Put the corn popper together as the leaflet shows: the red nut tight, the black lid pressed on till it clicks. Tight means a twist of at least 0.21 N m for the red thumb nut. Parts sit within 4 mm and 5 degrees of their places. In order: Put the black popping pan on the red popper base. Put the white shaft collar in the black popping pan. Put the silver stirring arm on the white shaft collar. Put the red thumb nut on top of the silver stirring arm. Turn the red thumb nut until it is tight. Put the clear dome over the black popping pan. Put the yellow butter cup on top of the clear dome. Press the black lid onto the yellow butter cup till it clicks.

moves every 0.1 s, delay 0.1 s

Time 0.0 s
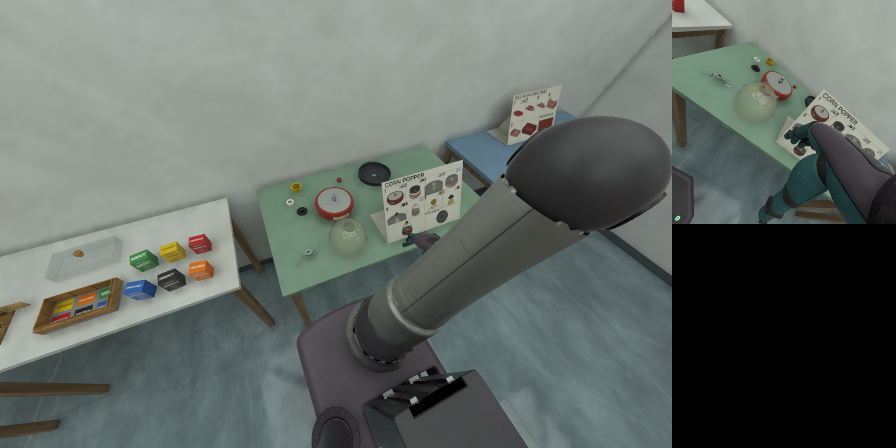C554 R568667334500600500461500592096t515488623i521606624m504606625r487607622l472604602e555536285

hold
B501497500
B505491500
B510481500
B514472500
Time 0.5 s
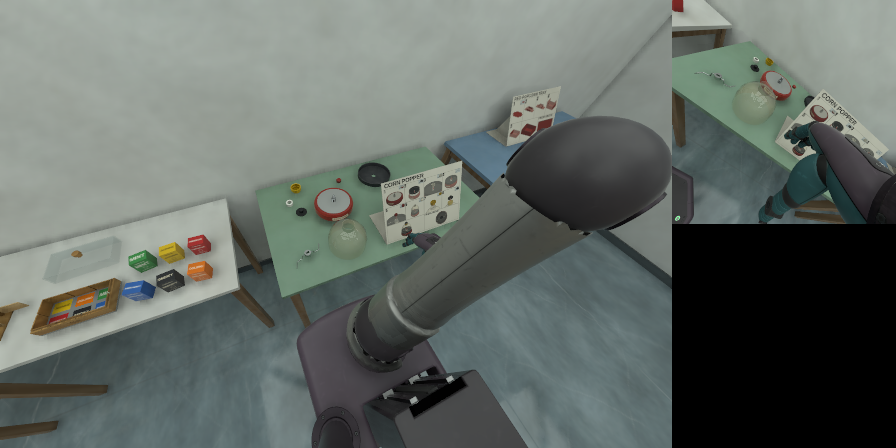C554 R568667334500600500461500592096t515488623i521606624m504606625r487607622l472604602e555536286

R502501503 B518463499
B522456499
B525450499
B527445500
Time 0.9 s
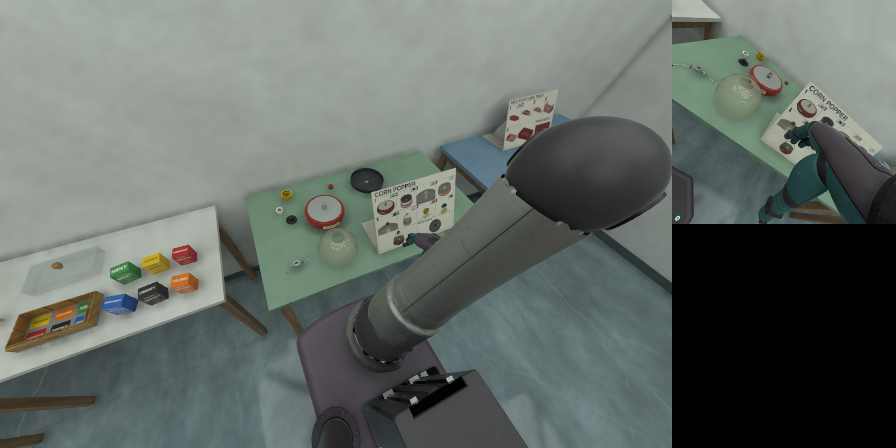C554 R568667334500600500461500592096t515488623i521606624m504606625r487607622l472604602e554536284

B529442499
B530440499
B530439499
B530440500
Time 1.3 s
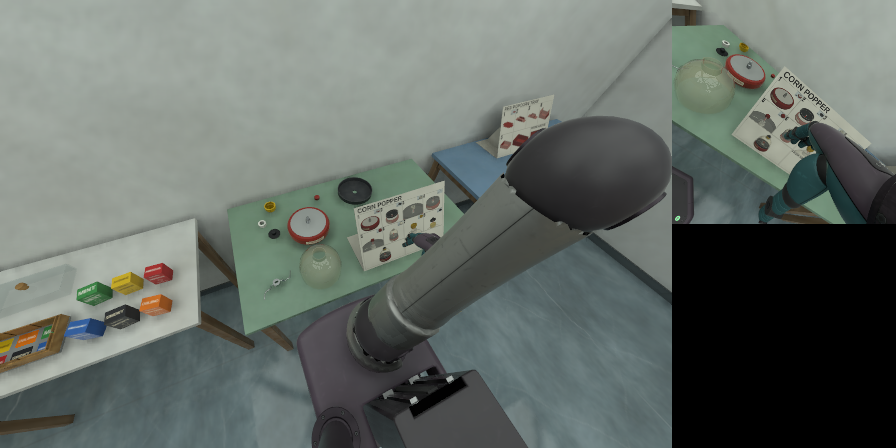C554 R568667334500600500461500592096t515488623i521606624m504606625r487607622l472604602e553536283

B528444499
B526448499
B523453499
B520460500
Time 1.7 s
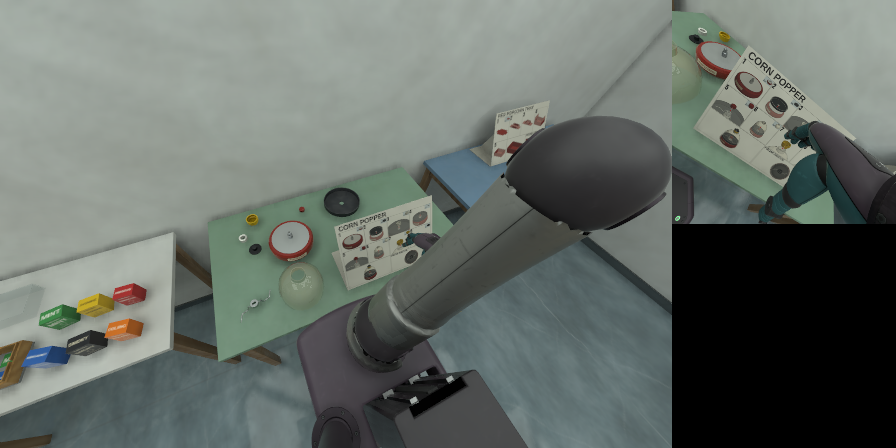C554 R568668334500600500461500592096t515488623i521606624m504606625r487607622l472604602e553536283

B516468500
B512477500
B507486500
hold
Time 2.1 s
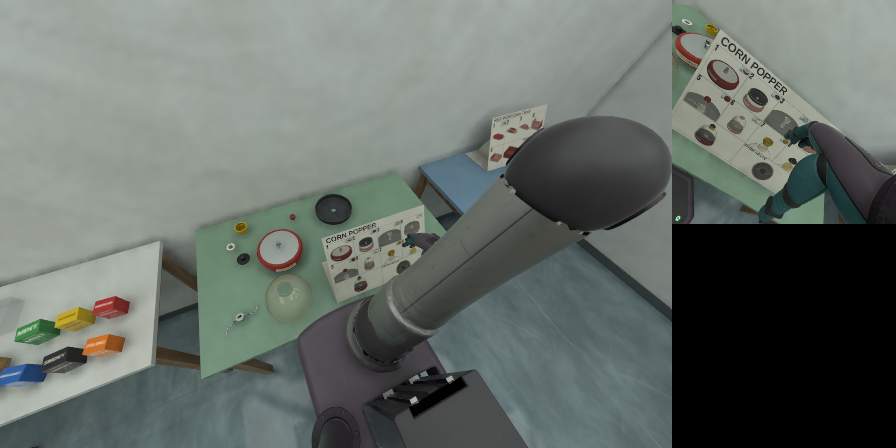C554 R568668334500600500461500592096t515488623i521606624m504606625r487607622l472604602e554536284

hold
hold
hold
hold
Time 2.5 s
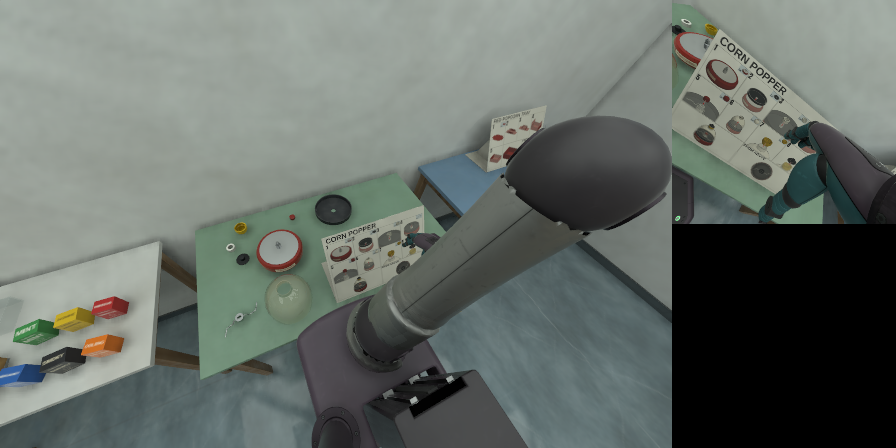C554 R568667334500600500461500592096t515488623i521606624m504606625r487607622l472604602e556536286

hold
hold
R499499501t500501500i500499500m500499500r500499500l500499500
R496493507500503497500t500512501i500488501m500488500r500488500l500491505
R492486515501506494500t500512501i500486501l500492504
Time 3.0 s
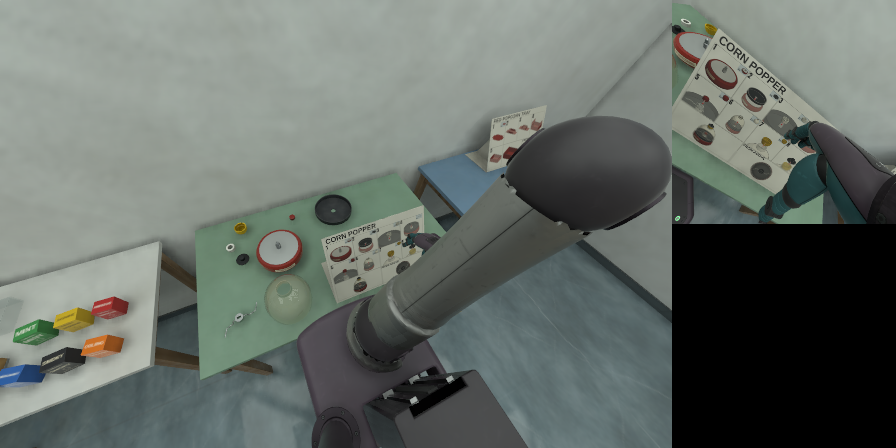C554 R568667334500600500461500592096t515488623i521605624m504606625r487606622l472604602e555536285

R486477526502510491500t500514501i500487500m500488500r500489500
R481470536504513489500t500513500i500488500m500488500r500488500l501489503
R478465543505516489500t500513500i500488500m500488500r500488500l500487502
R477462546506518491500t500512500i500488500m500488500r500489500l500488501
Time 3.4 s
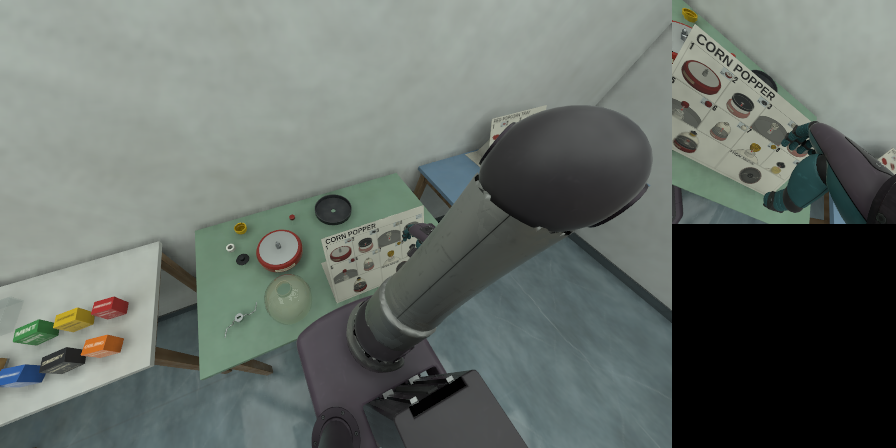C554 R565661342509600501471501596068t515505625i521587625m504590625r488590622l473591609e544532283

R477463547507519494500t500511500i500488500m500488500r500488500
R477465547507519497500t500509500i500488500m500488500r500488500l500492499
R479468547507520501500t500509500i500489500m500488500r500488500l500491499
R481470545507520503500t500509500i500495500m500495500r500494500l500490500e500500500
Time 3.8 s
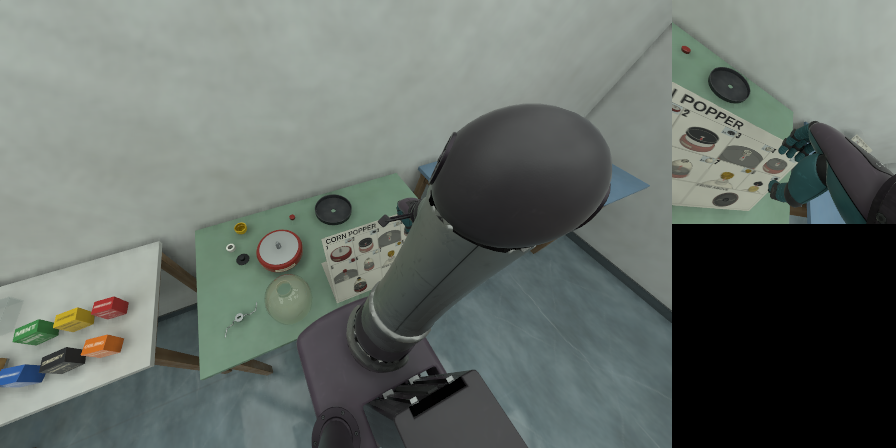C554 R558649359519598505493496600038t515520625i521571625m504574625r488574622l473577610e533530278

R483474541506520506500t500503500i500497500m500494500r500494500l500495500e506501504
R485477537504519508500t500504500l500497500e509501508
R485481535503519510500t500503499i500497499m500498499
R486484534502519511500t501510498i500494499m500498499
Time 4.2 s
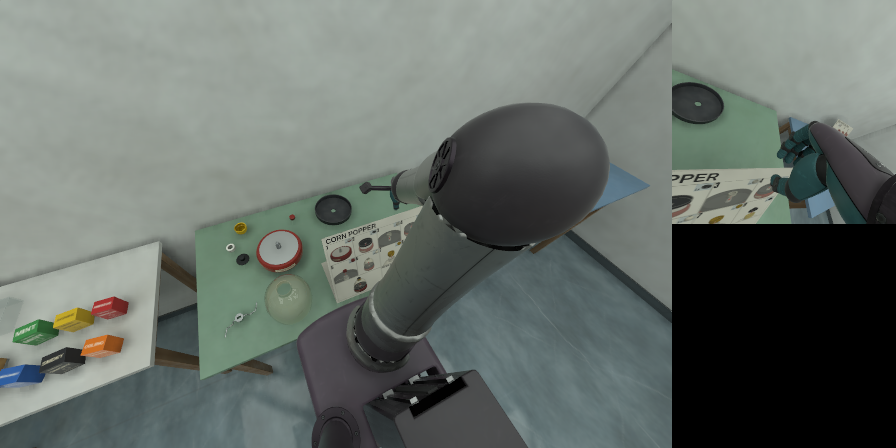C554 R551640374514599508517490598024t515526625i521565626m504565626r488566622l473568609e534530279

R487487533502518511500t500501500i500500501m500499500
R489489532501518512500i500502501m500500501
R489491530500518512500
R489492529499517513500
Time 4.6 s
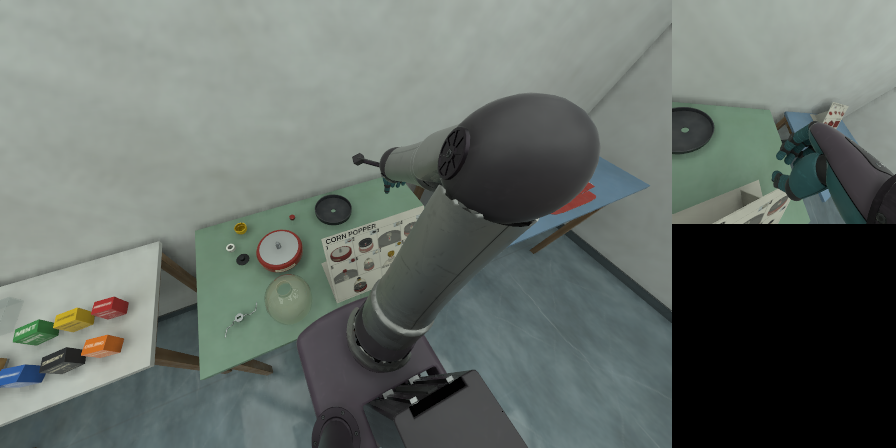C554 R546635385503600508540492591018t515531624i521563626m504564625r488565622l473567609e538531285

R489494529499517513500
R489496529498517513500e516511527
R487499533496518511500e516515536
R485502538494518508500
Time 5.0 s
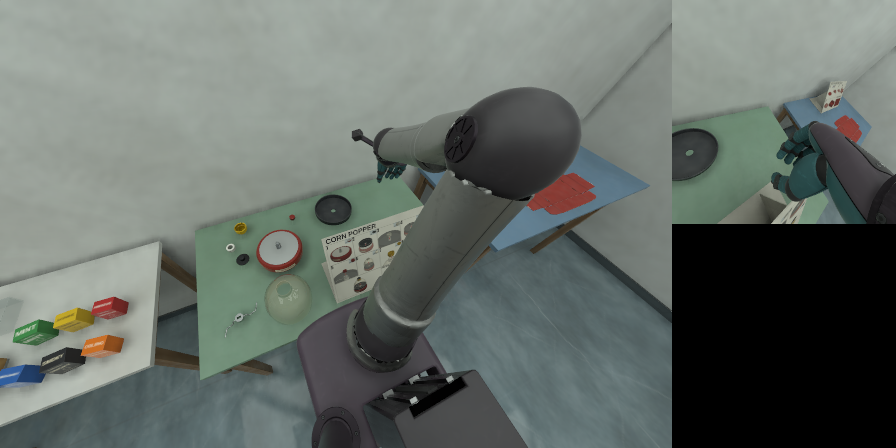C554 R541633396489599507559501581020t515529624i521564626m504564626r488565622l473567609e543534294

R482507543492518506500
R482513544491518505500
R482518543491518505500
R482521541492518506500
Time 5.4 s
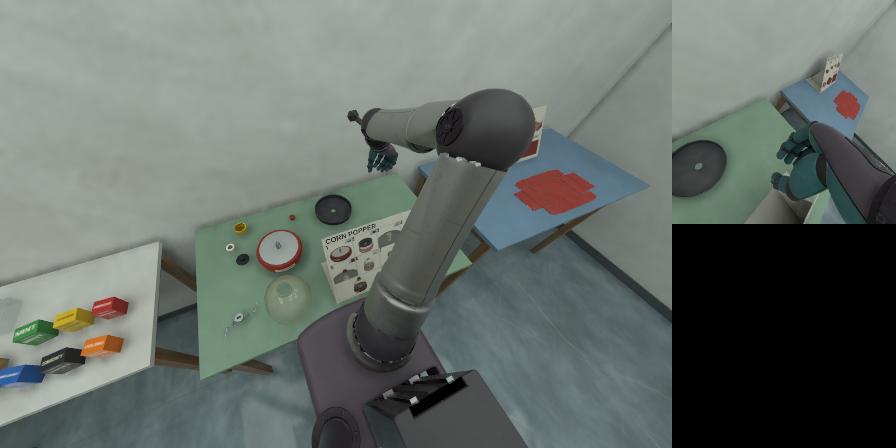C554 R535635410481598502574514566020t515529624i521564626m504564626r488565622l473567609e546542311

R483524539492519506500e494541555
R484526538493519507500
R485529537493519507500
R485531535493518508500
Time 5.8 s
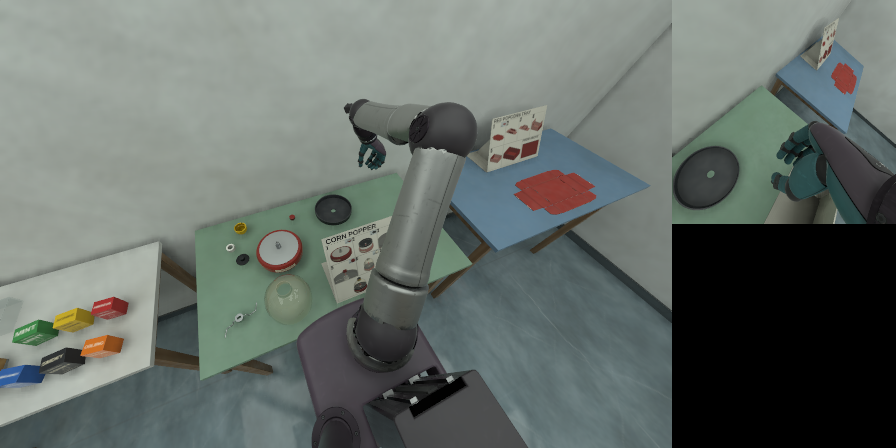C554 R529643424473596497585526545020t515529624i521564626m504564626r488565622l473567609e544556330

R487533531494517508500
R489534526495517508500
R493530518496514507500
R496523510497510505500
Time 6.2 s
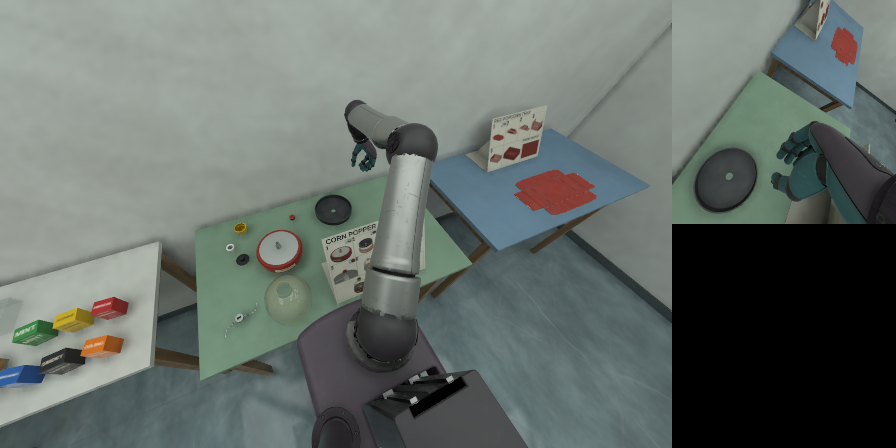C554 R524654435463593496590537524020t515529624i521564626m504564626r488565622l473567609e540572344

R498514504499506503500
hold
hold
hold
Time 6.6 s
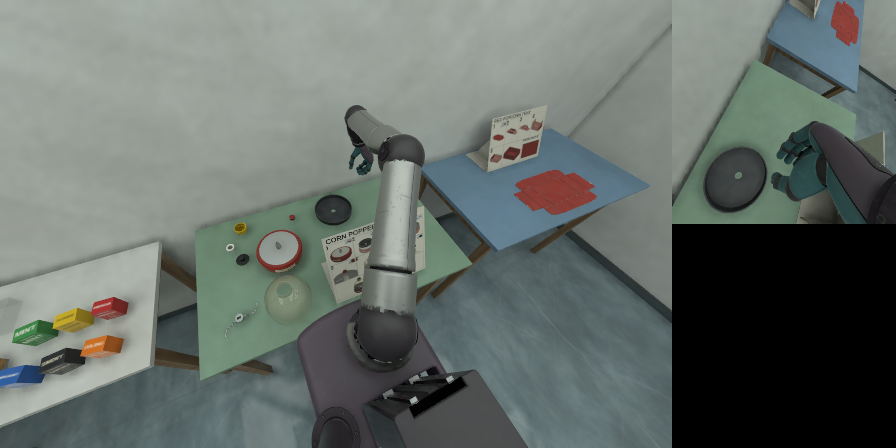C554 R523661438458591497590542514020t515529624i521564626m504564626r488565622l473567609e538580348

hold
hold
R500498498
hold
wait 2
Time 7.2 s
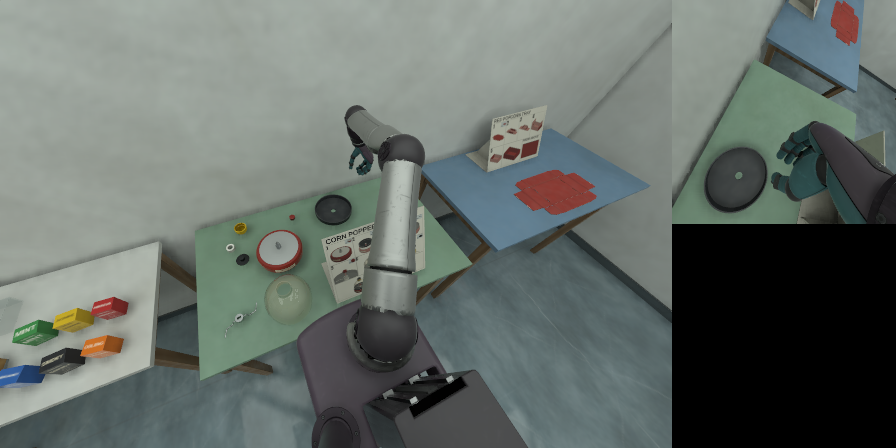C554 R523660438458591497590542514020t515529624i521564626m504564626r488565622l473567609e538580348

R500499498
R500501498e502505501
R500506498e502510501
R501513498e501516501
R500519499e499522501
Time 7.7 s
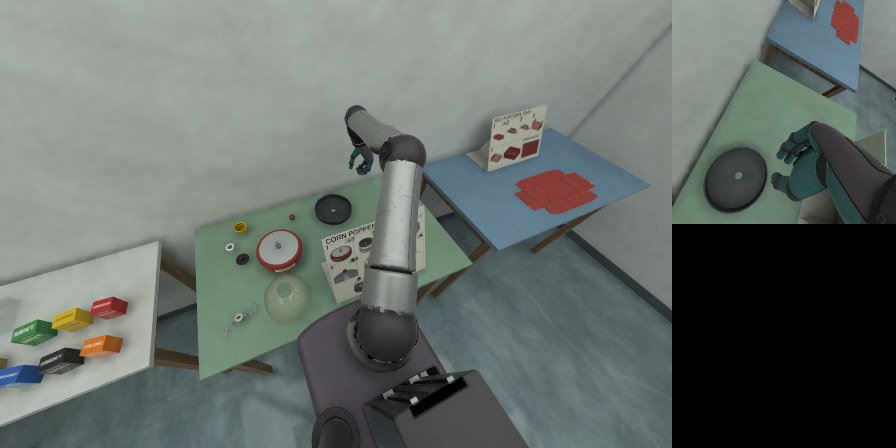C554 R523660438458591497590542514020t515529624i521564626m504564626r488565622l473567609e539579348

R500524499e499526501
R499528499e499529502
R500530498e499530502
R500530498e499530502
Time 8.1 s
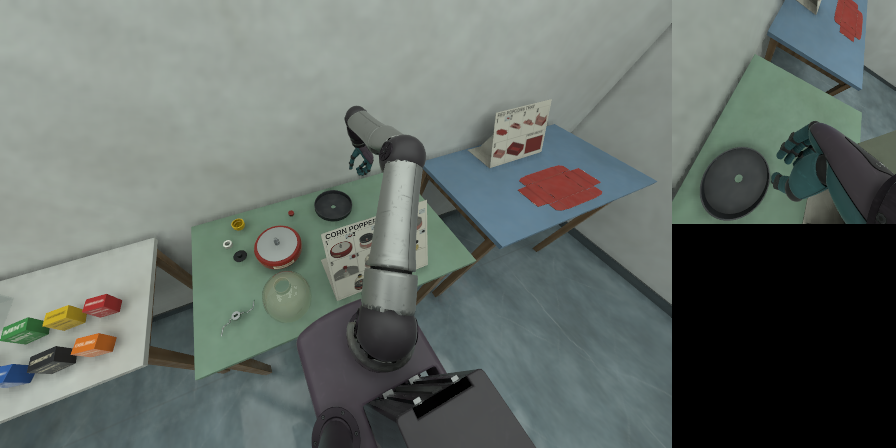C554 R523661438458591497590542514020t515529624i521564626m504564626r488565622l473567609e539579349

R500530498e499530501
R500528499e499530501
R500527499e499530501
R500526499e499530501
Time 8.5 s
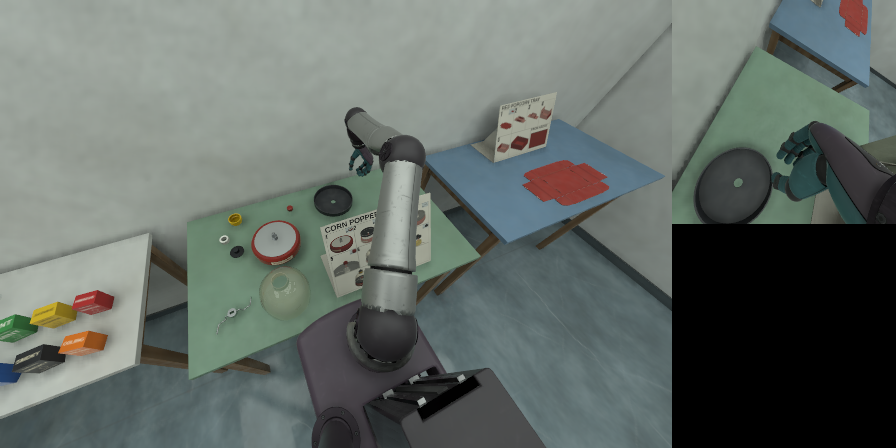C554 R523662438458591497590542514020t515529624i521564626m504564626r488565622l473567609e539579349

R500527499e499530501
R500527499e499529501
R500525499e499528501
R500525498e500528501
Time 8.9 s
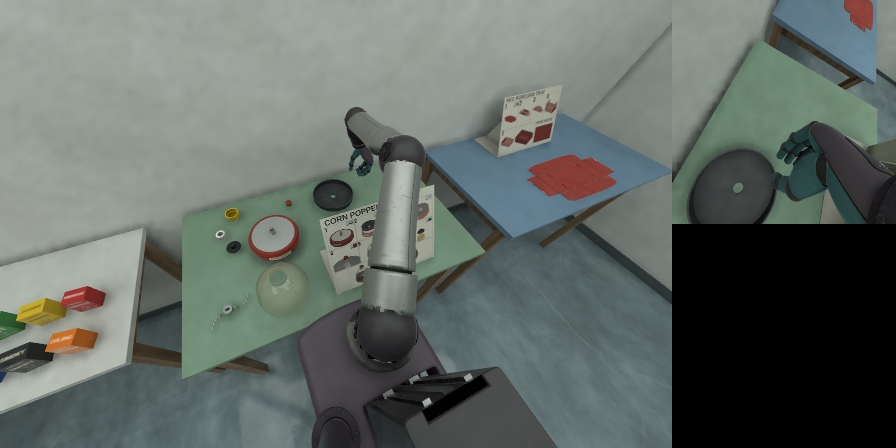C554 R523662438458591497590542515020t515529624i521564626m504564626r488565622l473567609e539579349

R500527498e500529501
R500527498e499529501
R500527499e499530501
R500527499e499530501
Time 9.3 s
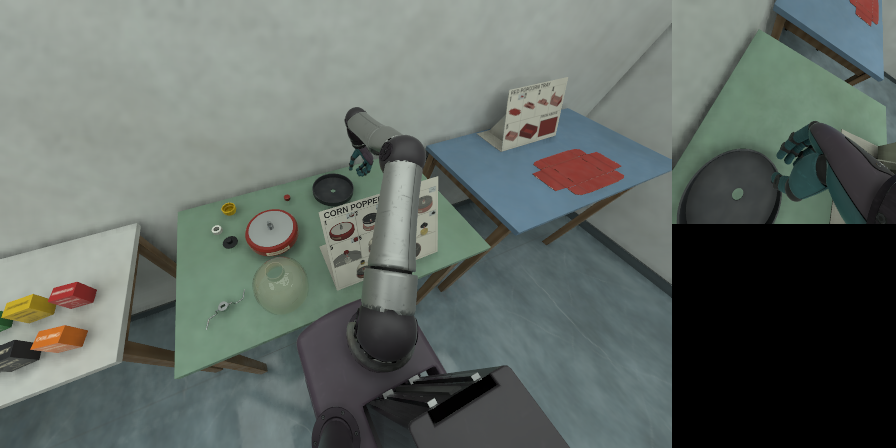C554 R523662438458591497590542514020t515529624i521564626m504564626r488565622l473567609e539579349

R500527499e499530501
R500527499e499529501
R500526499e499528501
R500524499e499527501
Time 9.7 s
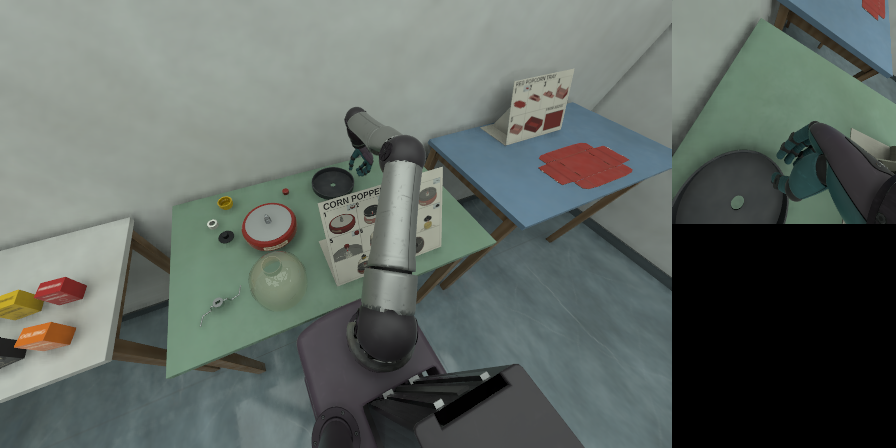C554 R523662438458591497590542515020t515529624i521564626m504564626r488565622l473567609e539579349

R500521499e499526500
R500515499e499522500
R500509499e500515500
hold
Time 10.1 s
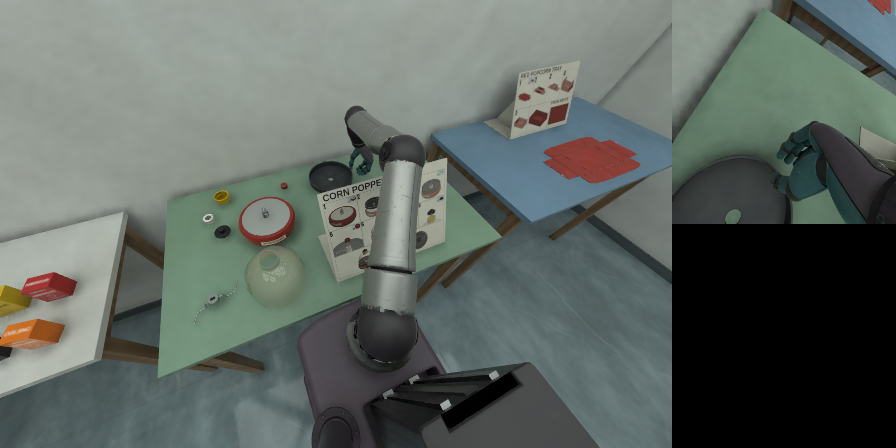C554 R523660438458591497590542515020t515529624i521564626m504564626r488565622l473567609e539579349

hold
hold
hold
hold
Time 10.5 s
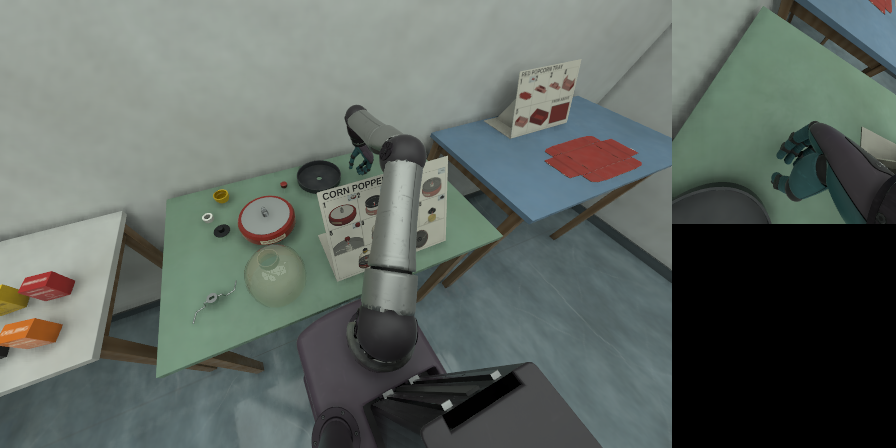C554 R523660438458591497590542515020t515529624i521564626m504564626r488565622l473567609e539580349

hold
hold
R490499498
R480498497
R466499497
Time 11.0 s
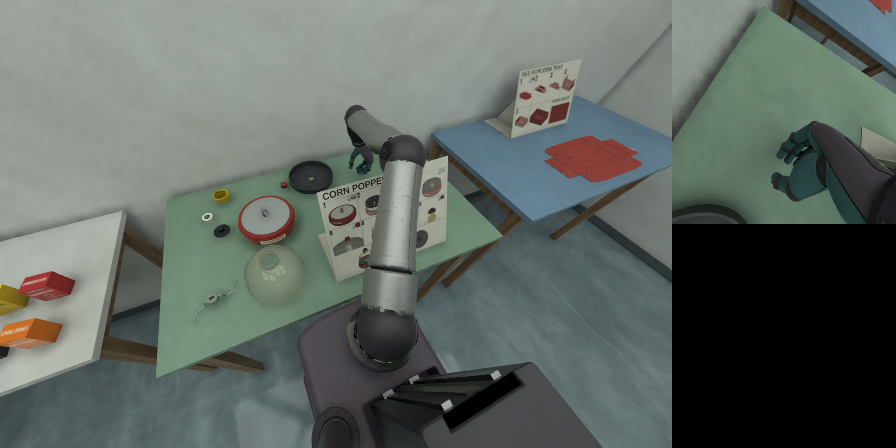C554 R522660438458591497590542514020t515529624i521564626m504564626r488565622l473567609e538580349

R462503497
R469514497
R484524498
R496528498
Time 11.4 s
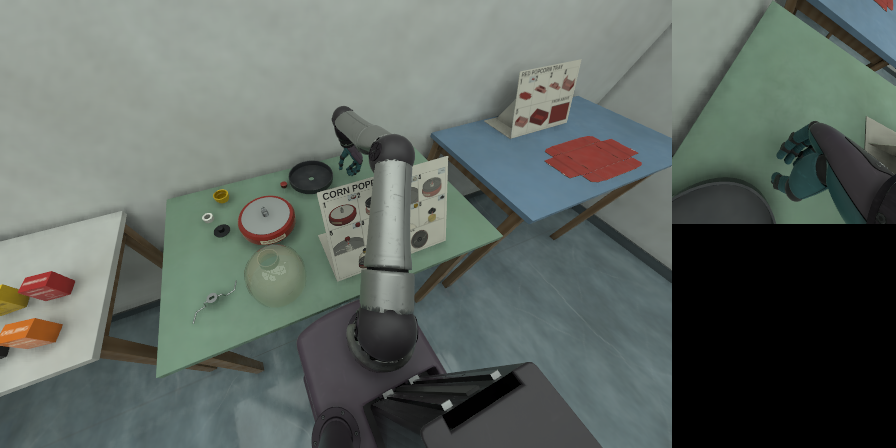C554 R511661438458591497590541515020t515529624i521564626m504564626r488565622l473567609e533580350

R500526499
R500516499
R500508499
Ri500502500
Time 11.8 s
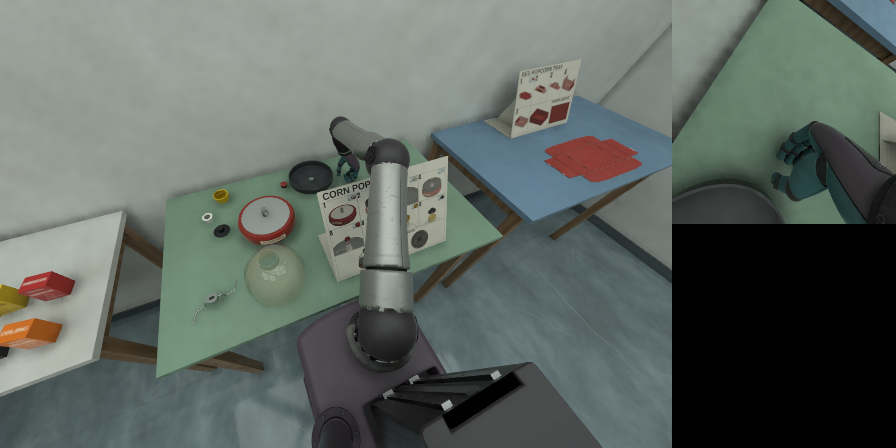C554 R510670438459591498590541515018t515529624i521562625m504563625r488565622l473567609e532584351

Rt500505500i500496500m500496500r500494500l500495500
Ri500497501
R498503498t500505500i500497501m500497501r500494500l500495500
Rt500505500i500497501m500497501r500494500l500495500
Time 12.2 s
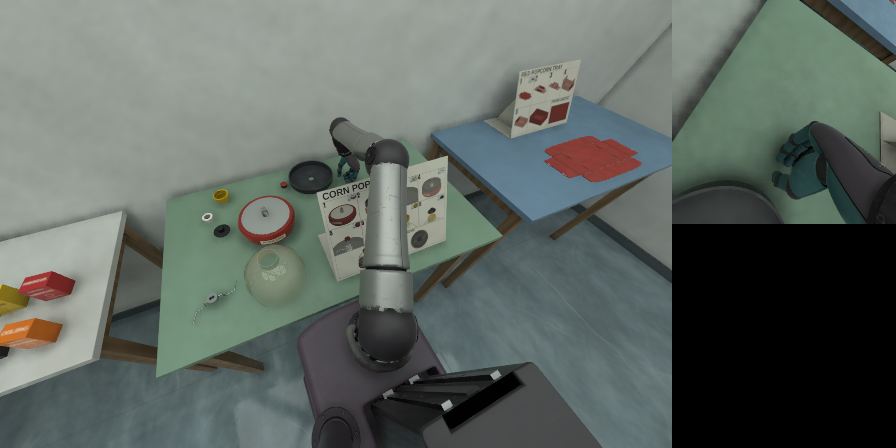C554 R510670438459591498590541515010t515533624i521557625m504558624r487560622l473563609e531584352

Rt500504500i500497501m500497501r500494500l500495500
Rt500505500i500496501m500496501r500494500l500495500
Rt500505500i500497500m500496500l500495500
Rt500505500m500497500l500496500
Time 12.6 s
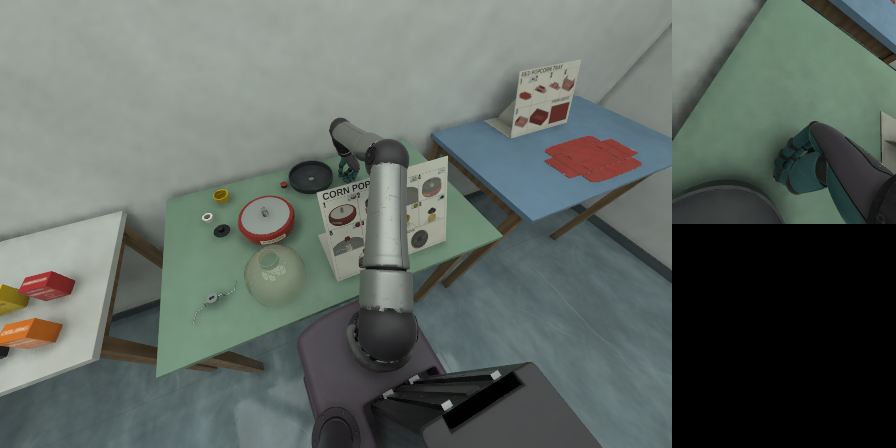C554 R510670438459591498590541515000t515538624i521552626m504554625r487553622l472557609e531584351

Rt500505498i500497499
Rt500506498
Rm500499500
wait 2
R500492499
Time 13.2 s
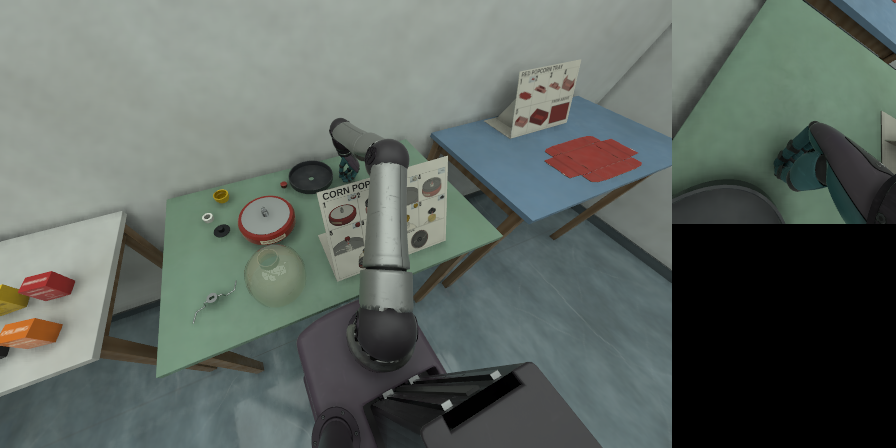C554 R510671438458591498590541515000t514540624i521550625m504550625r487551622l472553609e531584351

R499482499
R499470498500496500500e503490496
R497463497500493500500
R492457493500488500500
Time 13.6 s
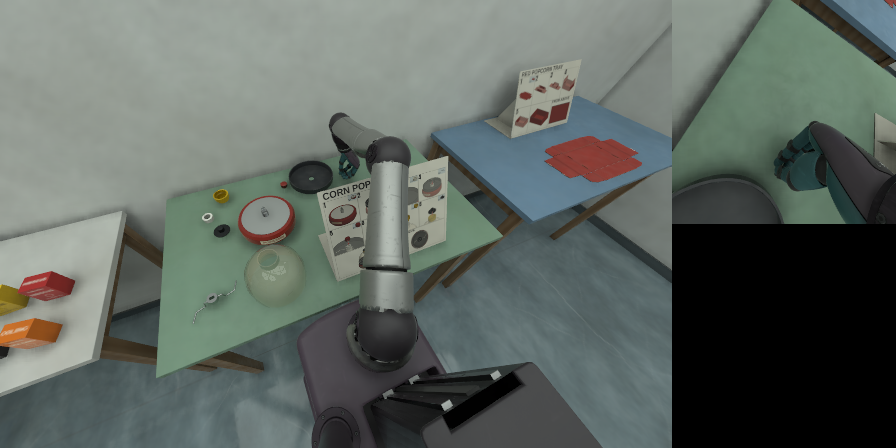C554 R509664437458591496589542516000t515541624i521551626m504550625r487551622l472553609e532582350

R485455489500485500500
R477457483500483500500
R472462479500482500500
R466469475500481500500
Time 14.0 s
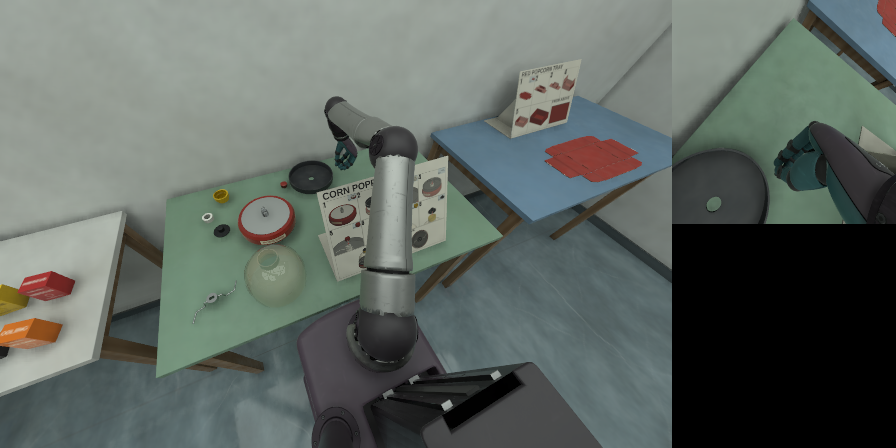C554 R504650433460591489585541532000t515541624i521551626m504550625r487551622l472553609e532574346

R462474473500480500500e497478486
R458478470500479500500
R457482469500480500500t501504498i500498499
R456486468500482500500
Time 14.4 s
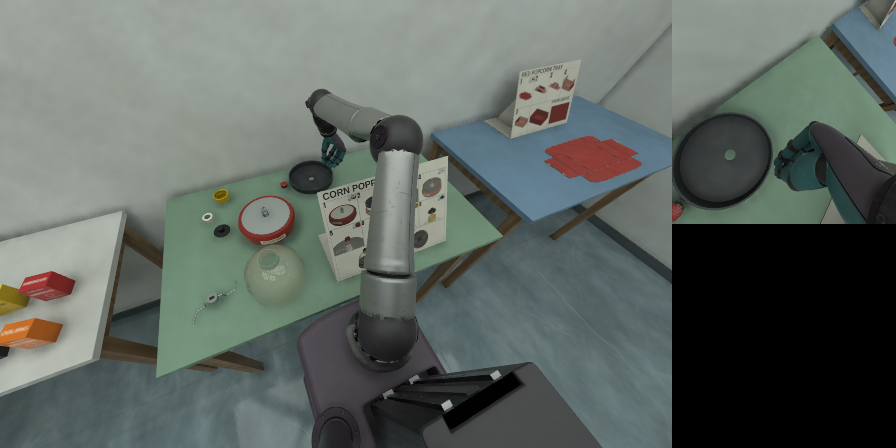C554 R491641424464591480575541551000t515541624i521551626m504550625r487551622l472553609e531565341

R456488467500483500500
R456490467500483500500e491489491
R456491467499482500500t501504499i500497499
R456493467499481500500
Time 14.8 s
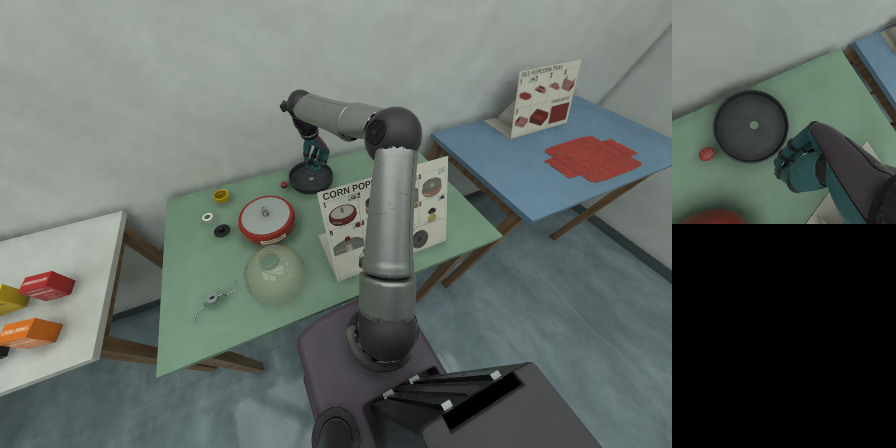C554 R475637413469591473563541566000t515541624i521551626m504550625r487551622l472553609e528559336

R456494468500480501500
R460497471500480501500
R464500473500481500500
R468504476500485500500e491502501
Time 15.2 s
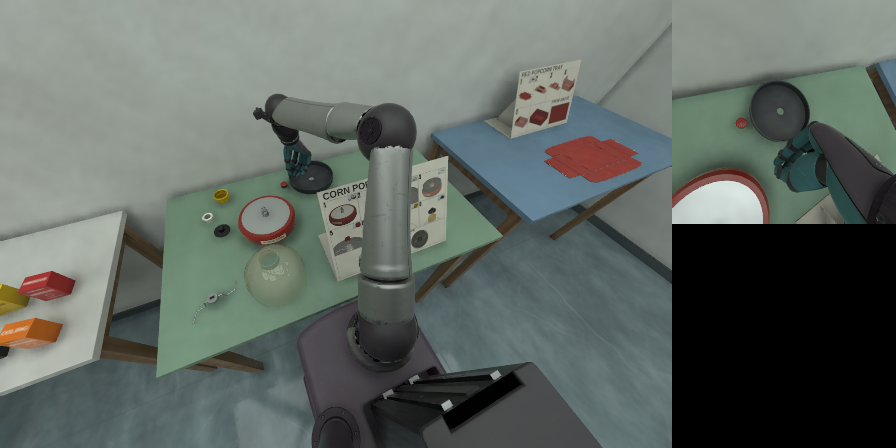C554 R461636402476591466546541579000t515541624i521551626m504550625r487551622l472553609e524557334

R471509478500489500500
R479512484500492501500
R487514490500494500500
R495510495500496500500
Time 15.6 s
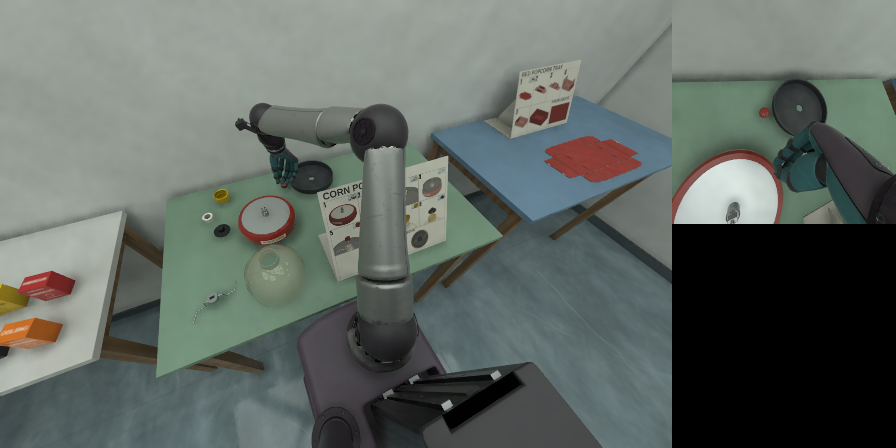C554 R452639395481591463535541584000t515541624i521551626m504550625r487551622l472553609e521557334

hold
hold
hold
hold
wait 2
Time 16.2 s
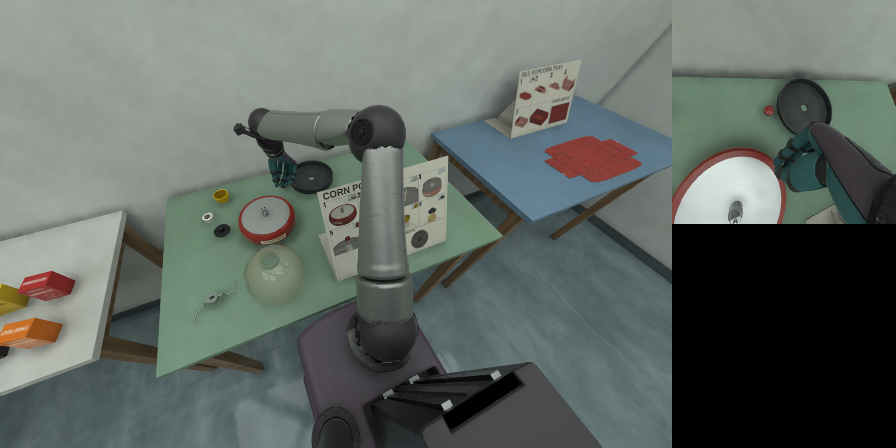C554 R451641395482591463532541585000t515541624i521551626m504550625r487551622l472553609e520558335

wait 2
R508501505500504500500t500503499i499498499m500501499r500501500l500501500
R516502512500508500500t500497500i500504500m500506500r500506500l500506500
R527505522500514500500t500491500i500511500m500512500r500508499l500510500
R535506529500518501500t500489501i500512500m500512501r500511500l500507500e510508508
R541508533500521500500r500509500l500508500e511510509
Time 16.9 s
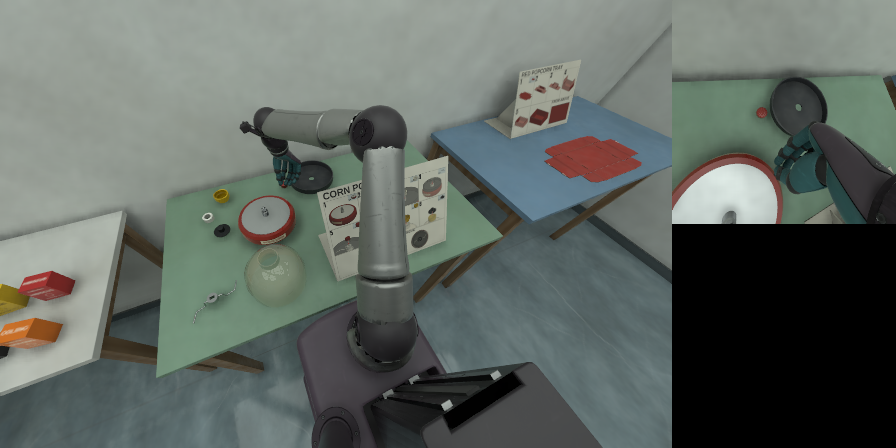C554 R455642398479591464539541582003t515538624i521555625m504556625r487556622l472559609e521558335

R544508535500522500500t500496500e511511510
R544508535500522500500r500502500e508513510
R544508535500523500500e507514511
R542508534501523500500e506516512
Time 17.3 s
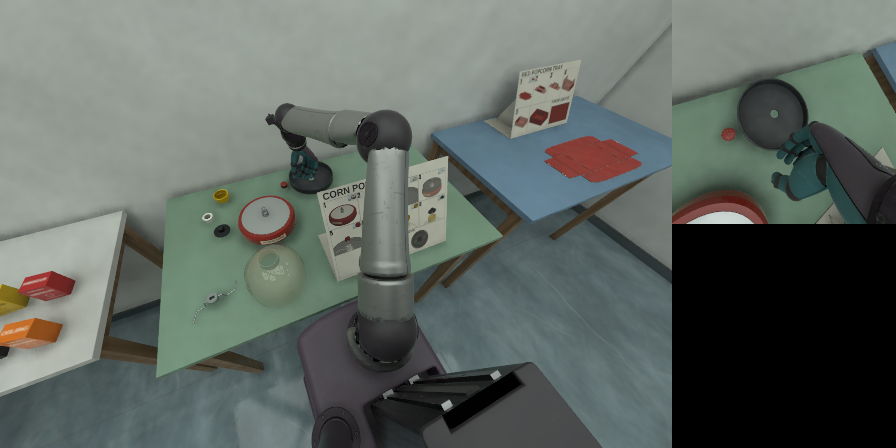C554 R469645411470591471559542569019t515530624i521564625m504564626r487565622l472567609e525562339

R540509532501523500500
R538510530500523500500
R534510527500523500500
R531510524500523500500
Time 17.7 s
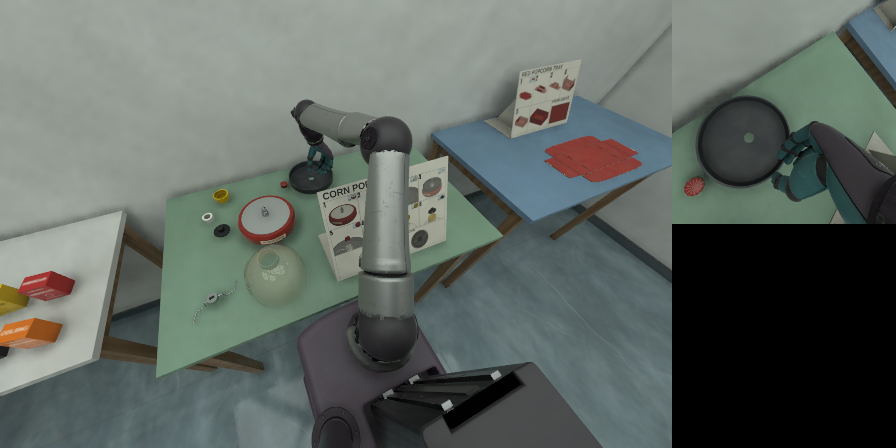C554 R482648423463591480575542551019t515530624i521564625m504564626r487565622l472567609e527567342

R528512522501523500500
R530517523500521500500
R530523525500519499500
R524525520500515500500
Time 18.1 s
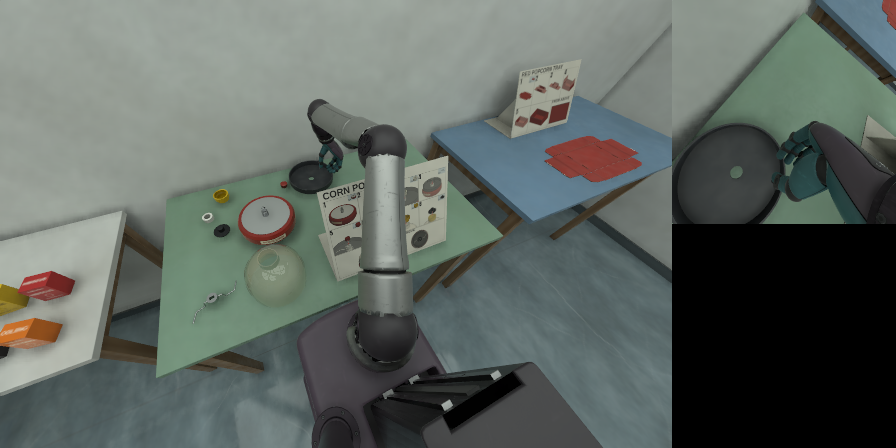C554 R493652432459591491586542528019t515530624i521564625m504564626r487565622l472567609e526574347

R515523512501511500500
R507514504501506500500
hold
hold
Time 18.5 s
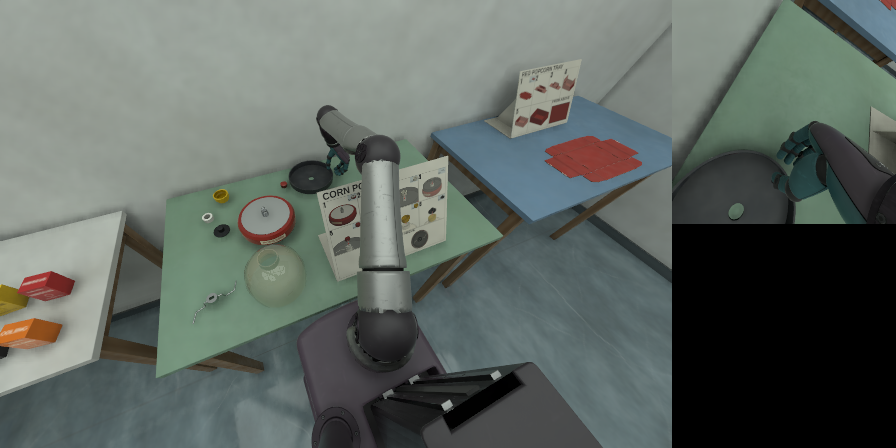C554 R499660437458591497590542515019t515530624i521564625m504564626r487565622l472567609e526581350

hold
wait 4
R500499498
hold
hold
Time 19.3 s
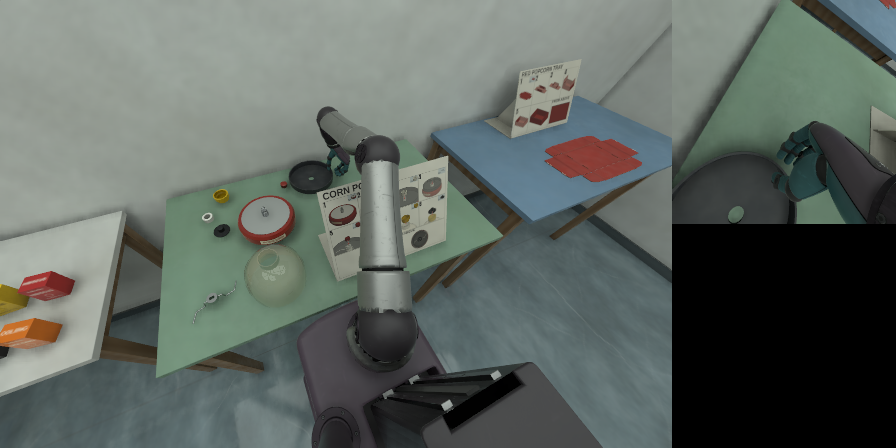C554 R499661437458591497590541515019t515530624i521564625m504564626r487565622l472567609e525581350

hold
R500509499
R499519499e501512506
R499526499
R499524500
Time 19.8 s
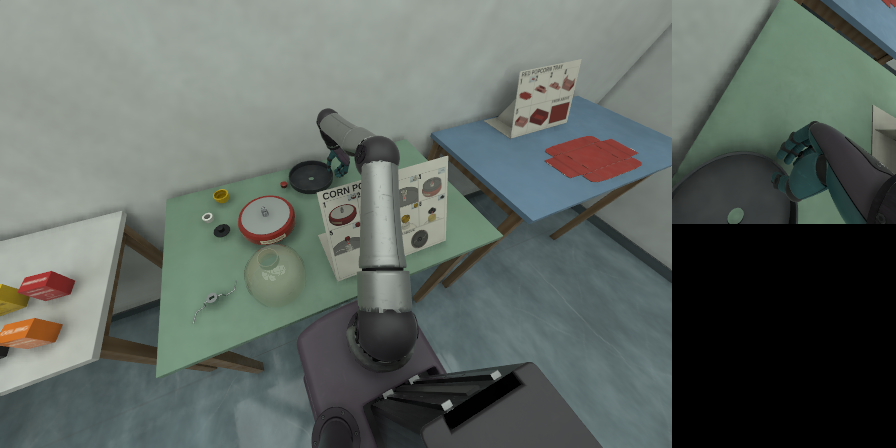C554 R499663437459591497590541515019t515530624i521564625m504564626r487565622l472567609e526582351

R500517499
R500508499
Rm500501500
Rt500504500i500497500m500496500r500495500l500495500
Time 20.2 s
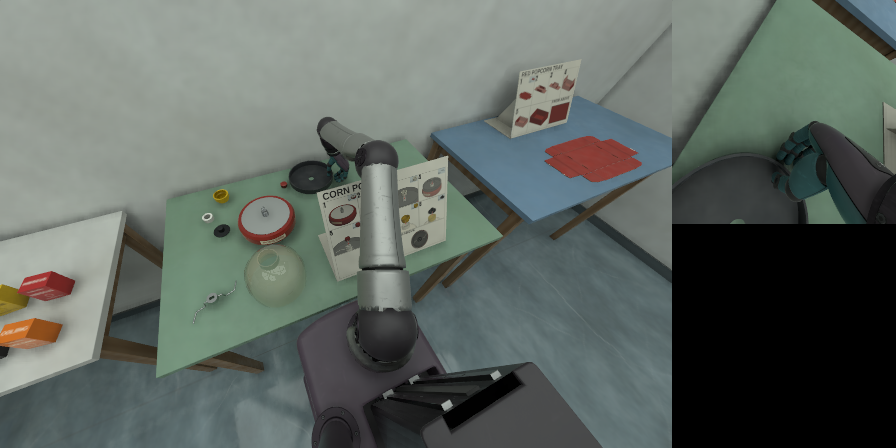C554 R499670437459591498590541515018t515530624i521563625m504563625r487565622l472567609e526585352

hold
Rt500504501i500497501m500496501r500495500l500495500
Rt500504500i500498501m500496501r500495500l500495500
Rt500505500i500497501m500496501r500495500l500495500
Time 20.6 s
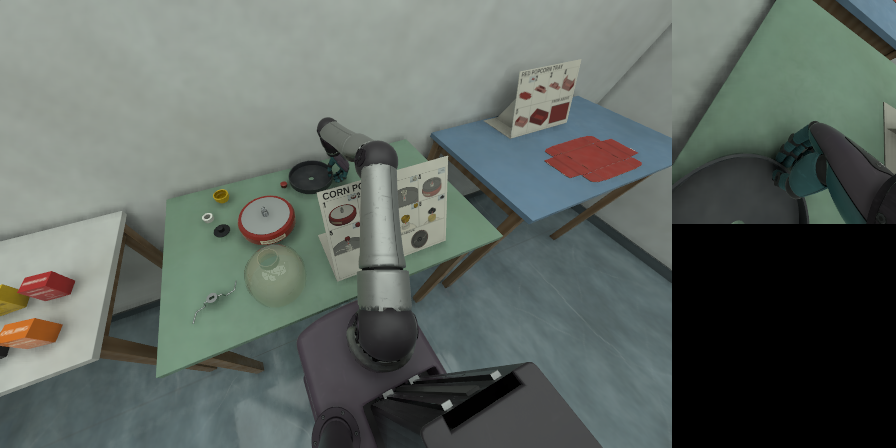C554 R499670437459591497590541515010t515533624i521558625m504558625r487560622l472562609e526586352

Rt500506500i500496500m500495500r500495500l500495500
Rt500505500i500501500m500495500r500495500l500495500
Rt500501499i500499499m500499499r500493500l501494500
Rt501514494i500492497m500496497
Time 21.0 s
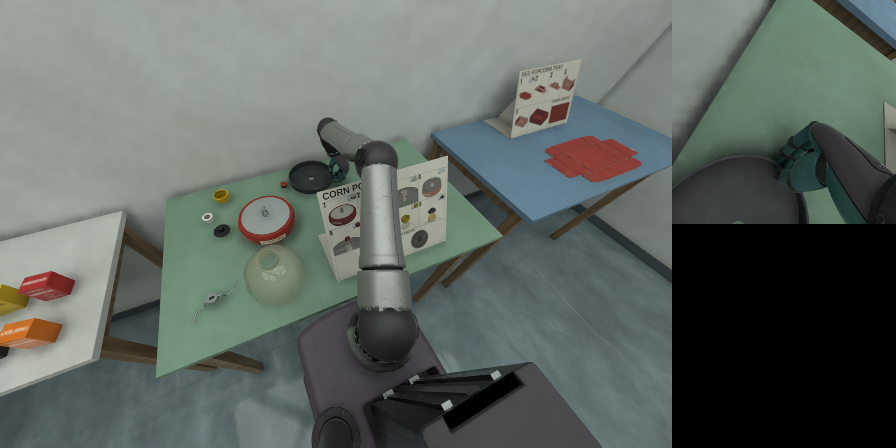C554 R499670437459591498590541515002t515538625i521555625m504554626r487554622l472555609e526586352

Rt503527487i499485494m500493495
Rt504531484i499483492m501490495l500499500
Rt504532483i499481492m501489495
hold
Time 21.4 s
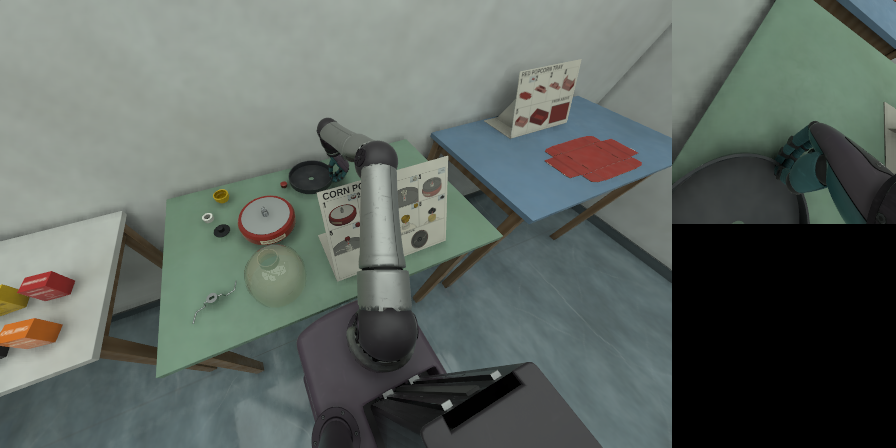C554 R499670437459591497590541515000t515540623i522554625m504554625r487548622l473551609e526586352

hold
Rt505532483i502482491
hold
hold
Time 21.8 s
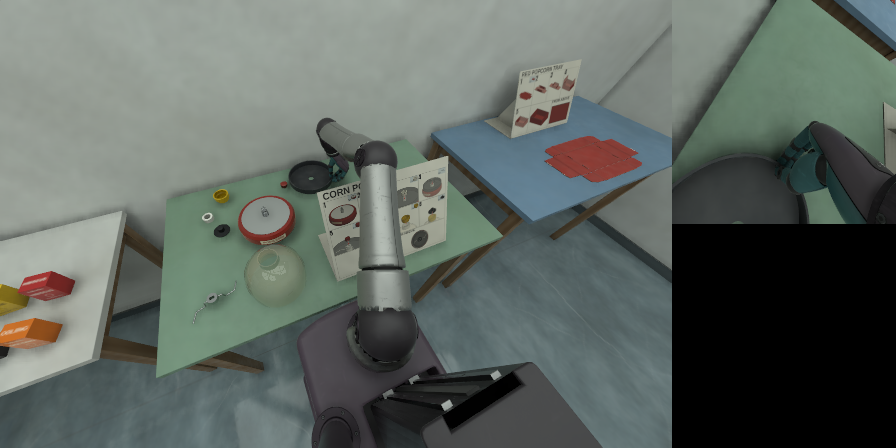C554 R499670437459591497590540515000t514540624i518554625m504554625r487548622l473551609e525586352

R500491500
R500483500
R500471499500497501500
R499463497500494501500
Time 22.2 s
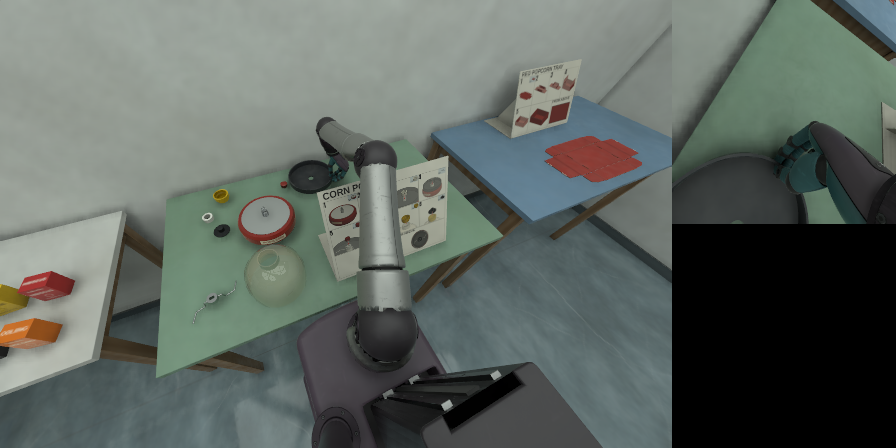C554 R498669437460591497590540515000t516540624i522554625m504554626r487548622l473551609e525585352

R495457494500489502500
R490454490500485502500
R484455485500483502500
R478459480500482501500e504475487
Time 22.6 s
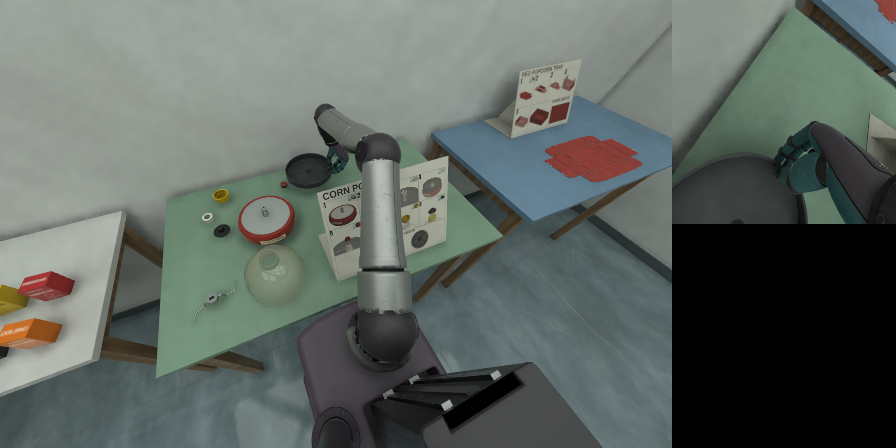C554 R497656435460591493588540525000t517540624i522554625m504554626r487548622l473551609e526578349

R473466476500481501500
R470471473500480501500
R467476470499480502500t502531483
R464479468499480502500
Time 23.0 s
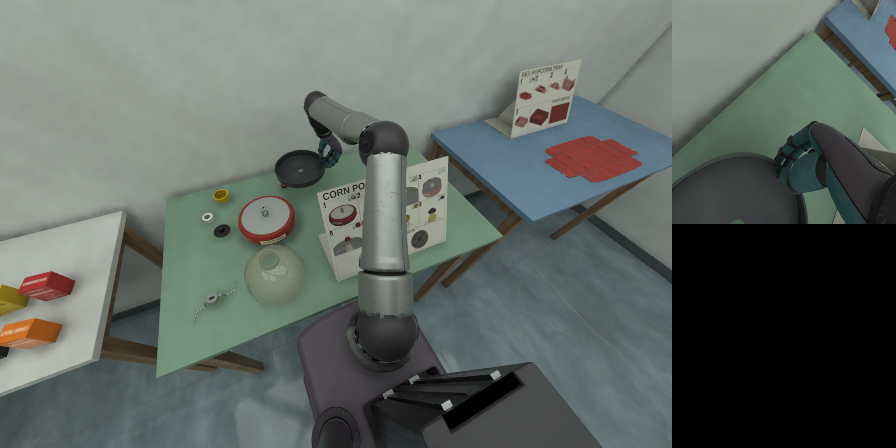C554 R488644428463592484581540544000t517540624i522554625m504554626r487548622l473551609e526569343

R463483466499481503500
R462486466499482502500m501488494
R461488465499482502500e496488490
R461490465499481502500e496490491
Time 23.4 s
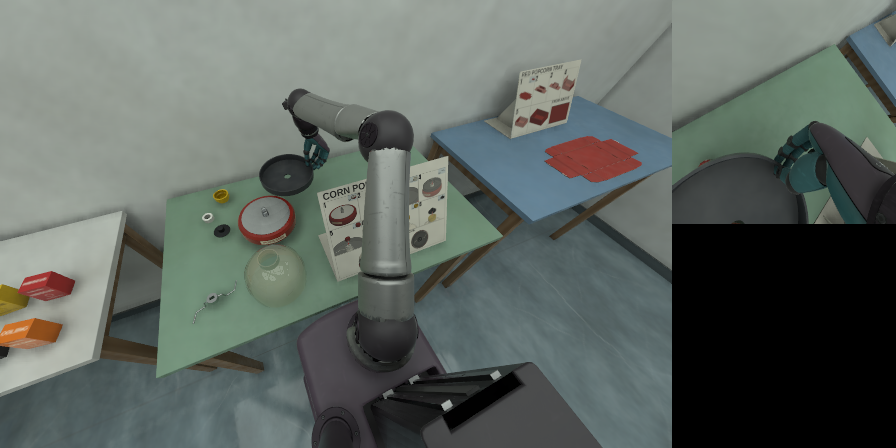C554 R476638417467591476568541561000t516540623i522554625m504554626r487548622l473551609e525561338

R462492466499480502500e495492493
R464494467499480501500e494494494
R467496470499481501500e494496497
R471499474499483501500e494498498
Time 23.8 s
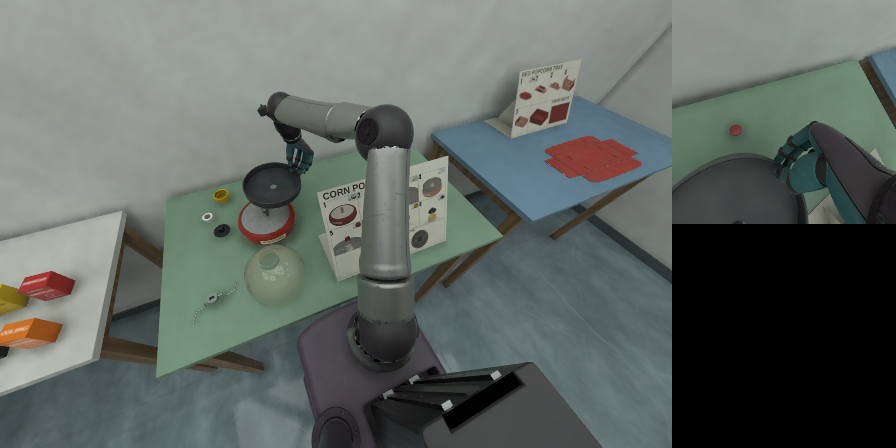C554 R462636405473591469552541575000t516540623i522554625m505554626r487548622l473551609e523557334

R475502477498486502500e494500500
R478507479498489502500e494502501
R483511484498492502500e495504503
R490512489499493501500e497505505
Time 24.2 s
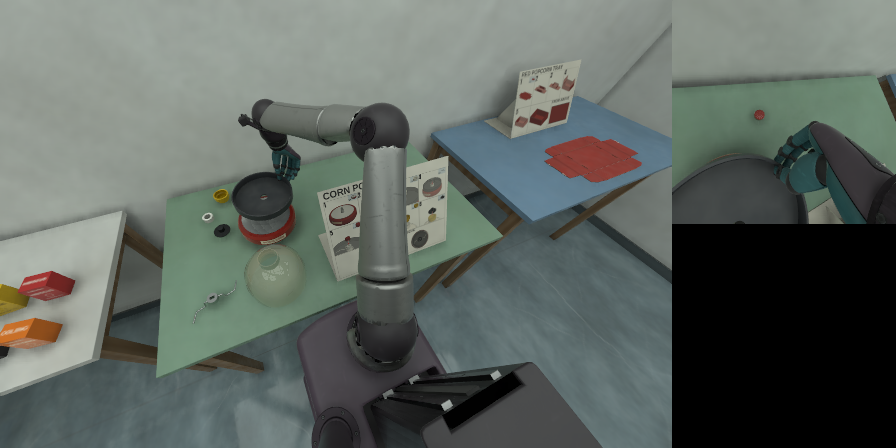C554 R453637396479591464537541583000t516540623i522554625m505554626r487548622l473551609e521556333

R496508495e499505505
Re500504504
R501499499
Rt502531484m500487492
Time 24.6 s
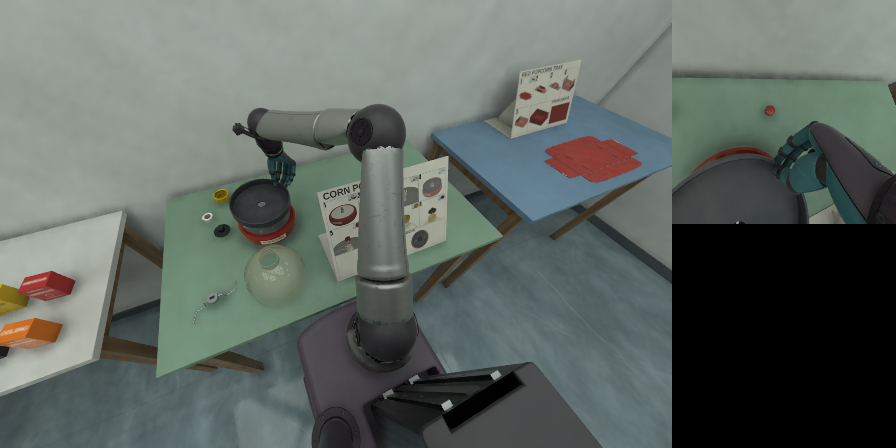C554 R450640394482591463532541585000t516540623i522554625m505554626r487548622l473551609e520557334

hold
hold
hold
hold
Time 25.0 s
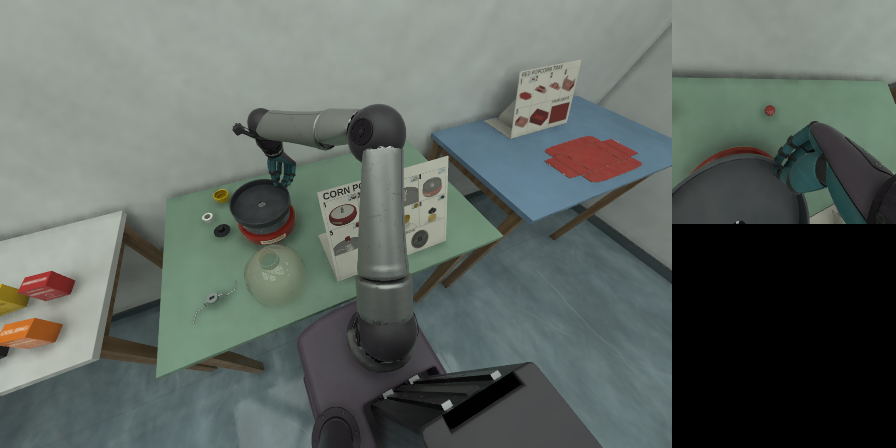C554 R450640394481591463532541585000t516540623i522554625m502553625r487548622l473551609e520557334

R502498500
hold
hold
R502503500
R501507500
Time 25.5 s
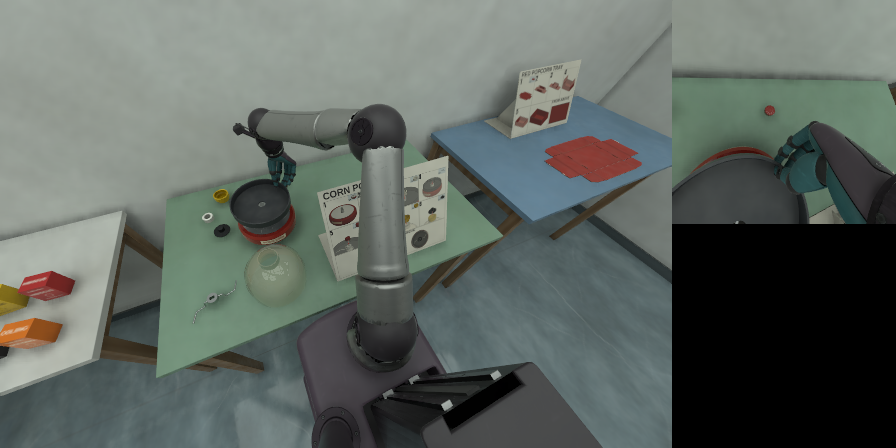C554 R450640394481591463532541585000t516540623i522554625m501553624r487548622l473551609e520557334

R501509501
R500509501i497481491m503487493
R501511501
R501513500
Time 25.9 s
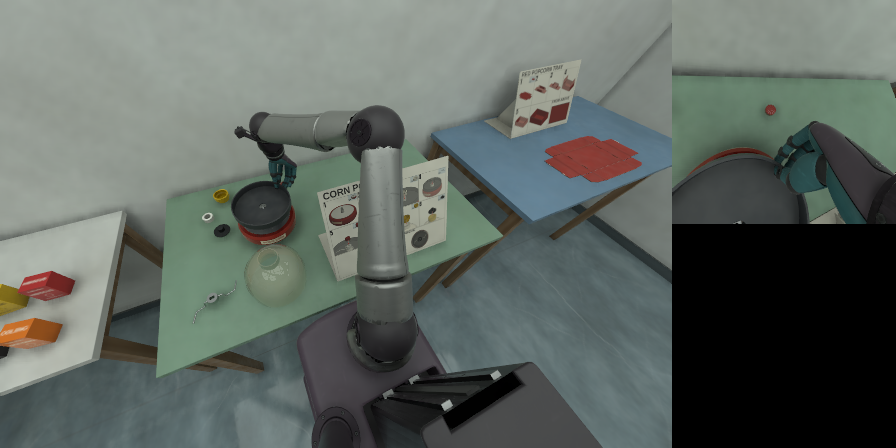C554 R450644394481591463532541585000t516540623i522554625m501552624r487548622l473551609e520558335

R501514499
R501513499t502531484i497480490m504487493
R501509499
hold
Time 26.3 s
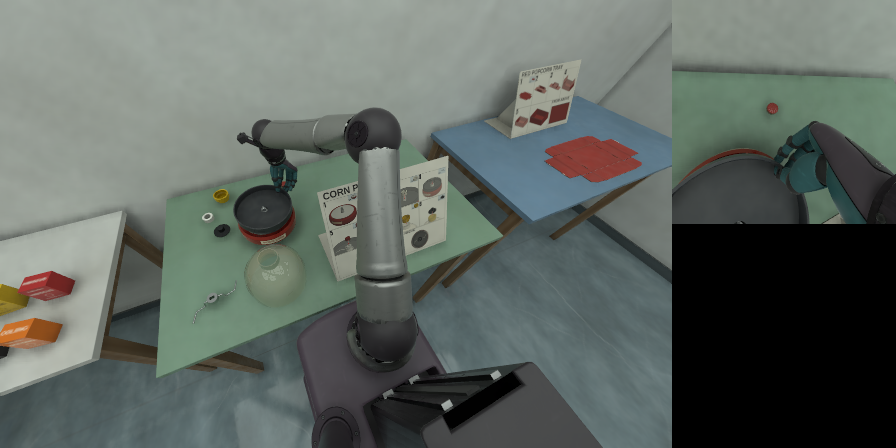C554 R450649395481591463532541585000t516540623i522554625m501552624r487548622l473551609e519560336

Ri500481491
hold
hold
R500498499497500499500
R500500499496500498500e496509507
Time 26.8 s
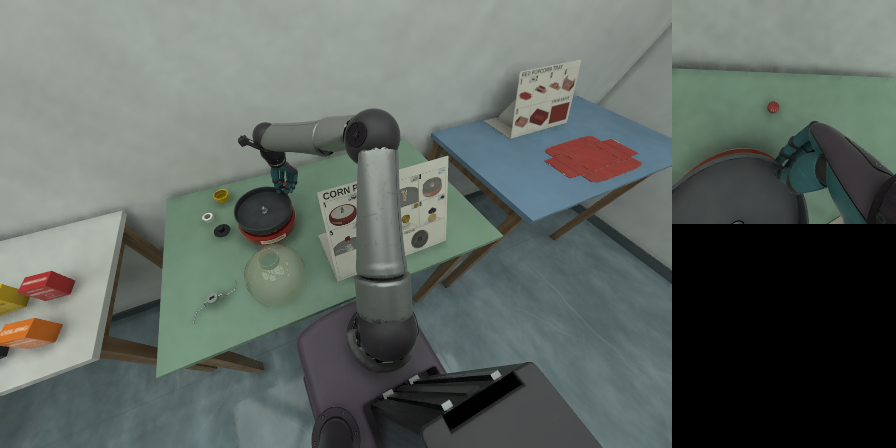C554 R450650394481591463532541585000t515540623i520554625m501552624r487548622l473551609e519560337

R500507500
R501512500t501531484
R501511500
hold
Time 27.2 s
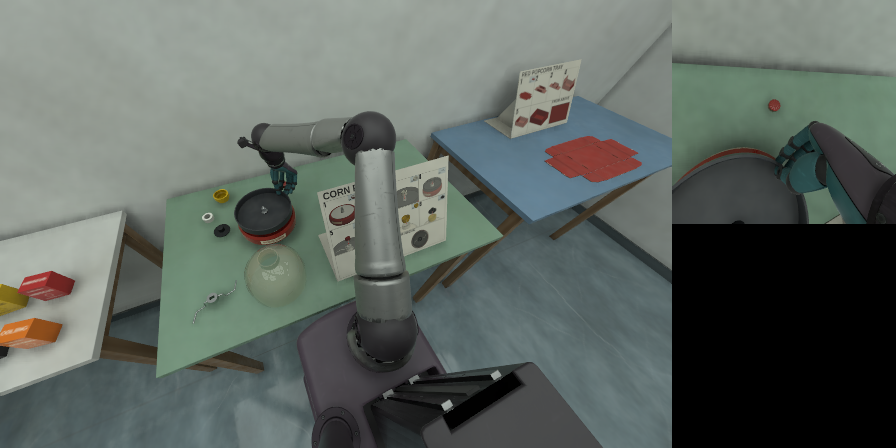C554 R450653394484591461533542584000t515540623i520554625m501552624r487548622l473551609e517562338

hold
hold
hold
R501499499500500500500t500516493i500490496m503492496
Rt501500500i500499500m500499500
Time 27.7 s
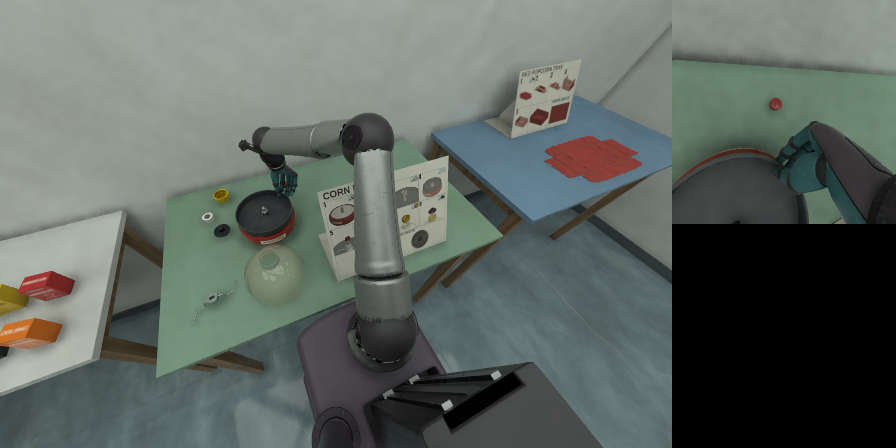C554 R450655395484591461533542584000t514540623i520554625m501552624r487548622l473551609e517563339

Rt500498500i500502500m499502500r500502500l500502500
Rt500497500i500504500m499505500r500505500l500505500
Rt500493500i500508500m499511501r499512500l500513500
Rt500492500i500509500m501509500r500510500l500510500
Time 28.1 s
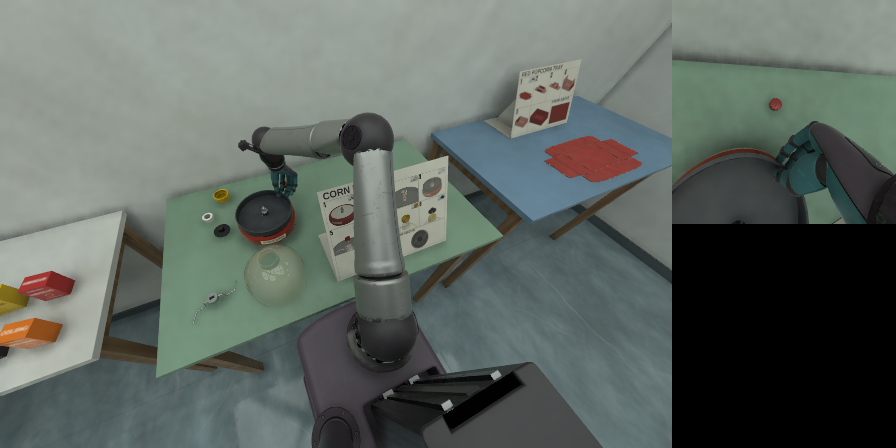C554 R450654395484591461533542584005t515537624i520557625m501556624r487552622l473554609e517563339

Rt500495500i501505500m501505500r500505500
Ri501501500m502501500r501506500l500504500
R501494499m502500500
R501483499
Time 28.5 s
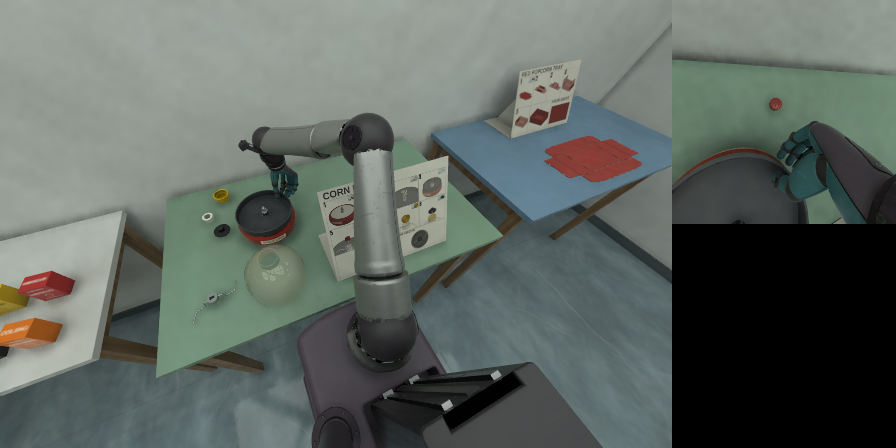C554 R450654394484591461533543584018t515530624i521564625m502563625r488562622l472564609e517563339

R499472499503498499500m501500500r500501500e501490493
R494465497508494497500e498485487
R487465494512490495500
R479469492515488495500
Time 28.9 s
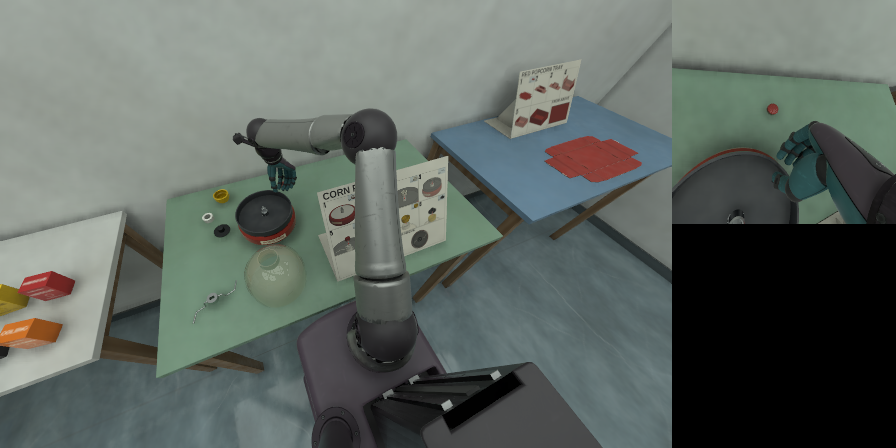C554 R449646394487593465531537588018t515530624i521563625m504563625r488564622l472566609e517560336

R473475491517488495500
R470483490518488496500
R468488489517488497500
R467492489516488498500
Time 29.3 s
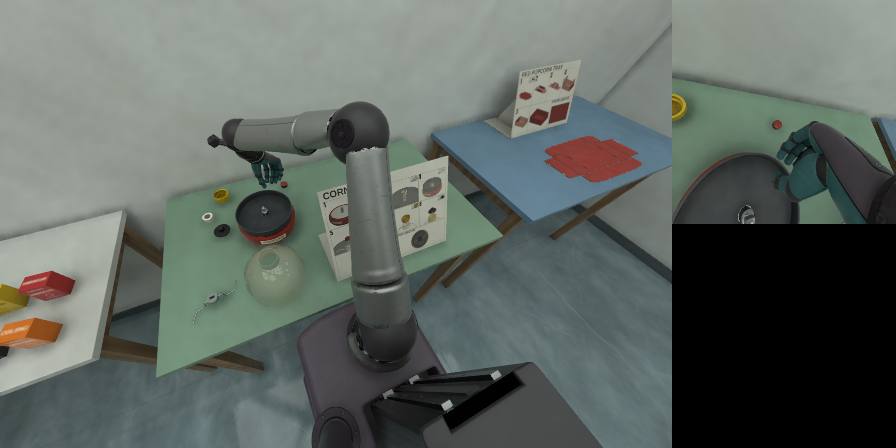C554 R440638392497598483519517597018t515530624i521563625m504563625r488564622l472566609e512554330

R470495491514490498500
R477497493511493499500e486500495
R485499495507495500500
hold
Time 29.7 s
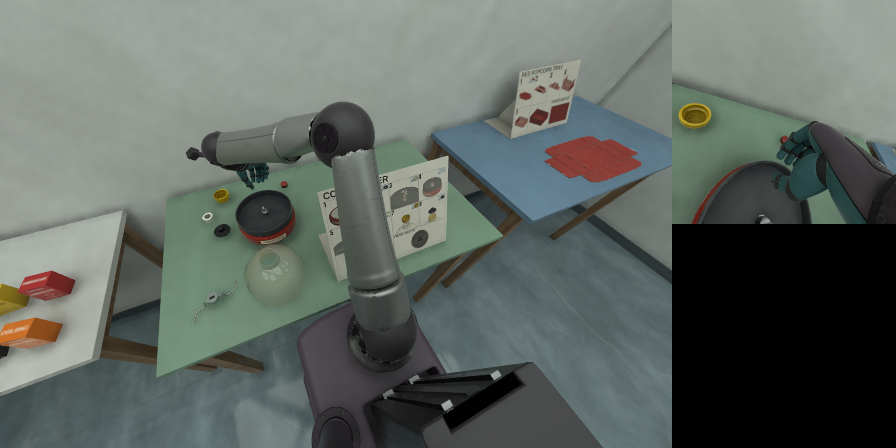C554 R430636390500600498508502600018t515530624i521563625m504563625r488564622l472566609e505552326

hold
R501499499500500500500
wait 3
Rt500495502i500506502m500503501r500499500
Rt500483503i501520503m501514503r501489492l501496498
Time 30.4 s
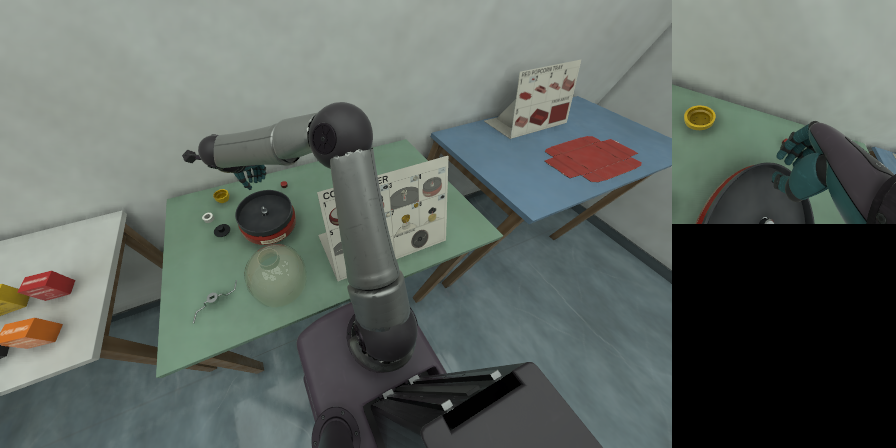C554 R429636390500600500506500600018t515530624i521564625m504563625r488564622l472566609e505552326

Rt500470502i502529502m501527503r501479475l505481487
Rt501466498i502533497m502534500r502478457l507473469
Rt501475496i502522496m502527498r501488459l505482460
Rm502516497r501499473l501493468
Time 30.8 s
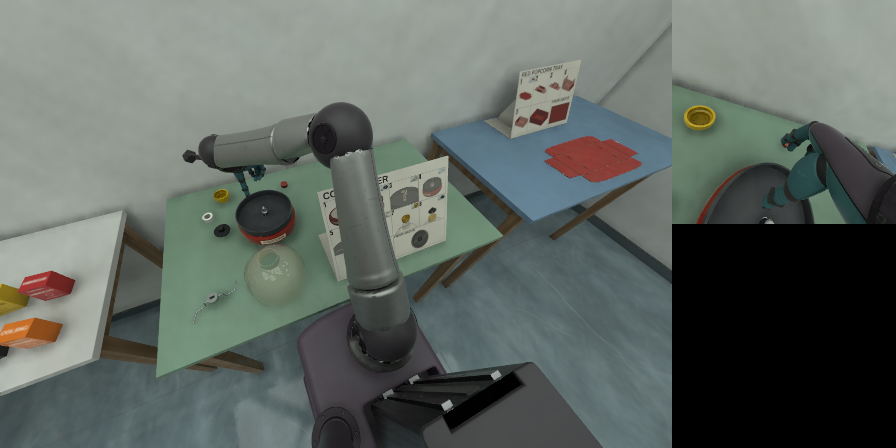C554 R429636390500600500506500600086t515496625i523599626m505596628r489539585l479540586e505552326

Rr500501492l500500485
Rr500500498
R500500499t500505501i500495501m500494500r500501498l500501496
R493503497500497500500t500511501i500489501m500488500r500501497l500501497
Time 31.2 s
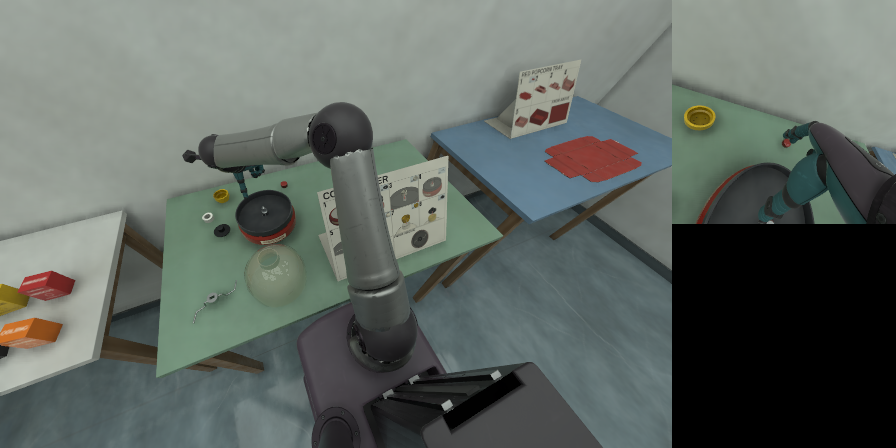C554 R429636390500600500506500600096t515488623i524605624m507606625r490539569l479538563e505552326

R483506495500493500500t500515501i500487501m500488500
R471511493500489500500t500512500i500489500m500488500
R462514492500486500500t499511500i500489500m500488500
R457516490500484500500t499511500i500490500m500488500
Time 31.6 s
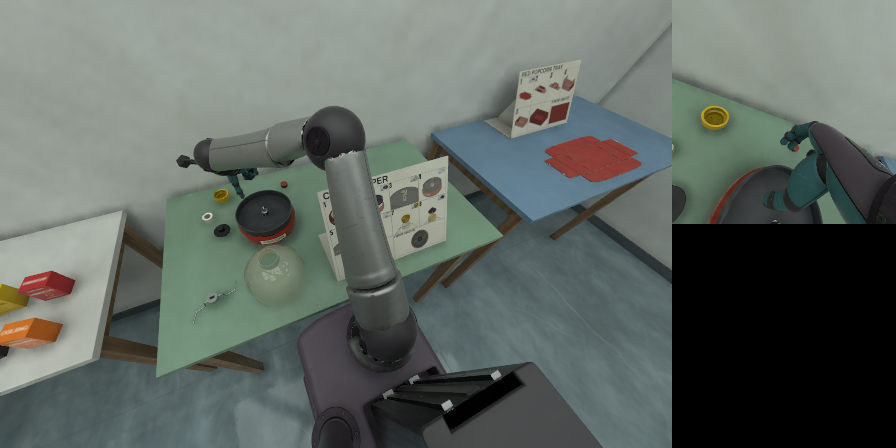C554 R422639388500600500498500600070t515505625i524589626m507590625r490540566l478539560e502554327

R456516490501482501500t500506500i500491500m500495500e480521512
R456517490501482501500t500504500i500496500m500495500
R457518490500481501500t500499500i500500499m500499500
R457519490500480500500t500506499i500497499m500495499r500500499l501500499
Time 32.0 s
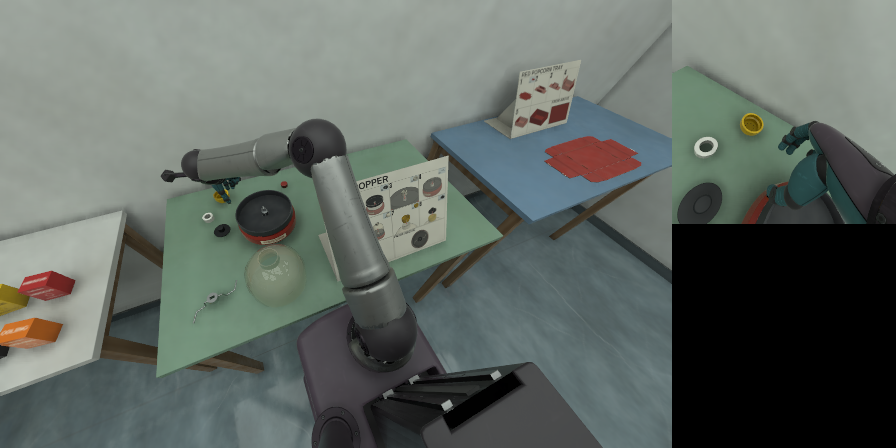C554 R406645385500600500477500597052t515513625i524580626m506580625r490540566l478539560e495561330

R459519490500479500500t500502500i500499500m500499500r501500500l501500500
R462518491501479501500t501507499i500496500m500496499r500500499l500500499
R466518492500480501500t500499500i500501500m500501500r500500501l500500501
R467521492500483501500i500501500e483530510
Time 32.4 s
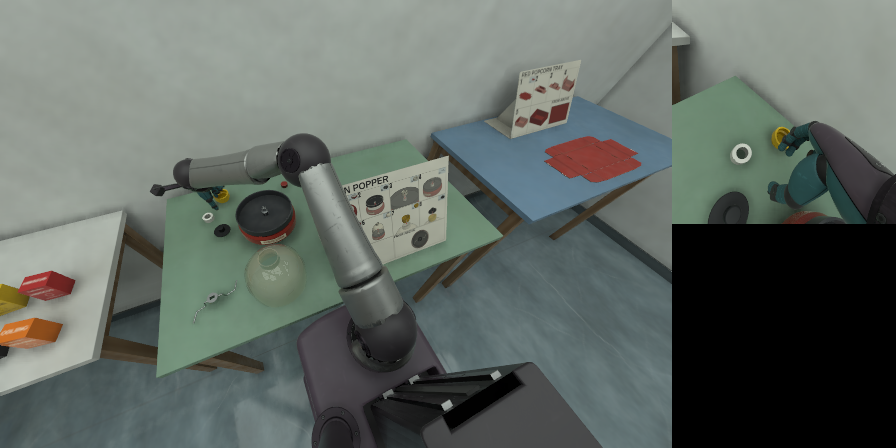C554 R392652382501600500454500589044t515518624i524577625m506577625r490540565l479539559e488570334

R467524492500487501500m500502501e480532507
R474525494500491501500e482529505
R483522495500493501500l500500499e487522504
R492514498
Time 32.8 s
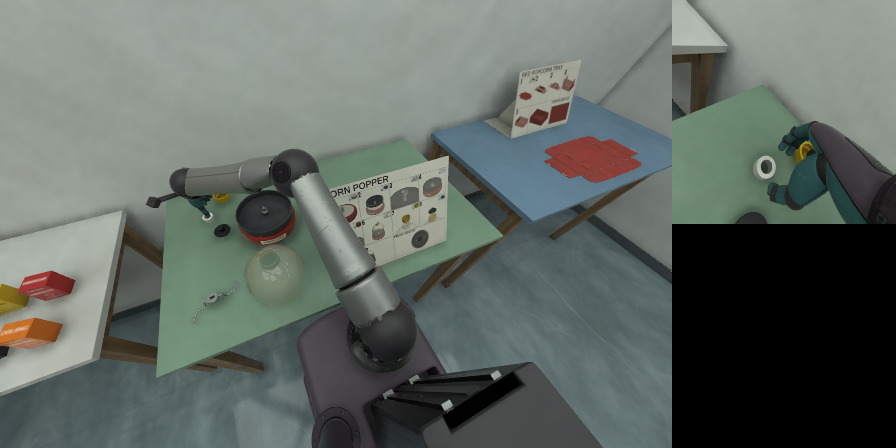C554 R381661380500600500441501580049t515515624i524579625m506579625r490540567l479539560e482580336

hold
hold
R501499499
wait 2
R502507499
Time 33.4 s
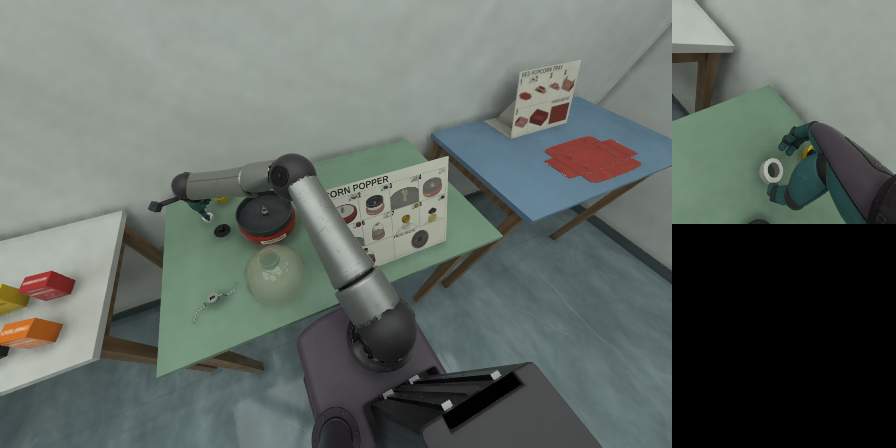C554 R380663379500600500438500579049t515515624i524579625m506579625r490540566l479539559e480583337

R502514499
R502519499
R501518499
R502512500
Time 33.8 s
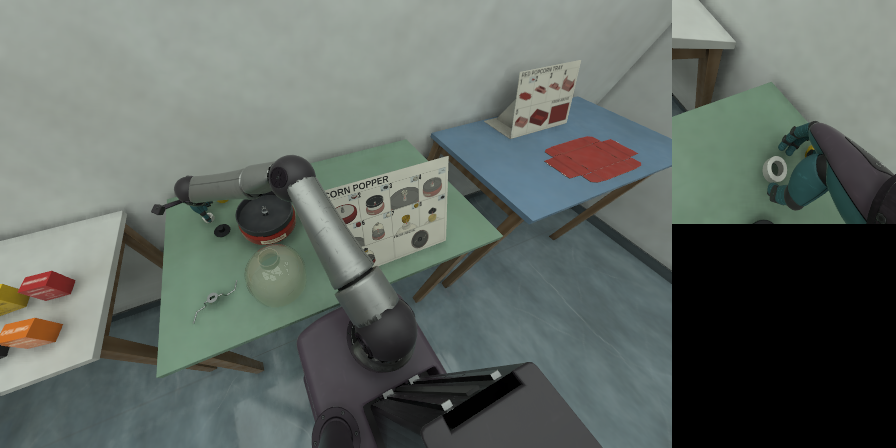C554 R380667379500600500438500579049t515515624i524579625m506579625r490540566l479539559e480584337

hold
hold
Rt500505500i500495500m500495500
R501499499
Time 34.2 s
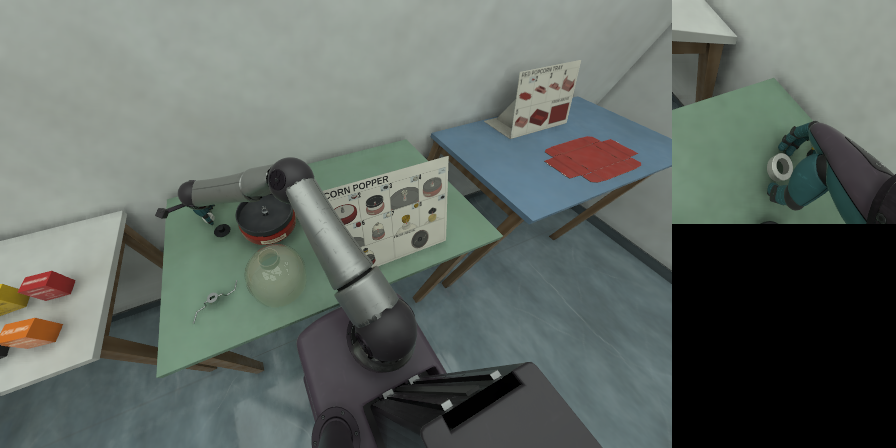C554 R380671379500600500438500579049t515515624i524579625m506579625r490540566l479539559e479586337

Ri500495500m500495500
R501499499t500504500i500495500m500495500
Ri500495500m500495500
Rt500503500i500495500m500495500
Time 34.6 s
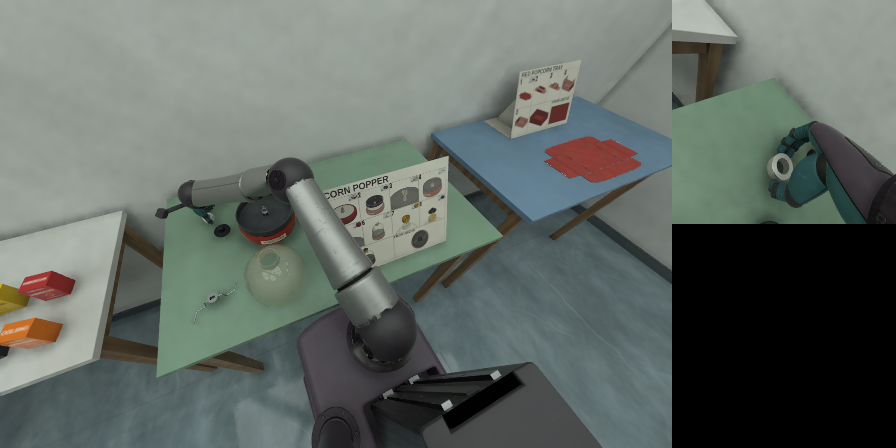C554 R380671379500600500438500579037t515520624i524572625m506573625r490540566l479539559e479586337

Rt500499500i500495500m500495500
Rt500501500i500499500m500499500
Rt501507499i499499499m500498499r500500499
Rt501513498i499497499m500497498r500500497l501500497
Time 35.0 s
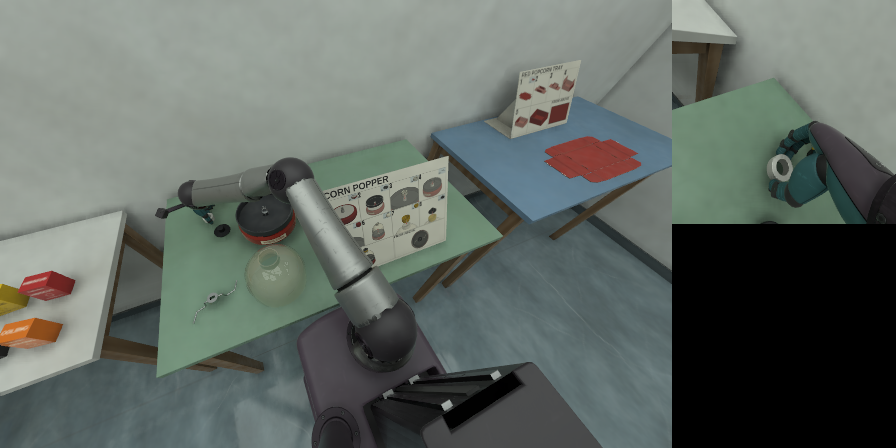C554 R380671379500600500438500579034t515519624i524568626m506568626r490540566l479539559e479586337

Rt501514497i499495499m500495498
Rt500510498r500500497
Rt500508499r500500497l501500498
Rr500500497l501500498
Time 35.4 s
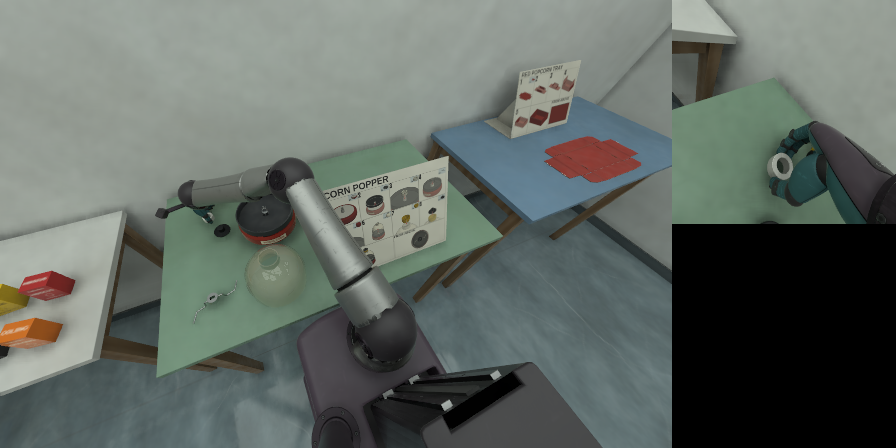C554 R380671379500600500438500579031t515523624i523569625m507569625r490540563l479539557e479586337

Ri500495499r500500497l500500498
Rm500496499r500500497l500500498
hold
R501494499r500501497l500501498
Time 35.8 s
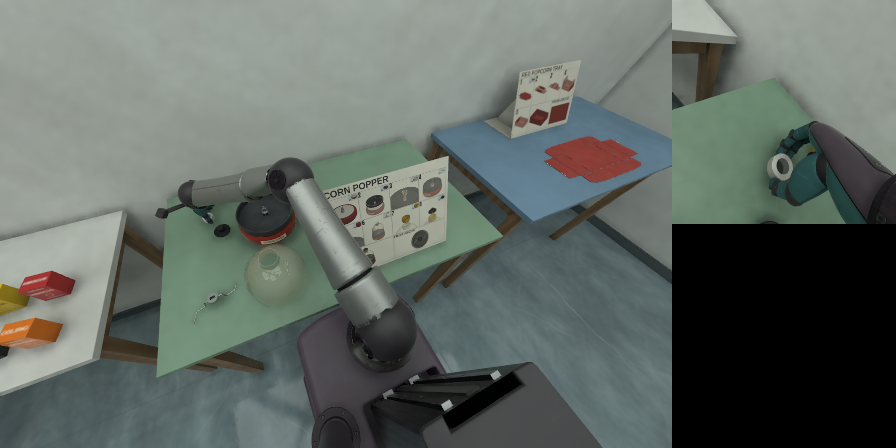C554 R380671379500600500438500579032t515522624i524569625m507569625r490540560l479539554e479586337

R501486499
R502474499
R504464499t501509498i499496499r499501499l500501499e509486499
R511456499e516479499
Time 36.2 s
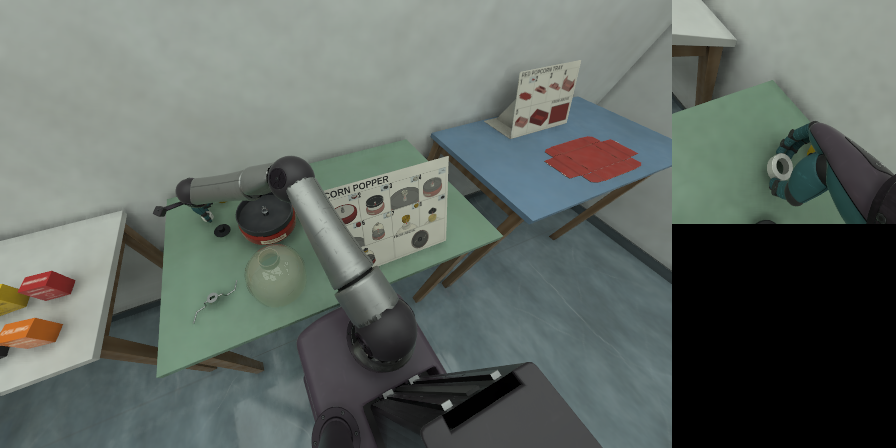C554 R380667379500600500438500579032t515522624i524569625m507569625r491541557l479540552e480584337

R521451498e524471499
R533451497m499496499r500502499l500501499e534464498
R544455494e542460496
R553464493e547460494
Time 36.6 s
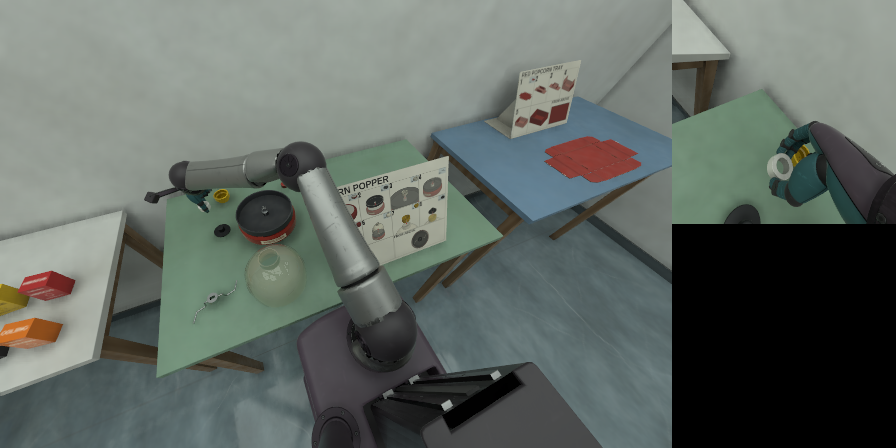C554 R385651379500600500439500579032t515522624i524569625m506569625r490542556l478541551e488574336

R558472493t501511498i500494499m500495498e550462492
R561479493t501512498m500494498e551465489
R563484493t501513497e550467486
R564489492e550470483
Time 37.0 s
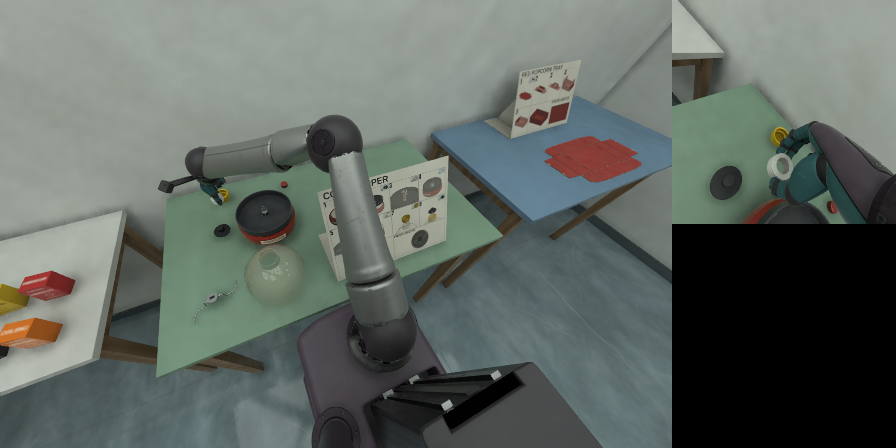C554 R404641377499600500439499579031t515522624i524569625m506569625r490543556l478542550e504560333

R564492492i499493498e548473480
R563497493e545477479
R560503493e540481479
R550509494
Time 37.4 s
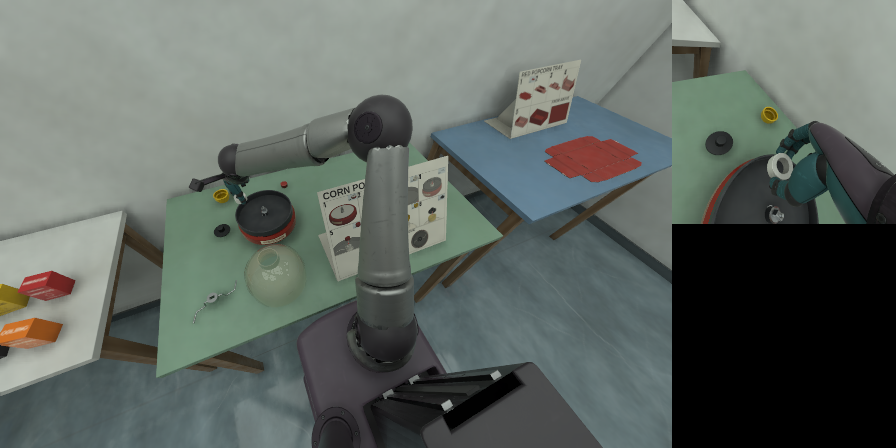C554 R425637374499600500438499579031t515523624i524569625m506569625r490543556l478542550e521549326

R534515496
R518514497
R507509499
hold
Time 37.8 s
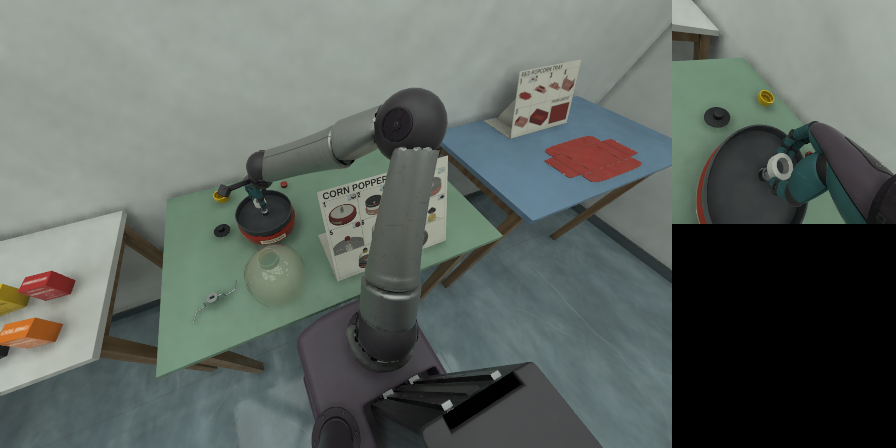C554 R439642373499600500438500579031t515523624i524569625m506569625r490543556l478542550e528546322

hold
hold
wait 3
R502504499
R502508499
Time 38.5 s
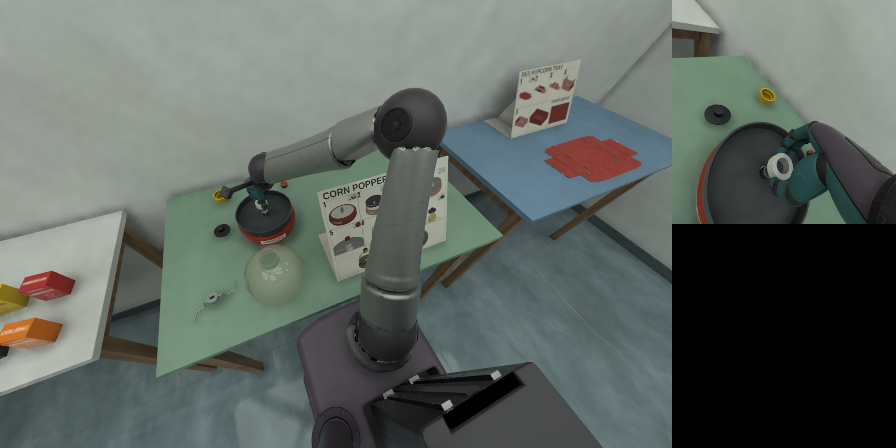C554 R439643373500600500438500579031t515523624i524569625m506569625r490543556l478542550e528546322

R501513499
R500515499
R501517500
R501517499
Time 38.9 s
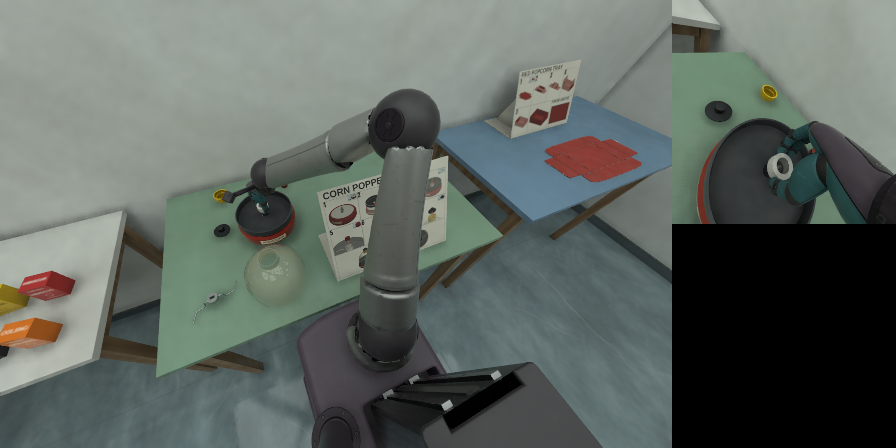C554 R439647373500600500438500579031t515523624i524569625m506569625r490543556l478542550e527547323

R502517499
R501516499e494505507
R501511499
hold
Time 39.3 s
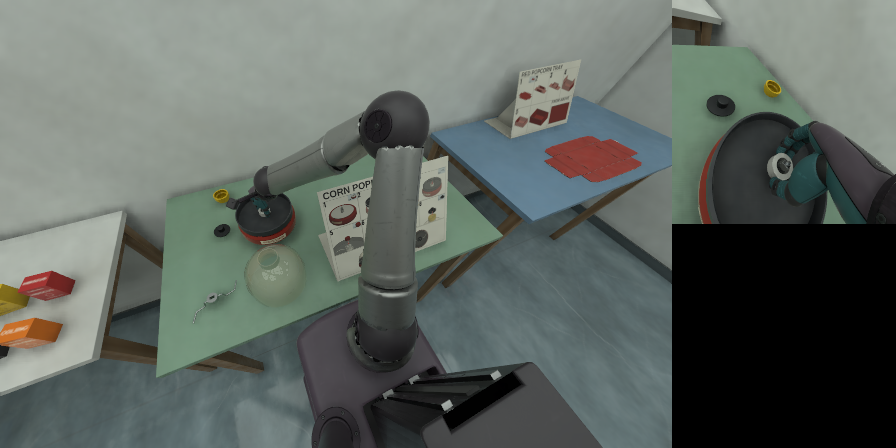C554 R439653373500600500438500579031t515523624i524569625m506569625r490543556l478542550e524548325

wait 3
Rt500506499i499497499m500497499
Rt500499500i500499500m500499500
Rt500498500i500502500m500502500
R501500499500499500500t500496500i500504500m500504500
Rt500495500i500507500m500508500r500499502l500499501
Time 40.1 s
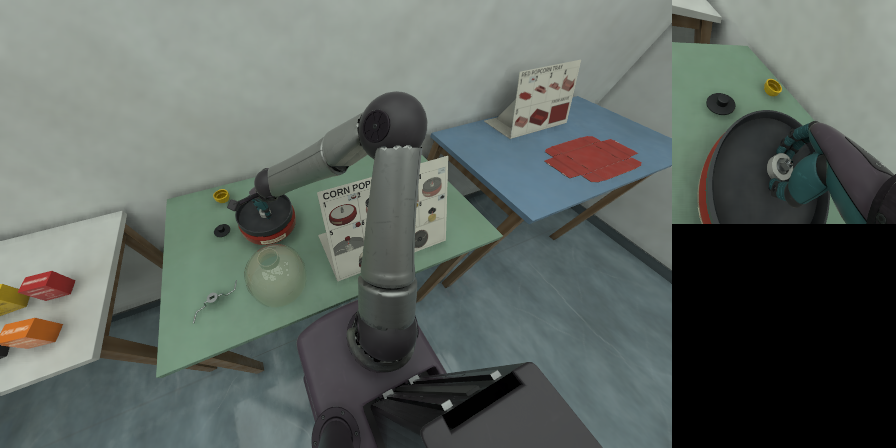C554 R439654373500600500438500579035t515520624i524570625m506570625r490543556l478542550e524549325

Rt500495500m500508500r500497503l501498505
R501499500i500504500m500507500r500499505l500499504
Rt500500501i500503500m500505500r500499503l501498504
R501494500t500501500r500500502l501499504
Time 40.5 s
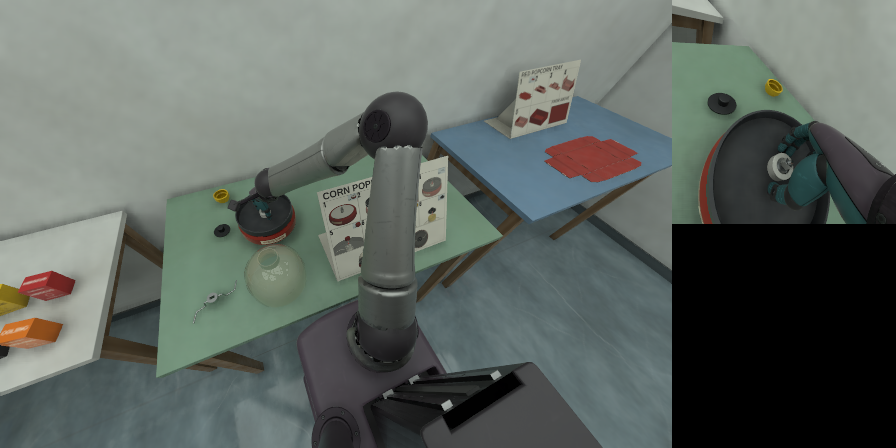C554 R439654373500600500438500578047t515515624i524577625m506578625r490541560l478540555e524549325

R501484500i499500500m500499500r500500502l501499504
R499471496501501500500t500503500i500497500m500496500r500499505l500500503
R497458489m500496500
R491457475500502500500t500503500i500499500m500499500r500500503
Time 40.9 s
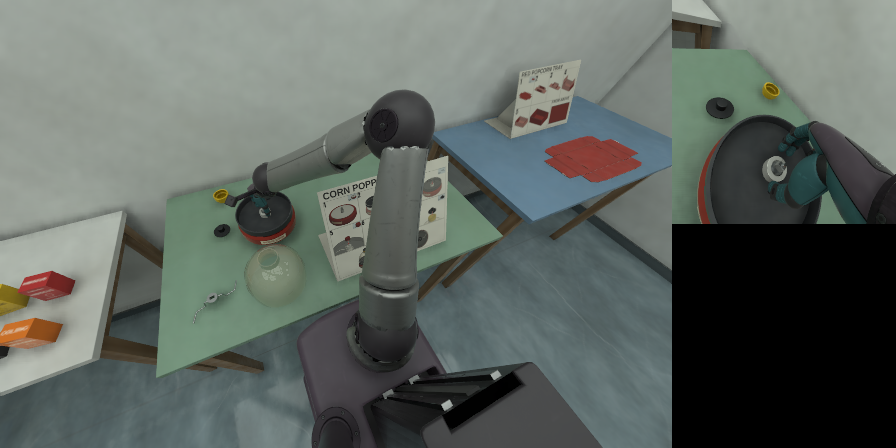C554 R439648372500600500438500579044t515518624i524576625m506577625r490540564l479539559e525547324

R486466461500502500500t500508499i499497500m500498500r500501499l500500499e498483473
R481481449500503500500t500502500i500499500m500499500r500501500l501500500e489484474
R479493443500503500500t500498500m500498500r500500501
R478502441l500500501
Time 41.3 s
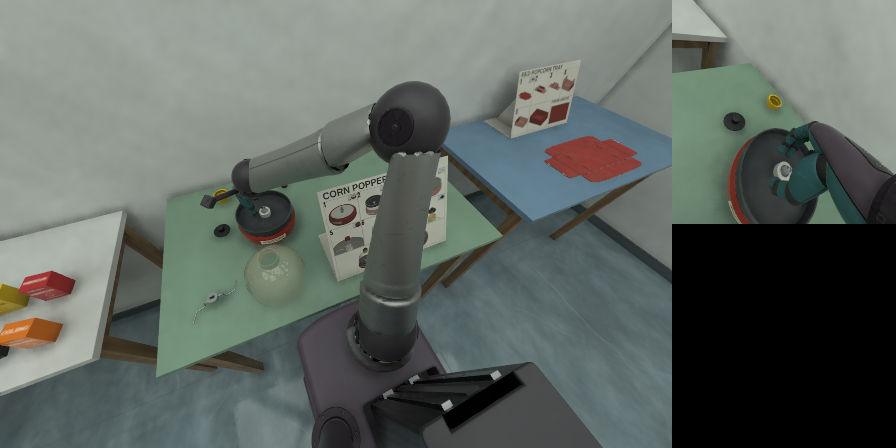C554 R434638359500600500441499580037t515522624i524574625m506575625r490541565l479539559e525541314

R478508441500502500500i500501500
R478512442500502500500
R479514442500502500500
R479515442500502500500e471504498
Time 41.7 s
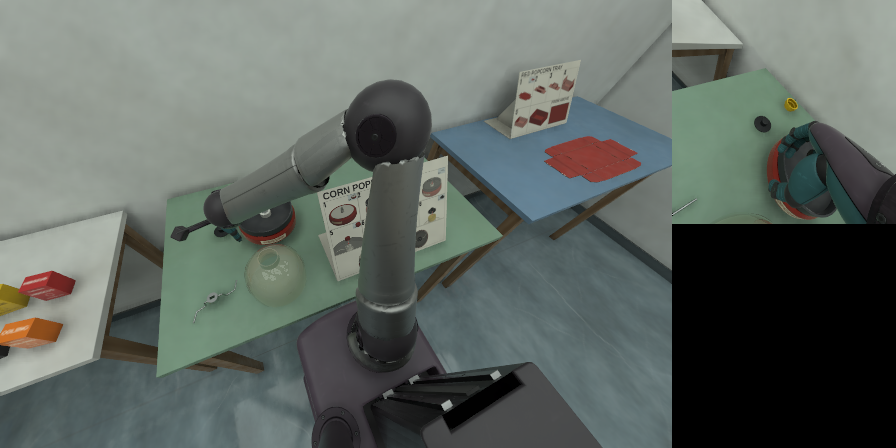C554 R426641339500600500443500582041t515519624i524575625m506574625r490540566l478539560e517538308

R479516443500502500500
R479518443500503500500
R479520444500503500500
R481523446
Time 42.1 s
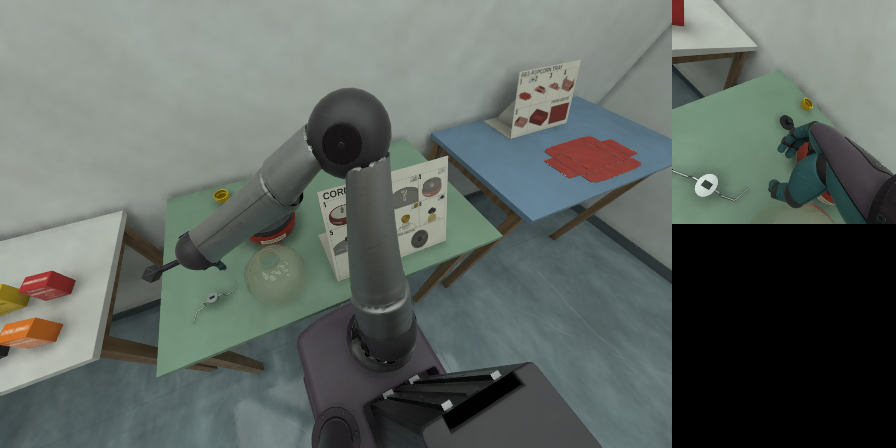C554 R418647319500600501445500584041t515519624i524575625m506574625r490540566l478539560e506540307

R483526451500502500500
R486527460
R491525473e468518504
R496519486
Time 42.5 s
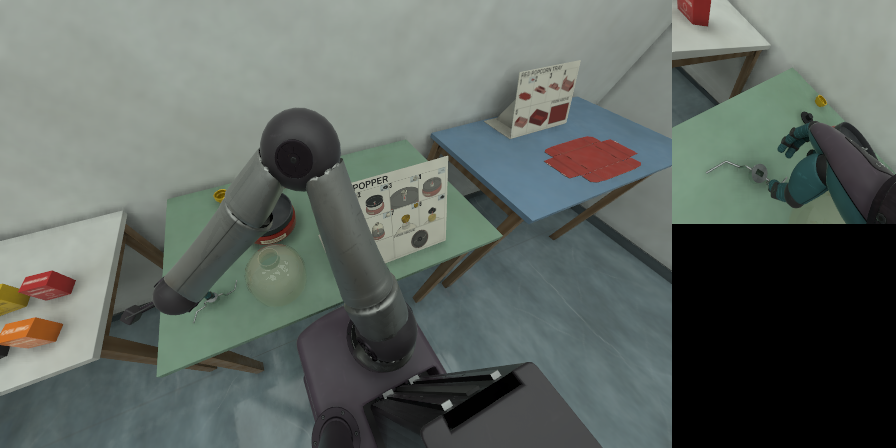C554 R412656304500600501447500585041t515519624i524575625m506574625r490540566l478539560e492545307

hold
R501504498
R501500499
hold
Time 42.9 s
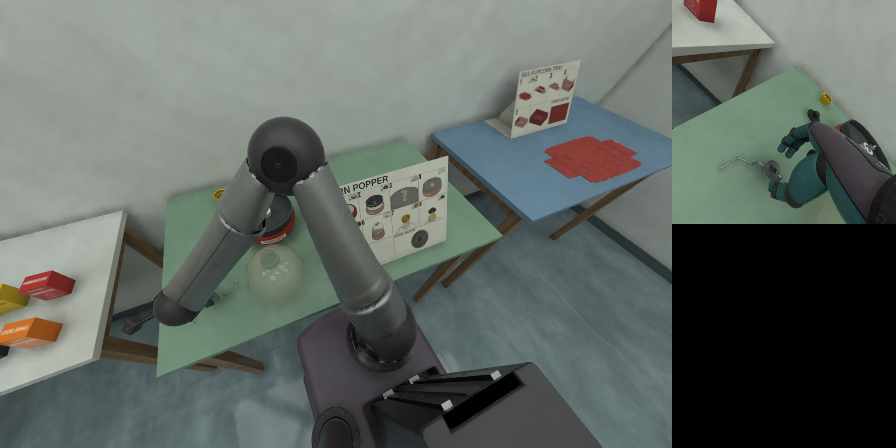C554 R411660301500600501447500585041t515519624i524575625m506574625r490540566l478539560e487548308

hold
R501507499
R501515499
R501520499
R501518499
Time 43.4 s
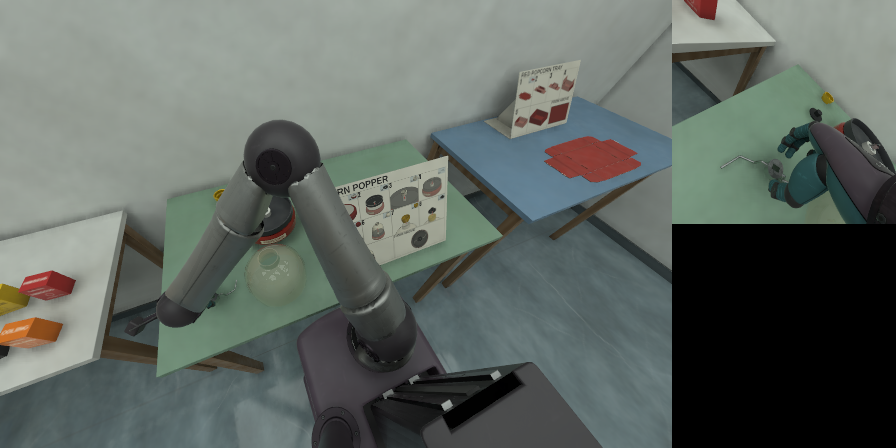C554 R411663301500600501447500585041t515519624i524575625m506574625r490540566l478539560e485550309

R501512499
hold
hold
Rt500505500i500496500m500496500
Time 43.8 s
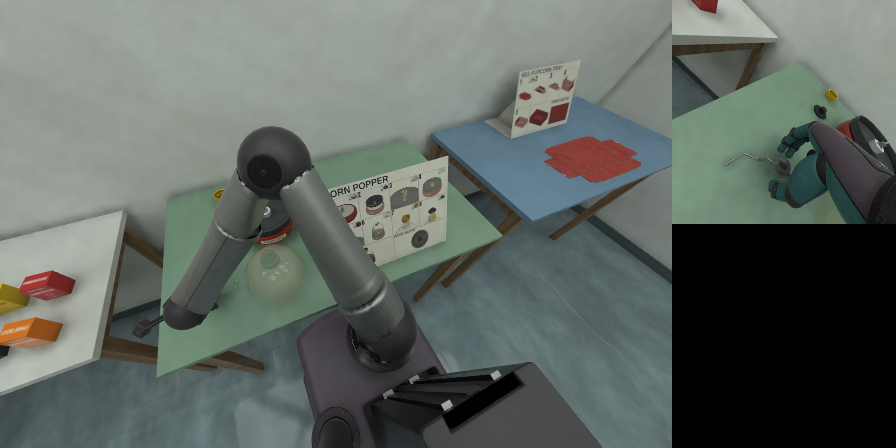C554 R411667301500600501447500585041t515519624i524575625m506574625r490540566l478539560e482552310

hold
Ri500496500m500496500
Rt500504500i500496500m500496500
Ri500496500m500496500
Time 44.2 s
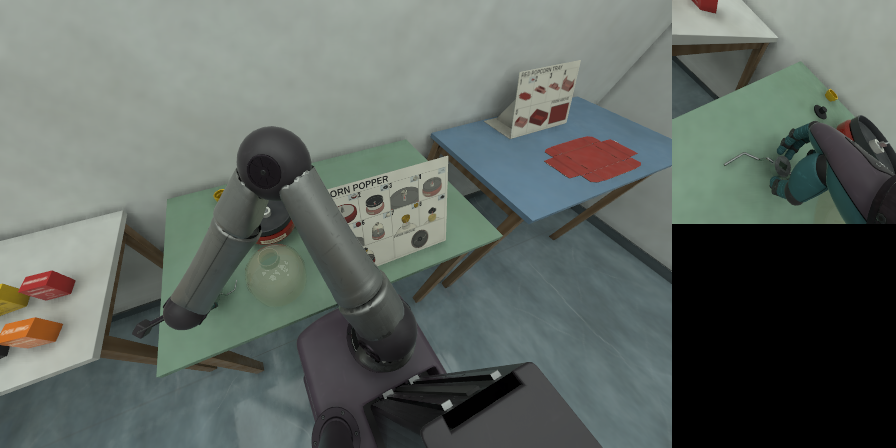C554 R411667301500600501447500585031t515524624i524571625m506570625r490540566l478539560e482552310

Rt500504500i500496500m500496500
Rt500504500i500496500m500496500
Rt500499500i500496500m500501500
Rt500501500i499500500m501500500
Rt500507498i499499499m500497499r500500499l501500499
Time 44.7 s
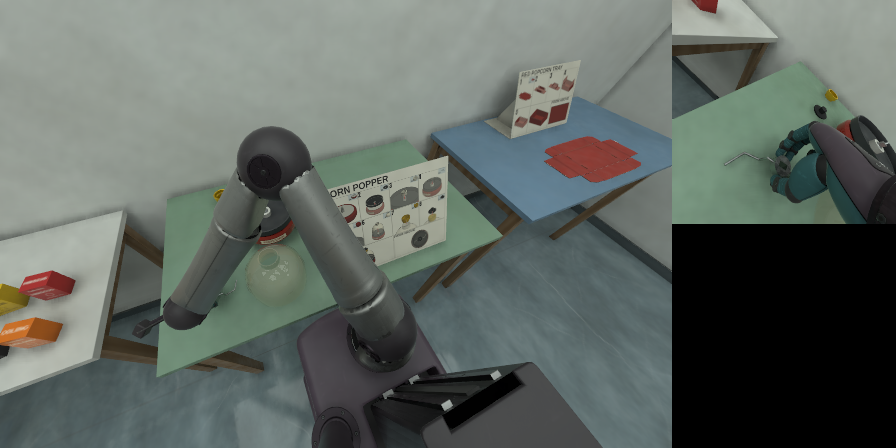C554 R411667301500600501447500585026t515525625i524565625m506567625r490540566l478539560e482552310

Rt501512497i499497499m500495498r500500497l501500497
Rt501510498i500496499m500496499
Rr500500497l501500497
Rt500508498r500500497l501500497
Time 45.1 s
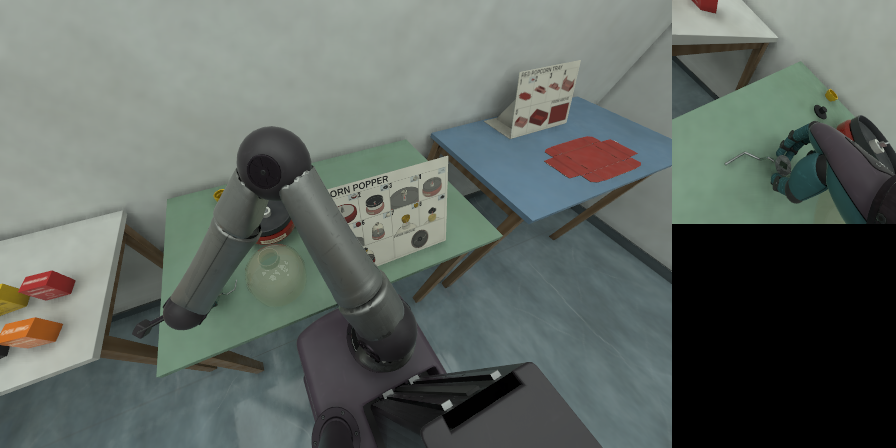C554 R411667301500600501447500585023t515528624i523566625m507567625r490540564l479539557e482552310

Rm499495498r500500497
Rr500500497l500500498
hold
Rr500501497l500501498
hold
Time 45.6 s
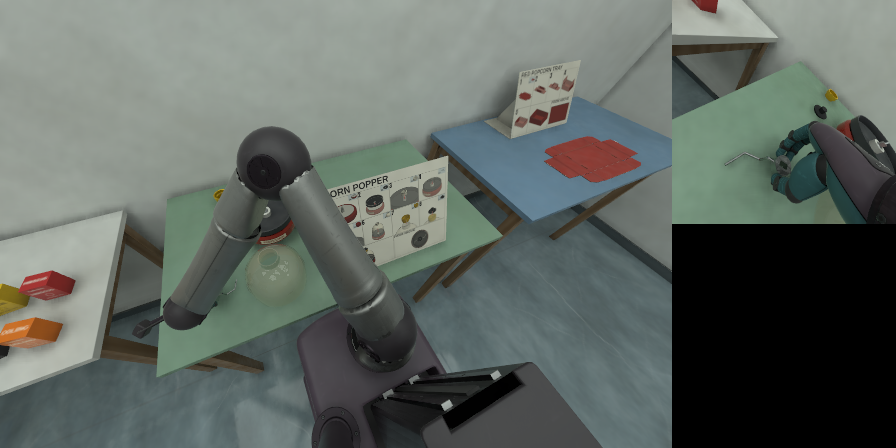C554 R411667301500600501447500585023t515528624i524566625m506566625r491540560l479539554e482552310

R501494499
R501485499r499501498l500501499
R501473499
R501463500500501500500
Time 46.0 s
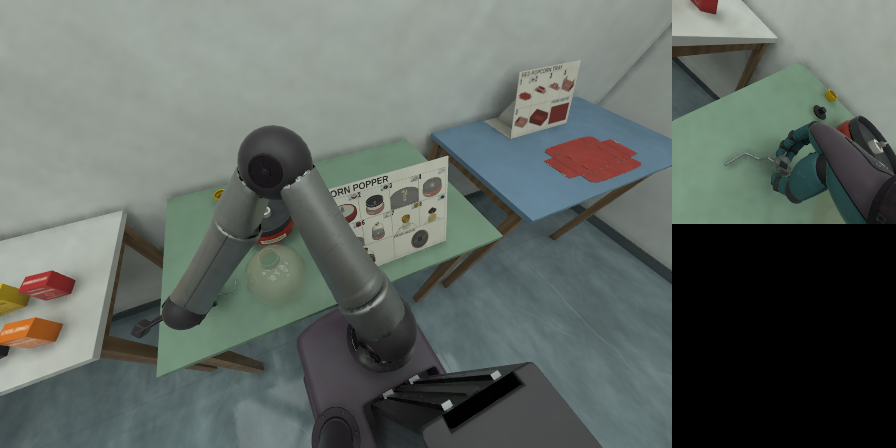C554 R411665301500600500447500585023t515528624i524566625m506566625r490541557l479540552e483551309

R502453501500502500500r500502499l500501499e529480492
R502444501t501510498i499495499e534478490
R504438505500502500500t501511497m500494498e538477487
R506437511500503500500t501512497i499494499e540477484
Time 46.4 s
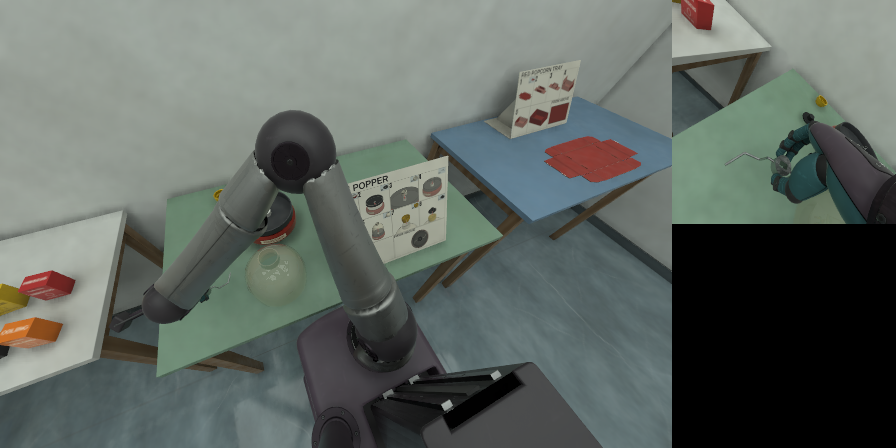C554 R411651301500600500449500586023t515528624i524566625m506566625r490543556l478542551e492544306

R510441520500503500500m500493498e541480484
R514448531500503500500
R518459542500503500500
R521472550500503500500
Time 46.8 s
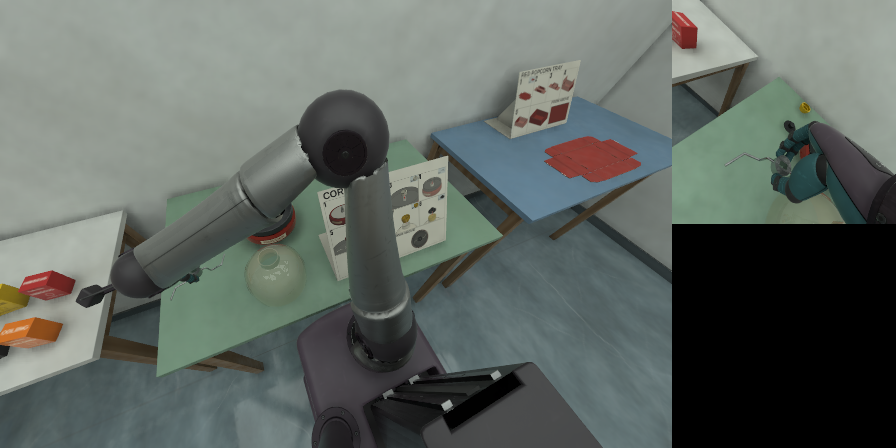C554 R413630308500600500451500587023t515528624i523565625m506566625r490543556l478542551e506537301

R523485556500503500500
R524496558500503500500
R525505559500503500500e515501509
R526510559500503500500
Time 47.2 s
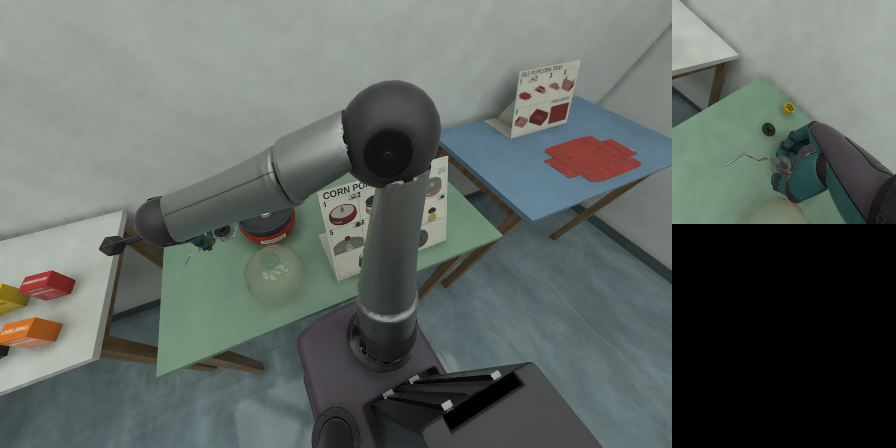C554 R420623326500600500455500589023t515528624i523565625m506566625r490543556l478542551e516534298

R526513559
R525514559500502500500
R524516558500503500500
R524518557
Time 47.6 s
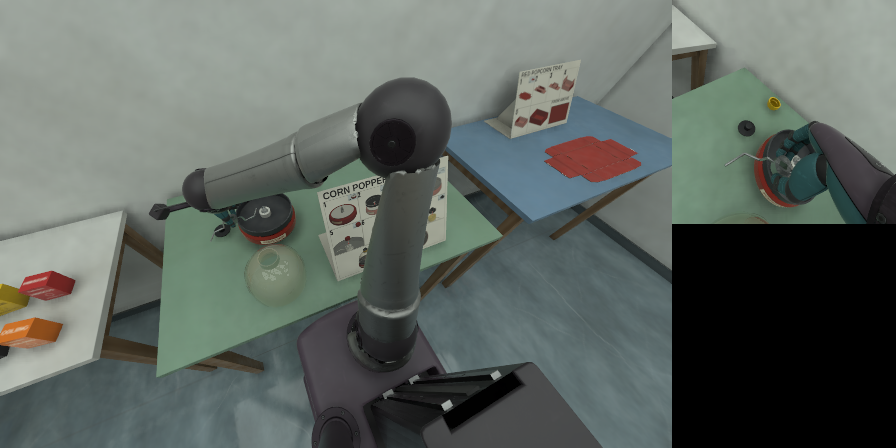C554 R429628346500600500457500590023t515528624i523565625m506566625r490543556l478542551e520536303

R523521554501503501500e505513528
R522525550
R518526540501502500500
R512525527
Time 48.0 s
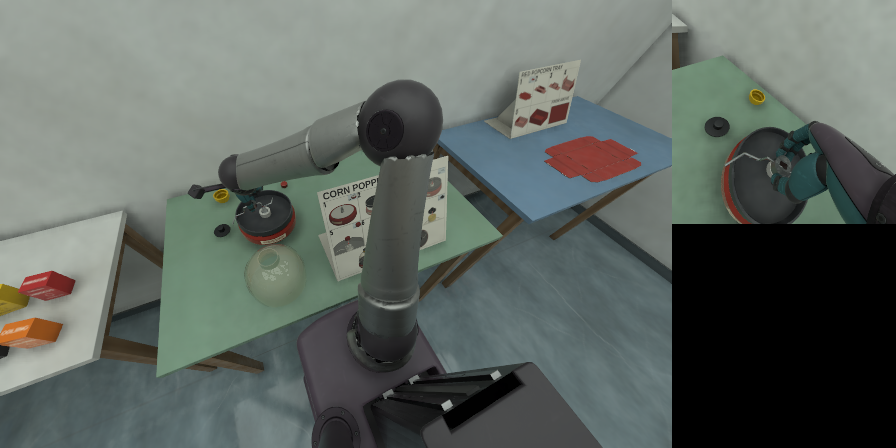C554 R436635366500600500460500592023t515528624i523565625m506566625r490543556l478542551e522540312

R507519514
hold
hold
hold
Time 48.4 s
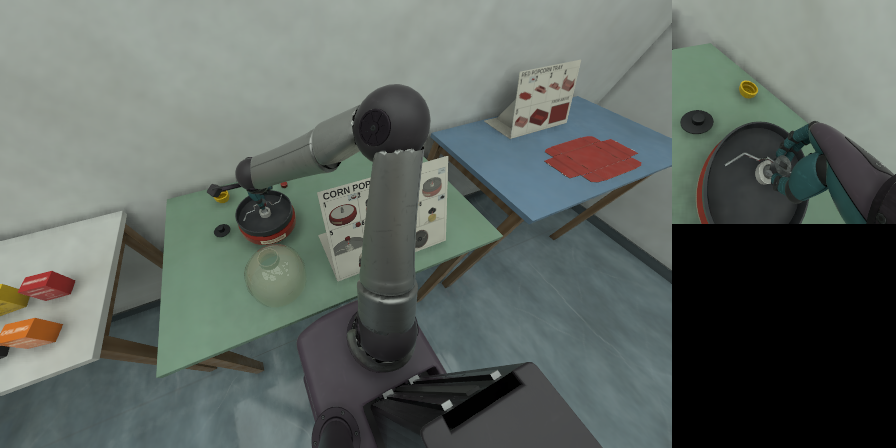C554 R439643373501600500461500592023t515528624i523565625m506566625r490543556l478542551e521543317

hold
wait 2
Rt500512497i500494498
hold
hold
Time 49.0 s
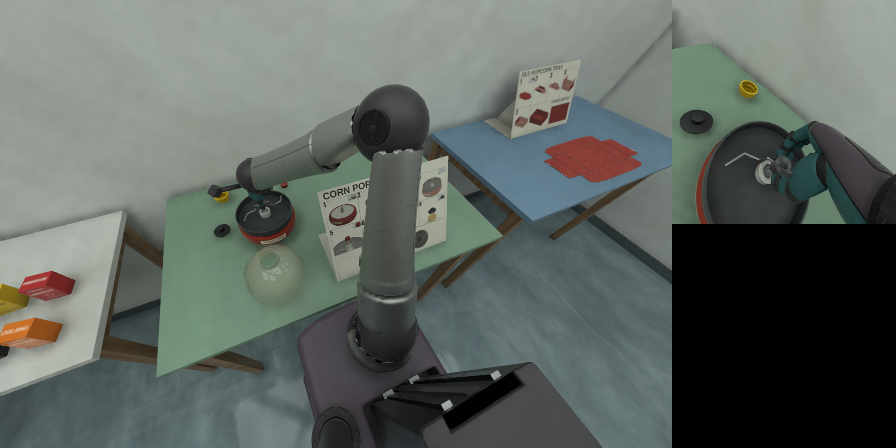C554 R439643373501600500461500592023t515528624i523565625m506566625r490543556l478542551e521543317

R500501499
R500504498500499501500
R500507498
R501509499
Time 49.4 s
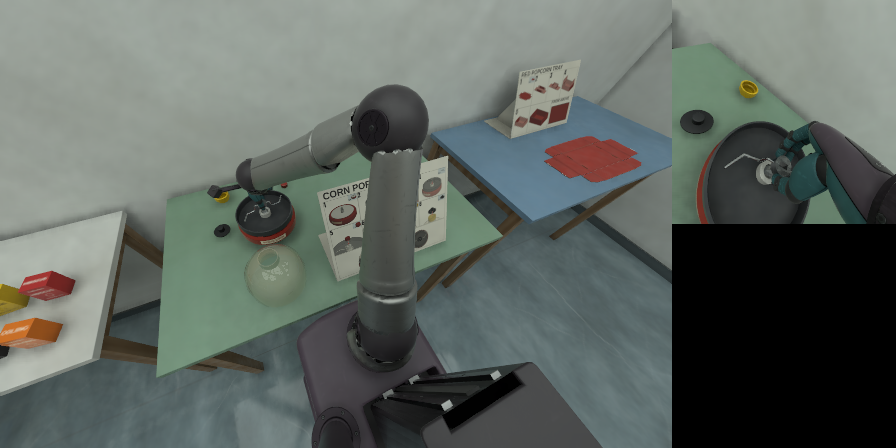C554 R439643373500600500461500592022t514528624i524565625m506566625r490543556l478542551e520543318

R501510499
R501511499
R501511499
R501511499
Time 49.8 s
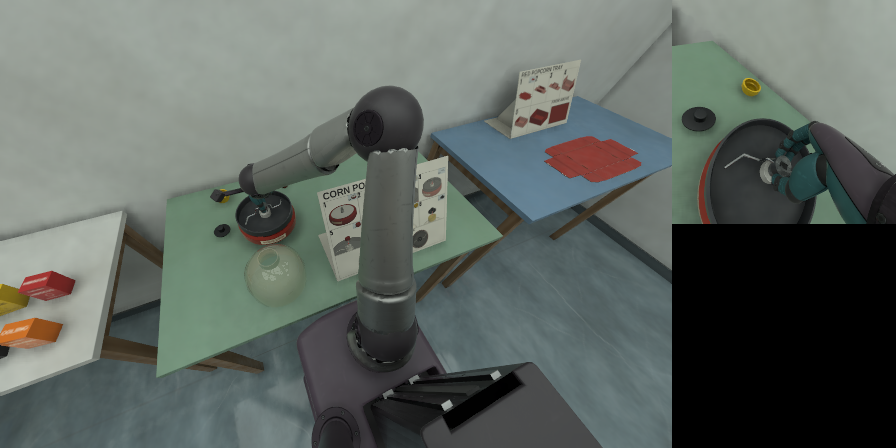C554 R439647373500600500460500592022t514528624i524565625m506566625r490543556l478542551e519544319

hold
hold
hold
R501500500t501508498i499497499m500495498
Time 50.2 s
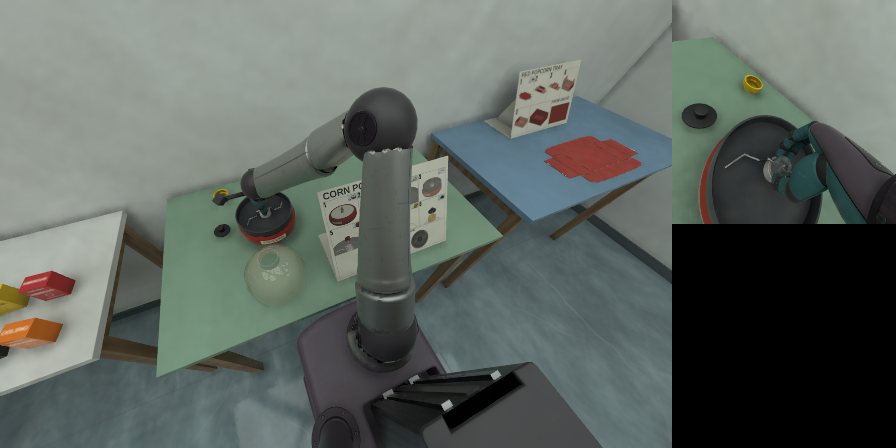C554 R439650373500600500460500592022t514528624i524564625m506566625r490543556l478542551e518545320

hold
Rt502508498
Rm500496499
hold
hold
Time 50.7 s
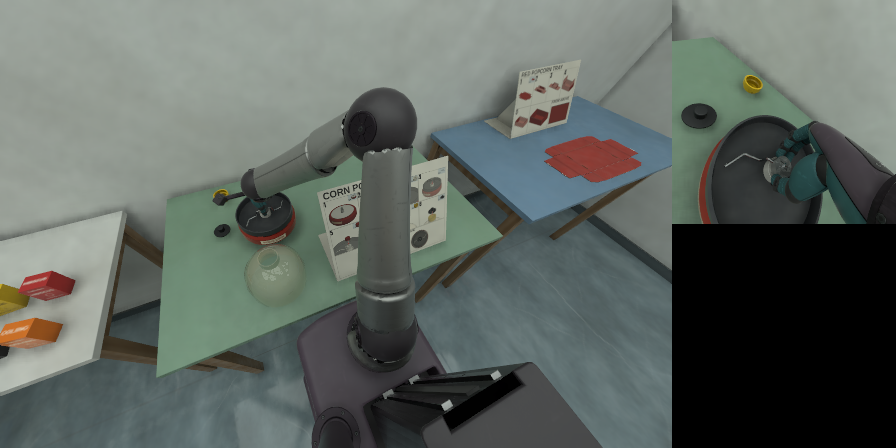C554 R439650373500600500460500592023t515527624i524565625m506565625r490543556l478542551e518545320

Rt500505499i500498499m500498499
Rt499500500i500499500m500499500
Rt500498500i500502500m500502500
Rt500496500i500504500m500504500
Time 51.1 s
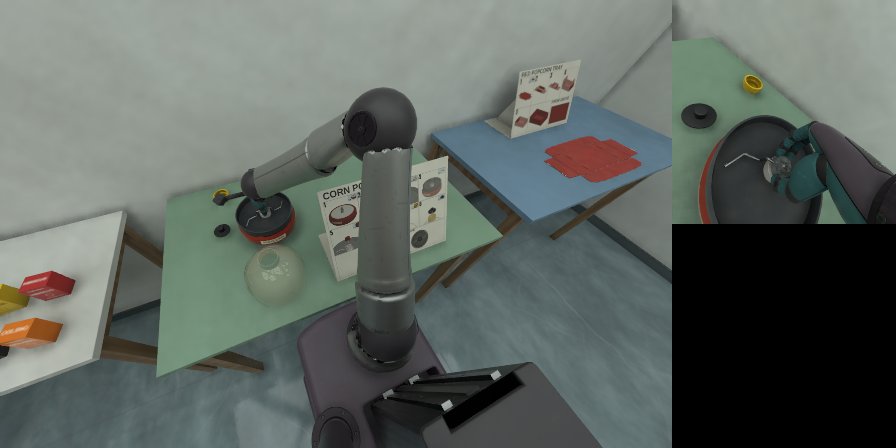C554 R439650373500600500460500592025t515526624i524565625m506566625r490543556l478542551e518545320

Rt500495500i500507500m500507500r500499502l500499501
Rm500507500r500496503l501497503
Rm500503500r500499505l500499504
Rr500499504l500499503
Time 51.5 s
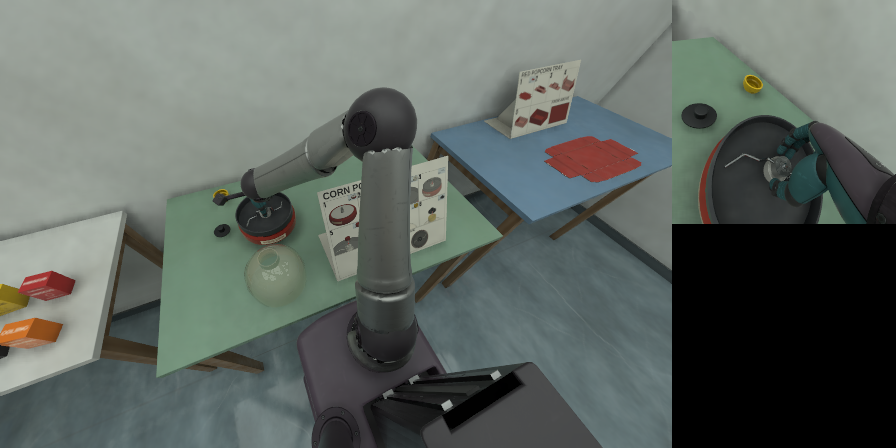C554 R439650373500600500460500592037t514521624i524572625m506573625r490540558l479540553e518545320

R501494499r500501505l500499505
R501483499
R502473507500499500500t501498500i500502500m500502500r500500503l501500504e513496496
R504466520500497500500m500502501e518500501
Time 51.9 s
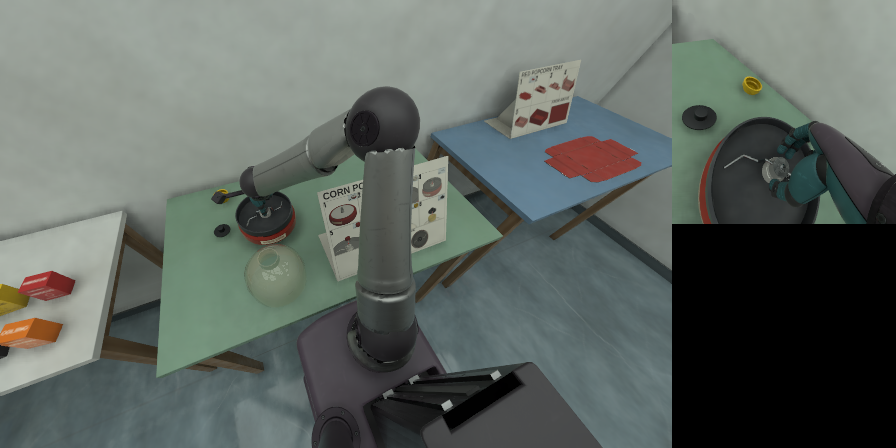C554 R439647373500600500460500592037t514520624i524572625m506573625r490541564l478539558e518544319

R507470536500495500500r500499501e520508513
R508481550500493500500r500499501e519517525
R510494558500493500500e517526535
R510504562500493500500
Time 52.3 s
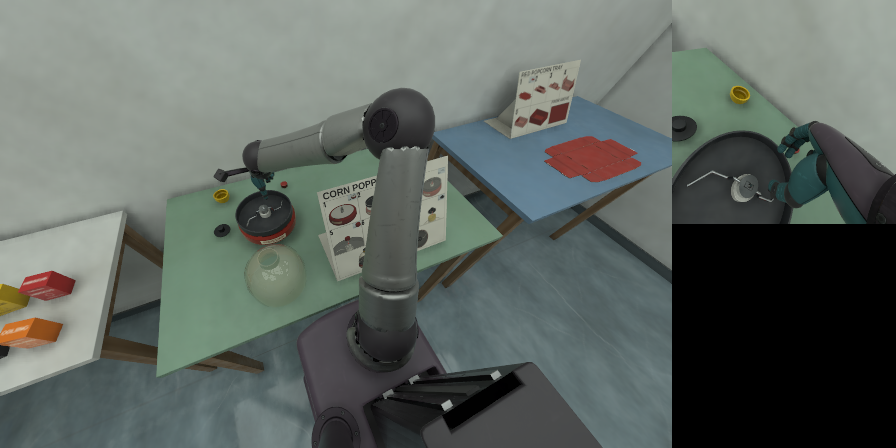C554 R440638386500600500455500589041t515519624i524574625m506575626r490540566l479539560e525546322

R510510562500493500500
R510514561500493500500
R509521559500493501500
R509529555501493501500
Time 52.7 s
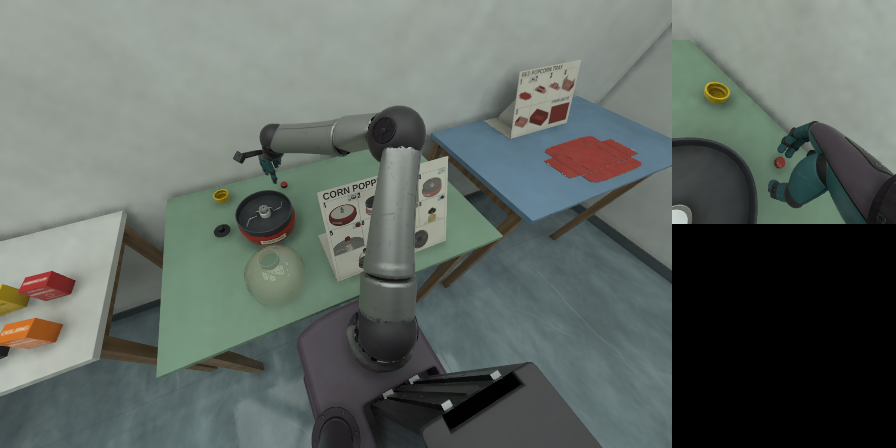C554 R443642407501600499447501585041t515519624i524574625m506575626r490540566l479539560e529558336

R507537546501493501500e503550533
R506543535501494500500e501547528
R504542522501495500500
R502535512501496500500
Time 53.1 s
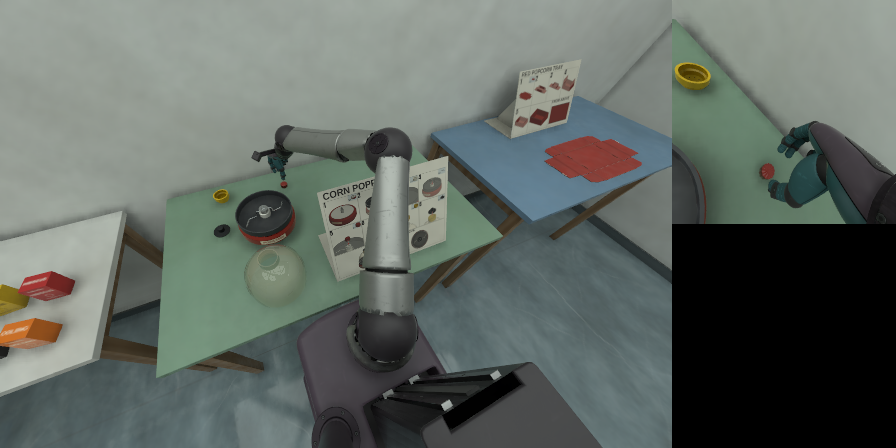C554 R446655422500600499441501580041t515519624i524574625m506575626r490540566l479539560e530575347

R501523504
hold
R501504499
hold
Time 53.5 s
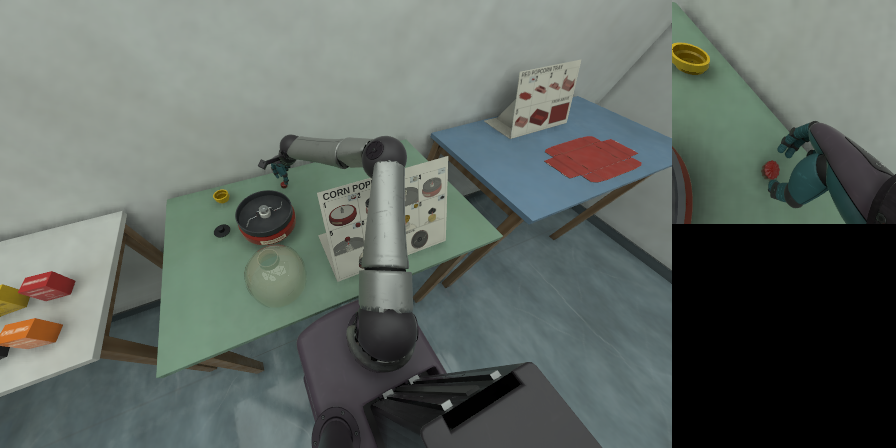C554 R446663425500600500438500579041t515519624i524574625m506575626r490540566l479539560e530582351

hold
hold
R500507499
R500514499
R500519499
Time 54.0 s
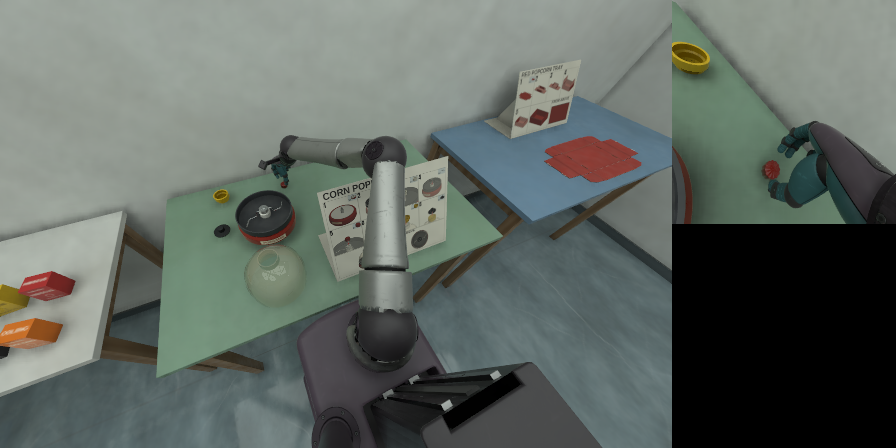C554 R446664425500600500438500579041t515519624i524574625m506575626r490540566l479539560e529582351

R500518499
R501512499
R501506499
hold
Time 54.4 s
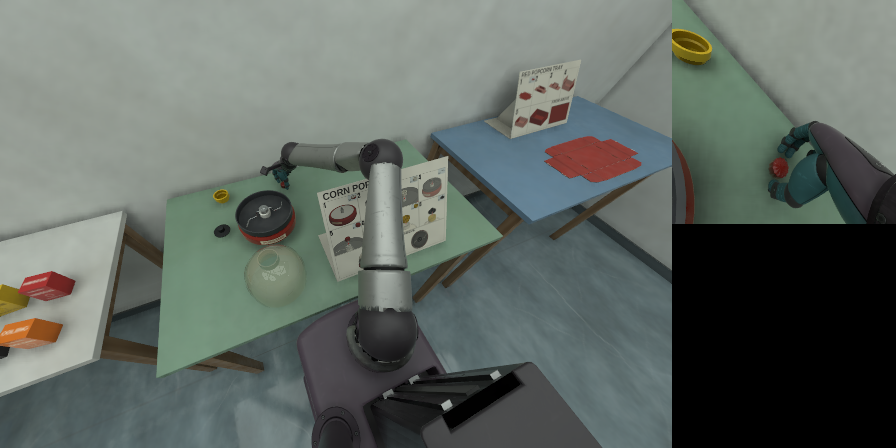C554 R446670425500600500438500579041t515519624i524574625m506575626r490540566l479539560e528584352

Rt500505500i500496500m500494499
hold
Rt500505500i500496500m500495500
Rt500504500i500496500m500496500
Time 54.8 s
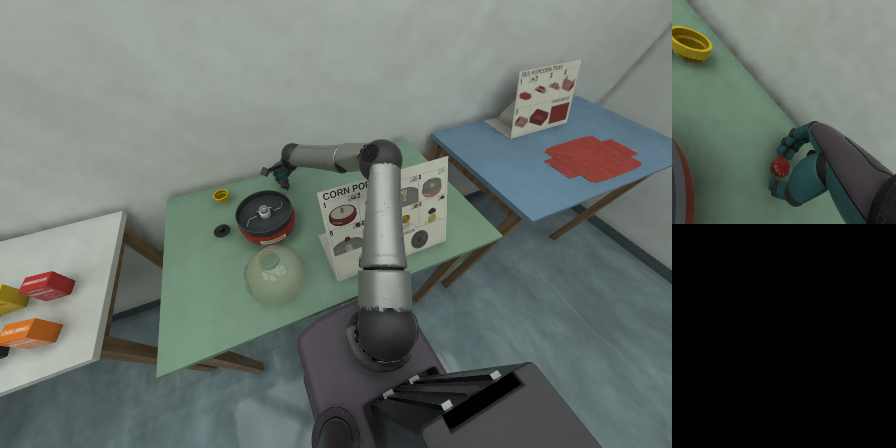C554 R446671425500600500438500579034t515522624i524571625m506570625r490540566l479539560e528585352

Rt500504500m500496500
Rt499504500i500496500m500495500
Rt499501500i500496500m500498500
Rt500499500m500501500
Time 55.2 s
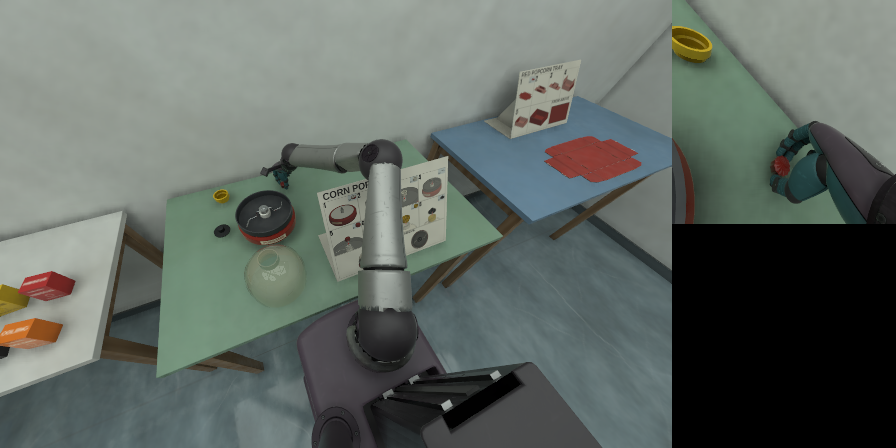C554 R446671425500600500438500579026t515526625i524567625m506566625r490540566l479539560e528585352

Rt500503499i500501500m500498499
Rt501510498i499499500m500496499r500500499l500500499
Rt501513497i499497499m500494498r500500497l500500497
Rt500509498m500495499
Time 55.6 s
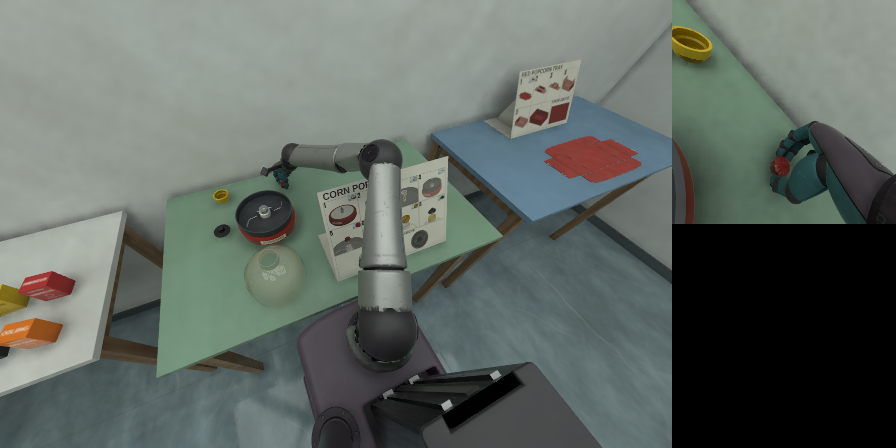C554 R446671425500600500438500579025t515526624i524566625m506566625r490540565l479539560e528585352

Rt500509498i500495499m500494498r500500497l501500497
Rr500500497
Rt500510498r500500497l501501498
Rr500500497l500500498
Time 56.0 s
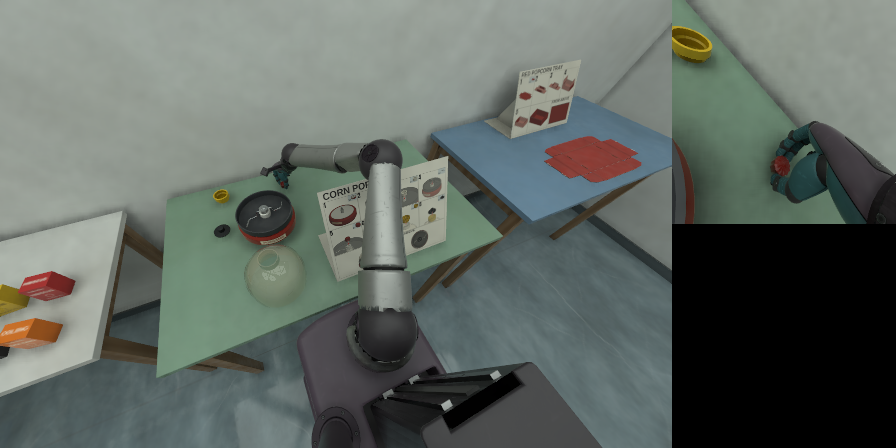C554 R446671425500600500438500579024t515527624i524566625m506566625r490540561l479539556e528585352

Rr500500497l500500498
Rm500494498r500501497l500500498
Rt501511497l500501498
R501494499t501512497i499495499
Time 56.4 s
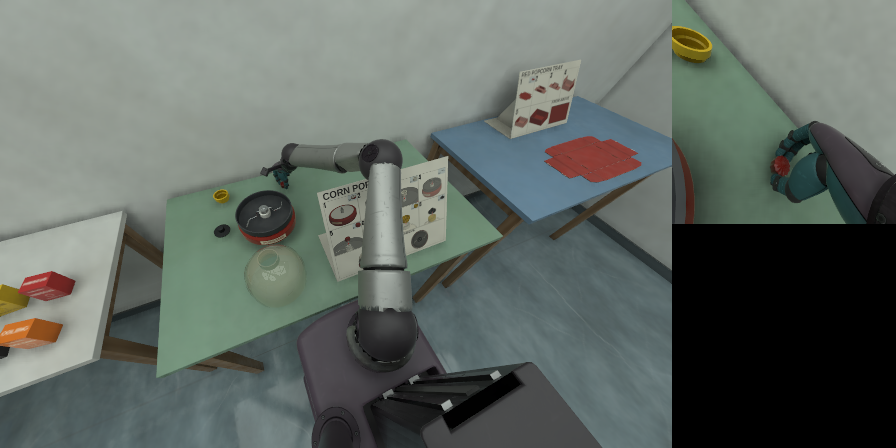C554 R446671425500600500438500579023t515527624i524566625m506566625r491540558l479540553e528585352

R501484499i499495498r499501499l500501499
R501470498500497500500i499494498m500493497l500501499
R500459495500492500500r499502499e514494496
R499451487500486500500t500512497l500501499e520493495
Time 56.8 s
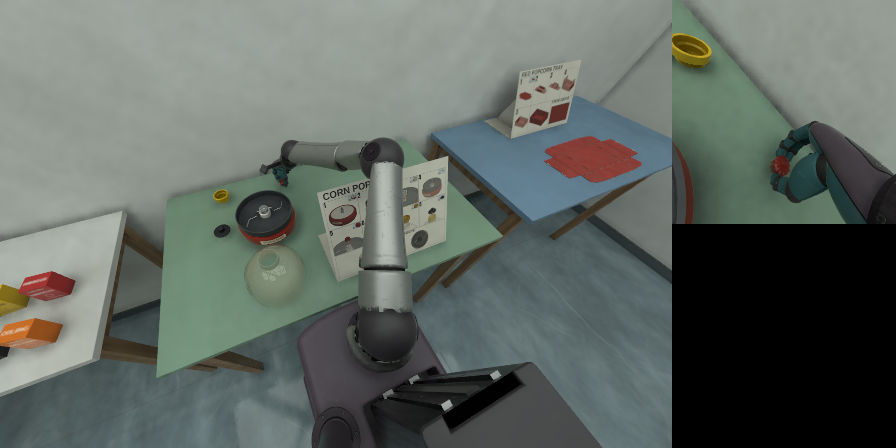C554 R446666424500600500438500578023t515527624i524566625m506565625r490541556l478541552e529583351

R498446476500482500500t500513497e524491493
R496449463500479500500
R495456452500478500500m499493498
R493466444499477500500t501514496
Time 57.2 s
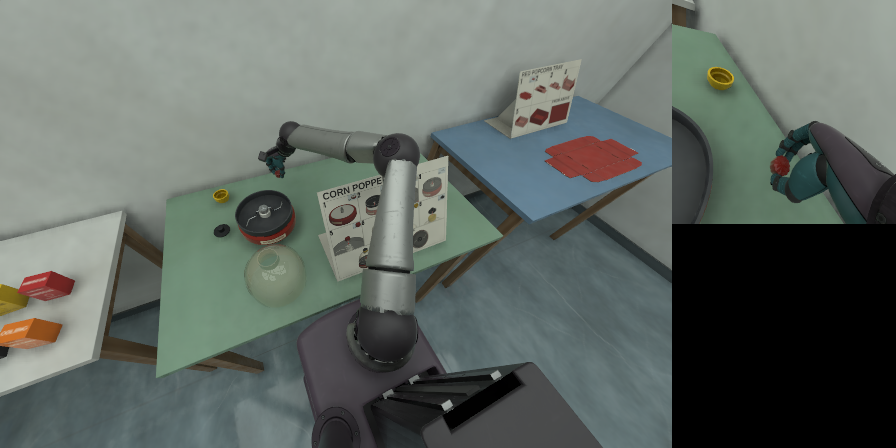C554 R445649418500600501424500565023t515527624i524566625m507565625r490543556l478542551e537578348

R492474437499478500500
R492481434499478500500e521492491
R492486433499478500500e519496493
R493493436499478500500e516501496
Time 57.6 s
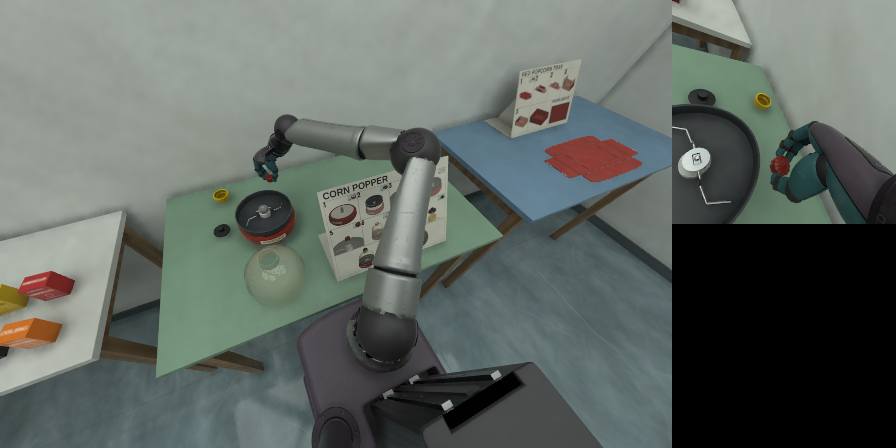C554 R442639398500600501410500543023t516528624i524566625m506565625r490543556l478542551e544573344

R493500441499479500500e512504499
R494508452499483500500e508508502
R496515466499487500500
R498516481500491500500
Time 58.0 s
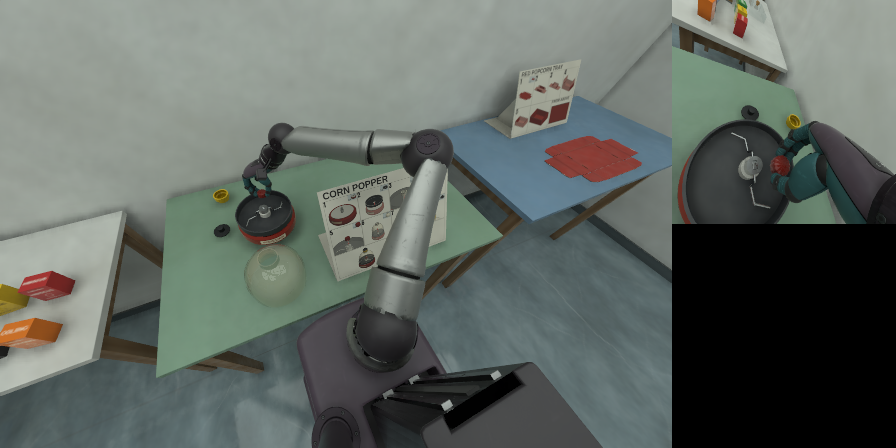C554 R440638378500600501402500520023t516528624i524566625m506565625r490543556l478542551e549573343

R499510491t500513496i499493498
R500504496
hold
R501500499499500500500
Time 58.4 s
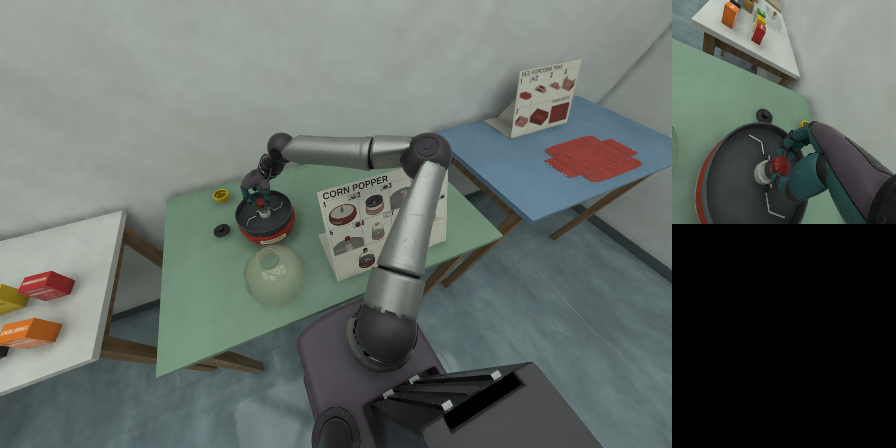C554 R439642373500600501401500512023t516528624i524566625m506565625r490543556l478542551e549576344

hold
hold
hold
hold
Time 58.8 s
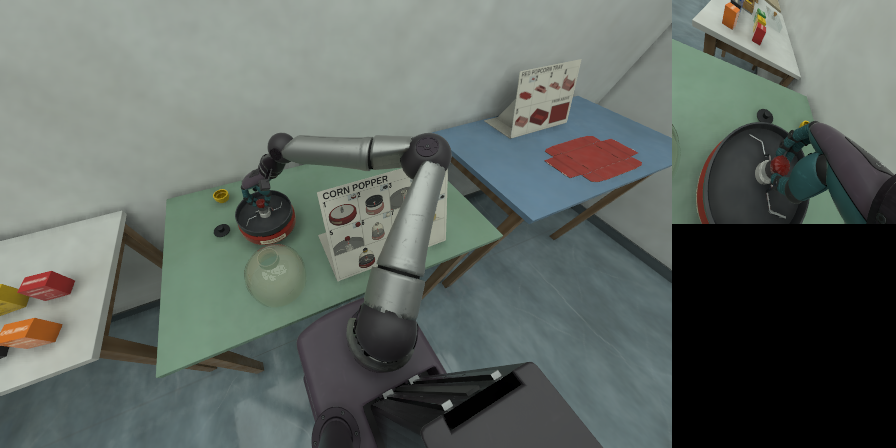C554 R439642373500600500401500512023t516528624i524566625m506565625r490543556l478542551e549576344

hold
R500499499
Rt499513497
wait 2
R501501500
R501503500
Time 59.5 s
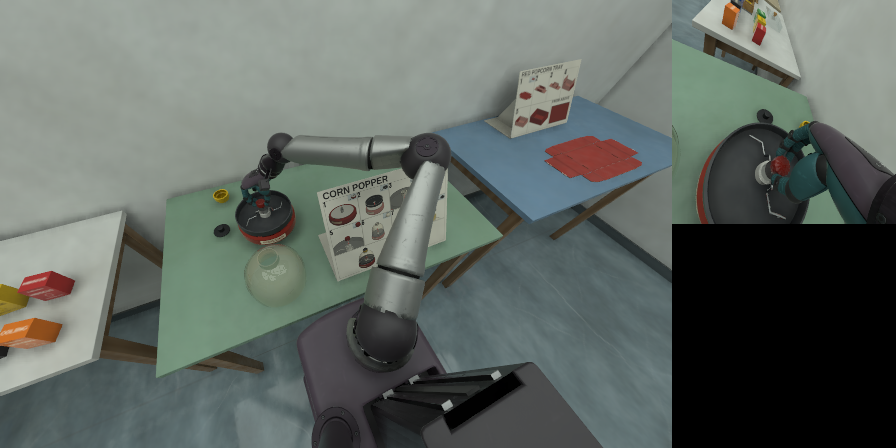C554 R439642373500600500401500512023t515527624i524565625m506565625r490543556l478542551e549576344

R501507500
R501509499
R501507499
hold
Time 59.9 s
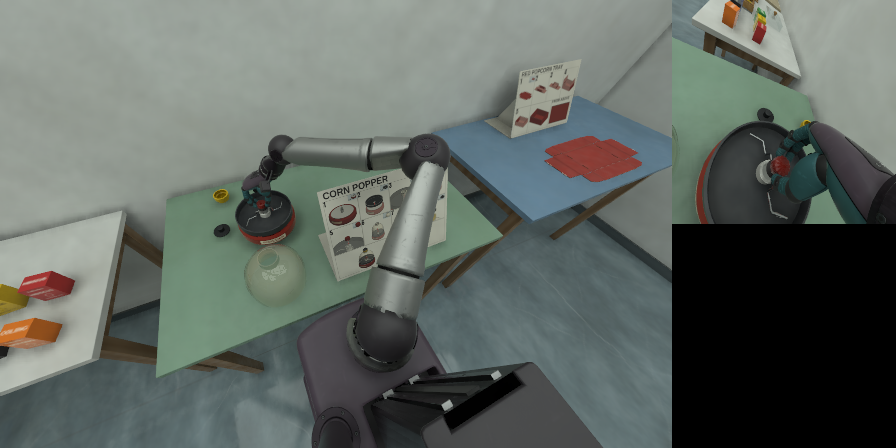C554 R439644373500600500401500512023t514527624i524565625m506565625r490543556l478542551e549577345

hold
hold
hold
R501500499501518500500
R501501499501536500500
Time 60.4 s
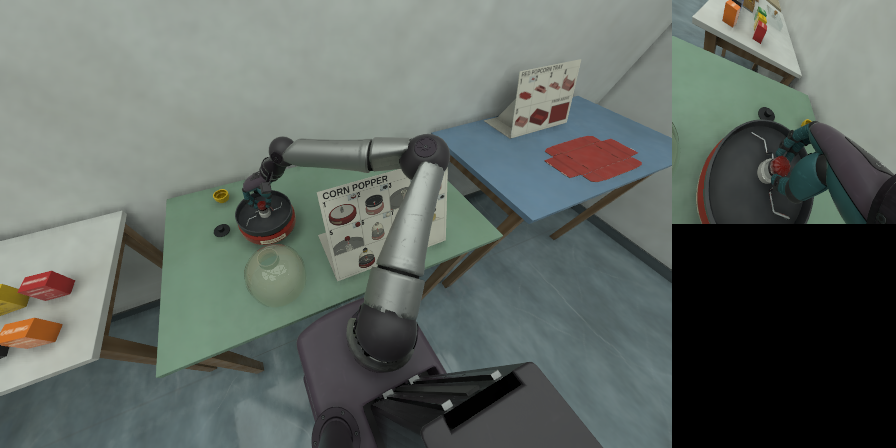C554 R439645373500600500401500513023t514527624i524565625m506564625r490543556l478542551e549577345

R501501499501548500500e457419449
R501501499500551500500t502514496i499495499m500493497
R502501499500552501500
R502500499500553501500e433454446
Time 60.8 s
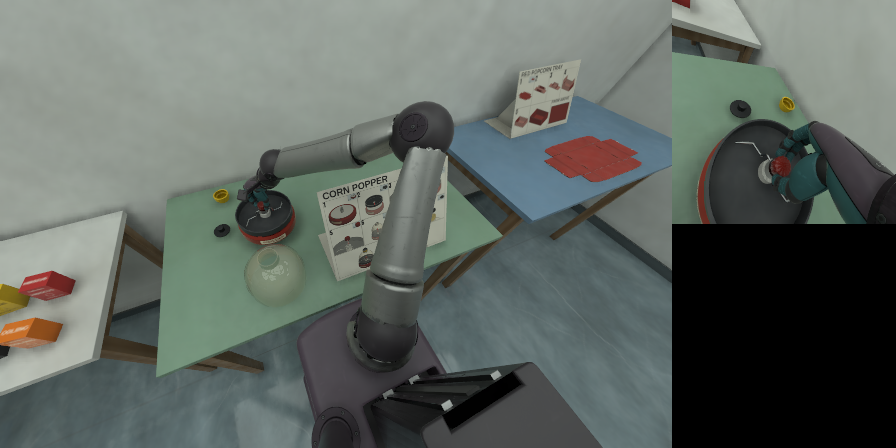C554 R439645373501600500421501562023t514527624i524565625m506565625r490543556l478542551e537555331

R502499499501554501500
R502499499501557500500e449490476
R502499499501561500500
R502499499501564500500
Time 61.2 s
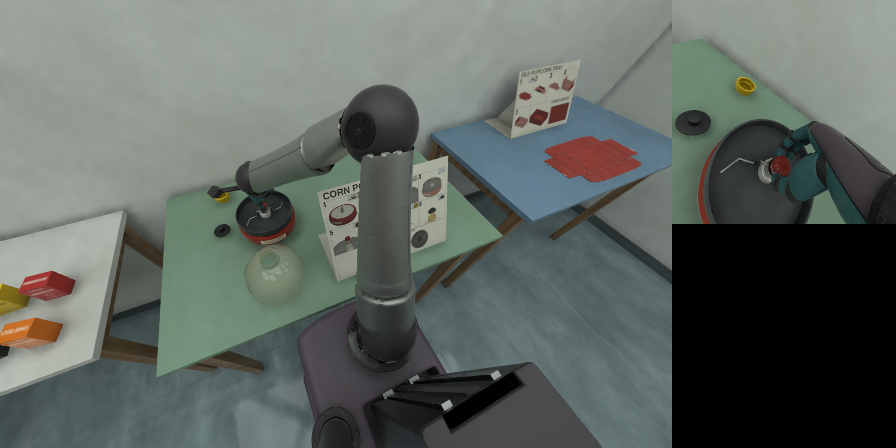C554 R439645373500600499475501597023t515527624i524565625m506565625r490543556l478542551e517542316

R502499499501565499500e453518509
R501499499501565499500
R501499498500565499500
R501499498500565499500e456533519
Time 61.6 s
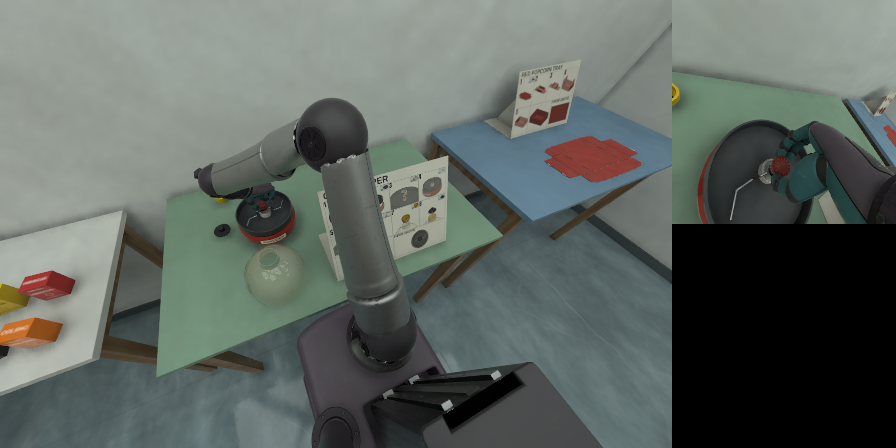C554 R439645373499600500549500587023t515527624i524565625m506565625r490543556l478542551e501547317

R501499498499565499500
R501499498499565499500
R501499498499564499500
R501499498499549499500
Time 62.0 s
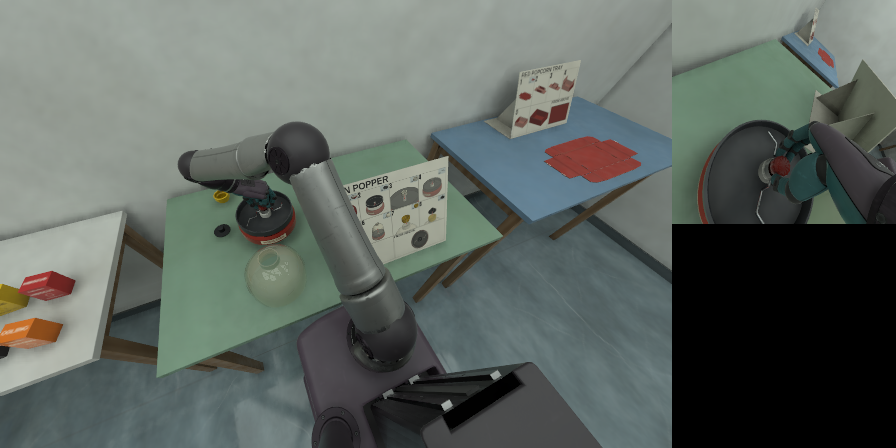C554 R440645373499600501596501528023t515527624i524565625m506565625r490543556l478542551e488558323

R501499498499528499500
R501499498500511500500
hold
hold
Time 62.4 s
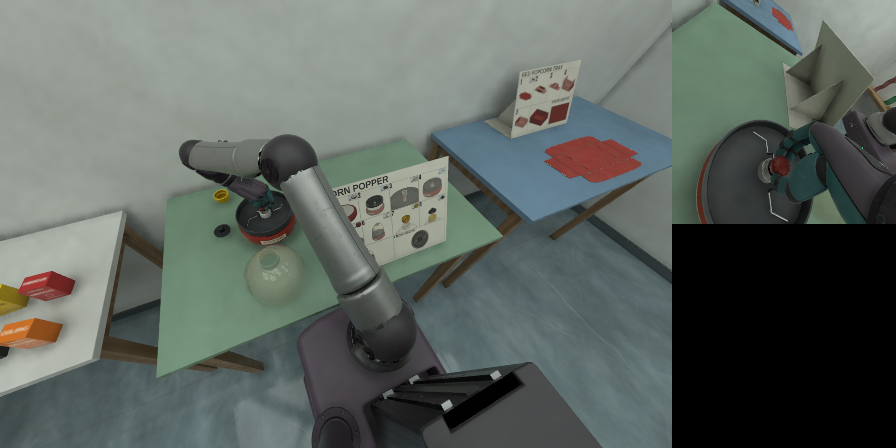C554 R440645372500600500600500494023t515527624i524565625m506565625r490543556l478542551e482566326

hold
Rt501509498i499496499m500496499
Rt500502500i500499500m500499500
Rt500498500i500501500m500501500
Rt500497500i500503500m500503500
Rt500496500i500505500m500505500
hold
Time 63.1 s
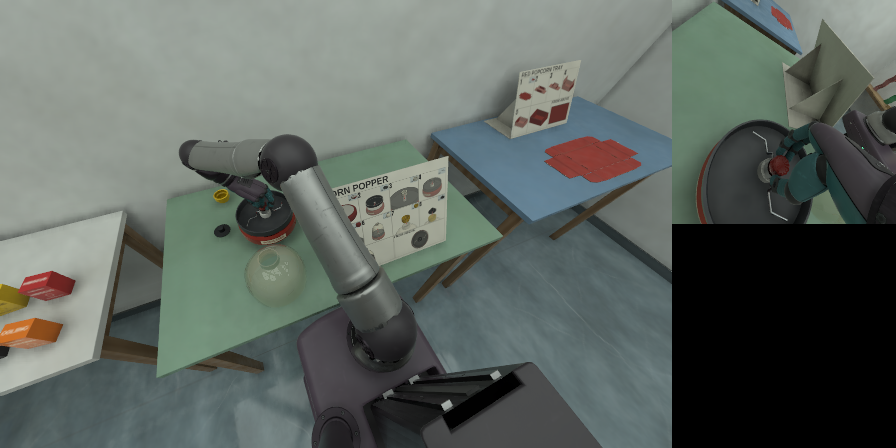C554 R439645372500600500600500494028t516524624i524568625m506567625r490543556l478542551e482566326

Rt500498500m500503500r500499502l500499502
Rm500502500r500499504l500499503
R501499500500494500500i499501500r501497505l501498506
R502499500500474500500r500499506l501499504
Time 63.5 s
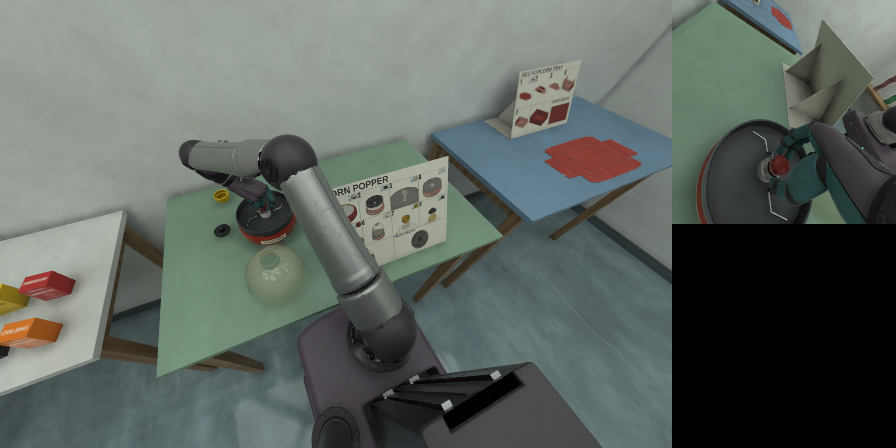C554 R439645372500600500600500494034t516522624i524571625m506572625r490541559l478541553e482566326

R502499499500454500500t499499500l500500503
R502499499500440500500r500501503l500500502e525465481
R502499499500435500500r500500502
R502499500500434500500r500500502
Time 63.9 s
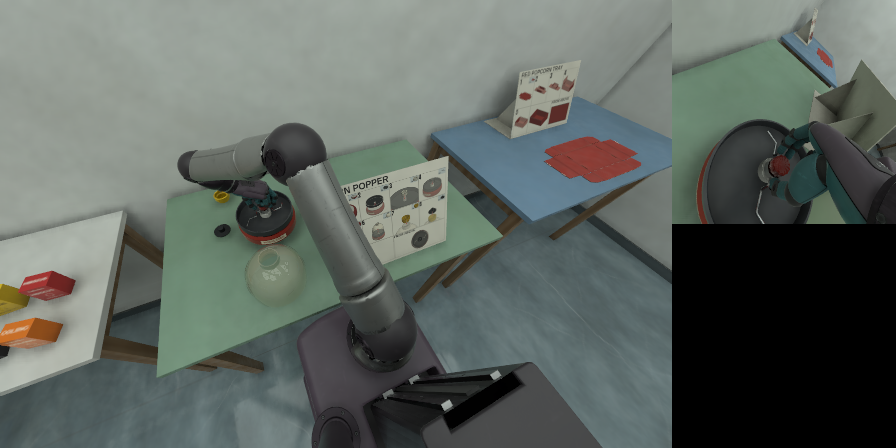C554 R440645373500600500589500545036t515521624i523572625m506572625r490541564l478540558e487558322

R502499499500434500500l500500501e542468482
R502499499500434500500r500500501
R502499499500434500500l501499501
R501499499501434500500e546481491
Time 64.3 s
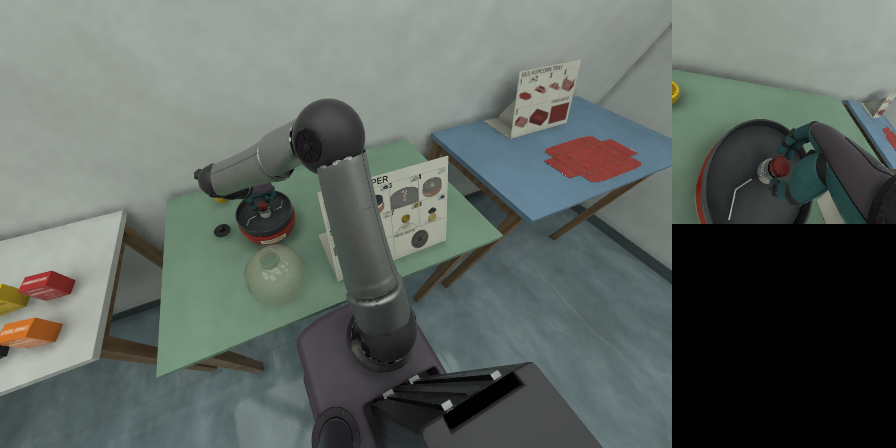C554 R440645373500600499530500595036t515521624i523572625m506572625r490540566l478540559e500547316

R501499499500436501500
R501499499500440501500
R501499500500445501500e549507520
R501499500500448501500
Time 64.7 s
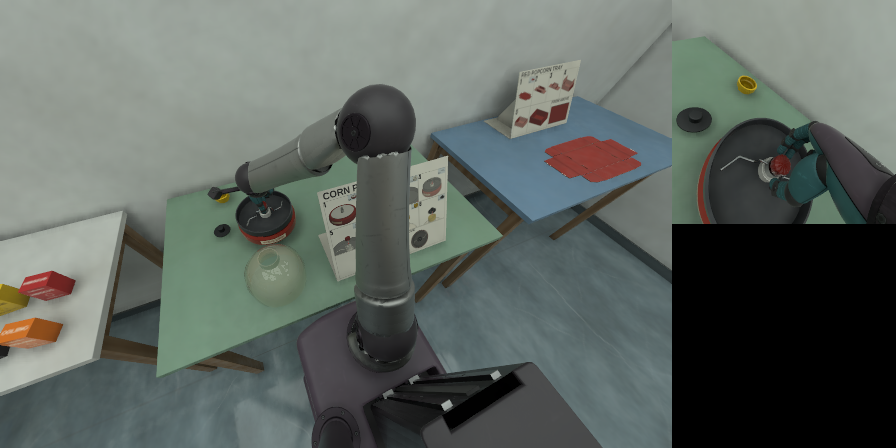C554 R440646373502600499457501590036t515521624i523572625m506572625r490540566l479539559e515542315

R501499501500449502500
R501497502500449502500e573561562
R501496502499448502500
R501495503499446502500
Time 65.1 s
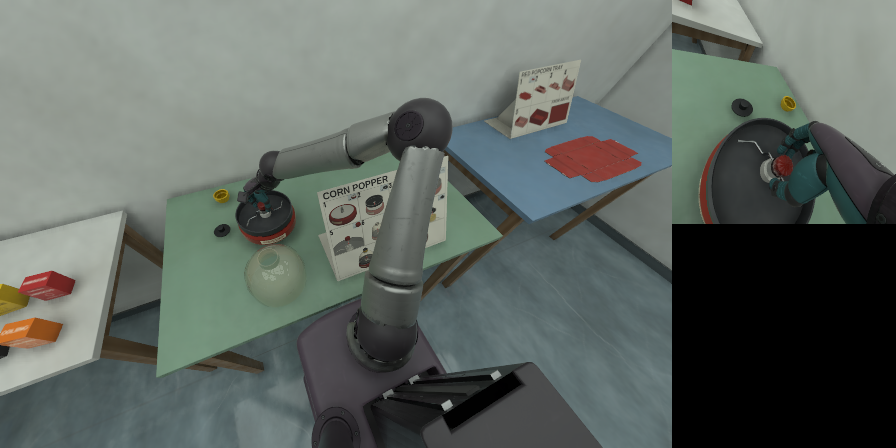C554 R439646372502600501413502549036t515521624i523572625m506572625r490540566l479539559e535552329

R501496502499442502500
R501498501499438502500e505591545
R501499500499451502500
R501500499498471501500
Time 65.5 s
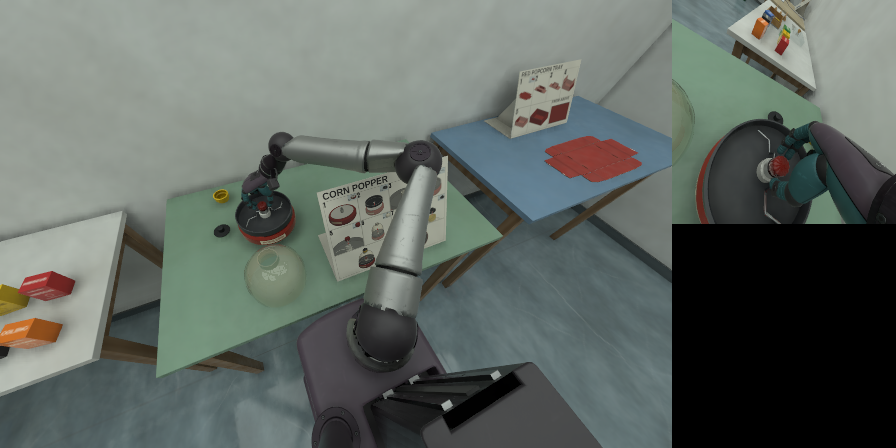C554 R439645373501600501402501482036t515521624i523572625m506572625r490540566l479539559e548583348

hold
Rt500502500i500498500m500498500
Rt500505500i500495500m500495500
R500499500500500500500
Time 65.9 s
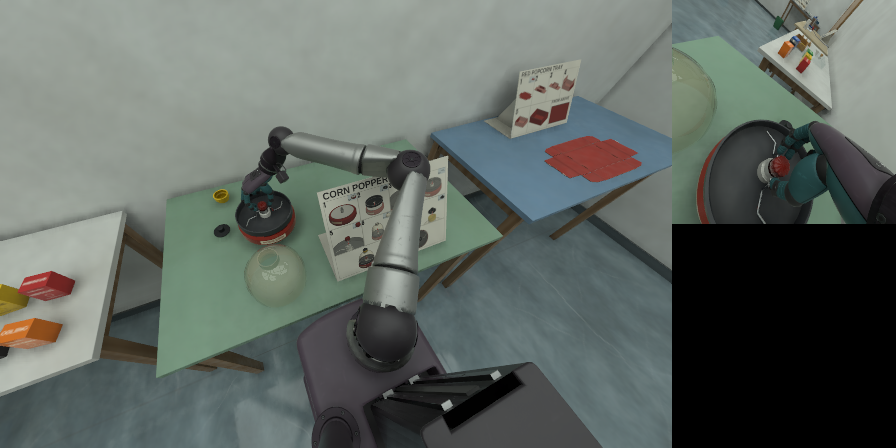C554 R439645373500600500406500466034t515522624i523571625m506571625r490540566l479539559e546592352

Rt500504500i500495500m500495500
Rt500504500i500495500m500495500
Rt500499500i500495500m500495500
R501500499t500503499i500498499m500499499
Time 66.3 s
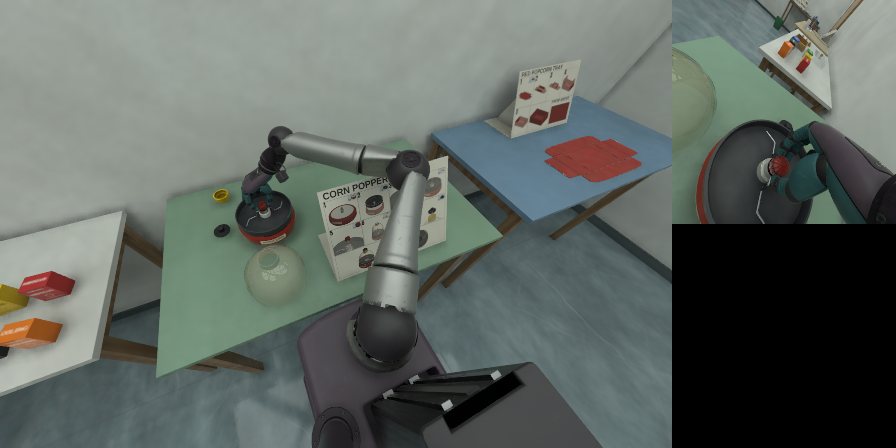C554 R439645373500600500406500466025t515525625i524566626m506565626r490540566l479539559e546592352

Rt501509498i499497499m500497498r500500498l500500499
Rt501516496i499495498m500495497r500500497l500500497
R501499499500516500500i499494498m500494498r500500497l501500497
R501499499500537500500i499493498r500500497e515461481
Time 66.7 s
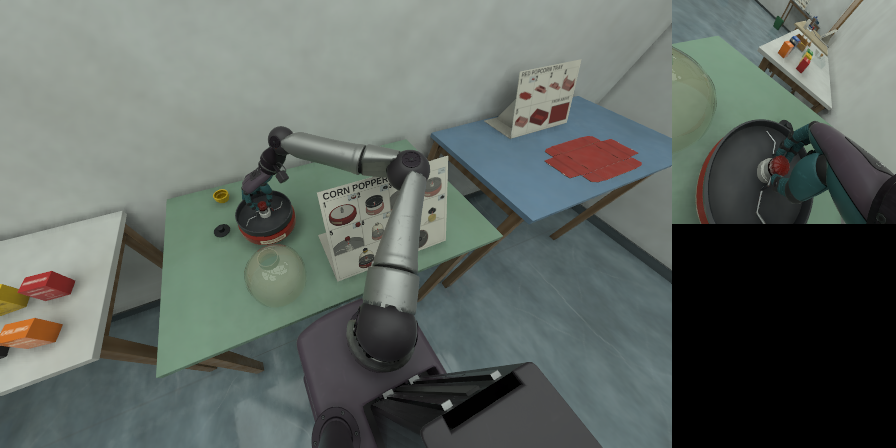C554 R439645373500600500406500467023t515527624i523565625m506565625r490540564l479539557e546592352

R501499499500552500500m500494498r500500497l501501498
R501500499501556500500t502514497r500500497l500500498
R501500499501556500500r500500497l500500498e469411448
R501500498501554501500r500500497l500500498
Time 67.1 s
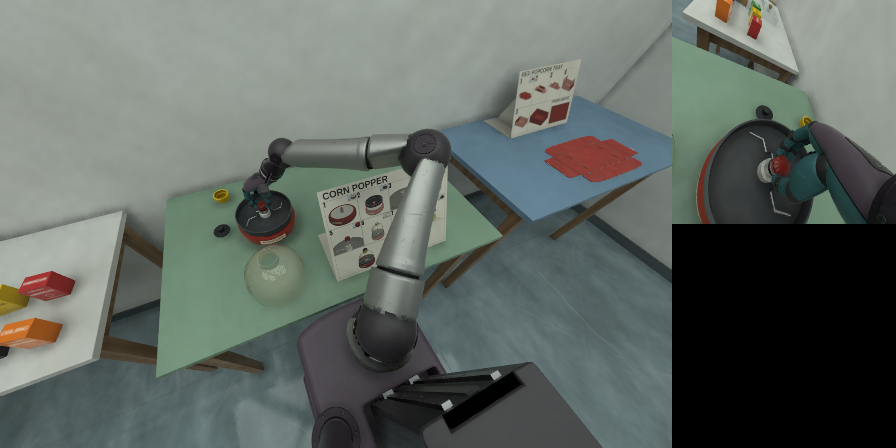C554 R439645373501600500403501524023t514527624i524565625m506565625r490540560l479539555e548573343

R502500498500552501500
R502500499500551501500r500501498l500501498
R502499499500552501500e434462448
R502499499501554500500
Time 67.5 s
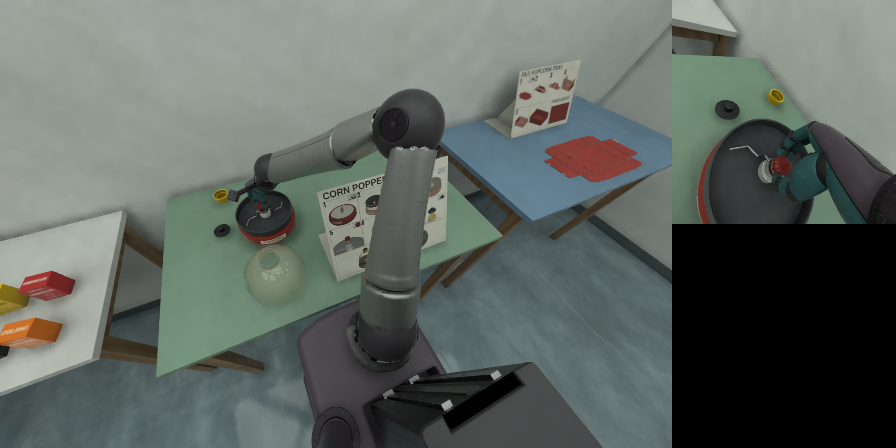C554 R439645373500600499435501576022t513528624i524565625m506565625r490541558l479540552e528547323

R502499499501559500500t504513496i499493498m500492497r499501499l500501499
R502499499501563500500e452505493
R501499499501566499500
R501499498501566499500t503513497m499493498r500502499
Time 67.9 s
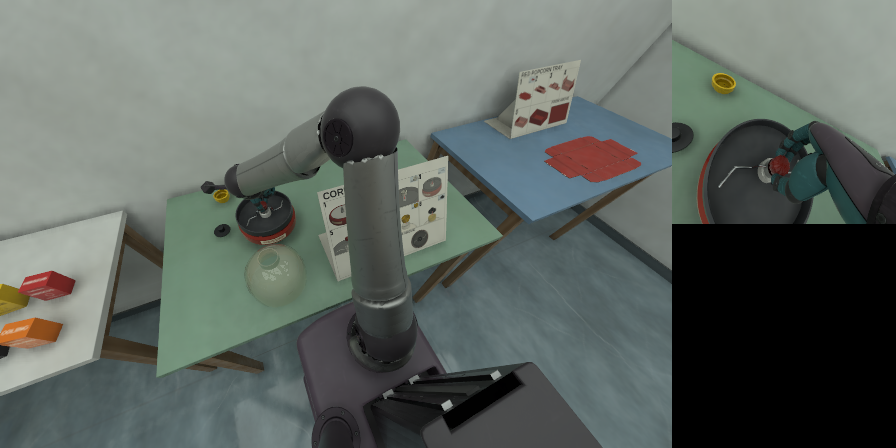C554 R440645373499600499500501600023t515527624i524565625m507565625r490541557l478541551e510542313

R501499498500567499500e453527516
R501500498500567499500
R501500498499567499500
R500500497499566498500e461540522
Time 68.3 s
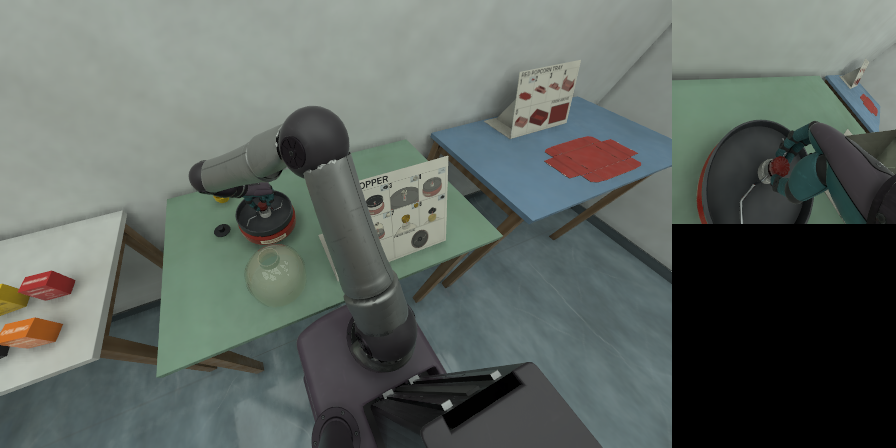C554 R440645373498600501571501570023t515526624i524564625m506564625r490543556l478541551e495549317

R500500497499566499500
R500500497499559499500
R500500497499540499500
hold
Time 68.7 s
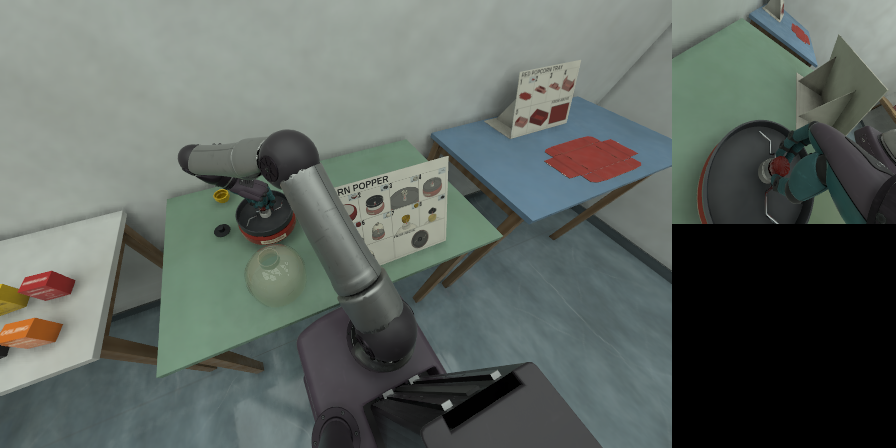C554 R440645373499600502600500504023t515527624i524565625m506564625r490543556l478541551e484562323

hold
hold
hold
R501499499499500500500t501509498i499495499m500497499
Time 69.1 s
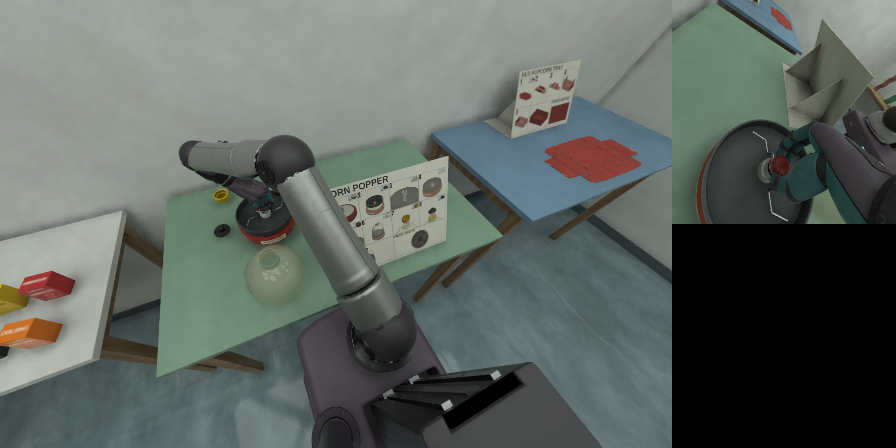C554 R439645372500600501600500494023t516527624i524565625m506564625r490543556l478541551e481565325

Rt500502500i500499500m500499500
Rt500498500i500501500m500502500
Rt500496500i500503500m500503500
Rt500494500i500505500m500507500r500499501l500500501
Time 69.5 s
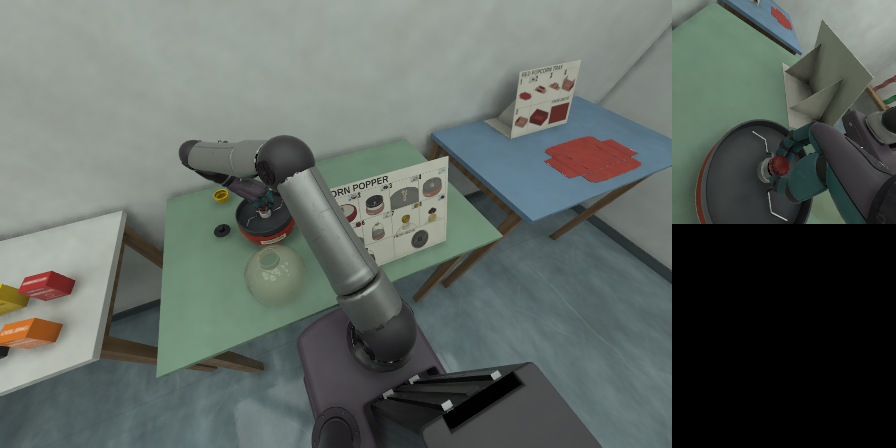C554 R439645372500600500600500494026t516525625i524567625m506566625r490543556l478541551e481565325

Rt499496500i500506500r500498504l500500503
Ri500503500r500499503l500499503
Rr500499506l501498505
R502499499500494500500m501500500l500499503
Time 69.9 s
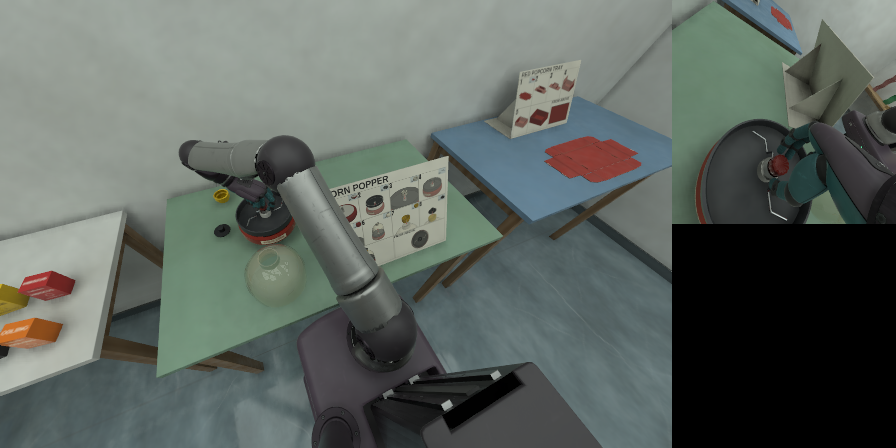C554 R439645372500600500600500494036t515521624i524572625m506572625r490542559l478541554e481565325

R502500499500474501500r500500504l500500503e509485493
R502499499500454501500t500501500r500500502l500500502
R503499499500440500500r500500502
R502498499500435500500l501500501e532464480
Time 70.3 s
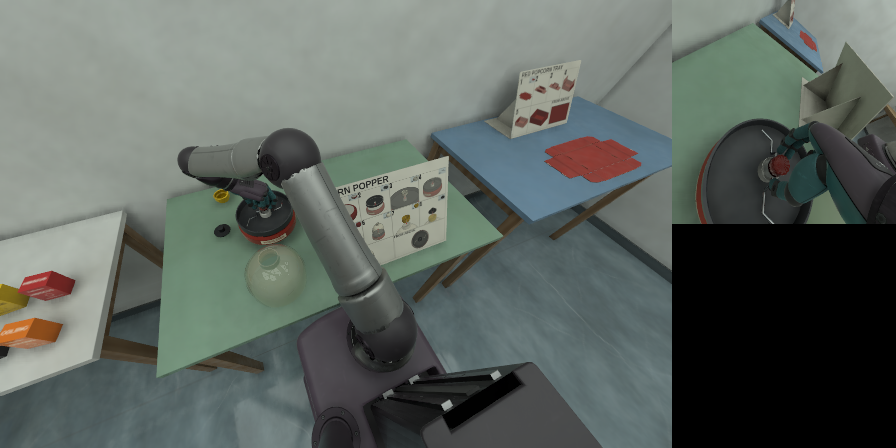C554 R440645372499600500596501527036t515521624i524572625m507572625r490541564l478540558e484561323

R502499500501434500500r500499501l501500501
R502499500501434500500r500499501
R501499500501434500500e544472485
R501499499500434500500
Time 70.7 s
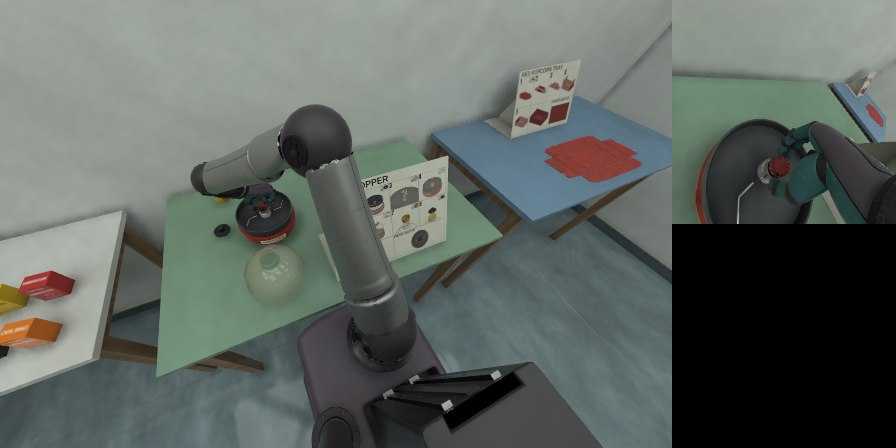C554 R440645373500600500549500587035t515522624i524572625m507572625r490540566l479540559e496548316

R501499499500434500500
R502499499500436500500
R502499499500440501500e546496508
R501499500500445501500
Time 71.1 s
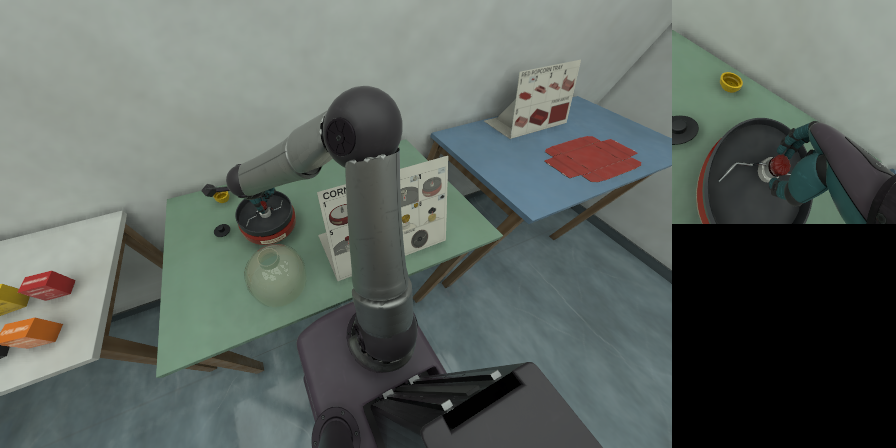C554 R440646373501600500473501596035t515522624i524572625m507572625r490540566l479540559e511542313

R501499501500448501500
R500499501500449502500e568540553
R501498502500449502500
R501496503499448502500
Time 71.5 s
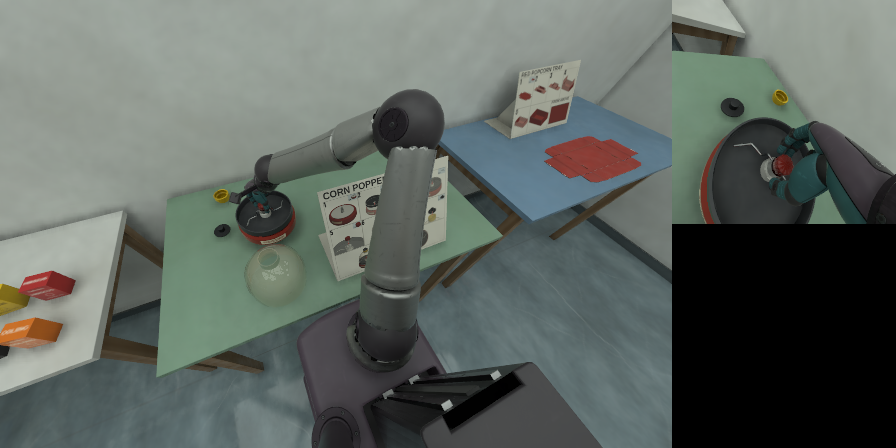C554 R439646372502600500421502562035t515522624i524572625m507572625r490540566l479540559e529547323

R501495503499445502500
R501496502499442502500e532599556
R501498501499439502500e506592546
R501499500498451501500
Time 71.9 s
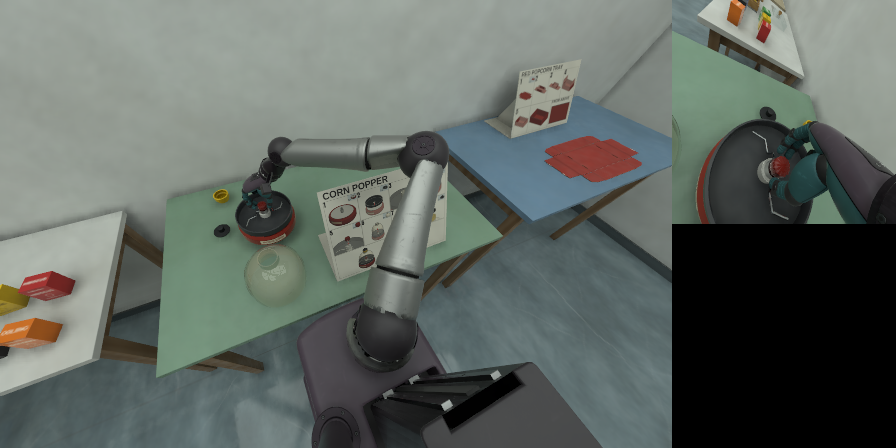C554 R439645373501600501400501500035t515522624i524572625m507572625r490540566l479540559e548575344

R501500499498471501500
hold
Rt500503500i500497500m500497500
Rt500505500i500495500m500495500
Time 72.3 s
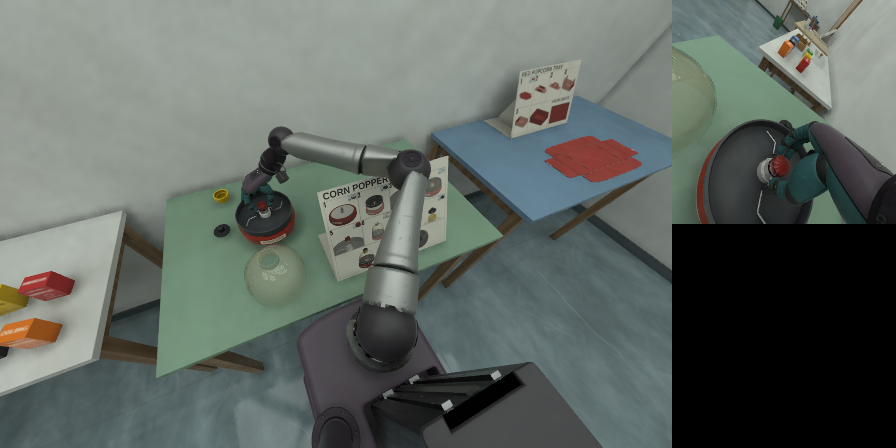C554 R439645373500600500406500466035t515522624i524572625m507572625r490540566l479540559e546591352

R500500500500500500500t500505500i500495500m500495500
Rt500505500i500495500m500494500
Rt499500500i500495500m500494500
Ri500497500m500499500
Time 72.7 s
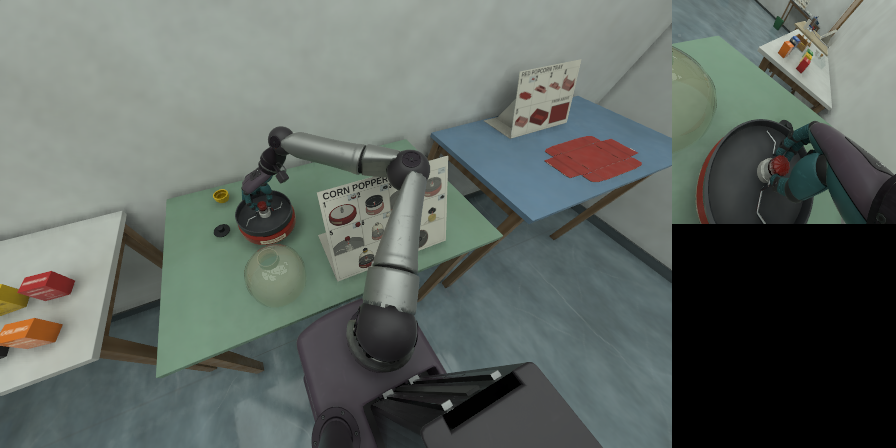C554 R439645373500600500406500466025t515526625i524566626m507566626r490540566l479540559e546591352

R501500499t500506498i499498499m500498498
Rt501513497i499496499m499496498r500500497l500500498
Rt501517496i499494498m499493497
R501499499500516500500t501515496i499493498r500500497l501500497
R501499499500537500500r500500497
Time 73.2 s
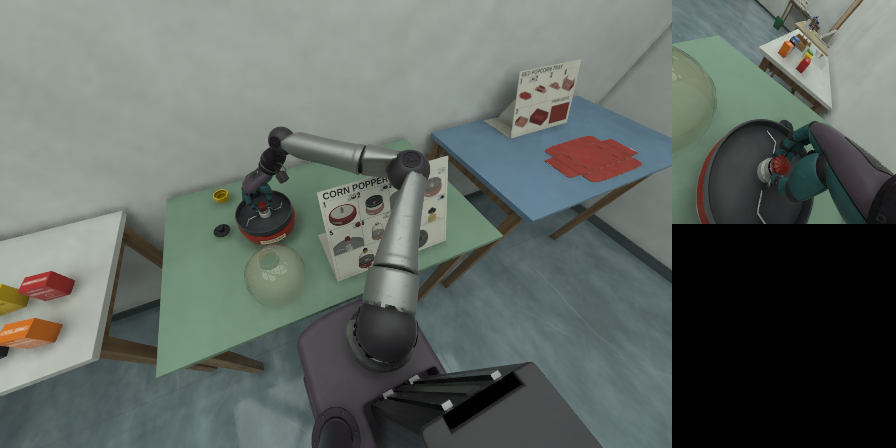C554 R439645373500600500406500466023t515528624i524565626m506565625r490540564l479540557e546591352

R501499499500553500500r500500497l501501498e508434468
R501500499500558500500i499493498r500500497l500500498
R501500499500557500500
R501500498501554500500r500501497l500500498e445412438
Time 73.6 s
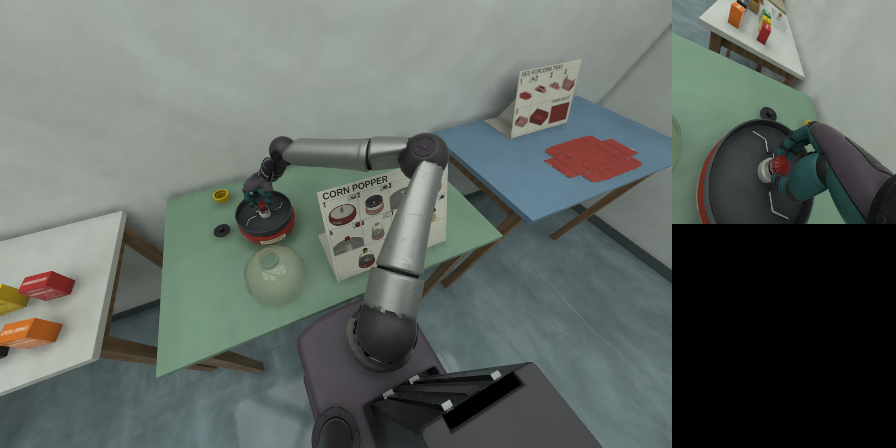C554 R439645373501600500401501517022t515528624i524565625m506565625r490540560l479540555e547573343

R502500498501552501500
R502500499501552501500
R502499499500553501500r500501498l500501498e434464448
R502498499501555500500
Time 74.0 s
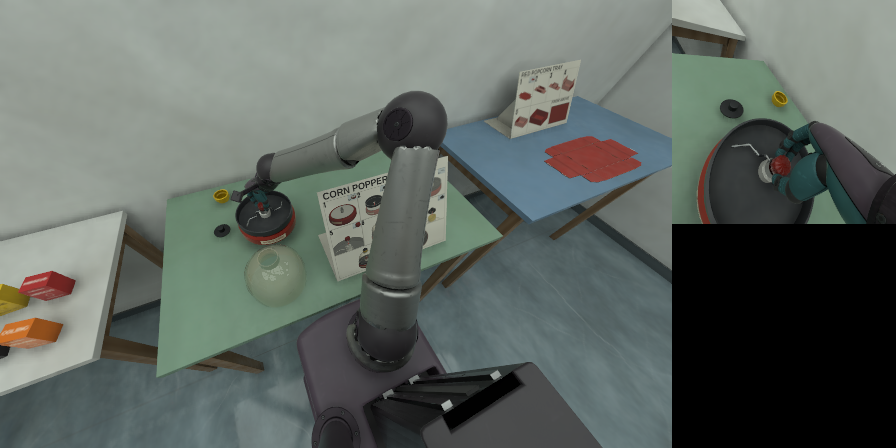C554 R439646373501600500431501572022t514528624i524565625m506565625r490541558l479540553e527546322

R502499499501559500500
R502499499501563500500t503513497i498492498r499502499l500501500e453507494
R502499499501566499500
R502499499501566499500
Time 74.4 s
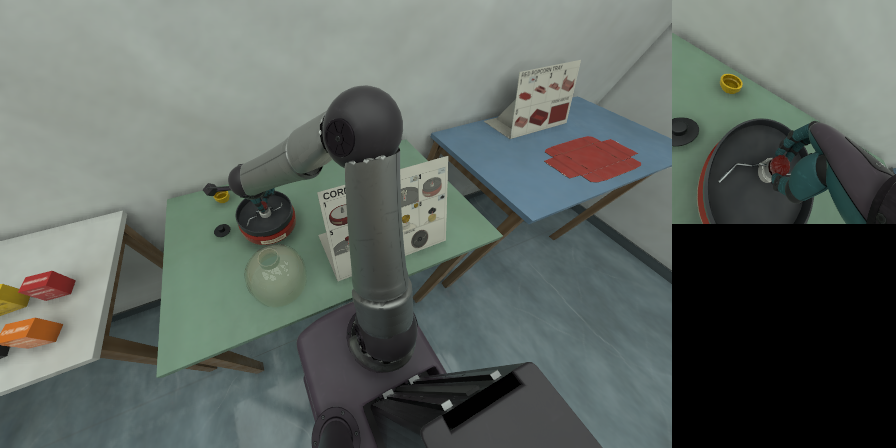C554 R440646373499600499492501600022t515528624i524565625m506565625r490542556l478541551e509542312

R501499498500566499500
R501499498500566499500e456532519
R501500498500566499500
R501500498500566499500
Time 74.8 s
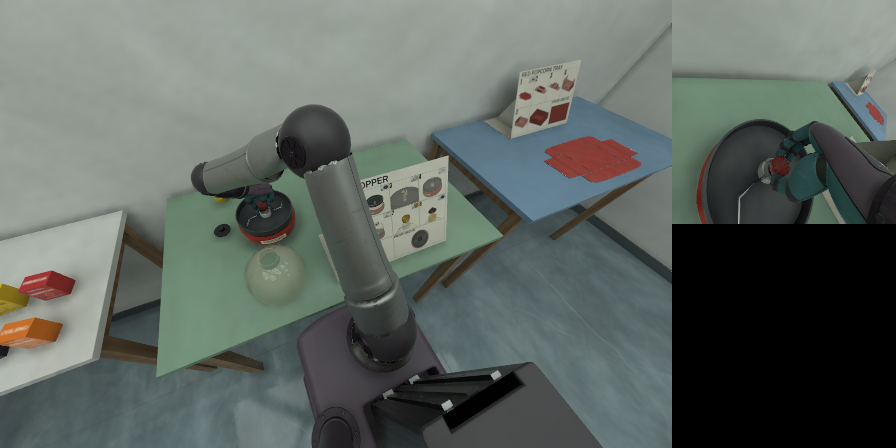C554 R440645373499600500565501576022t515527624i523565625m506564625r490543556l478542551e494549316

R501499498500565499500e468541523
R501499498499557500500
R501499498499537500500
hold
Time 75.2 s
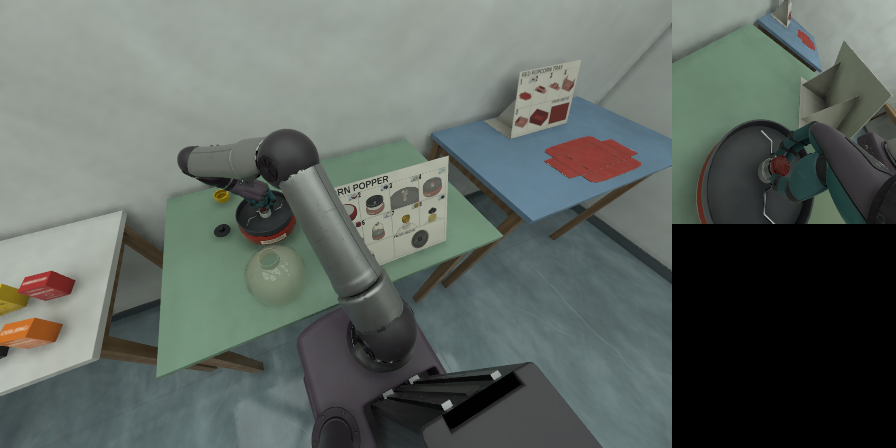C554 R440645372500600501600500509022t515527624i523565625m506564625r490543556l478542551e483562323

hold
Rt501515496i499493498m500495499
hold
Rt500513497i499494499m500496499
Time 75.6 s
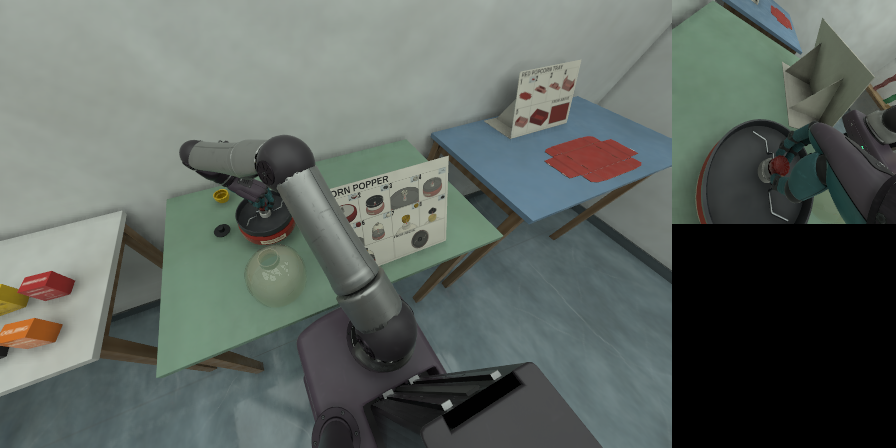C554 R440645372500600500600500493022t516527624i524565626m506564625r490543556l478542551e481565325

Rt500505499i500497499m500498499
Rt500499500i500501500m500500499
Rt500497500i500503500m500503500
Rt500495500i499504500m500505500
Rt499494500i499506500m500507500r500499504l501498502
Rt499497500i500504500l500499503
Rr500498507l500498505
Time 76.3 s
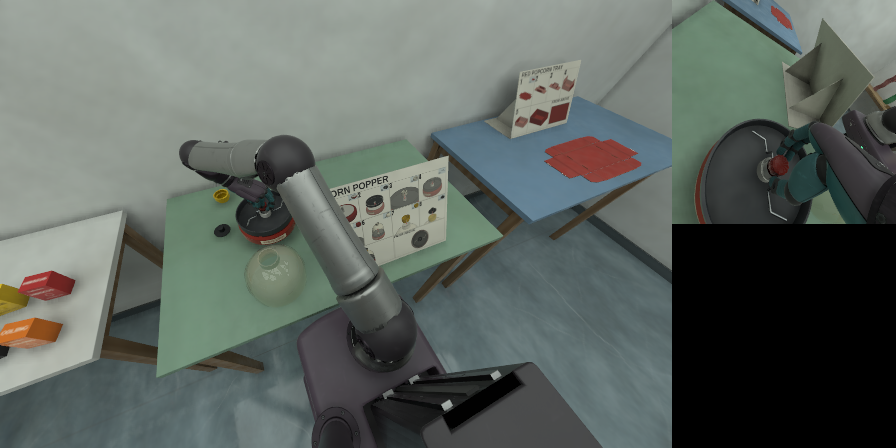C554 R440645372500600500600500494033t516522625i523570626m506570625r490543557l478541552e481565325

R501500500500499500500
R502500500500483500500r500501503
R502500500500461500500r500500502l501500502
R502498499500444500500r500500502e522466481
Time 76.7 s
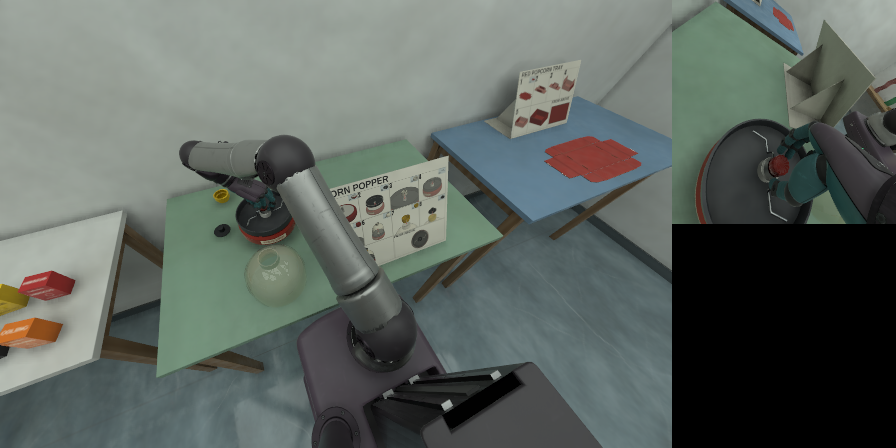C554 R440646372500600500600500498036t515521625i524572626m506572625r490541563l478539557e482564325

R502498499500437500500r500499502l501500502
R502498500500435500500
R502499499501434500500l500500501e540466482
R502499499501434500500
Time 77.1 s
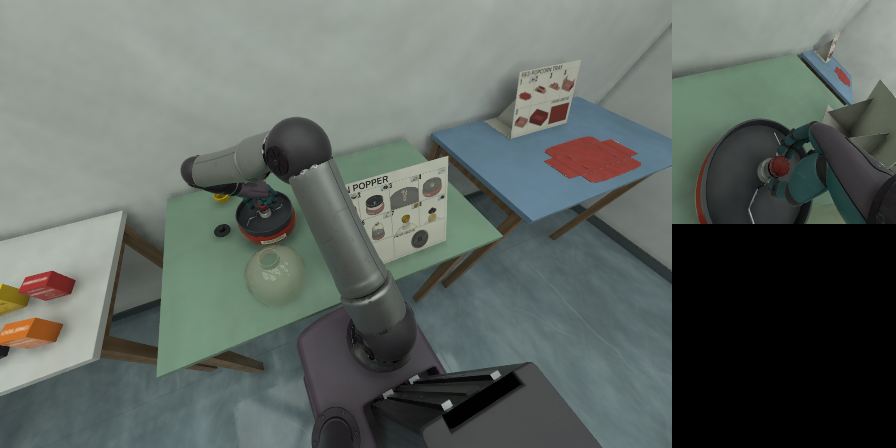C554 R440646373500600500578500563036t515521625i524572626m506572625r490541566l479539559e490553318

R501499499500434500500
R501498499500434500500
R501499499500435501500e546485494
R502499499500438501500
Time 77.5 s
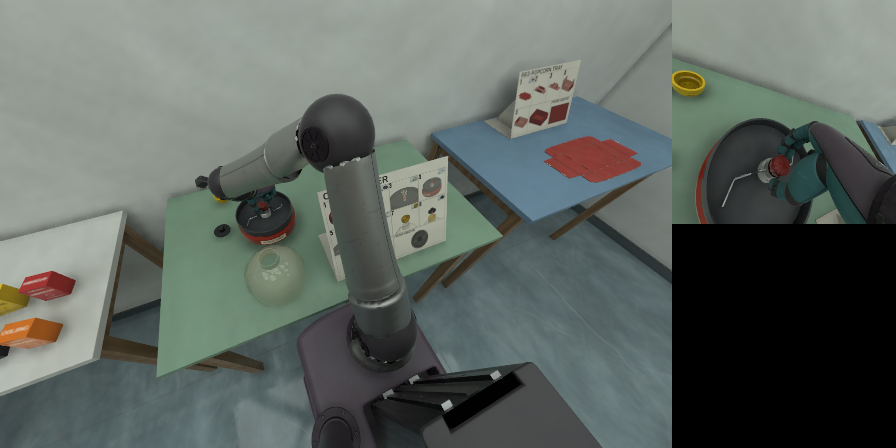C554 R440646373501600500510500599036t515521625i524572626m506572625r490540566l479539559e505543313

R502499500500443501500
R501499500500447501500e553514530
R500499501500449502500
R500498502500450502500
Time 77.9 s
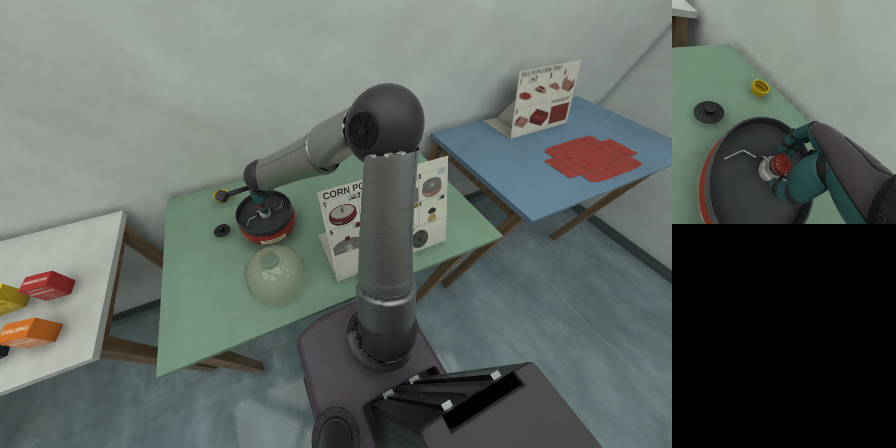C554 R440646372502600500443502582036t515521625i524572626m506572625r490540566l479539559e520542317

R500496503500449502500e574572567
R501495502500446502500
R501495502499443502500
R502496502499440502500
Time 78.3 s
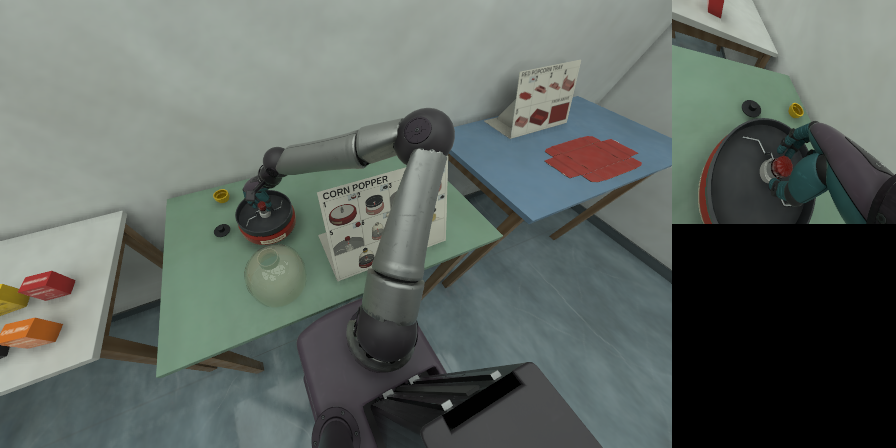C554 R439646372502600501406502534036t515521625i524572626m506572625r490540566l479539559e543563337

R501498501498445502500
R501499499498463501500
hold
R501500498499494500500
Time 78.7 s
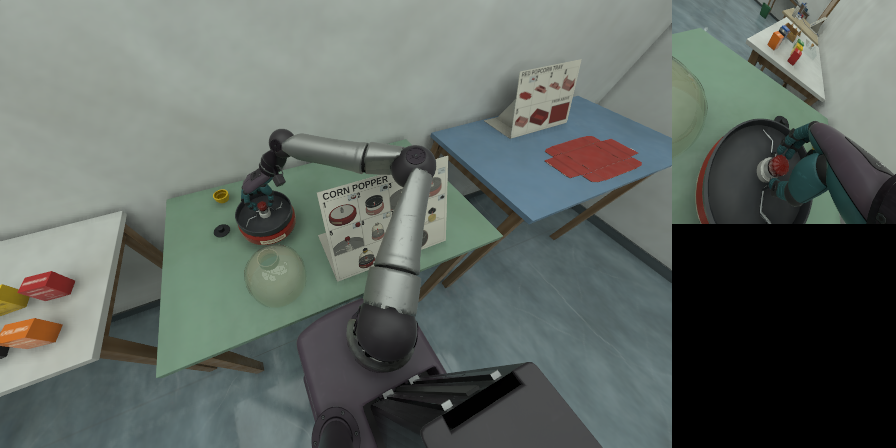C554 R439645373500600501404500472036t515521625i524572626m506572625r490540566l479539559e547589350

Rt500506500i500494500m500495500
R500500500500500500500
R500499500t500505500i500494500m500495500
Rt500505500i500494500m500495500
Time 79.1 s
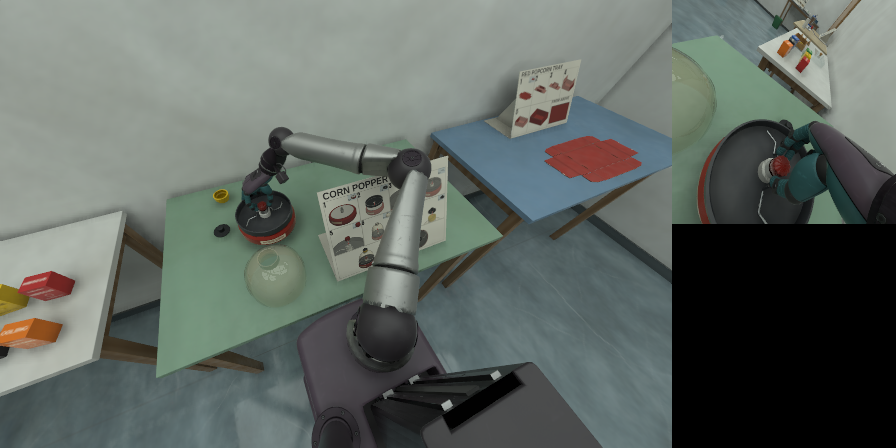C554 R439645373500600500406500467028t515525625i524568626m506569625r490540566l479539559e546590351

Rt499500500i500498500m500495500
Rm500495500
Rt500506498i499495498m500499499
Rt501513497i499493498m500497498r500500497l500500498
Rl501500497
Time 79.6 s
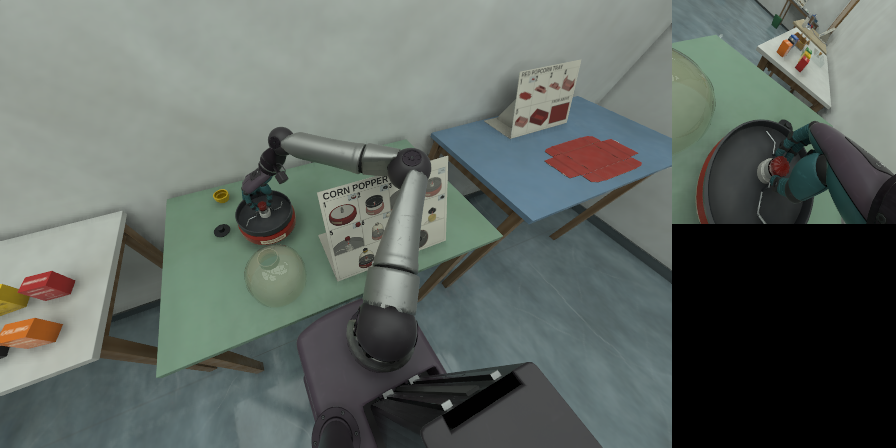C554 R439645373500600500405500468024t515526625i524565626m506565626r490540566l479539559e546590351

Rr500500497
R501499499500508500500i499493498m500496498r500500497l501501498e506496497
R501499499500528500500l501501498
R501499499500547500500t501512497r500500497l500500498
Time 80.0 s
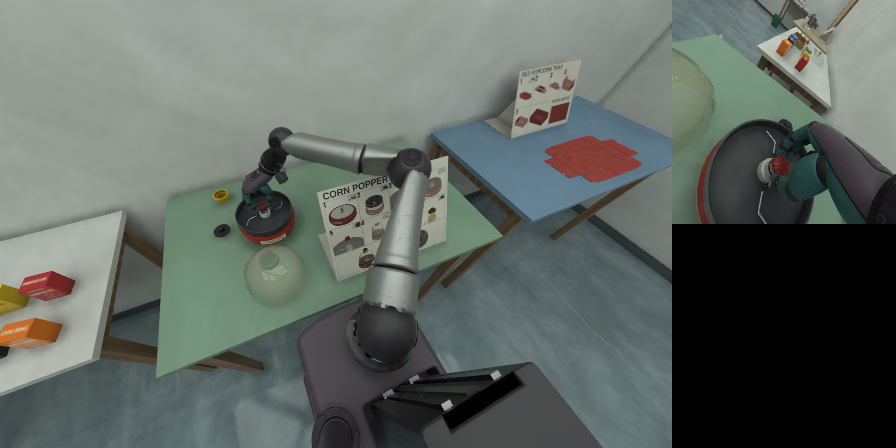C554 R439645373500600500405500470023t515527624i524565626m506565625r490540562l479540556e546590351

R502499499501557500500l500500498e496421460
R502500499501558500500t502514496i498492498m500495498r500501497l500500498
R502501499501555501500t503515496i498491498m500494498l500501498
R502500499500553501500r500501498l500501498
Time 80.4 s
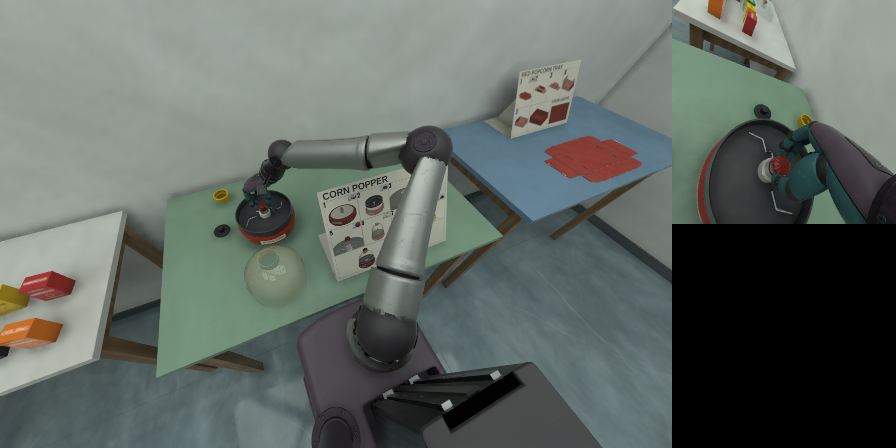C554 R439646373501600500404501529022t514528624i524565626m506565625r490541559l479540553e545567340

R502500499500551501500r500501498
R502499499501552500500l500501499e430459442
R502498499501553500500
R502499499501557500500r499501499
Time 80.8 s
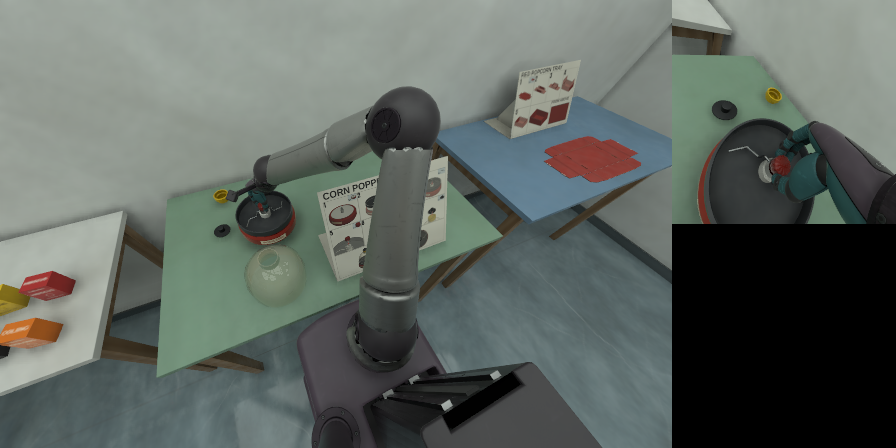C554 R439646373500600499439501579022t515528624i524565626m506565625r490542556l478541551e523544318

R502499499501561500500
R502499499501565499500e453511501
R502499499501566499500
R501499498501566499500
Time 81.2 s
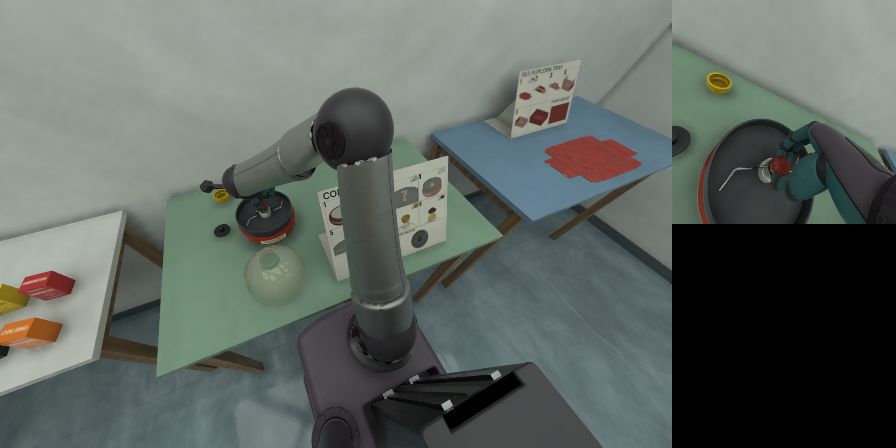C554 R440645373499600499504501600022t516528624i524565626m506565625r490543556l478542551e506542312

R501499498500566499500e455531518
R501499498500566499500
R501500498499566499500
R501500498499565499500
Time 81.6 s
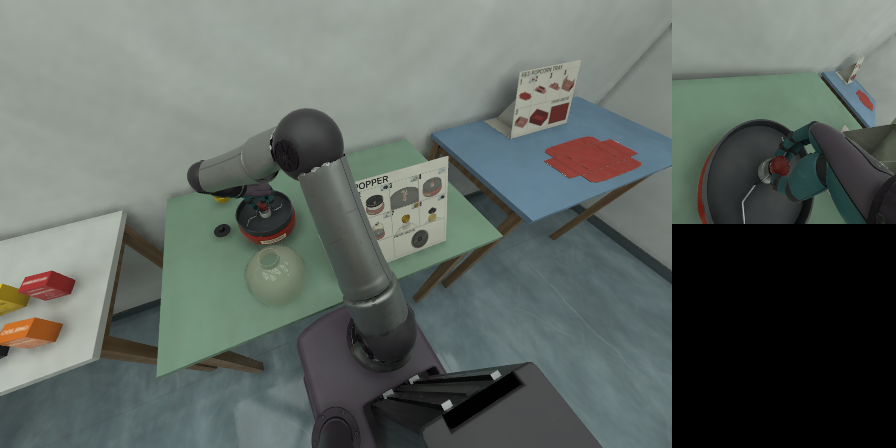C554 R440645373499600501574501567022t516527624i524565626m506565625r489543556l478542551e492551317

R501500498499563499500e472541524
R501499498499545499500
R501499498499524499500
R501499498499508500500
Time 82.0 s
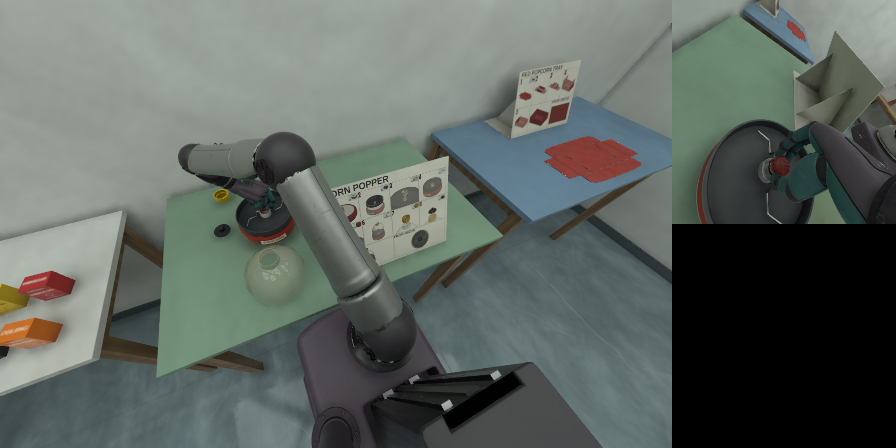C554 R440646372500600501600500501022t516527624i524565626m506564625r489543556l478542551e482563323

hold
hold
Rt501512497i499493498m500496499
Rt500505499i500497499m500498499
Rt500499500i500501500m500501500
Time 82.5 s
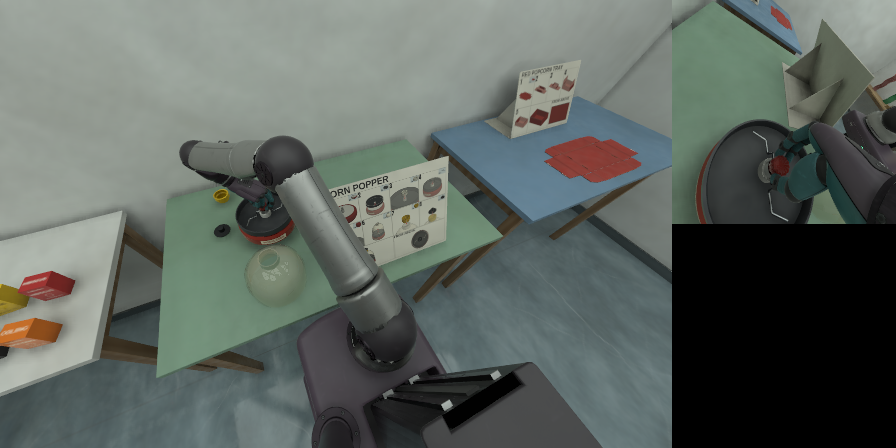C554 R440645372500600500600500493023t516527625i525565626m506565625r489543556l478542551e481565324

Rt500497500i499503500m500503500
Rt500495500i499505500m500505500
Rt499494499i499508499m500506500r500498503l500500502
Rt499497499i500505499r500498506l501498505
Rt499499500r500499505l500499503
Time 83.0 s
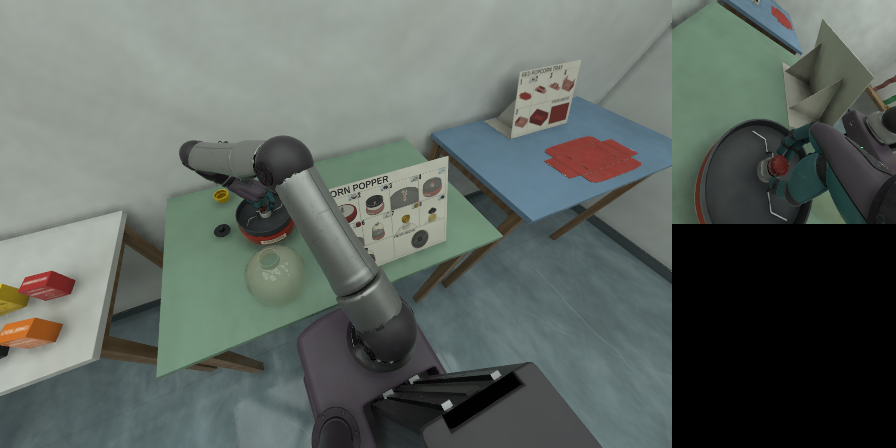C554 R439645372500600500600500494035t516521624i524572625m506571625r490541558l478542552e481565325

R502499500500498500500i500499500l501498505
R502499500500481500500r500500502
R502499500500460500500
R502499499500443500500r500500502l500500502e523466481
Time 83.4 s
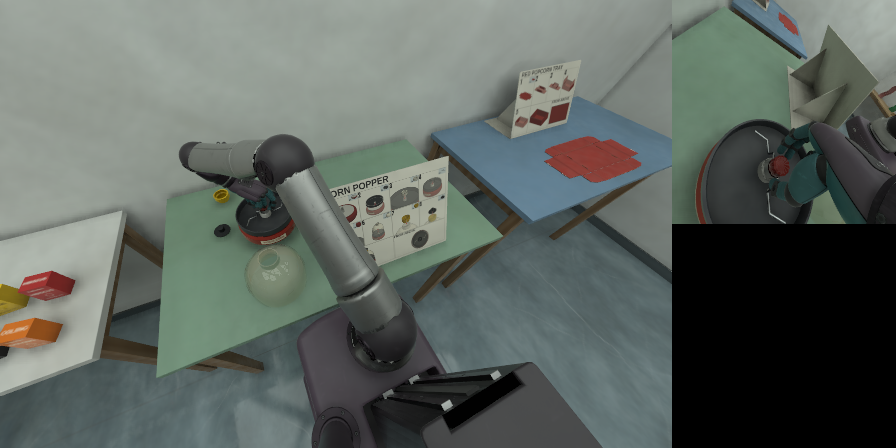C554 R440646372500600500600500506036t515521624i524572625m506572625r490541563l479539558e481564324

R502499499500437500500r500500502
R502499499500435500500r500500502
R502499500501435500500r500500502
R502499499501434501500e544470483
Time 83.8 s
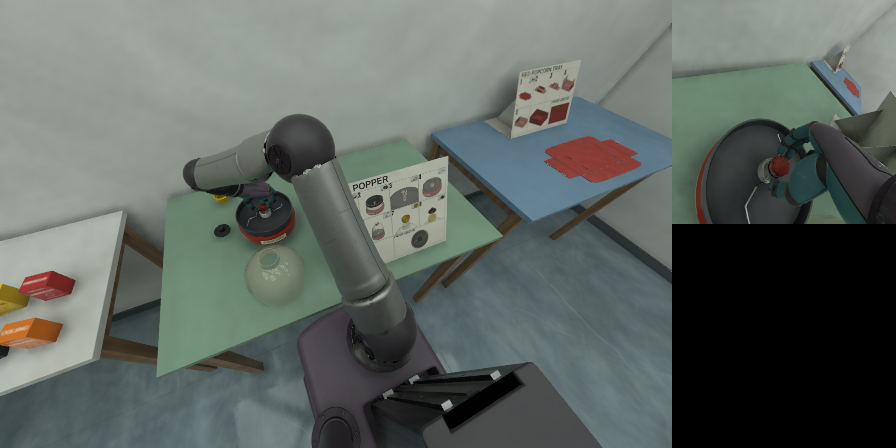C554 R440646373500600500570500572036t515521624i524572625m506572625r490541565l478539559e490552317

R502499499500434501500
R502499499500434500500
R501499499500435500500
R501499499500439501500e544493504
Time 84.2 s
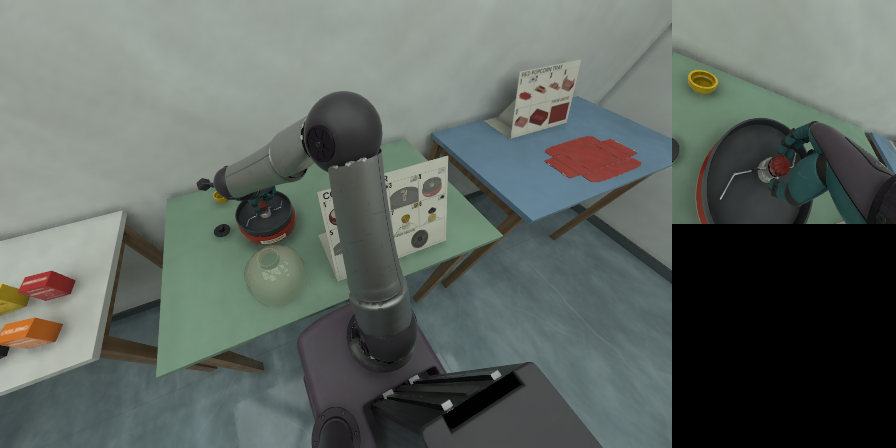C554 R440646373501600499499501600036t515521624i524572625m506572625r490541566l478539559e505543312

R502499500500444501500
R502499501500448501500e554514532
R501499501500450501500
R500498502500450502500
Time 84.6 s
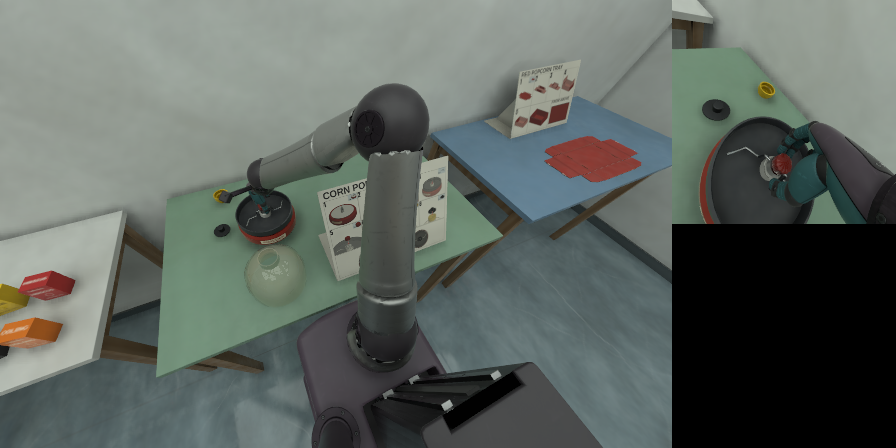C554 R440646372502600499436502577036t515521624i524572625m506572625r490541566l478539559e520542316

R500496502500449502500e575572568
R501495503500446502500e567589567
R502495503499443502500e547598560
R502497502499440502500e520595550
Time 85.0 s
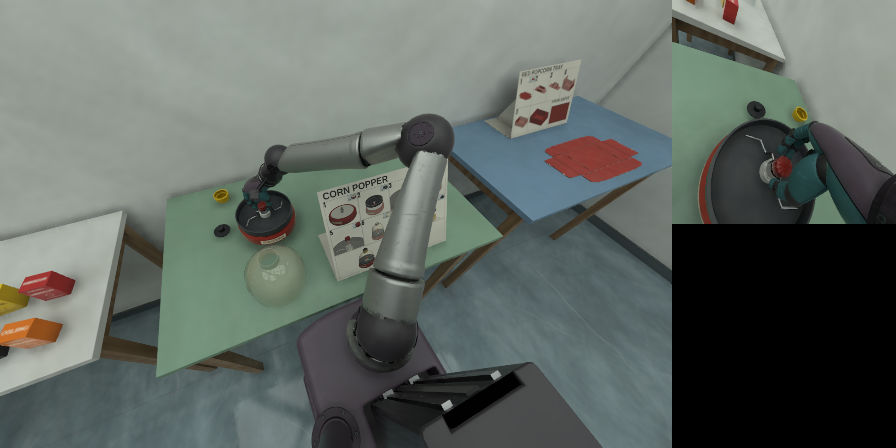C554 R439646372502600501403502526036t515521624i524572625m506572625r490541566l478539559e543563337

R501499500498447502500
R501499500498465502500
hold
hold
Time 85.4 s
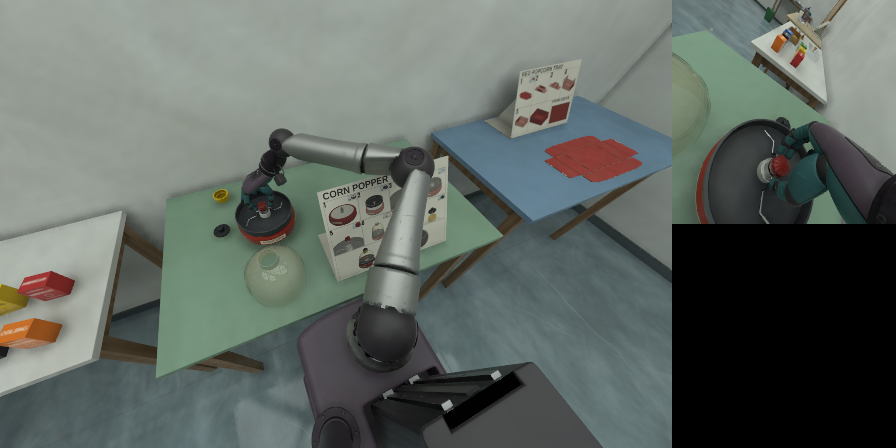C554 R439645373500600500404500471036t515521624i524572625m506572625r490541566l478539559e547588350

Rt500505500i500496500m500496500
hold
Rt500505500i500496500m500496500
R501500499t500504500i500496500m500496500
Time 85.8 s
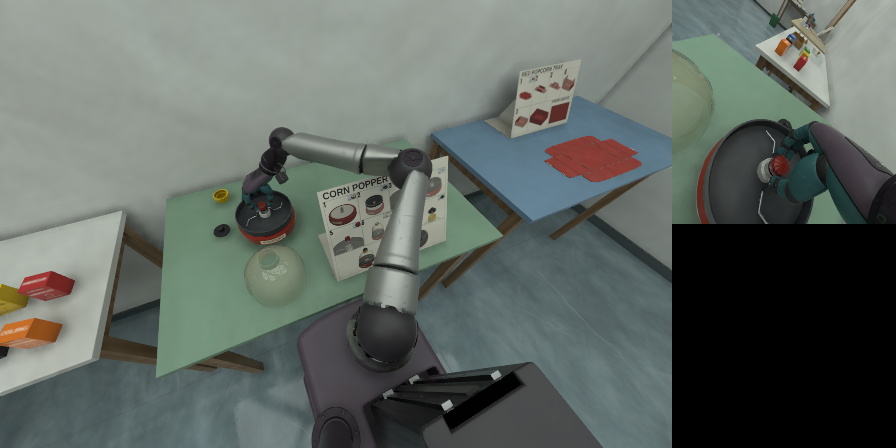C554 R439645373499600500405499469028t515525624i524569625m506568625r490541566l478539559e546590351

Rt500504500i500496500m500496500
Rt500499500i500501500m500496500
Rt500504499i500498500m500499500
Rt501510498i499495499m500497499r500500498l501500498
Rt501513497i499494499m500496498r500500497
Rt501510498i499496499l501501497
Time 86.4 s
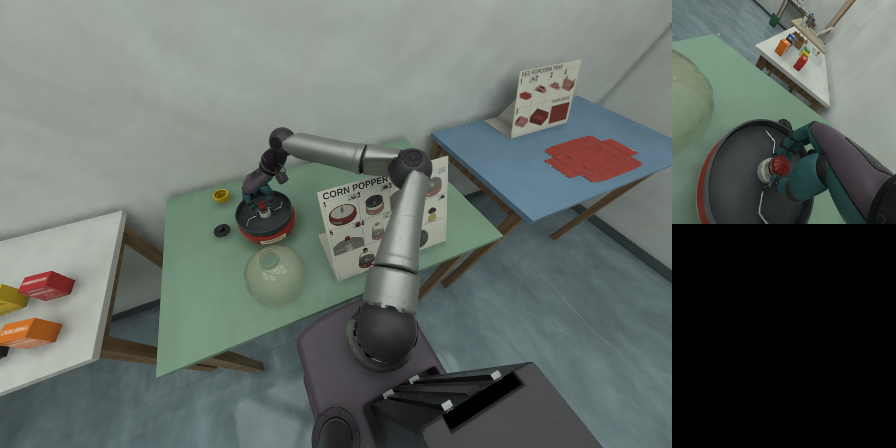C554 R439645373499600500405499469024t515527624i524567626m506566625r490541565l478539559e546590351

R500499499500510500500t501511497i499494498m500494498r500500497
R500499499501530499500r500500497l501500498
R501499499501548499500l500500498e506439471
R502500499501556500500t502512497r500500497l500500498
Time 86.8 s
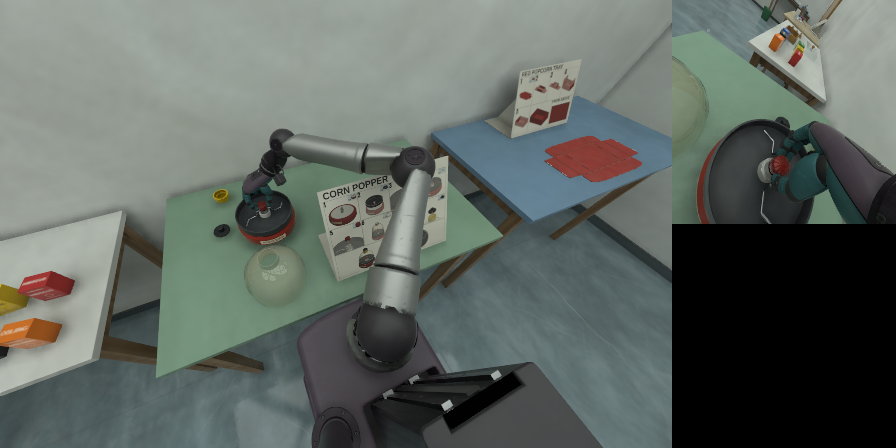C554 R439645373500600500402500481023t515527624i523566625m507565625r490541562l479540556e548586349

R502501499500557501500l500500498
R502501498500555501500t502514497i500493499m499494498r500501497l500501498
R502501498500553501500t502515496m499493497l500501498
R502500498501552500500r500501498l500501498e425442434
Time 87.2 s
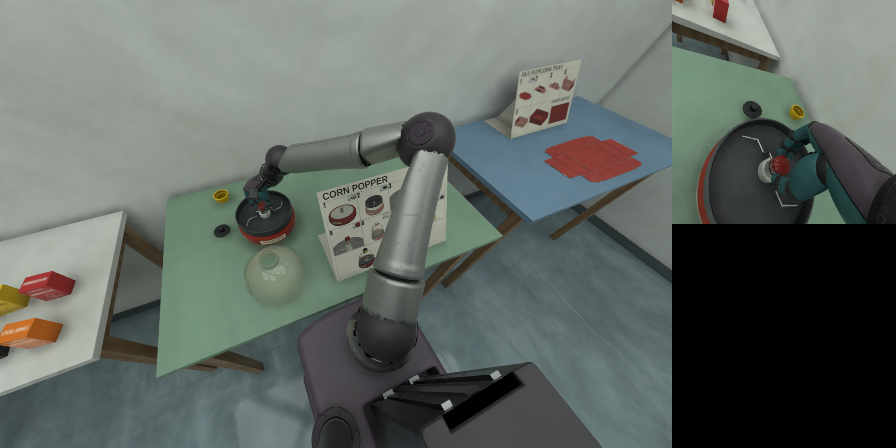C554 R439646373501600500411501546023t515528624i524566625m506565625r490541559l478540553e539557333

R502499499501552500500m500493498r500501498
R502499499501553500500i498492498l500501499
R502499500501557500500
R502499499501561500500e453504491
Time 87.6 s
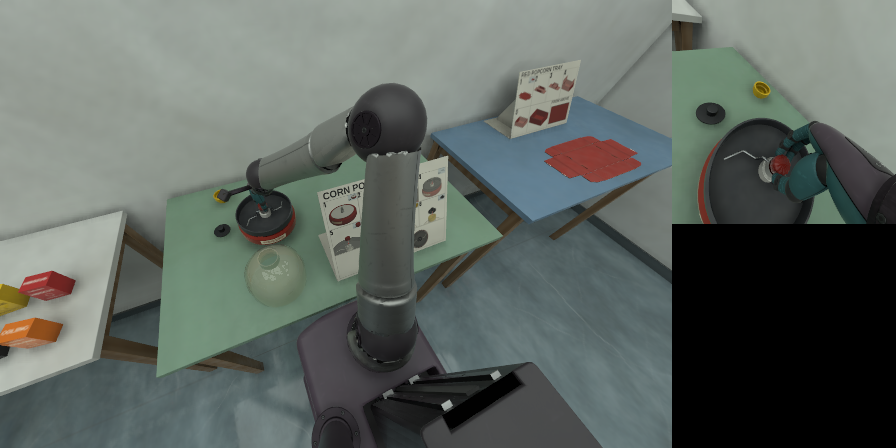C554 R440646373500600499454501589022t515529624i524566626m506566625r490542556l478542551e517541314

R501499499501564499500
R501499499501565499500
R501499499501566499500
R502499498500566499500e456531518
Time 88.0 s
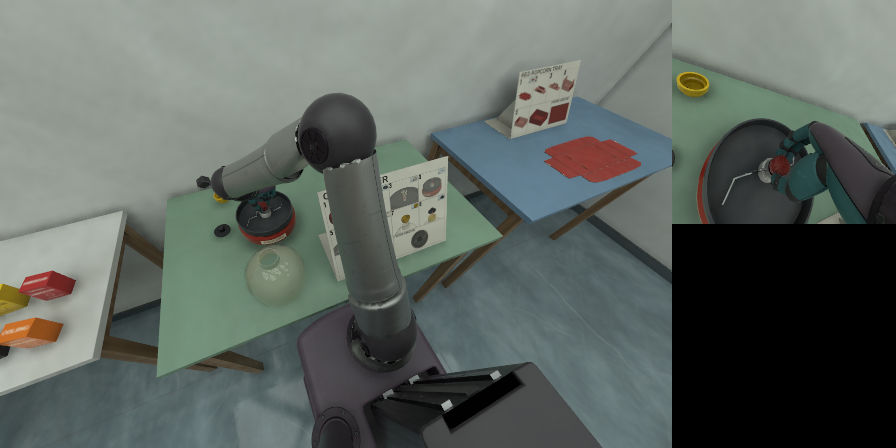C554 R440646373499600500526501596023t515528624i524566626m506565625r490542556l478542551e501544312

R501500498500566499500
R501500498499565499500
R501500498499565499500e467541523
R501500498499562500500
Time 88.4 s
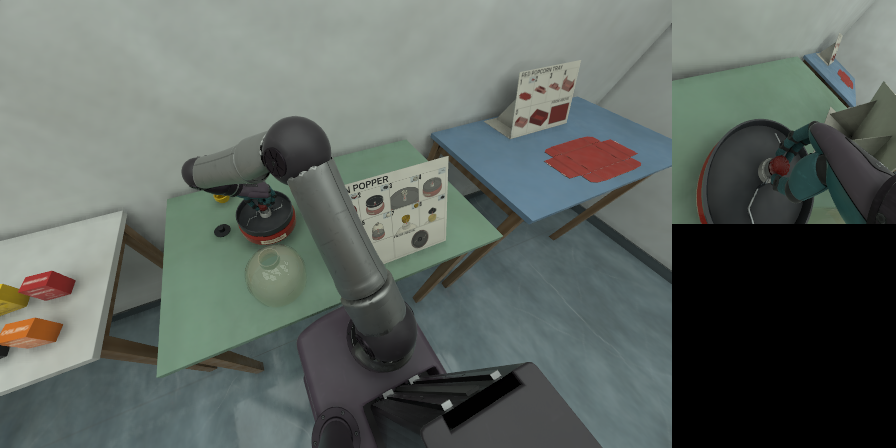C554 R440646373499600501587500549023t515527624i524566626m506564625r490542556l478542551e487554318

R501499498499544500500
hold
hold
hold
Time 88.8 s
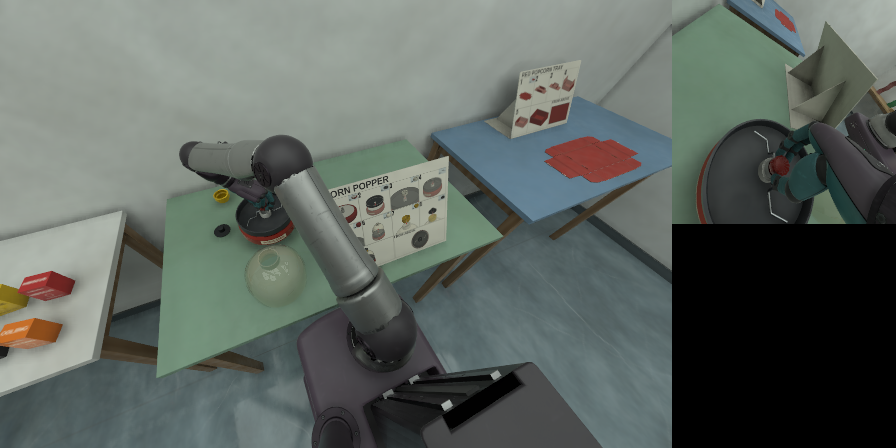C554 R440646372500600500600500495023t515527624i524566626m506564625r490542556l478542551e481564323

hold
Rt501511497i499495498m500496498r500501500
Rt500504499i500498499m500499499
Rt500499500i500501500m500501500r500499500
Rt500497500i500503500m500503500r500499500
R501500499500500500500t500496500i500505500m500505500
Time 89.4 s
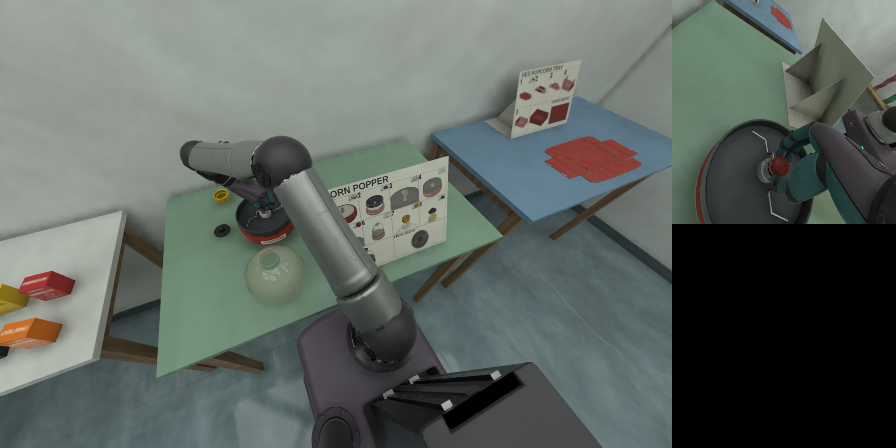C554 R440646372500600500600500494026t516525625i524567625m506565625r490542556l478542551e480565324

Rt499495500i500506500m500506500r500500503l501498502
Rt499497500i500504500r500499503l500499503
Rr500499507l501498505
R501499500500496500500l500499503
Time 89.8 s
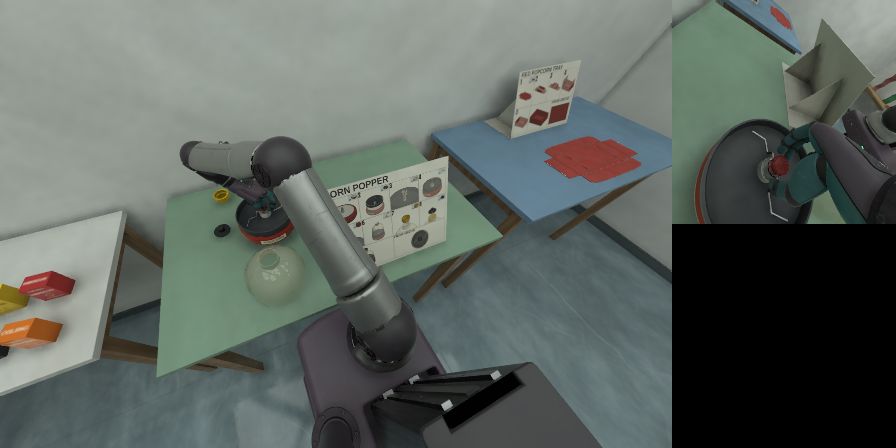C554 R440646372500600500600500493036t515521624i524573625m506571625r490541559l478541553e480565324

R502499500500478500500r500500503l501498503
R502499500500458501500t500501500r500500502l501499503e516475486
R502499499500443501500r500500502
R502498499500437500500r500500502
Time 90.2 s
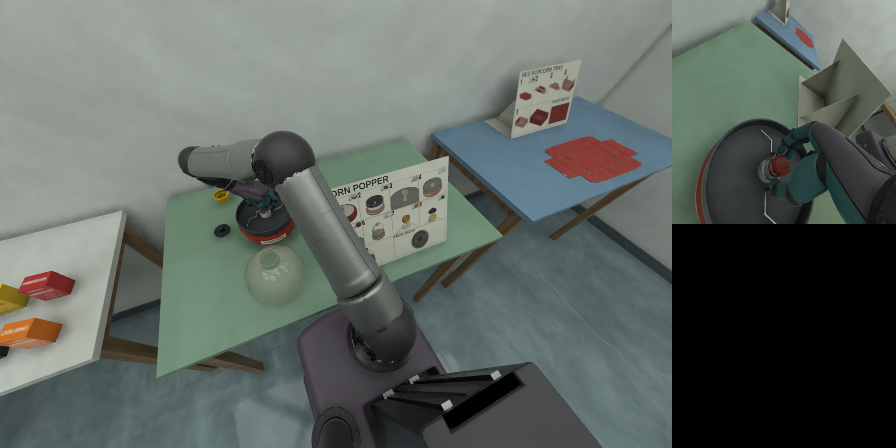C554 R440646372500600500597500523036t515521624i524573625m506572625r490540564l479539558e482561321

R502498499500435500500l500500501e535465481
R502499500501435500500
R502499500501435500500
R501499499501435500500
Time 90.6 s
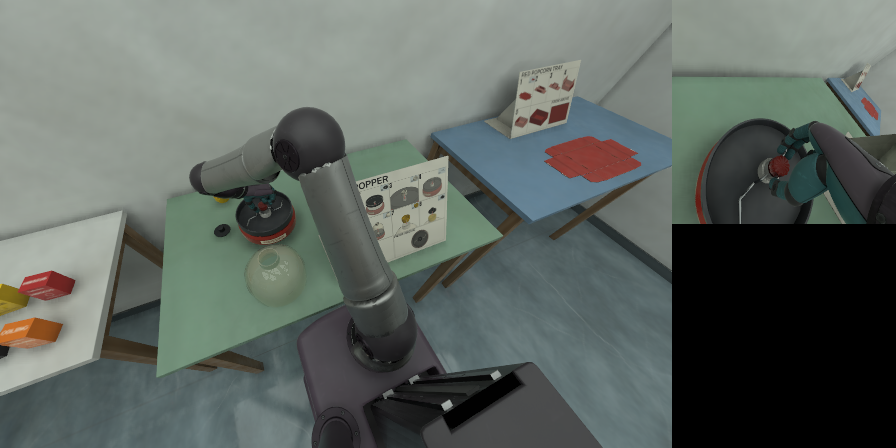C554 R440646373500600500554500584036t515522624i524573625m506572625r490540566l479539559e494549315

R501499499500435500500e544480491
R502499499500436500500
R502499500500440501500
R501499500500445501500e546502516
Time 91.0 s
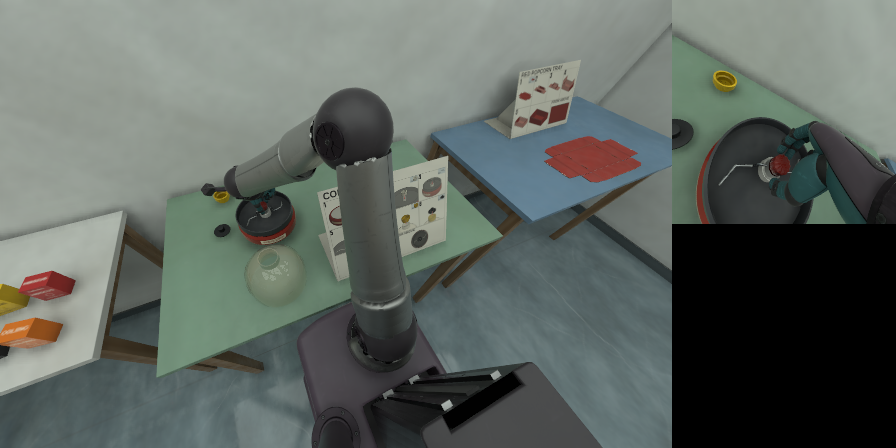C554 R440646373501600499479501598036t515522624i524573625m506572625r490540566l479539559e508541311

R501499500500448501500
R501499501500450501500
R501498502500450502500e573549561
R501497502500449502500
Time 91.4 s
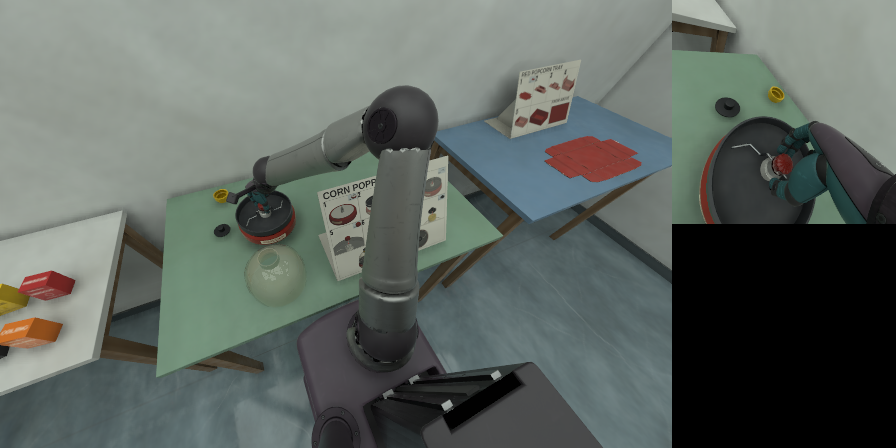C554 R440647372502600500426502567036t515522624i524573625m506572625r490540566l479539559e524544320

R501495503499447502500
R501495503499444502500
R501496502499440502500e522598553
R501498501499448502500
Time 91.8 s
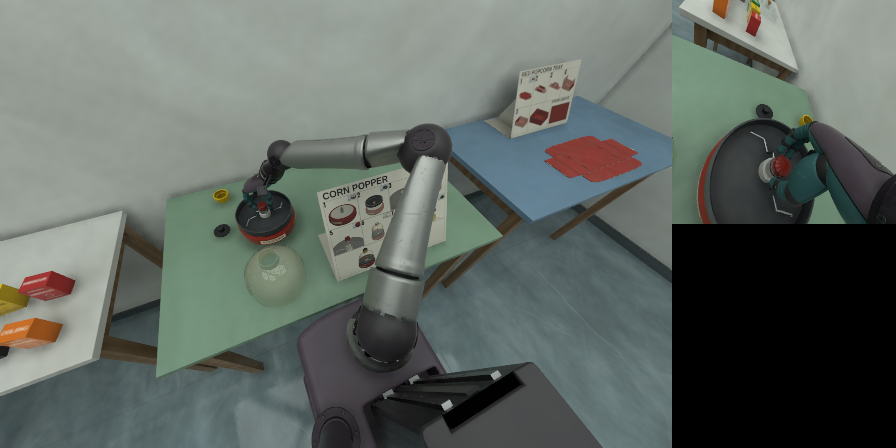C554 R439646373502600501400502509036t515522624i524573625m506572625r490540566l479539559e546570341

R502499500498467502500
R501500499
R501500499499496500500
Rt500505500i500495500m500496500
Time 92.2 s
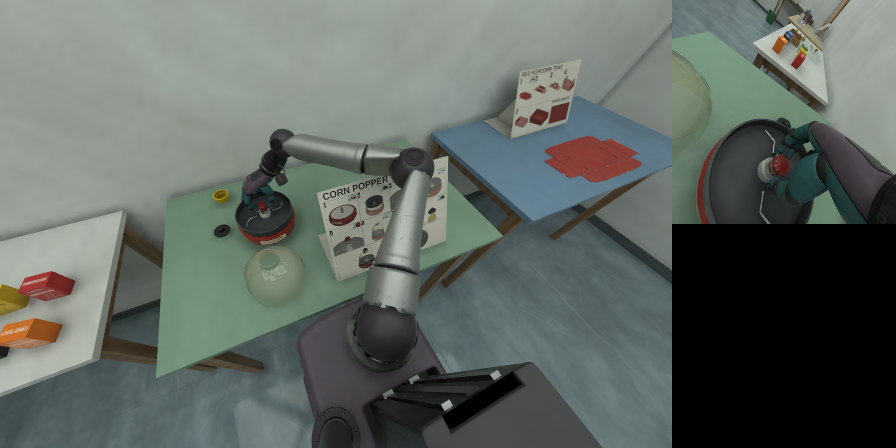C554 R439646373499600500404499472036t515522624i524573625m506572625r490540566l479539559e547589351

hold
Rt500505500i500495500m500496500
Rt500504500i500495500m500496500
Rt500499500i500495500m500496501
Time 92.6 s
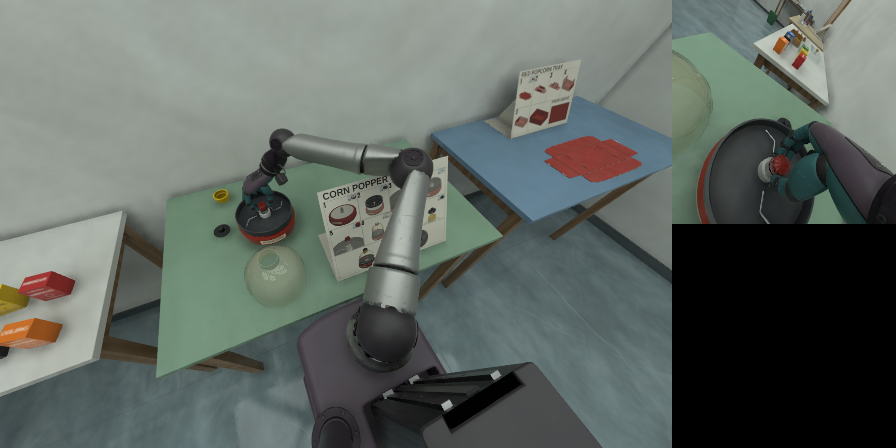C554 R439646373500600500404500471026t515526625i524568625m506568625r490540566l479539559e547589351

Rt500501500i500499500m500501500
R501499499t500508498i499498499m500499499r500500499l500501500
Rt501514497i499496499m500496498r500500497l500501498
Rt501515496i499493498m500494498l501500497
Rr500500497l501500497
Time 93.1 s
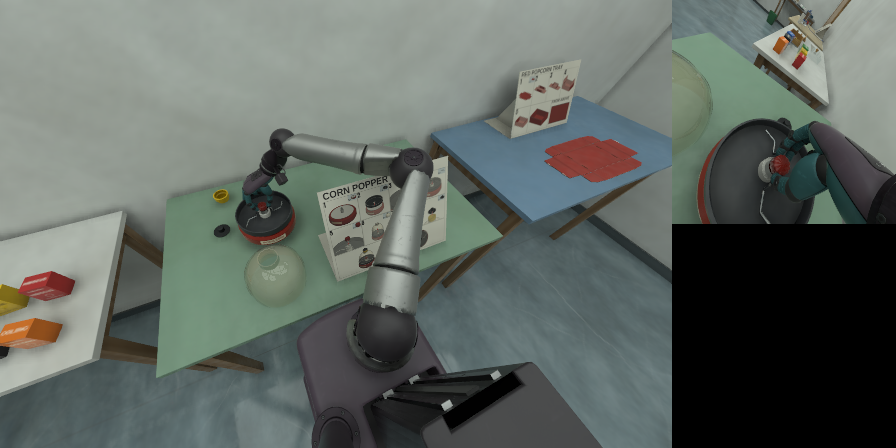C554 R439646373500600500404500471024t515528624i524567626m506567625r490540564l479539558e547589351

R500499499500512500500t501514496i499491498m500493498r500500497l501501498
R500499499500532500500i499492498l500500498
R501499499501549500500r500500497l500500498
R501500499501556500500e485415454
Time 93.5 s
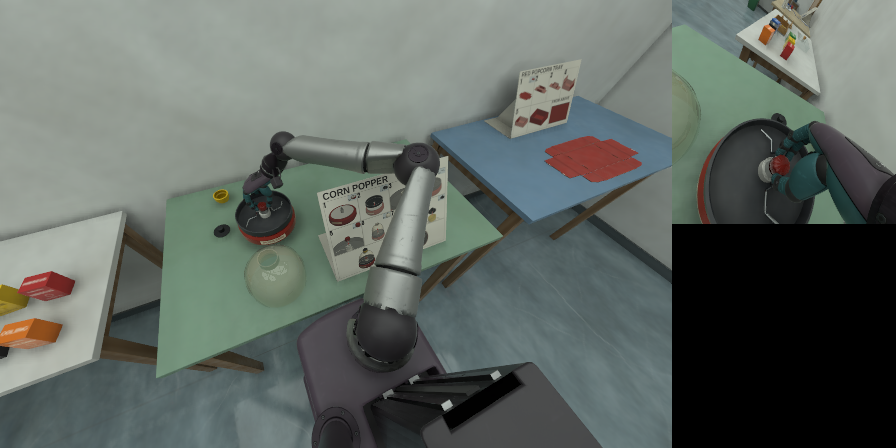C554 R439646373500600500400500493023t515528624i524565625m507566625r490540560l479540555e548585349

R501500498501557500500t502515496r500501497l500501498
R501501499500554500500
R502500499500552501500e429429433
R502500499500551501500t504515496r499501499l500501499
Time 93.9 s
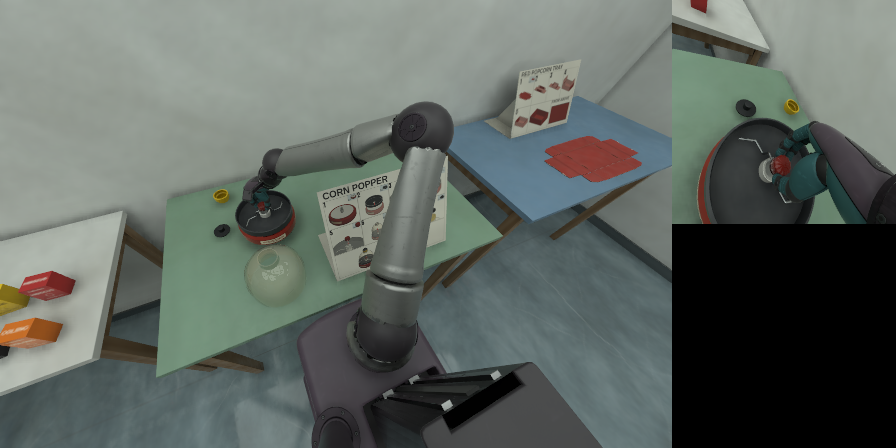C554 R439646373501600500417501555022t513528624i524565625m507566625r491541557l479540552e537555331

R502499499501552501500e434468447
R502498499501553500500
R502499499501558500500t504514496r500501499l500501499
R502499499501562499500
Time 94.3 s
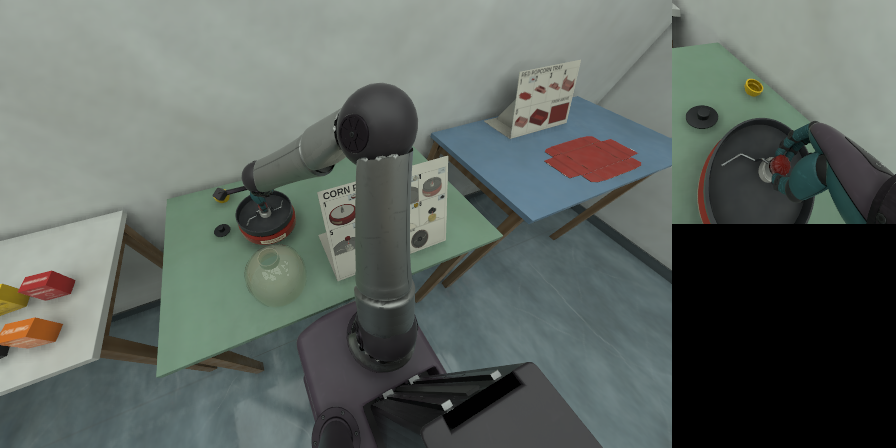C554 R440646373500600499464501593022t515528624i524566625m507566625r490542557l478541552e515541313

R502499499501564499500e455514504
R501499499501565499500
R501499499500565499500
R501500498500565499500
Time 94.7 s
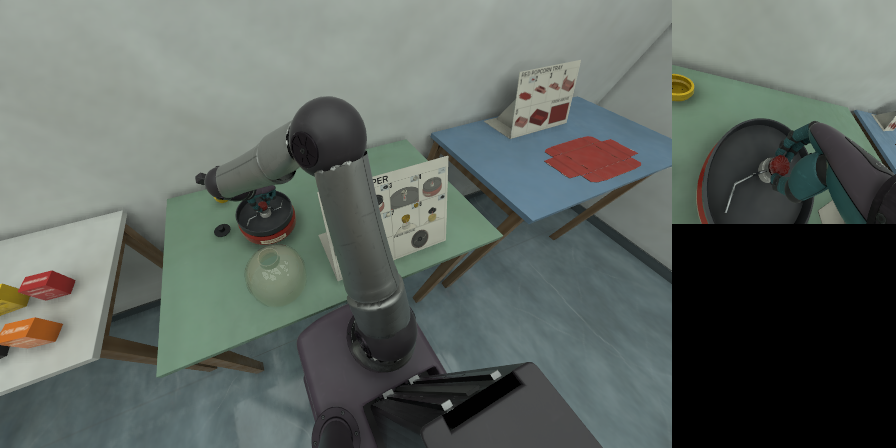C554 R440646373499600500538500592023t516527624i524565625m507565625r490543556l478542551e500544312

R501500498500565499500e460535521
R501500498500565499500
R501500498499565500500
R501499498499560500500
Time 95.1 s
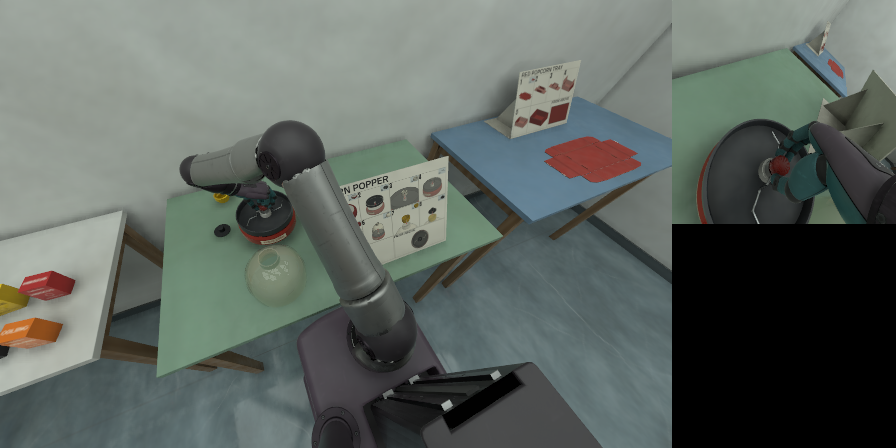C554 R440646373499600501592500539023t516527624i524565625m507565625r490543556l478542551e486555318

R501499498499541500500
R502499498499521499500
hold
hold
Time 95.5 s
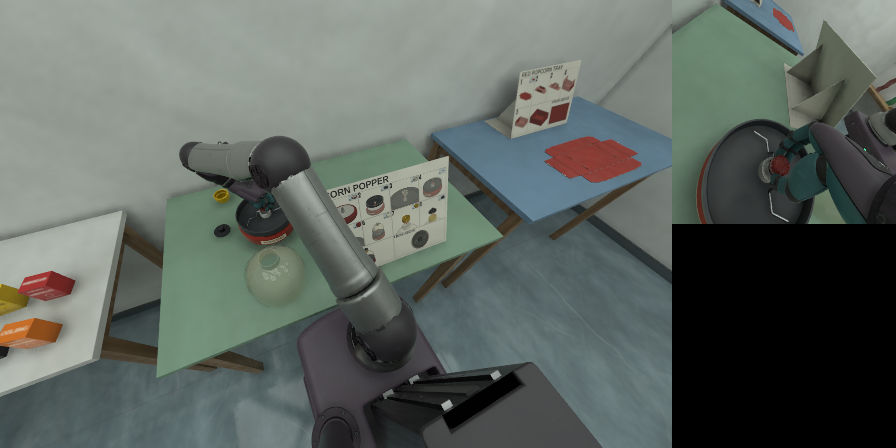C554 R440646372500600501600500494023t516527624i524565625m507565625r490543556l478542551e480564322

R502500499
Rt501515496m499496498
Rt500507498i499497499m500498499
Rt500499500i500501500m501500500
Rt500498500i500502500m501502500
Rt501496500i500504500m500505500
Rt500495500i500506500m499507500r500499502l500499502
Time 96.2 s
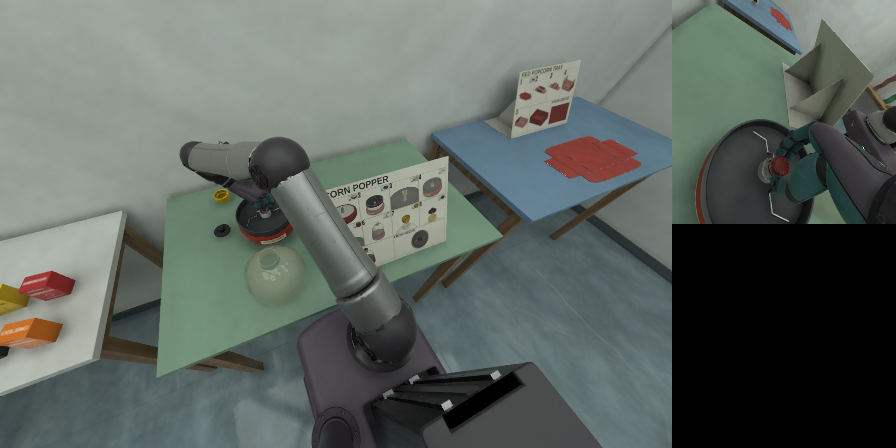C554 R440646372501600501600499494026t516525624i524566625m507566625r490543556l478542551e479565323

Rr500499504l500499503
Rt499499500r500497505l501498505
R501499499r500499506l500499503
R501499499500487501500l501498503
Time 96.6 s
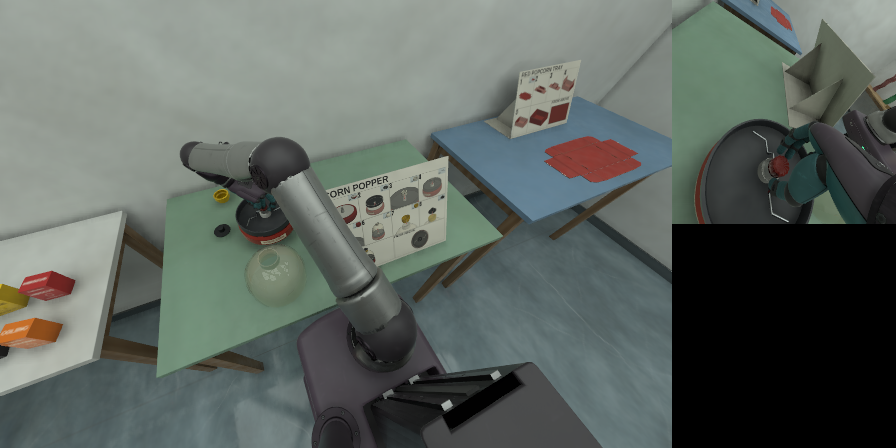C554 R440646372501600500600499494037t516521624i524572625m506572625r490541560l478541554e479565323

R502499500500466501500r500501503l501499503e513480490
R502499499500447500500r500500502
R502498499500438500500r500500502l500500502
R502498499500436500500
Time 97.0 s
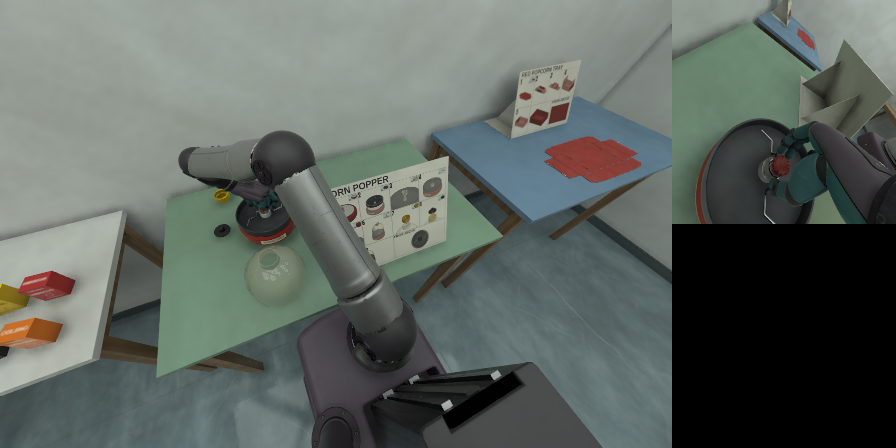C554 R440646372500600500597500525036t515521624i524572625m506573625r490540565l479539558e483559320

R502498500500435500500e538466482
R502499500500435500500
R502499500500435500500
R501499499500435500500
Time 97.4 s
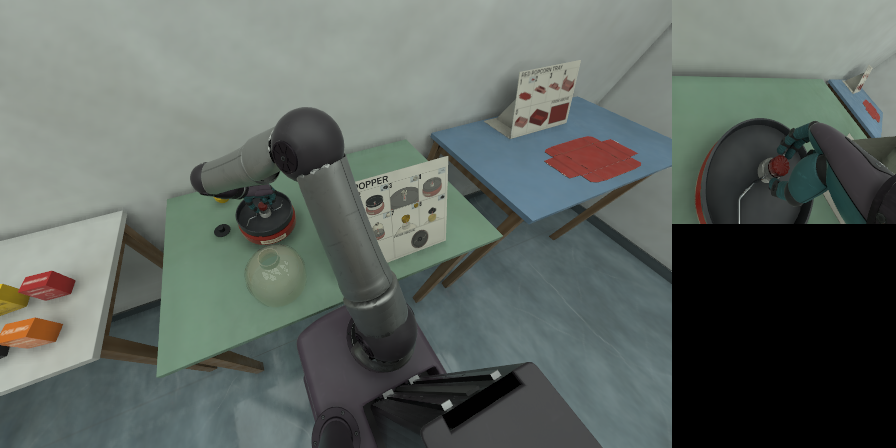C554 R440646373500600500552500585036t515521624i524572625m506573625r490540566l479539559e495547313

R501499499501435501500e545484494
R501498499501438501500
R502499499500443501500
R502499500500447501500
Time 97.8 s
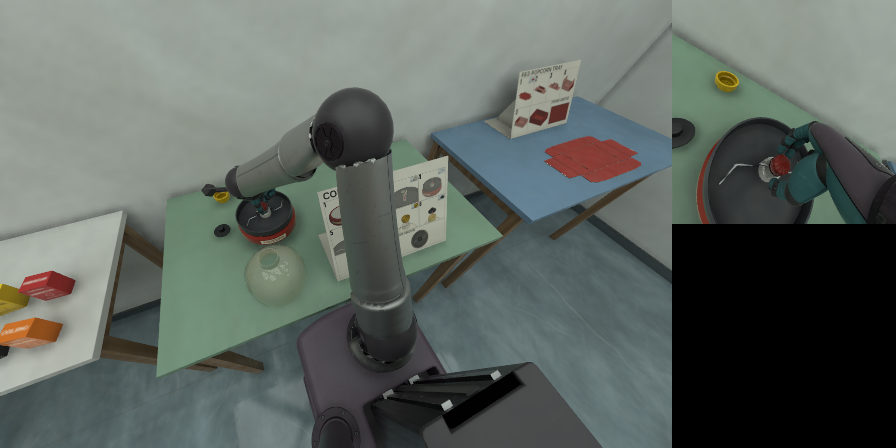C554 R440646373501600500478501597036t515521624i524572625m506573625r490540566l479539559e510541311

R501499501500450501500e559522543
R501499502500451501500
R501497502500450502500
R501495503499447502500
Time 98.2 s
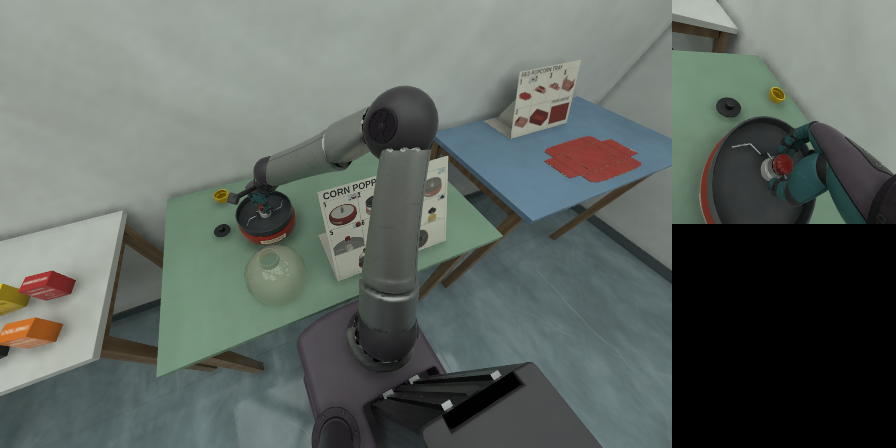C554 R440647372502600500425502566036t515521624i524572625m506573625r490540566l479539559e528546323

R501495503499445502500
R501496503499441502500e534599556
R501497501499443502500e509587544
R501499500499459502500
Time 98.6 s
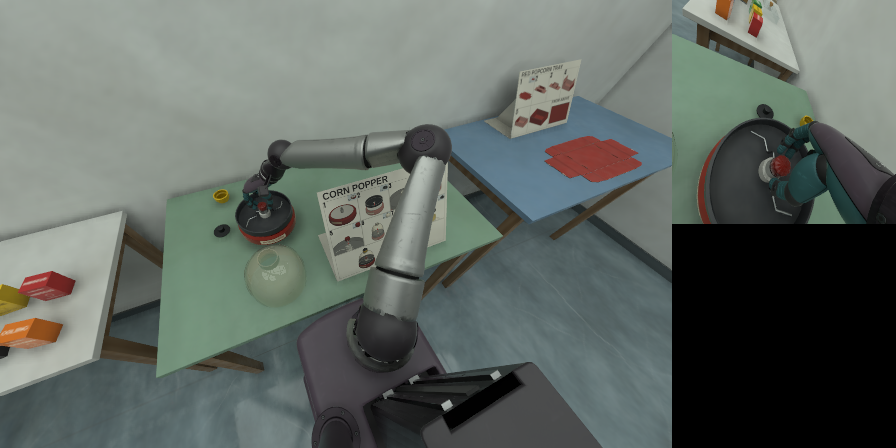C554 R439646373502600501400502508036t515521624i524572625m506573625r490540566l479539559e547574344

hold
hold
Rt500505500i500495500m500496500
R501499500499500500500
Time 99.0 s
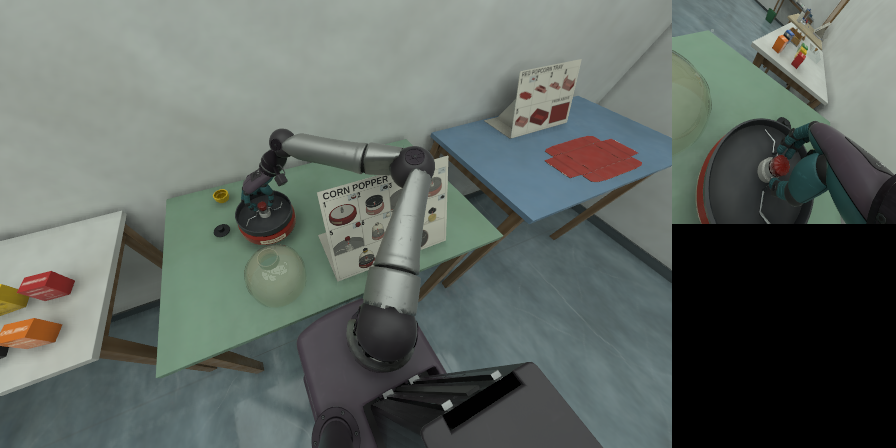C554 R439645373500600501404500472036t515521624i524572625m506573625r490540566l479539559e547588350

Rt500505500i500495500m500496500
Rt500504500i500495500m500496500
R501500499t500504500i500495500m500496500
Rt500499500i499500500m500496501
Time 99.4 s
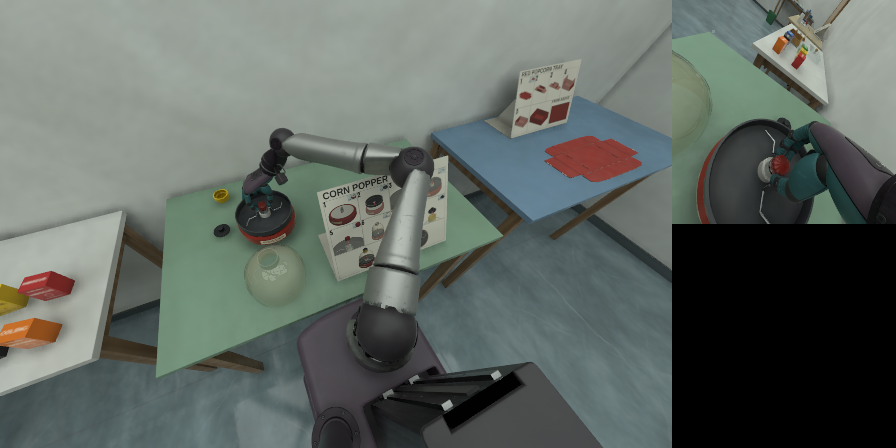C554 R439645373500600500404500472026t515527625i524567626m506567625r490540566l479539559e547589351

R501500499t500501499i499498499m501500500
Rt500508498i499495499m500498499r500500499
Rt501513497i499492498m500496498r500500497l501500497
Rt501511497
R501499499500505500500t501510498r500500497
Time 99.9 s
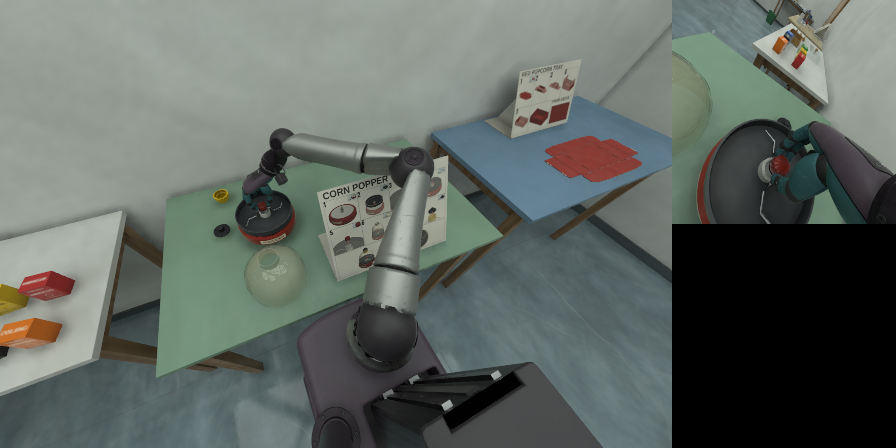C554 R439645373500600500404500472023t515528624i524566626m506566625r490540564l479539558e547589351

R501499499500524499500r500500497l501500498
R501499499500543499500l501500498
R501500499501555500500r500500497l500500498
R502501499501557500500t502513497i499493498m500495498l500500498e470411447
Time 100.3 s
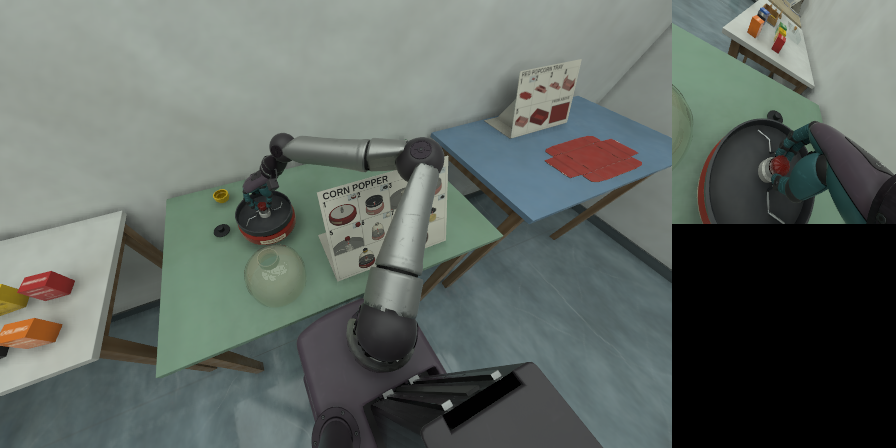C554 R439646373501600500400501503023t515528624i524565625m506566625r490540561l480539555e548580347

R502501499501555501500t502514496i499492498r500501497l500500498
R502501499501553501500t502514496m500494498l500501498
R502500499501551501500r499501498e425440433
R502499499501551500500r499501498l500501499
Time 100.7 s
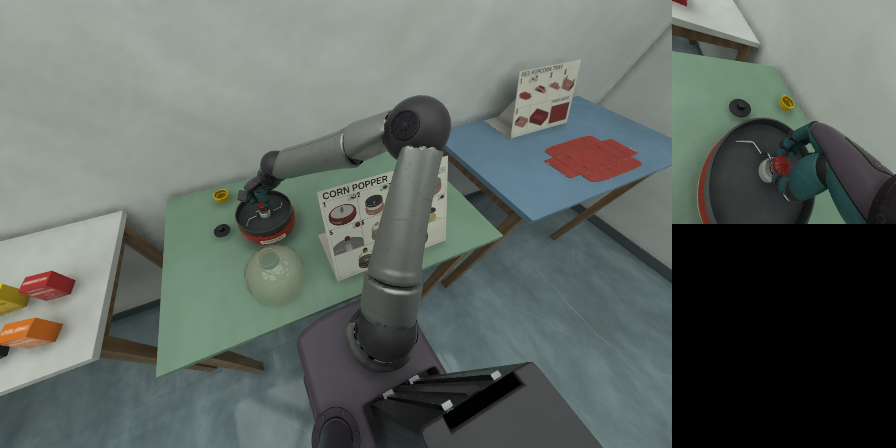C554 R439646373501600500422501563022t514529624i524565625m506566625r490541558l479540552e533551328

R503499499501552500500
R502499499501556500500
R502499499501560500500t503513497r500502499l500501499e454502487
R502499499501563500500
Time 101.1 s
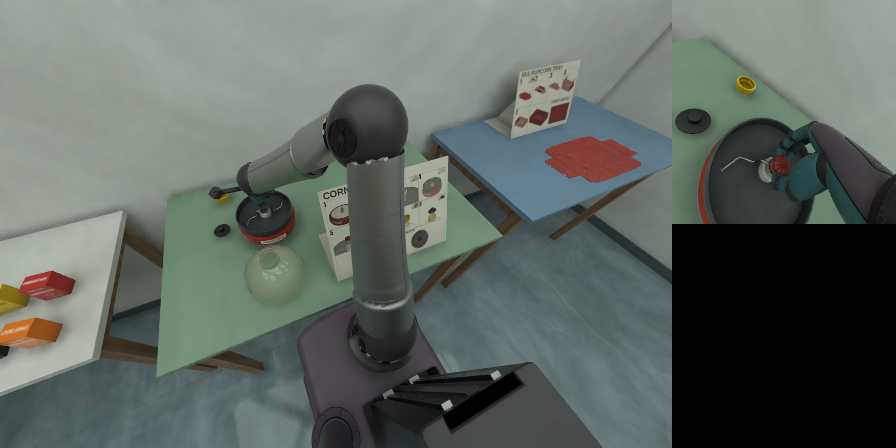C554 R440646373500600499475501597022t515529624i525566626m507566625r490542556l478541551e512540311

R502499499501565499500
R502499499501565499500
R502500498500565499500e457530517
R501500498500565499500
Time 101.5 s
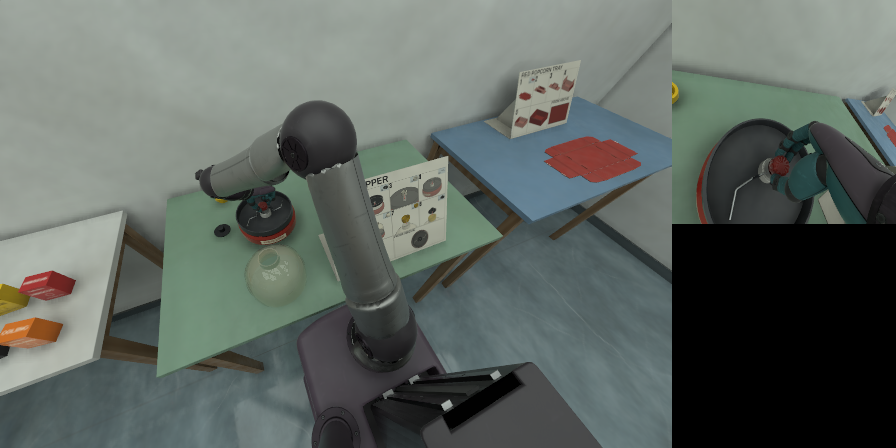C554 R440646373499600500549500587022t516527625i524565625m507564625r490543556l478541551e497545312

R501500498500565499500t501516496m499496498
R501500498500565499500
R501500498499564499500e472541525
R501499498499549500500
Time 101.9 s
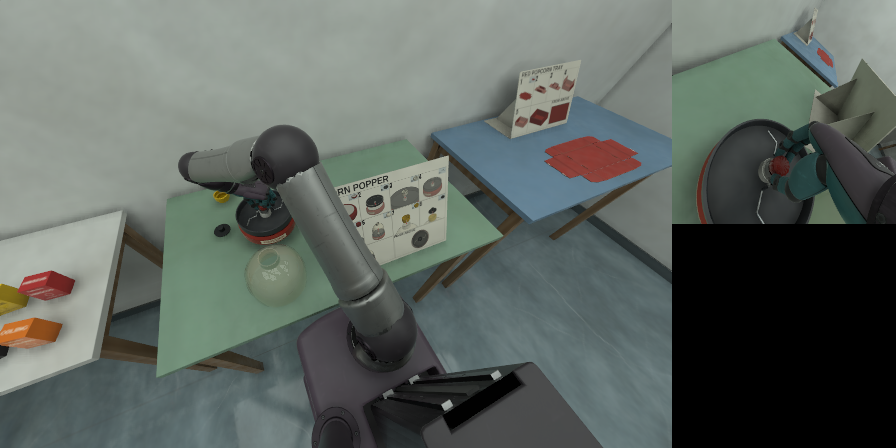C554 R440646373500600501596500527022t516527625i524565625m506564624r490543556l478541551e484556318

R502500498499528500500
R502500498
hold
hold
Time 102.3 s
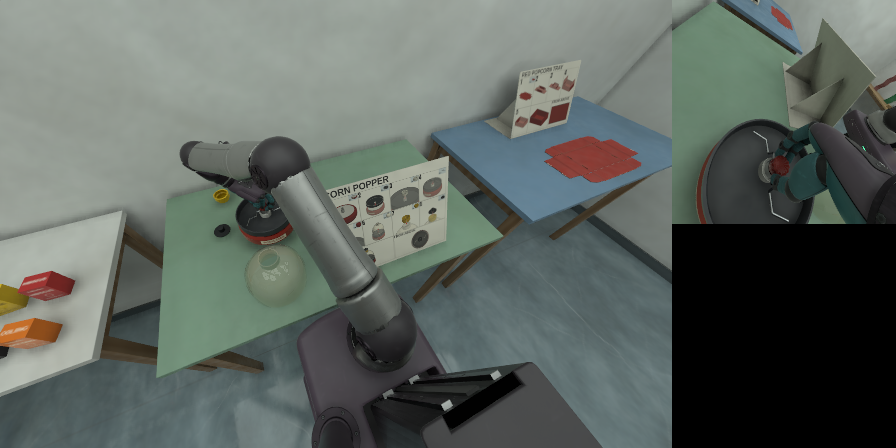C554 R440646372500600501600500493022t516527625i525565625m506564624r490543556l478541551e480564322

Rt501514496i498493498m500497499
Rt501506499i499497500m500499500
Rt500499500i500501500m500501500
Rt500498500i500503500m500503500
Rt500496500i500505500m500505500
Rt499495500i500507500m500505501r500499502l500499501
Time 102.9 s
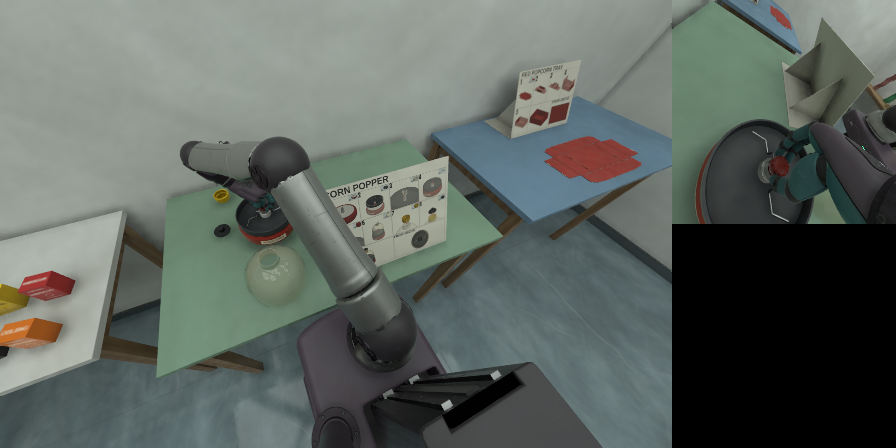C554 R440646372500600501600500493026t516525625i524566626m506565624r490543556l478541551e480564323

Ri500505500m500504501r500498506l501498505
R501499500t500498500r500499504l500499504
Ri499500500m501502500r500497504l501499506
Rt500501500r500498504
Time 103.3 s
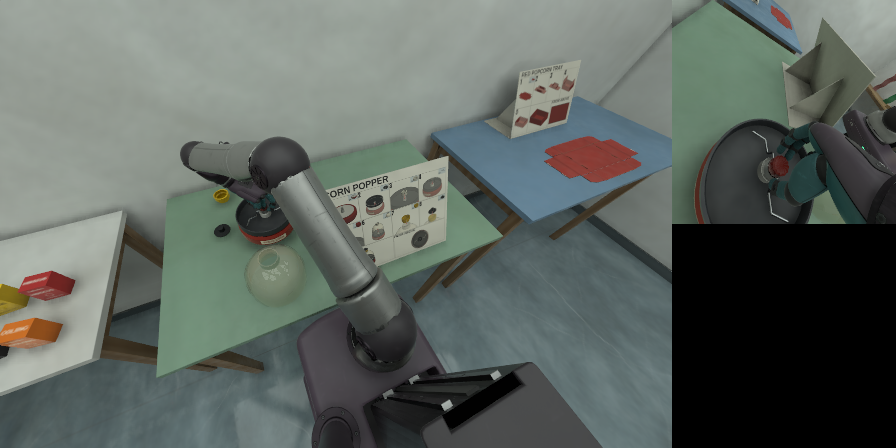C554 R440646372500600500600500493036t515520625i524573626m506571625r490542560l478540554e479564323

R501499499500499500500l501500504
R501499499500485500500r500500502l500500502
R502499500500465500500r500500502
R502499500500448500500e520469482
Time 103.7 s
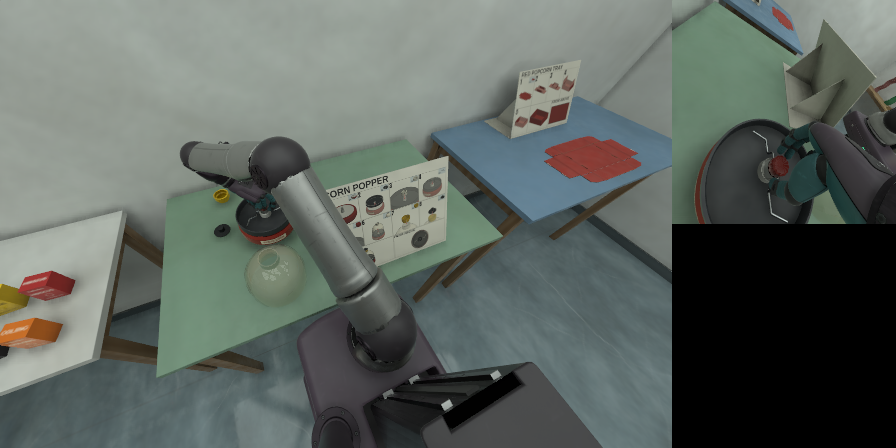C554 R440646372500600500600500498036t515521625i523572626m507572625r490540564l479539559e480564322

R502499499500440500500r500501501
R502499499500438500500
R502499500500437500500
R502498500500437500500e540470483
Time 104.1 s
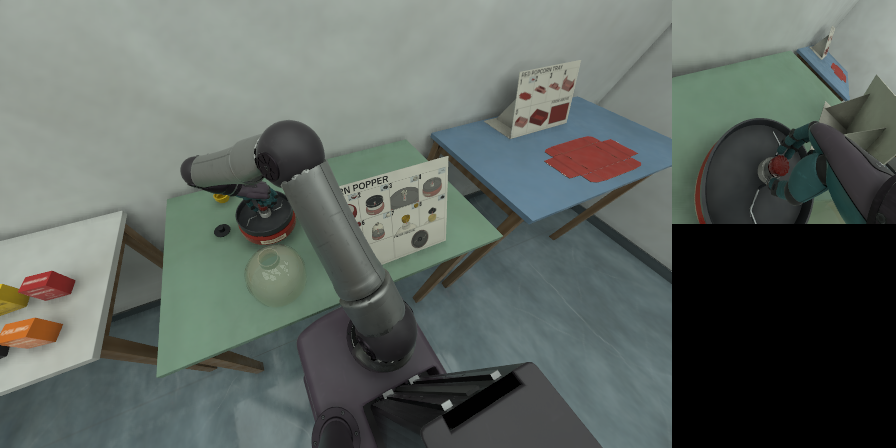C554 R440646373500600500581500559036t515521625i523572626m507572625r490540566l478539560e488553316

R502498500500437500500
R501499499500437501500
R501499499500437501500
R501499499500440501500e542489500
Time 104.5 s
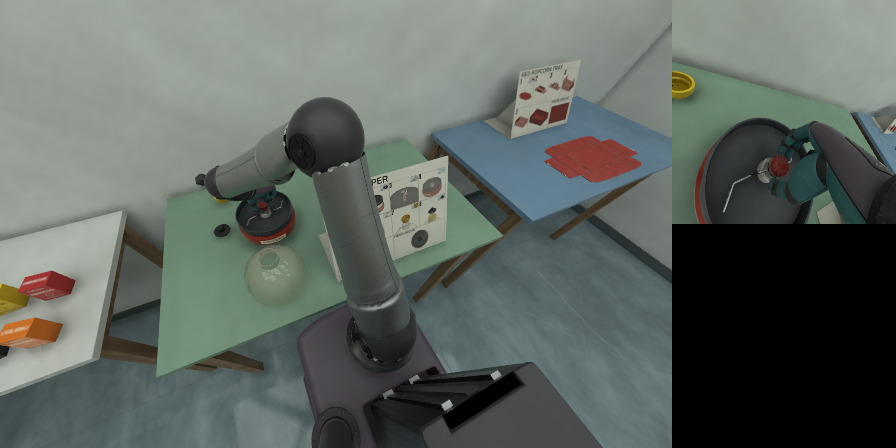C554 R440646373501600499518500598036t515521625i523572626m507572625r490540566l478539560e501543310

R502499500500443501500
R502499500500446501500
R501499501500449501500e558518540
R500499501500450502500
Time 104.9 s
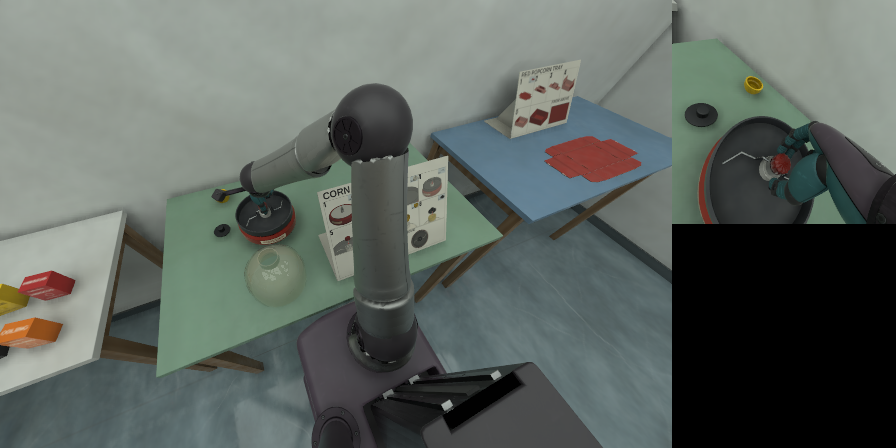C554 R440646372502600499451502587036t515521625i523572626m507572625r490540566l478539560e515541313

R500498502500449502500
R501496503500447503500
R501495503500445503500e564593566
R502495503499442502500e540599559
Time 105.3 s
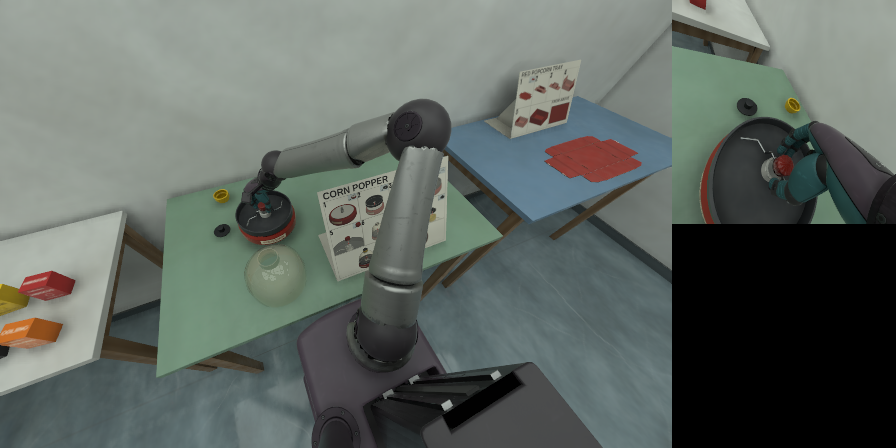C554 R439647372502600500410502543036t515521625i523572626m507572625r490540566l478539560e538556333

R502496502499450502500e517580542
R502498501499469502500e504550524
R501499499499486501500
R501499499
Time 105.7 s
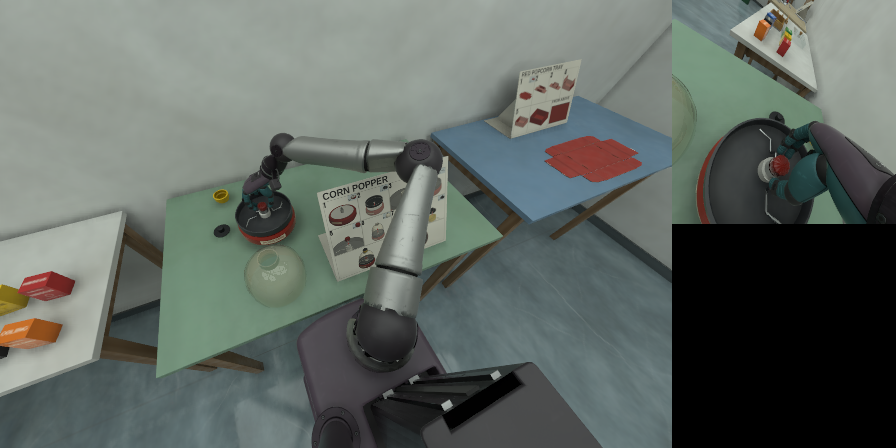C554 R439646373500600501401500486036t515521625i523572626m507572625r490540566l478539560e548583348

Rt500506499i500494499m500495500
hold
Rt500505500i500495500m500495500
Rt500503500i500499500m500495500
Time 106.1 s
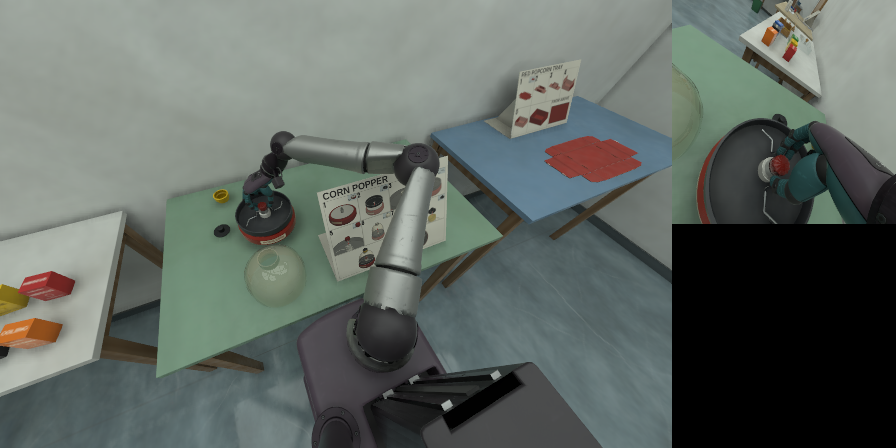C554 R439646373500600500402500482028t515526624i523568625m507568625r490540566l478539560e548585349

Rt500499500i500501500m499500500
R501500499t500504499i500498499m499498499
Rt500510497i500495499m500496498r500500497l501500497
Rt500507499i500496500m500497499
R501499499500511500500t500507499m500496499r500500497
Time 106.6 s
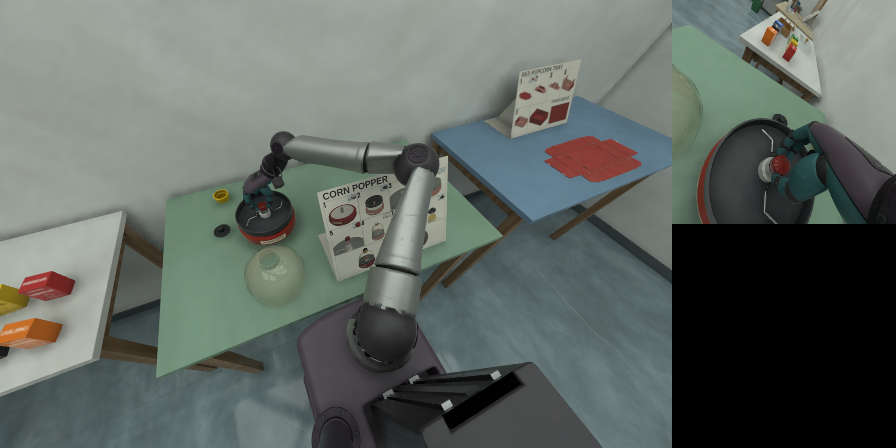C554 R439646373500600500402500483024t515528624i524567625m506567625r490540564l479539558e548585349

R501499499500529500500t501508498i499496499r500500497l501500497
R501500499500546500500t501510498i499494499m500494499
R501501499500554500500r500500497l500500498
R501501498500555500500t502511497i499494498m500494498r500500497l500500498
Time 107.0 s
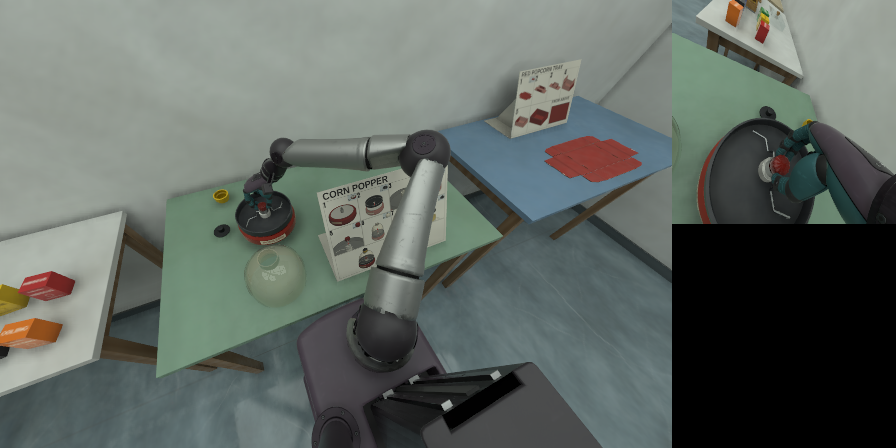C554 R439646373501600500402501518023t515528624i524566625m506566625r490540561l479539555e548574344

R502501499501553500500t502513497i499494498m500494498l500500498e431421431
R502500499501552500500t503514496i499494498m500493497r500501498l500501498
R502499499501551501500m500493498
R502498499501552501500r500501499l500501499e438476453
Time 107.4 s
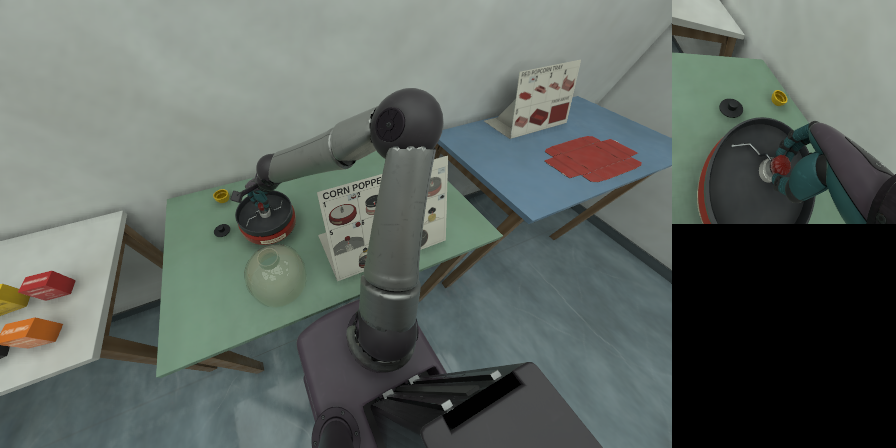C554 R439646373501600499431501573022t514528624i524566625m506566625r490541558l479540552e527546322

R502498499501554500500
R502499500501555500500i498493499r499501499l500501499
R502499500502542499500
R502499499501524499500
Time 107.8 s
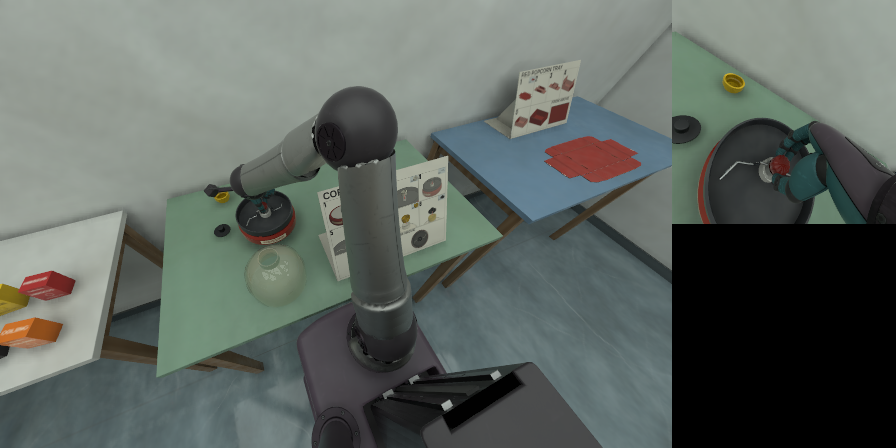C554 R440646373499600499487501599022t514528624i524566625m507566625r490542557l478541551e509540310

Rt505514497i499493498r500502499l500501500
hold
hold
hold
R502499500500509500500t505517495i498491497m499491497
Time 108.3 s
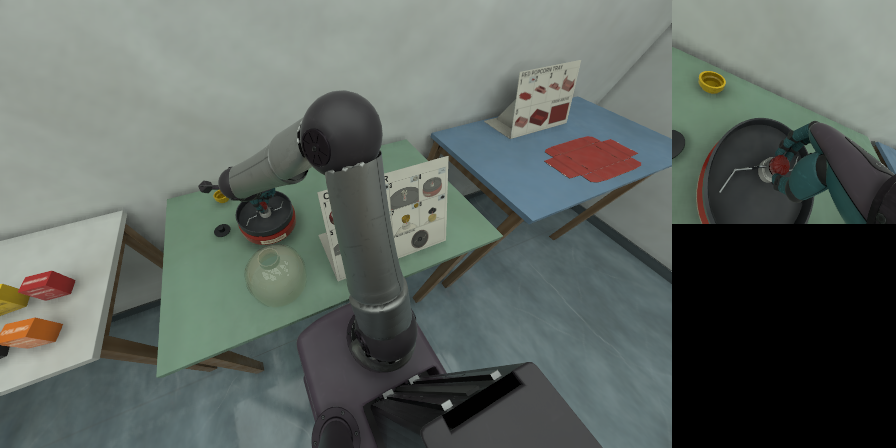C554 R440646373500600500501500600022t514529624i524566625m507566625r490543556l478542551e504541309

R502499500500518500500t506526490i497486495m499487494
R502499500500524500500t507528489i497485495m499486494
R502499500500526500500t507530489i497484495m499485494
R503499500500526500500
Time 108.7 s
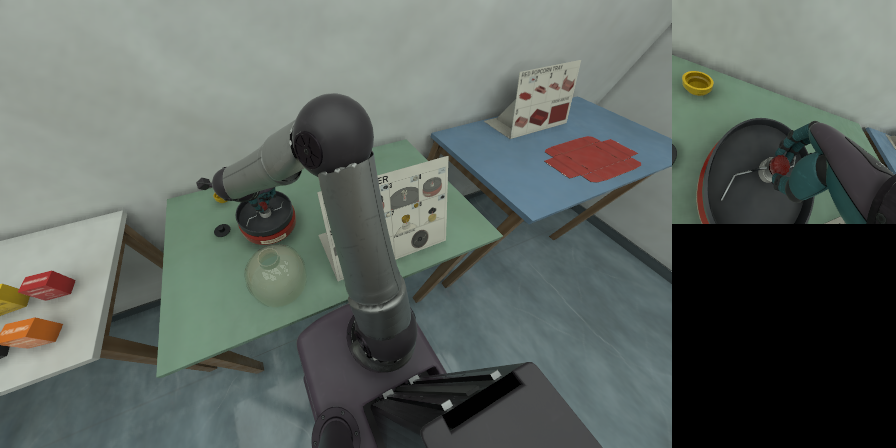C554 R440646373500600500517500599021t514529624i524565625m506565625r490543556l478542551e501542309

R503499500500525500500
R503499499500518499500
R503499499500510499500t510530488m500486494
hold
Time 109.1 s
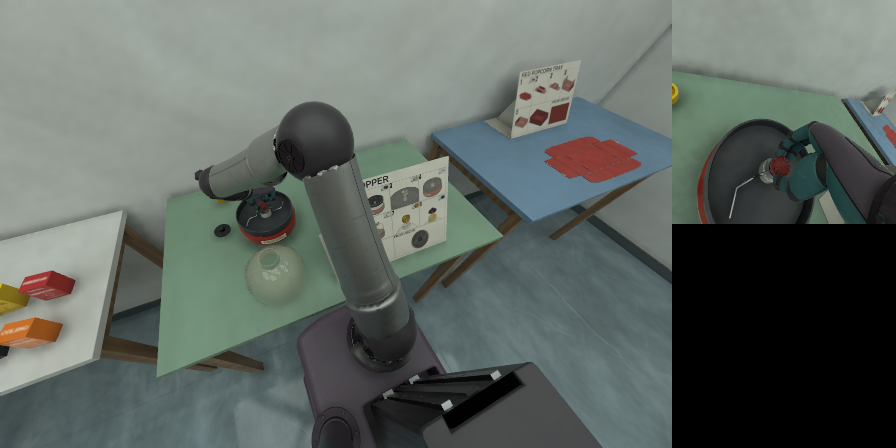C554 R440646373499600500543500590020t511529624i525564625m506564625r490543556l478542551e496545310

hold
hold
R503499499499510500500t512530488e496506507
R503499499499518500500
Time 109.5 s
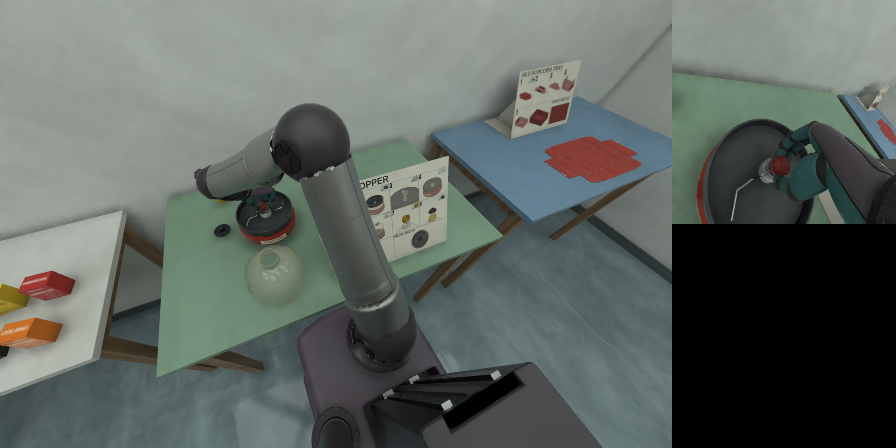C554 R440646373500600501545499589020t512529624i525564625m507565625r490543556l478542551e495545310

R503499499499525500500
R503499499500527500500
R504499499500527500500t513530488
R504499498500526500500
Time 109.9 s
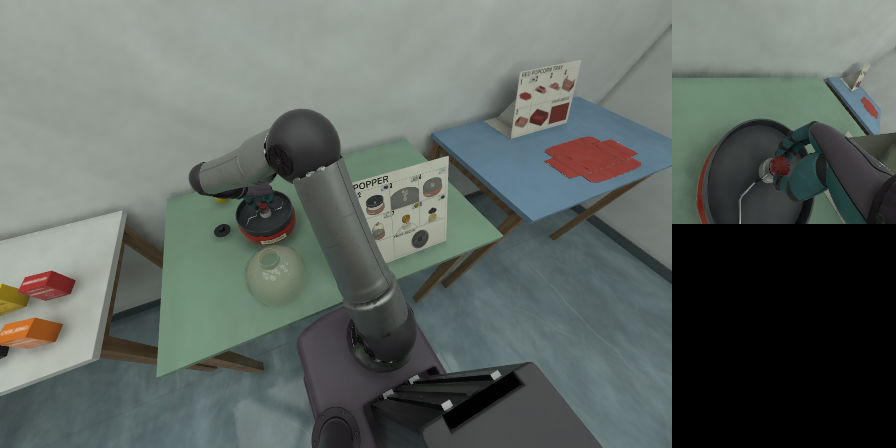C554 R440646373499600500565500576020t511529624i525564625m507565625r490543556l478542551e491549313

R504499498499519499500t516531487
hold
Ri496484494m499490495
hold
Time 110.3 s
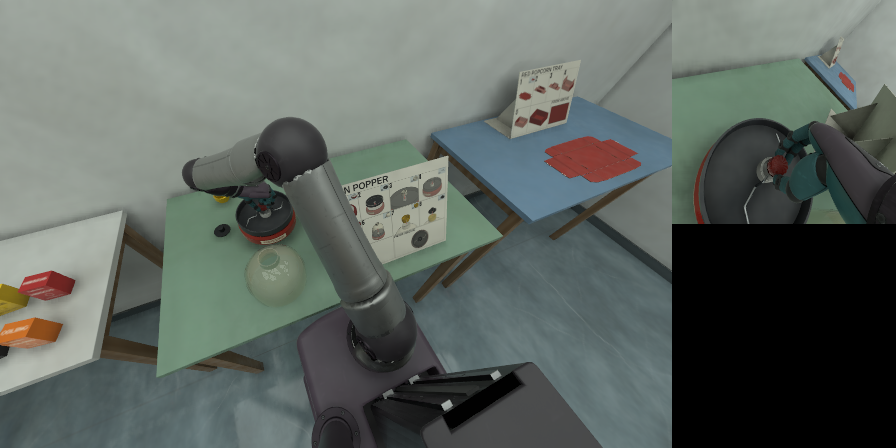C554 R440646372500600500581499559019t512529624i525564625m506561624r490543556l478542551e487552315

hold
Rt509516495i498491497m500495498
Rt500499500i501500500m501500500
Rt500498500i501502500m500502500
Rt501497500i500504500m500505500
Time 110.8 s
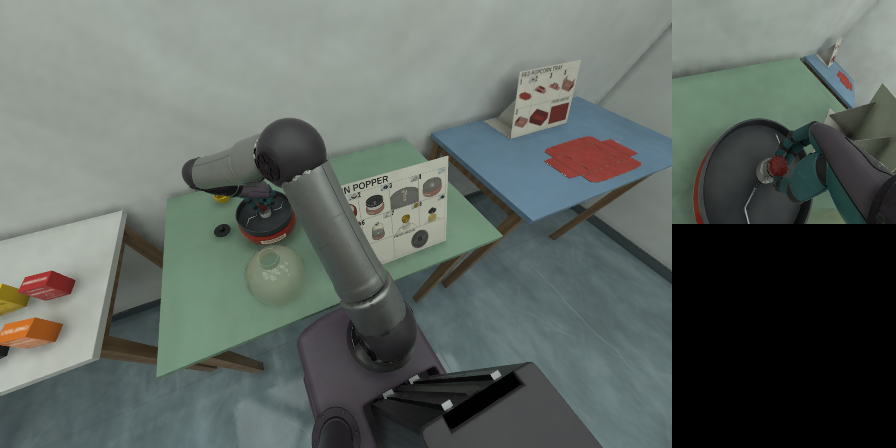C554 R440646373501600500581499558022t511526624i525565625m506562624r490543556l478542551e487552315

Rt503493500i500509500m500509500r500499502l500499501
Rt504494500i499506500m500508501r500498505l501498505
Rt503496500m500505501r500499504l500499503
Rt502500500m500502501r500497504l501499505
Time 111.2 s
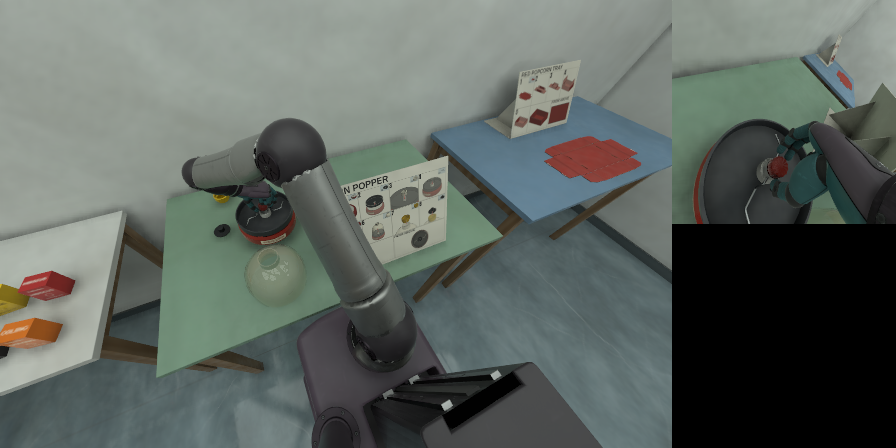C554 R440646373500600500582500558037t514520624i524573625m506571625r490542559l478540554e487552315

R501494499m500501500r500498504l501499504
R501485499t500502500
R503472494500498501500t500489500i500512500m500513500r500500502l500500502
R506463485500495501500t500485500i500516500m500517500r500500502l500500501
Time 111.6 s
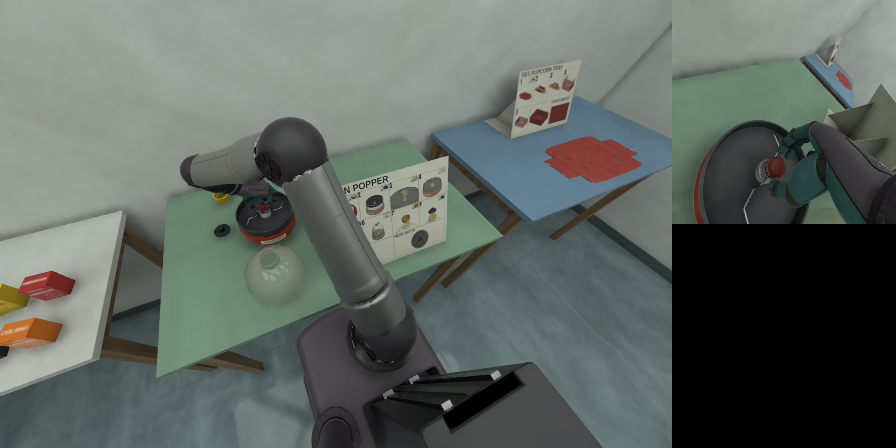C554 R440643372500600500581500558037t515520624i524573625m506573625r490540564l479539558e487552314

R510460472500490500500m500513500
R514465460500486500500e531470469
R516473451500484500500r500501501e535470465
R518480446500484500500
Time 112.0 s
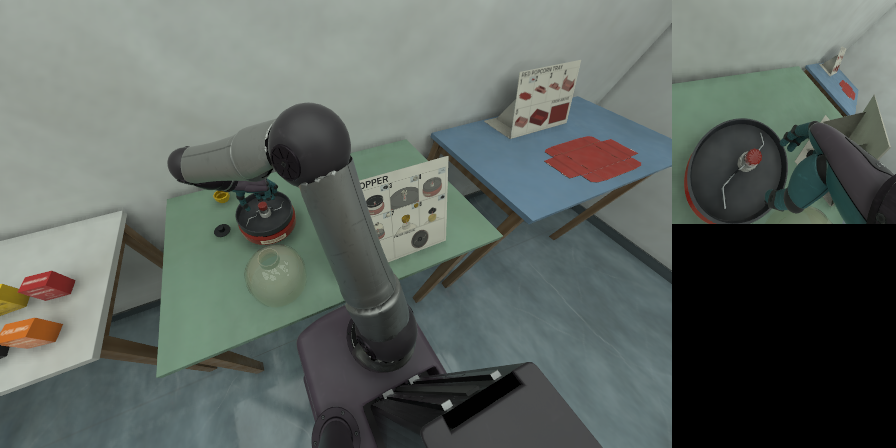C554 R443631362500600500574500568067t515506624i524588625m506588625r490540565l479539559e495543306

R519485443500484500500
R519488441500485500500
R520491441500485500500
R520493441500484500500
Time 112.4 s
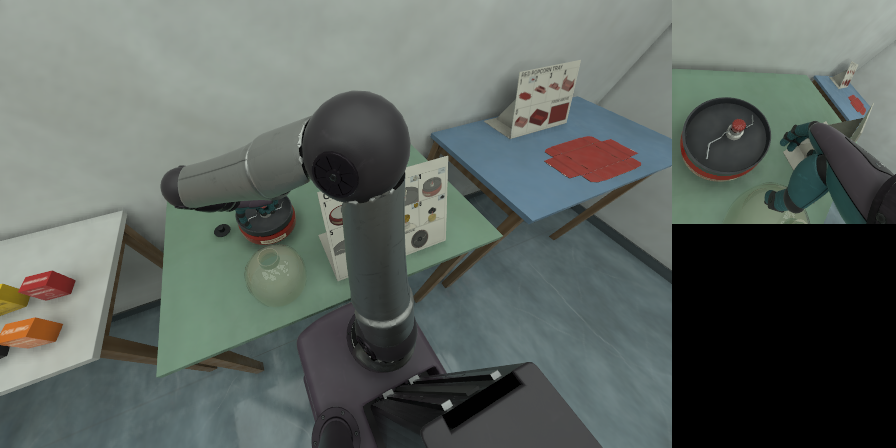C554 R449626343499600501560500580068t515505624i524588625m506588625r490540566l479539559e507534292

R519498444500483499500
R518504448500485499500
R514511459499488499500
R510516473499491500500
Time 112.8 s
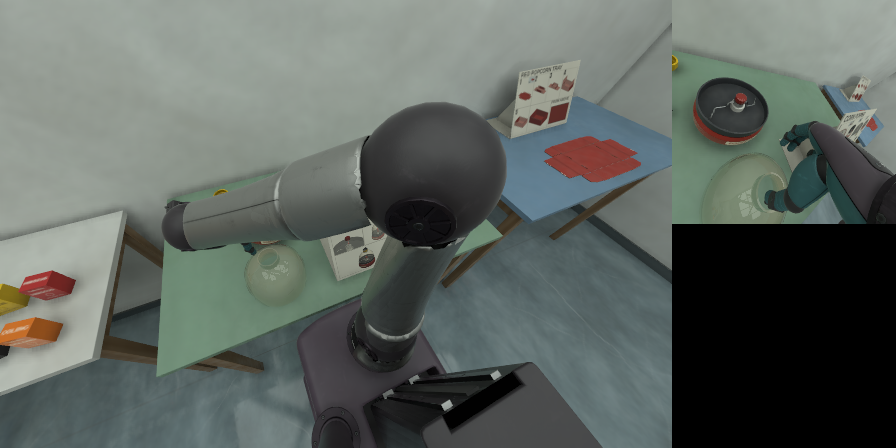C554 R455626324500600501543499590068t515505624i524588625m506588625r490540566l479539559e519530279

R506515486499494500500
R503509494
hold
hold
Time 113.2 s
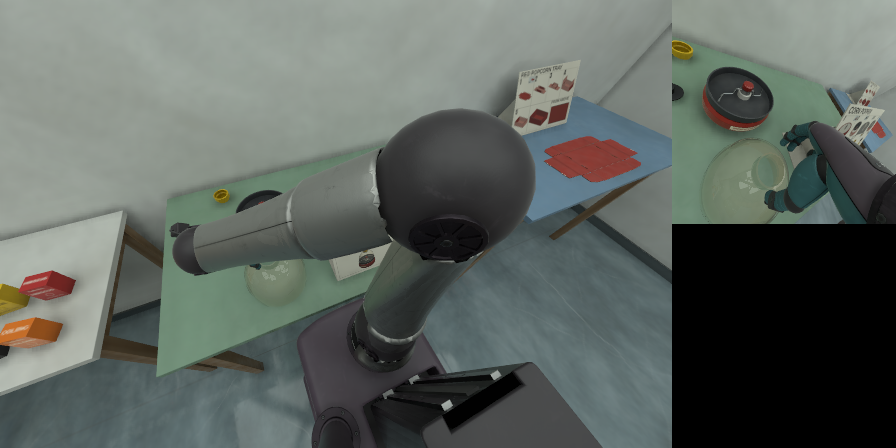C554 R457630319500600500537500593068t515505624i524588625m506588625r490540566l479539559e521530276

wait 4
R502500501
hold
hold
hold
R500508500
R499516500
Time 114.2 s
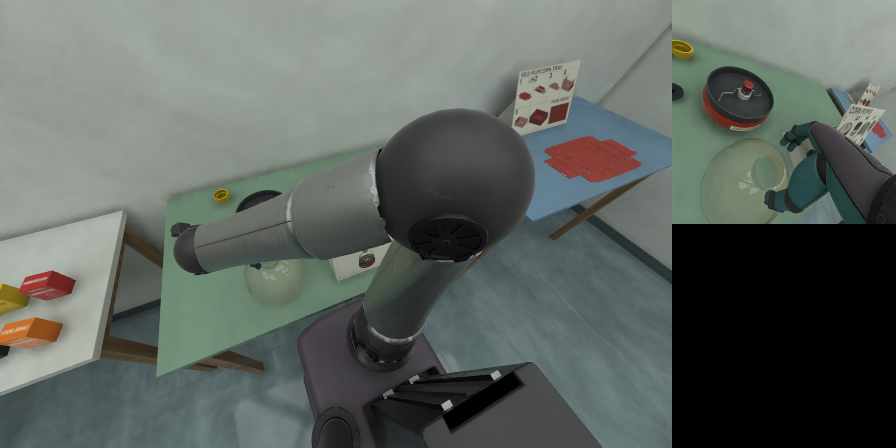C554 R457630319500600500537500593068t515505624i524588625m506588625r490540566l479539559e521530276

R499522500
R500521500
R501514500
hold
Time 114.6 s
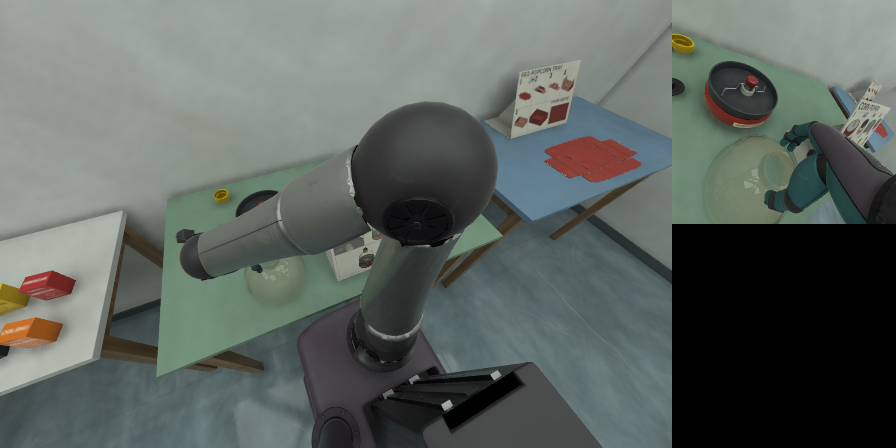C554 R456636319500600500537500593068t515505624i524588625m506588625r490540566l479539559e517530280

hold
Rt500506500i500495500m500495500
hold
Rt500506500i500495500m500495500
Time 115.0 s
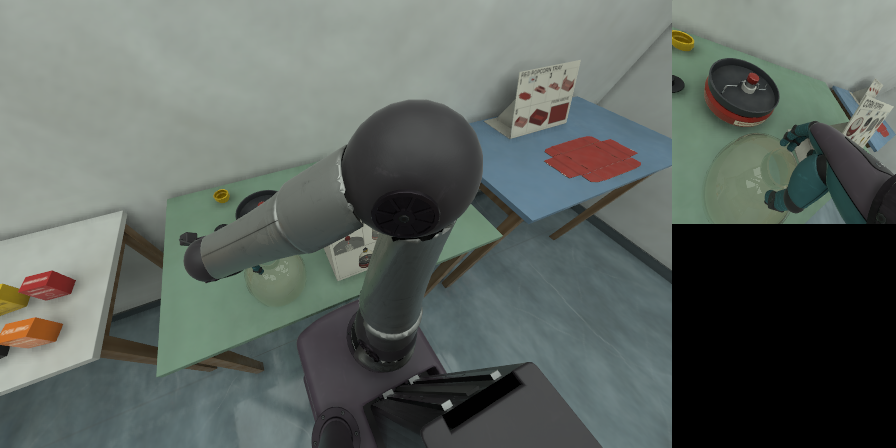C554 R456638319500600500537500593065t515507624i524587625m506587625r490540566l479539559e516530280

Rt500505500i500495500m500495500
Rt500499500i500495500m500495500
Rt500499500i500495500m500495500
Ri500495500m500495500
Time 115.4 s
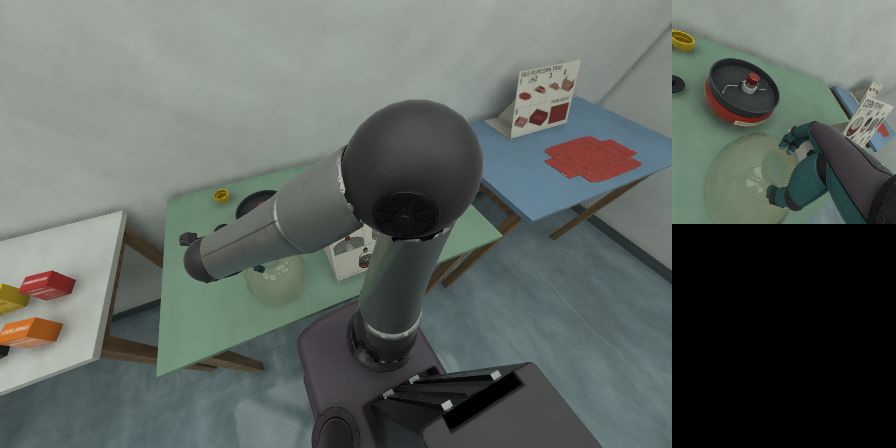C554 R456638319500600500537500593053t515511624i524580625m506579625r490540566l479539559e516530280

Ri500495500m501500500
Rt501506500i500499500m500499499
Rt501514499i499497499m500496498r500500497l500500498
Rt501521498i499493499m499492498
Ri499491499m500491499r500500497l501500497
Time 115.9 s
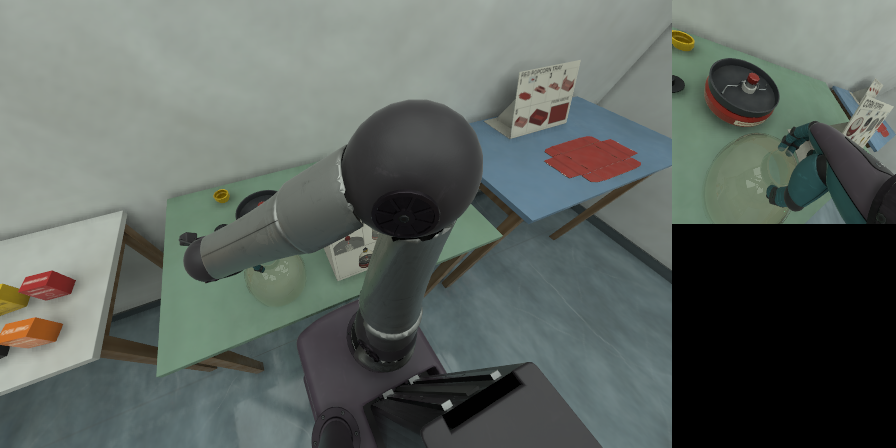C554 R456638319500600500537500593050t515512624i524578625m506577625r490540564l478539558e516530280

Rt501519497i499489498m500490498r500500497
Rr500500497l501501498
Rr500500497l500500498
Rt501520497i499490499r500500497l500500498
hold
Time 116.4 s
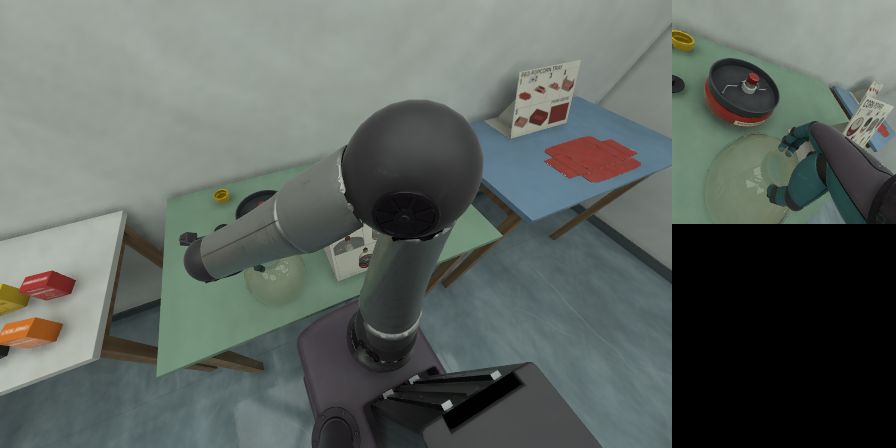C554 R456638319500600500537500593049t515513624i524577625m506577625r490540561l479540555e516530280

Rr500501497l500501498
hold
R501495500
R501486500r499501499l500501499
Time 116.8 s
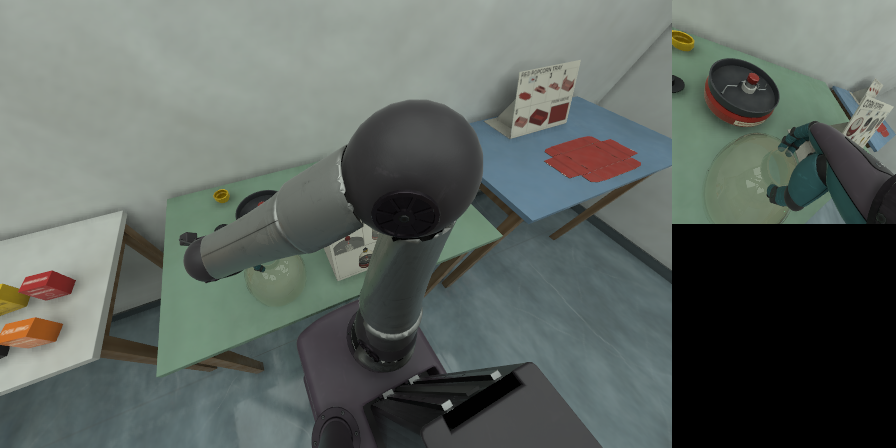C554 R456638319500600500537500593049t515513624i524577625m506577625r490541557l479541552e516530280

R501474500
R501464500
R500454503r500502499
R499446507
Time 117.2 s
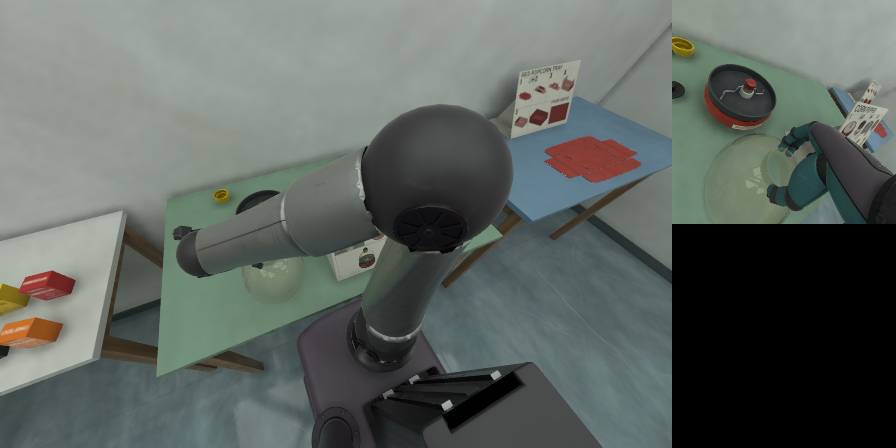C554 R456631319500600500537500593049t515513624i524577626m506577625r490542556l478542551e520530277

R497441514
R495442522
R492448532
R489456542
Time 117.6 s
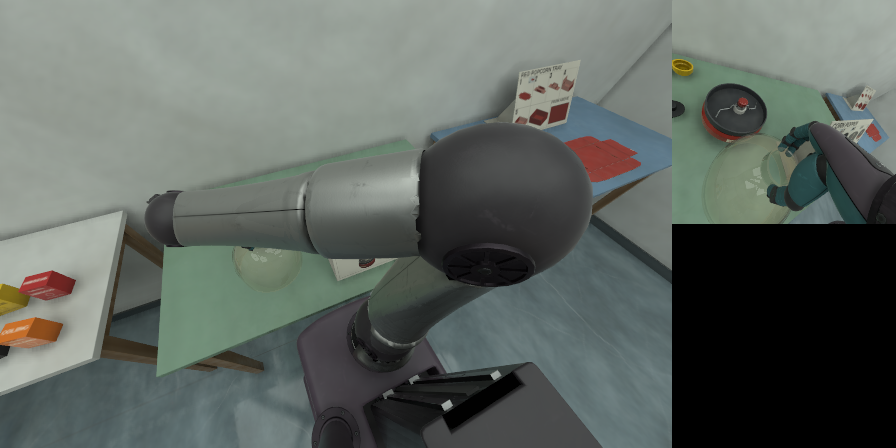C554 R455612323500600500537500593049t515513624i524577626m506577625r490543556l478542551e526529271

R486467550
R484479556
R483489559
R483497560
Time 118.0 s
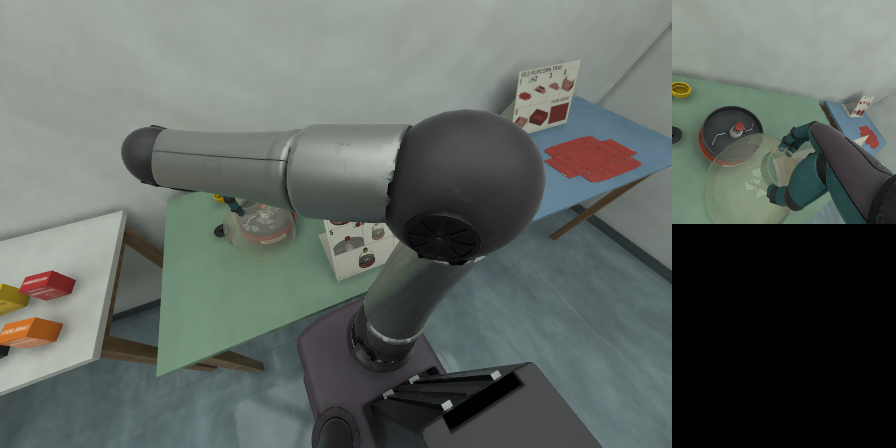C554 R450600339500600500537500593049t515513624i524577626m506577625r490543556l478542551e521530277

R483504560
R484510559
R485519554
R488528544e479515536
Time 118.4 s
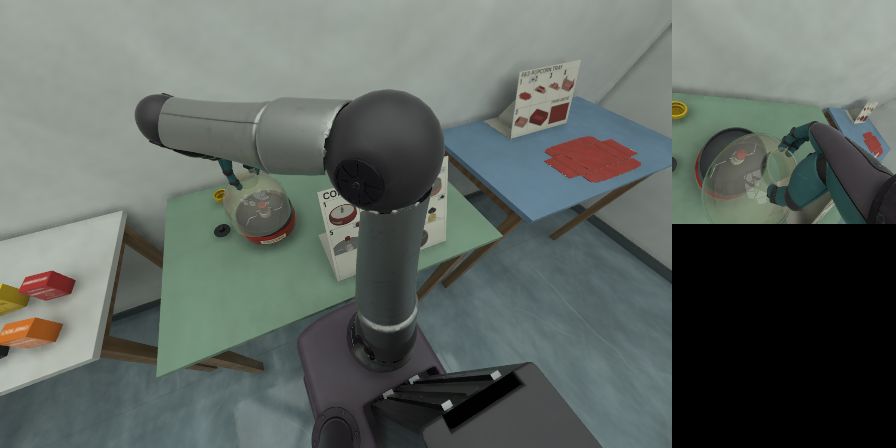C554 R443601360501600500537500593049t515513624i524577626m506577625r490543556l478542551e511533290

R492532531
R496529517
R499520506
R500510501
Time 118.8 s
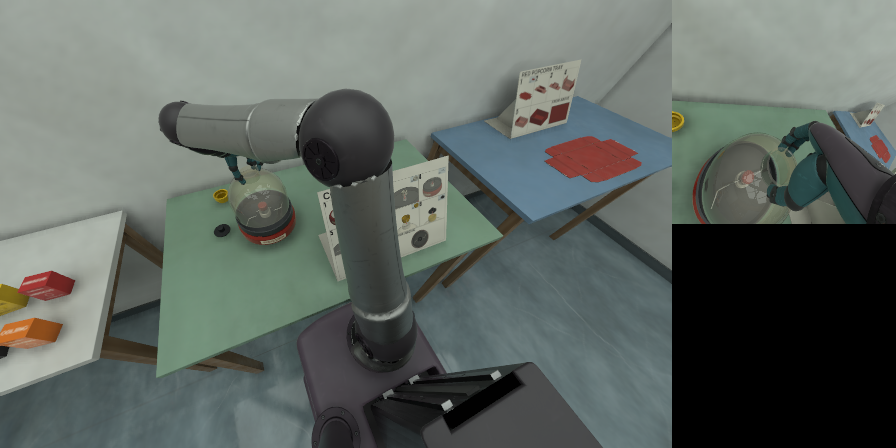C554 R440611373501600500537500593049t515513624i524577626m506577625r490543556l478542551e505537300

hold
hold
hold
hold
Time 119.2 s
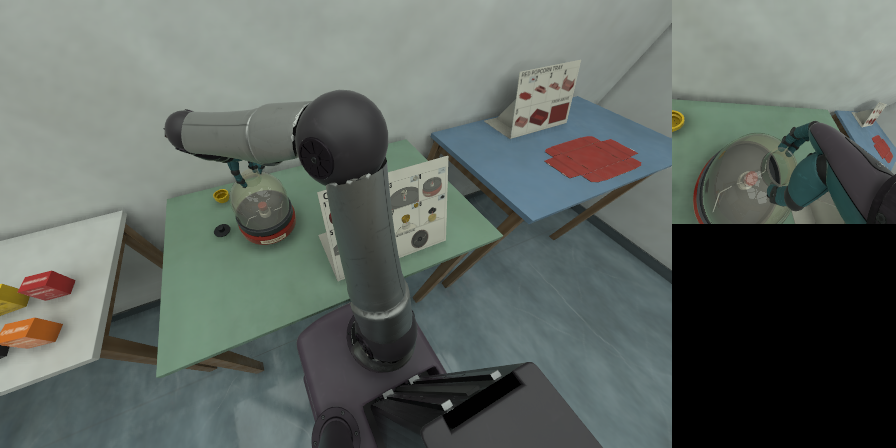C554 R439614373500600500537500593049t515513624i524577626m506577625r490543556l478542551e504538301

R502498499
hold
R502498498
R502498498
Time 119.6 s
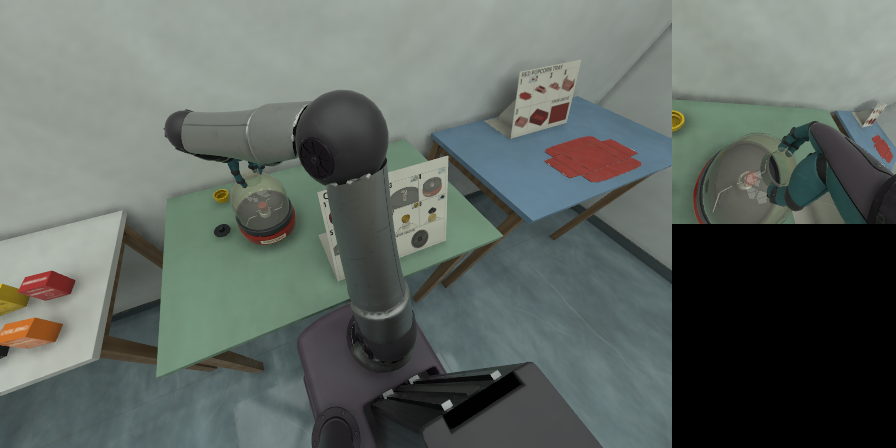C554 R439614373500600500537500593049t515513624i524577626m506577625r490543556l478542551e504538301

hold
R502498499
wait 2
R502501500
R502505500
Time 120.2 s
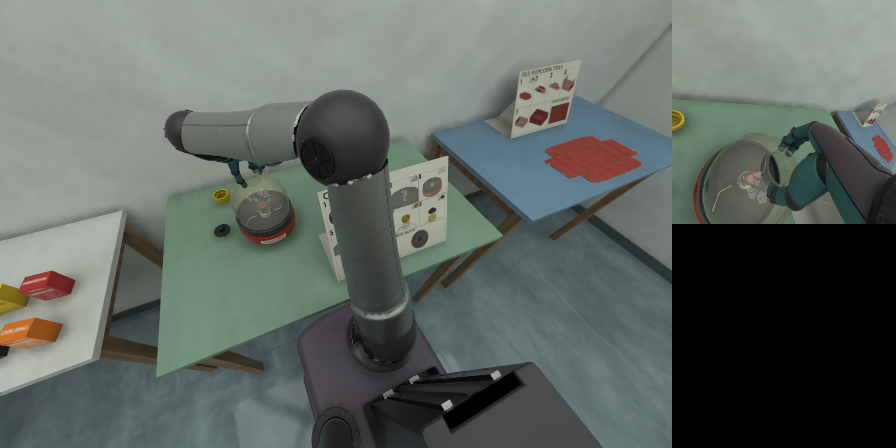C554 R440614373500600500537500593049t515513624i524577626m506577625r490543556l478542551e504537300

R502510500
R502514500
R502515500
R503517499
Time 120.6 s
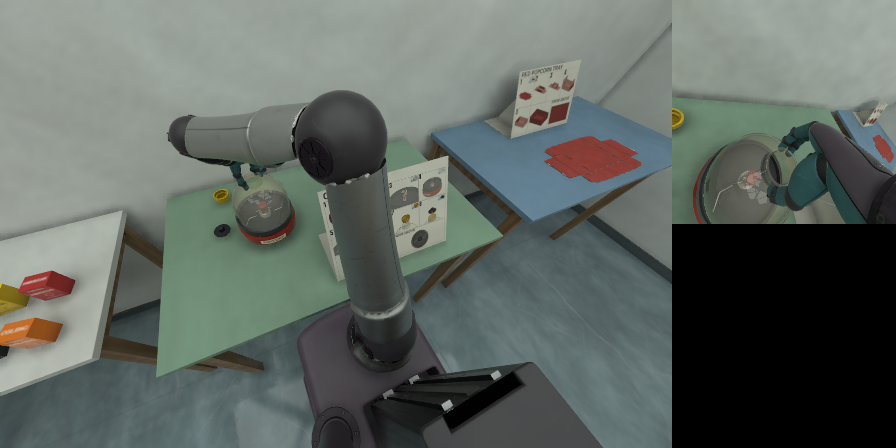C554 R440617373500600500537500593049t515513624i524577626m506577625r490543556l478542551e504538301

R503515498500500500500
hold
hold
hold
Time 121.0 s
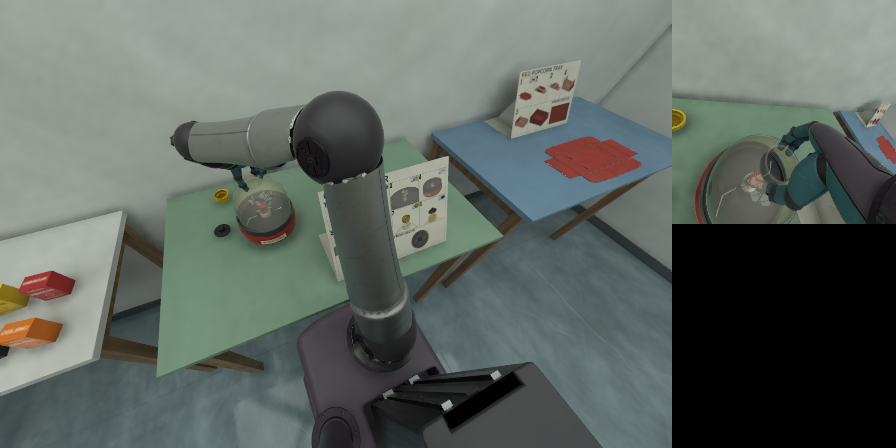C554 R439619374499600501536499593048t517515624i525579626m507577625r490543556l478542551e504538302

hold
R504501497
R502496499500500500500
R500495500
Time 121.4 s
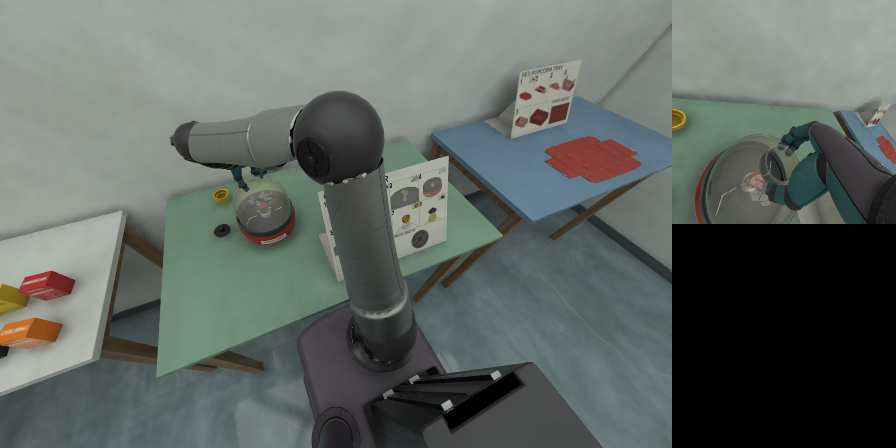C554 R439619374499600501536499593048t517515624i525579626m507577625r490543556l478542551e504538302

R499496501501500501500
R501498499502500502500
R505499496504500504500t502519497i499490498
R508501493506500506500
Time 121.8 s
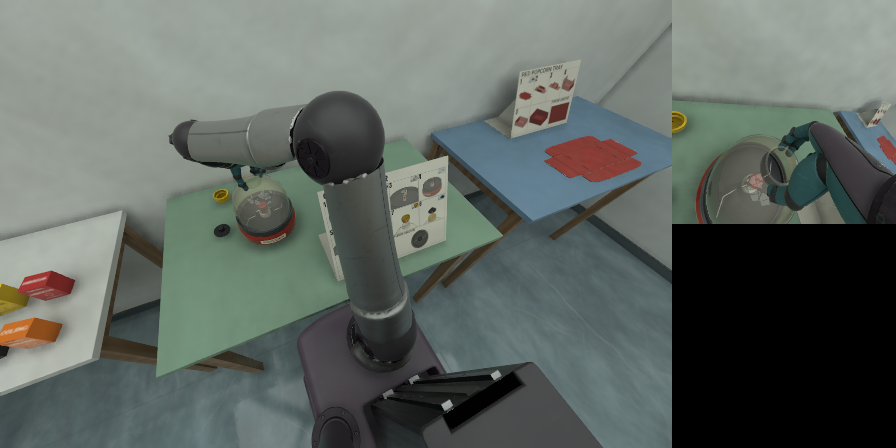C554 R439618374498600503536498593049t515514624i524578626m506577625r490543556l478542551e504538301

R510503492506500506500
R508507494504500505500
R505509496
hold
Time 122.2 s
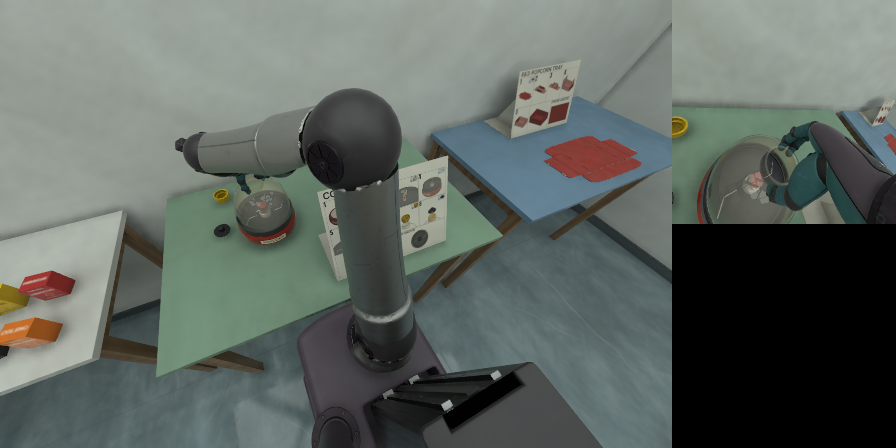C554 R441620372491599509536495593048t516514624i525578625m506577625r490543556l478542551e507536297

R501502499
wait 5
R501500500
hold
hold
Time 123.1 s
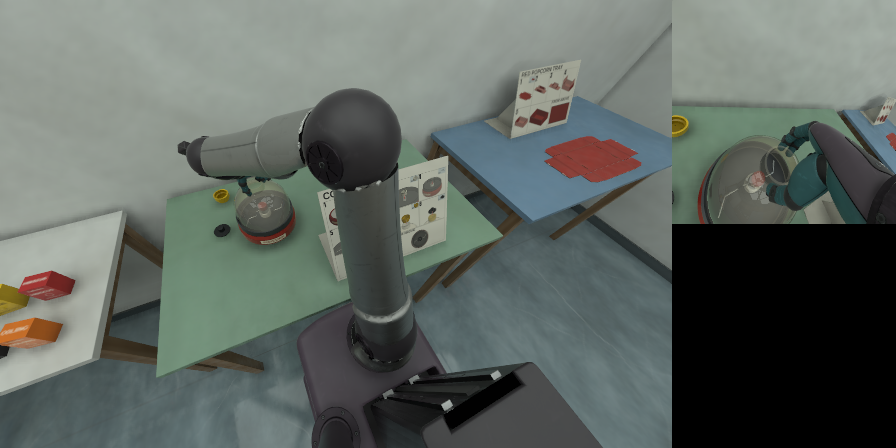C554 R441622372491599509536495593048t516514624i525578625m506577625r490543556l478542551e506536297

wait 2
R500500500t501515498i499493499m500493498
Rt500505500i500498500m500498500
Rt500499500i500501500m500501500
Rt500497500i500503500m500503500
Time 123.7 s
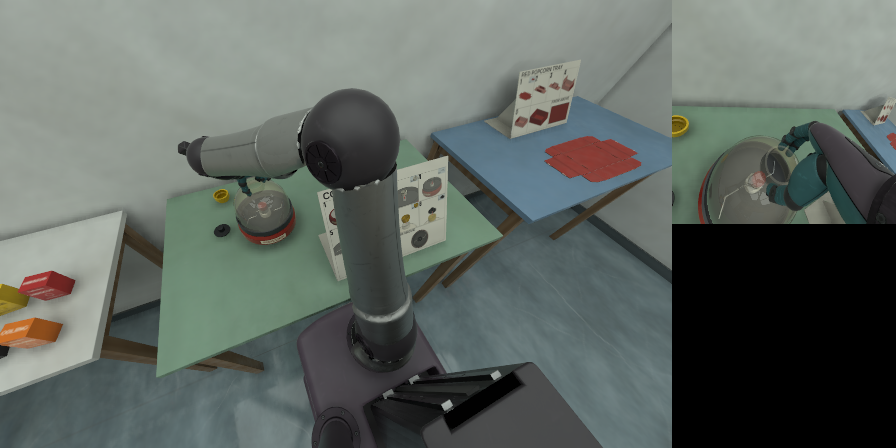C554 R440622373491599508536496593050t516513624i525579625m506578625r490543556l478542551e506536298

Rt500495500i500505500m500505500
Rt500493500i499507500m500509500r500498504l500499501
Rt499496500i499505500m500506500r500499503l501498505
Rt499499500r500498506l500499504
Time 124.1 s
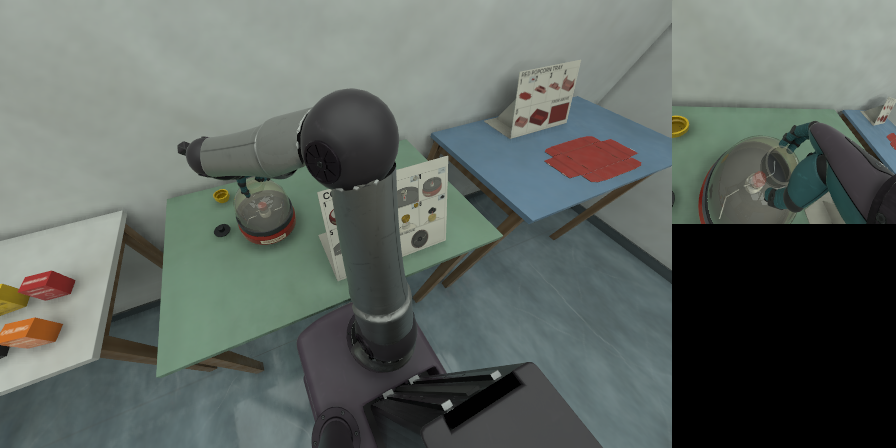C554 R440622373491599509536495593063t516507624i524585625m506585625r490542558l478541552e506536298

R502497499r500499504l500499503
R502488499r500500504l500500502
R501477499500499500500t500498500i500502500m500503500r500500502
R494466504499494499500r500500502l501500502
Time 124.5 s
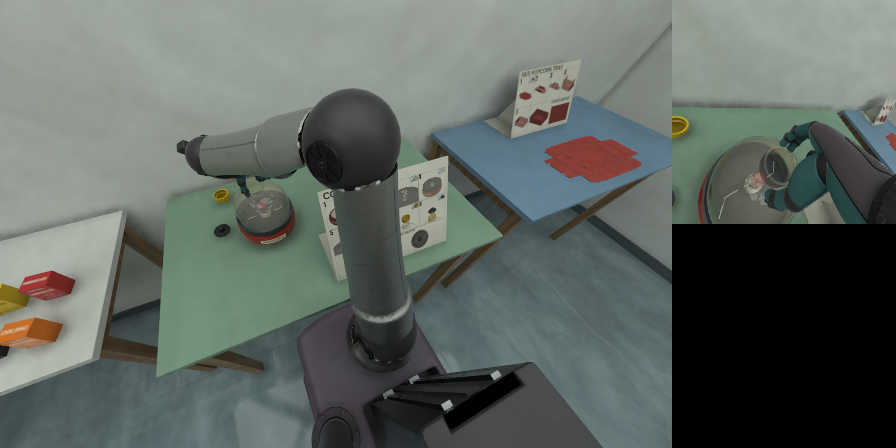C554 R441620372491599509536495593065t515507624i524587625m506586625r490541563l478540557e506536297

R484463510499488499500m500502500r500500502
R473477518498483498500r500500502l500500502
R464497523498481497500r500499501
R458516526498481497500r500499501
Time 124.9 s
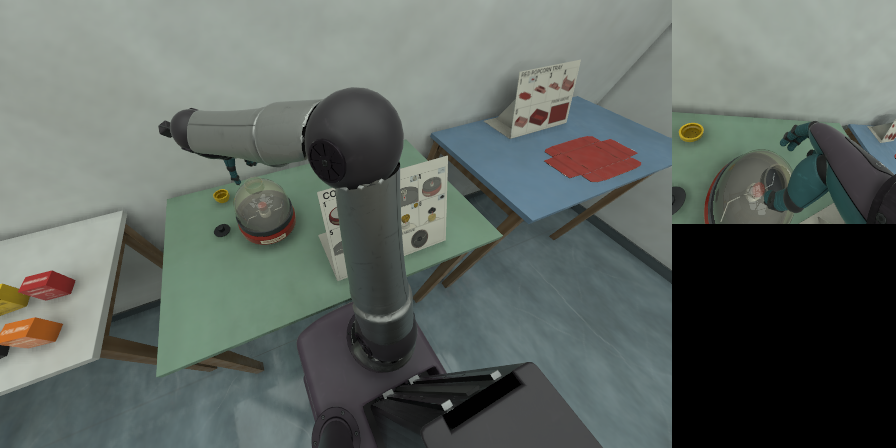C554 R434610377492599506523496597068t515505624i524588625m506589625r490541565l478540559e507536298

R455528527499482498500l501499501e474525539
R456535527500483499500e473529540
R457538526500485499500
R458540526500486499500
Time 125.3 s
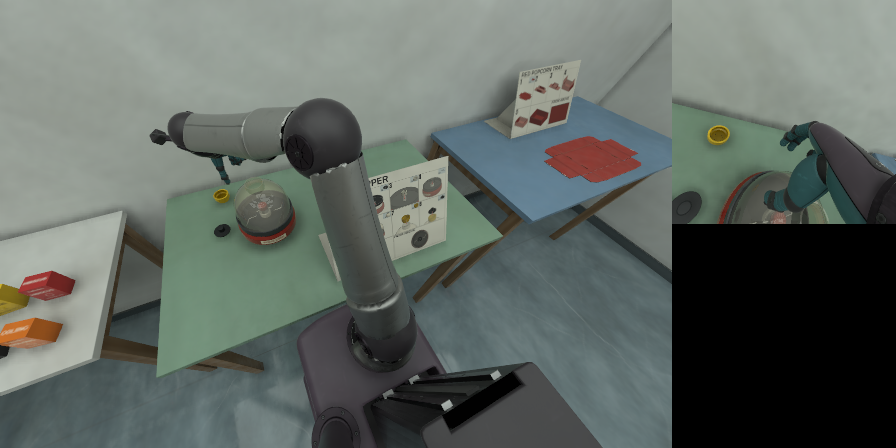C554 R419620386494600502501498600069t515505624i524588625m506589625r490540566l479539560e499544310

R457540525500486499500
R458541525500486499500
R459542525500485498500
R459544524500483498500
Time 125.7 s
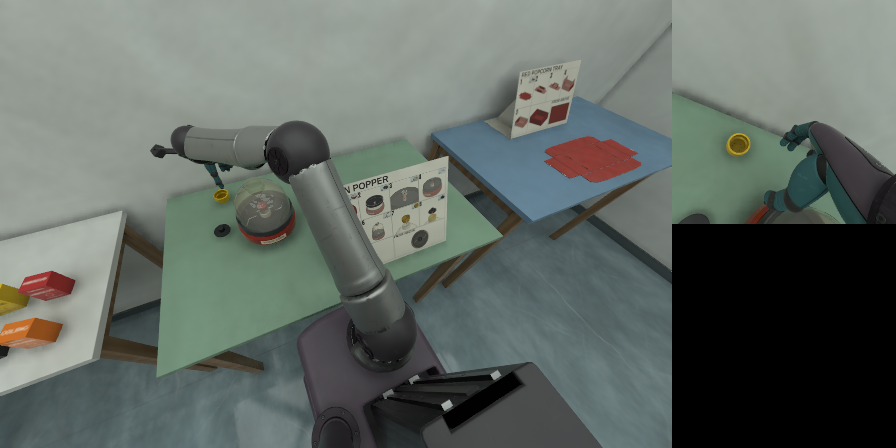C554 R404634395497600501484499599069t515505624i524588625m506589625r490540566l479539560e488557322

R461545523500483498500
R465545521500486499500
R470544518501489499500
R479538512501493500500
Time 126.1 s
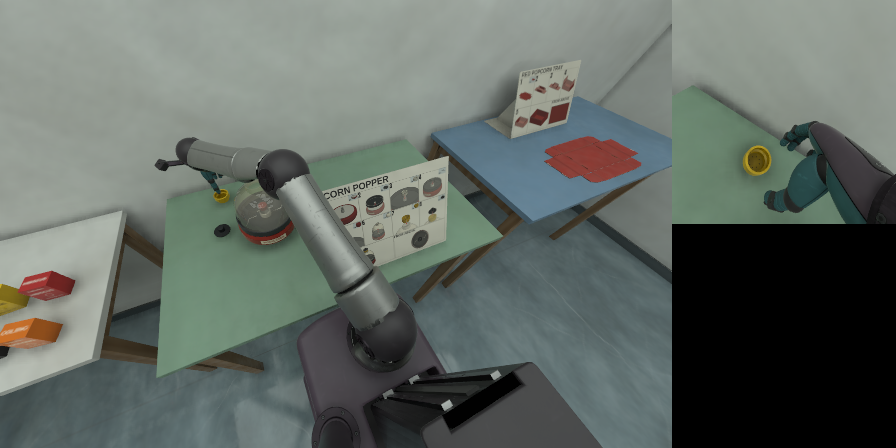C554 R390650403500600499466501594069t515505624i524588625m506589625r490540566l479539560e478576331

R488530507501495500500
R495517503
hold
hold
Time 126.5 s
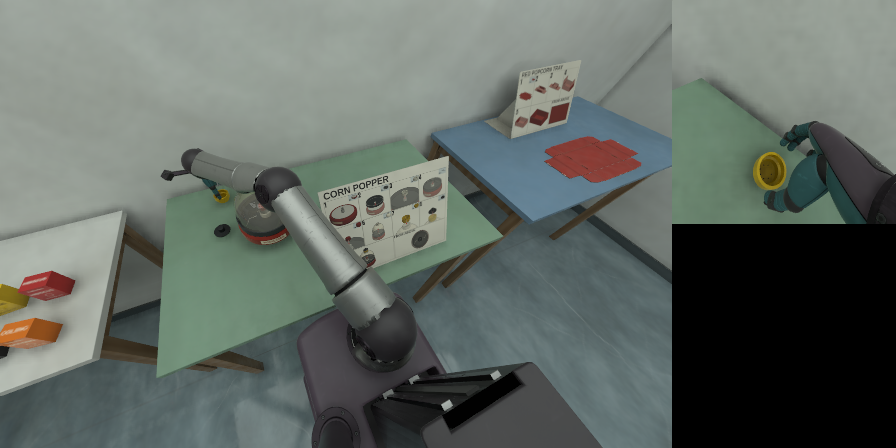C554 R386660405500600500461500592069t515505624i524588625m506589625r490540566l479539560e472588333

R501500499
hold
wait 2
R502507499
R502515499
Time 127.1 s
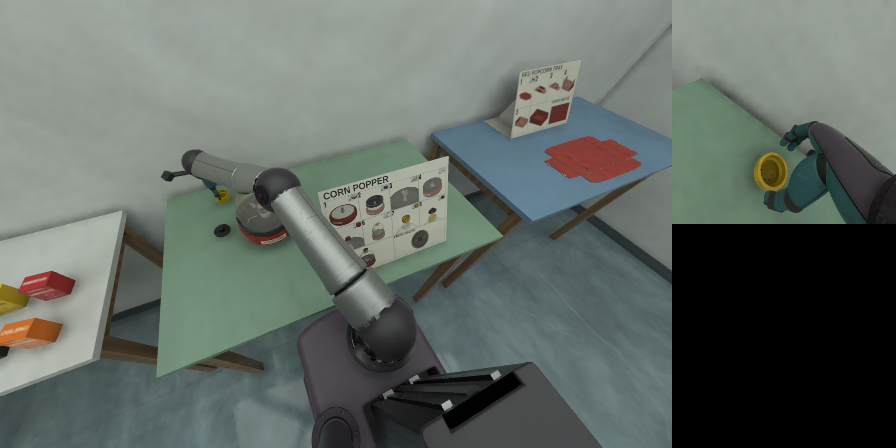C554 R386660405500600500461500592069t515505624i524588625m506589625r490540566l479539560e472589333

R502521499
R501519499
R502512499
hold
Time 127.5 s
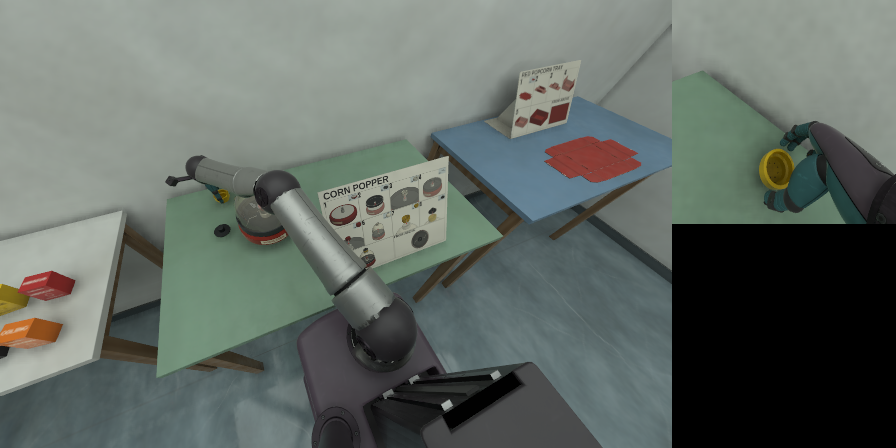C554 R386666405500600500461500592069t515505624i524588625m506589625r490540566l479539560e471591334

hold
R501499500t500505500i500495500m500495500
hold
Rt500505500i500495500m500495500
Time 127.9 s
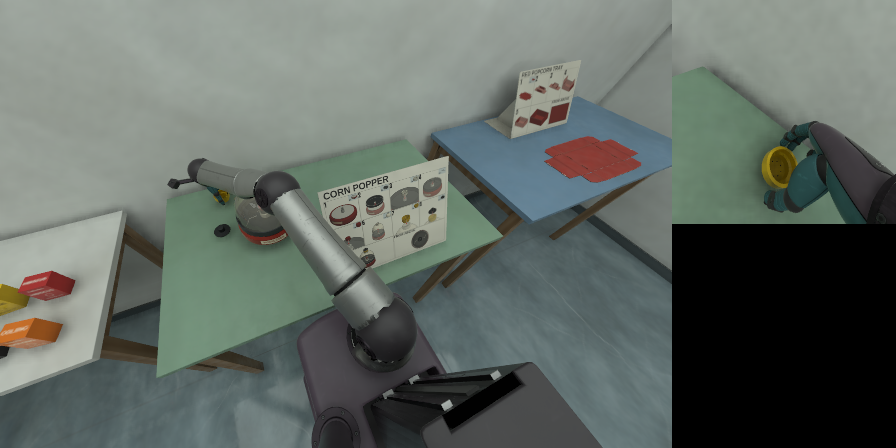C554 R386668405500600500461500592066t515506624i524587625m506588625r490540566l479539560e471592334

Rt500505500i500495500m500495500
Rt500505500i500495500m500495500
Ri500495500m500495500
Rt500499500i500499500m500499500
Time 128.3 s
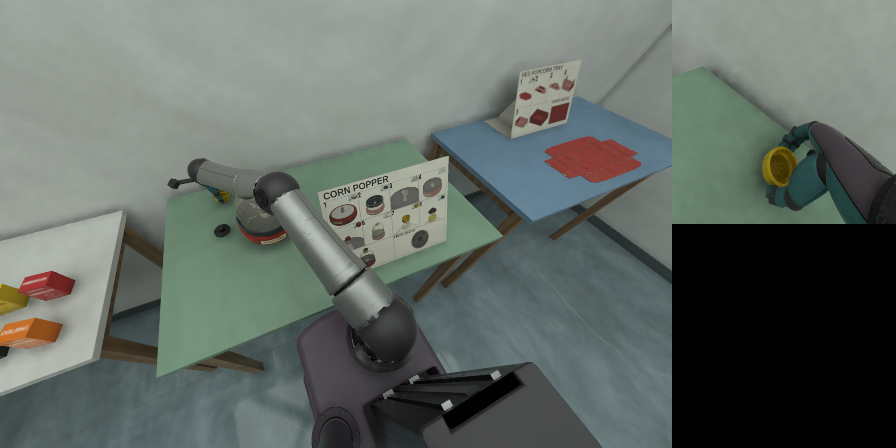C554 R386668405500600500461500592054t515512624i524580625m506581625r490540566l479539560e471592334

Rt500505500i500499500m500499500r500500499l500500499
Rt500511499i499497499m500497499r500500497l500500498
Rt501515499i499494500m500495499l501500497
Rt501513499m500494499r500500497
Rt501513498i500492499m500492498r500500497l501501497
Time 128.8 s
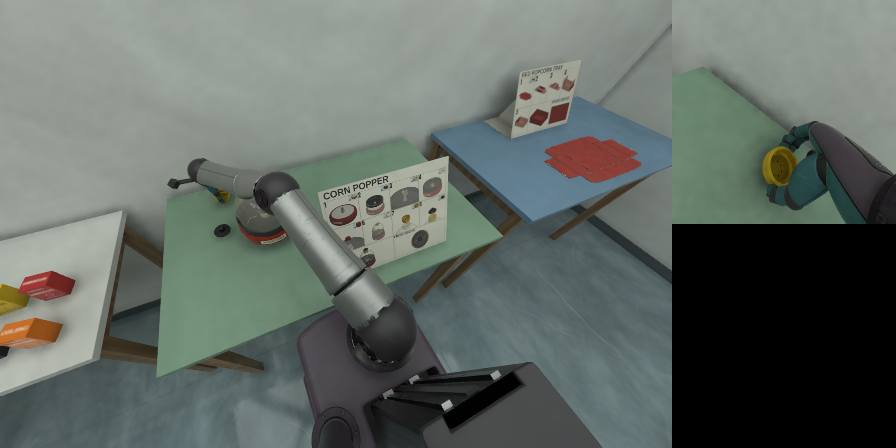C554 R386668405500600500461500592051t515514624i524580625m506580625r490540564l479539558e471592334

Rr500500497
Rr500500497l500500498
Rm500493499r500500497l500500498
hold
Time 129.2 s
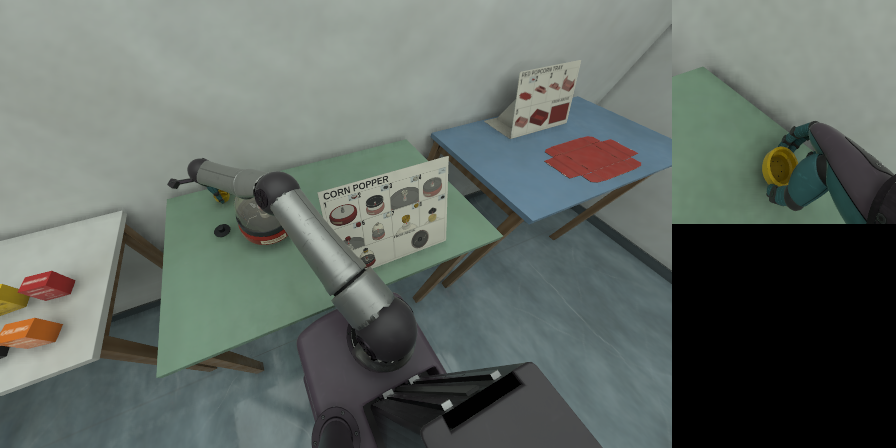C554 R386668405500600500461500592050t515513624i524578625m506579625r490540560l479540555e471592334

Rr500501498l500501498
hold
hold
R502498499r499501499l500501499
hold
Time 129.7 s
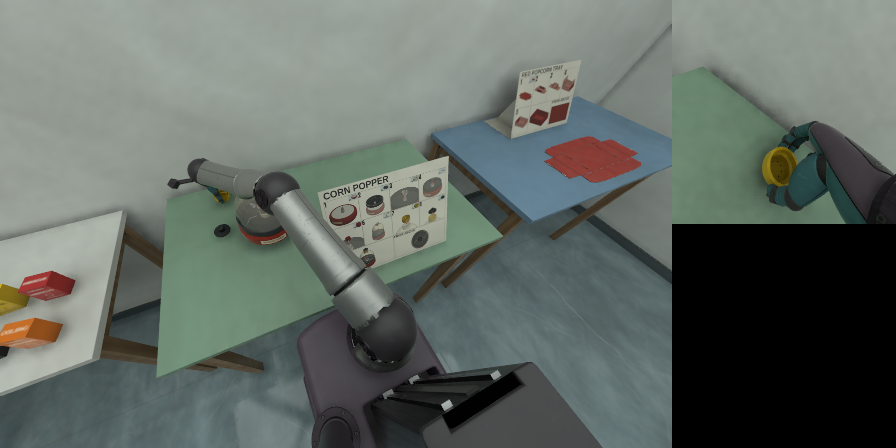C554 R386668405500600500461500592050t515513624i524578625m506579625r491541558l479540552e471592334

hold
Rr500501499l500501499
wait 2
R501489499e503500502
R501479499
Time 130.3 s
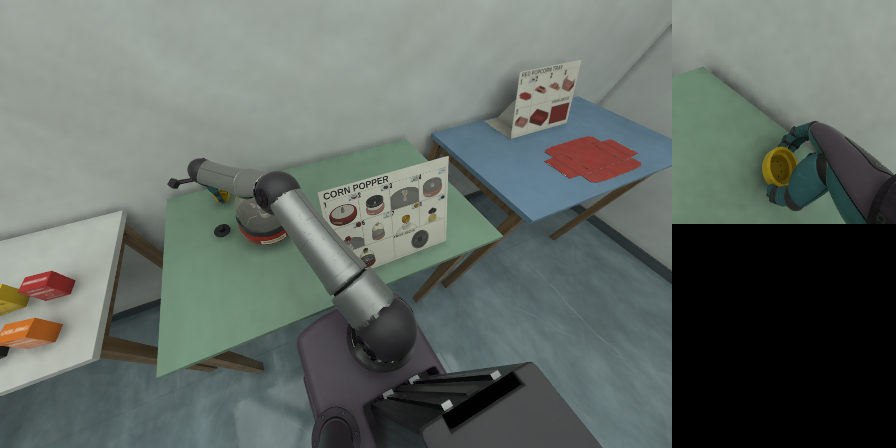C554 R386668405500600500461500592050t515513624i524578625m506579625r490542556l478542551e471592334

R503466497
R506460492
R511453482
R517450472
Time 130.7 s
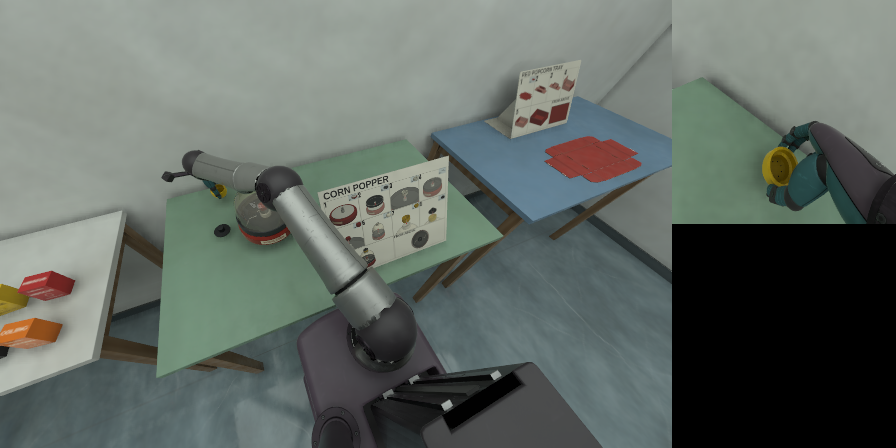C554 R386658404500600500461500592050t515513624i524578625m506579625r490542556l478542551e474587333

R522450464
R525453460
R527456458
R530457459e533453477
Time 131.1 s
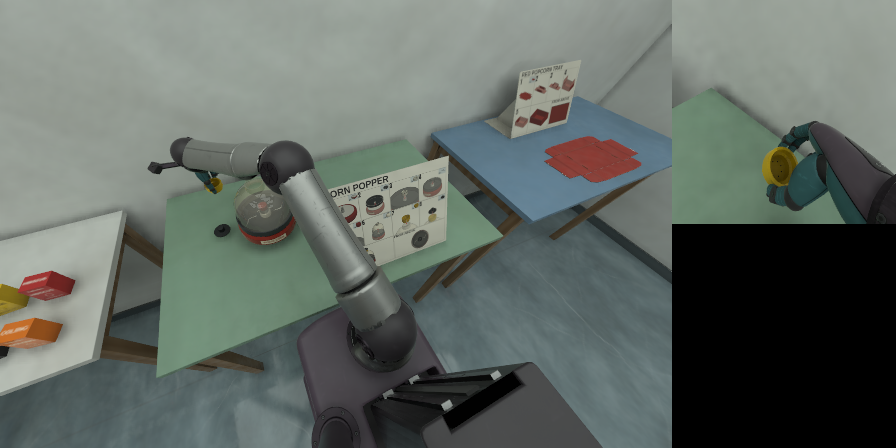C554 R392642394500600501461499592050t515513624i524578625m506579625r490542556l478542551e482568328

R534457462
R537456465
R541456471
R544456476
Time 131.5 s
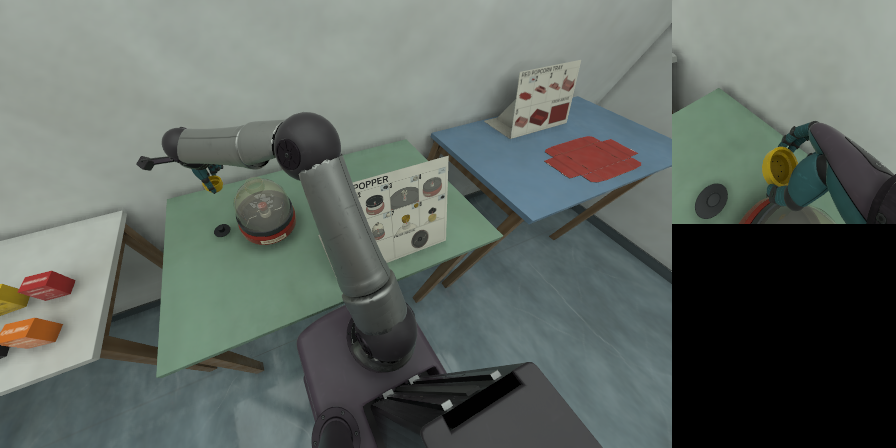C554 R403627381500600501461499592050t515513624i524578625m506579625r490542556l478542551e494551319

R547456483
R550457489
R553460493
R555467496
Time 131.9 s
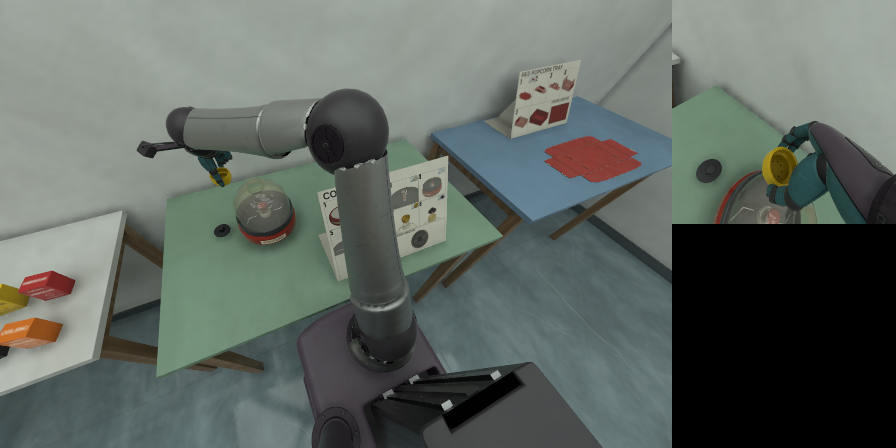C554 R418612374500600501461499592050t515513624i524578625m506579625r490542556l478542551e508540308

R551486497
R545505498
R530518499
R516521499
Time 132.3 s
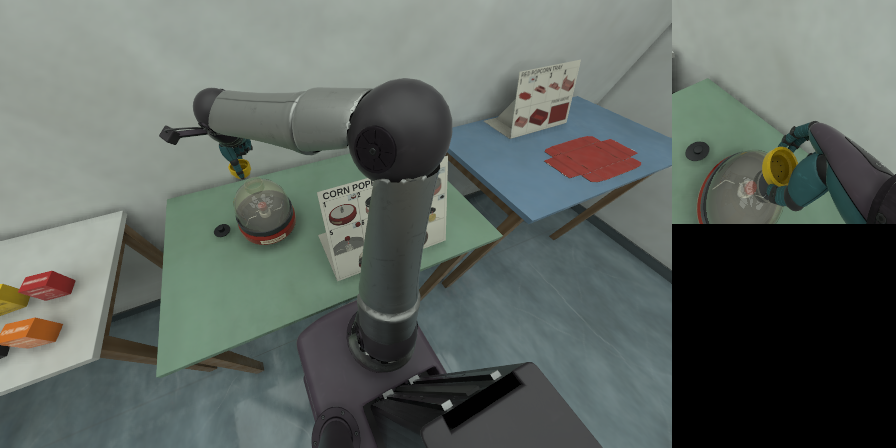C554 R435606373500600501461499592050t515513624i524578625m506579625r490542556l478542551e519534297

R506514499
Rt502514499i499494500r500501499
hold
R502500499
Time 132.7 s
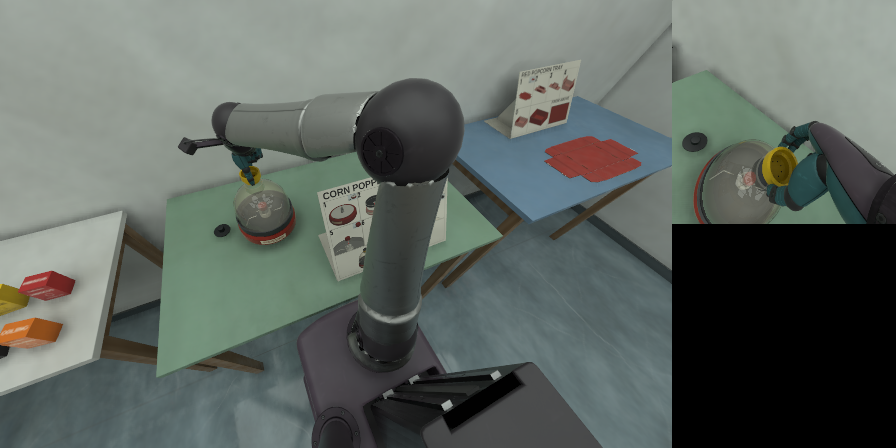C554 R439611373500600500461500592050t516513624i524578625m506579625r490542556l478542551e520533296

hold
hold
R501499500
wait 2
R501502499
R501505499
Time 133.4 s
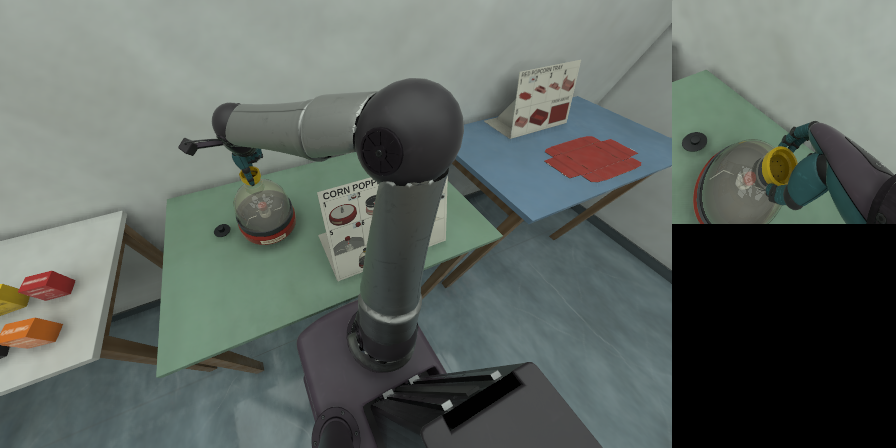C554 R439612373500600500461500592050t516514625i524579626m506579625r490543555l478542551e520533296

R501508499
R502510499t500514498i499493499
R502511499
R501510499
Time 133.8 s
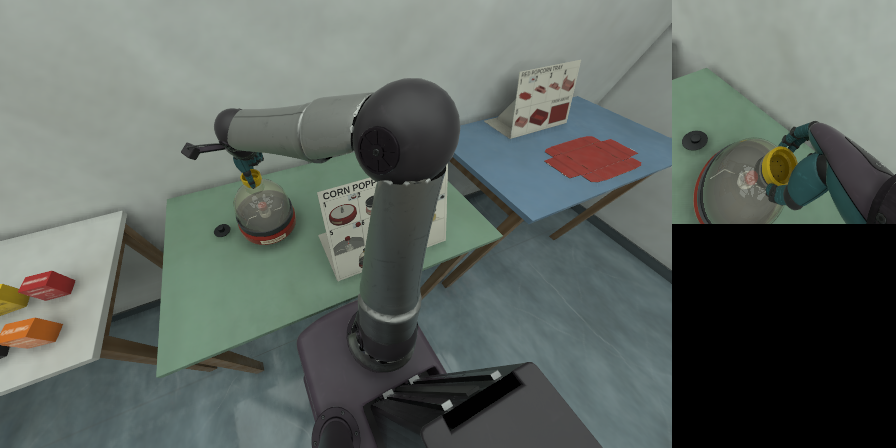C554 R439615373500600500461500592050t516514624i524579626m506579625r490543555l478542551e519534297

R501507499e501502506
hold
hold
hold
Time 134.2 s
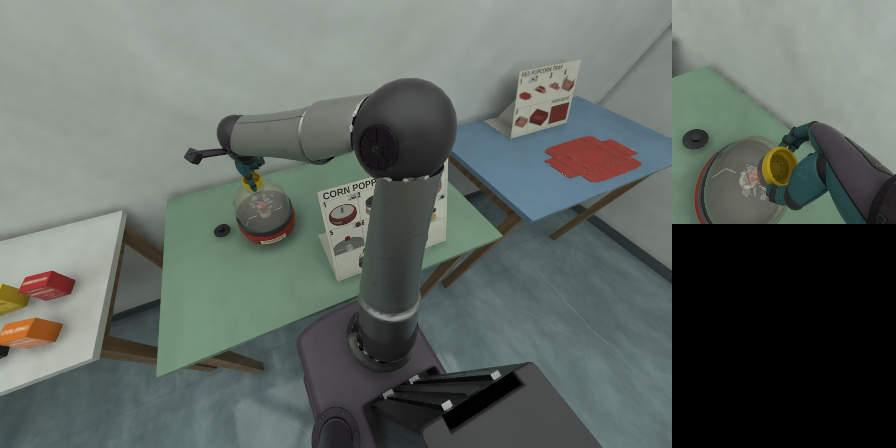C554 R439617373500600500461500592050t516514624i524579626m506579625r490543555l478542551e519534298

hold
Rt500510499i499495499m500495499
Rt500503500i500498500m500498500
Rt500499500i500501500m500501500
Rt500497500i500503500m500503500
Rt500496500i500505500m500505500
Rt500494500i500507500m500507500r500498504l500498503
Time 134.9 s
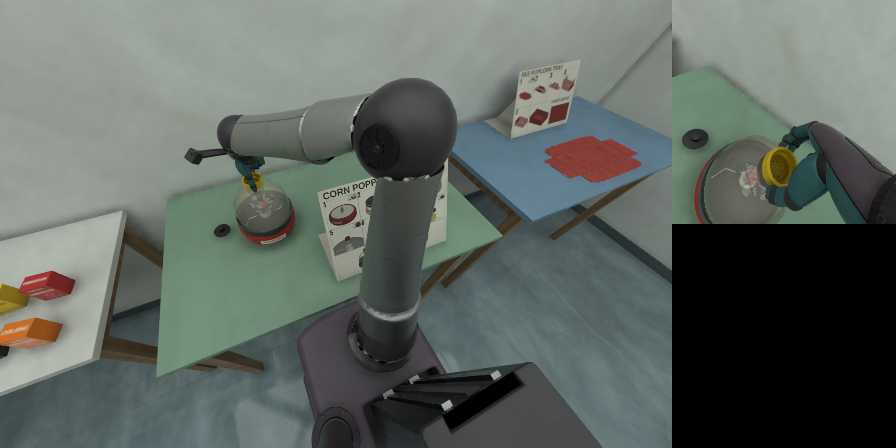C554 R439617373500600500461500592055t516511624i524581625m506582625r490543555l478542551e519534299

Rt499496500m500505500r500499503l500499503
Rm500502500r500498507l501498506
R501497499t499500500r500499504l500499504
R501489499l500500503
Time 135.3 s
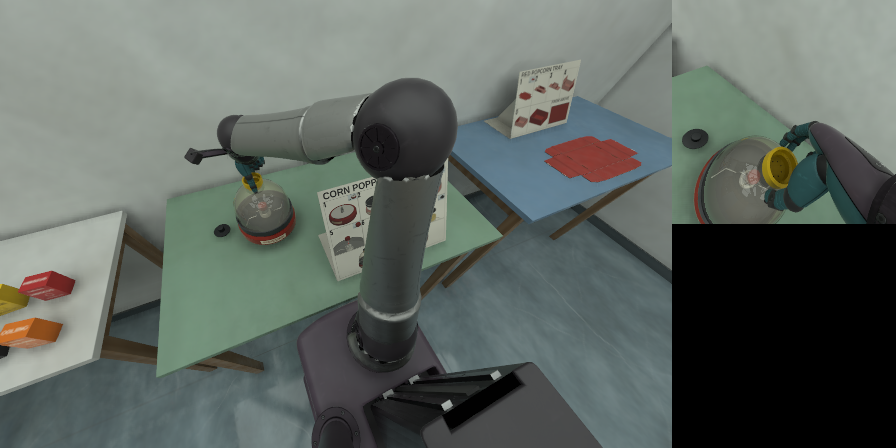C554 R439617373500600500461500592066t515506625i524587626m506587625r490540561l478540556e519534299

R499479499t500506500i500494500m500494500r500500504l501499503
R487475497t500512500i500488500m500488500
R472478494t500511500i500488500m500488500
R457494491t500509500i500495500m500495500
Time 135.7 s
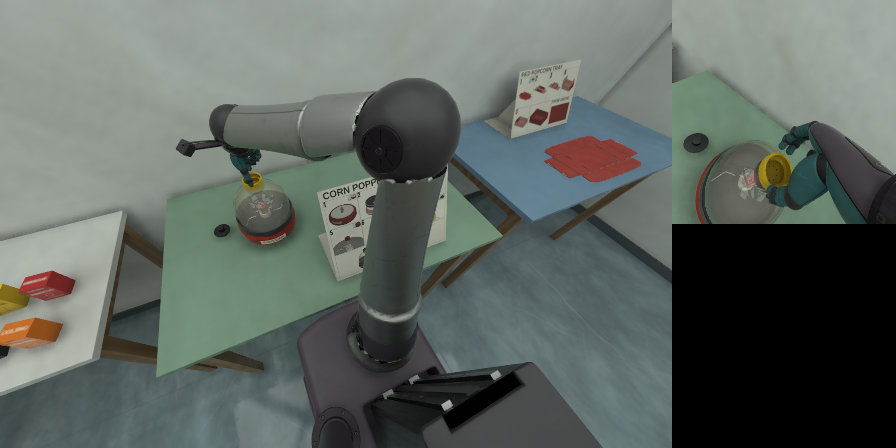C554 R436611372500600500461500592049t515514625i524578626m506578625r490540566l479539559e519534298

R449510490t500503500i500496500m500496500
R447523489t500503500
R448530489
R452537490t500507499i499495499m500495499r500500498l500501498
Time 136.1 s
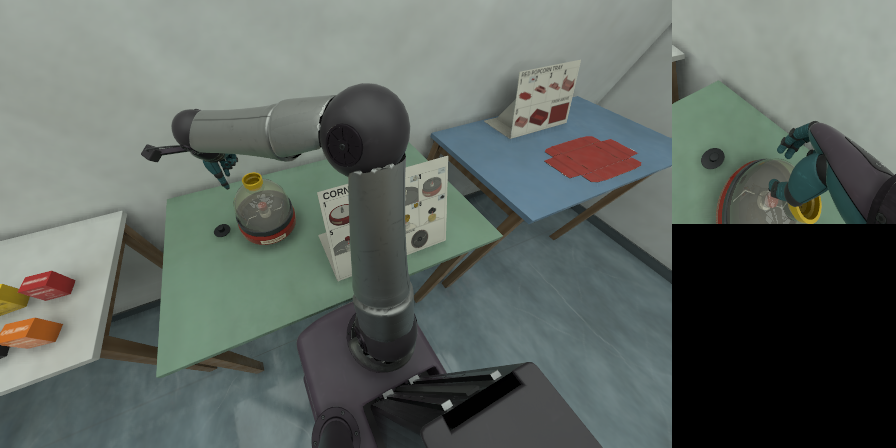C554 R419615369500600500461500592038t515520625i524573626m506573625r490540566l479539559e511538305

R456542490t500501500i500499500m500499500r499500500l500501500
R463548492t500499500i500501500m500501500r500500501l500500501
R470552493r500500501e465525517
R477556495
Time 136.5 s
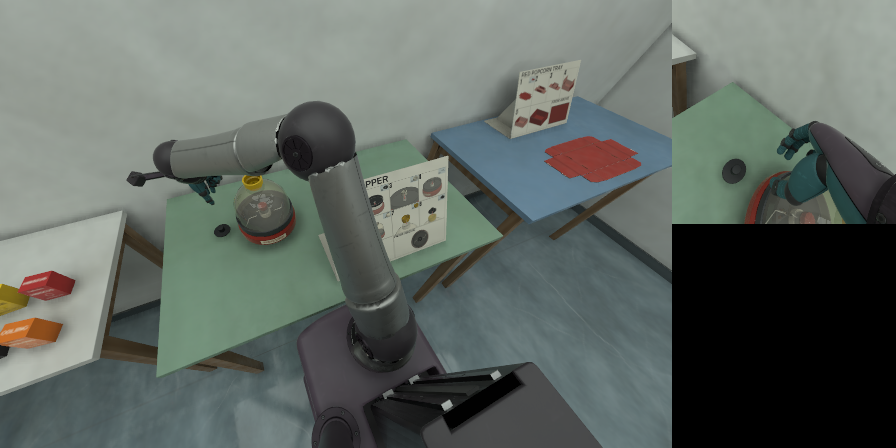C554 R404630366501600500461500592035t515522624i524572625m506572625r490540566l479539560e497545311

R482559495
R488558496
R493554497
R498542499
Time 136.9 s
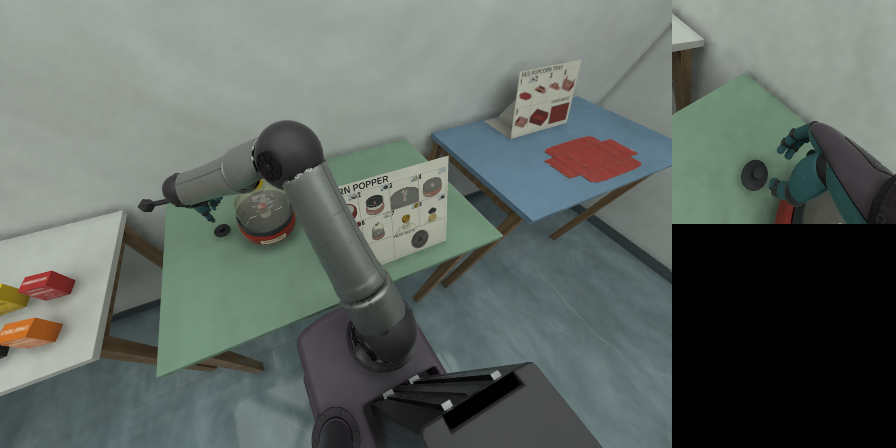C554 R398650365500600500461500592036t515521624i524572625m506572625r490540566l479539560e486554316

R500530499
R501516499
R501507499
hold
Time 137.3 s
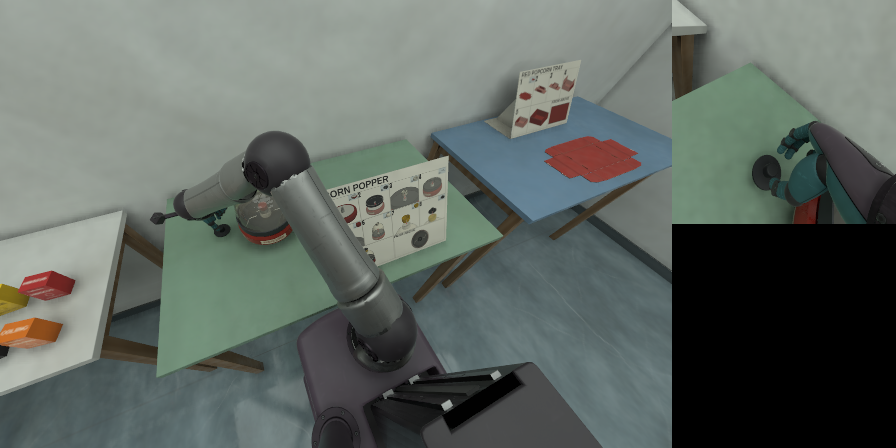C554 R397660365500600500461500592036t515521624i524572625m506572625r490540566l479539560e480558317

hold
hold
R501507500
R501515500
R501520500e493511506
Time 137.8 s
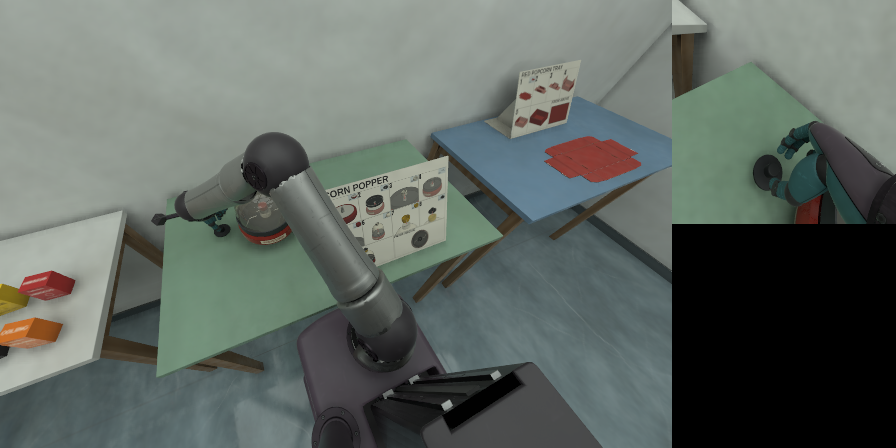C554 R397662365500600500461500592036t515521624i524572625m506572625r490540566l479539560e480559317

R501518499
R501512499
hold
hold
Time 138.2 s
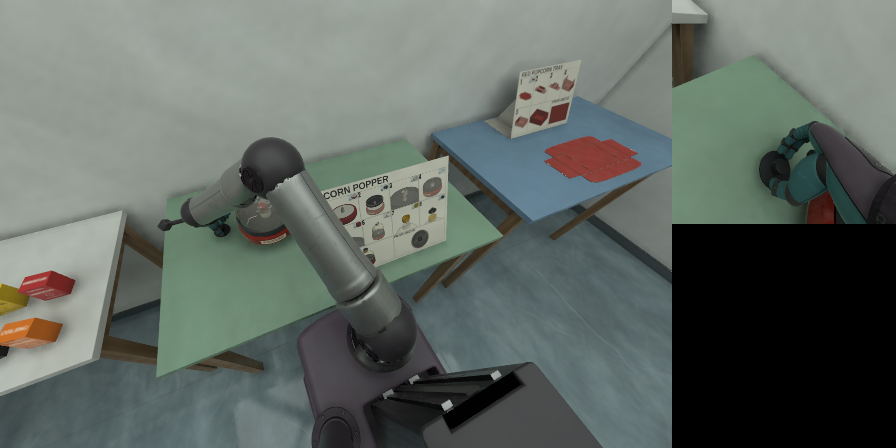C554 R397668365500600500461500592036t515521624i524572625m506572625r490540566l479539560e478562318

Rt500506500i500495500m500495500
hold
Rt500505500i500495500m500495500
Rt500504500i500495500m500495500
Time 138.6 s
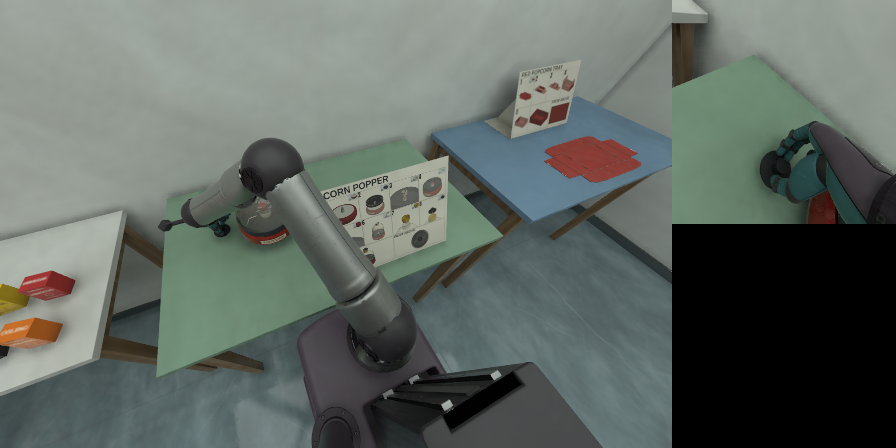C554 R397668365500600500461500592027t515526624i524568625m506568625r490540566l479539560e477562318

Rt500504500i500495500m500495500
Rt500504500i500495500m500495500
Rt500504500i500495500m500495500
Rt500500499i500497500m500500499
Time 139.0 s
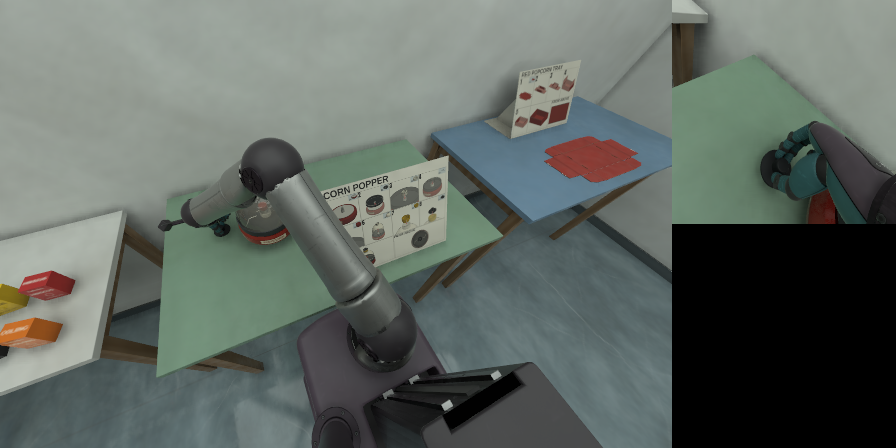C554 R397668365500600500461500592018t515529625i524563626m506563626r490540566l479539560e477562318

Rt500506498i499498499m500498498l500500499
Rt501512497i499496498m500495498r500500497l500500497
Rt501516496i499494498m500493498l501500497
Rr500500497
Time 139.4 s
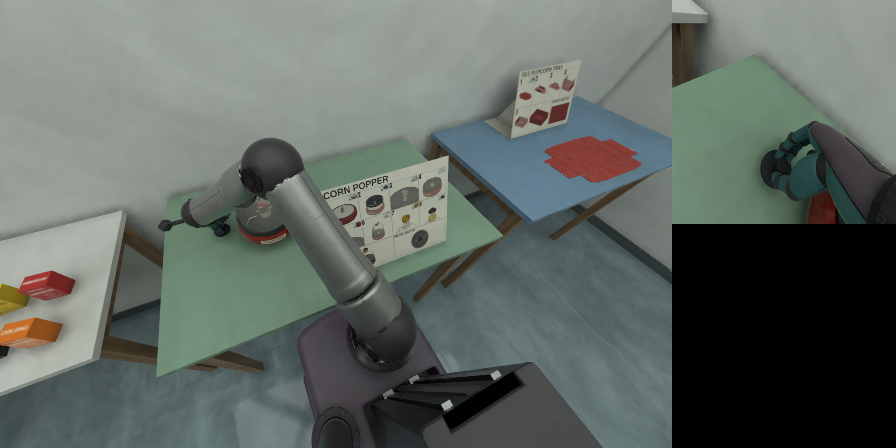C554 R397668365500600500461500592016t515531624i524562625m506562625r490540564l479539558e477562318

Ri499493498m499493497r500500497l501501497
hold
Rr500500497l500500498
Rr500500497l500500498
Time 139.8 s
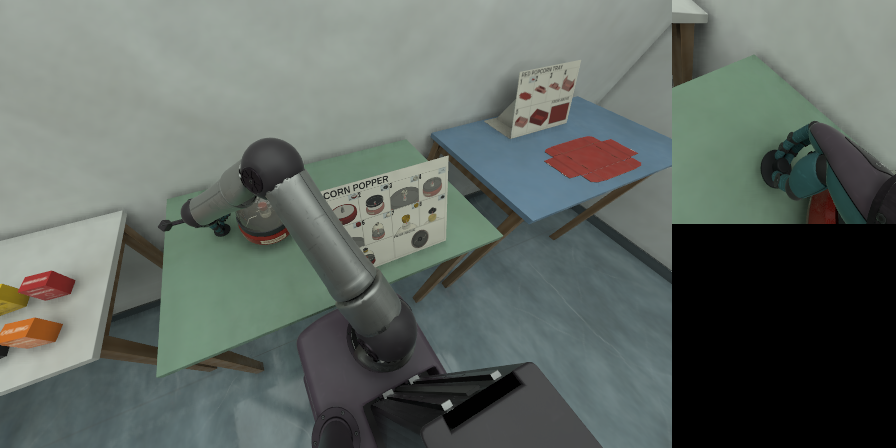C554 R397668365500600500461500592016t515531624i524562625m506562625r490540561l479540555e477562318

hold
R501495500
R501486500r500501498l500501498
R501474500
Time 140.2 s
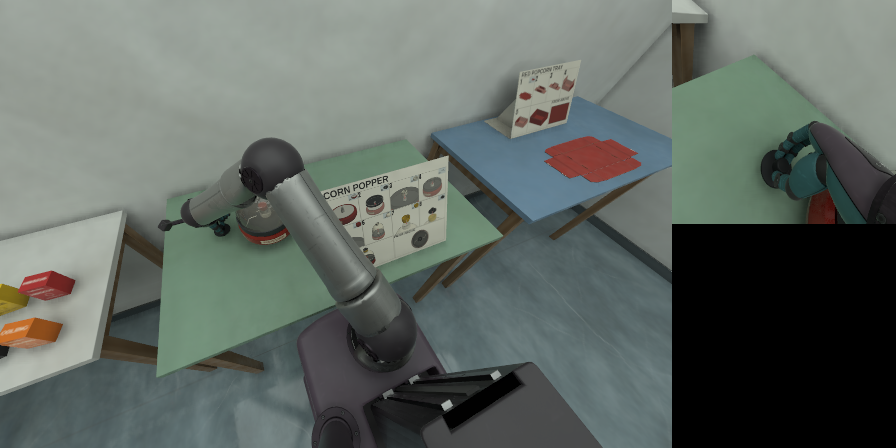C554 R397667365500600500461500592016t515531624i524562625m506562625r490540558l479540553e478562318

R502463499
R502453499r499501499l500501499
R502445500
R501439500
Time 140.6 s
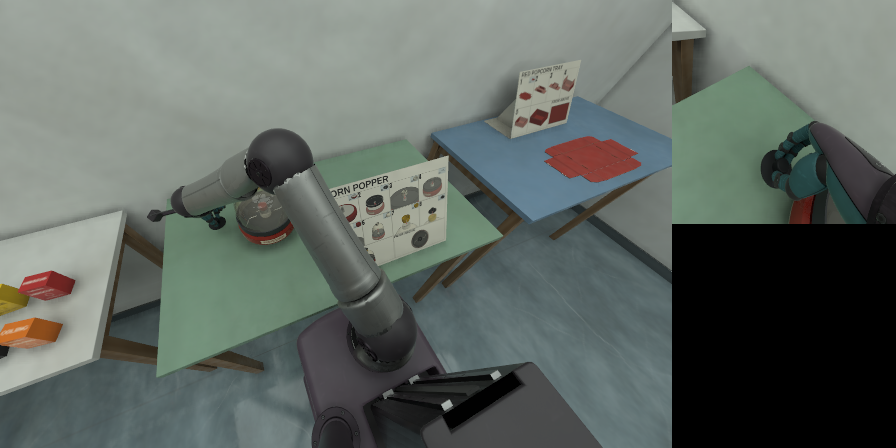C554 R397655365500600500461500592016t515531624i524562625m506562625r490541556l478541551e482557317

R501436499r500502499e521483495
R503435499
R504434500
R508435501
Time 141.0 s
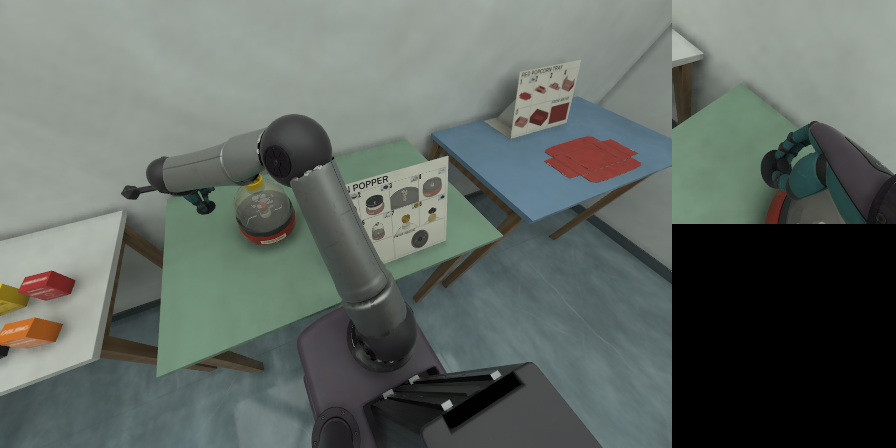C554 R397633365500600500461500592015t515531624i524562625m506562625r490543556l478542551e489551314

R512436501
R520439503
R529443505
R541454507
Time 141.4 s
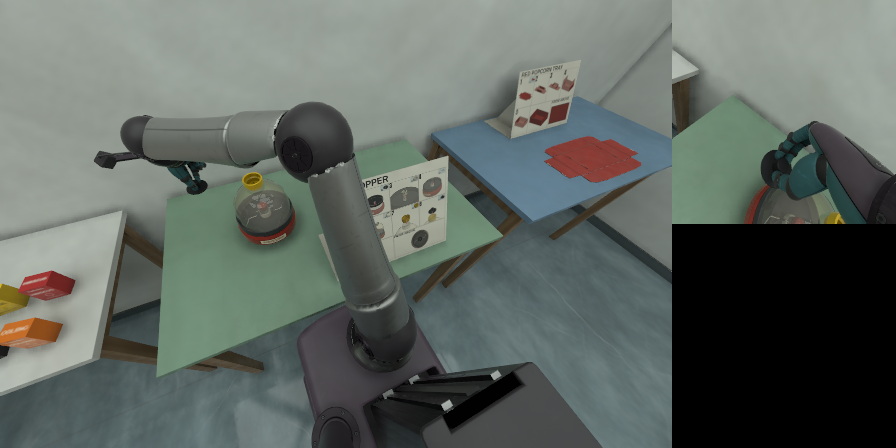C554 R402611366500600500461500592015t515531624i524562625m506562625r490543556l478542551e496545310

R551466508e539481485
R558480510
R562491511
R561502511
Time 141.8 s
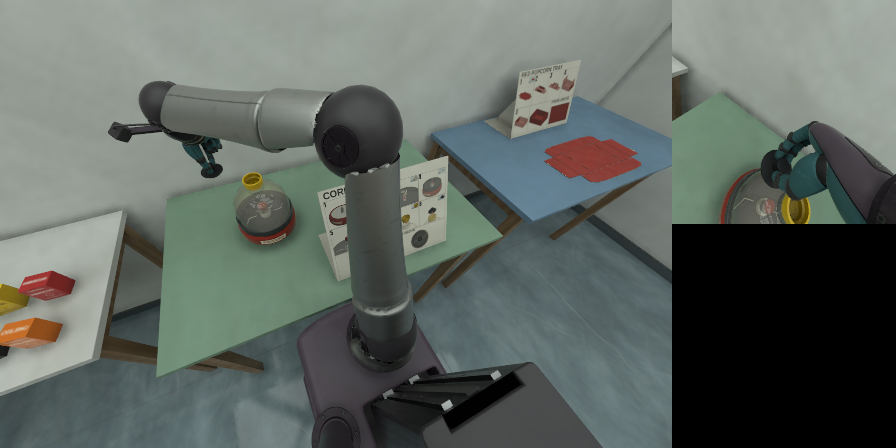C554 R418600369500600500461499592015t515531624i524562625m506562625r490543556l478542551e509538305

R558511510
R547517508
R532520505
R517517503
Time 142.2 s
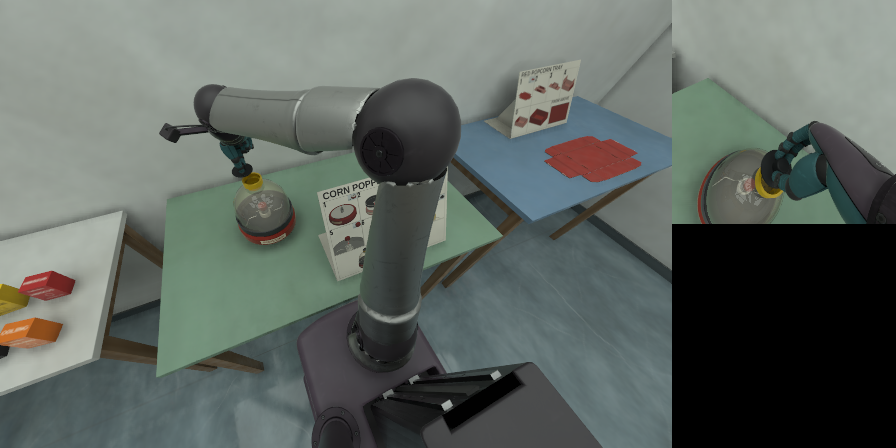C554 R437604373500600500461500592015t515531624i524562625m506562625r490543556l478542551e519534297

R508510501
hold
hold
hold
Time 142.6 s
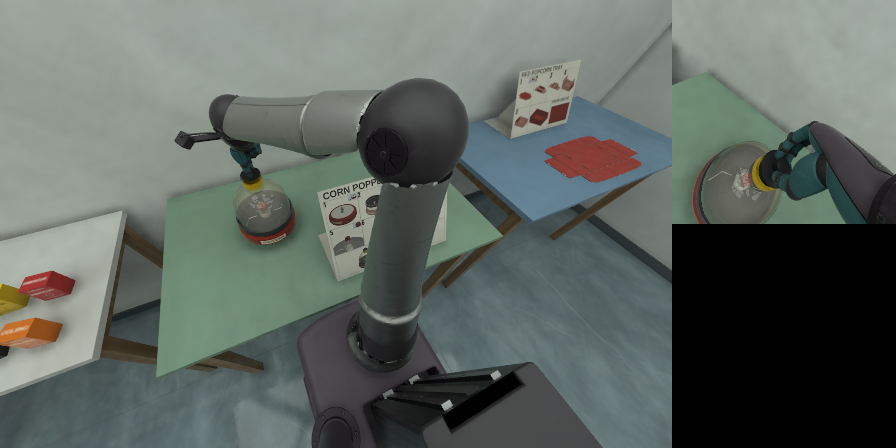C554 R439608373500600500461500592015t515531624i524562625m506562625r490543556l478542551e520533296

hold
R501502498
R501505497
R501508497
R501509498
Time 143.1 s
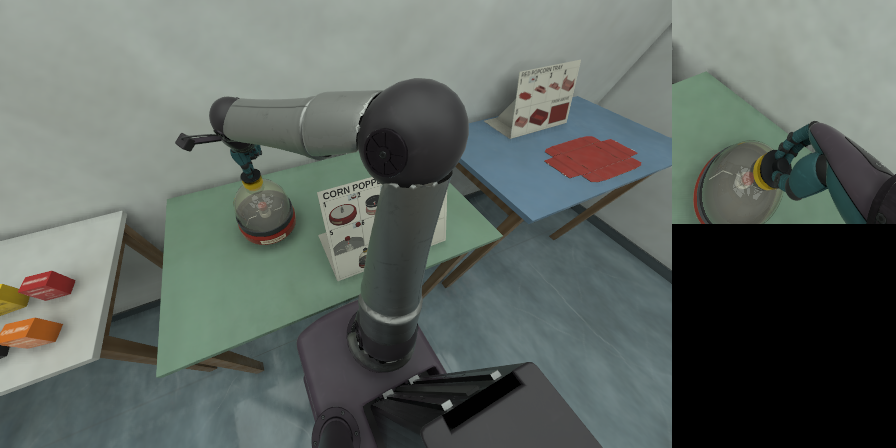C554 R439609373500600500461500592015t515531624i524562625m506562625r490543556l478542551e520533296

R501510499
R501510499
R501510499
R501512499
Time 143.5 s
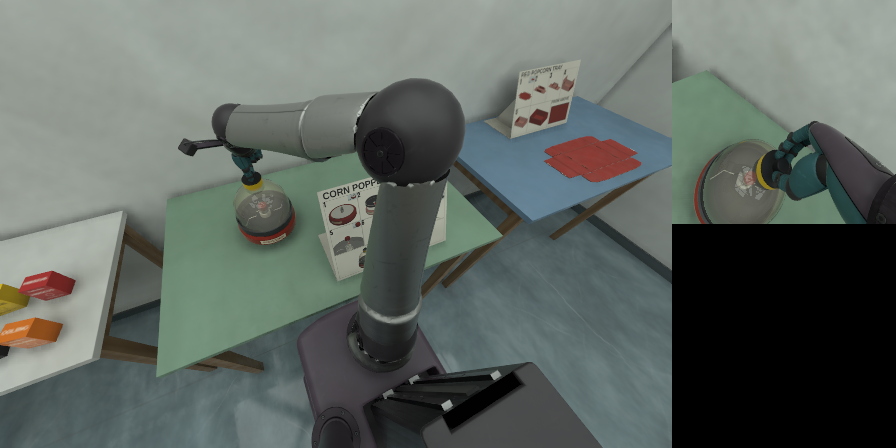C554 R439612373500600501461499592015t515531624i524561625m506562625r490543556l478542551e520533296

R501513499
hold
R502508499
R502503499
R501499499
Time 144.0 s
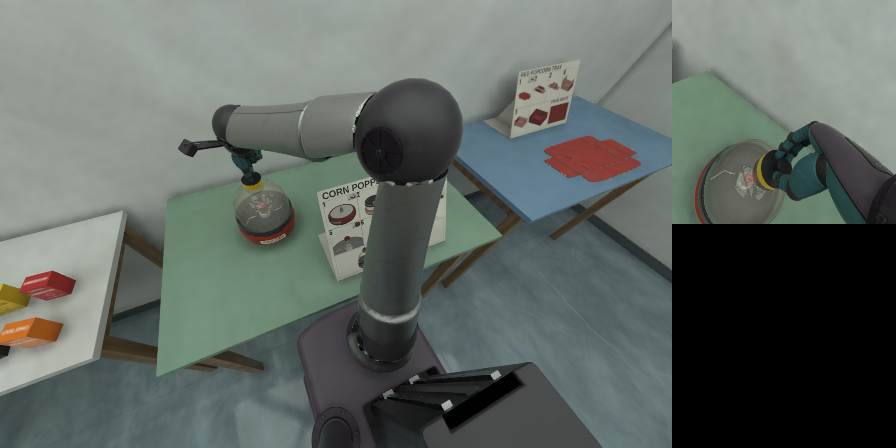C554 R439612373499600500461499592015t514532624i524561625m506562625r490543556l478542551e519534297

R501496499
R501495499
hold
hold
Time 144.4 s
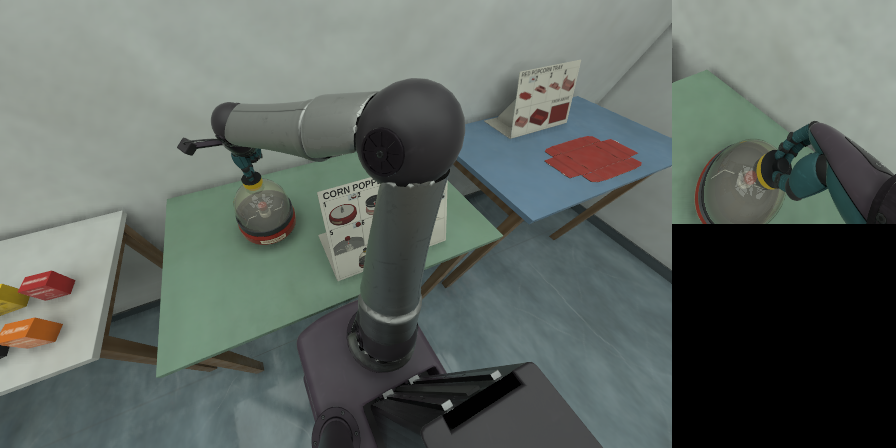C554 R439611373500600500461500592015t515531624i524561625m506562625r490543556l478542551e520533296

hold
hold
R502501500
R502503500t501511497i499495498m500495498
R502503500t500504499i500498499m500498499
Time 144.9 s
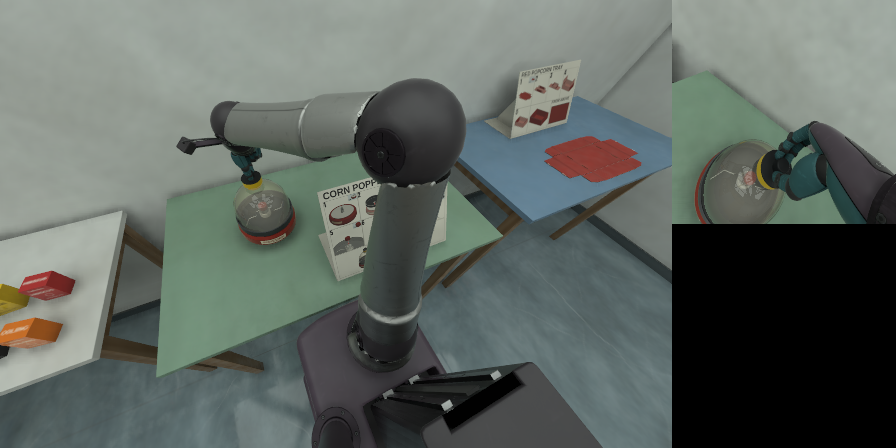C554 R439611373500600500461500592015t515531624i524561625m506562625r490543556l478542551e520533296

Rt500499500i500501500m500501500
Rt500497500i500503500m500503500
Rt500495500i500505500m500505500
Rt500489500i500511500m500510500r500498504l500499504
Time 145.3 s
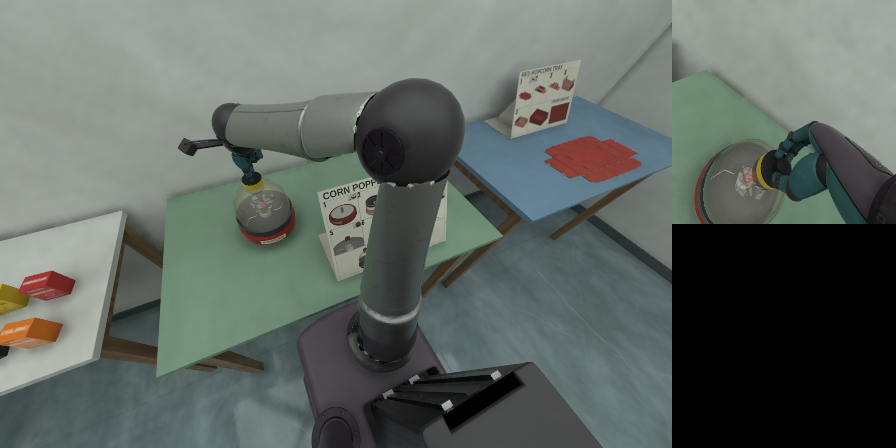C554 R439612373500600500461500592019t515529624i524563625m506564625r490543556l478542551e520533296

Rt501489500i500509500m500508500l500499503
Rt501490500r500498507l501498505
Rt500498500i500501500l500500503
Rt500502500r500500504l500501503
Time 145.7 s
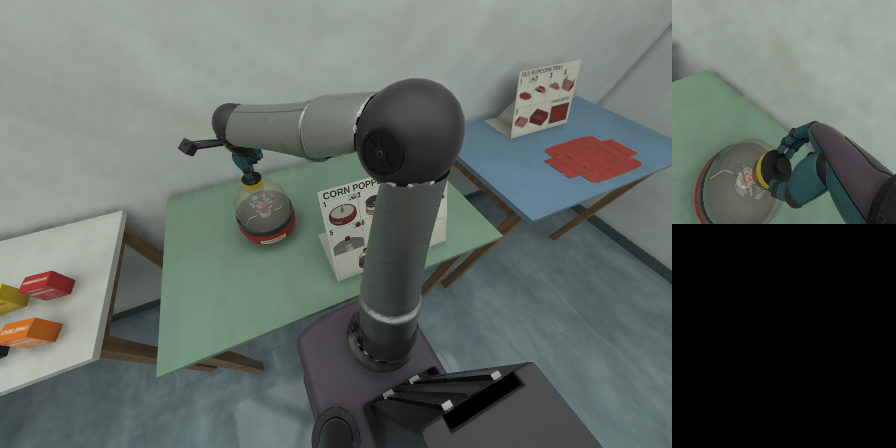C554 R439612373500600500461500592040t515518624i524573625m506573625r490541560l478540554e520533296

R502498499t500496500i500507500m501507500r500500502l500500502
R502490499t500491500i500511500m501511500r500500502
R502480498r500500502
R505466495l501500501
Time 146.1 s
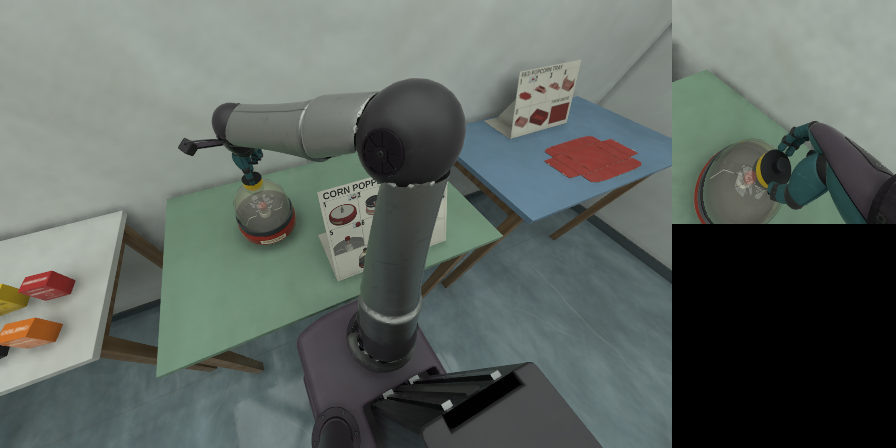C554 R439611373500600500461500592051t515514624i524580625m506580625r490540565l478540558e520533296

R509457490
R516456482l500500501
R521462477l500499501
R520473477
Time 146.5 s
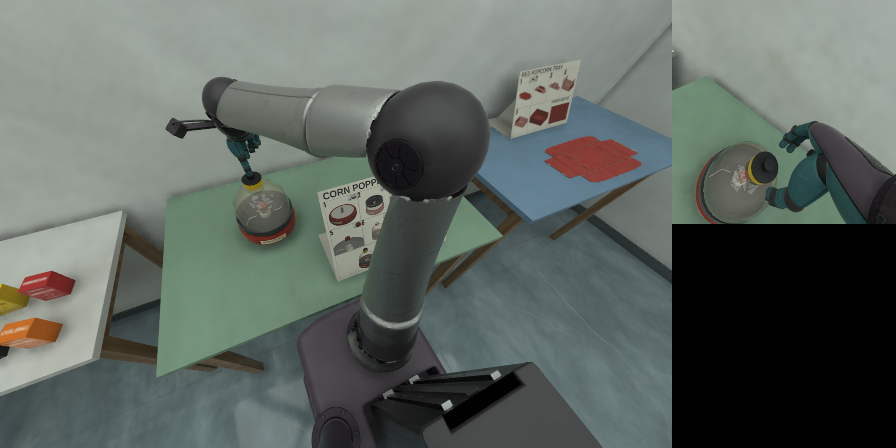C554 R442598370500600500461500592060t515509624i524584625m507584625r490541566l479540559e523531289

R516482482
R509490490
R505495495
hold
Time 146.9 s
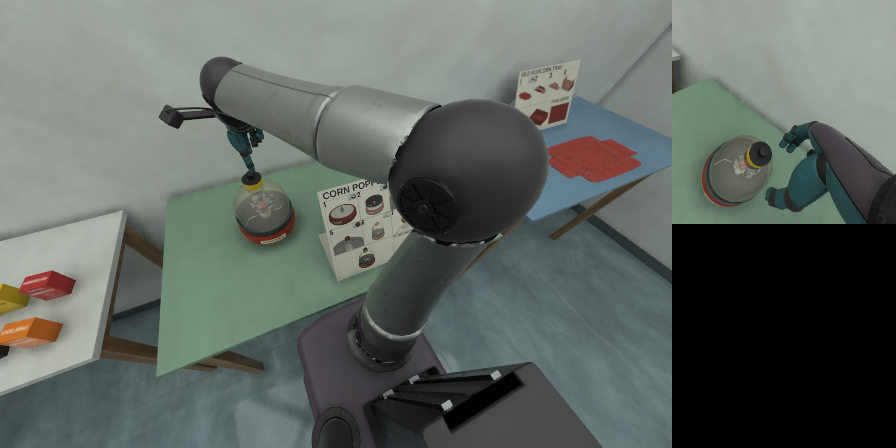C554 R447591364500600501461499592060t515509624i524584625m507584625r490540566l478539559e525530279

hold
hold
hold
hold
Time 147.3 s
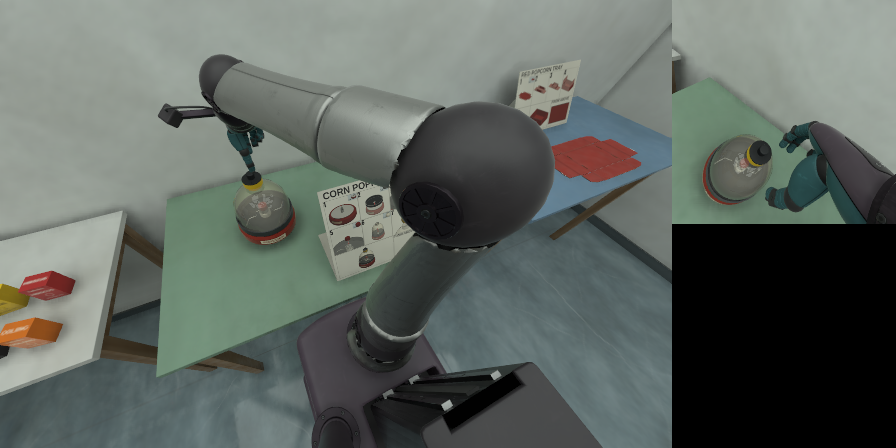C554 R447590363500600500461500592060t515509624i524584625m507584625r490540566l478539559e525530278

hold
hold
hold
hold
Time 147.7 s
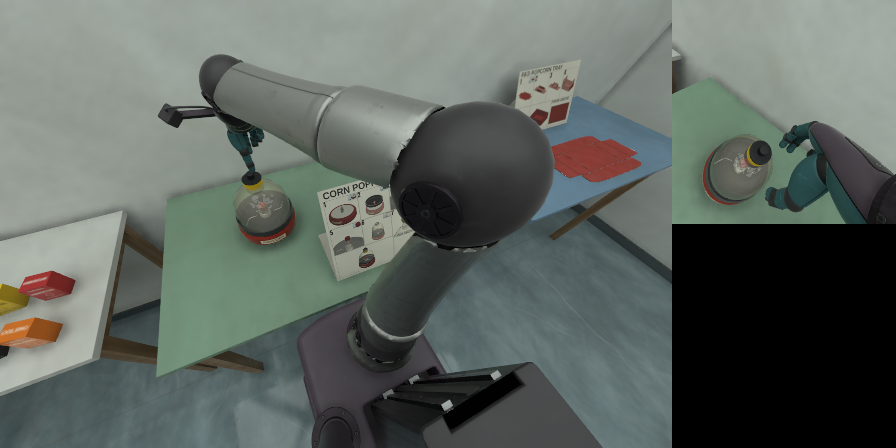C554 R447590363500600500461500592060t515509624i524584625m507584625r490540566l478539559e525530278

done
